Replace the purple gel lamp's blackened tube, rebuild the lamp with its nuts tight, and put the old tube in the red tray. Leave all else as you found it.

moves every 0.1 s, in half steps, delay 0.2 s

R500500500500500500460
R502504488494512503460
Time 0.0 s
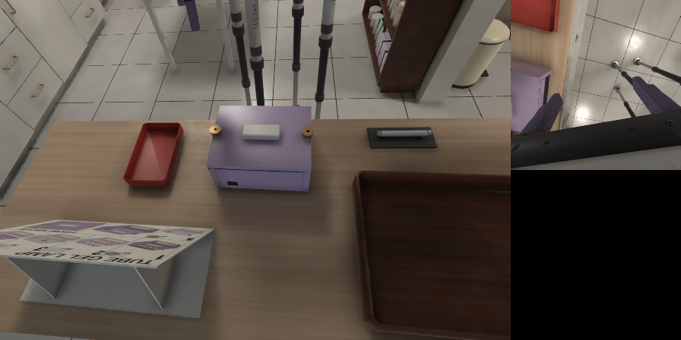C558 R445594424494600502461496592110e533561404

R505510471487532506460
R510518450477558508460
R513522431469578507460
R515526420464590504467
R517526416465596498500
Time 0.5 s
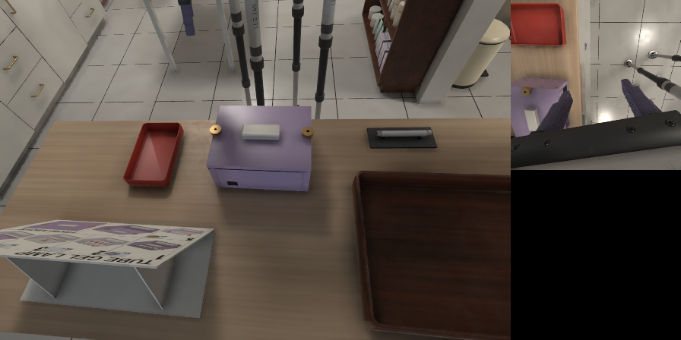C558 R447596416489599492491507599070e536565403

R517526416466598491500e547522502
R519524416469598487500e543516505
R521524416474598480500e531522501
R521526418478600475500e518528497
R519528420484600474500e507530495
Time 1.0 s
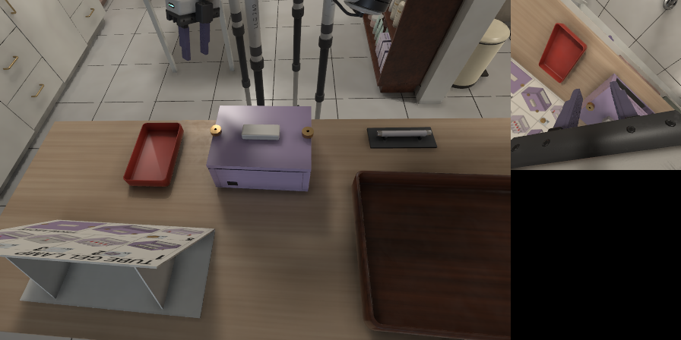C558 R451603394480595478570530565045e548575401

R522528421489600471500e495526493
R524530423497598470500
R522530427503598469500e479490497
R521532434510594472500e471484497
R520532440512584476500e460492492
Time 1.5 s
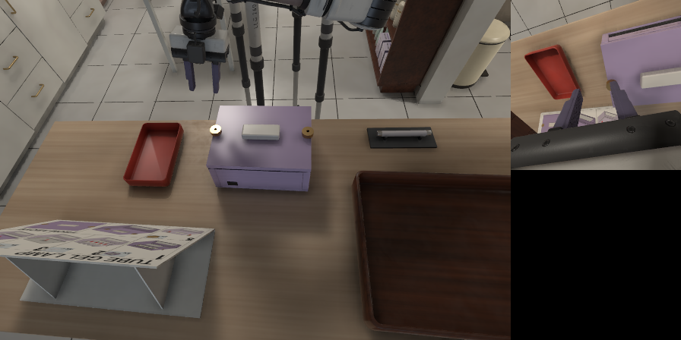C558 R457611373487598485597510480045e549582400

R517534455513564482500e467490495
R510532472510540488500e480490499
R504522487503520495500
hold
hold
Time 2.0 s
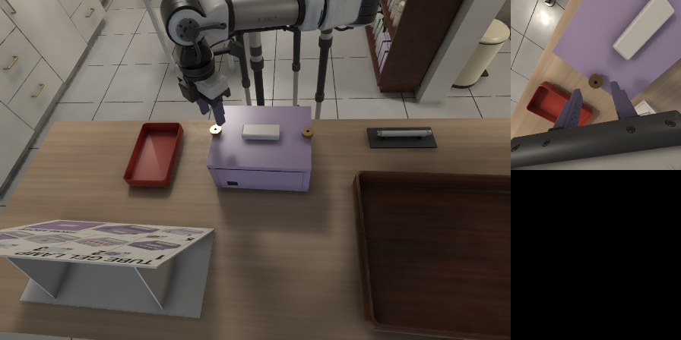C558 R461619361500600500571500429045e541579399

hold
hold
R500504500500500500500
R496528501500506500500
R492552501500512500500
R494556501502510500500
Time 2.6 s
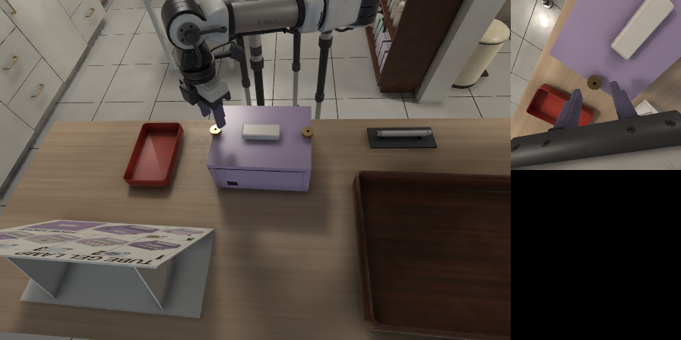C558 R461621361500600500570500428045e541579399

R498542500
R500522500
hold
hold
R500500500500500500473
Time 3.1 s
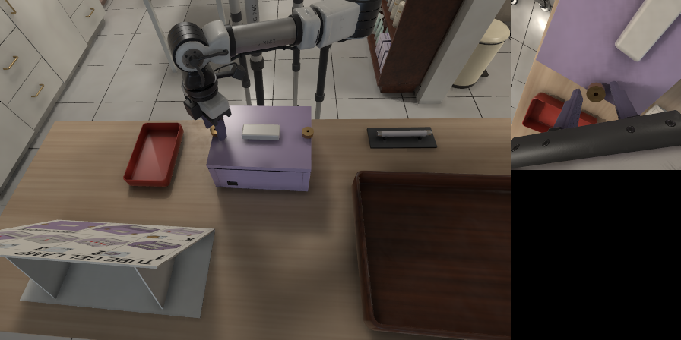C558 R460631361500600500565500424045e541585398

hold
hold
hold
hold
hold
hold
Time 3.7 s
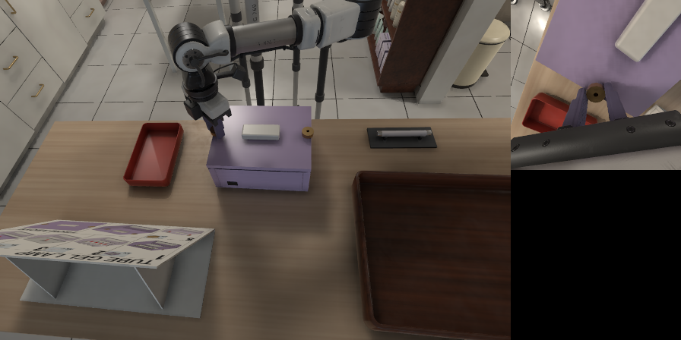C558 R460631361500600500565500424027e541585398

hold
R500498500500466500500
R500498500500428500500
R500498500500400498500
R500498500500386498500
R500498500500380500500
R500498500500378500500
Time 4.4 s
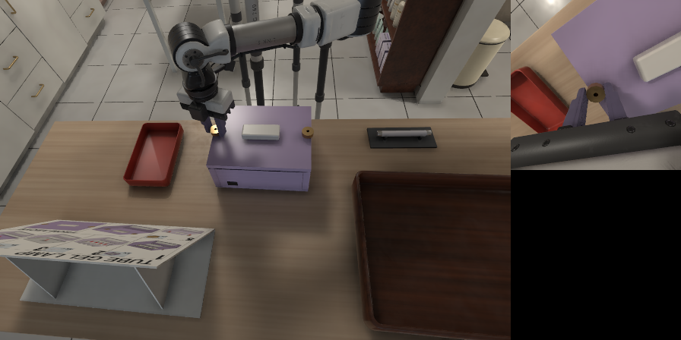C558 R460631361500600500595500470027e541584398

R500498500500378500500
R500498500500378500500
R500498500502378500500
R500498500502378500500
R500498500502380498500
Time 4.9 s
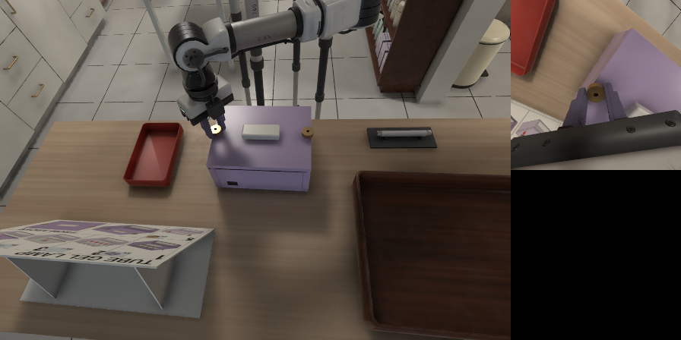C558 R460631361500600500569500573027e541580399

R500498500502380498500
R500498500500378500500
R500498500500378500500
R500498500500378500500
R500498500500378500500
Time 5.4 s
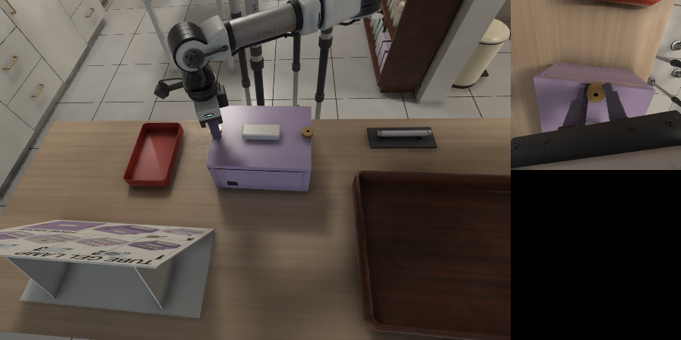C558 R460631361500600500465500594027e541575400

R500498500502378500500
R500498500502378500500
R500498500500378500500e497484505
R500498500500378500500e500504498
R500498500500378500500
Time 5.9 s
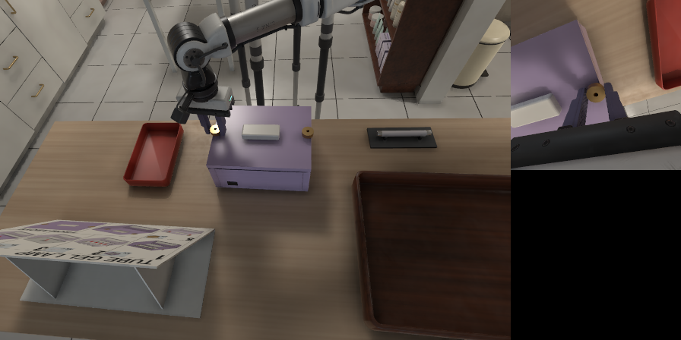C558 R460631361500600500400500510027e540570402

R500498500500378500500e498494502
R500498500502380500500e500504498
R500498500502382500500
R500498500502394500500
R500498500500412498510
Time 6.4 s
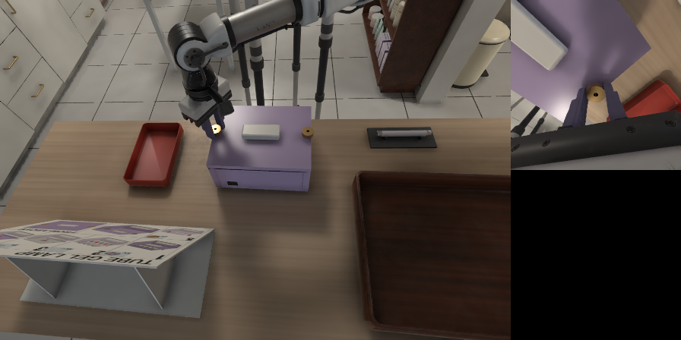C558 R460631361500600500447500415027e540569402

R500498500500444498500
hold
R500498500502530500500
R500500500500576500500
R500502500500606500500
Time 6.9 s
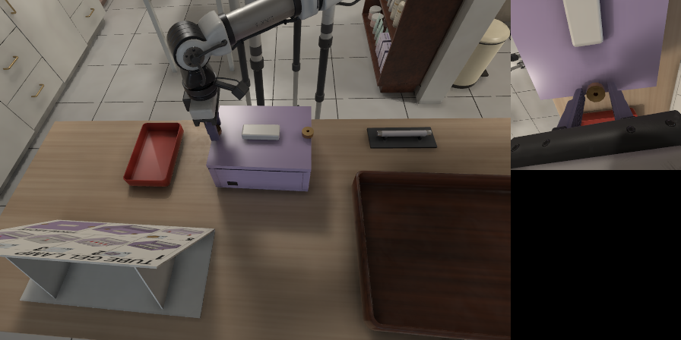C558 R460631361500600500496500400037e540566403

R500502500500616500500
R500500500500620500500
R500502500500622500500
R500500502500622500500
R500500500500622502500
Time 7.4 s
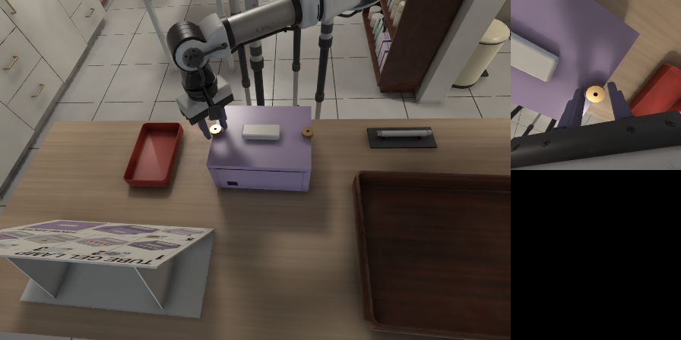C558 R460631361500600500414500449037e540571401

R500500500500622502500
R502502500500620500500
R500500500498620500500
R500500500500622500500
R500500500500622500500
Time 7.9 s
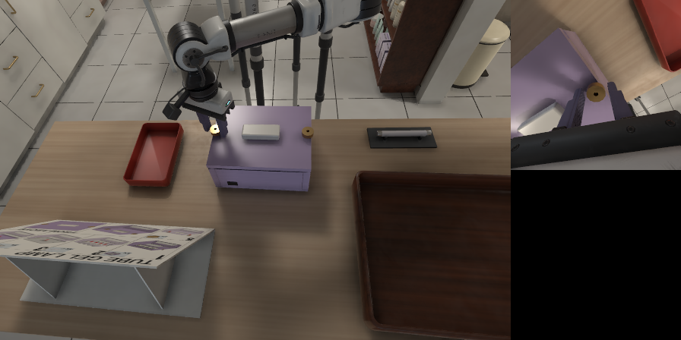C558 R460631361500600500416500555037e541576400

R500502500500622500500
R500502500500622502500
R500500500500622502500
R500500500500620500500
R500500500500620500500
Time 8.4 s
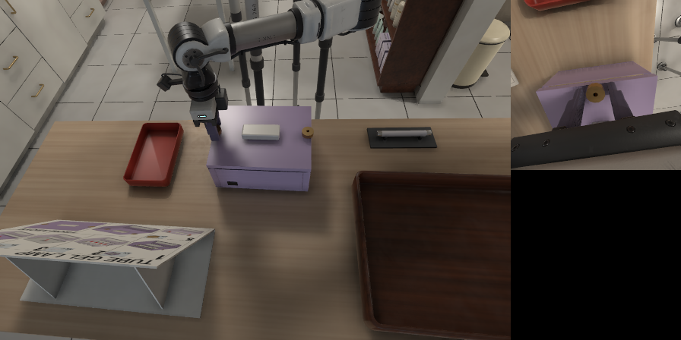C558 R460631361500600500513500599037e541581399

R500500500500622500500
R500500500500622500500
R500500500500622500500
R500502500500622500500
R500502500500622502500e497518496
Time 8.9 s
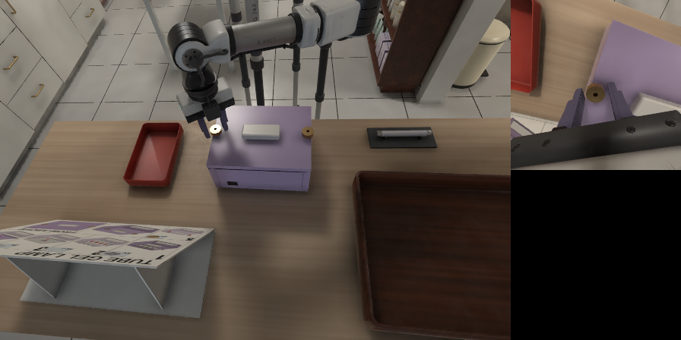C558 R460631361500600500595499532037e541584398

R498500500500618502480
R500500500498604500500
R500500500498586500500
R500500500500550500500
R500500500500518500500
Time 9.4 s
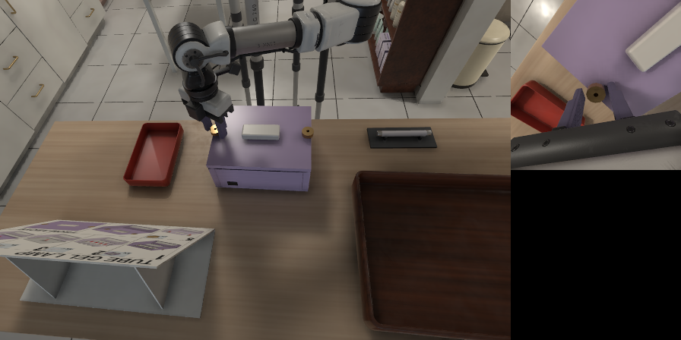C558 R460631361500600500576500435037e541587397

hold
hold
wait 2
R500500500500466500500
R500500500500428500500
R500500500502400500500
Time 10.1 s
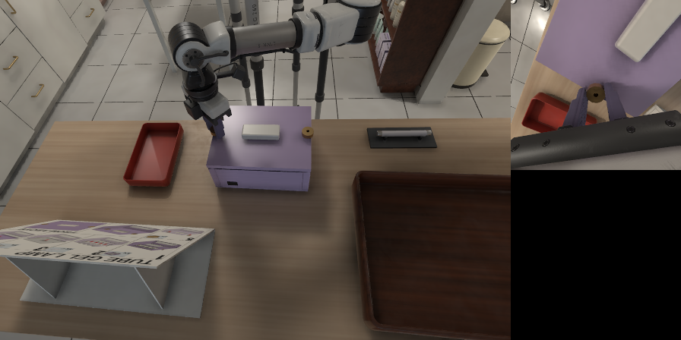C558 R460631361500600500566500425027e541587397

R500500500502386500500
R500500500500380500500
R500500500500380498500
R500500500502378498500e500496502
R500500500502378500500
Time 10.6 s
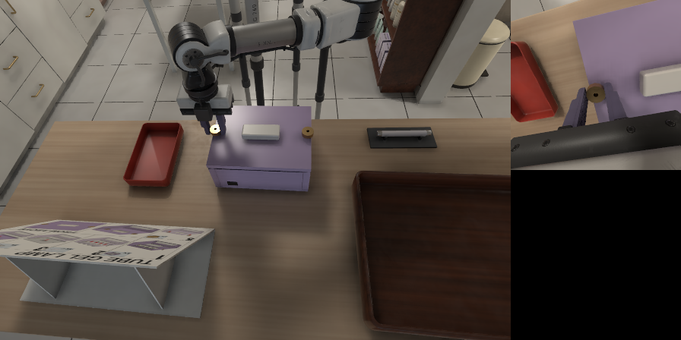C558 R460631361500600500600500503027e541585398

R500500500500378500500
R500500500500378498500
R500500500500378498500
R500500500502378500500
R500500500502378500500
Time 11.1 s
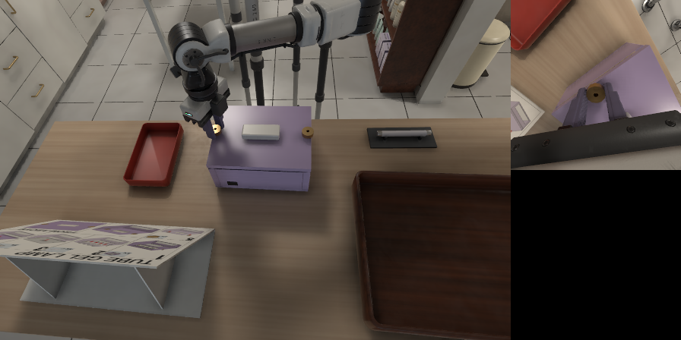C558 R460631361500600500541500591027e541583398

R500500500500378500500
R500500500500378500500
R500500500502380500500
R500500500502380500500e498490502
R500500500500378500500
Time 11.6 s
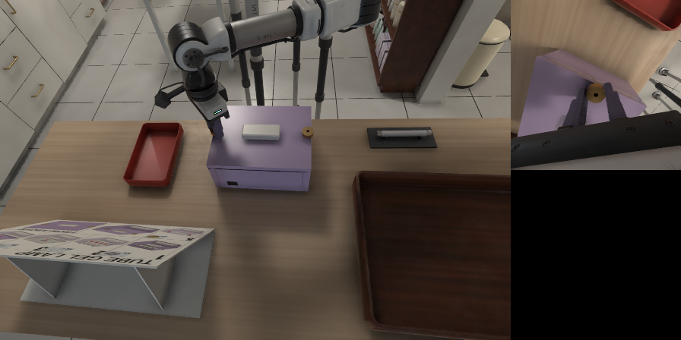C558 R460631361500600500436500577027e541579399

R500500500500378500500
R500498500502378500500
R500498500502378500500
R500498500500378500500
R500498500500378498500
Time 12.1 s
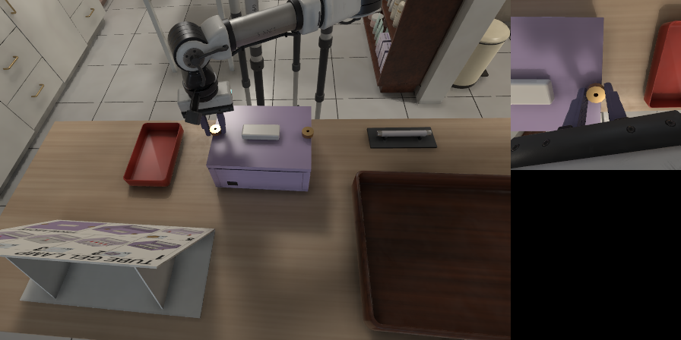C558 R460631361500600500403500476027e541574400

R500498500500382498500
R500498500500394500500
R500498500502412500510
R500498500502444500500
hold
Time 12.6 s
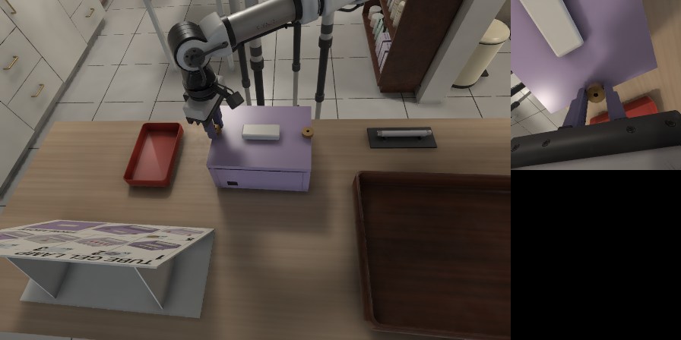C558 R460631361500600500474500403027e540568402

R500498500500530500500
R500500500500576500500
R500502500500606500500
R500502500500618500500
R500500500500620500500
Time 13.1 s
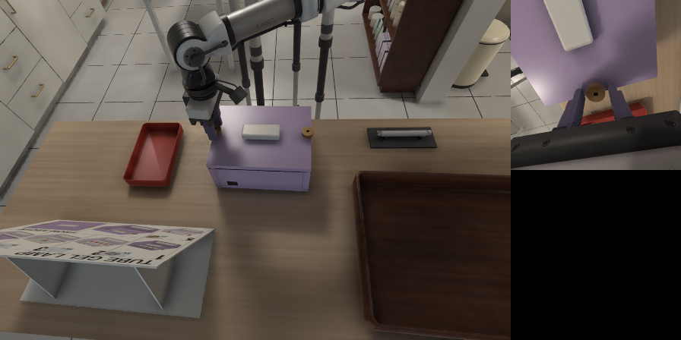C558 R460631361500600500473500404037e540568402

R500500500498622500500
R500500500498622500500
R500500500500622500500
R500500500500622500500
R500502500500622502500
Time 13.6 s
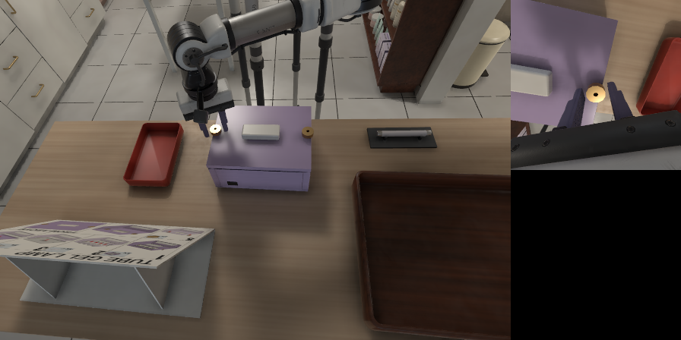C558 R460631361500600500402500480037e541574400

R500502500500620500500
R500500500500620500500
R500500500500622500500
R502500500500622500500
R500500500500622500500
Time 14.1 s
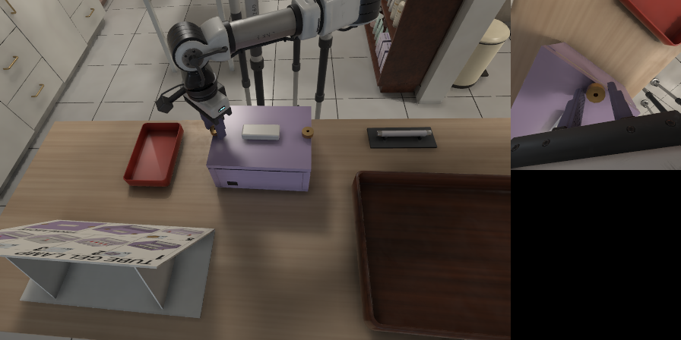C558 R459631361500600500439500579037e541579399

R500500500500622502500
R500500500500622502500
R500500500500622500500
R500500500500622500500
R500500500500620500500
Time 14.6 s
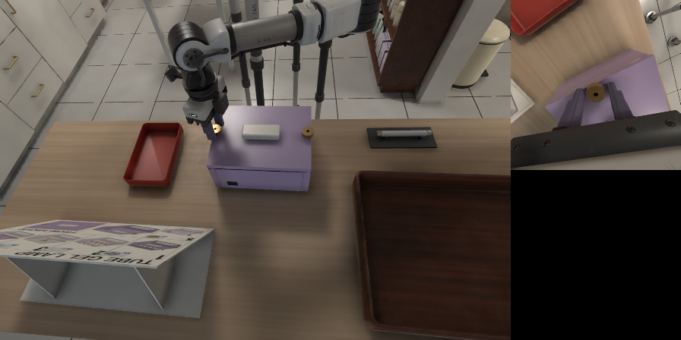C558 R460631361500600500545500589037e541583398

R500500500500620500500
R498502500500622500500
R498502500500622502500
R500500500500620502480
R502498500498606500500
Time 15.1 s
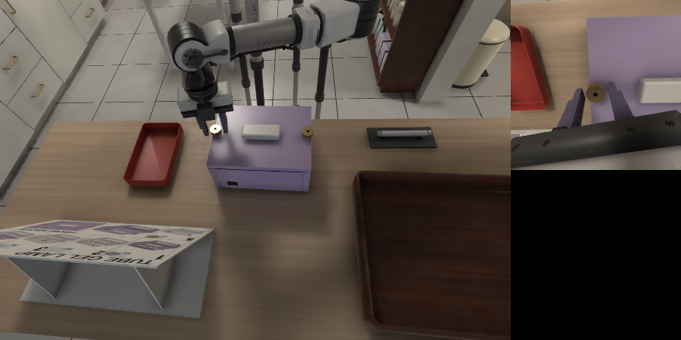C558 R460631361501600500600500499037e541585398

R500500500498586500500
R500502500500550500500
hold
R500500500
R500500500500500500500
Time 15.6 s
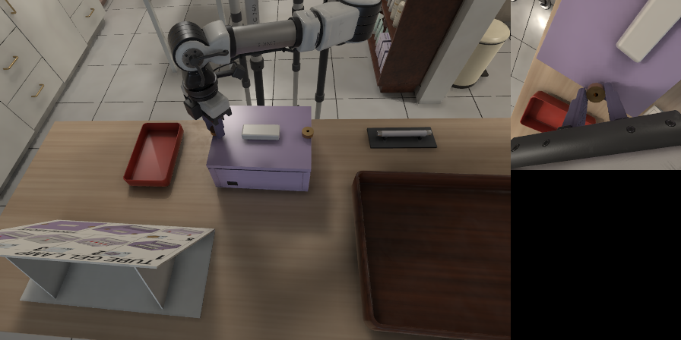C558 R460631361500600500566500425028e541587398

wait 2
R500500500500464500500
R500500500500428500500e498502498
R500500500502402500500
R500500500502388500500
R500500500500380500500
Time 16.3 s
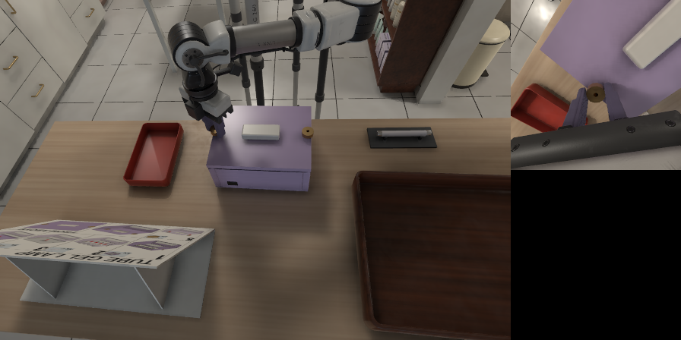C558 R460631361500600500582500443027e541587398

R500500500500378498500
R500500500502378498500
R500500500500378500500
R500500500500378500500
R500500500500378500500
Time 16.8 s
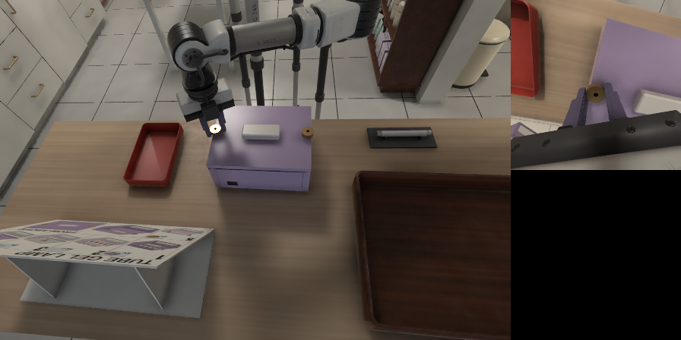C558 R460631361500600500589500545027e541585398

R500500500500378500500
R500500500502378500500e500492502
R500500500502378500500
R500500500502378500500
R500500500502378500500
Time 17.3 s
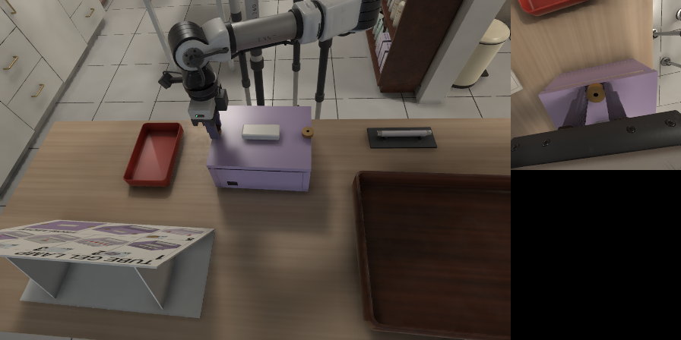C558 R460631361500600500498500600027e541581399

R500500500502378500500
R500500500502378500500
R500500500502380500500
R500500500500380500500e498488502
R500500500500378500500
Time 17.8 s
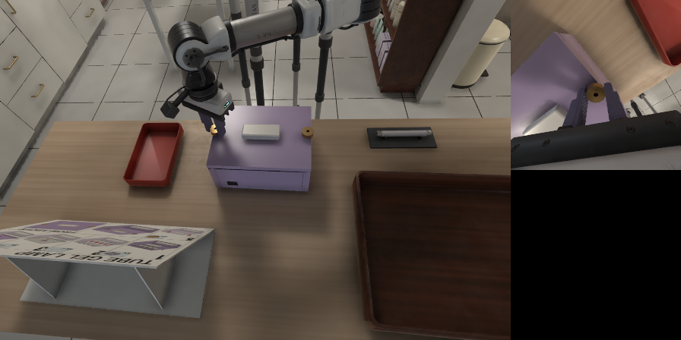C558 R460631361500600500409500542027e541577399

R500498500502378500500
R500498500502378500500
R500498500500378498500
R500498500500380498500
R500498500500394500500
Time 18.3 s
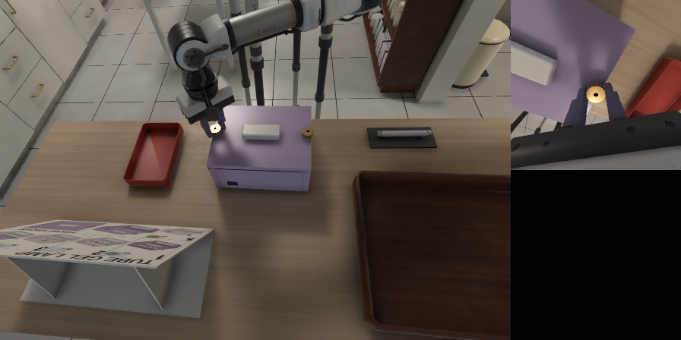C558 R460631361500600501422500437027e541573401

R500498500502414500510
R500498500502444500500
R500498500500478500500
R500500500500530500500
R500502500500576500500
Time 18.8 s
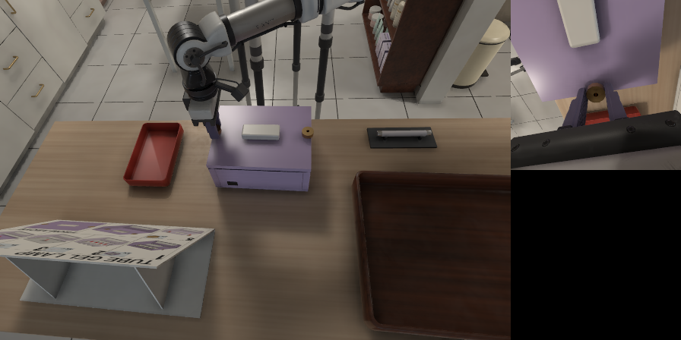C558 R460631361500600500497500400034e540567402

R500502500500606500500
R500500500500618500500
R500500500500620500500
R500500500500620500500
R500500500498622500500
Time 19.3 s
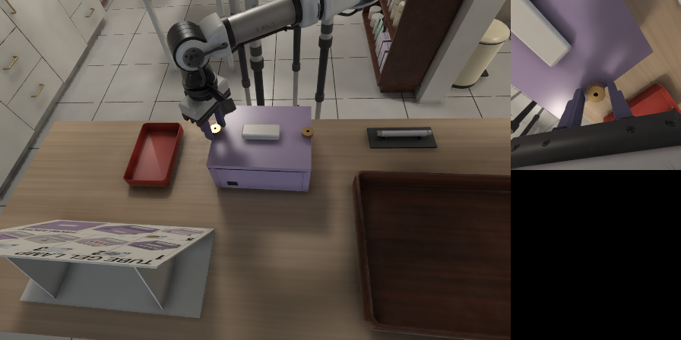C558 R460631361500600501435500424037e540571401

R500500500498622500500
R500500500500622500500
R500500500500622500500
R500502500500622500500
R500502500500620502500
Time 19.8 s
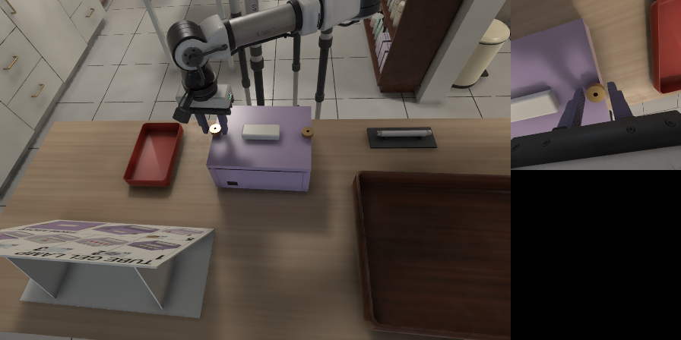C558 R460631361500600500403500525037e541576400

R500500500500620502500
R502500500500622500500
R500500500500622500500
R500500500500622500500
R500500500500622500500
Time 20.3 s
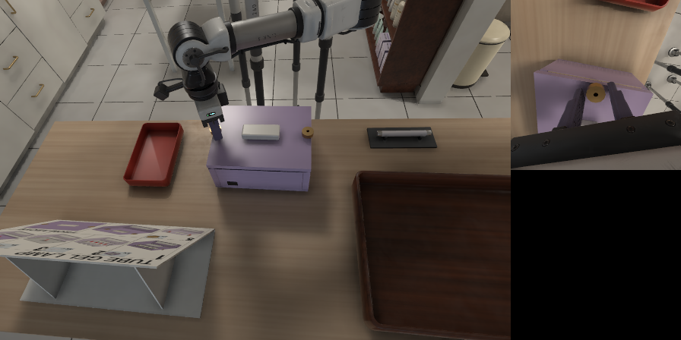C558 R460631361500600500480500598037e541581399

R500500500500622500500
R500500500500620500500
R500500500500620500500
R500500500500622502500
R500500500500622502500
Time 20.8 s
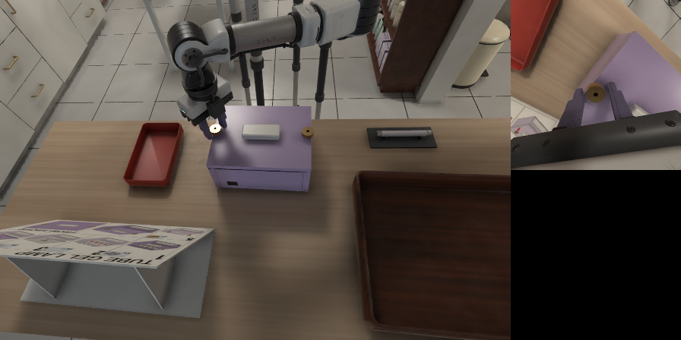C558 R460631361500600500579499561037e541584398

R500502500500622500500
R498500500498618500480
R500500500500606500500
R500500500500586500500
R500500500500550500500
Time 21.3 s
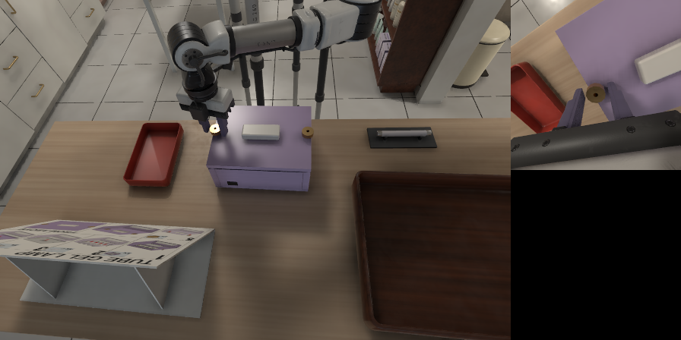C558 R459631361500600500590500457037e541586398

R500500500500518500500
hold
hold
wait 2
R500500500500464500500e498506498
R500500500500428500500
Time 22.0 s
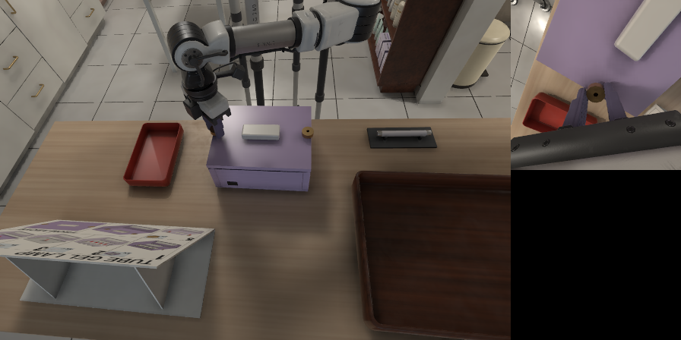C558 R460631361500600500565500424027e541587397

R500500500500402500500
R500500500500388500500
R500500500500380500500
R500500500500378498500
R500500500502378498500
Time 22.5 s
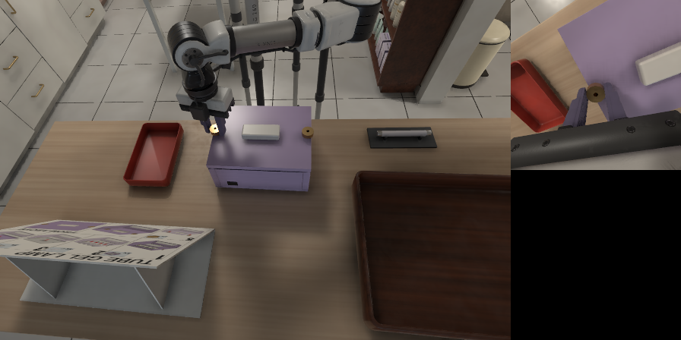C558 R460631361500600500598500480027e541586398

R500500500500378500500
R500500500500378500500
R500500500500378500500
R500500500500378500500
R500500500502378500500e498494500
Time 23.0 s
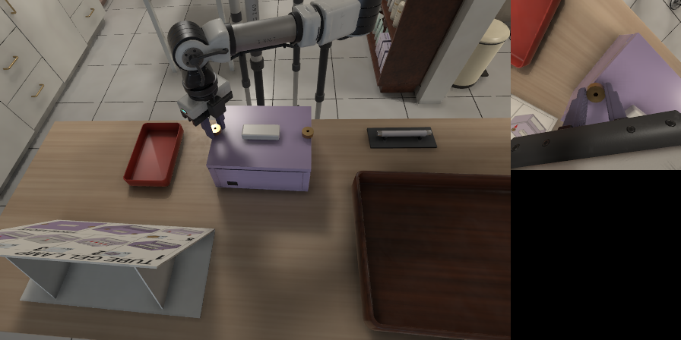C558 R460631361500600500561500580027e541583398

R500500500502378500500
R500500500500378500500
R500500500500378498500
R500500500502378500500
R500500500500378500500
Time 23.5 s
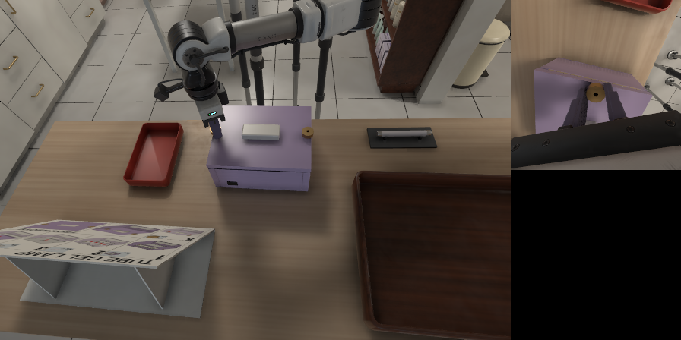C558 R460631361500600500455500589027e541580399

R500500500500380500500
R500500500500380500500
R500500500502378500500
R500498500502378500500
R500498500500378498500e497484505
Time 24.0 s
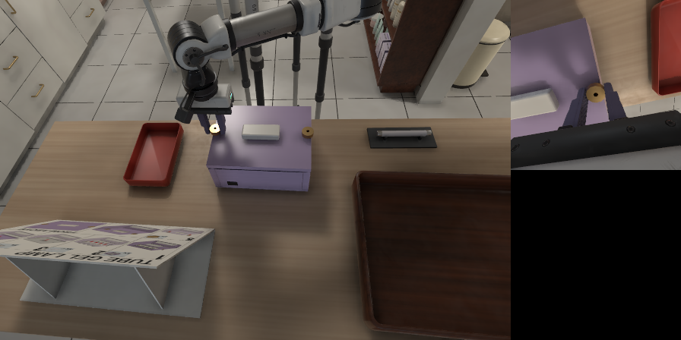C558 R460631361500600500400500499027e541575400

R500498500500378498500
R500498500500380500500
R500498500502394500500
R500498500502414500511
R500498500500444500500
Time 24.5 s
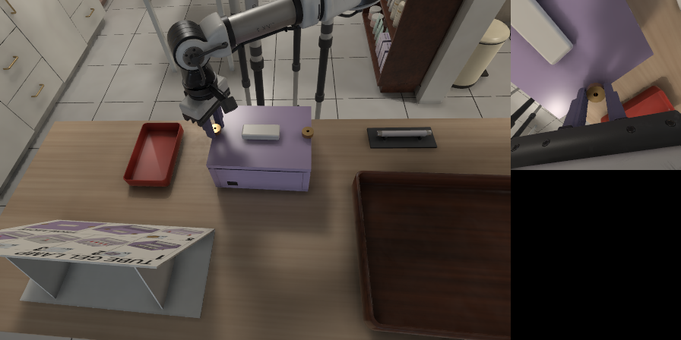C558 R460631361500600500457500410027e541571401

R500498500500478498500
R500500500500530498500
R500500500500576500500
R500500500500604500500
R500502500500616500500
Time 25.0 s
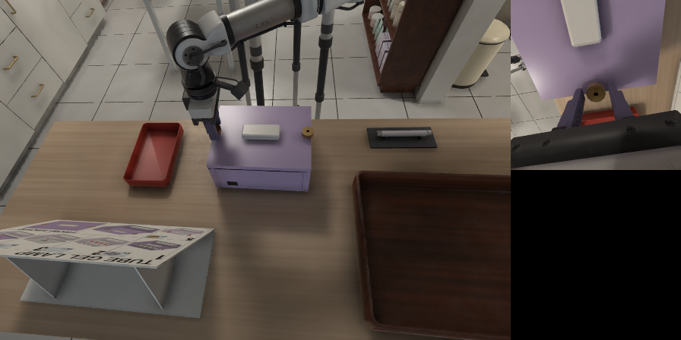C558 R460630361500600500490500401038e540568402

R500502500500622500500
R502500500500622500500
R500500500500622500500
R500500500500622500500
R500500500500622502500
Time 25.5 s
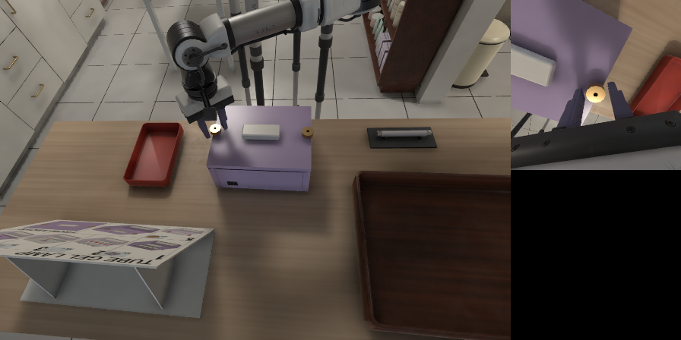C558 R460630361500600500409500459038e541574400

R500500500500620500500
R500502500500620500500
R500500500500622500500
R500500500500622502500
R500500500500622502500
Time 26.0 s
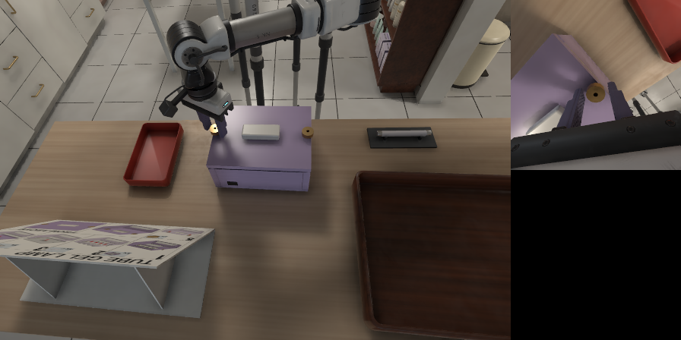C558 R460630361500600500423500564038e541578399

R500502500500622500500
R500500500498622500500
R500500500500620500500
R500500500500620500500
R500500500500622500500
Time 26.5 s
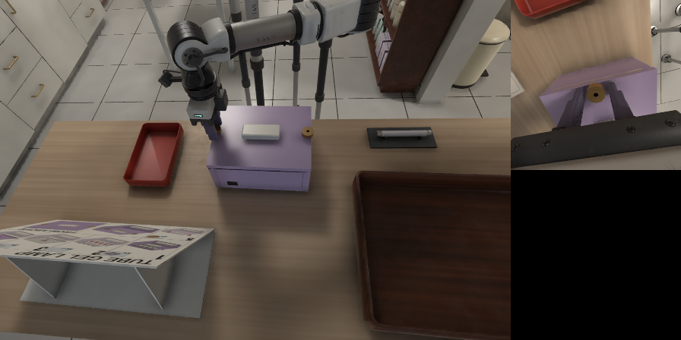C558 R460630361500600500524500597038e541582398

R500500500500622500500
R500500500500622500500
R500500500500622502500
R500500500500622502500
R500500500500618500480
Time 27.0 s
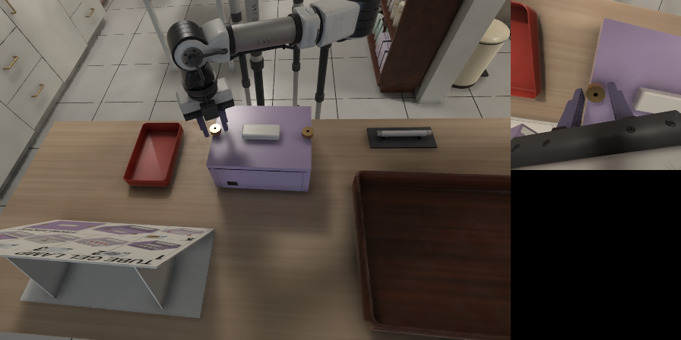C558 R460630361500600500598500521038e541585398

R500500500500604500500
R500502500500586500500
R500502500500550500500
R498500500500518500500
hold
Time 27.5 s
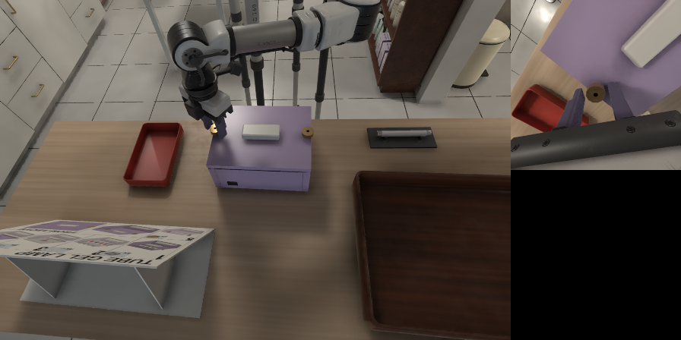C558 R460630361500600501571500430038e541587397

hold
hold
hold
hold
R500500502500464500500e502504500
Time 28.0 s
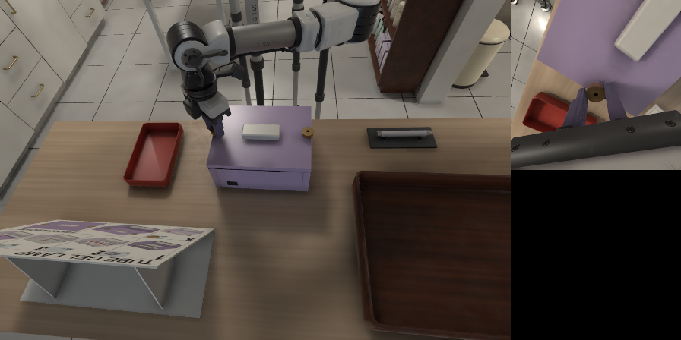C558 R459630361500600501566500425027e540587397

R500500502500424500500
R500500502500398500500
R500500502500386498500
R500500502500378498500
R500500500502378500500
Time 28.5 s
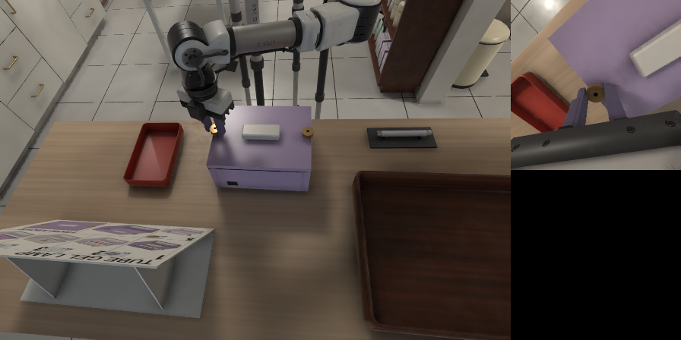C558 R460630361500600500592500461027e541587397

R500500500502378500500
R500500500500378500500e502494502
R500500500500378498500
R500500500500378500500
R500500500500378500500
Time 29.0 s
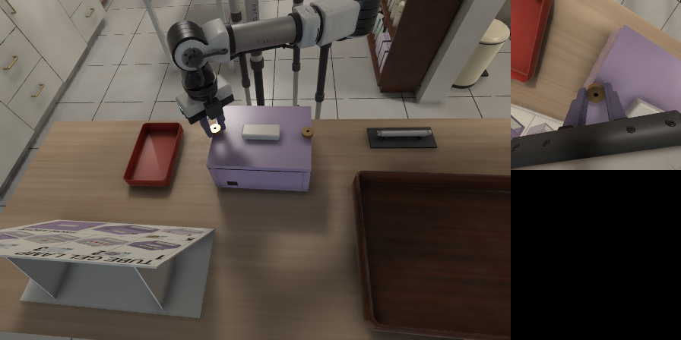C558 R460630361500600500575500566027e541584398

R500500500500378500490
R500500500500378500500
R502500500502378500500
R500500500502378500500
R500500500502378498500e498492502
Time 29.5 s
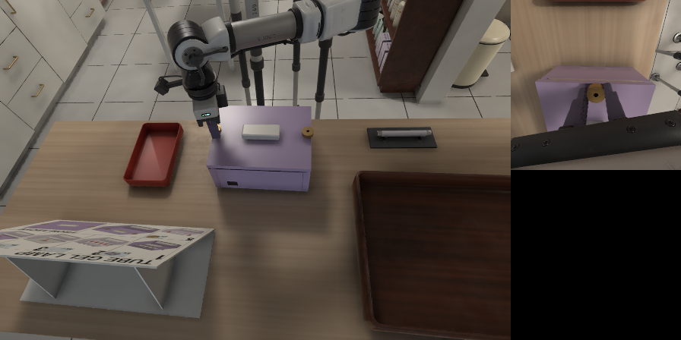C558 R459630361500600500474500597026e541581399

R500498500502378500500
R500498500502378500500
R500498500502378500500
R500496500500380498500
R500496500500380498500
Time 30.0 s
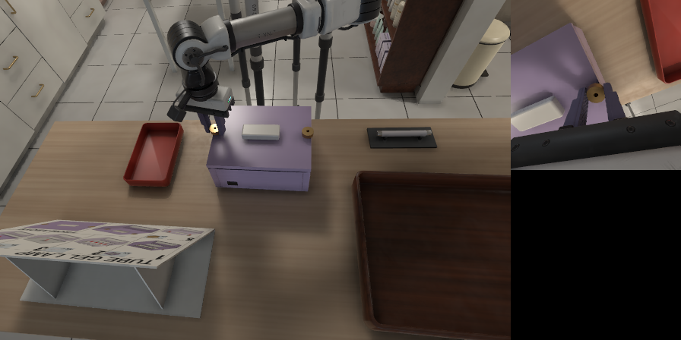C558 R460630361500600501402500518025e541577399

R500496500500380500500
R500498500500388500500
R500498500500406500500
R500498500500444500500
R500498500500480500500
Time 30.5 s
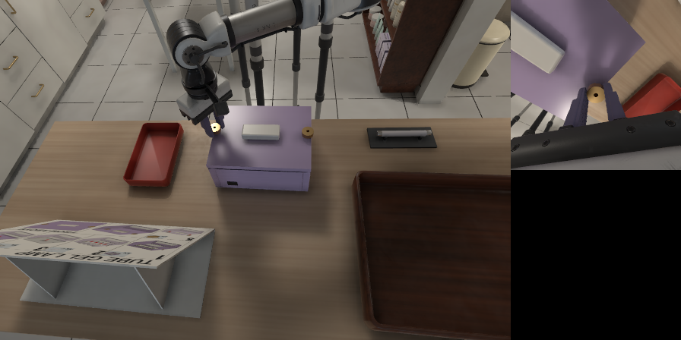C558 R460630361500600500438500422025e541571401

R500500500500496500500
hold
hold
R500490500
R502480500498502500500
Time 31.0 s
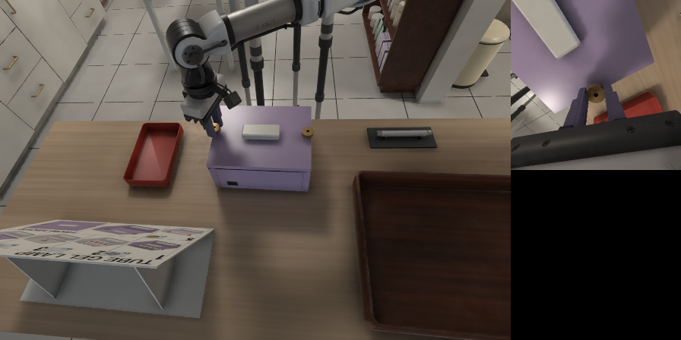C558 R460630361500600500460500409025e540570401

R512470500492514501500
R526466500484528501500e540500508
R550470496469554499500e573508514
R570484495459576495500e604504529
R585494496453590487500
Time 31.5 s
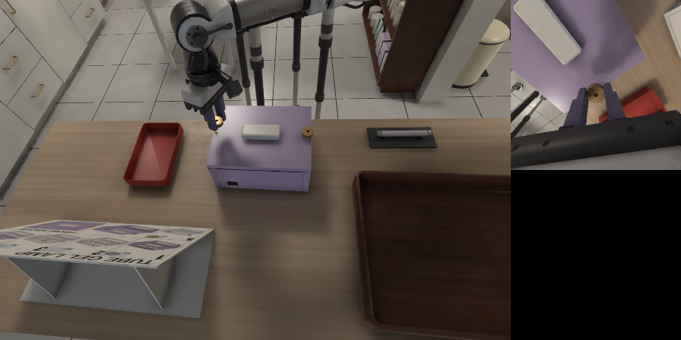C558 R463623360499600491446492416025e545568403

R589498498456594479500
R593500499463596472500
R595500501468596463500
R598500504473596458500
R598500506480594453500
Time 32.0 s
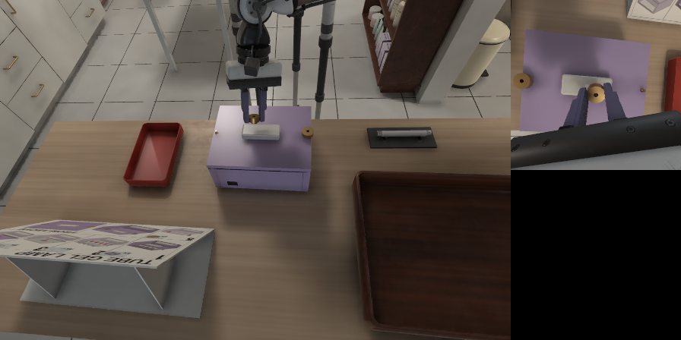C558 R486622359492590458401487491025e573568414

R598502506488594449500
R599504508495594448500
R597506510506594450500
R593508513512592451500
R591516513519592456500
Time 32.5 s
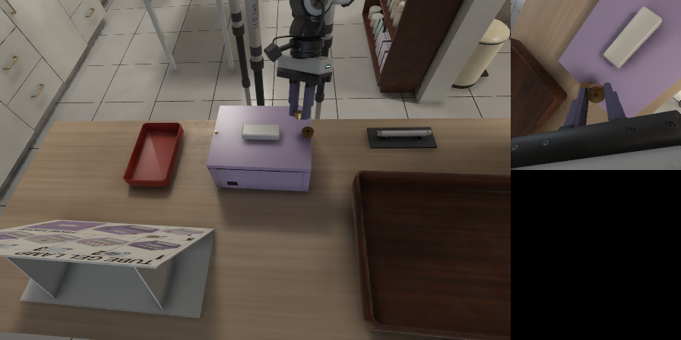C558 R513622361491588454433529569025e594569433

R590524516526592461500
R588544518533592466500
R584568519538590471500
R569594515535572480500
R548612510529550489500
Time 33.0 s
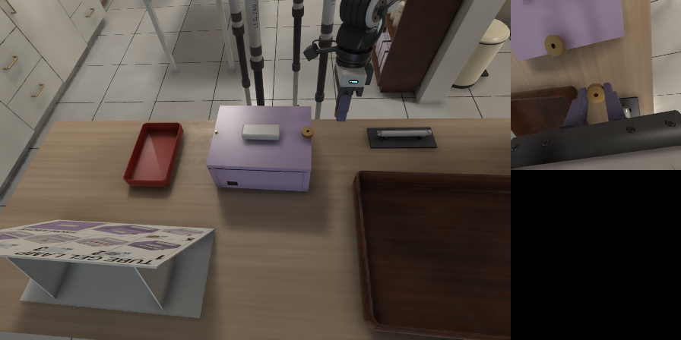C558 R537630365495598481518519596025e602573441

R525606506517530493500
R511586502508514497500
R504560501
R500538502
R500518500
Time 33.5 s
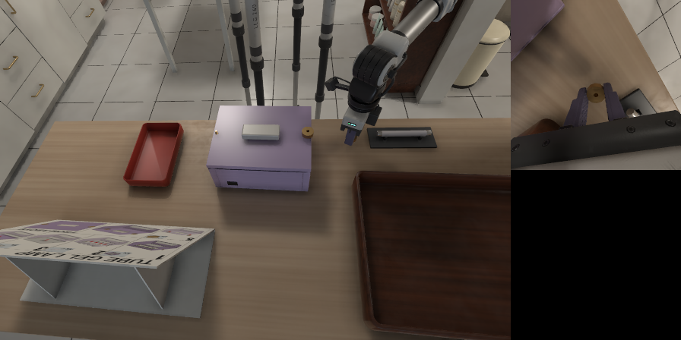C558 R546655367500600501550499586025e602586437

R500506500
hold
R500500500
hold
R500500500500502500500
R500498500500502500519
hold
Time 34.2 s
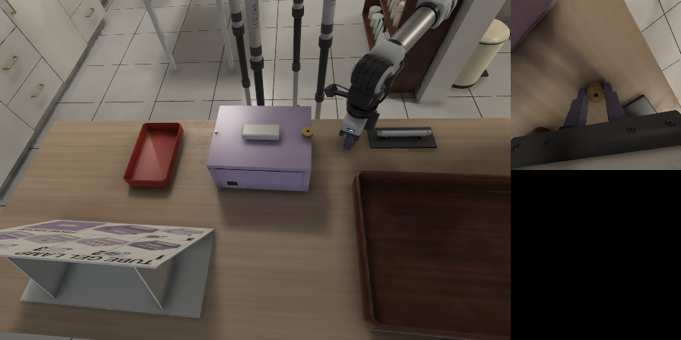C558 R546659367500600501550500587025e602588437

hold
hold
R500498500
R500484500
R500466500
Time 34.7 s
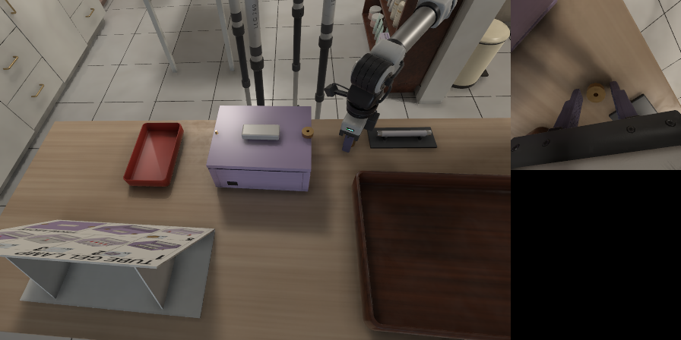C558 R546658367500600500551500586044e602588437

R498448498500502500500
R493436497500508500500
R478422491500528500500
R465408485500550500500
R448406480500572500500
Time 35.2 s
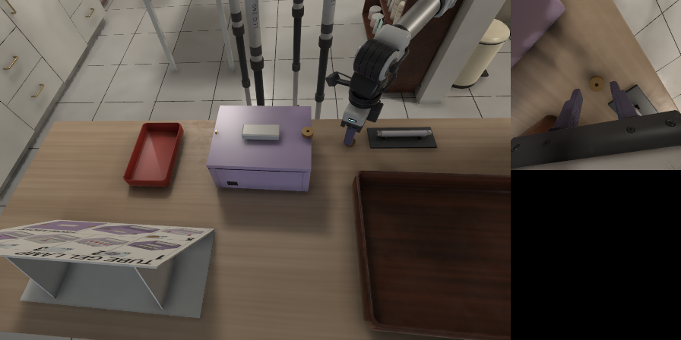C558 R545648367500600500553500585044e602583437

R437414476500588500500
R428428471500600500500
R426440470500606500500
R426454472500604500500
R431466473500600500500
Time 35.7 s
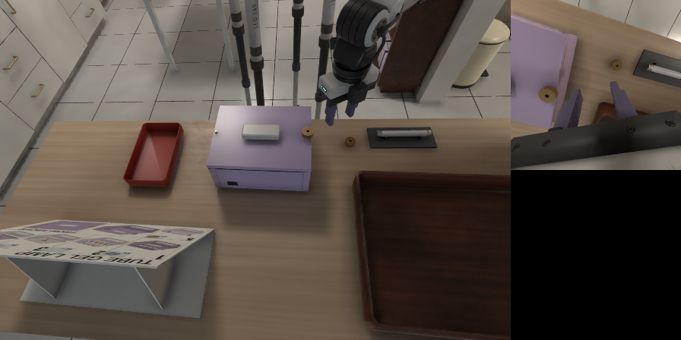C558 R531626361500600500595500532044e592576427

R446486479500578500500
R463506486500552500500
R482512491500528500500
R493506497
hold
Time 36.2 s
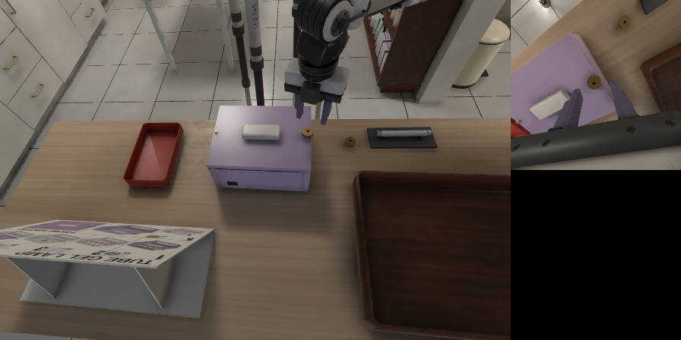C558 R516619355501600501590500457044e580577416

hold
R500518500498506502500
R500538502496510503500
R500546502498508502500
R500542500
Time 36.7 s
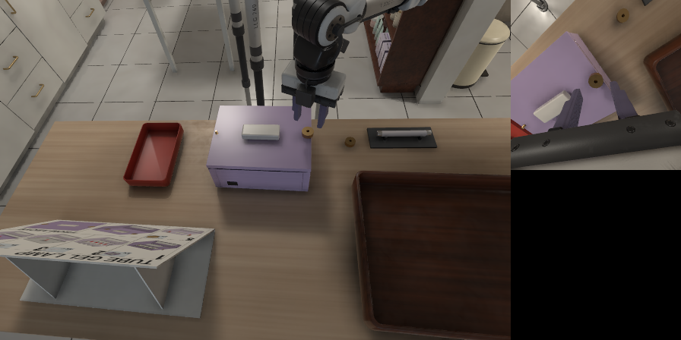C558 R515621355500600500587500451044e580578416

R500534500
R500524500
R500512500
hold
hold
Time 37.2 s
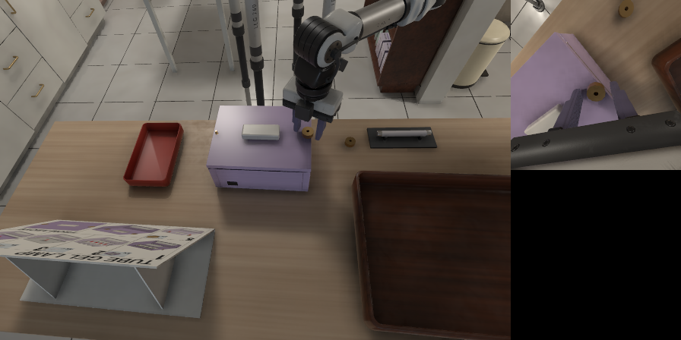C558 R515631355499600499585500448044e582583416

R500500500500500500473
hold
hold
hold
hold
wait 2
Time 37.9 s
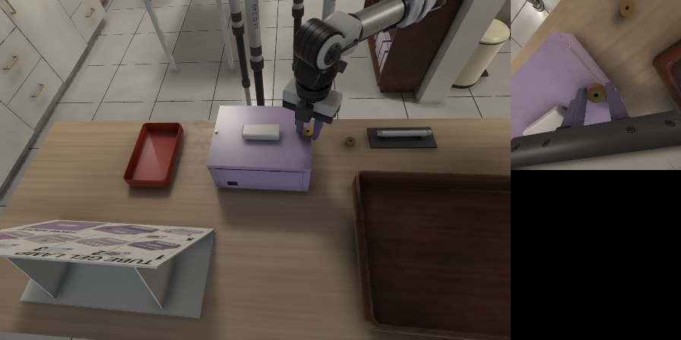C558 R515631355499600499585500448026e582584416

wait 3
R500500500500466500500
R500500500500428500500
R500500500500402502500
R500500500502388502500
R500500500502380502500
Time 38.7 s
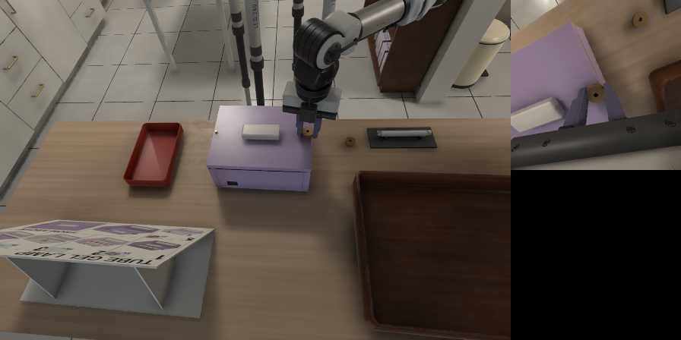C558 R515631355499600499598500480026e582583416

R500500500502378502500
R500500500502378502500
R500500500501378504500
R500500500501378504500
R500500500500378502500
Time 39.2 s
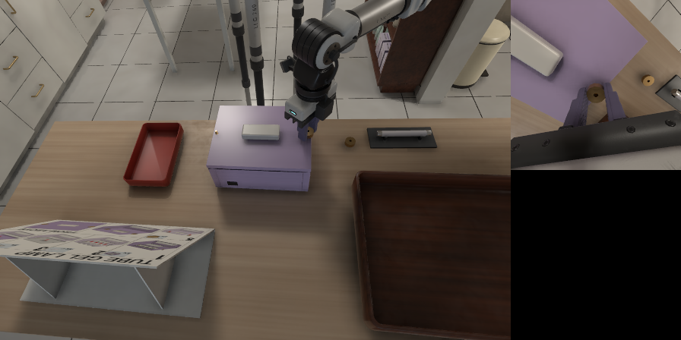C558 R515631355500600499563501578026e581577417

R500500500500378502500
R500500500502378502500
R500498500502378502500
R500498500502378502500e498492502
R500498502502380502500e502504500
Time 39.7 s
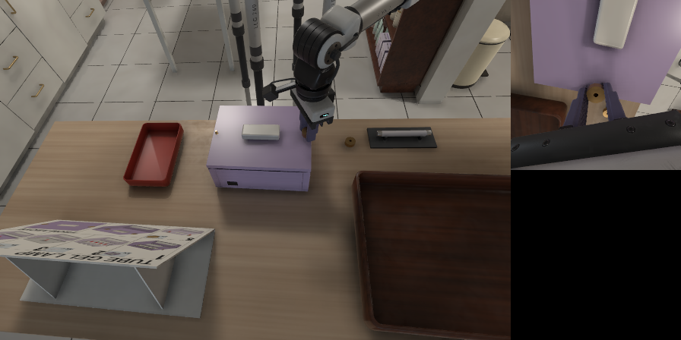C558 R515631355499600499457501590026e580571418

R500498502502380502500
R500500502502378502500e500500500
R500500502503378504500e502506500
R500498502503378504500
R500498502503378504500e502502500
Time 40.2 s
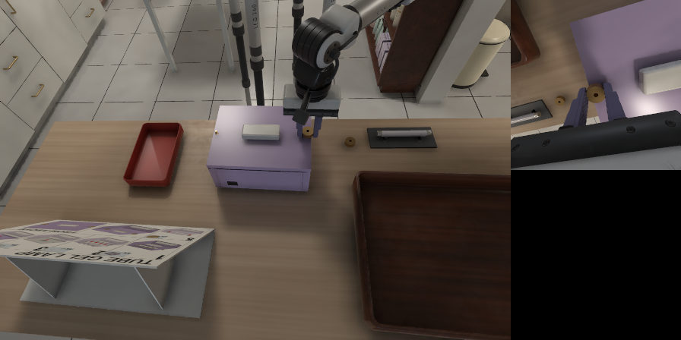C558 R515631355500600498400500501026e580569419

R500498502503378504500e502506498
R500498502503378504500e502504500
R500498500503378504500e502506500
R498498500502382502500
R500498500502394502500
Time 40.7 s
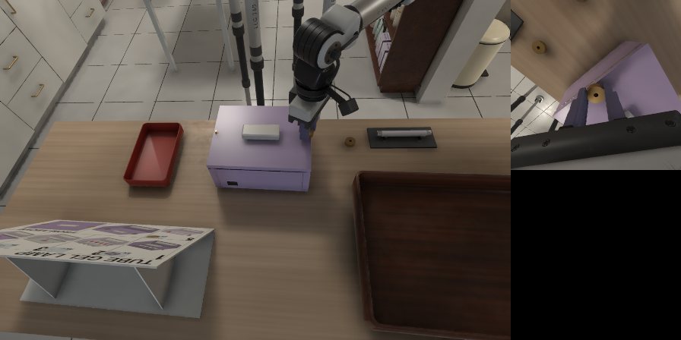C558 R515631355500600499455499411026e580569419

R500498500500412502512e497484505
R500498500500444502500
hold
R500498500500530500500
R500500500500576498500
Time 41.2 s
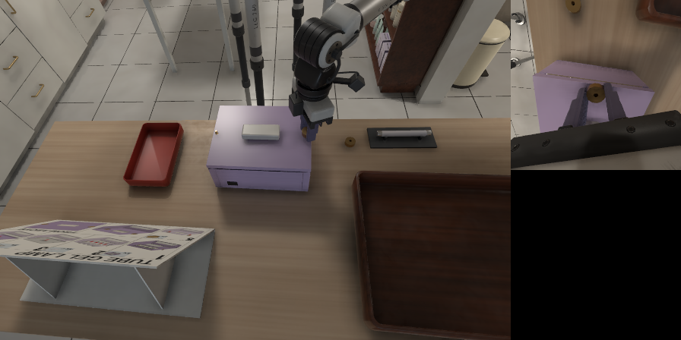C558 R515631355499600499529499404034e579567420

R498502500500606498500
R500502500498618498500
R500502500498620500500
R500500500498620498500
R500500500498622498500
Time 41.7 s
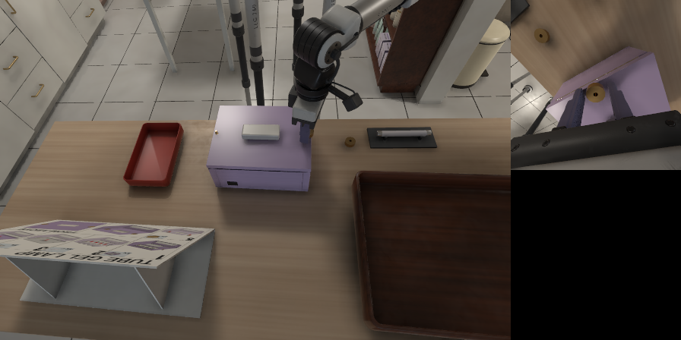C558 R515631355499600499451499413038e580571418

R500500500500622498500
R500500500500622498500
R500500500498622500500
R500502500498622500500
R500500502498622498500
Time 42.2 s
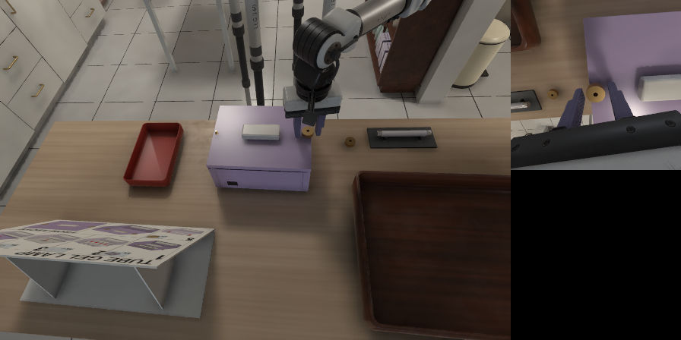C558 R515631355499600499400499505038e581577417

R500500500498622498500
R500500500498620498500
R500500500500620500500
R500500500500622498500
R500500500498622498500
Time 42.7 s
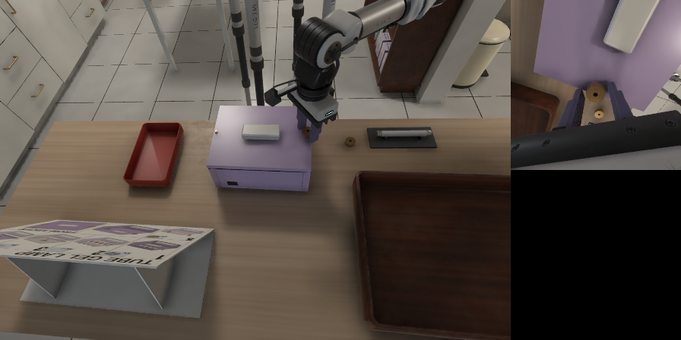C558 R515631355499600499461501592038e582582416

R500500500498622500500e501524496
R500500500498622500500
R500502500498622498500
R500502500498622498500
R500500500500622498500
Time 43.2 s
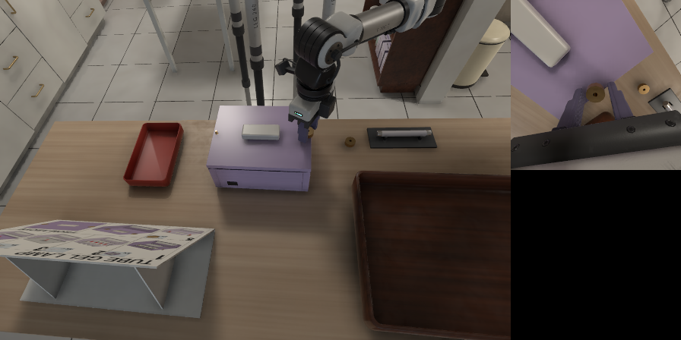C558 R515631355498600499566502575038e582587415

R500500500500622498500
R500500500498618498480
R500500500498606500500
R500500500498586500500
R500500500500550500500
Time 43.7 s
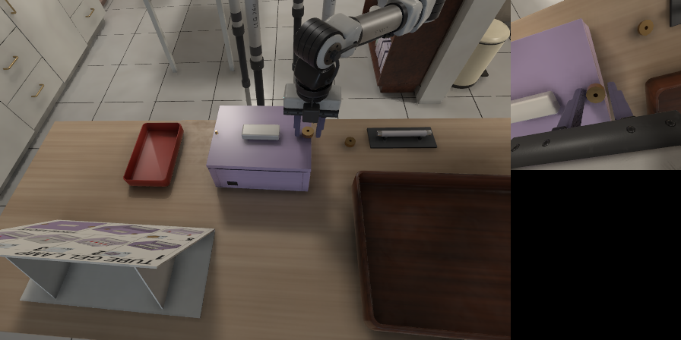C558 R515631355499600499597501476038e582589415

R500500500500518498500
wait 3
R500500500500500500490
hold
hold
R500500500500464500500
R500500500500428500500
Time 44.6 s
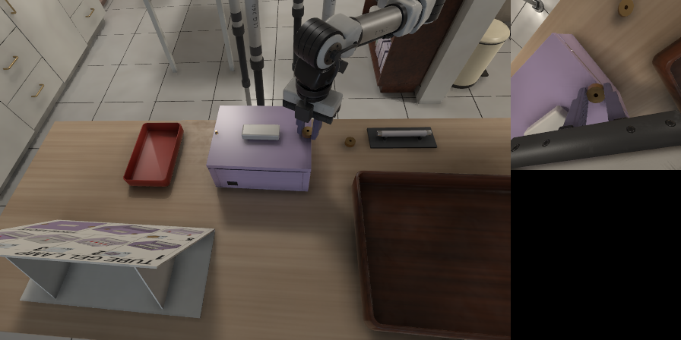C558 R515631355499600499585500447026e582590414

R500500500502400502500e498498498
R500500500502386502500
R500500500502380502500
R500500500502380502500
R500500500503378504500
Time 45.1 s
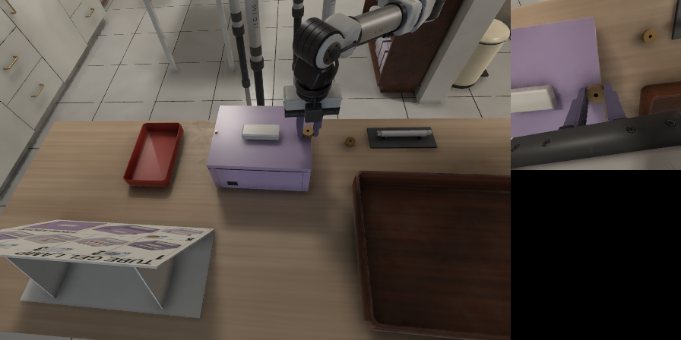C558 R515631355500600499599501511025e582589415

R500500500503378504500
R500500500502378502500
R500500500502378502500e503494504
R500500500502378502500
R500500500502378502500
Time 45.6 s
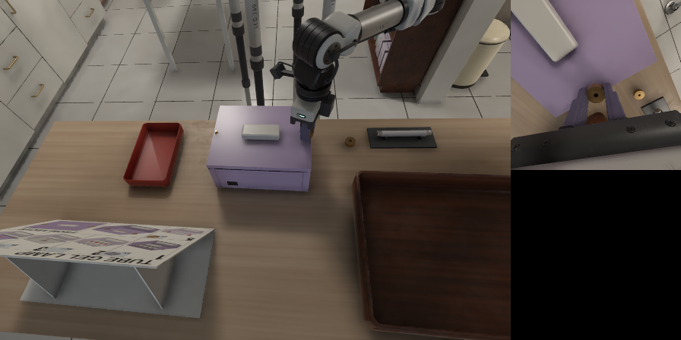C558 R515631355500600499534501594025e582585415

R500500500502378502500
R500500502502378502500
R500500502502380502500
R500500502503380504500
R500498502503378504500e501488504
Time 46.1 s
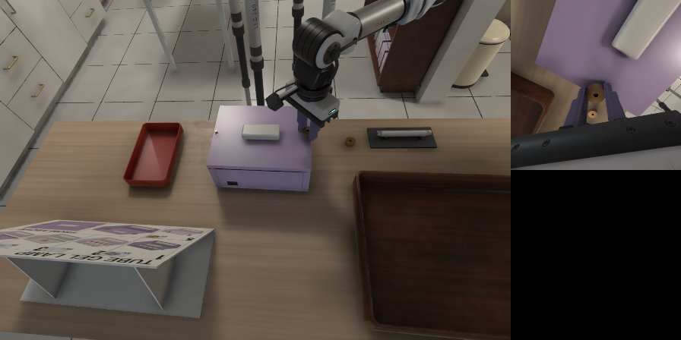C558 R515631355500600499430501572025e582581416

R500498502503378504500
R500498502503378504500
R500498502503378504500
R500498500503378504500
R500498500502378502500
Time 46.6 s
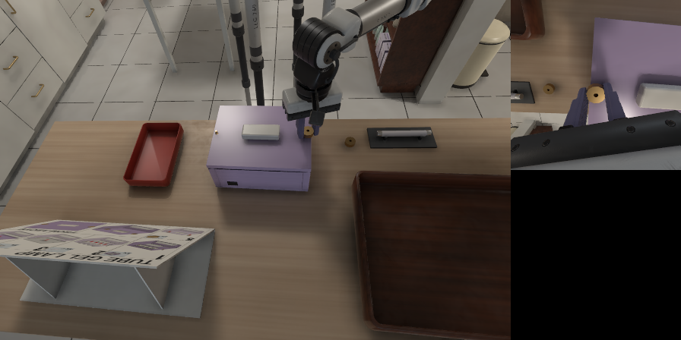C558 R515631355500600499405499469026e581576417

R500498500502378502500
R500498500502382502500e495478505
R500498500500394502500
R500498500500412502512
R500498500500444502500
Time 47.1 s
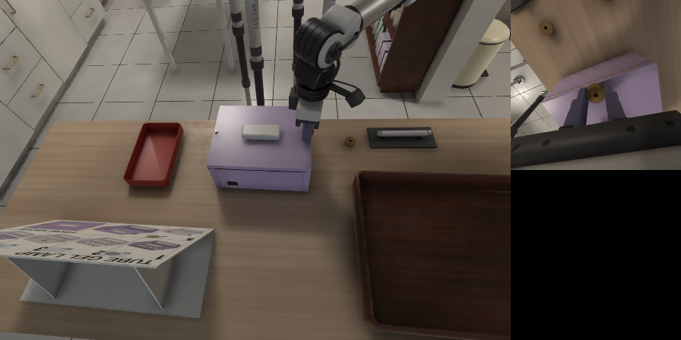C558 R515631355499600499485499401025e580570419

hold
R500498500500530500500
R500498500500576500500
R498500500500606500500
R500502500498618500500
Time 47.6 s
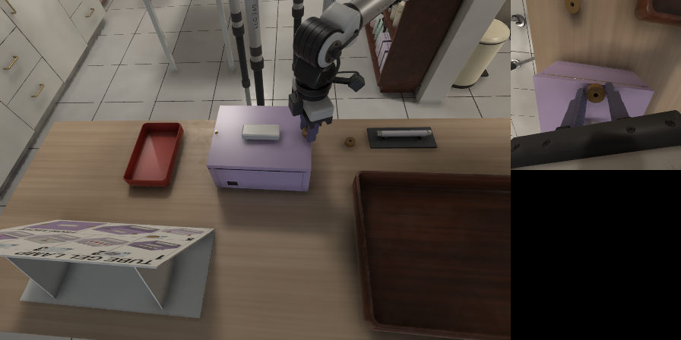C558 R515631355500600499520499402037e579567419

R500502500498620498500
R500500500498620498500
R498500500500622498500
R500500500498622498500e505530493
R500500500498622500500
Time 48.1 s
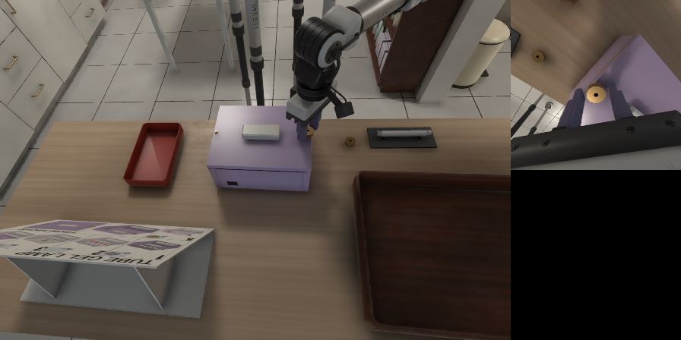C558 R515631355499600499425499433037e581574418

R502502500498622500500
R500500500498622498500
R500500500498622498500
R500500500500622498500
R500502500500620498500
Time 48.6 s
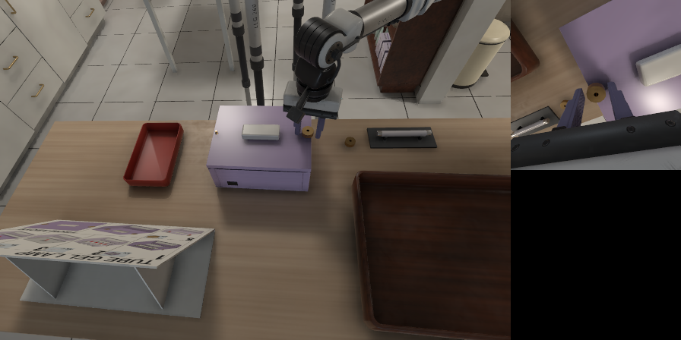C558 R515631355499600499408499538037e582580417

R500500500498620498500
R500500500498622500500
R500500500498622500500
R500500500498622498500
R500500500498622498500
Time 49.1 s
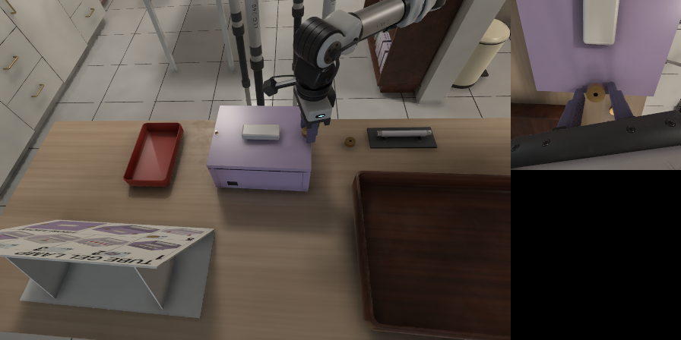C558 R515631355499600499494501600037e582584416

R500500500500622498500
R500500500500622498500
R498500500498622498500
R500500500498620500500e500516498
R500500500498618500480
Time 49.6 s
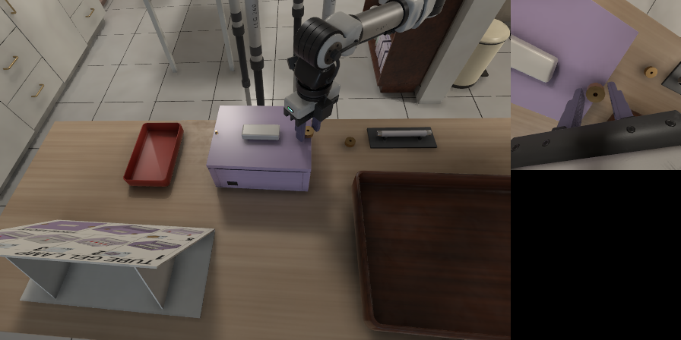C558 R515631355499600499587501549037e582587415

R500502500500606498500
R498500500500586498500
R500500500500550500500
R500500500498518500500
hold
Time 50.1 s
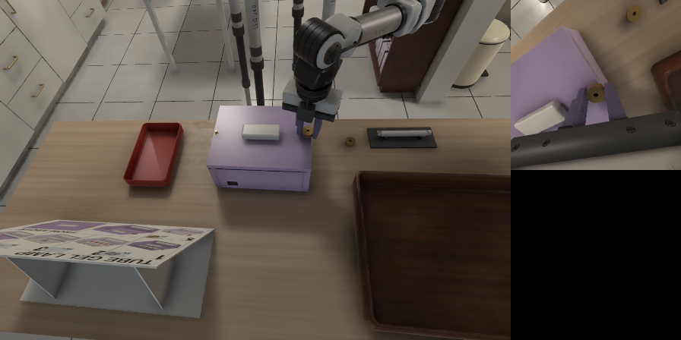C558 R515631355499600499589500454027e582590414

R500500500500500500500
hold
hold
R500500500500464500500
R500500500502428502500
R500500500502402502500e503466508
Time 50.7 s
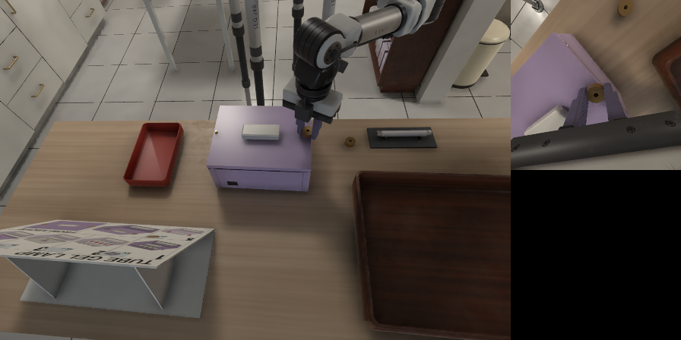C558 R515631355499600499586500449026e582590414

R500500500502386502500
R500500500502380502500
R500500500502378502500
R500500500502378502500
R500498500503378504500
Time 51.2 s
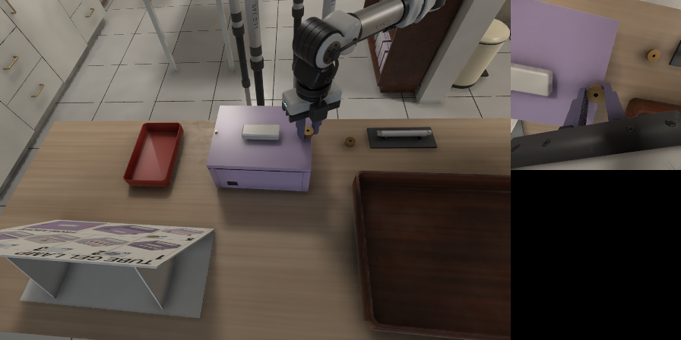C558 R515631355500600499591501542026e582584416

R500498500501378504500
R500498500500378502500
R500498500502378502500
R500498500502378502500
R500498500502378502500e500494502
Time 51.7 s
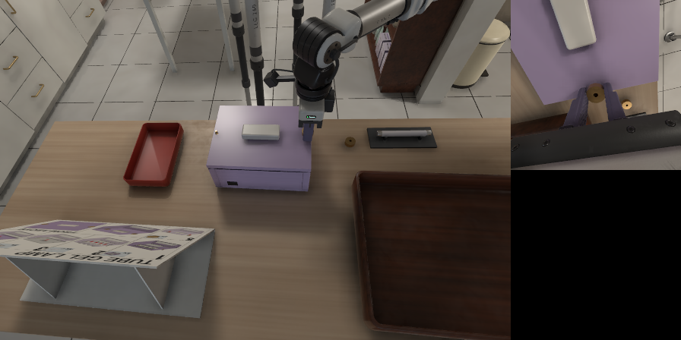C558 R515631355500600499501501600026e582579417

R500498500502380502500
R500498500502380502500
R500498500502378502500
R500498500502378502500
R500498500503378504500
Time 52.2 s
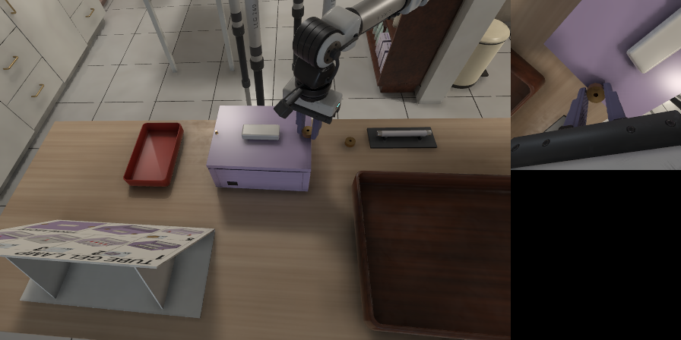C558 R515631355500600499411500546026e581575417

R500498500501378504500
R500498500500378502500e497484505
R500498500502378502500e498492502
R500498500503378504500e504510497
R500498500501378504500e504508499
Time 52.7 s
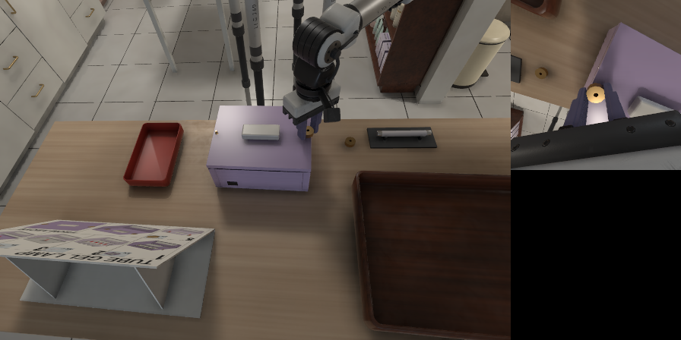C558 R515631355500600499420499440026e580569419

R500498500500382502500
R500498500502394502500
R500498500500414502512
R500498500500444502500
hold
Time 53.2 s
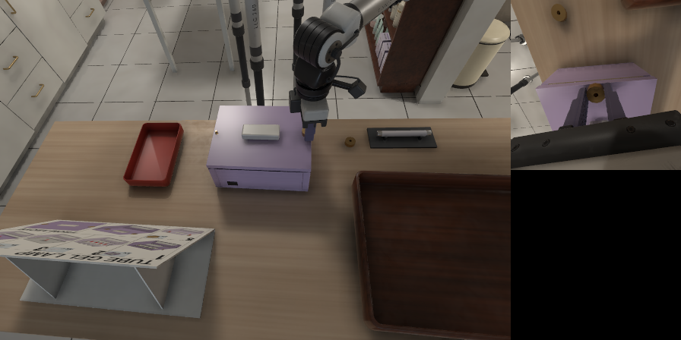C558 R515631355499600499512499401026e579567419

R500498500500530500500
R500500500500576498500
R500502500500604498500
R500502500498616500500
R500500500498622500500
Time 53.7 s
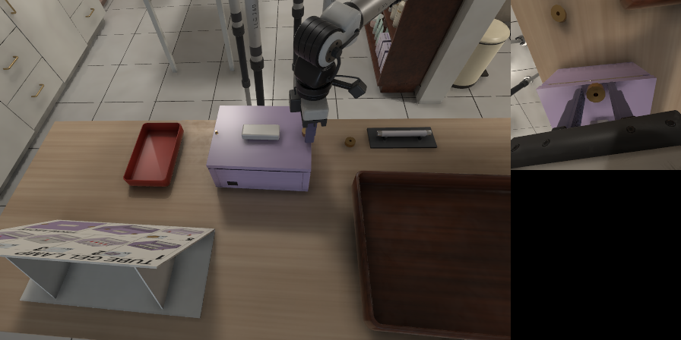C558 R515631355499600499493499400038e579567420

R500500500498622498500
R498500500498622498500e505532491
R500500500498622498500
R500502500498622498500
R500500500500622498500
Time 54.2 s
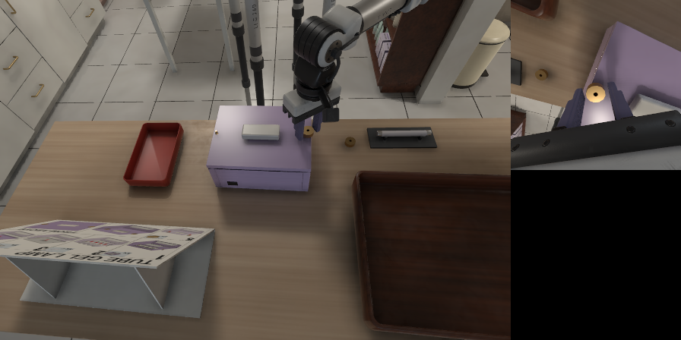C558 R515631355499600499407499462038e581574418

R500500500500622498500
R500500500498620500500
R500502500498620500500
R500500500498622498500
R500500500498622498500
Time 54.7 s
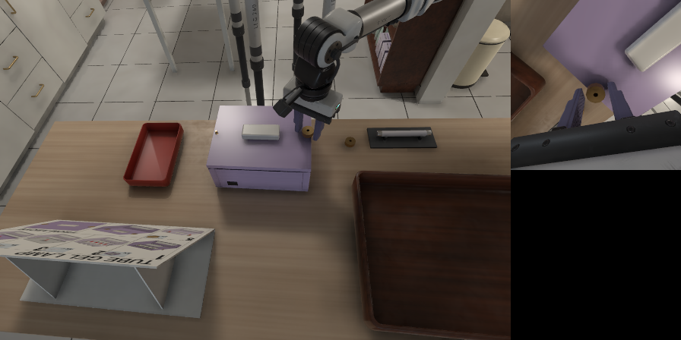C558 R515631355499600499425500567038e582580416

R500500500498622498500
R500500500500622498500
R500500500500622498500
R500502500498620500500
R500500500498620500500
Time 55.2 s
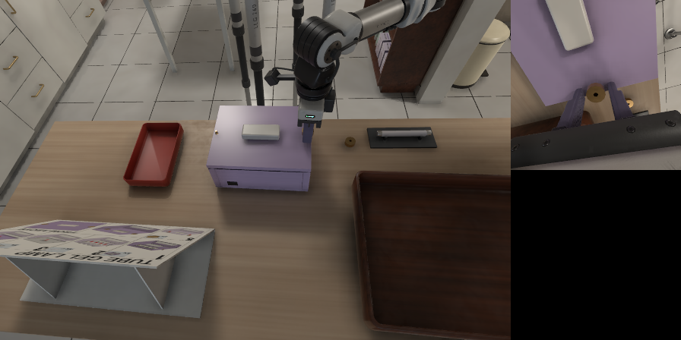C558 R515631355499600499528501596038e582584415

R500500500498622498500
R500500500498622498500
R500500500500622498500
R500500500500620498480
R500500500498606498500
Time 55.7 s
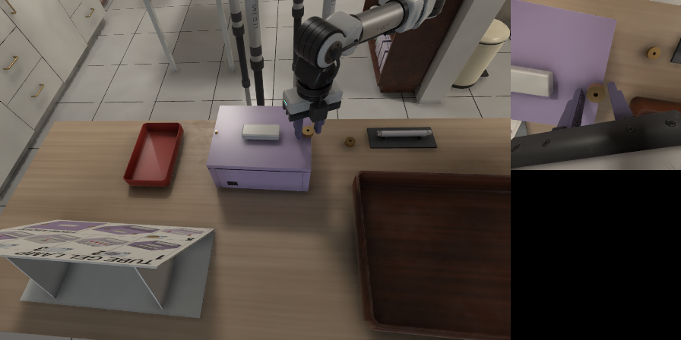C558 R515631355499600499598501518038e582588415

R500500500498586500500e500514498
R500500500500550500500
hold
hold
hold
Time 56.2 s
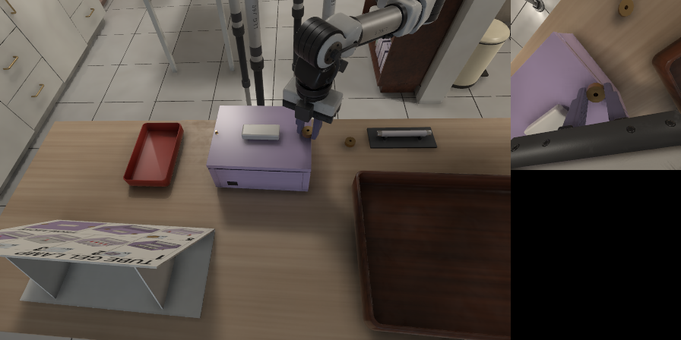C558 R515631355499600499585501447027e582590414

R500500500500500500500
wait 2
R500500500500466500500
R500500500500428500500
R500500500502400500500
R500500500502386502500
R500500500502380502500
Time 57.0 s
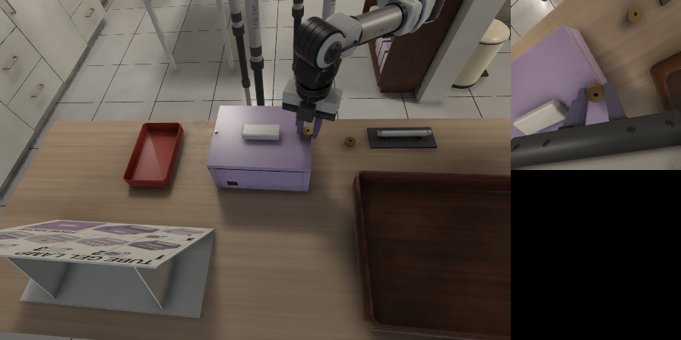C558 R515631355499600499595500470027e582589414

R500500500500380502500e500494500
R500500500500378502500
R500500500502378502500
R500500500502378502500
R500500500502378502500
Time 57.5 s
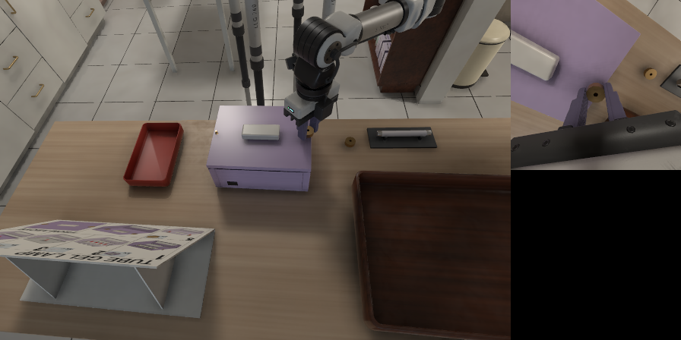C558 R515631355499600499572501570026e582587415

R500500500502378500500
R500500500502378500500
R500500500502378502500
R500500500500378502500e501488504
R500500500500380502500
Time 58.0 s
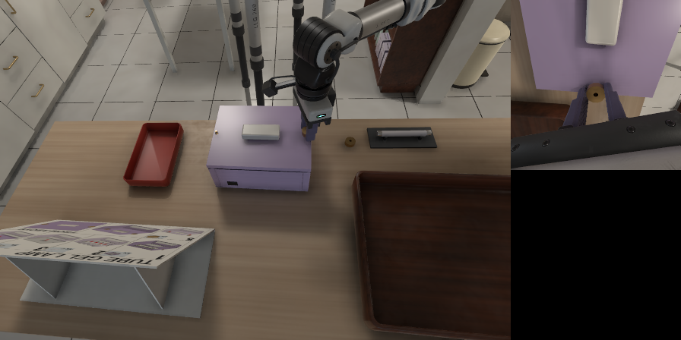C558 R515631355499600499469500595026e582582416

R500500500502380502500
R500500500502378502500
R500500500502378502500
R500498500502378502500
R500498500502378502500e496482503
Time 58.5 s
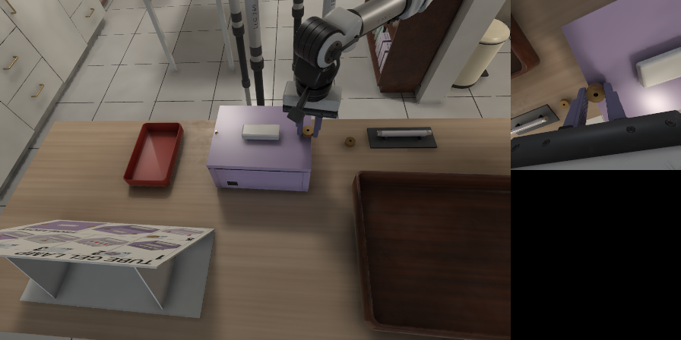C558 R515631355499600499401499514026e582578417

R500498500502378502500
R500498500502378502500
R500498500502378502500
R500498498502382502500
R500498498502394500500
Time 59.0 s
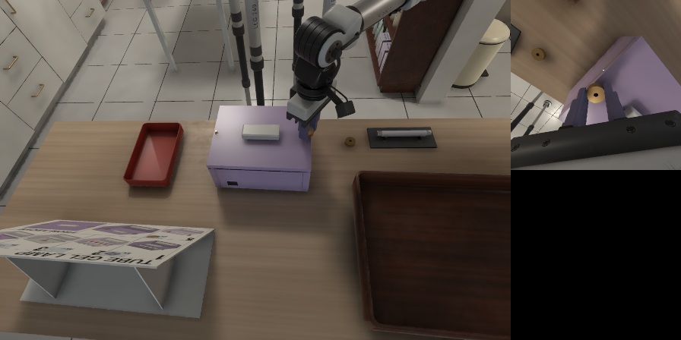C558 R515631355499600499445499417026e581572418

R500498498502412500512
R500498498500444500500
hold
R500498498500530500500
R500500500500576500500
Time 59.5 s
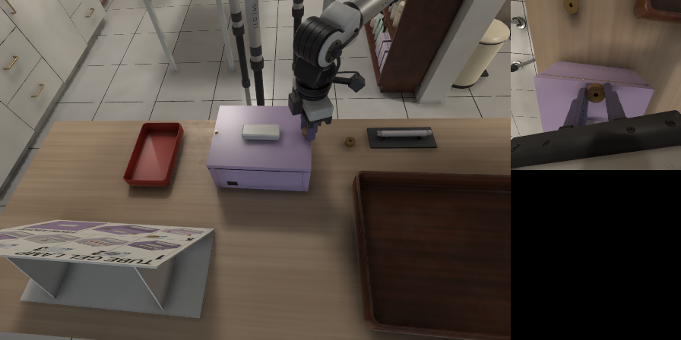C558 R515631355499600499526499404026e579565420

R500502500500606500500e511536492
R500500502498618498500
R500500500498620498500
R500500500498620498500
R500502500500622498500
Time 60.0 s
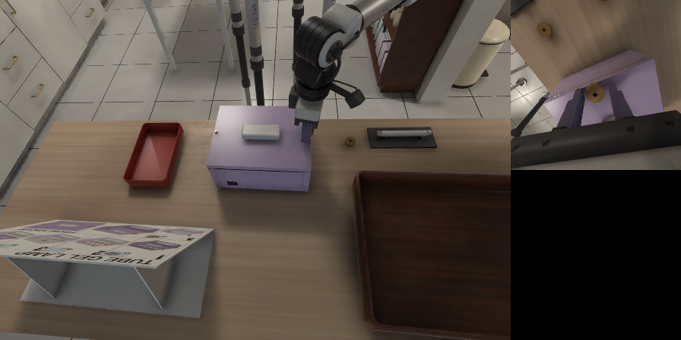C558 R515630355499600499461499408038e580571418

R500502500498622498500
R500500500498622500500
R500500500498622500500
R500500500498622498500
R500500500498622498500
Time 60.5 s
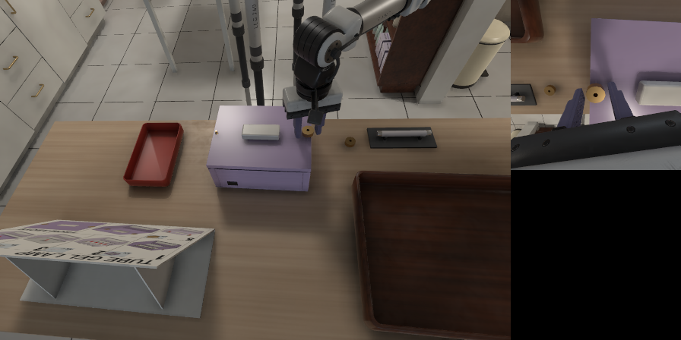C558 R515630355499600499400499495038e582577417

R500500500500622498500
R500500500500620498500
R500500500498620500500
R500502500498622500500
R500500500498622498500
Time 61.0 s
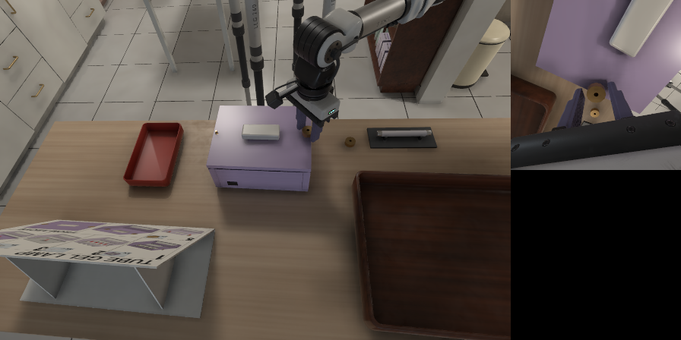C558 R515630355499600499452500588038e582582416

R498500500498622498500
R500500500498622498500
R500500502500622498500
R500500502500620498500
R500500500498620500500e499520496
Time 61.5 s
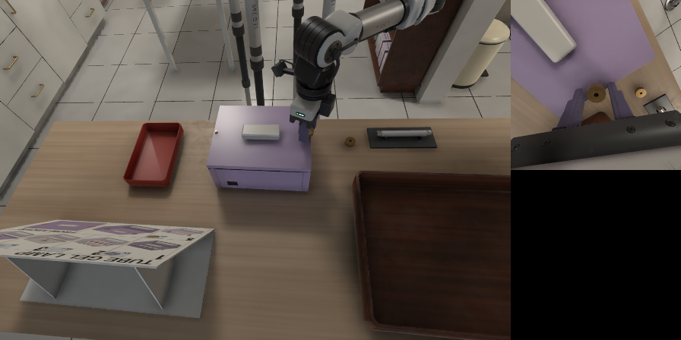C558 R515630355499600499558502582038e582586415

R500500500498622500500
R500502500498620498480
R500500500498606498500
R500500500500586498500
R500500500500550500500
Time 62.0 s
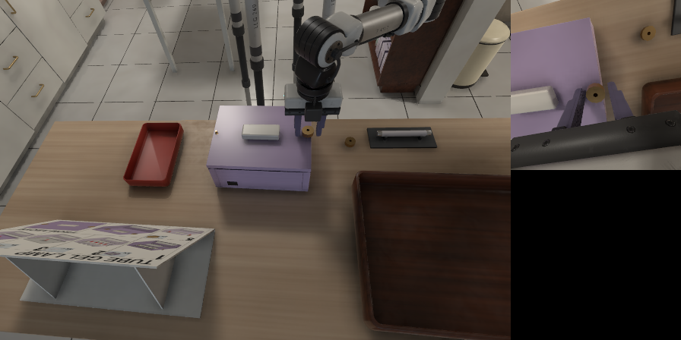C558 R515630355499600499599501485038e582590415

R500500500500518500500
R500500500
hold
hold
R500500500500500500490
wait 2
R500500500500462500500
R500500500500424500500
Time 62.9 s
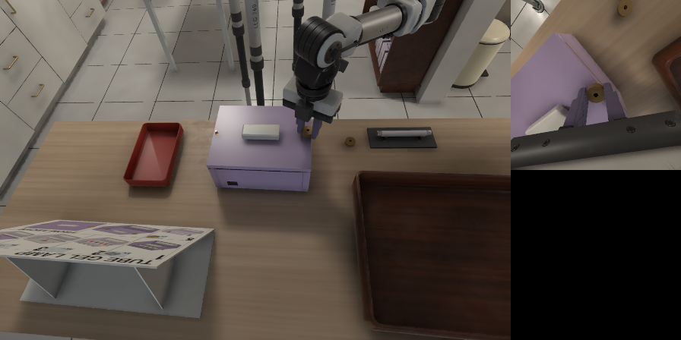C558 R515630355499600499585500447026e582590414

R500500500502398500500
R500500500502386502500
R500500500502380502500e500498500
R500500500502378502500
R500500500502378502500
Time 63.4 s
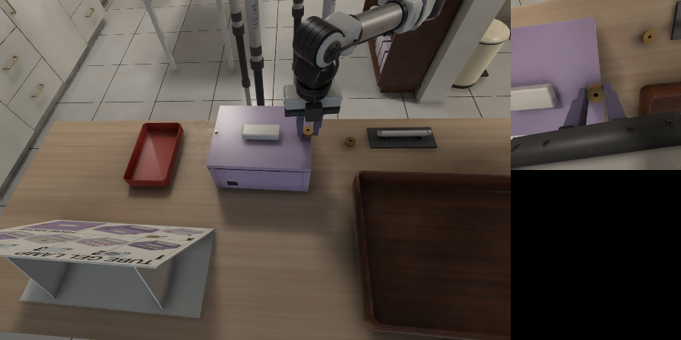C558 R515630355499600499599501512026e582588415

R500500500503378504500
R500500500501378504500
R500500500500378502500
R500500500500378502500
R500500500500378502500
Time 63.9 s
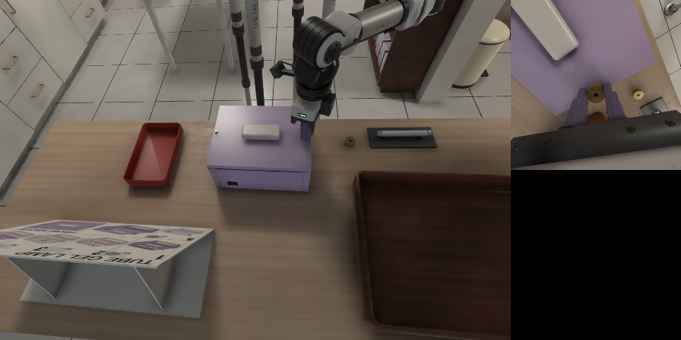C558 R515630355499600499533501594026e582585415

R500500500502380502500
R500500500502380502500
R500498500502378502500
R500498500503378504500e501488504
R500498500501378504500
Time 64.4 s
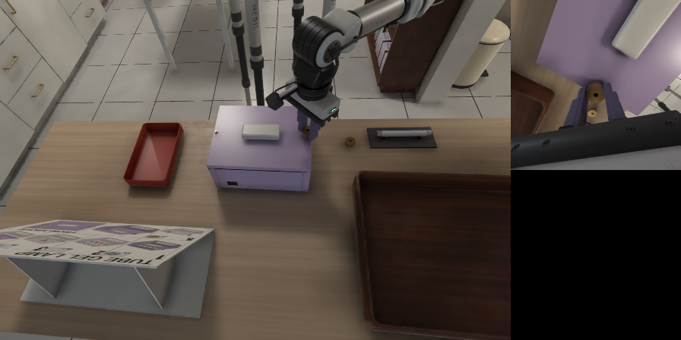C558 R515630355500600499430501571025e582581416

R500498500500378502500
R500498500502378500500
R500496500502378502500
R500496500502378502500
R500496500502380502500
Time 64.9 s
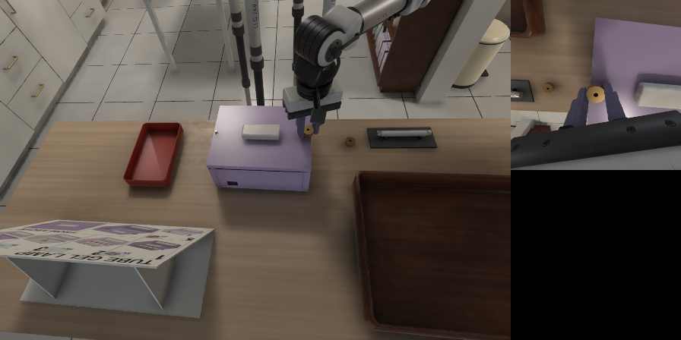C558 R515630355499600499405499468025e581575417

R500498500502390500500e495480505
R500498500500406500500
R500500500500444500500
R500498500500480500500
hold
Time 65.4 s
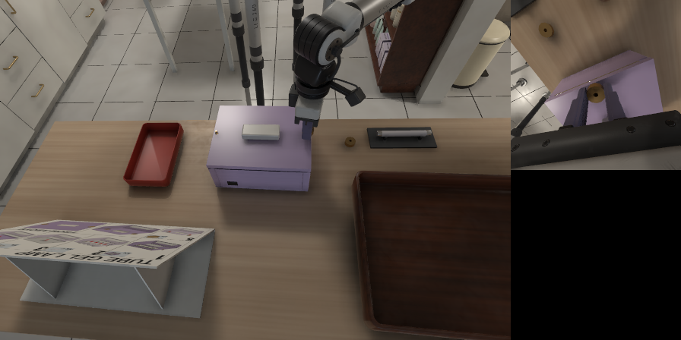C558 R515630355499600499479499402025e580569419

hold
R500492500
R504482499500502500500
R518474499500518500500
R540474495500538500500
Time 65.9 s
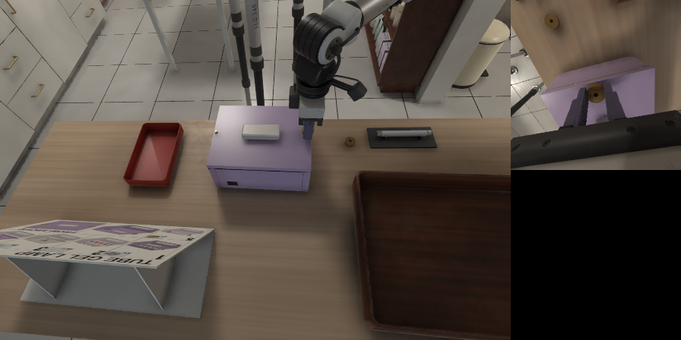C558 R515629355499600499487499401025e580568419

R570492493500568500500
R594518491500590500500
R598550490498594498500
R588574492498586498500
R566596495500566498500
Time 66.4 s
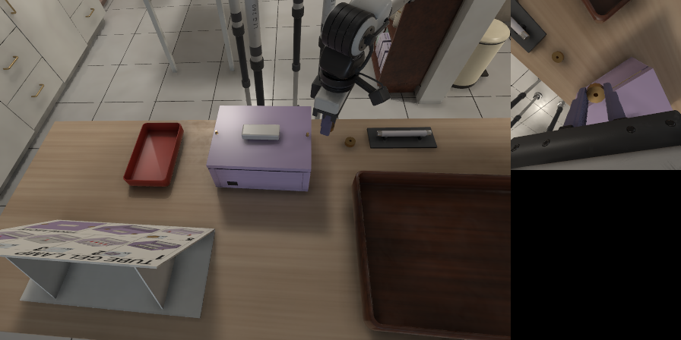C558 R528626354499600499444499417025e587571424

R546606496500546498500
R526600498498526500500
R512584498498512500500
R504558499
R500536500
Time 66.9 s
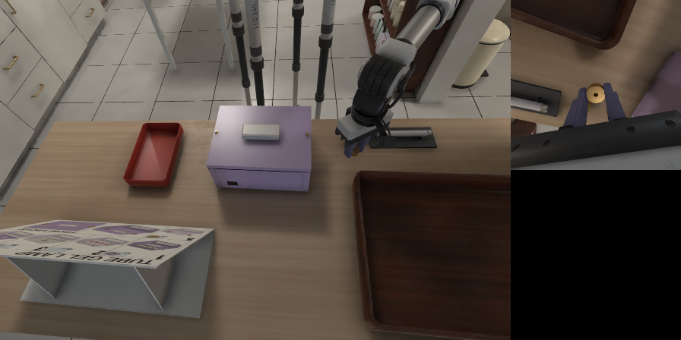C558 R544650352499600499410499457025e595586428

R500516500
hold
hold
R500502500
R500500500502500500519
hold
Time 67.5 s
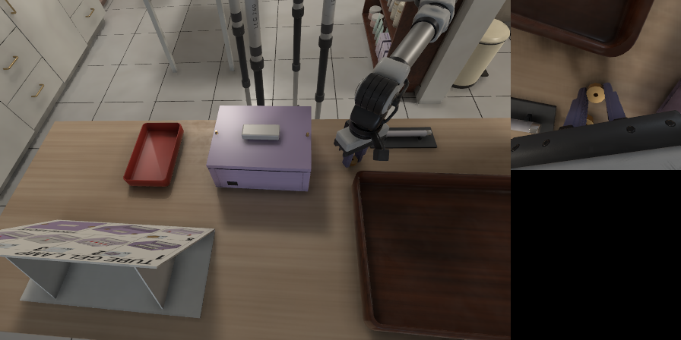C558 R545659352499600499409499459025e595591427

R500500500500500500500
hold
hold
hold
R500496500
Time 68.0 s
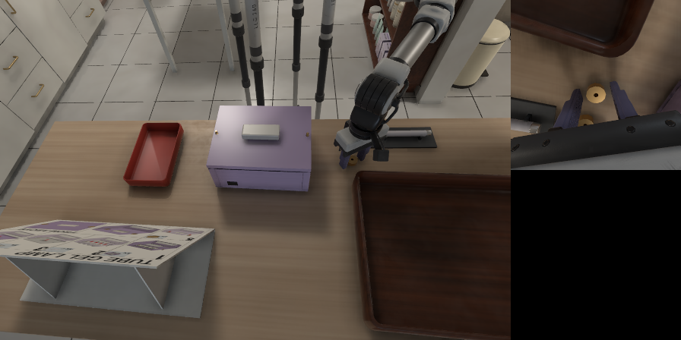C558 R545659352499600499409499459044e595591427

R500480500
R500462500500500500540
R500446500500500500540
R498436500500500500540
R496420501498500500540e499468506
R492406499496502501540
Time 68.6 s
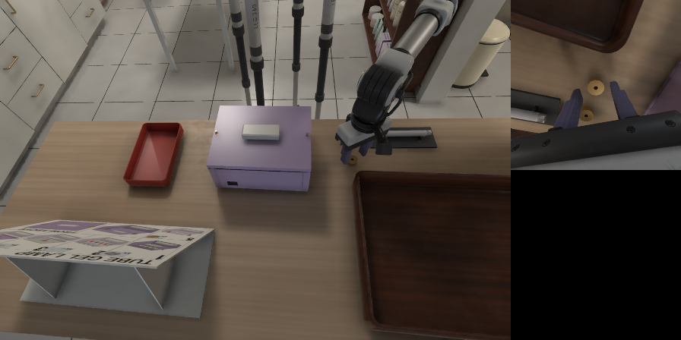C558 R545652352499600499409499459050e595587428

R486398500494504501532
R476398500490506500500
R462408502482510501500
R448422503476514500500
R438448502472516501500
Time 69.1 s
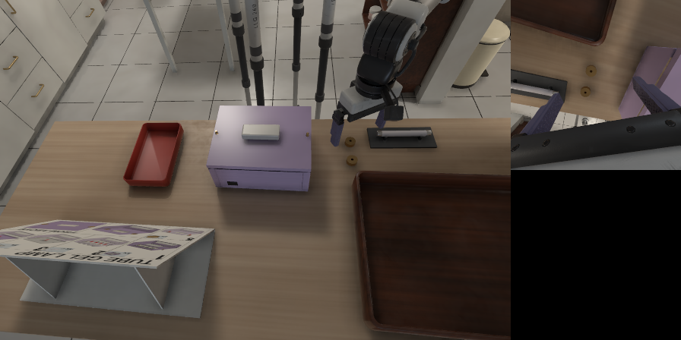C558 R542627352499600494408497461110e594576429

R429472502469518499500
R425490502469520497500
R421502503469520497500
R416508506471520495500
R412510506472522492500e478498475
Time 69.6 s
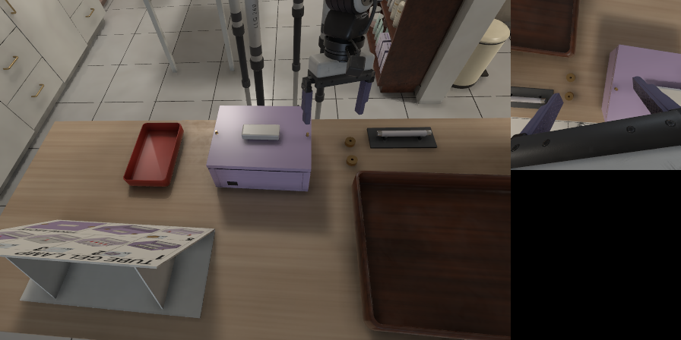C558 R525615353497595469403490478110e593569432

R404508508472522490500
R402508508474522490500e461506458
R408502509478522489500e455520451
R420500509484518490500e456514457
R440504508491512493500
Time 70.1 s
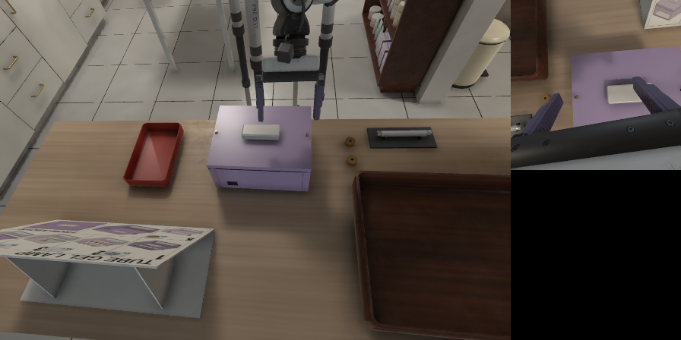C558 R501617355495584446400494500110e586568424

R464512504493508495500
R484510501
hold
hold
hold
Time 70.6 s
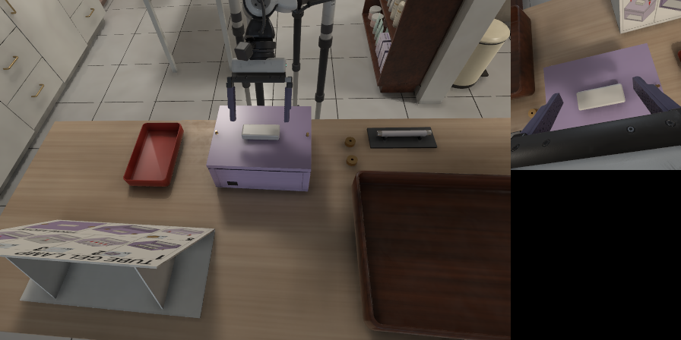C558 R487619356493579439401500511110e578570417

R500530502502500500500
R500558502504500497500
R500560500
R500542500
R500522502
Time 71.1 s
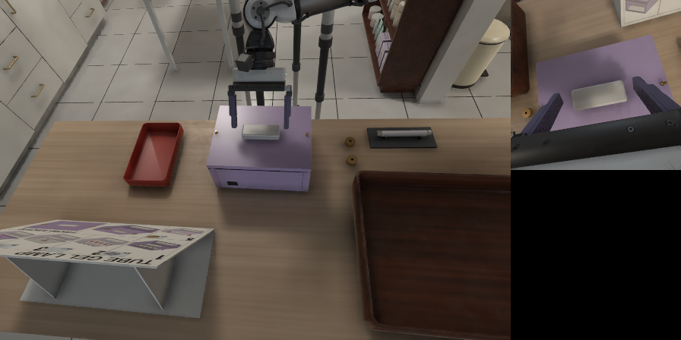C558 R487626356494580441401501511110e578572416

hold
hold
R500498500500500500460
hold
hold
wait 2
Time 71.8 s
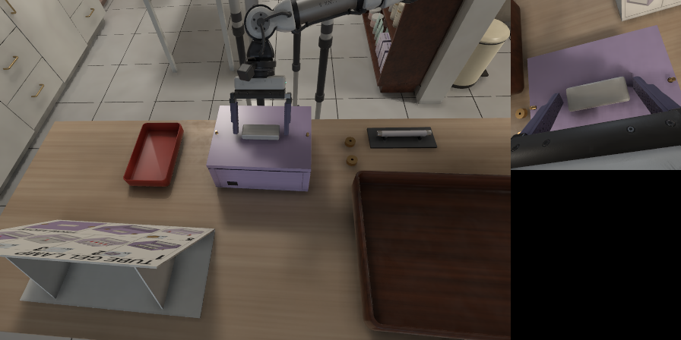C558 R487630357494580441401501511110e578575415

hold
hold
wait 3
R500488500
R500474500
R500464500
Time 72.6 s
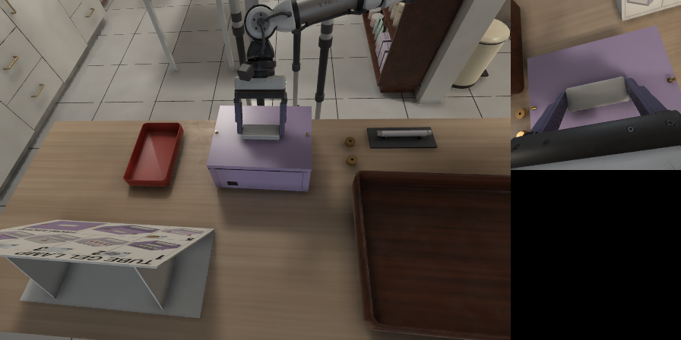C558 R487630357494580441401501511090e578575415

R500462498
R502454488
R504446475
R508438452
R511434431
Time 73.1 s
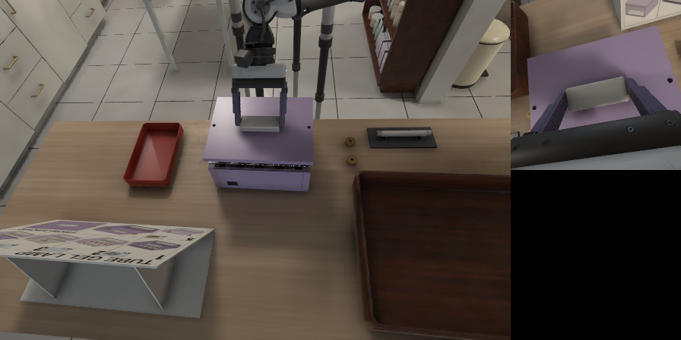C558 R487620355494580441401501511090e577571416

R513436417
R514442411498498500500
R515452404
R516464400
R518486398498498500500
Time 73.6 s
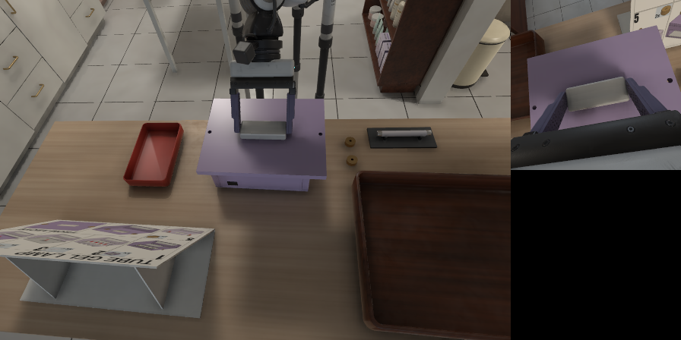C558 R490604335495581441401501510090e572567414

R516510400
R514540411
R512566423
R509586442
R507598458500498500500
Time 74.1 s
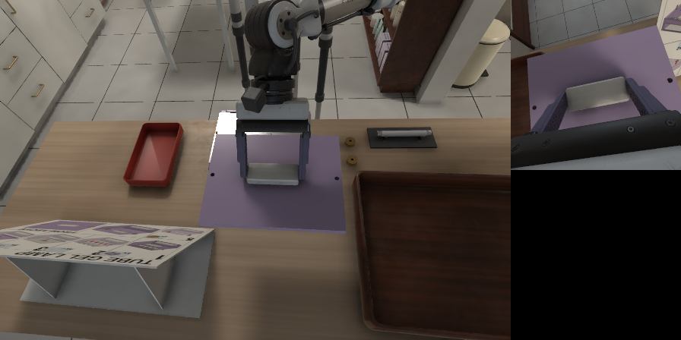C558 R494606309495580441400501509090e562572407

R506604473
R503606481
R500606488
R501604492
R500592498
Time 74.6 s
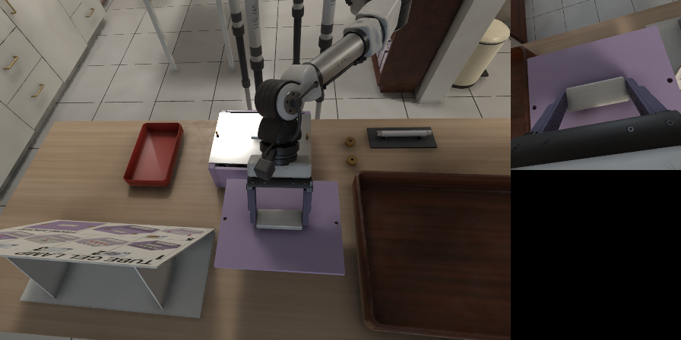C558 R495633300496581441400501508090e558586402

R500574500
R500548502
R500530502
R500516500
R500510500
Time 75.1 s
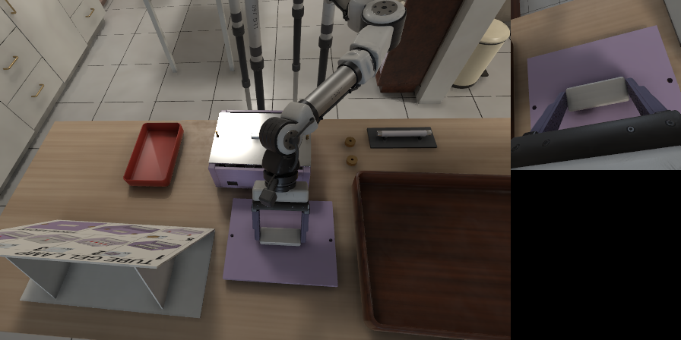C558 R495653299495580441400501508090e558597401

R500504500
hold
hold
hold
R500500500500500500520
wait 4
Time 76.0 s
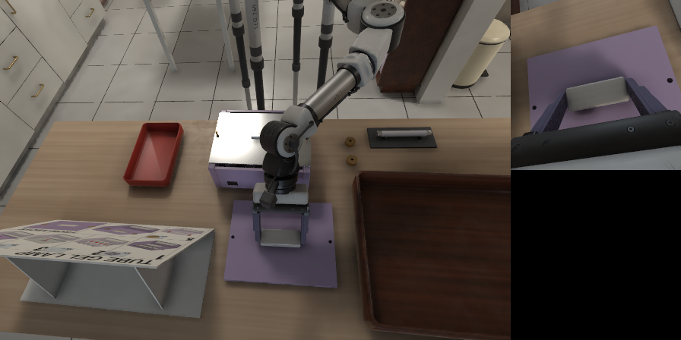C558 R495655299496580441400501508090e558598401

hold
hold
R500490500
R500480500
R500474500
R500470502500500500460
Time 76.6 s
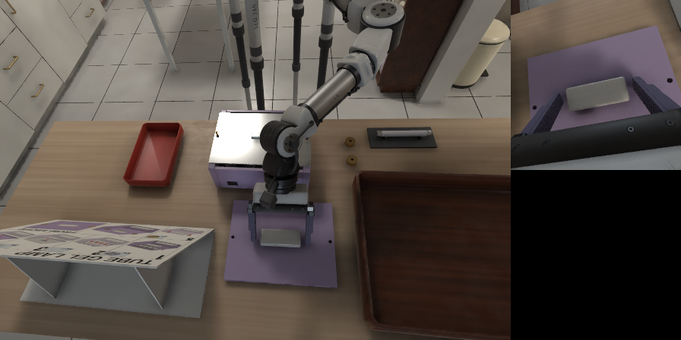C558 R495654299496580441400501508110e558598401

R499456506500500500460
R499440516500500500460
R493432544
R487430571
R487442591502502500470
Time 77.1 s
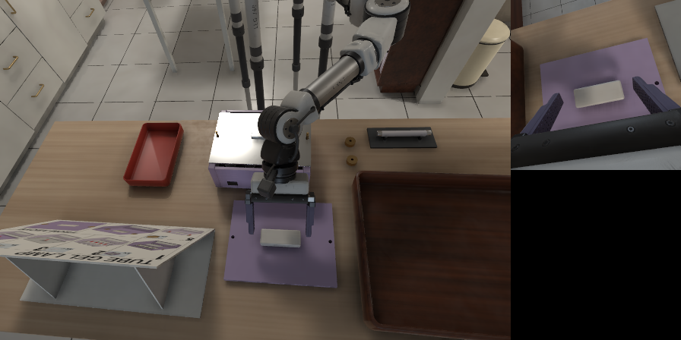C558 R495643301496580440400501508110e559592402

R484454602
R483464606
R481466608500502500500
R483468608
R483468606
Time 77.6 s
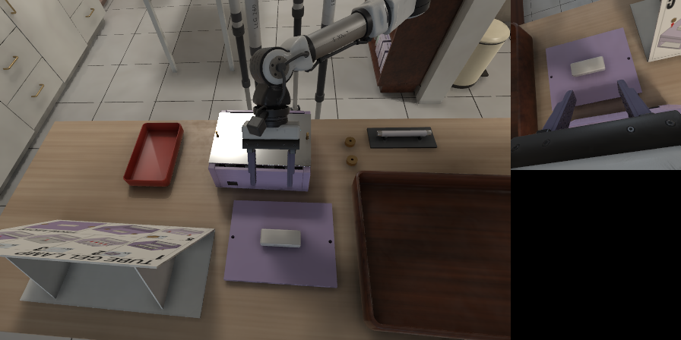C558 R492629324495580440400501509066e571581409

R482472600
R484478590502502500500
R490494564
R492508540
R497512519
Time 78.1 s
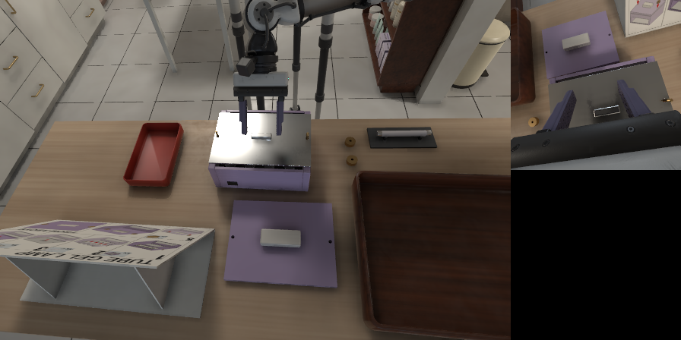C558 R488621351494580440401501511066e577573415

hold
hold
hold
R498530500
R498556502500498498500
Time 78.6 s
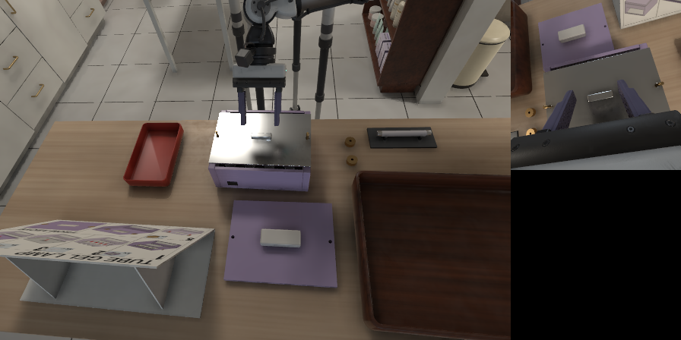C558 R487622357494580440401501511066e578573416

R500558502
R500540500
R500522500
hold
hold
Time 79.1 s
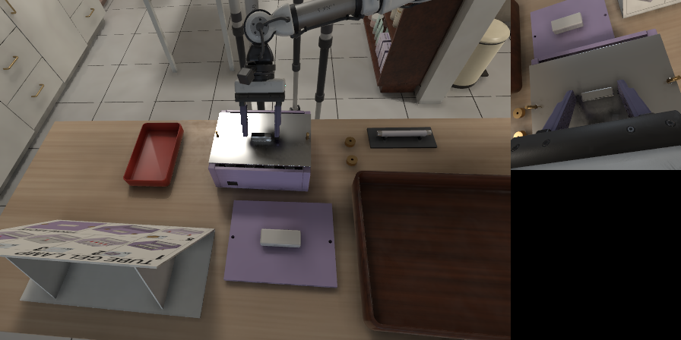C558 R487633357495580440401501510066e577577414

R500498500500500500469
hold
hold
hold
hold
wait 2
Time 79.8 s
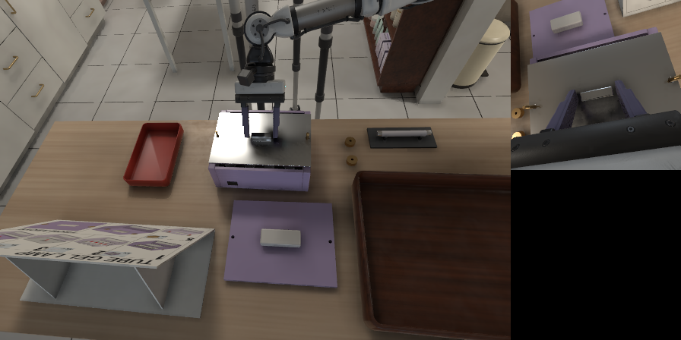C558 R487633357495580440401501510052e577578414

hold
R500484500
R500468500
R500460500
R504460499
R519464491
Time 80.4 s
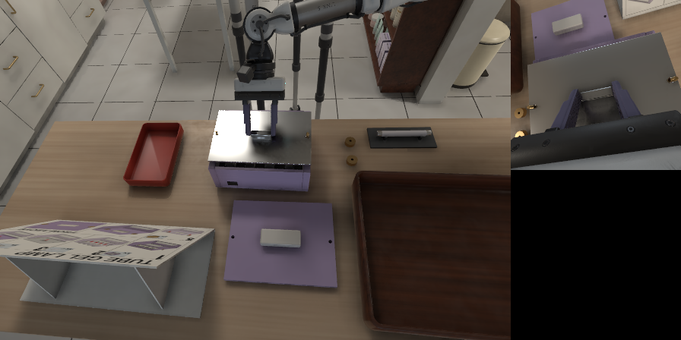C558 R487630357495580440401501510050e577576414

R537468478
R563482461
R585494450
R598504445
R600504443
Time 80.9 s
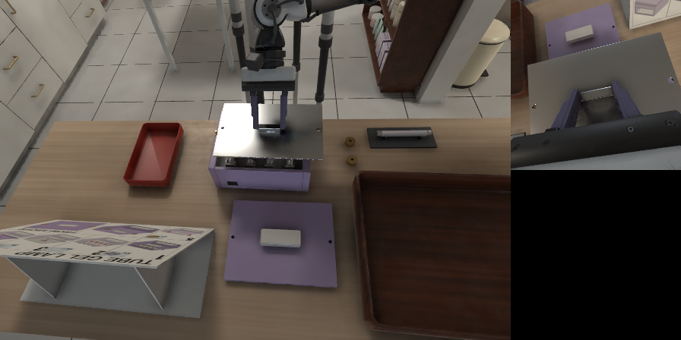C558 R495622352495580440401502510050e582574419

R600506443498498500500e540516536
R600504443e534512533
R600504443
R598504443
R598504443
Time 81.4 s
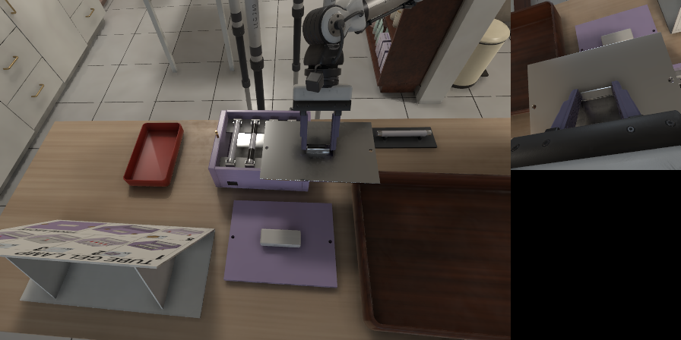C558 R521623337495580440400501510050e594579428

R600504443500498500500
R600504443
R600506443
R598512443
R596518446500498498500
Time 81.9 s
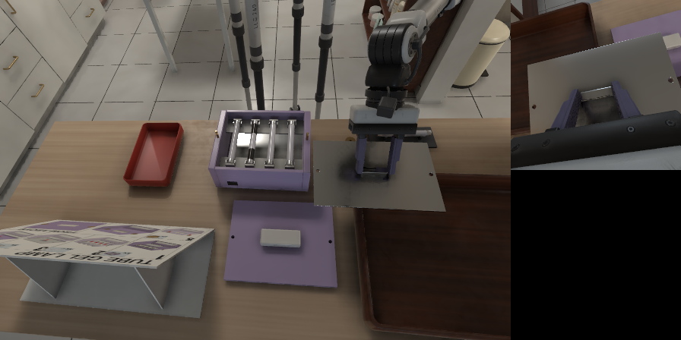C558 R547625321495580441400501509050e598584432

R592530446
R587546449
R570570460
R552586471
R529588481
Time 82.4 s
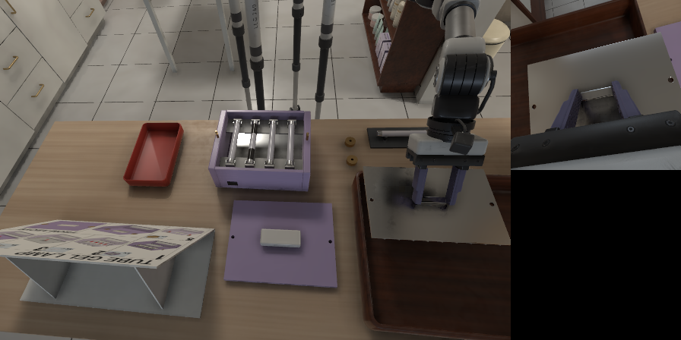C558 R572632306496581441400501509050e597592428

R513578492
R502554498
R500530500
R498516500
R498512500
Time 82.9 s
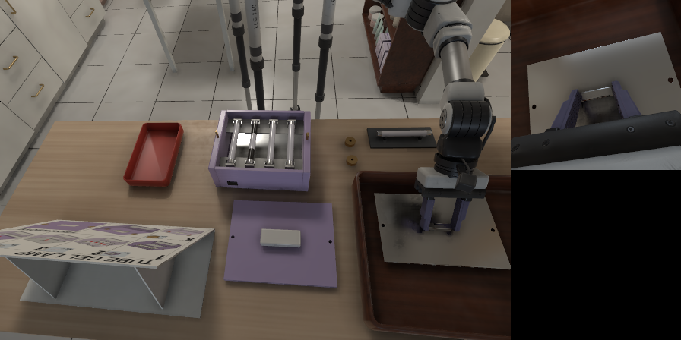C558 R580652302496580441400502508050e595603426

hold
hold
R500500502
hold
R500500500500500500517
hold
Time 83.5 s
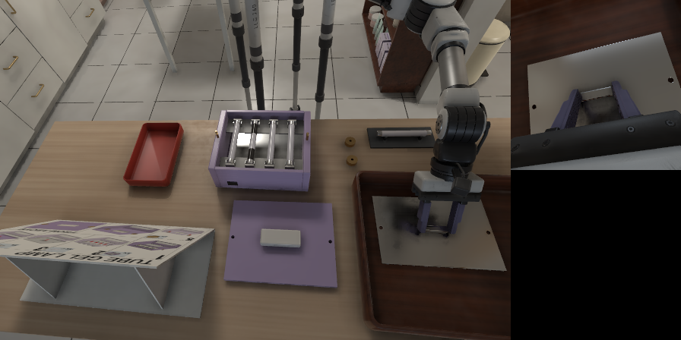C558 R580655302496580441400502508050e595604426

hold
hold
hold
hold
R500498500
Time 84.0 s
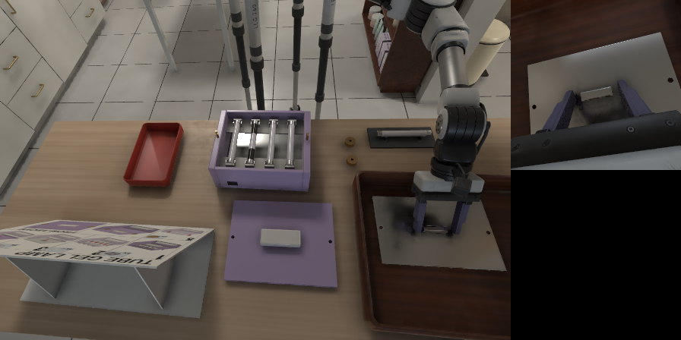C558 R580655302496580441400502508067e595604426

R500486500
R498472500500500500461
R487458508
R472450515
R450448529
R429450538
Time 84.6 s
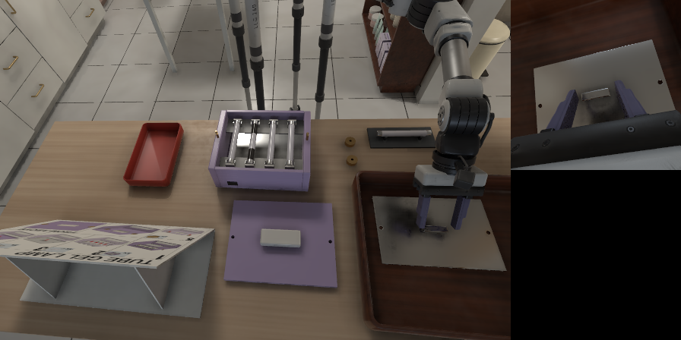C558 R578648303496580440400502508051e595601427

R416456546
R412460547
R409464548
R409468549502502502500
R409470549
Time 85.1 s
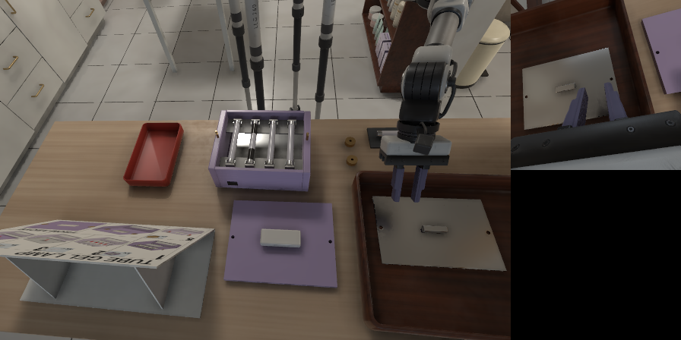C558 R558636314497580440400502508028e599592431

R409472549
R407472550
R407474550
R407476550502502500500
R407478550
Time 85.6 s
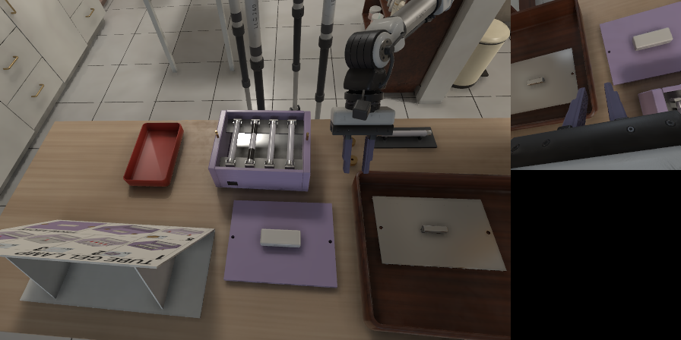C558 R534628328496580441400501509028e597584430

R407480550
R407480550
R407482552
R405486552
R405490552502502502500
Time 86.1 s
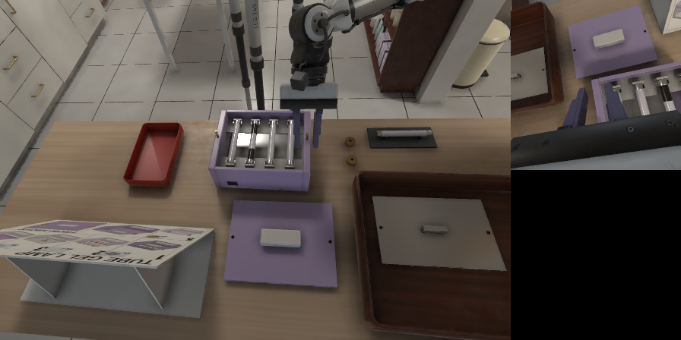C558 R509622341496581441400502509028e590577424

R407494550
R416504546
R431512538
R454520526
R474522512
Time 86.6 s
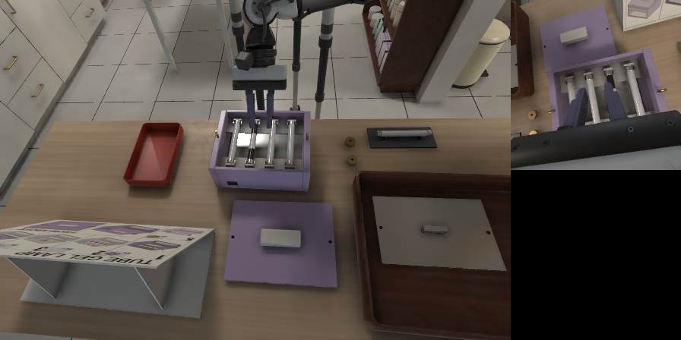C558 R486621355495581442401501510028e577572415

R490516504
hold
R500502502
hold
R500500500
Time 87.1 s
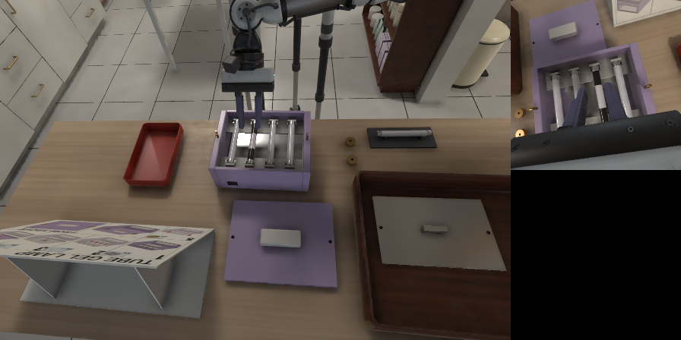C558 R481625357495581442401501510028e572573412

hold
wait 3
R500526500
R500552500500502498500
R500564498
R500560500
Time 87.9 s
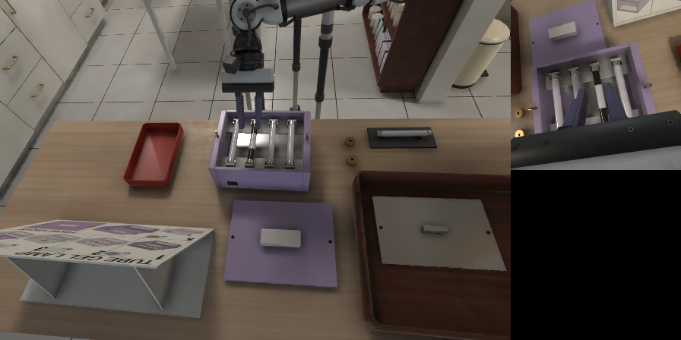C558 R481627357495581442401501510028e572574412

R500546500
R500530500
R500516500
hold
hold
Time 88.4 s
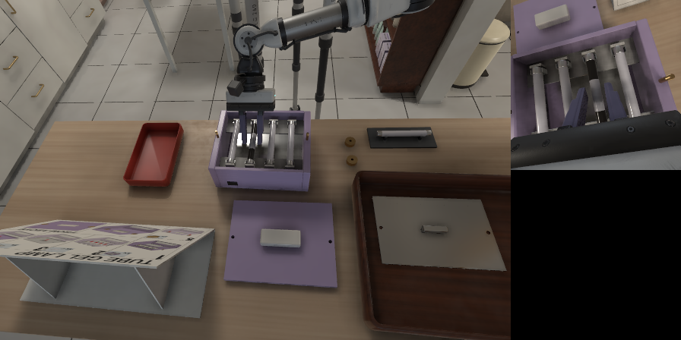C558 R481640357495581442401502511028e572580410

R500498500498500500481
hold
hold
hold
hold
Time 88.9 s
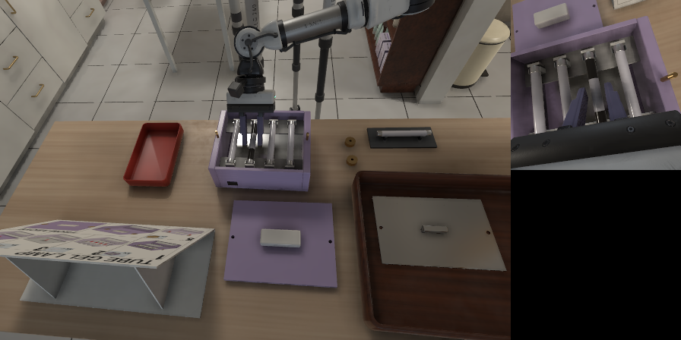C558 R481641357495581441401502511028e572581410

hold
hold
R500496500
R500490500
R500480500
R502476502
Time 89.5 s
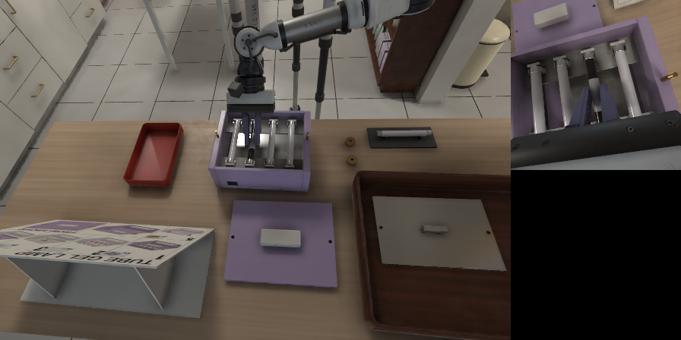C558 R481641357495581441401502511015e572581410

R502486500
R500496500
hold
hold
R500486500
R498470500
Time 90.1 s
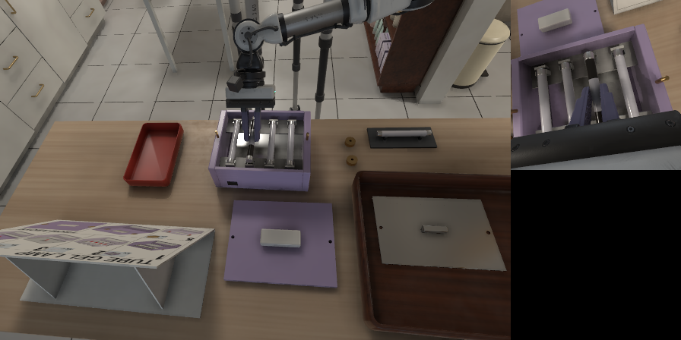C558 R481637357495581441401502511015e572579410

R486454500
R468448503
R434456505
R404470508
R388488508
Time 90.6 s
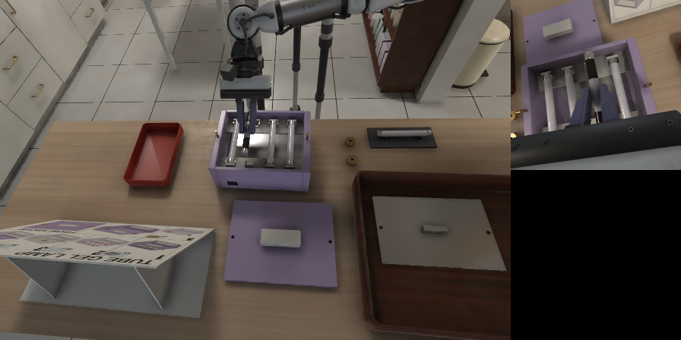C558 R478628357495581441401502511015e569575410

R384502509500498500500
R384510509
R384518511
R386524511
R388530510
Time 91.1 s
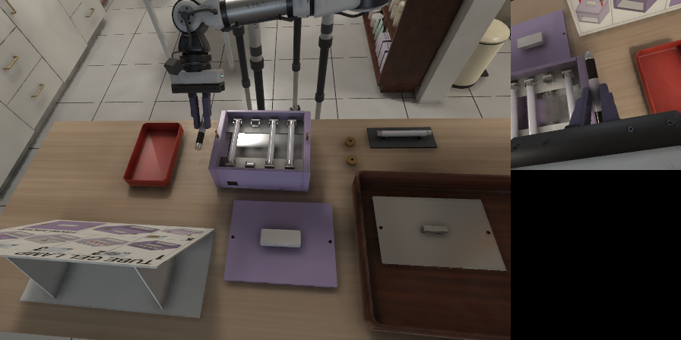C558 R450626360496581442401502510015e542573401

R392538508
R398548507
R414558506500500502500
R432560507
R460552503
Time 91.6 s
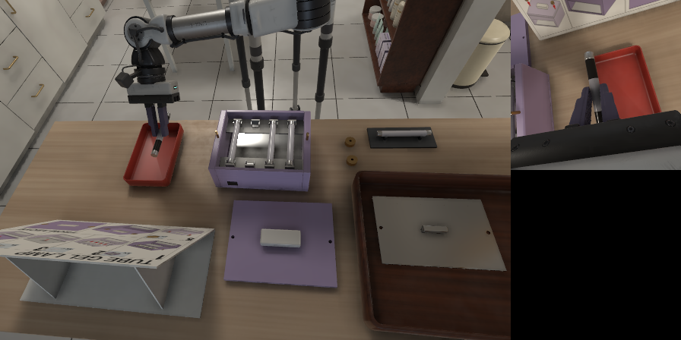C558 R420635362496581442401502510015e513580399

R482540501
R496522499
hold
hold
hold
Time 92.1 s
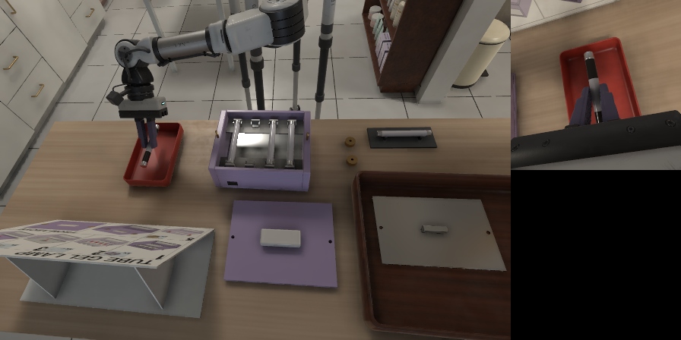C558 R410646363495581442401501510015e503587400

R500520502500498500500
R499542504500496500500
R498546502498496500500
R500536500
R500526500500500500500
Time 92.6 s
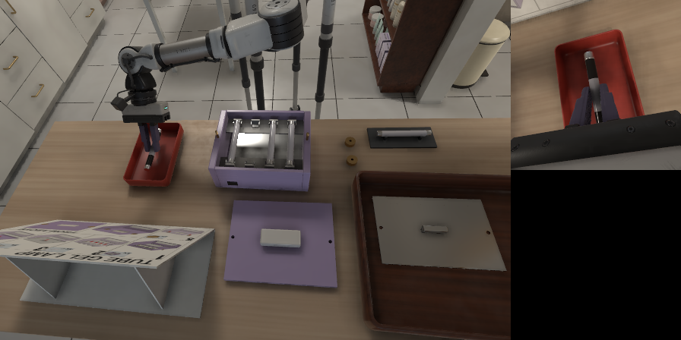C558 R410652364496581441400501508015e502589400

R500518500
R500510502
hold
hold
hold
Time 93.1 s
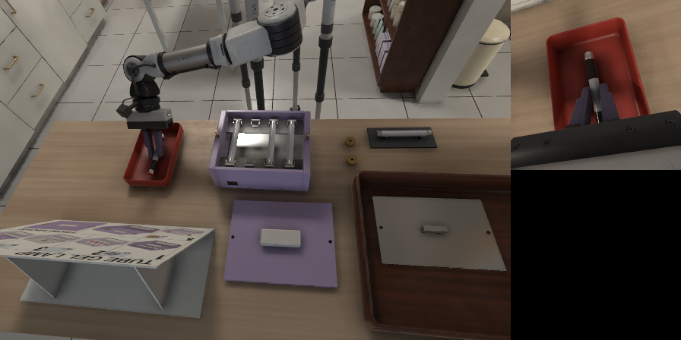C558 R410657364496581441400501508015e501592400

hold
R500500500500500500516
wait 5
R500498500
R500484500
R500468500
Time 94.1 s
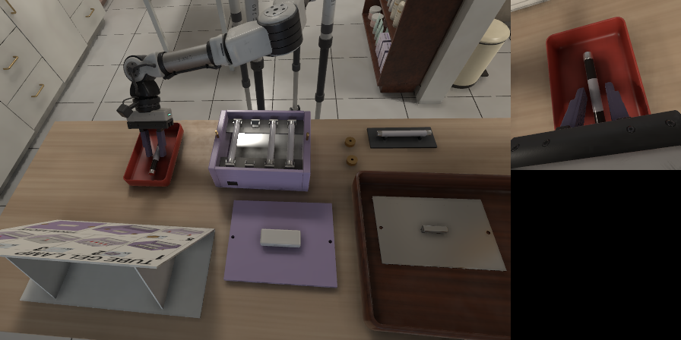C558 R410657364496581441400501508031e502592400

R504448499500498502500
R514434500501498504500
R535422500500494510500
R559418500499488516500
R579426499500484522500
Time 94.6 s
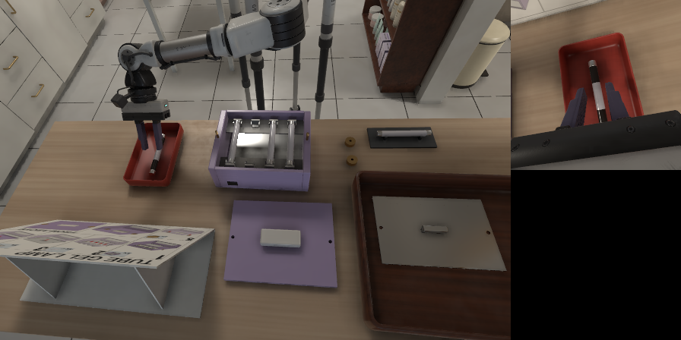C558 R412647364495581441400499507031e504587400

R593440501500482526500
R604456501502480526500
R610466502504478526500
R612476502506476523500e622496516
R612482502508476523500
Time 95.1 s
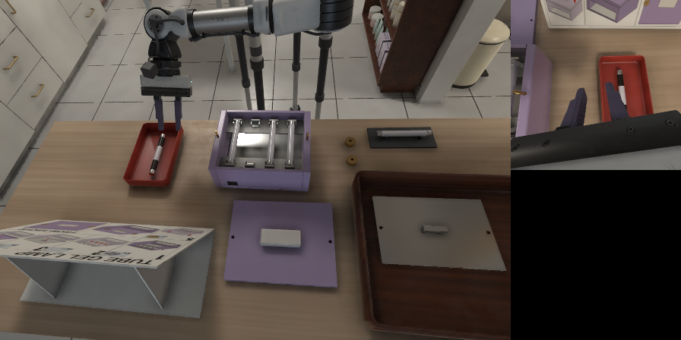C558 R433629364487579440402479493031e531580398

R614486502509474521500
R616490503511474520500
R616494503513474518500
R618498503515472516500
R618500503514472512500
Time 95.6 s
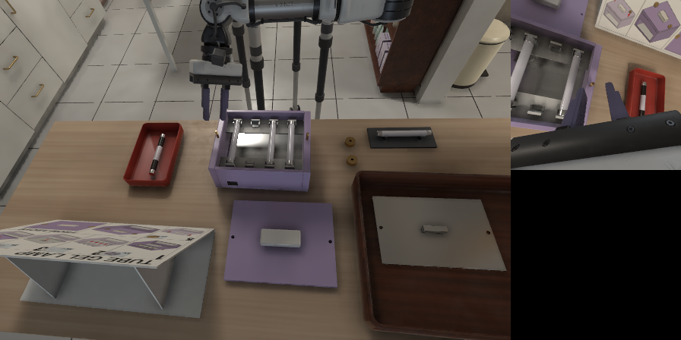C558 R463624365484580442413461470031e562581405

R618502505516472510500
R618504505515470508500
R618506505517470505500
R618508505518470501500
R616510505518468499500
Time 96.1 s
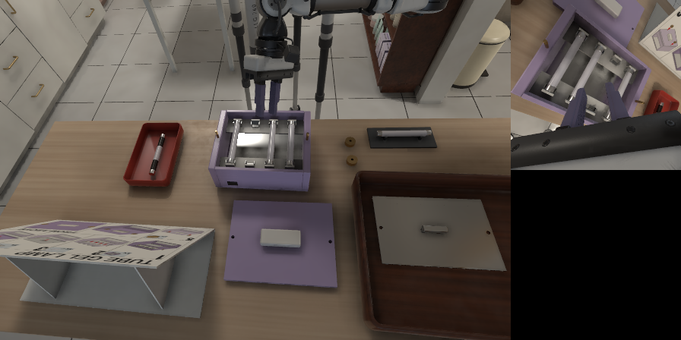C558 R494624366489585449429457444031e587587419

R614510505517468495500
R612510506517468493500
R610512506517468491500
R608514506516468489500
R605516507516470487500
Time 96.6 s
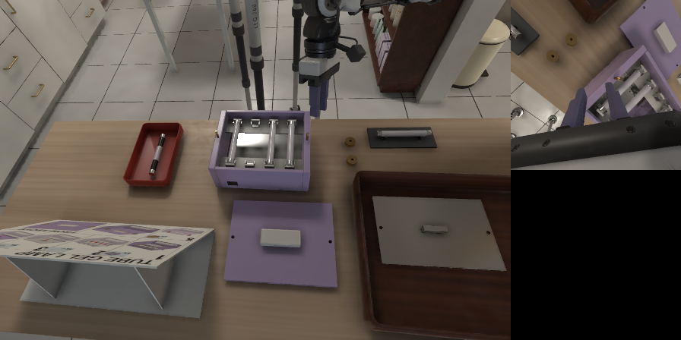C558 R525626367503593462448469421031e600587434

R601516508514470486500
R599516508514470484500
R596518506513472482500e504456524
R594522507513472480500e496452515
R592524507513472478500
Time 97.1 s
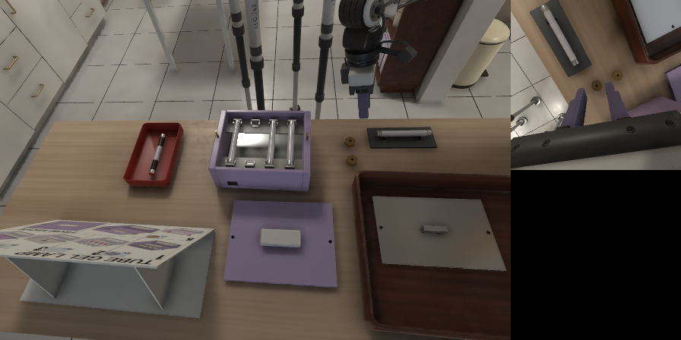C558 R552630368522595479470486406031e605584443

R582530507511476478500
R568534505507480481500
R545534505506486487500
R525530502503492491500
R508518501
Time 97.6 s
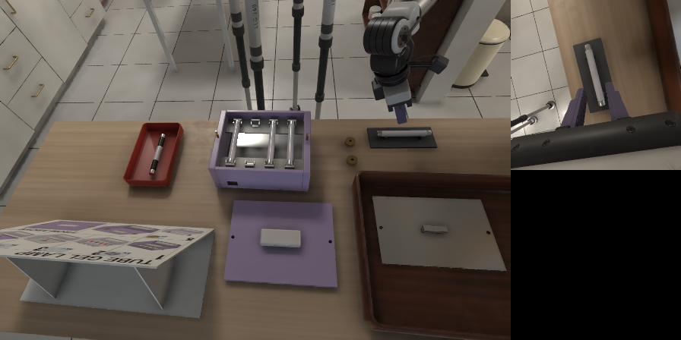C558 R575638370542591496491499400031e605578445

R502506500
hold
hold
R512522498500502500500
R522544496500504502500
R520556497
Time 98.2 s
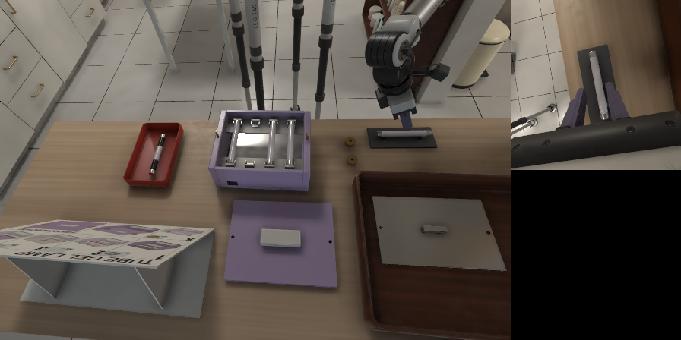C558 R578642370546589498495500400031e605579444

R510554496
R502544500
R500530500
R500514500
hold
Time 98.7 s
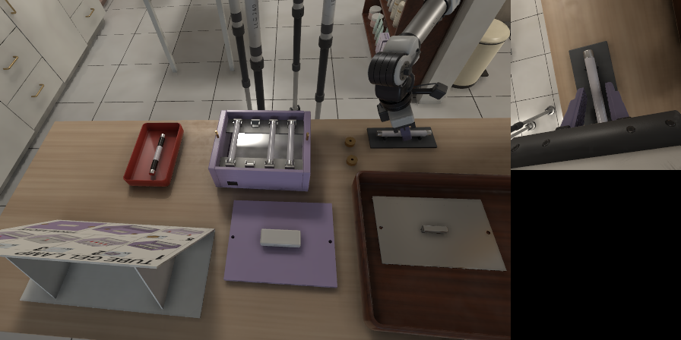C558 R582654370545589498493501400031e606585444

hold
R500500500500500500477
hold
hold
hold
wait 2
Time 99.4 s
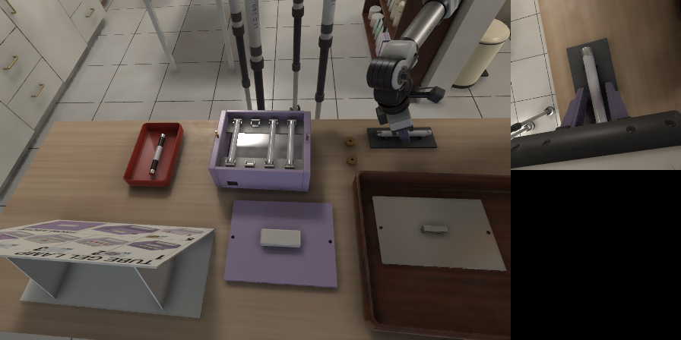C558 R582656369545589497493500400025e606586444

hold
hold
R500488500
R498474500
R488458500502504502500
R475446496503512504500
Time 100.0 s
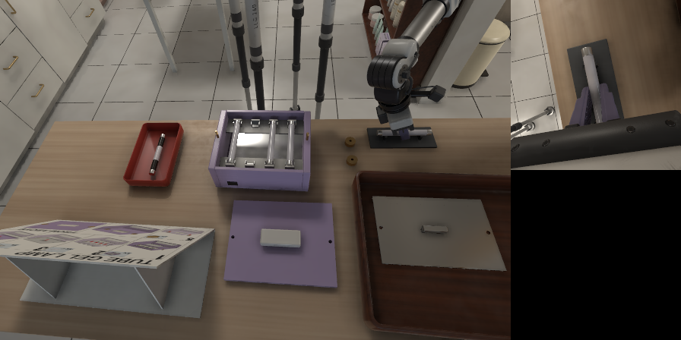C558 R582655369545589497493501400015e606586444

R448438492503524506500
R421436489506534509500
R403442488506544511500
R396452487506548511500
R392460485504550510500
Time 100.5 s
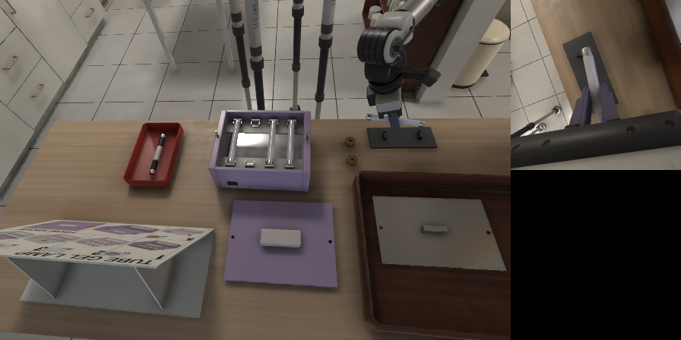C558 R569640368539592492473503404015e604579443

R388466484504550510500
R388470486501552508500e471502458
R388472486499552506500
R386476486497552507500
R384478485497554505500
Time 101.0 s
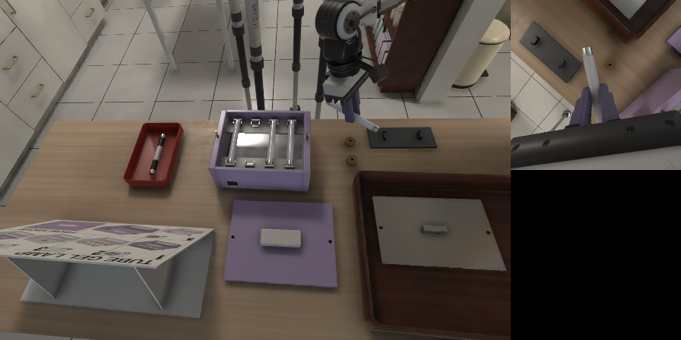C558 R540630364525595480432502427015e597576433

R384482485494554503500
R386484484492554501500
R384490485490554500500
R384494485490554500500
R386506484488552498500
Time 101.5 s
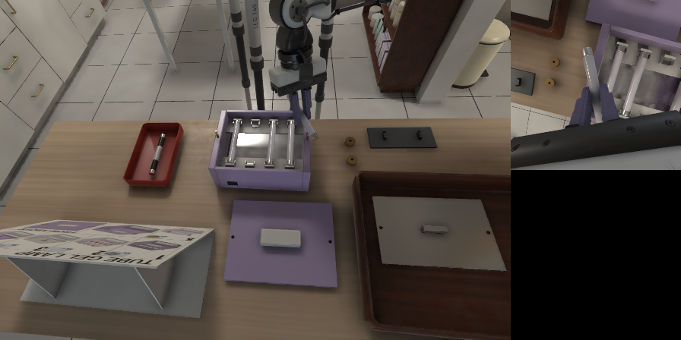C558 R509625361510594467405498468015e586575421

R393520487487548496500
R419538491489536498500
R450548492492524499500
R479542495
R494530499
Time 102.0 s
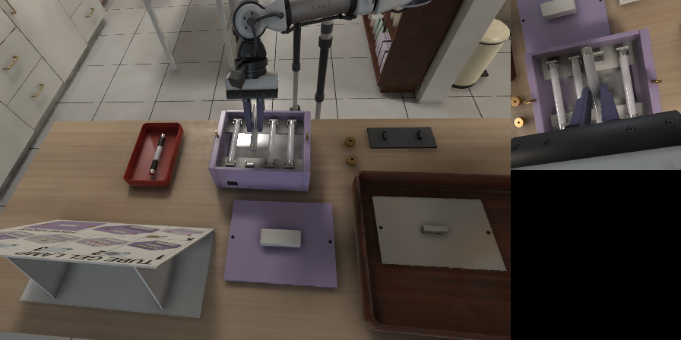C558 R483630358496590457400500508015e572578410

R500518500500500500500
R500512502
R500506500
R500502500
hold
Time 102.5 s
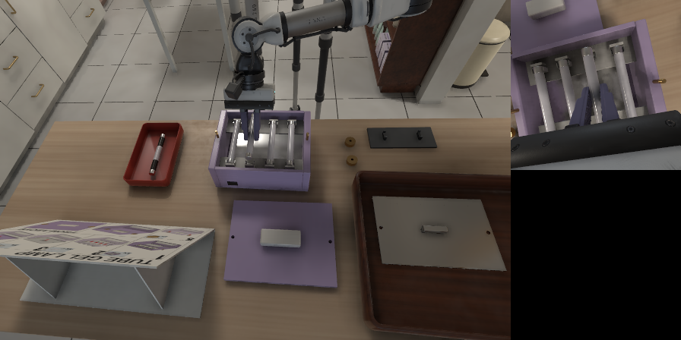C558 R481636358495589456401500511015e571581409

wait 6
R500502500
hold
R500504500500500498500
R500508500
R500510500
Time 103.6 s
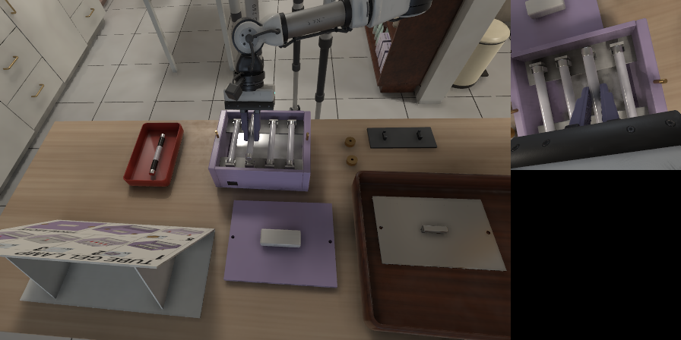C558 R481636357495589456401500511015e571582409

R502512500
R502512500
R500512500
R500510500
R500510500
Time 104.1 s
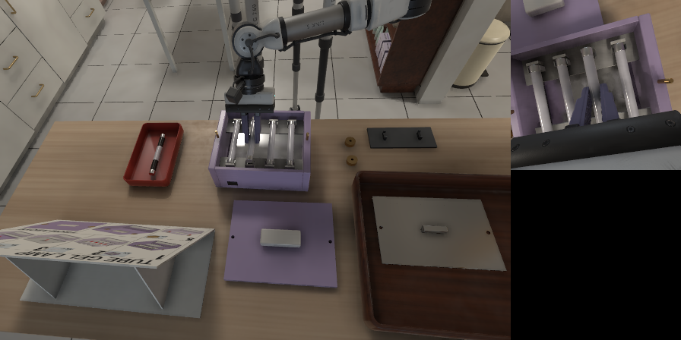C558 R481639357496589455401501511015e571583408

R500510500
R500512500
R500512500
R500510500
R500508500
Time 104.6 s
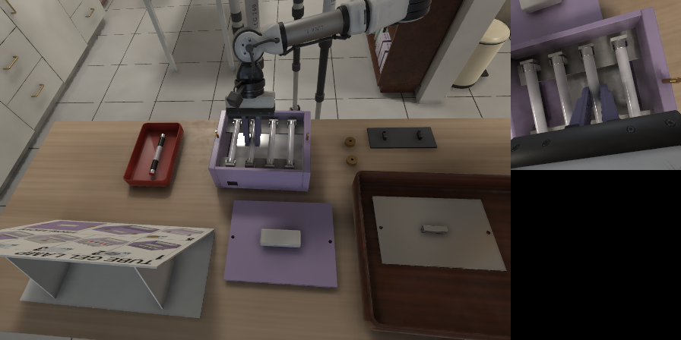C558 R481642357496589455401501511015e571584408

R500510500
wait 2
R500504500
R500498500
hold
R500496500
hold
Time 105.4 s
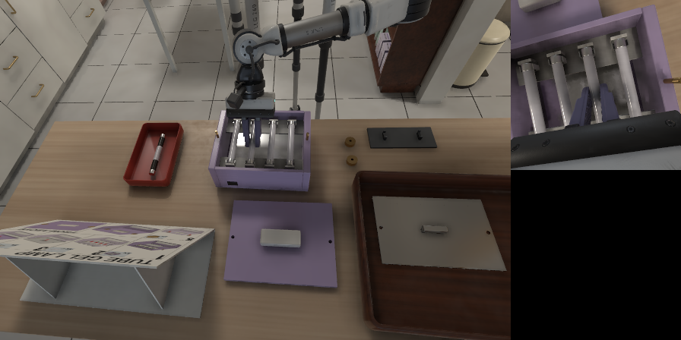C558 R481642357496589455401501511015e571584408

hold
R500500500
hold
hold
hold
R500500500500500500512
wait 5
R500494500
R500480500
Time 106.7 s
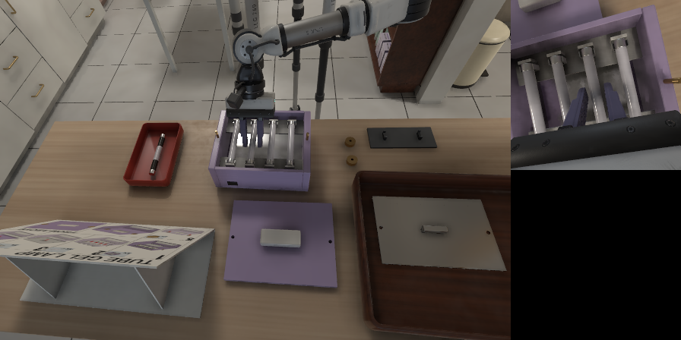C558 R481642357496589455401501511027e571584408

R500466500
R500462500
R508462497498500500540
R524460488
R546460474498500500500
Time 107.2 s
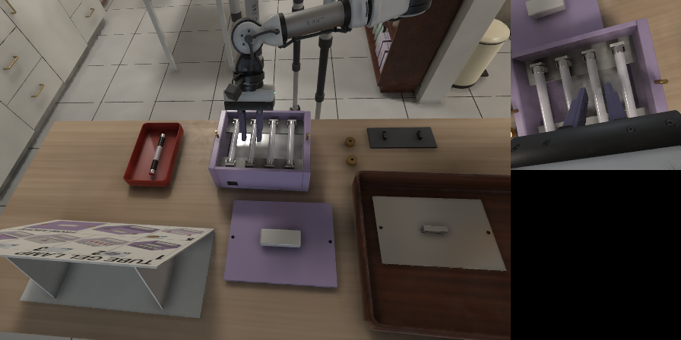C558 R481636357496589455401501511027e570581409

R572468460496498501500
R591480449496498501500
R600490445494500501500
R602496445494500501500
R602498443494500499500
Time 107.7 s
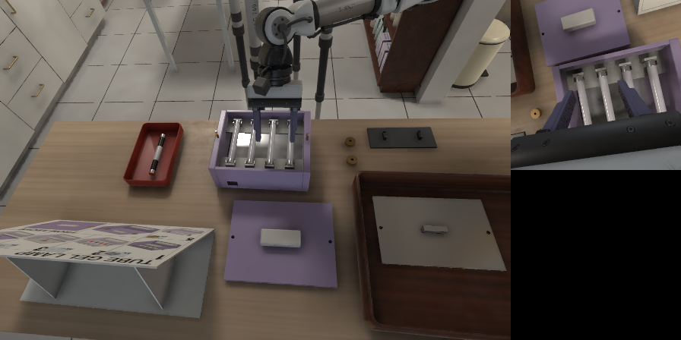C558 R498628348496588453401501510067e580579415

R602502443494500499500
R602506445494498501500
R602506445494498501500
R600508445
R600512445494500499500
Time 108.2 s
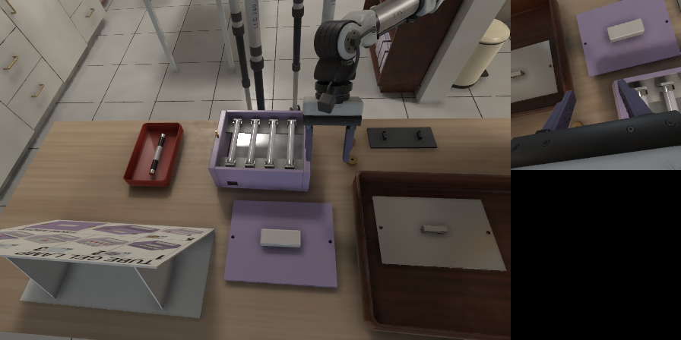C558 R525628332495585448400501510067e592584425

R602514445
R602514445494498501500
R600516445494498501500
R600520445494498499500
R598524445494500499500
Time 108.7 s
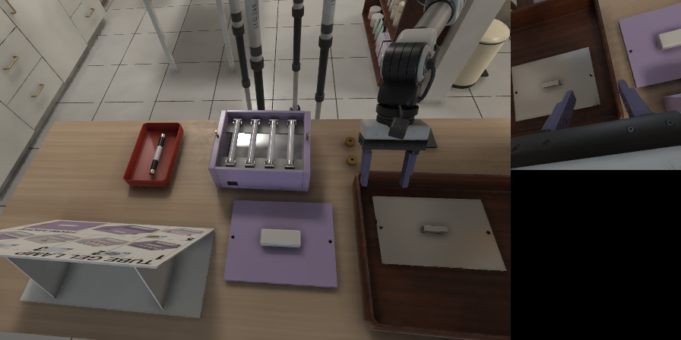C558 R552631317495583445400501509067e597590429

R593530448494500501500
R582536456494498501500
R563538465
R539534477496500499500
R518528489
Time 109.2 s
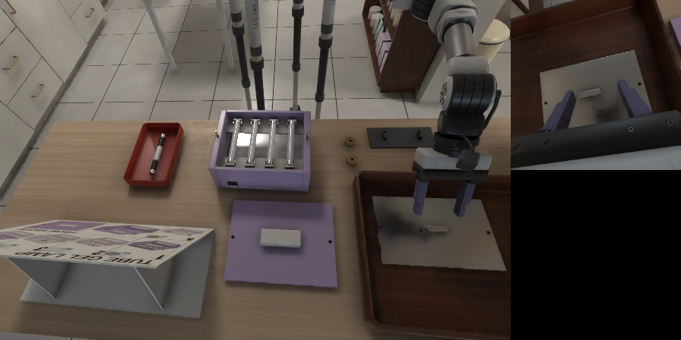C558 R576639304495581441400501509067e596597428

hold
hold
hold
hold
R498528498
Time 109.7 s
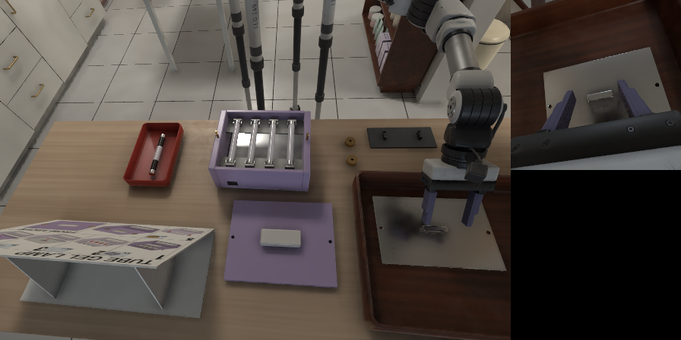C558 R580644302496580440400501509067e595601427

R498554498502498500500
R498558498
R500540500500500500500
R500520500
hold
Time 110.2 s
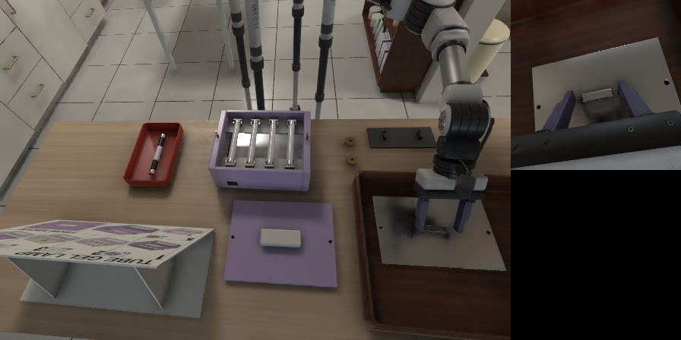C558 R580653301496580440400501508067e595605426

hold
R498500500500500500468
hold
hold
hold
hold
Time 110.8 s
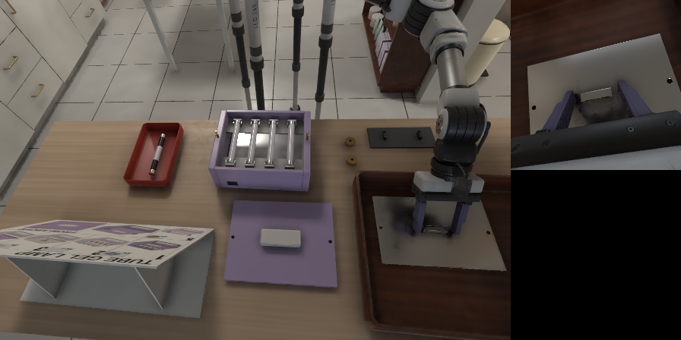C558 R579655301496580440400501508063e595606426

hold
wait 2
R500488500
R500474500
R494452503
R485438509
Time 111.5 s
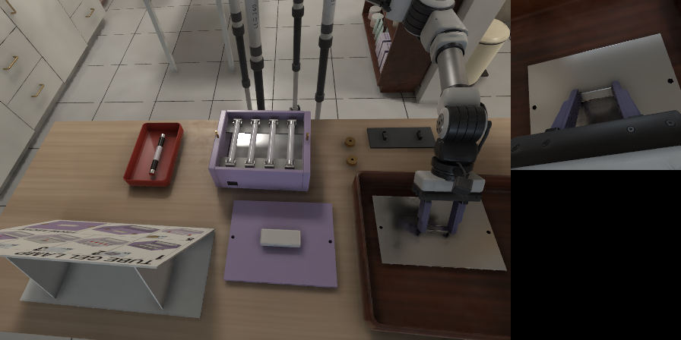C558 R579653301496580440400501508050e595606426

R465426522
R445422533
R428430542
R416442546
R411452551
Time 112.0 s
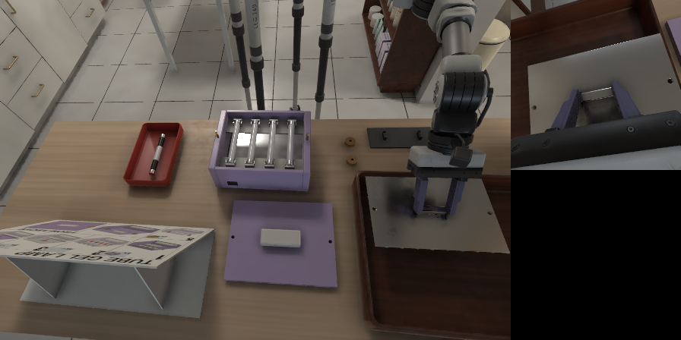C558 R571636307496580440400501508050e597597429

R407460552
R406466554
R404470554500502502500
R404474554
R404478554
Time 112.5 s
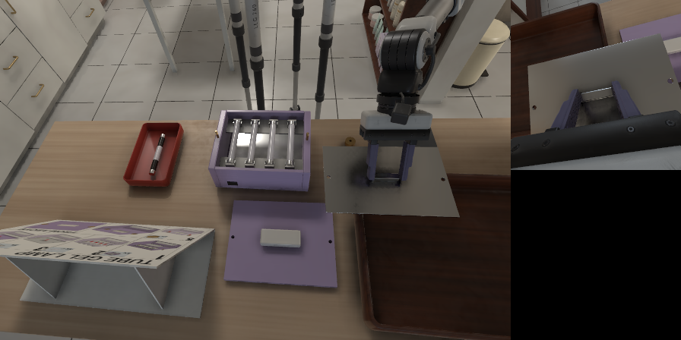C558 R547624321496580440400501508050e599587432

R404480556502502500500
R402482557
R402486555
R402490555e469484471
R402492557
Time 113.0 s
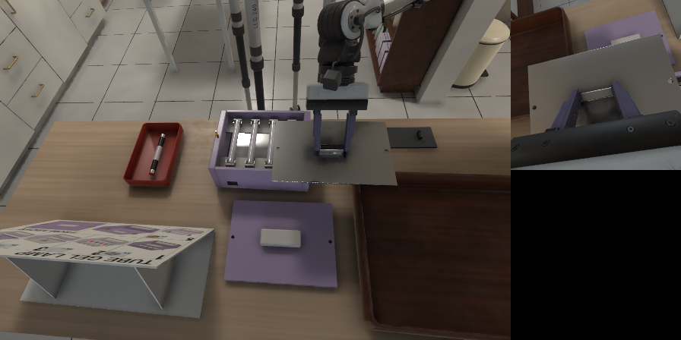C558 R522619336495580440400501509050e595580429

R402496557
R402502557
R408512554
R428526542
R452534526500502500500
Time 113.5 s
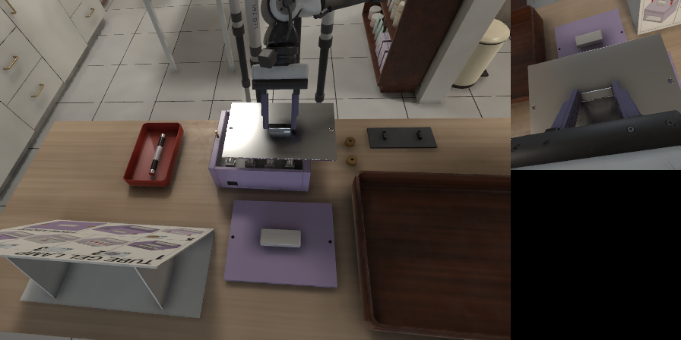C558 R496618351495580440400501509050e584575420

R476534514
R493526505
R498514502
hold
hold
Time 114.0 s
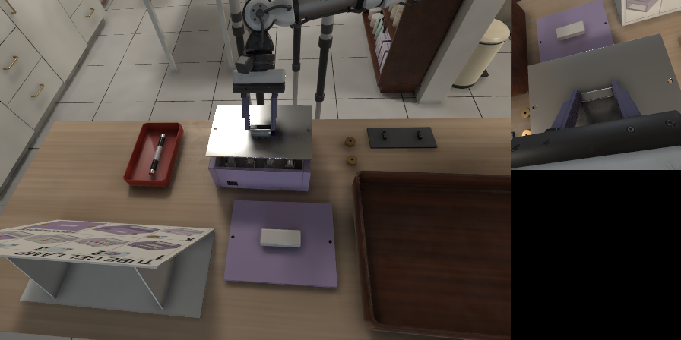C558 R487626356495580440401501510050e578576414

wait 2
R502500500
R502504500
R500508500
R500510500
R500510500
R500510500
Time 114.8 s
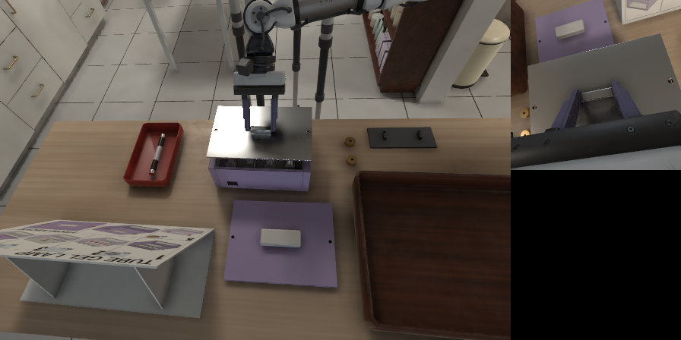C558 R487627356495580440401501510050e578577414

R500510500
R500510500
R500510500
R500510500
R500510500
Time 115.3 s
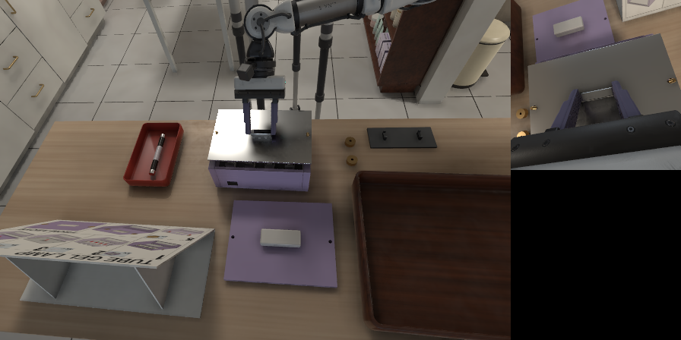C558 R487630356495580440401501510050e578578414

R500510500
R500510500
R500506500
R500502500
hold
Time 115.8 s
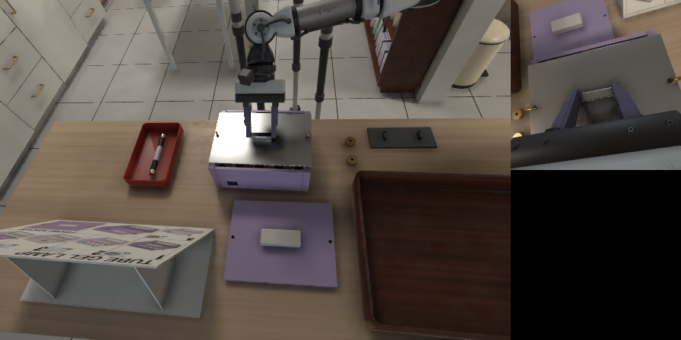C558 R487633356495580440401501510050e578580414

hold
R500500500
R500500500500500500517
hold
hold
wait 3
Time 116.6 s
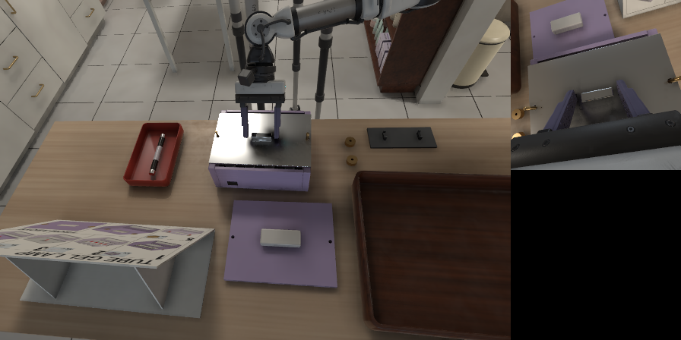C558 R487633356495580440401501510067e578580414

R500498500
R500486500
R500472498500500500540
R503468481500500500540
R507474458500500500540
R510488427500498500540
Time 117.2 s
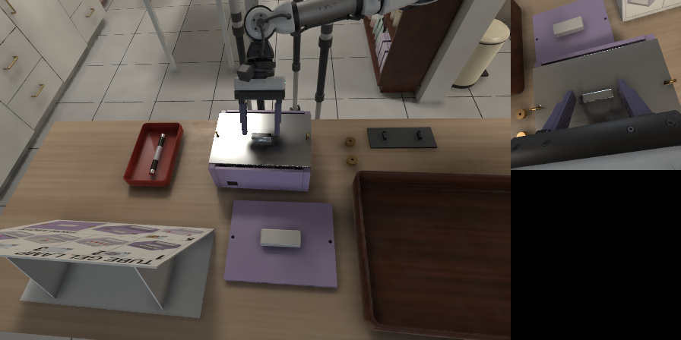C558 R487629356495580440401501510067e578579414

R515502404500498500540
R519510392
R518510388
R518510386
R518512388498498500500
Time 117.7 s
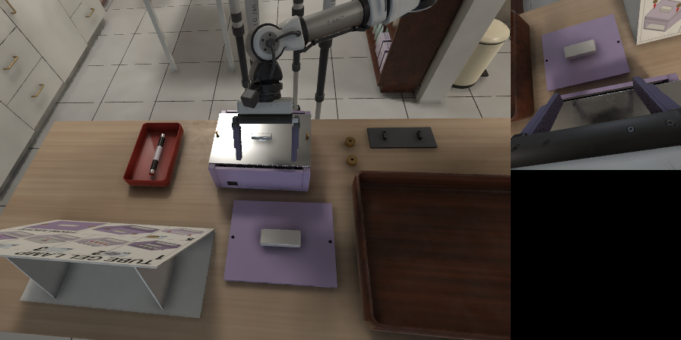C558 R490628333495580441400501509110e574580411

R518520388
R517528394
R515546417
R511556443
R505552471
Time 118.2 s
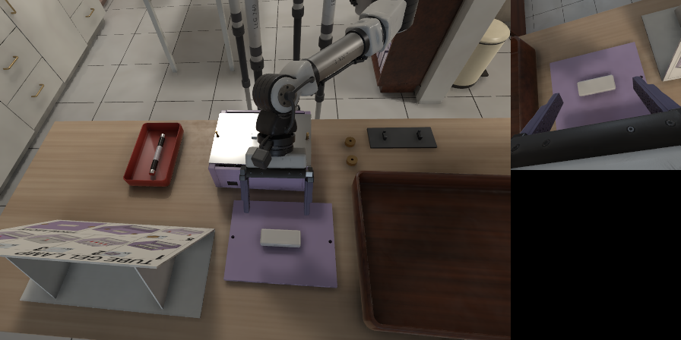C558 R495633304496580441400501509110e562587404

R500538490
R500520498
hold
R500502500
hold
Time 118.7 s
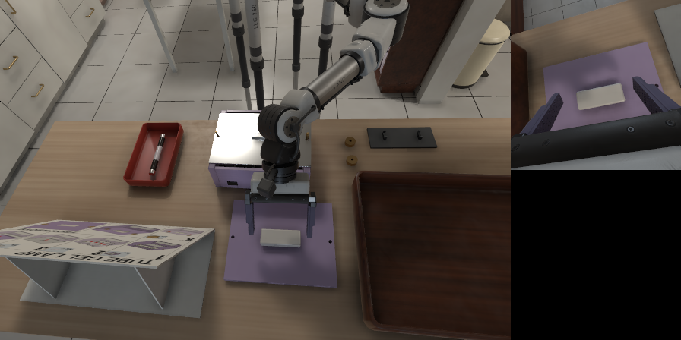C558 R495643299496580440400501509110e558594401

hold
hold
R500528500
R500556500502498500500
R500558500
R500540502500500500500
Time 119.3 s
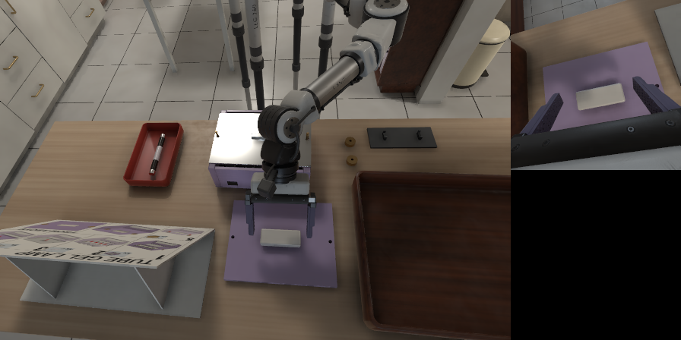C558 R495645299496580440400501509110e558595401

R500520502
hold
hold
R500500500500500500460
R500500500
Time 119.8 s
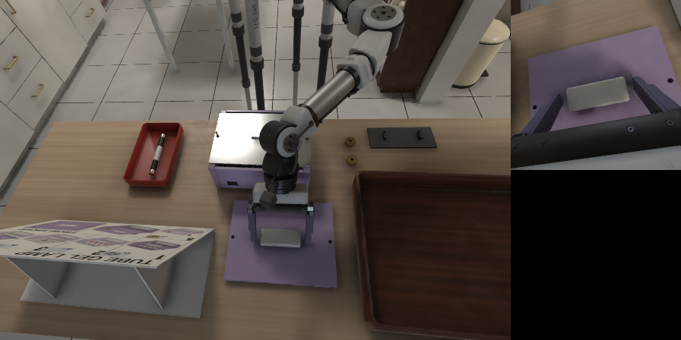C558 R495654299496580440400501508110e558599401

hold
hold
hold
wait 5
R500488500
R500474500
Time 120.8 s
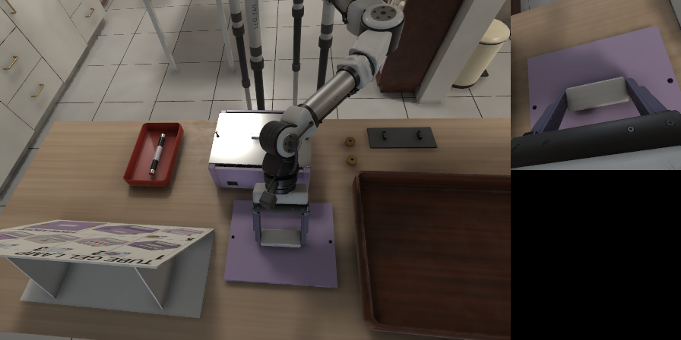C558 R495655299496580440400501508090e558599401

R500454500
R498436502
R499418504
R499404506
R498396514
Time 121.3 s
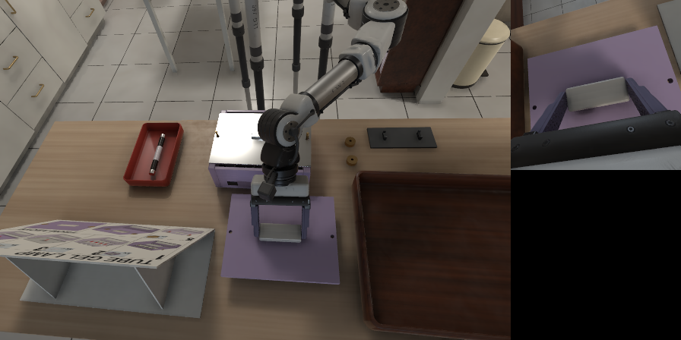C558 R495644299496580441400501508090e558595401

R496396523
R492406540
R489422559
R489452579500502500500
R485482594
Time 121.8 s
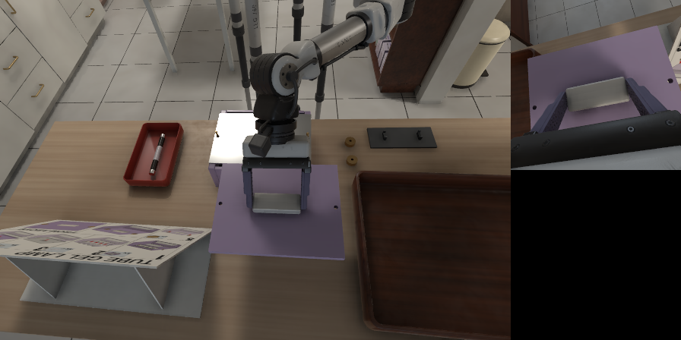C558 R494618306496580440400501508090e560582404

R484506600
R482516602
R483522604
R483520604
R484514602500502500500
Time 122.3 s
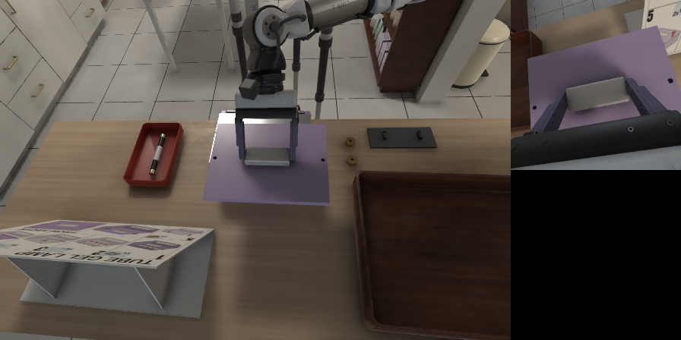C558 R491616331496580440400501509090e571576410

R485510596
R488514575
R492518548
R496522523
R497522509
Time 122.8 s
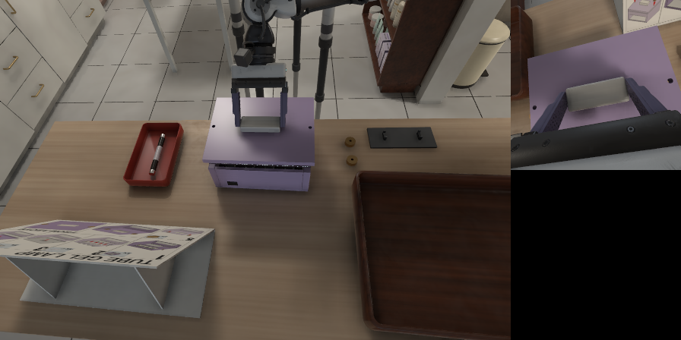C558 R487620355495580440400501510090e577573415

R498514502
hold
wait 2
R500500500500502500500
hold
R502504500
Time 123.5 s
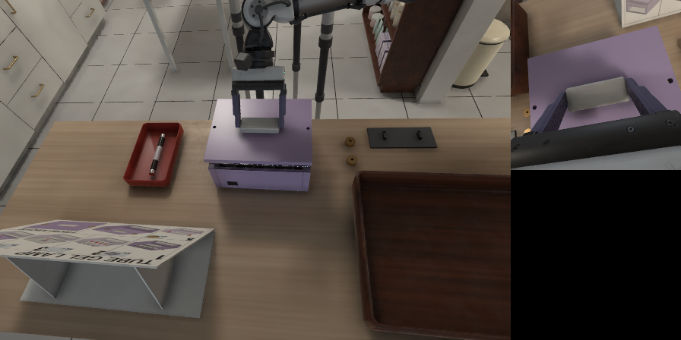C558 R487624356495580440400501510090e577575415

R500508500
R500510502
R500510502
R500510500
R500510500
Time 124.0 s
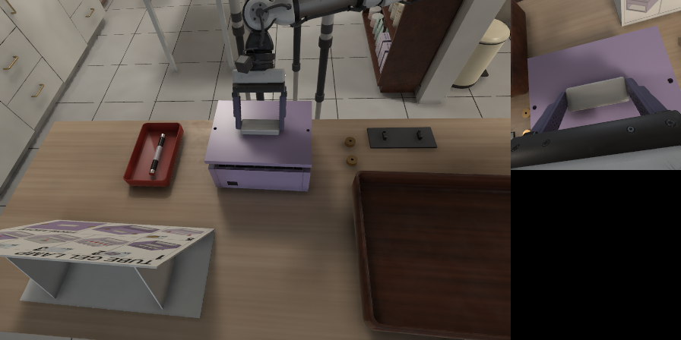C558 R487625356495580440401501510090e578576415

R500510500
R500510500
R500510500
R500510502
R500506502
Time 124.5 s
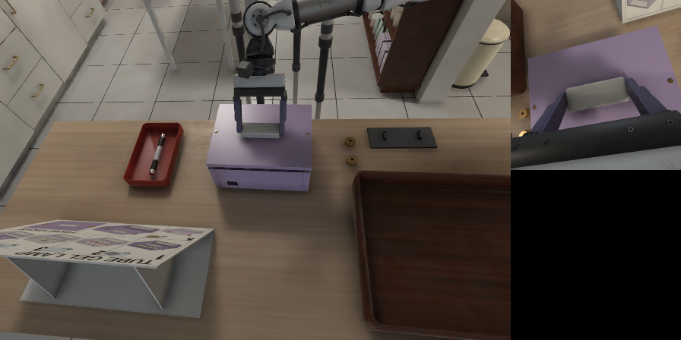C558 R487629356495580440401501510090e578577414

R500502500
R500500500500500500500
hold
hold
R500502500500500500520
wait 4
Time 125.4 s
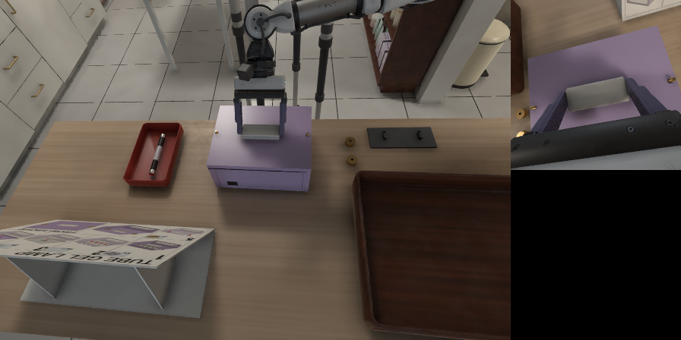C558 R487630357494580440401501511090e578578414

hold
hold
hold
R500494500
R500484500
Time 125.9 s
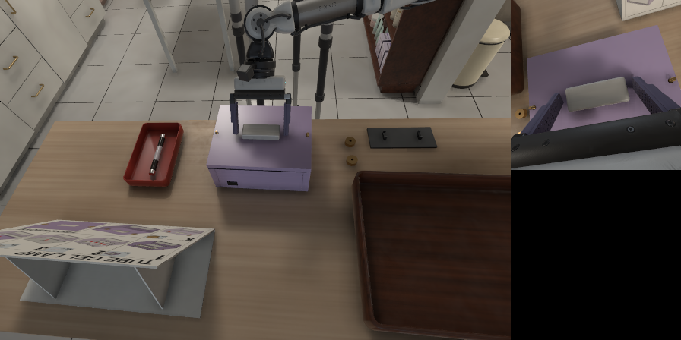C558 R487630357494580440401501511110e578578414

R500476500
R500472500
R510474498502498502460
R526476496505494503460
R552480494509490507460
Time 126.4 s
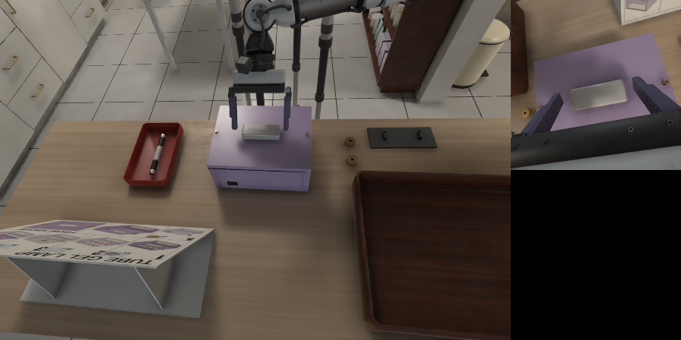C558 R487625357494580440401501511110e578576415

R580488491516484510500
R598492490520478513460
R602492491524476512460
R598490492528476510473
R592490493530478507500
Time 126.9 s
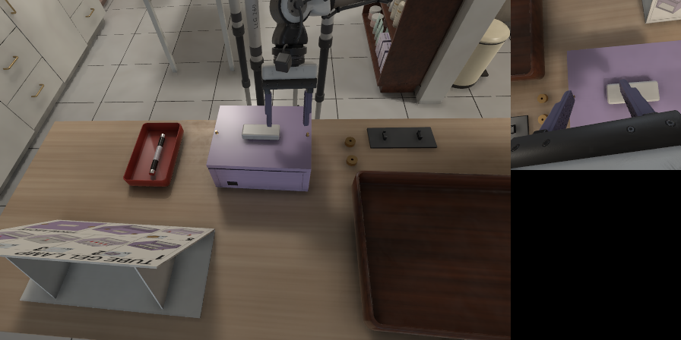C558 R506621354495587450400492496069e588577422

R586490494531478505500
R582494495531478505500
R578504495531480503500
R575518498533482501500
R566542497530482499500
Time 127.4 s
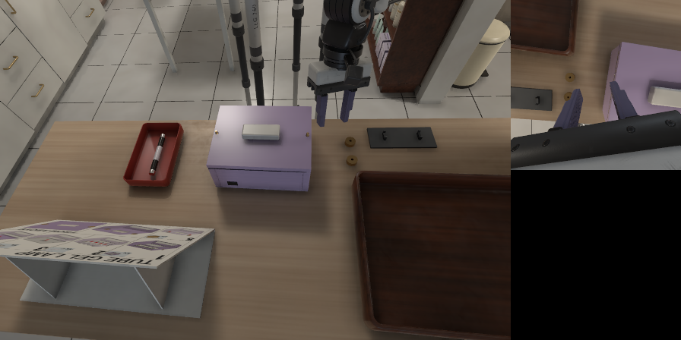C558 R529619352497597475404491473044e594578429

R554570497526484498500
R540586499520490499500
R524586500512494498500
R512572500
R504554501502498500500
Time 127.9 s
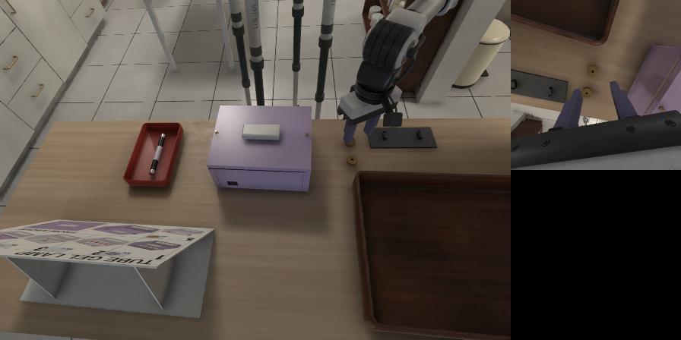C558 R544635352500600499408499460044e594583427

R502538500
R502530500
R500522500
hold
hold
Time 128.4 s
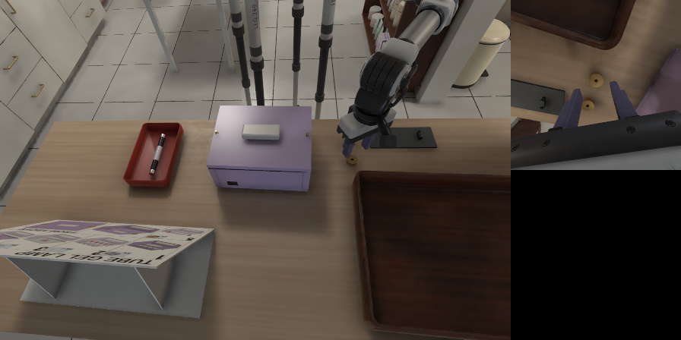C558 R545647352500600501409500459044e595590427

hold
R500528498
R500554498500500498500
R500556498
R500540500
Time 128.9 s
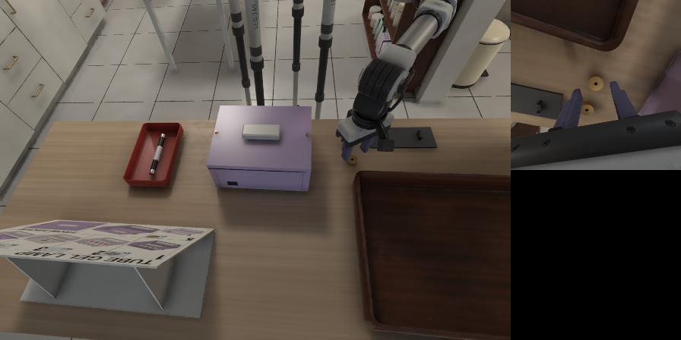C558 R545652352500600500409500459044e595591427

R500520502
hold
R500500500
R500500498498500500473
hold
R500500500500500500500
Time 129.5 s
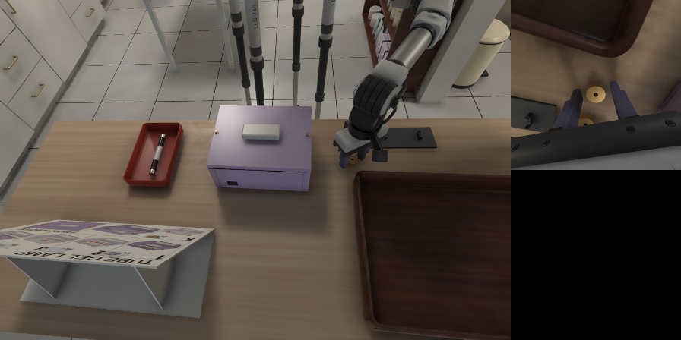C558 R544659352501600500409501459044e595595426

hold
hold
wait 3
R500488500
R500472500
R498452500500498500500
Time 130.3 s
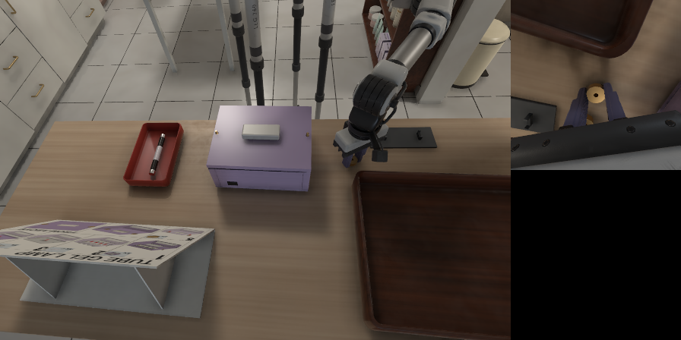C558 R544659352501600500409500459026e595595426

R494434501500492500500
R484410503500478500500
R470398503500460500500
R448402505500434500500
R430416507502412502500e466452477
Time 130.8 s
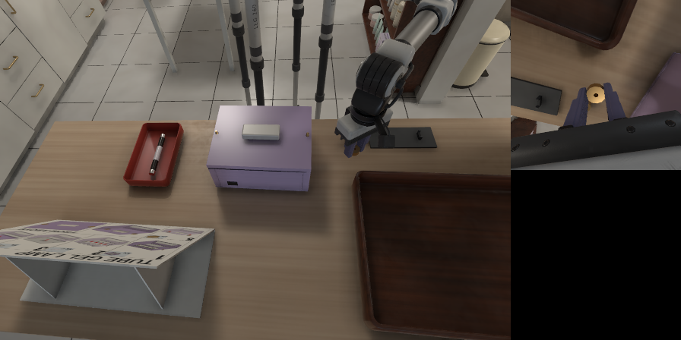C558 R543644352501600500412500452026e594588426

R422440509500398502500
R420462509500392500500
R422484509500396500500
R430500507500408500500
R454514506500436502500
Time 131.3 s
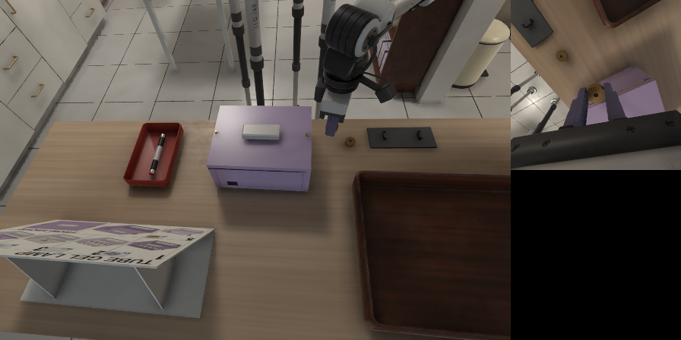C558 R526625354501600500473500404026e586574421

R476520502500466502500
R490516502500486500500
R496506501500496500500
hold
hold
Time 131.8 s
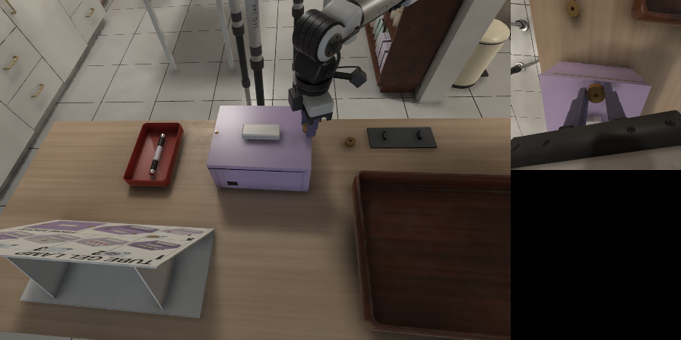C558 R515628355501600500523500403026e580572418

hold
hold
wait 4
R502500498500494500500
R502502498500488502500
R500506498
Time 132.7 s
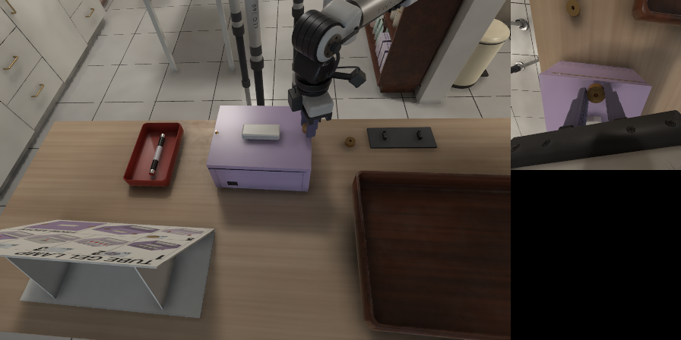C558 R515628355500600500523500403026e580572418

R500508500
R500508500
R500508500
R500508500
R500510500
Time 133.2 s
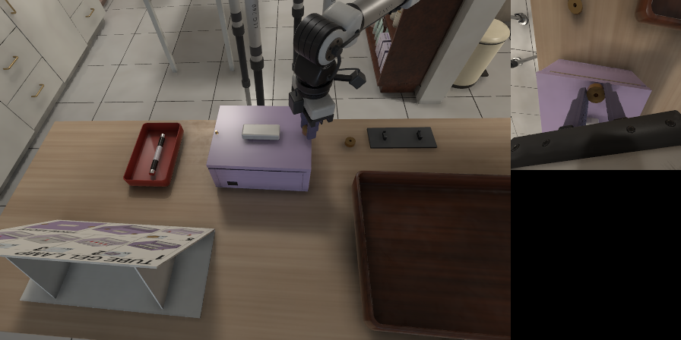C558 R515629355500600500528500404026e580572418

hold
hold
R500502500500534500500
R500502500500572500500e503522495
R500502500500598500500
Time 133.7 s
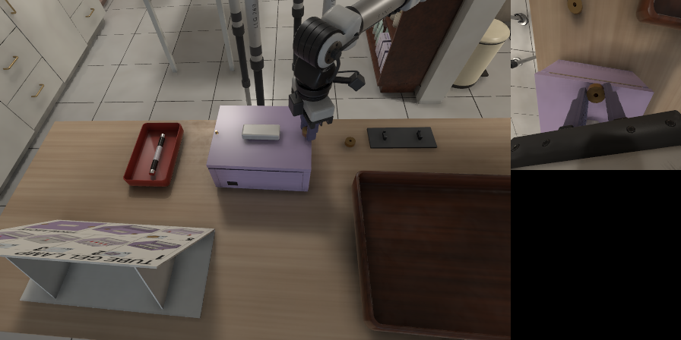C558 R515630355500600500528500404026e580573418

R500502500500614500500
R500502500500620500500
R500502500498622500500
R500502500498622502500
R500502500500622502500
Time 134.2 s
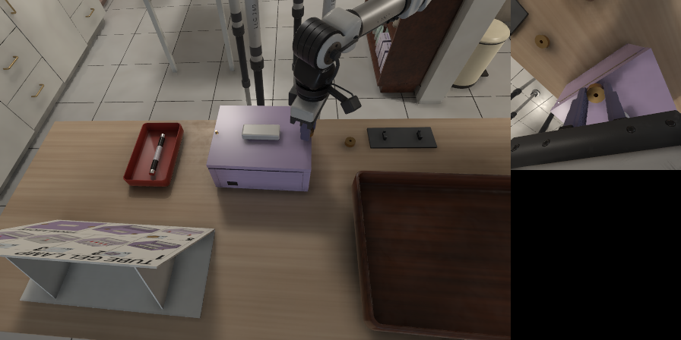C558 R515630355500600500444500417026e581578416

R498502500500622502500
R498502500498622502500
R500502502498622502500
R500502502500622502500e501524496
R500502502500622502500
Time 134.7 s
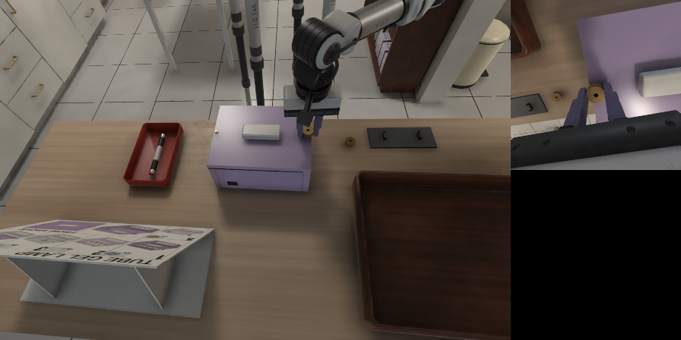C558 R515630355500600500401500514026e581582415

R500502502500622502500
R500502502500620502500
R500502502500620502500
R500502502500622500500
R500502502500622500500e503492504
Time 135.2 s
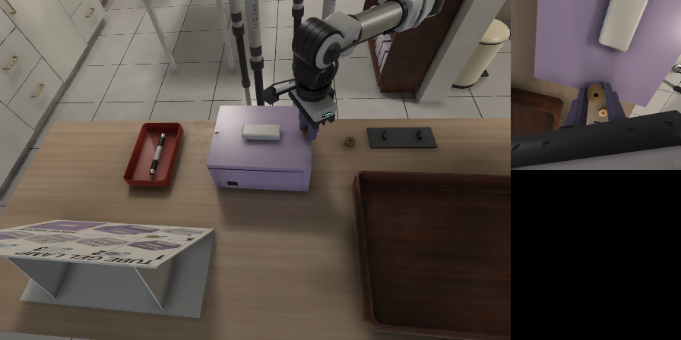C558 R515630355500600500469500595026e581587414

R502502502500622502500
R502502502500622502500
R502502502498622500500
R502502502498622500500
R502502500500622502500
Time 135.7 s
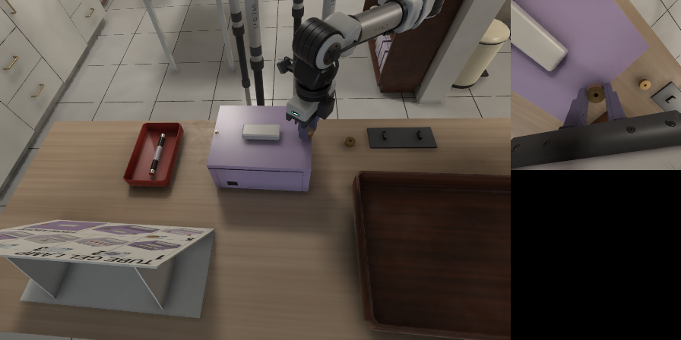C558 R515631355500600501572500569026e581587414

R502502500500618502500
R502502500500606502500
R502502500500586500512
R502502500500556500500
R502502500500522502500
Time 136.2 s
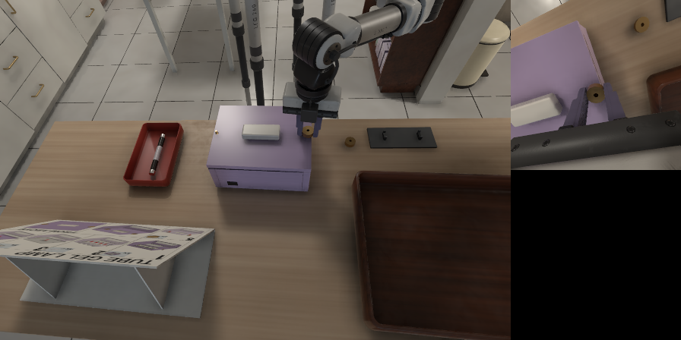C558 R515631355500600501595500470026e581590414

R502502500500470502500
R500500500500424500500e503466508
R498498500500396498500
R500498500500382500500e501464508
R500502500500378500500
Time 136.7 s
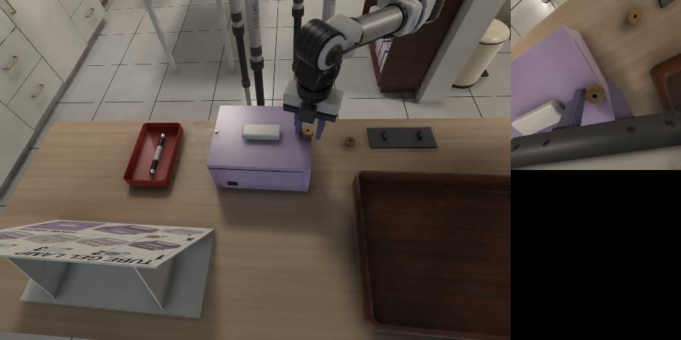C558 R515631355500600501596501471038e581588414

R500500500502378500500
R500498500500380500500
R500498500500378500500
R500500500500378500500
R500500500502378500500
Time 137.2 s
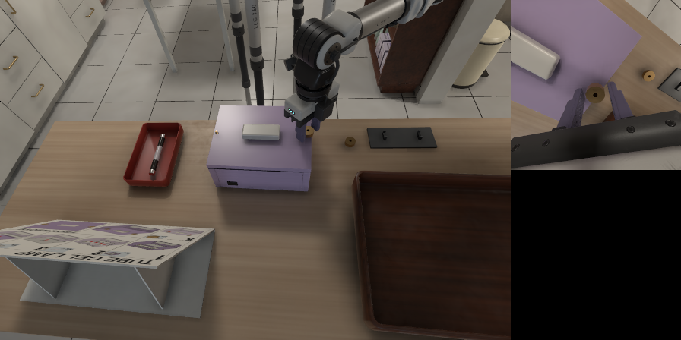C558 R515631355500600500570500572038e581580416

R500500500500378500500e498488502
R500500498500378500500e500498500
R500500500500380500500
R500500500500380500500
R500498500500378500500
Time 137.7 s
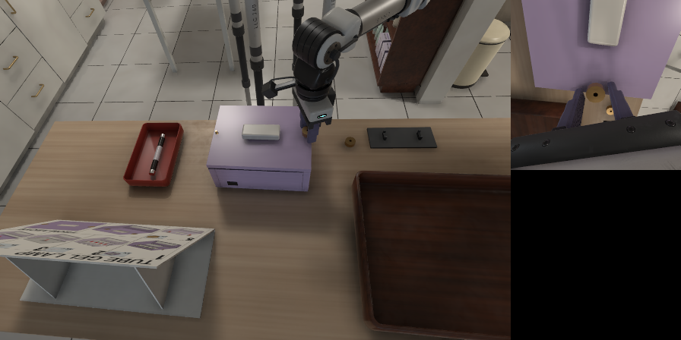C558 R515631355500600500465500594038e581577417

R500498500500378500500
R500500500502378500500
R500500500502378500500
R500500500500378500500e499490504
R500498500500380500500e504508499
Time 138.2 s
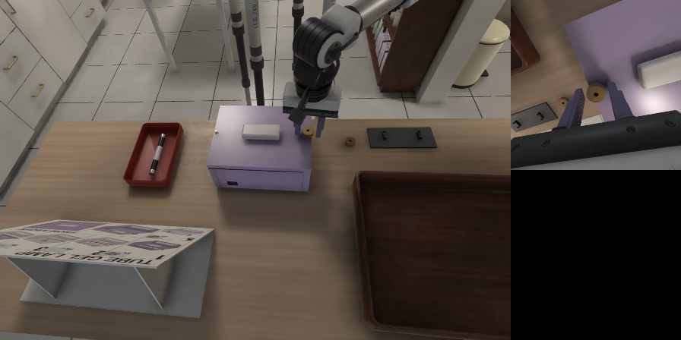C558 R515631355500600500401500510038e580570418

R500500500500380500500e504512497
R500500498500378500500
R500500500502378500500e500502500
R500498500502382500480e500504498
R500502500500394500500
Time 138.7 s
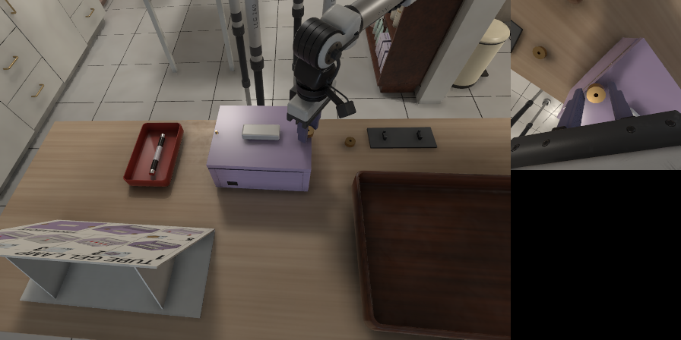C558 R515631355500600500447500415038e580569418

R500500500500414500500
R500500502500450500500
R500500500500482500500
hold
hold
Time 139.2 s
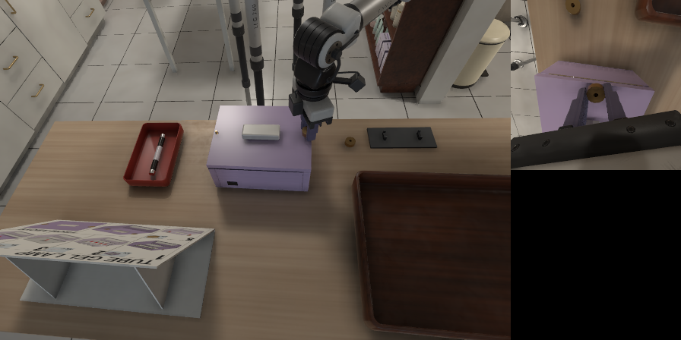C558 R515631355500600500527500404026e579567419

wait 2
R500500500500534500490
R500500500500572500500
R500500500500600500500
R500500500500614500500
R500500500500620500500
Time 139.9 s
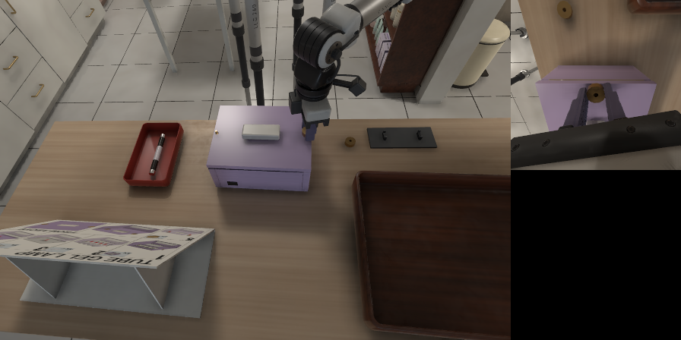C558 R515631355500600500504500400026e579569419

R500500500498620500500
R500500500498622500500
R500500500498622500500e505532493
R500500500498622502500
R500500502498622502500
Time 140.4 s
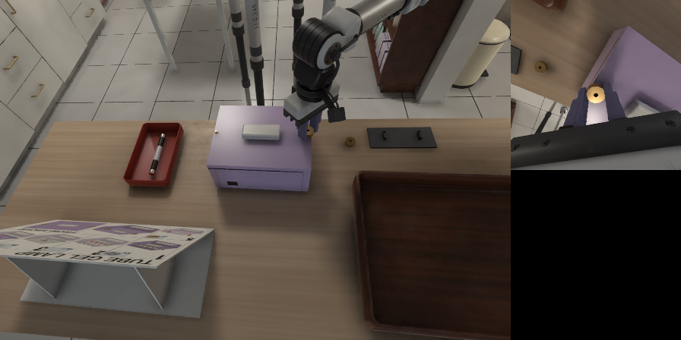C558 R515631355500600501414500450025e580575417

R500500502498622502500
R500500502500622502500
R500500502500622502500
R500500502500620502500
R502500502500620502500
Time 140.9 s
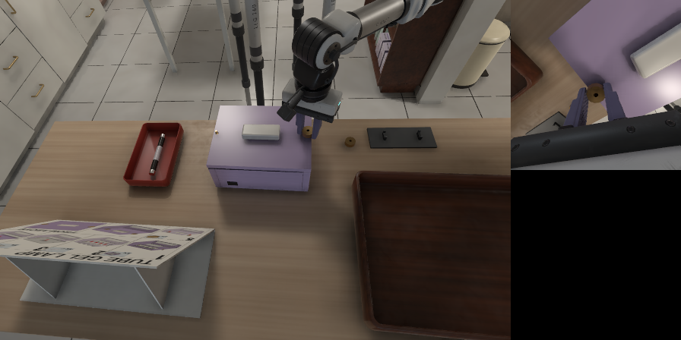C558 R515631355500600500417500556025e581581416

R502500502500622502500
R502500502500622502500
R502500500500622500500
R502500500500622500500
R502502500498622502500
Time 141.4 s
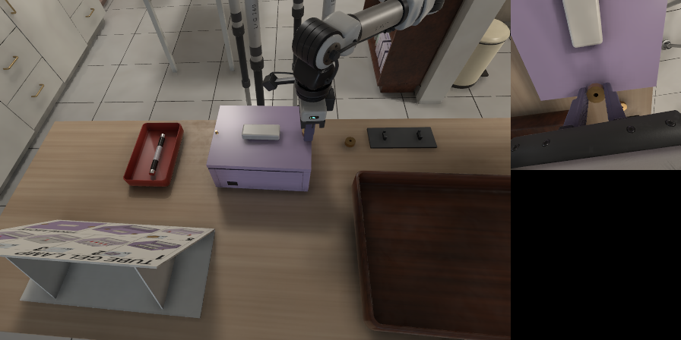C558 R515631355500600500513500599025e581585415

R502502500498622502500
R502500500498620500500e503492504
R502500500498620500500
R502500500498618502500
R500500500500606502500
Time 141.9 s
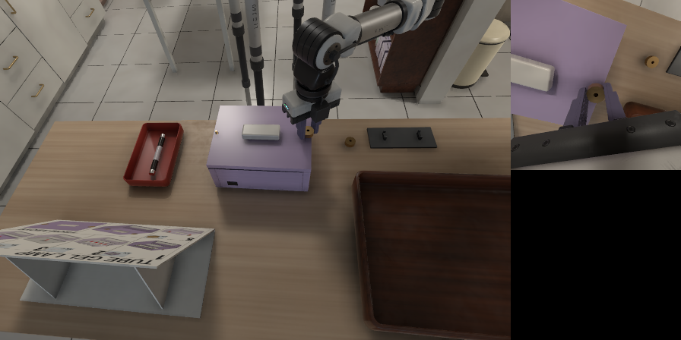C558 R515631355500600500595500531025e581587414

R500500500500588500512
R500500500498556500500
R500500500500522502500
R500500500500470502500
R500500500500424500500
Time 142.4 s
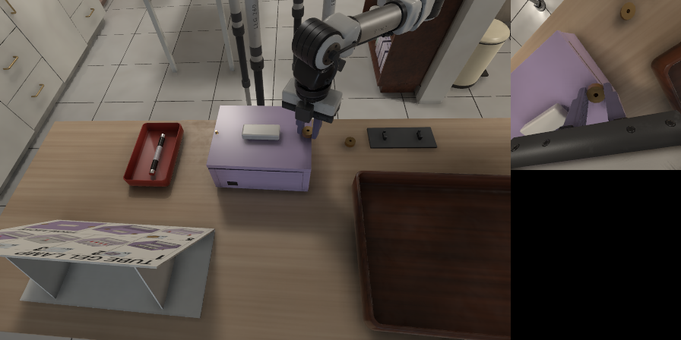C558 R515631355500600500586500449025e581588414

R500500500500394500500
R500500500502384500500
R500500500502380500500
R500500500500378500500
R500500500500378500500
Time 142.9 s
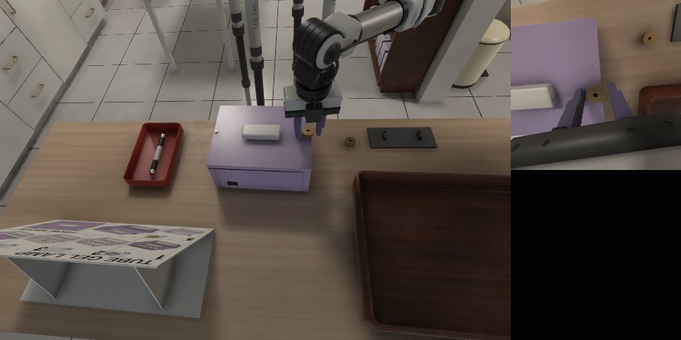C558 R515631355500600500599500513037e581586415

R500500500500378500500
R500500500502378500500
R500500500502378500500
R500500500500378500500
R500500500500378500500
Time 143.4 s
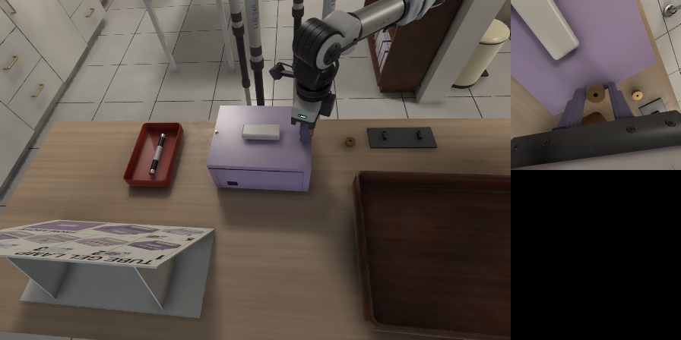C558 R515631355500600500531500595037e581582416

R500500500500378500500
R500498500500378500500
R500498500500378500500
R500500500502378500500
R500500500502378500500
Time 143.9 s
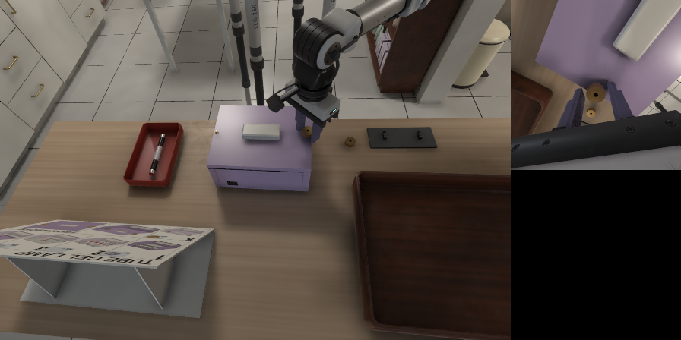C558 R515631355500600500428500569037e581576417

R500500500500378500500
R500500500500378500500e497478507
R500500500500378500500e500500500
R502500500502378500500
R500500500502378500500e500504498
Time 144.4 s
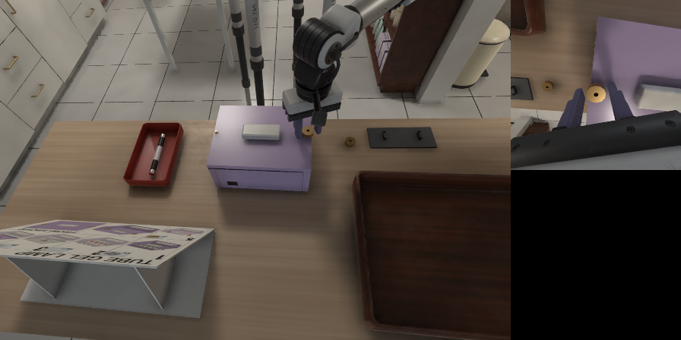C558 R515631355500600500406500465037e579569419

R500498500500378500500e502506498
R500500500500382500480
R500500498502394500500
R500500500502414500500
R500500500500450500500
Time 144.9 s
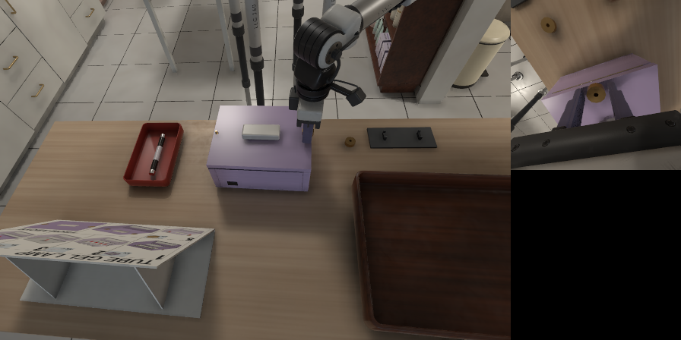C558 R515631355499600500490500401037e580569419

R500500500500482500500
hold
hold
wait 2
R502500500500536500500
R502500500500572500500
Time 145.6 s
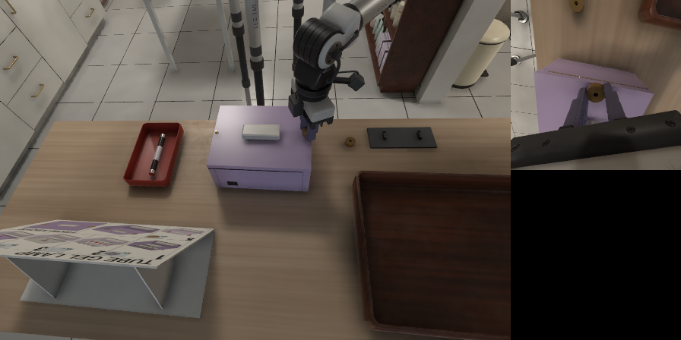C558 R515631355500600500530501405026e578566419

R502500500500598500500
R500500500498612500500
R500500500498620500500e509534492
R500500500498622500500
R500500500498622500500
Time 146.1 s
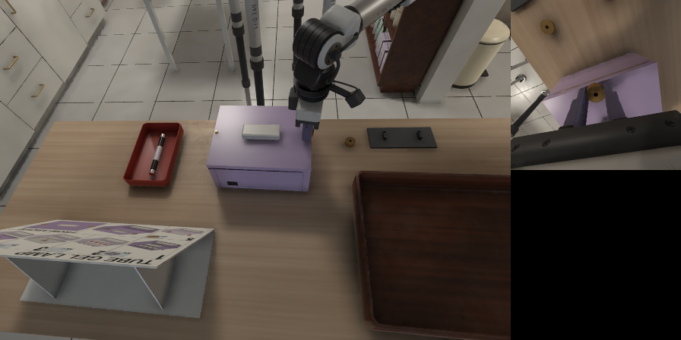C558 R515631355500600501465501406026e580570418

R500500500498622502500
R500500500498622502500
R500500500498622502500
R500500500498622502500
R500500500498622502500
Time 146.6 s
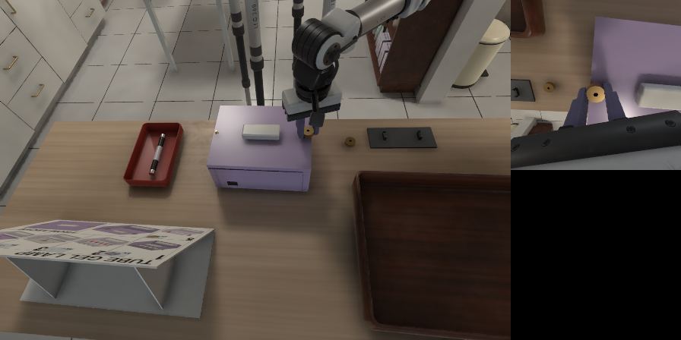C558 R515631355501600501400501490026e581577416

R500500500500622502500
R500500500500620502500
R500500500500620502500
R500500500500622502500
R500502500500622502500
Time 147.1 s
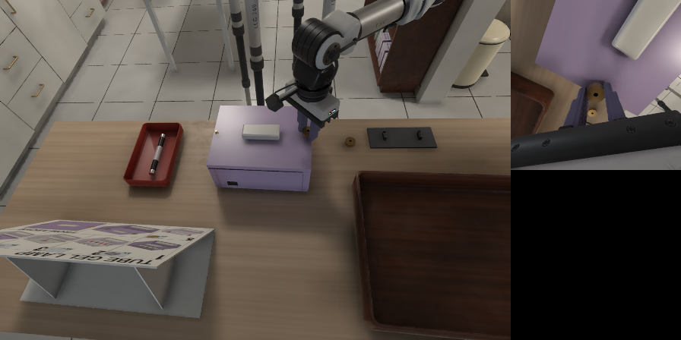C558 R515631355500600500447500585026e581582415

R500502500500622502500
R500502500500622502500
R500502500500622502500
R500502500500622502500
R500502502500622502500
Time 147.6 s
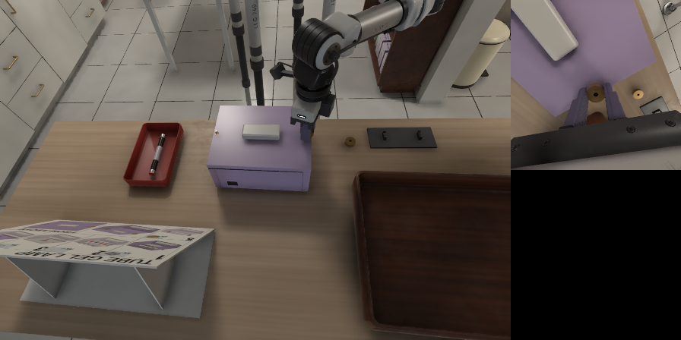C558 R515631355500600500553500584026e581586415

R500502500498622502500e505494505
R500502500498618502500
R500502500500606502500
R500502502500588500512
R500502502500556500500
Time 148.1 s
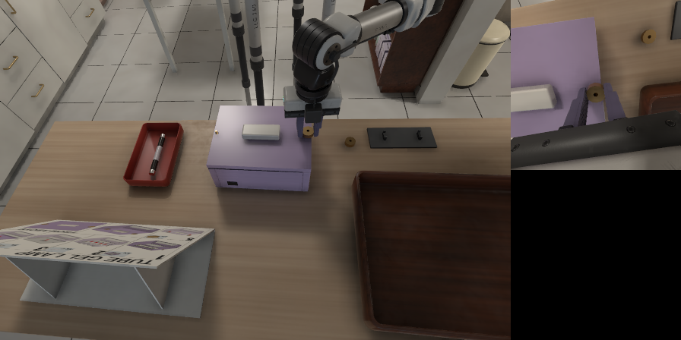C558 R515631355500600500599500490026e581587415

hold
R500500500500470502500
R500498500500424500500
R500498500500394500500
R500500500500382500500
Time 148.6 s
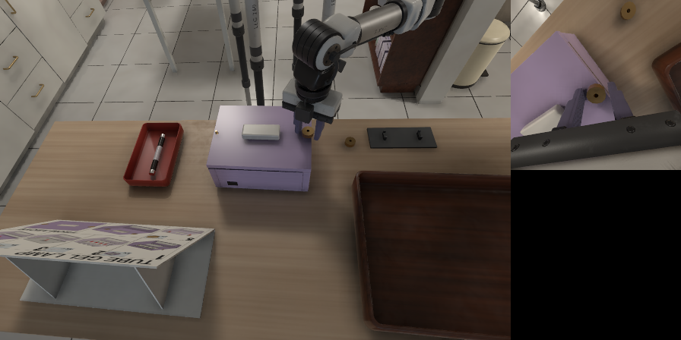C558 R515631355500600500590500457038e581588414

R500500500502380500500
R500500500502378500500
R500500500500378500500
R500500500500378500500
R500500500502378500500
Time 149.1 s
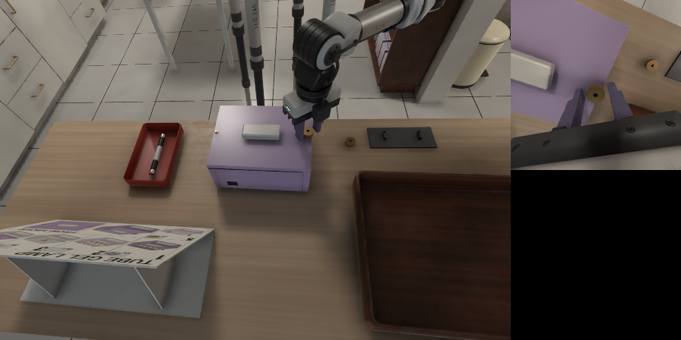C558 R515631355500600501583500556038e581584415

R500500500502378500500
R500500498500378500500
R502500500500378500500
R500498500500380500500
R500498500502380500500
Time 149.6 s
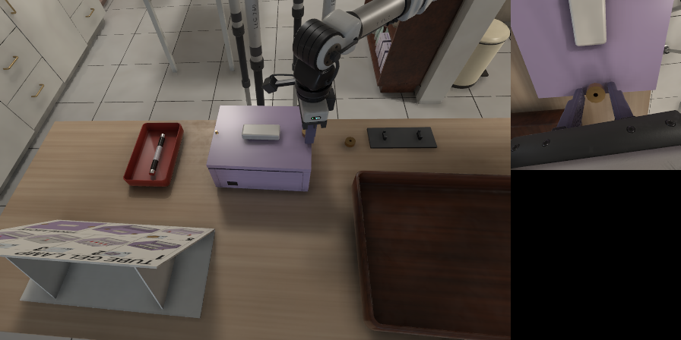C558 R515631355500600500485500599038e581578416

R500500500502378500500
R500500500500378500500
R500500500500378500500
R500500500500378500500
R500500500502378500500e498498498
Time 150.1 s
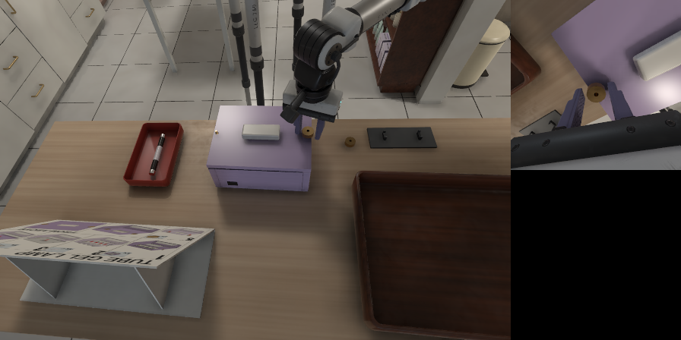C558 R515631355499600500405499530038e580572418

R500500500502378500500e502508498
R500500498502378500500
R500500500500380498500e500502500
R500498500500380498500
R502500500502380500480
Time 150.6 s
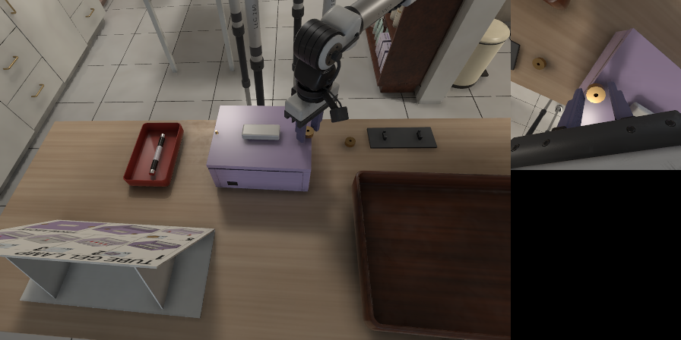C558 R515631355499600501432500427038e579569419

R500500500502394500500e495480505
R498500500500414500500
R500500500500450500500
R500500500500482500500
hold
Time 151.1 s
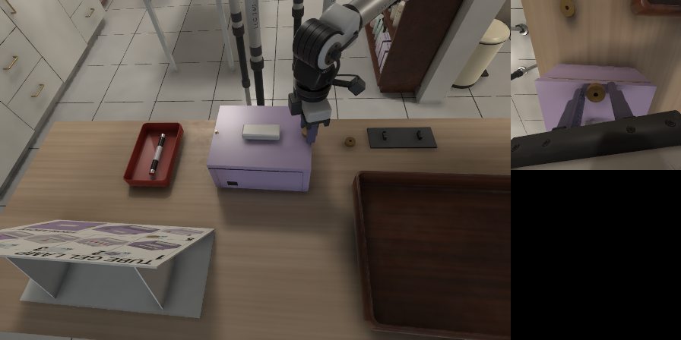C558 R515631355500600500523500403038e578566419

hold
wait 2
R500500500500534500490
R500500500500572500500
R500500500498600500500
R500500500498614500500
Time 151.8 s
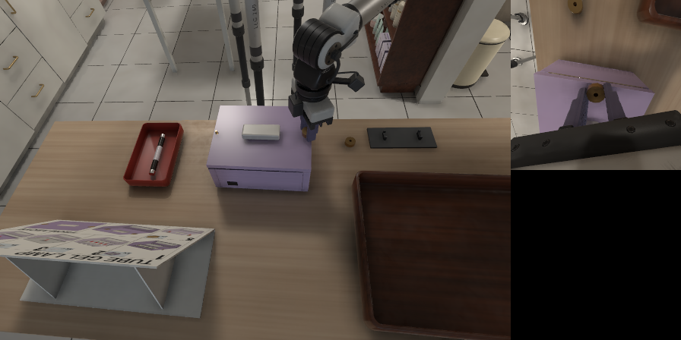C558 R515631355500600501522500403026e578566419

R500500500498620500500
R500500500498620502500
R500500500498622502500
R500500500498622502500
R500500500498622502500
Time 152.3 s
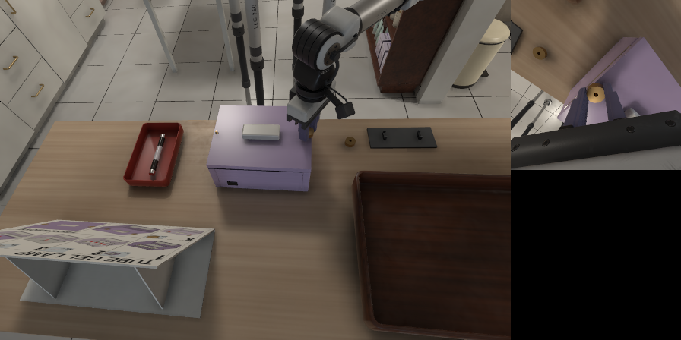C558 R515631355500600501429501430025e580572418

R500500500498622502500
R500500500498622502500
R500500502500620502500
R500500502500620502500
R500500502500622502500
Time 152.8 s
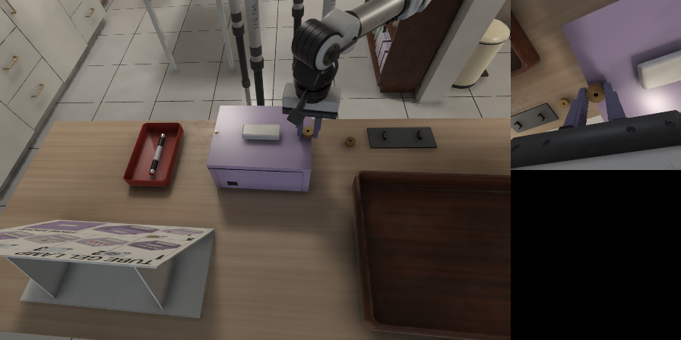C558 R515631355501600500406500534025e581578416

R500500502500622502500
R500500502500622502500
R502500502500622502500
R502502500500622502500
R502502500500622502500
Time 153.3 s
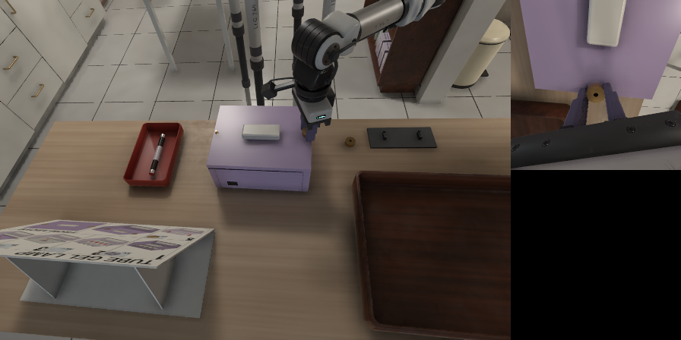C558 R515631355500600500488500599025e581583415

R500502500500622502500
R502502500500622500500e499520496
R502502500500620500500
R502502500500620502500
R500502500498620502500e503488504
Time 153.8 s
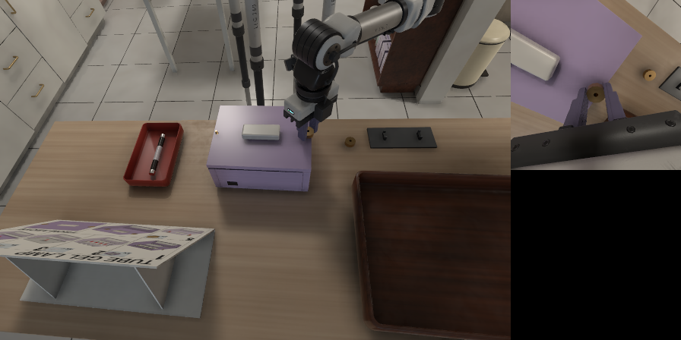C558 R515631355500600500584500553025e581587414

R500502500498606502500
R500502500498586500512
R500502500500556500500
hold
R500500500500470500500
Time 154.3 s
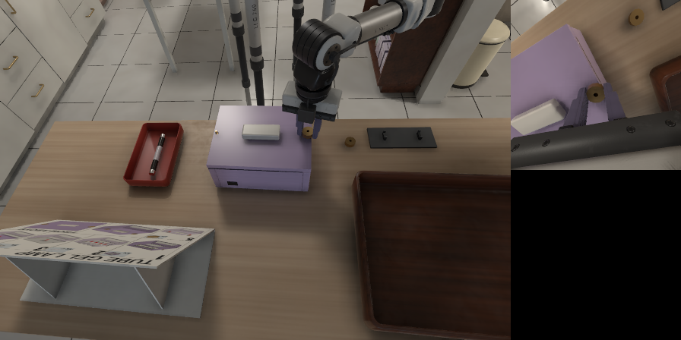C558 R515631355500600500591500459025e581587414

R500500500500424500500
R500500500500396500500
R500500500500384500500
R500500500500378500500
R500500500500378500500
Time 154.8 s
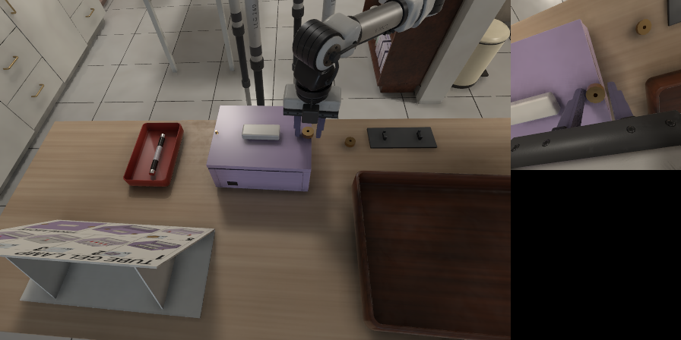C558 R515631355500600500600500494037e581586415

R500498500502378500500
R500500500502378500500
R500500500500378500500
R500500500500378500500
R500498500500378500500
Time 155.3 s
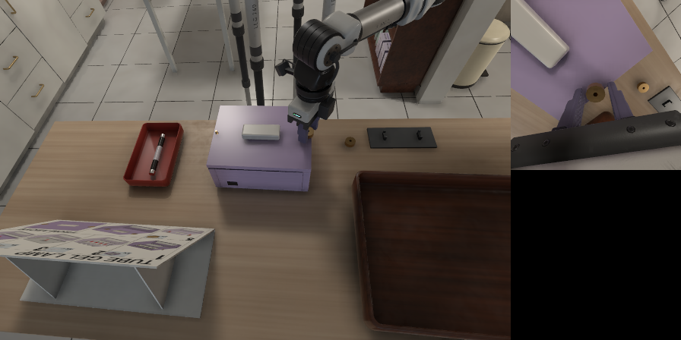C558 R515631355500600501549499587037e581581416

R500500500500380500500
R500500500500380500500
R502500500502378500500
R500498500500378500500
R500500500500378500500
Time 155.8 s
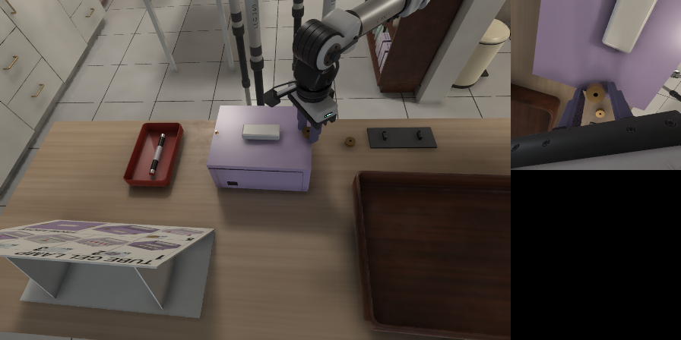C558 R515631355500600500444500583037e581576417

R500500500500378500500
R500500500502378500500e496486503
R498498500500378500500e500500500
R500500500500380500500
R502500500502380500500e500504498
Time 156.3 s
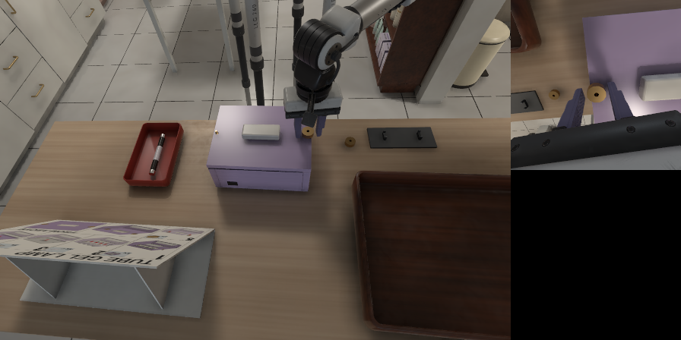C558 R515631355500600500401500485037e579569418

R500500500502378500500
R500502500500378500500e500500500
R500500500500382500480e502508498
R500500500502394500500
R500500500502414500500
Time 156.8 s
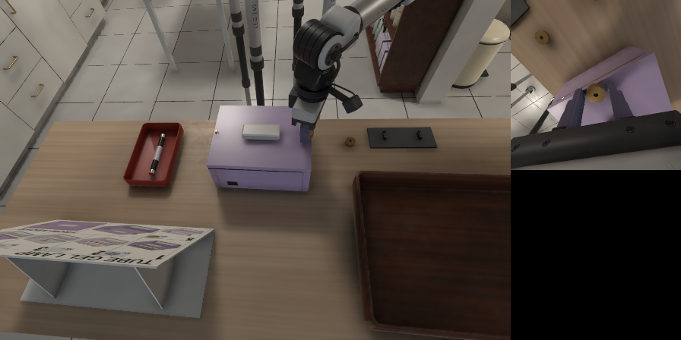C558 R515631355500600500470500405037e579569419

R500498500500450500500
R500500500500482500500
hold
hold
hold
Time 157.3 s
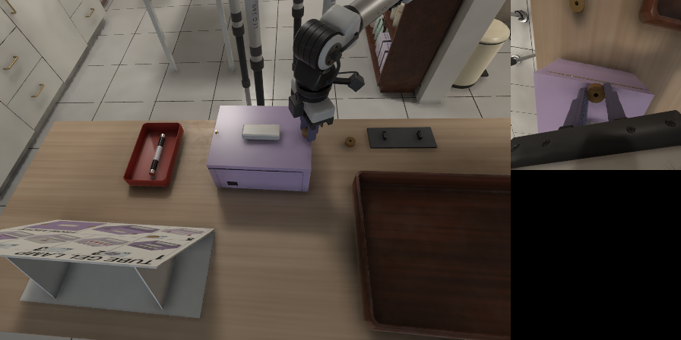C558 R515631355500600501531501405026e579568419

hold
R500500500500534500500
R500500500500572500500
R500500500498596500500
R500500500498606500500e507530493
R500500500498612500500
R500500500498612500500
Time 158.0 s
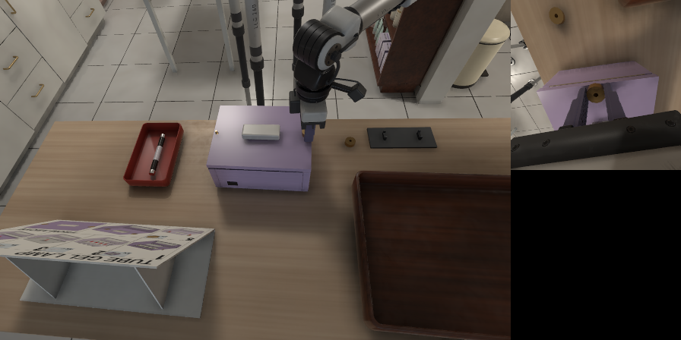C558 R515631355500600501488501401026e580570418

R500500500498612502500
R500500500498614502500
R500500500498614502500
R500500502498612502500
R500500502498612502500
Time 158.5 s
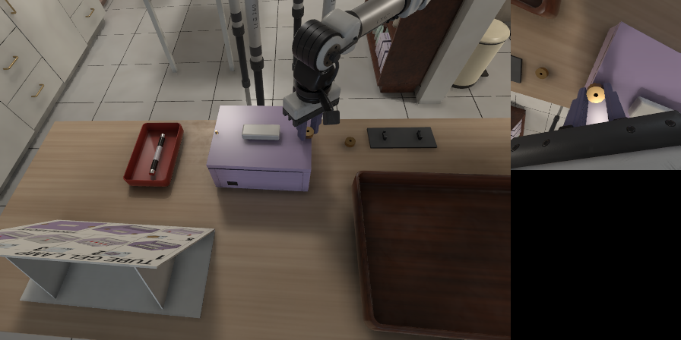C558 R515631355500600501409501459026e581577416

R500500502500614502500
R500500502500614502500
R500500502500610502500
R500500502500592502500
R502500502500572502500
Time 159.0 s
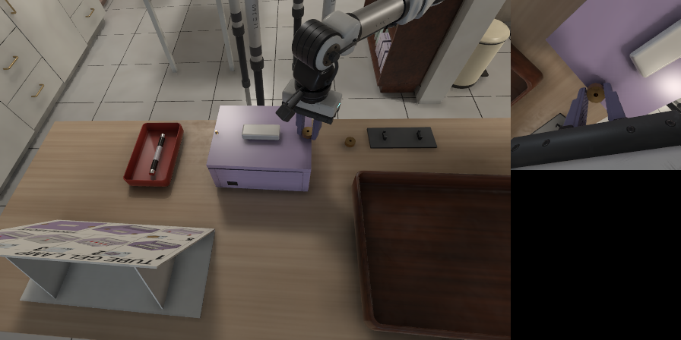C558 R515631355500600500418500558026e581582416

R502500502500564500500
R502500502500562500500
R502500502500562500500
R502500502500562500500
R502500500500562500500e502514500
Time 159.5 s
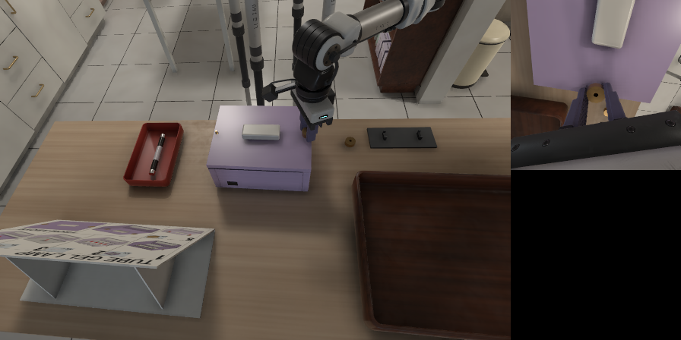C558 R515631355500600500475500597026e581584415

R502500500500558500500
R502500500500544500500
R500500500500494500500
hold
hold
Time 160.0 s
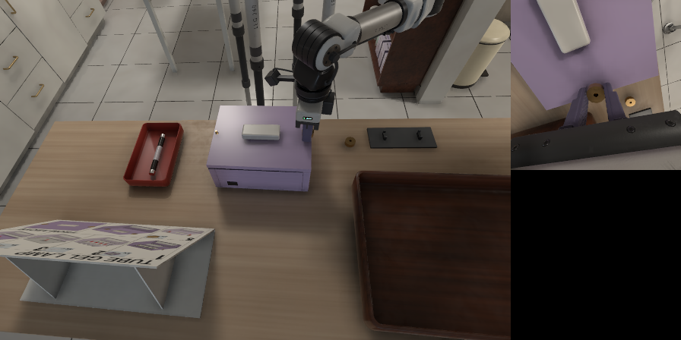C558 R515631355500600500525500597026e581587415

hold
hold
R500500500500498500519
hold
hold
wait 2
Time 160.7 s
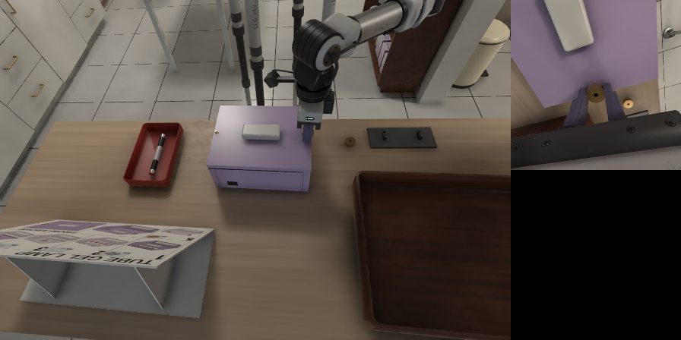C558 R515631355500600500517500599026e581586415

hold
R500498500
R500482500
R502466502500498500500
R515464506500484500500
R533474513500466500500
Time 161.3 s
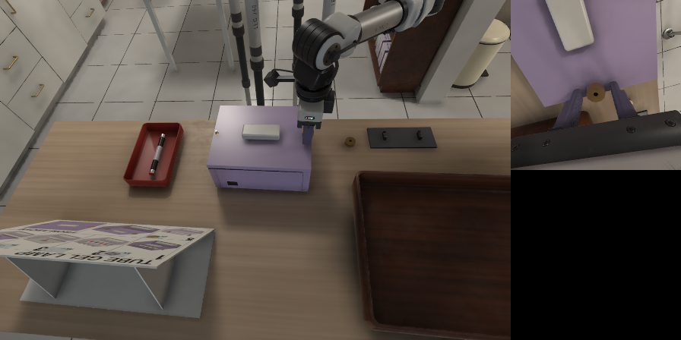C558 R515630355500600500516500599045e581585415

R561498524500438500500
R585524535500414500500
R596546539502402500500
R593562537502402500500
R578572532500418500500e554536560
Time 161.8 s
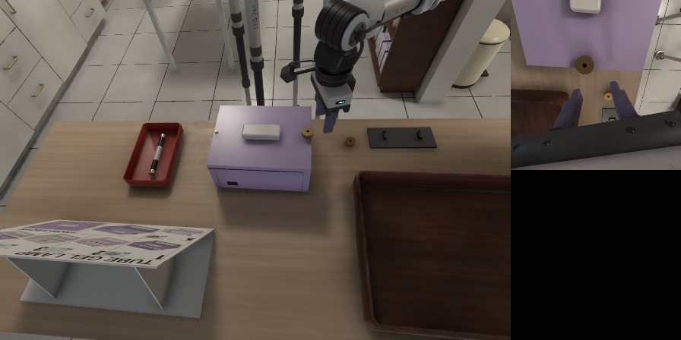C558 R527627360500600500474500596045e590583423

R561576526500436500500e543540550
R537564516500460500500
R517548507500482500500
R504526501
hold
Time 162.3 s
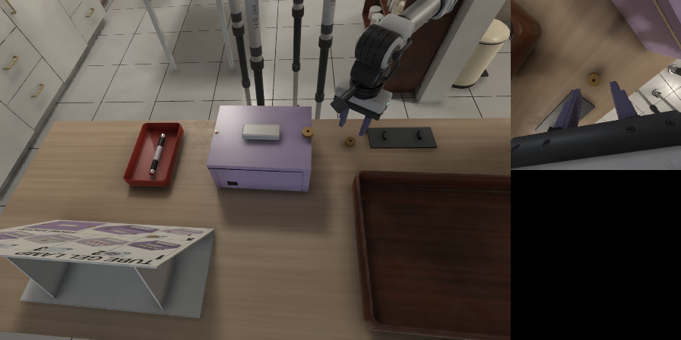C558 R545645367500600500419500559045e603590437

R500500500
hold
R500504500
R502526498502500500500
R504550497
R502554498
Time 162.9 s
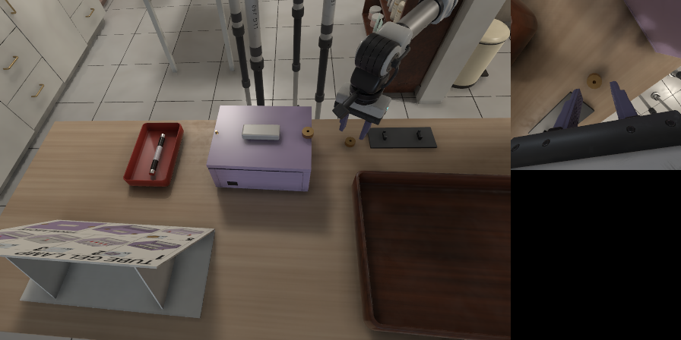C558 R546648368500600500418500558045e603592438

R502542500
R500522500
hold
hold
R500500500500500500473
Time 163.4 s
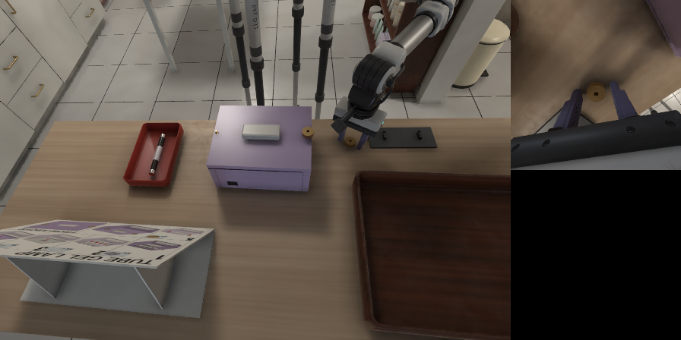C558 R546659367500600501418499558045e603597437

hold
hold
hold
hold
hold
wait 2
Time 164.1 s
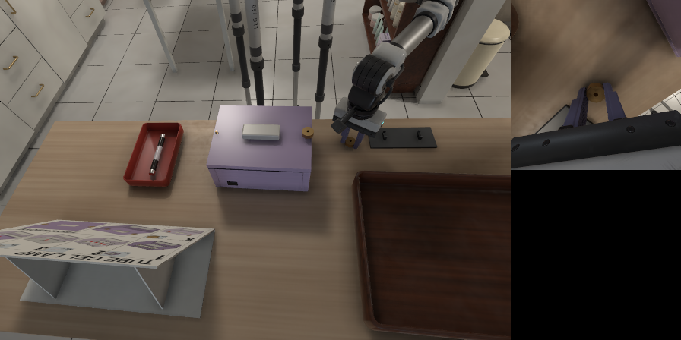C558 R546659367500600501418499558026e603597437

R500488500
R500474500
R498452500498498500500
R494434499498496500500
R487414496492492501500
R477402494486484502500
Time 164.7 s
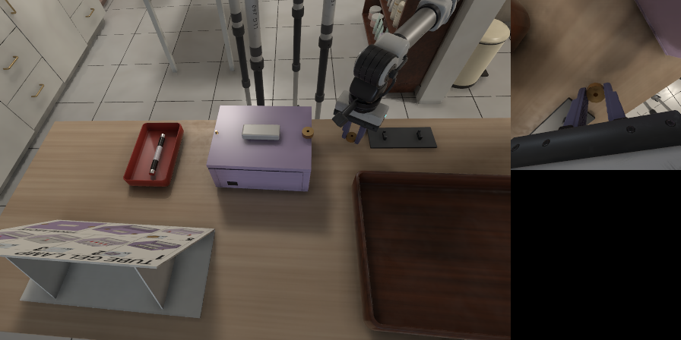C558 R546652367499600500418500557026e603594437

R456402491475470508500
R435412486466456514500e497470505
R414434482461442521500e493484495
R397454480462434527500
R390472482467428534500
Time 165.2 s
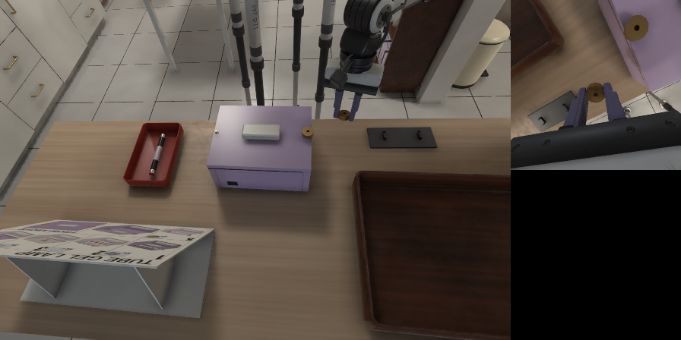C558 R535628365495597478405503533026e603584439

R386484482476428538500
R386494484486428539500
R387498488498428539500
R387498492510428537500
R388500494520428533500e403502417
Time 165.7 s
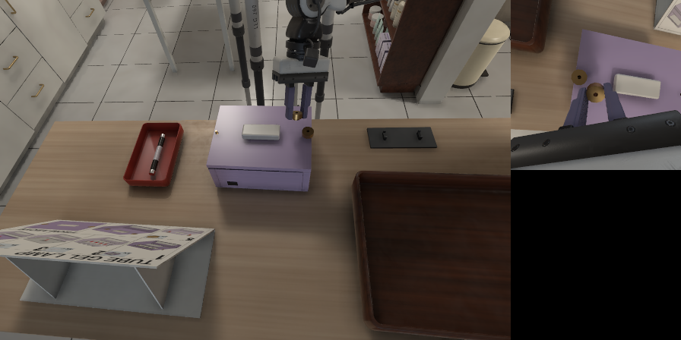C558 R505622360490587452408474470026e594580428

R388500496529428528500
R388500498538428524500
R393500501545428517500
R402504506550430508500
R422512507543444501500
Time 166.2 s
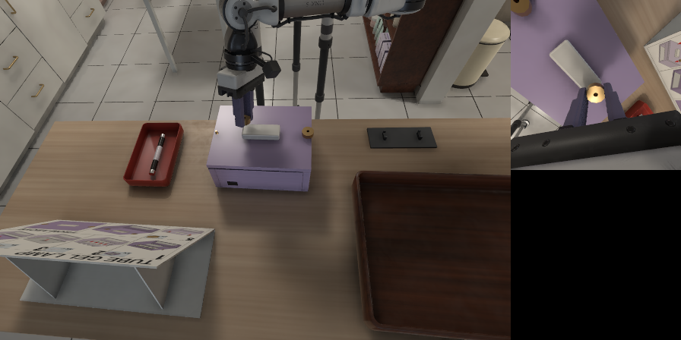C558 R475622359494595471456471415026e567579407

R444520505532460499500
R470524503520478499500
R488522500510490500500
R498514500
R500506500500500500500
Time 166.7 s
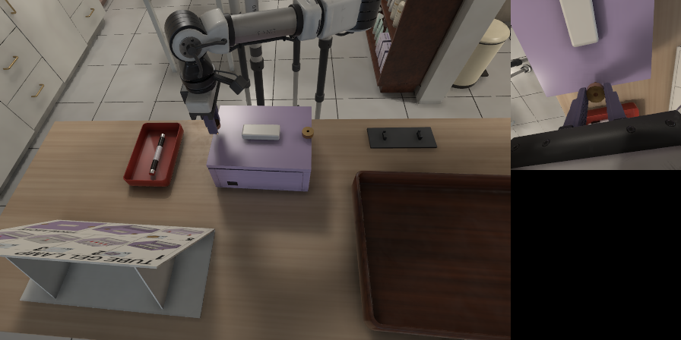C558 R460627361500600500493500400026e541581399

hold
hold
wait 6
R500500500500498500500
R500502500500496500500
R500506500
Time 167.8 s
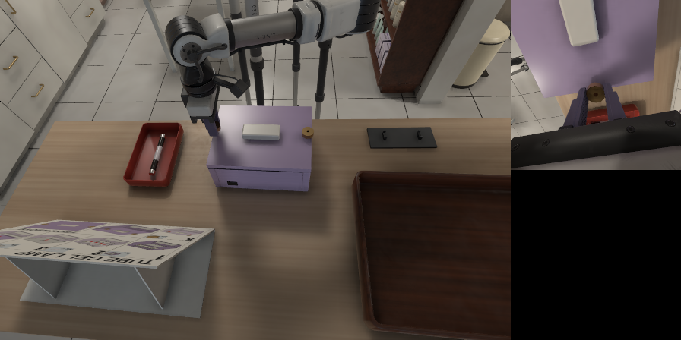C558 R459628361500600500494500400026e541582398

R500510500
R500512500
R500512500
hold
R500500500
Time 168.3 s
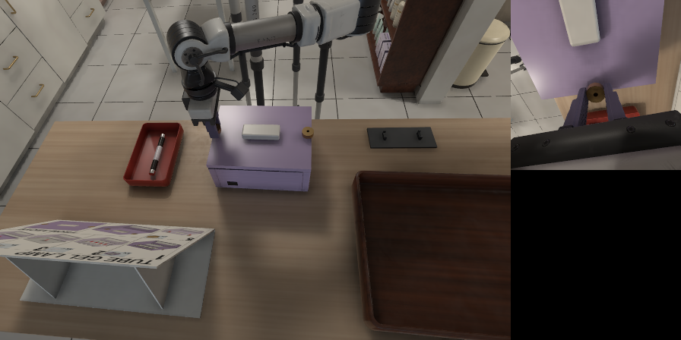C558 R459630361500600501495501400026e541583398

hold
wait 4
R500500500500534500500
R500500500500572500500
R500500500500598500500
R500500500500612500500
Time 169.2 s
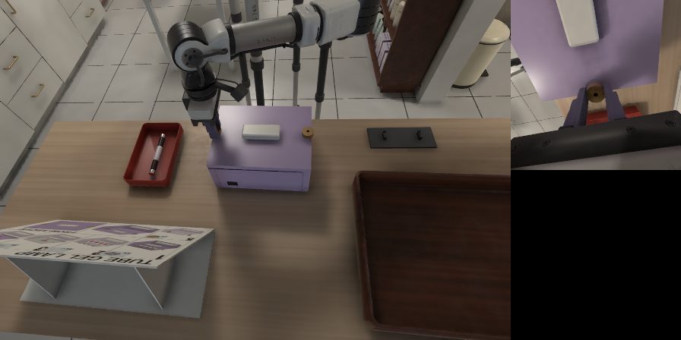C558 R459631361500600500486500401026e541584398

R500500500500620502500
R500500500500622502500
R500500500500622502500
R500500500500622502500
R500500500500622502500e500516498
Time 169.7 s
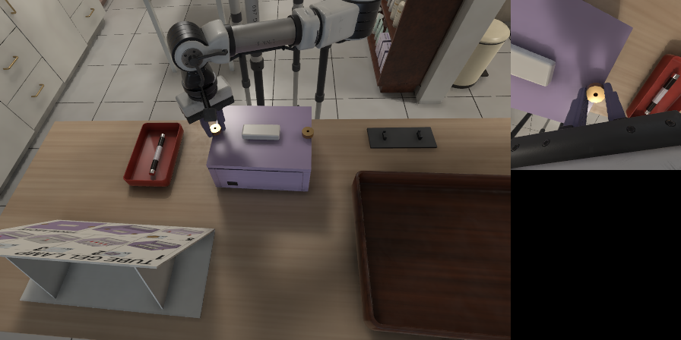C558 R460631361500600501409501460026e541586398

R500500500500622502500
R500500500500622502500
R500500500500622502500
R500500500501620504500
R500500500501620504500
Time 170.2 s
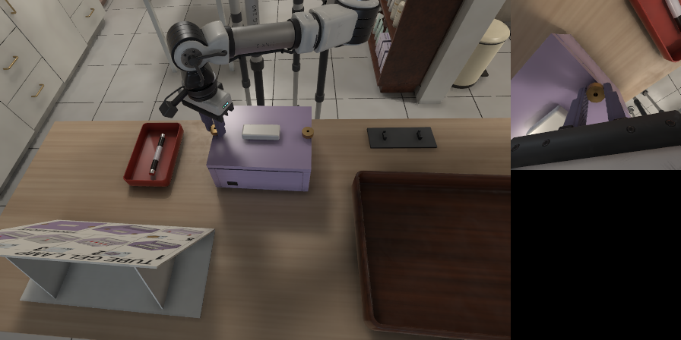C558 R460631361501600500424501565026e540588397

R500500500503622504500e502488502
R500500500502622502500
R500500500500622502500
R500500500500622502500
R500500500502622502500
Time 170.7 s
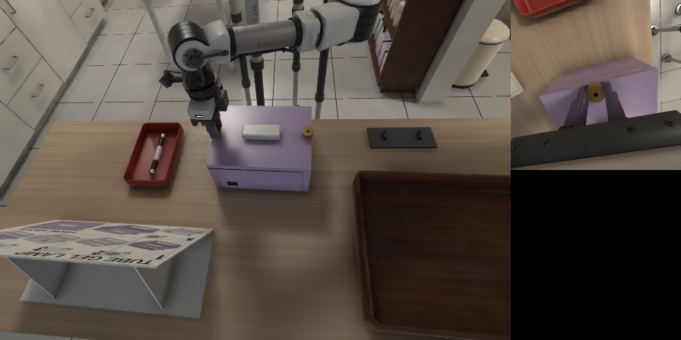C558 R460631361500600500524500597026e541587398

R500500500500622502500
R500502500500622502500
R500502500500622502500
R500502500500622502500
R500502500500618502500
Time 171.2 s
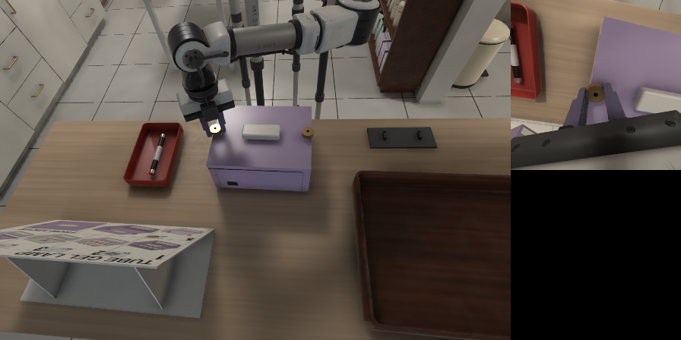C558 R460631360500600501598500521026e540589397

R500502500500604502500
R500502500500588502512
R500502500500558502500
R500502500500522502500
R500502500500470500500
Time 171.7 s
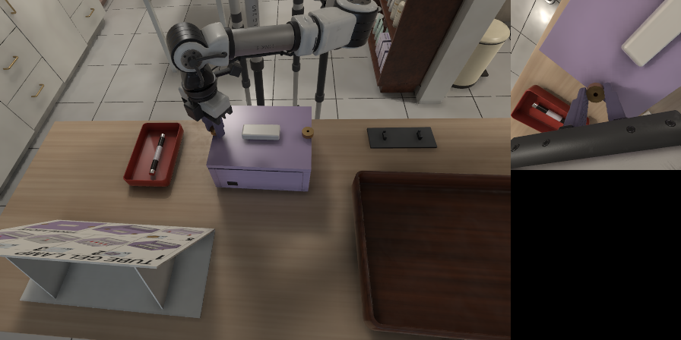C558 R459631360501600501571500429026e540590397

R500500500500424500500
R500498500500394500500e507472505
R500498500500382500500
R500498500500380500500
R500500500500380500500
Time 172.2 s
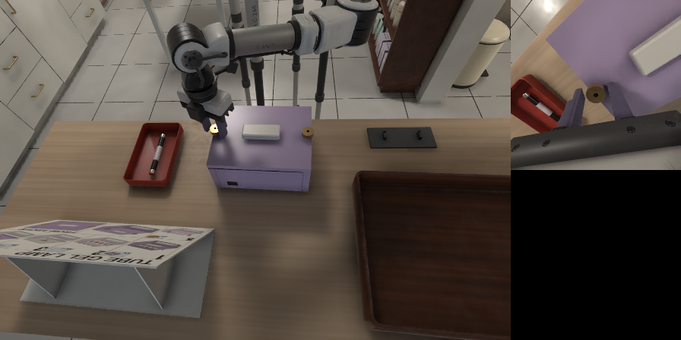C558 R460631360501600501591500459038e540587397

R500500500500378498500
R500500502500378498500
R500498500500378500500
R500498500500378500500
R500500500500378500500
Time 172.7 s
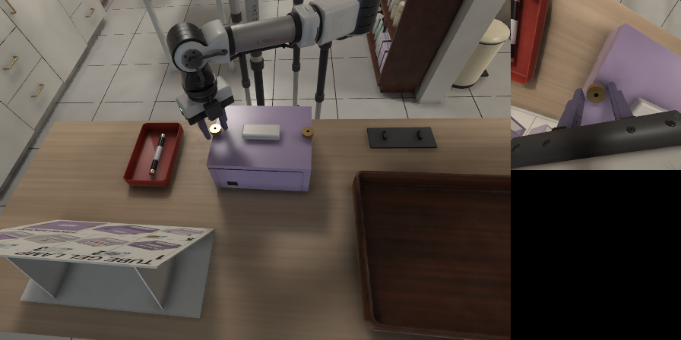C558 R460631361501600501577499564038e541583398

R500500500500378500500
R500500500500378500500
R500500500500380500500
R500498500500380498500
R500498500500378498500e498496500
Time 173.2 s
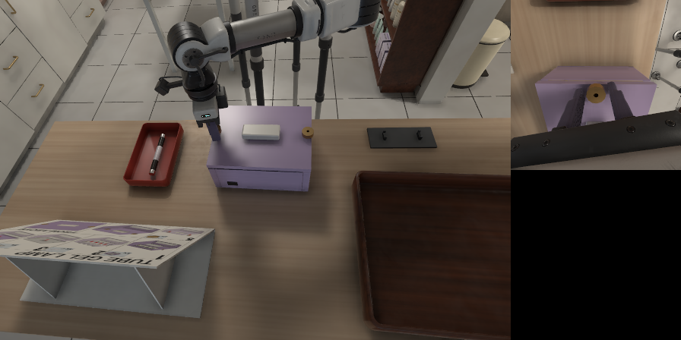C558 R460631361500600500476500597038e541579399

R500500500500378500500
R500502500500378500500
R500500500500378500500
R500498500500378500500
R500498500500380500500
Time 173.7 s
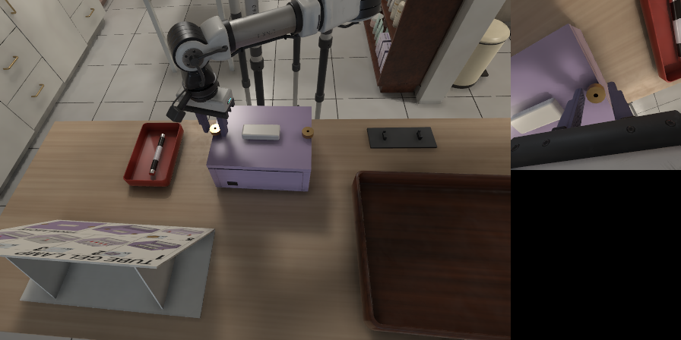C558 R460631361500600500402500521038e541576400

R500500500502380500500
R500498500500378500500
R502498500500380498480
R500498500500394500500
R500500500502414500500
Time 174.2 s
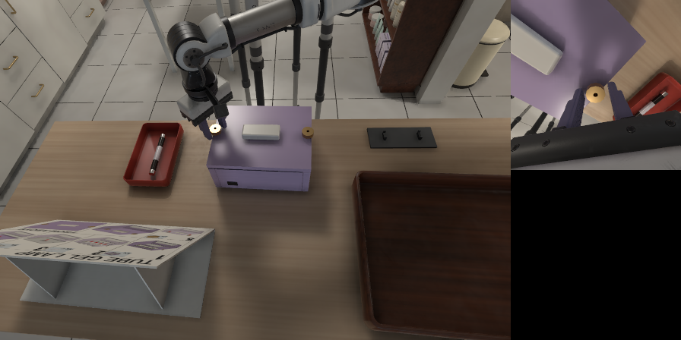C558 R460631361500600500438500422038e540570402

R500500500502450500500
R500500500500482500500
hold
hold
hold
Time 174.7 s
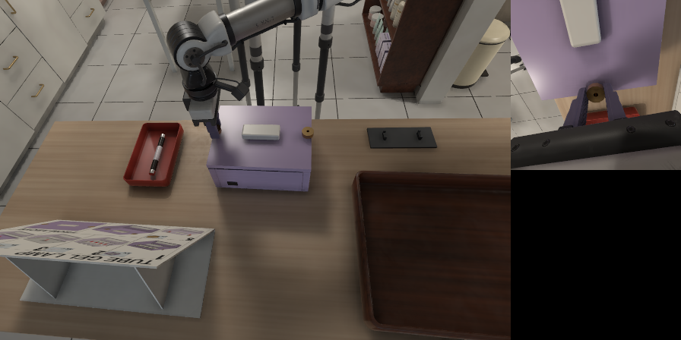C558 R460631361500600501496501400026e539566403

hold
R500500500500536500500
R500500500500572500490
R500500500500600500500
R500500500500614500500
R500500500500620502500
R500500500500620502500
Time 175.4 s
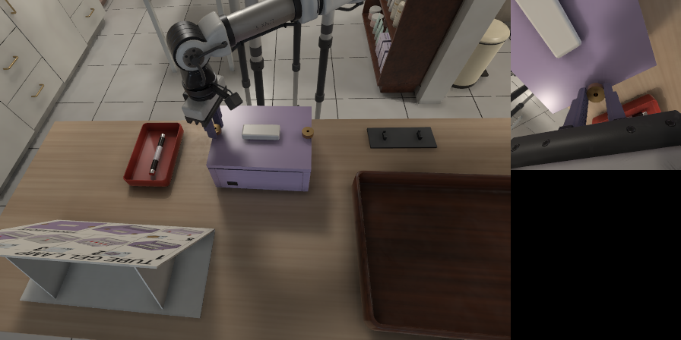C558 R460631361501600501453501412026e540569402

R500500500498622502500
R500502500500622502500
R500502500500622502500
R500502500500622502500
R500502500500620502500
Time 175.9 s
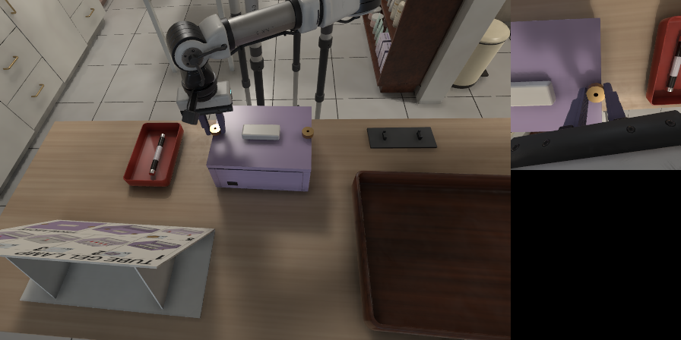C558 R460631361501600501400501503025e540574400

R500502500500620502500
R500502500502622502500
R500502500502622502500
R500502500502622502500
R500502500502622502500
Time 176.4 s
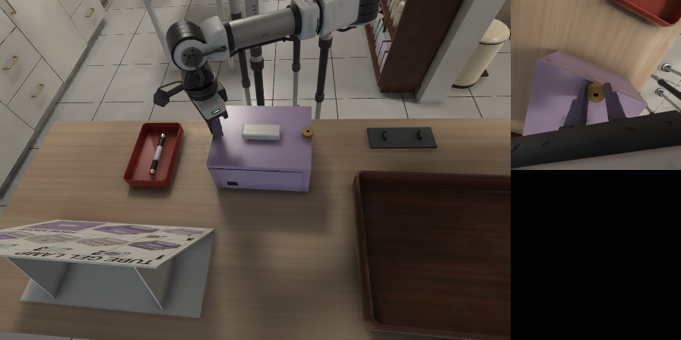C558 R460631361501600500459501591025e541579399

R500502500502622502500
R500502500502622502500
R500502500502622502500
R500502500502620502500
R500502500502620502500
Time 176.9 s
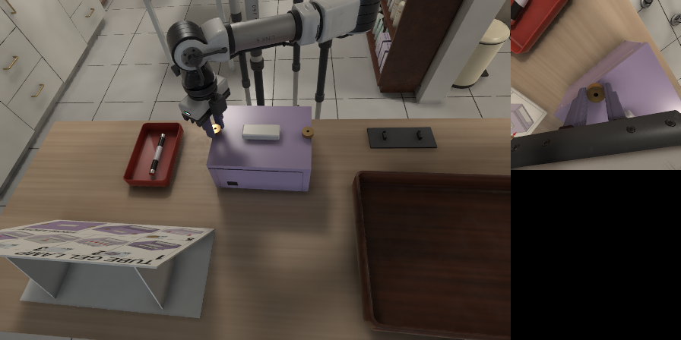C558 R460631361501600500564500577025e541583398

R500502500500622500500
R500502500500622500500
R500502500500620502500
R500502500500606502500
R500502500500586502512
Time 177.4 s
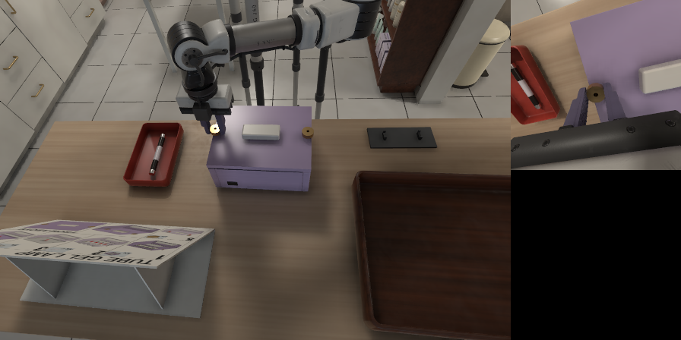C558 R460631361500600500597500477025e541586398

R500502500500556500500
hold
R500502500500470502500e500508498
R500500500500424502500
R500500500500394500500
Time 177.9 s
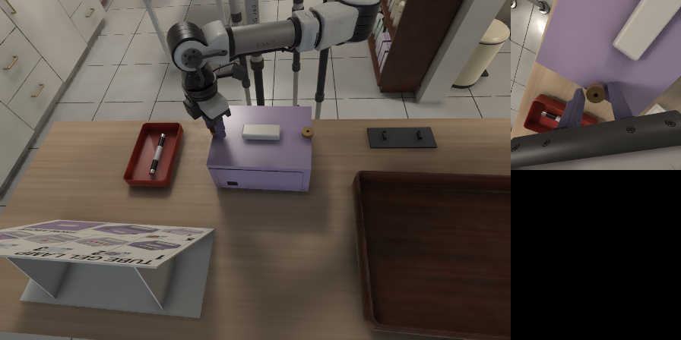C558 R460631361501600500563499423037e540587398

R500498500500382498500
R500500500502378500500
R500500500500378500500
R500498500500378500500
R498498500500376500500
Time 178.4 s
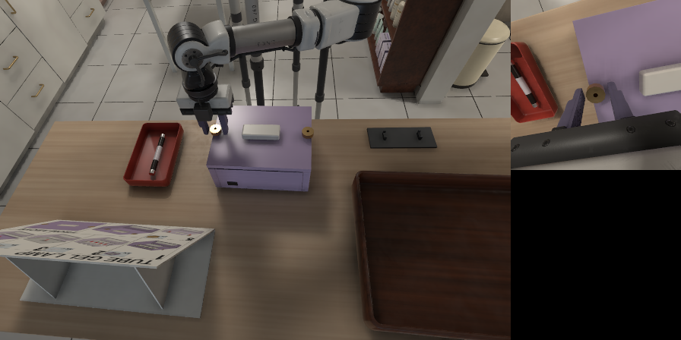C558 R460631361500600501600500503037e541586398

R500500500500376498500
R500500500500378498500
R500500500500378500500
R500500500500378500500e502494502
R500500500500378500500
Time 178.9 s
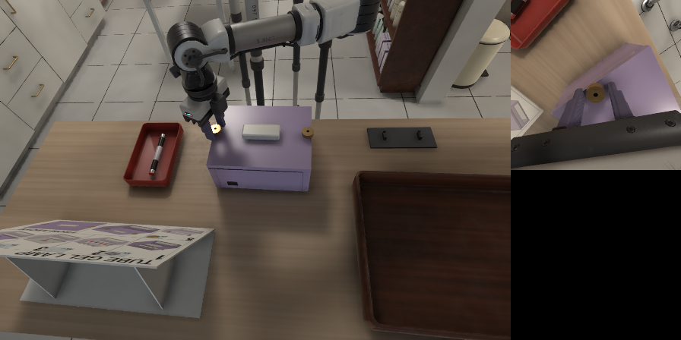C558 R460631361501600500540499592037e541582398

R500500500500376500500
R502500500500376500500
R500500500500378500500
R500500500500378500500
R500500500500378500500
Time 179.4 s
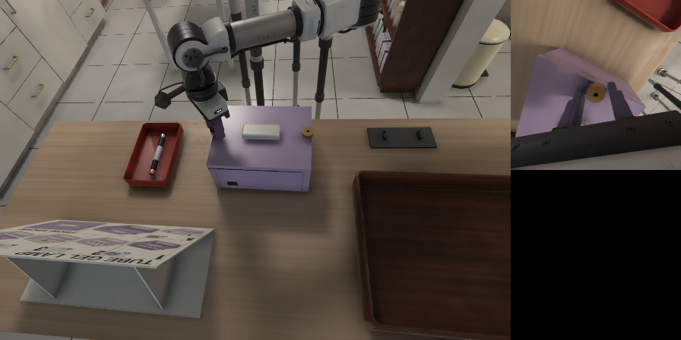C558 R460631361500600500434500575037e541579399

R500498500502378500500
R500498500502376500500
R500500498500376498500
R500500500500378498500
R500500500500378500500
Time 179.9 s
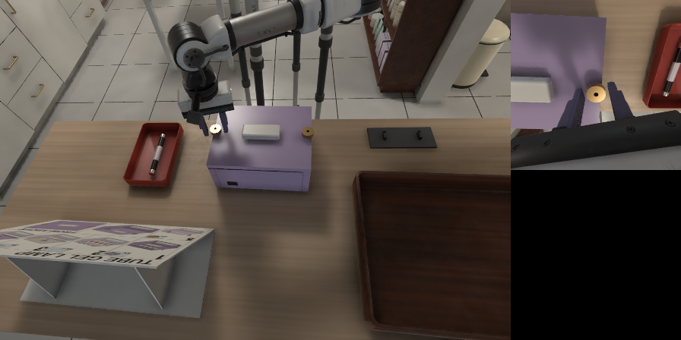C558 R460631361500600501404500473037e541574400

R500500500500380500480
R500498500500394500500
R500500500502414500500
R500500500502450500500e496498501
R500500500500482500500
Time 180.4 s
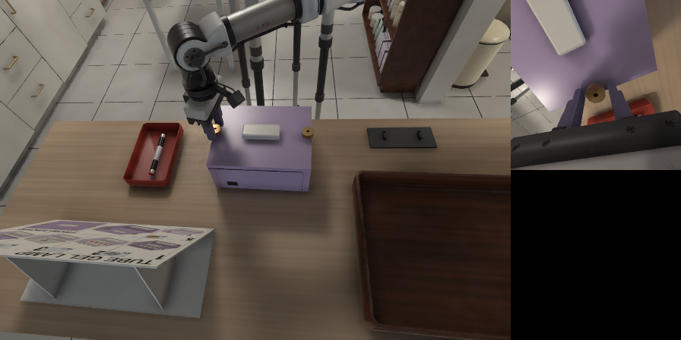C558 R460631361500600500478500402035e540567402

hold
hold
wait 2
R500500500500534500500
R500502500500572500500
R500502500500600500500
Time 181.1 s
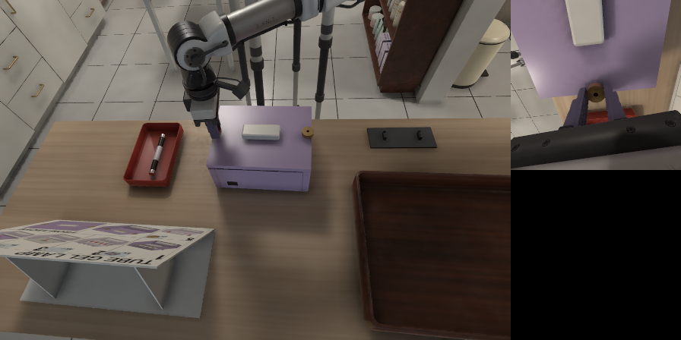C558 R460631361500600501501501400026e540567403

R500502500500614500500
R500502500500620500500
R500502500500620500500
R500502500500622502500
R500502500500622502500
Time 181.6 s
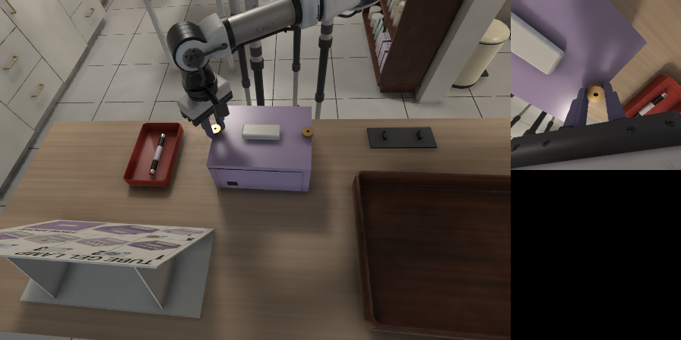C558 R460631361501600501423501436026e540572401

R500502500500622502500
R500502500500622502500
R500502500500622502500
R500502500500622502500
R500502500500620502500
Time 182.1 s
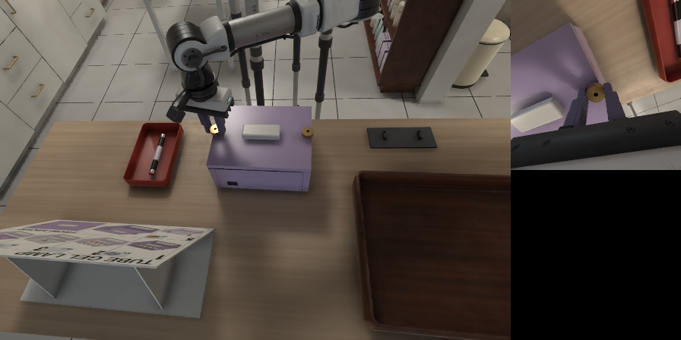C558 R460631361501600500409501541026e540577400

R500502500502620502500
R500502500502622502500
R500502500502622502500
R500502500502622502500
R500502500502622502500
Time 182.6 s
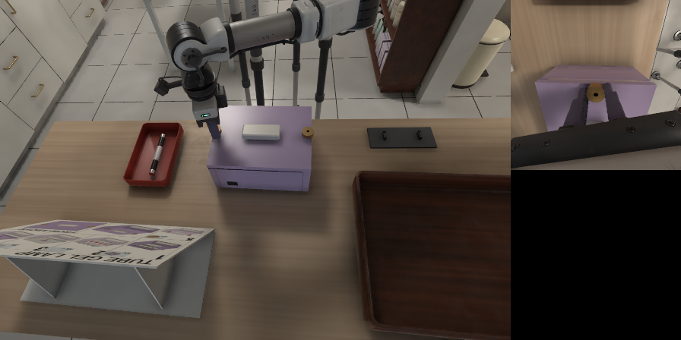C558 R460631361501600500497500600026e541581399

R500502500502622502500
R500502500502622502500
R500502500502622502500
R500502500500622502500
R500502500500622502500
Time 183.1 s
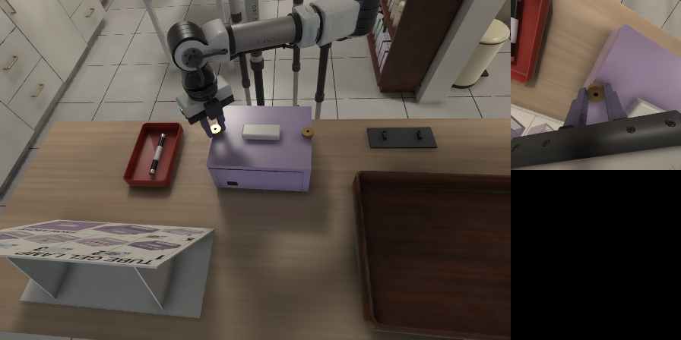C558 R460631361500600500589500546026e541584398

R500502500500618502500
R500502500500606502500
R500502500500586502512
R500502500500556502500
hold
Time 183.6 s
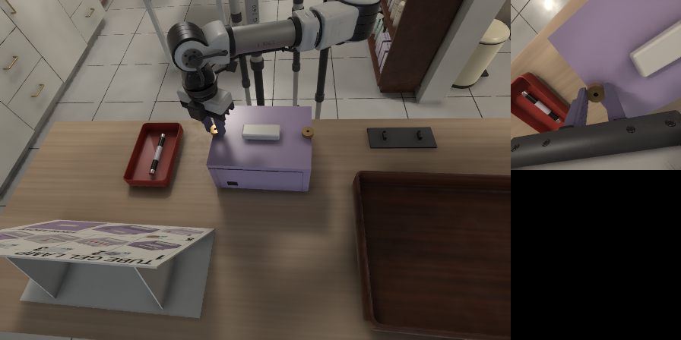C558 R460631361501600500583500445026e541587398

R500502500500470500500
R500500500500424500500
R500500500500396500500e500498500
R500500500500382500500
R500500500500378500500
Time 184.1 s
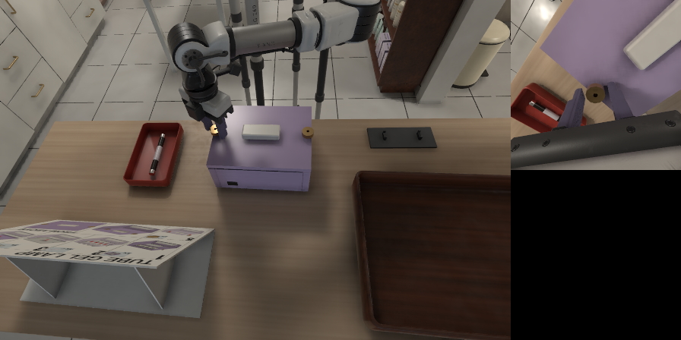C558 R460631361501600500584500446038e541587398

R500498500500378500500
R500498500500378500500
R500500500502378500500
R500502500502380498500
R500500500500380498500e498494500
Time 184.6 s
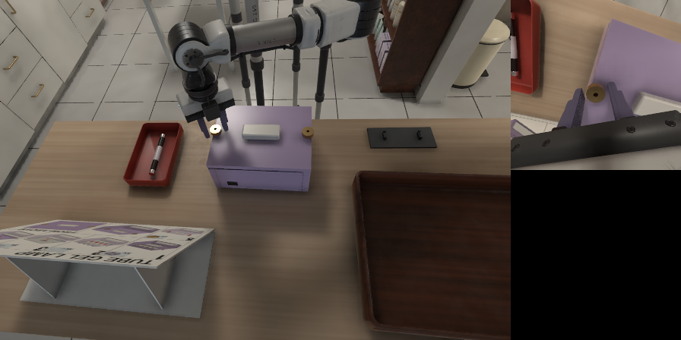C558 R460631361500600500587500550038e541584398

R500498500500378500500
R500500500500378500500
R500500500500378500500
R500500500500378498500
R500500500500378498500
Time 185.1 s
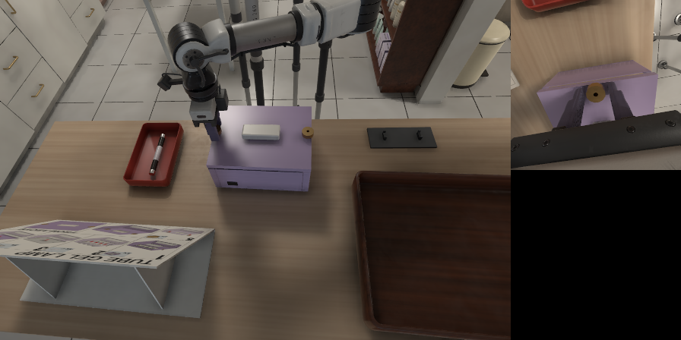C558 R460631361500600501493499600038e541582398

R500500500500378500500
R500500500500378500500
R500498500500378500500
R500498500500380500500
R500500500500380498500
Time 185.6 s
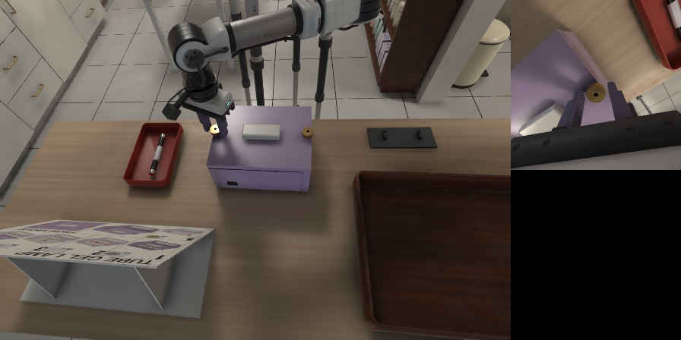C558 R460631361500600501407500537038e541577399

R500500498500378498500
R500500500500378500500
R500500500500378500500e499484504
R500500500502382500480
R500500500500394500500
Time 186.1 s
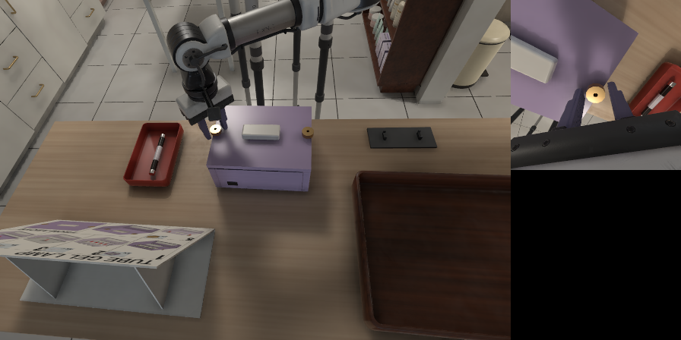C558 R460631361500600500426500433038e540572401

R500500500500414500500
R500500500500450500500
R500498500500482500500
hold
hold
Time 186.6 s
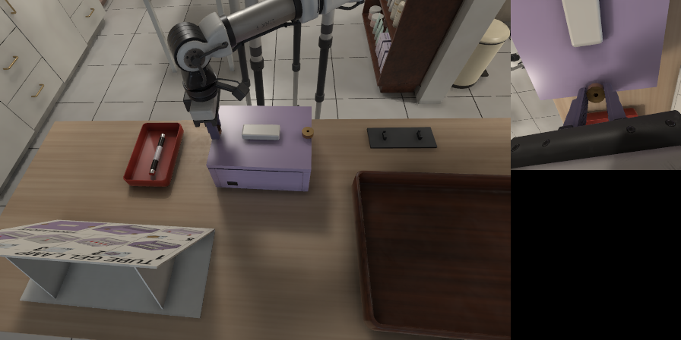C558 R460631361500600500500500400026e540568402

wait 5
R500496500
hold
hold
R500496500500534500500
R500498500500572500500
R500498500500600500500
R500498500500614500500
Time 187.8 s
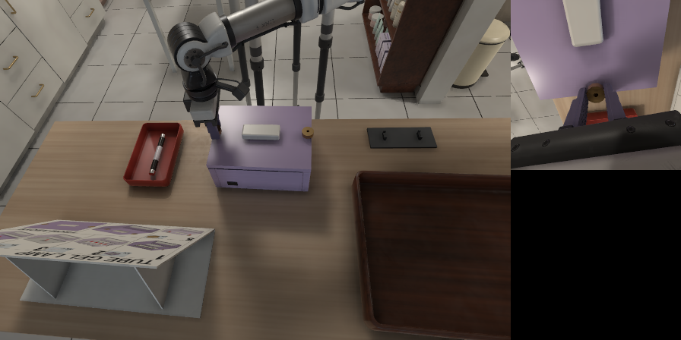C558 R460631361500600501492501400026e540568402

R500498500500620500500
R500498500500620502500
R500498500500622502500
R500498500500622502500
R500498500500622502500
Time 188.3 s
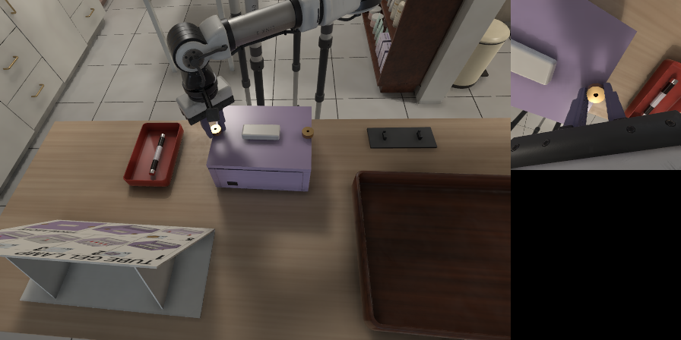C558 R460631361501600501411501454026e541573400

R500498500500622502500
R500498500500622502500
R500498500500620502500
R500498500500620502500
R500498500500622502500
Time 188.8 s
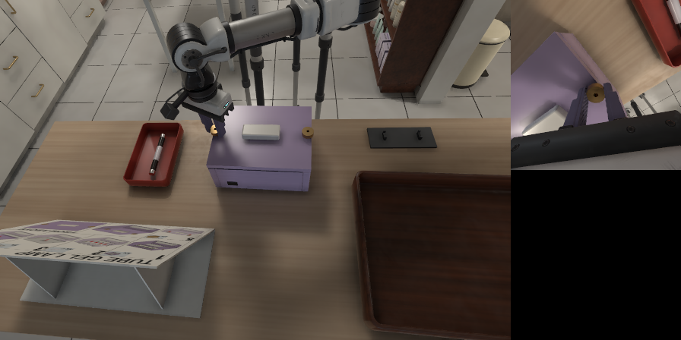C558 R460631361501600500420501560026e541578399

R500498500503622504500
R500498500502622502500
R502498500500622502500
R502498500500622502500
R502498500500622502500
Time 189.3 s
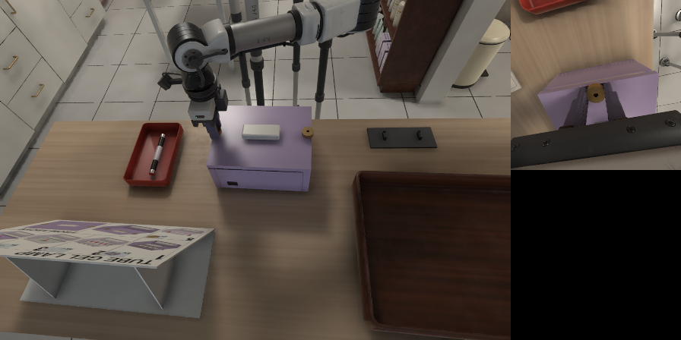C558 R460631361501600500519500598026e541582398

R500498500500622500500
R500498500500622500500
R500498500500620500500
R500498500500620502500
R500498500500620502500
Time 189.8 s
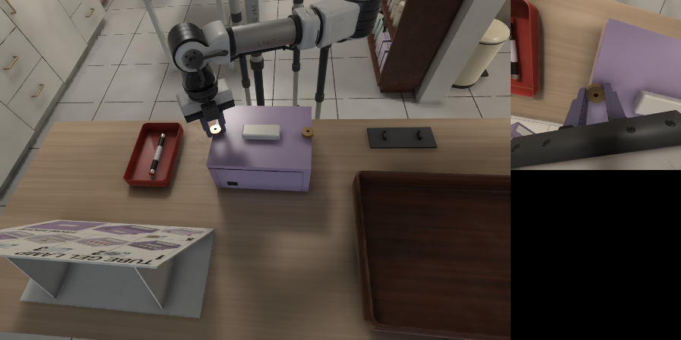C558 R460631361500600500597500526026e541585398

R500498500500606502500
R500498500500588502512e500516498
R500498500500556502500
hold
R500498500500470500500
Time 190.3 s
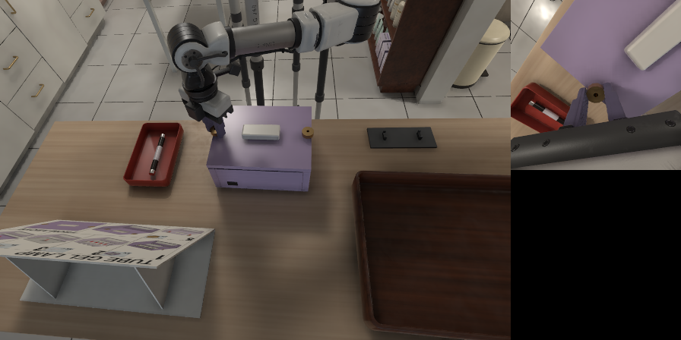C558 R460631361501600501575500433026e540588397

R500500500500424500500
R500502500500396500500
R500500500500384500500
R500500502500380500500
R500500502500378500500
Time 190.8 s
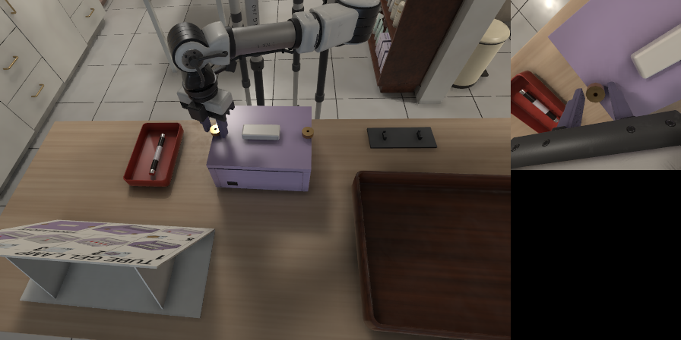C558 R460631361501600500593500464038e541587397

R500500500500378500500
R500500498500378500500
R500500500502378500500
R500500500502378500500
R500498500500380498500
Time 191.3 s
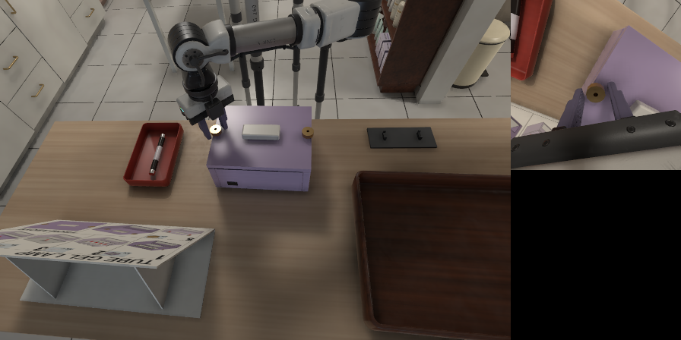C558 R460631361500600500573500568038e541584398

R500500500500380498500
R500500500500378500500e502494502
R500500500500378500500
R500500500500378500500
R500498500500380498500
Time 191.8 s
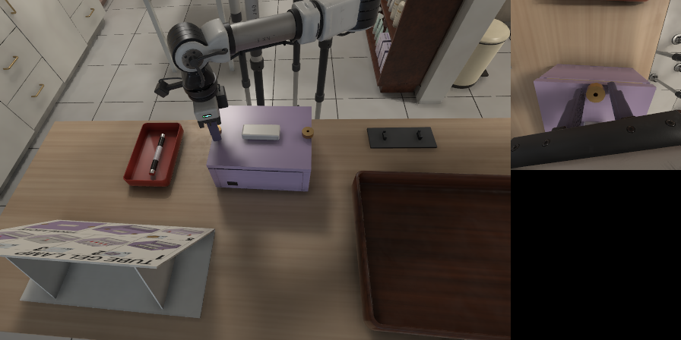C558 R460631361500600501471500596038e541581399

R502500500500380498500
R500500500500378500500
R500500500500378500500
R500498500500378500500
R500500500500378500500
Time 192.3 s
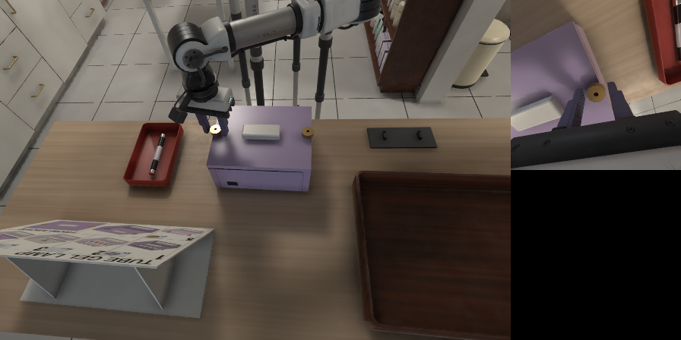C558 R460631361500600500401500516038e541577400

R500500500500380500500
R500500500502380498500
R500498500502382498480
R500500500500394500500e497486505
R500500500500414500500
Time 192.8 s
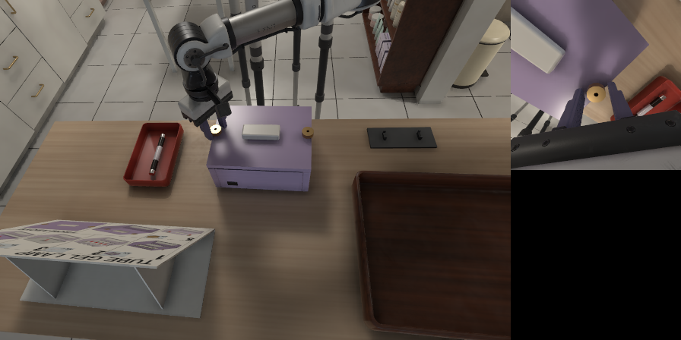C558 R460631361500600501442501419038e540571401

R500500500500450500500
R500498498500482500500
hold
hold
hold
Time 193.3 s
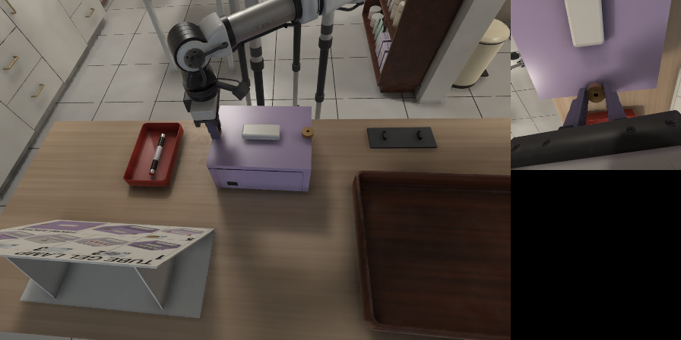C558 R460631361500600501501501400026e540568402

hold
R500500500500534500500
R500500500500572500490
R500500500500596500500
R500500500500606502500
R500500500500612502500
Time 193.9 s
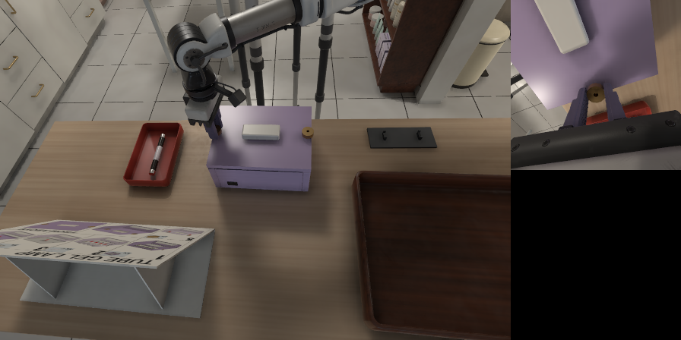C558 R460631361501600501467501406026e540570402

R500500500500614502500
R500500500500614502500
R500500502500612502500
R500500502500612502500
R500500502500614502500
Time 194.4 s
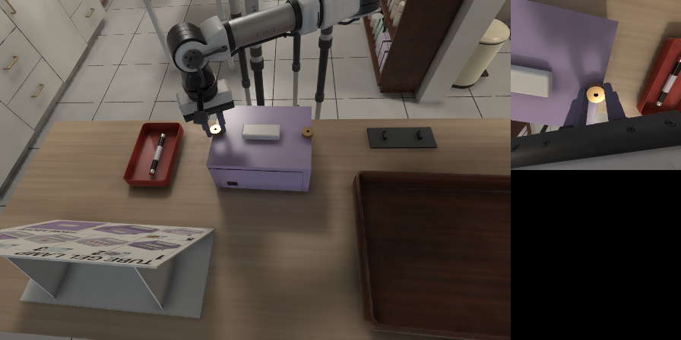C558 R460631361501600501402501479025e541575400

R500500502500614502500
R500500502500612502500
R500500502500612502500
R502500502502610502500
R502500502502592502500
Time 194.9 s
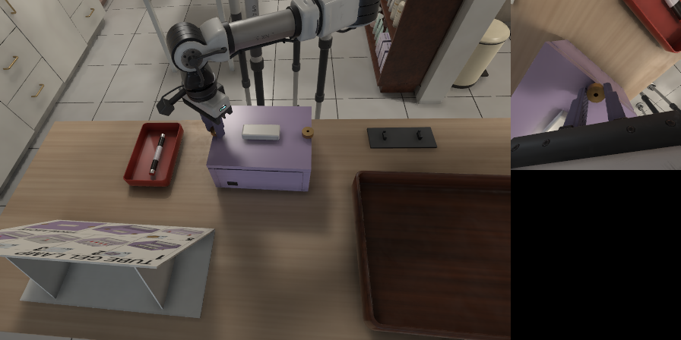C558 R460631361501600500432501573026e541579399

R502500502502574502500
R502500502502564502500
R502500502502562502500
R502500500502562502500
R502500500502562500500
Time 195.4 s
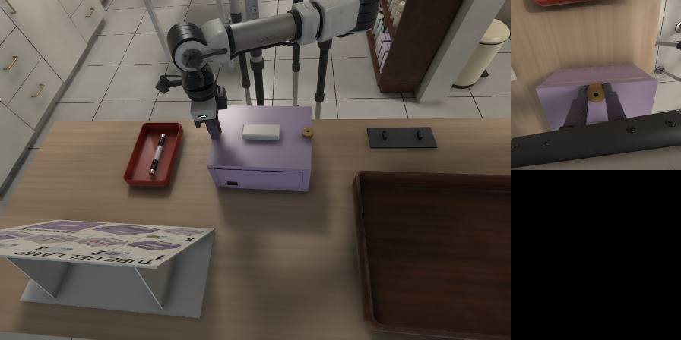C558 R459631361500600500501500600025e541582398

R502500500500560500500
R502500500500558500500
R502500500500546500500
R500500500500496500500
hold
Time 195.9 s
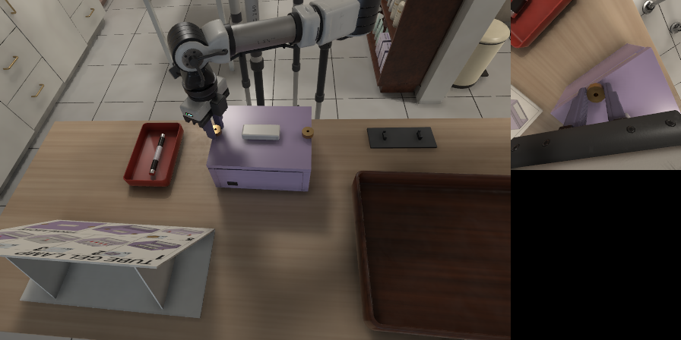C558 R459631361500600500552500585026e541584398

hold
hold
hold
R500500500500498500519
hold
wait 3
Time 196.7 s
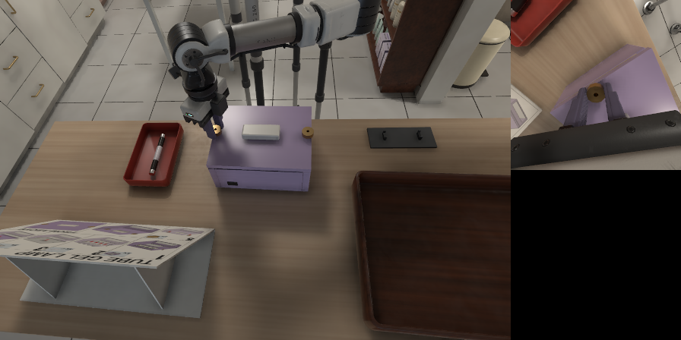C558 R459631361500600500547500588025e541583398

hold
R500498500
R500484500
R500466500500500500540
R503454506496500503540
R506452511491500506540
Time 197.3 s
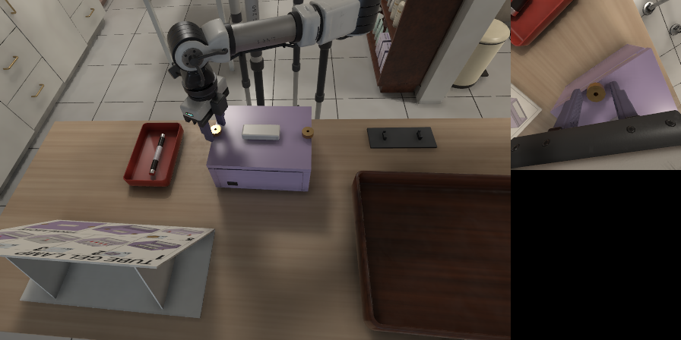C558 R460630361500600500547500588044e541583398

R509450519481500509540
R512446526474500512540
R515444530472500515540
R517444530472500515533
R517446530470500515500
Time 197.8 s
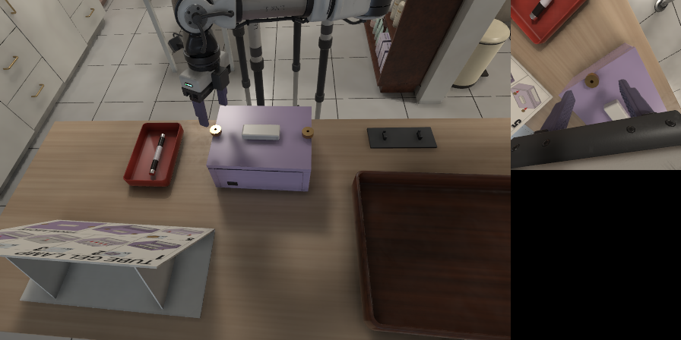C558 R461617364494599487546514588077e549576402

R515446530470500515500
R515448530474500514500e549488526
R512454526476500514500
R509474521480500511500
R509490515485500507500
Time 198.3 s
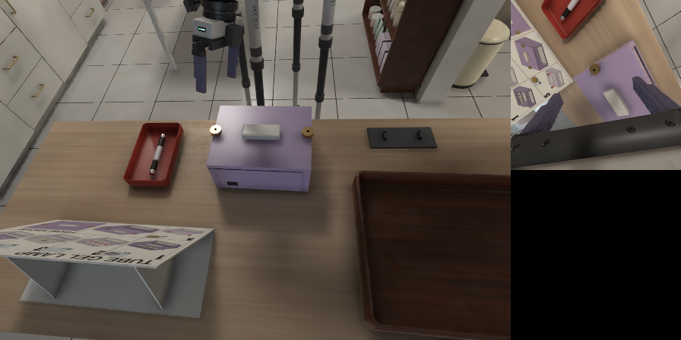C558 R466602372480590462542543580110e564570409

R506498509492500503500
hold
hold
hold
hold
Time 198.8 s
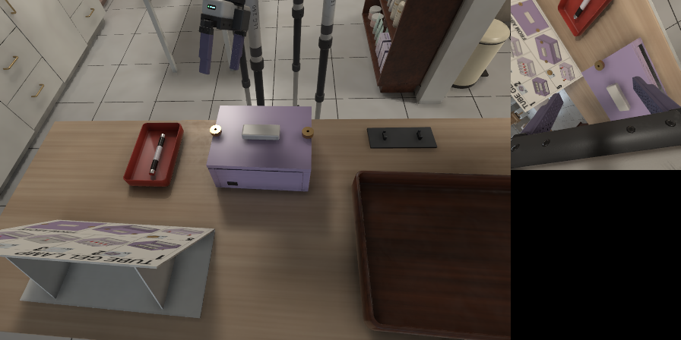C558 R468598376475584452539555574110e570569413

R500502500
R500504498
hold
hold
hold
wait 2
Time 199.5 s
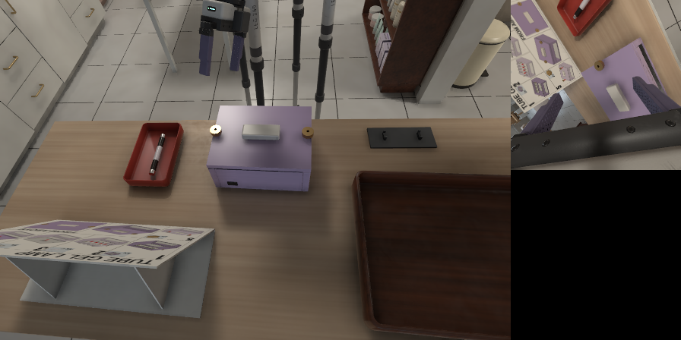C558 R468599376475584452539554574110e570570412

hold
hold
hold
hold
hold
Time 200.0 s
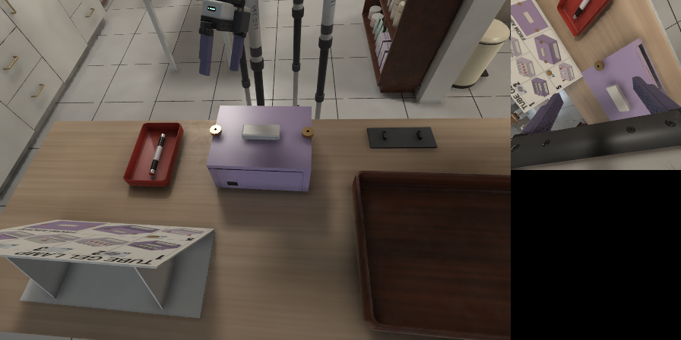C558 R468599376475584452539554574110e570570412

done
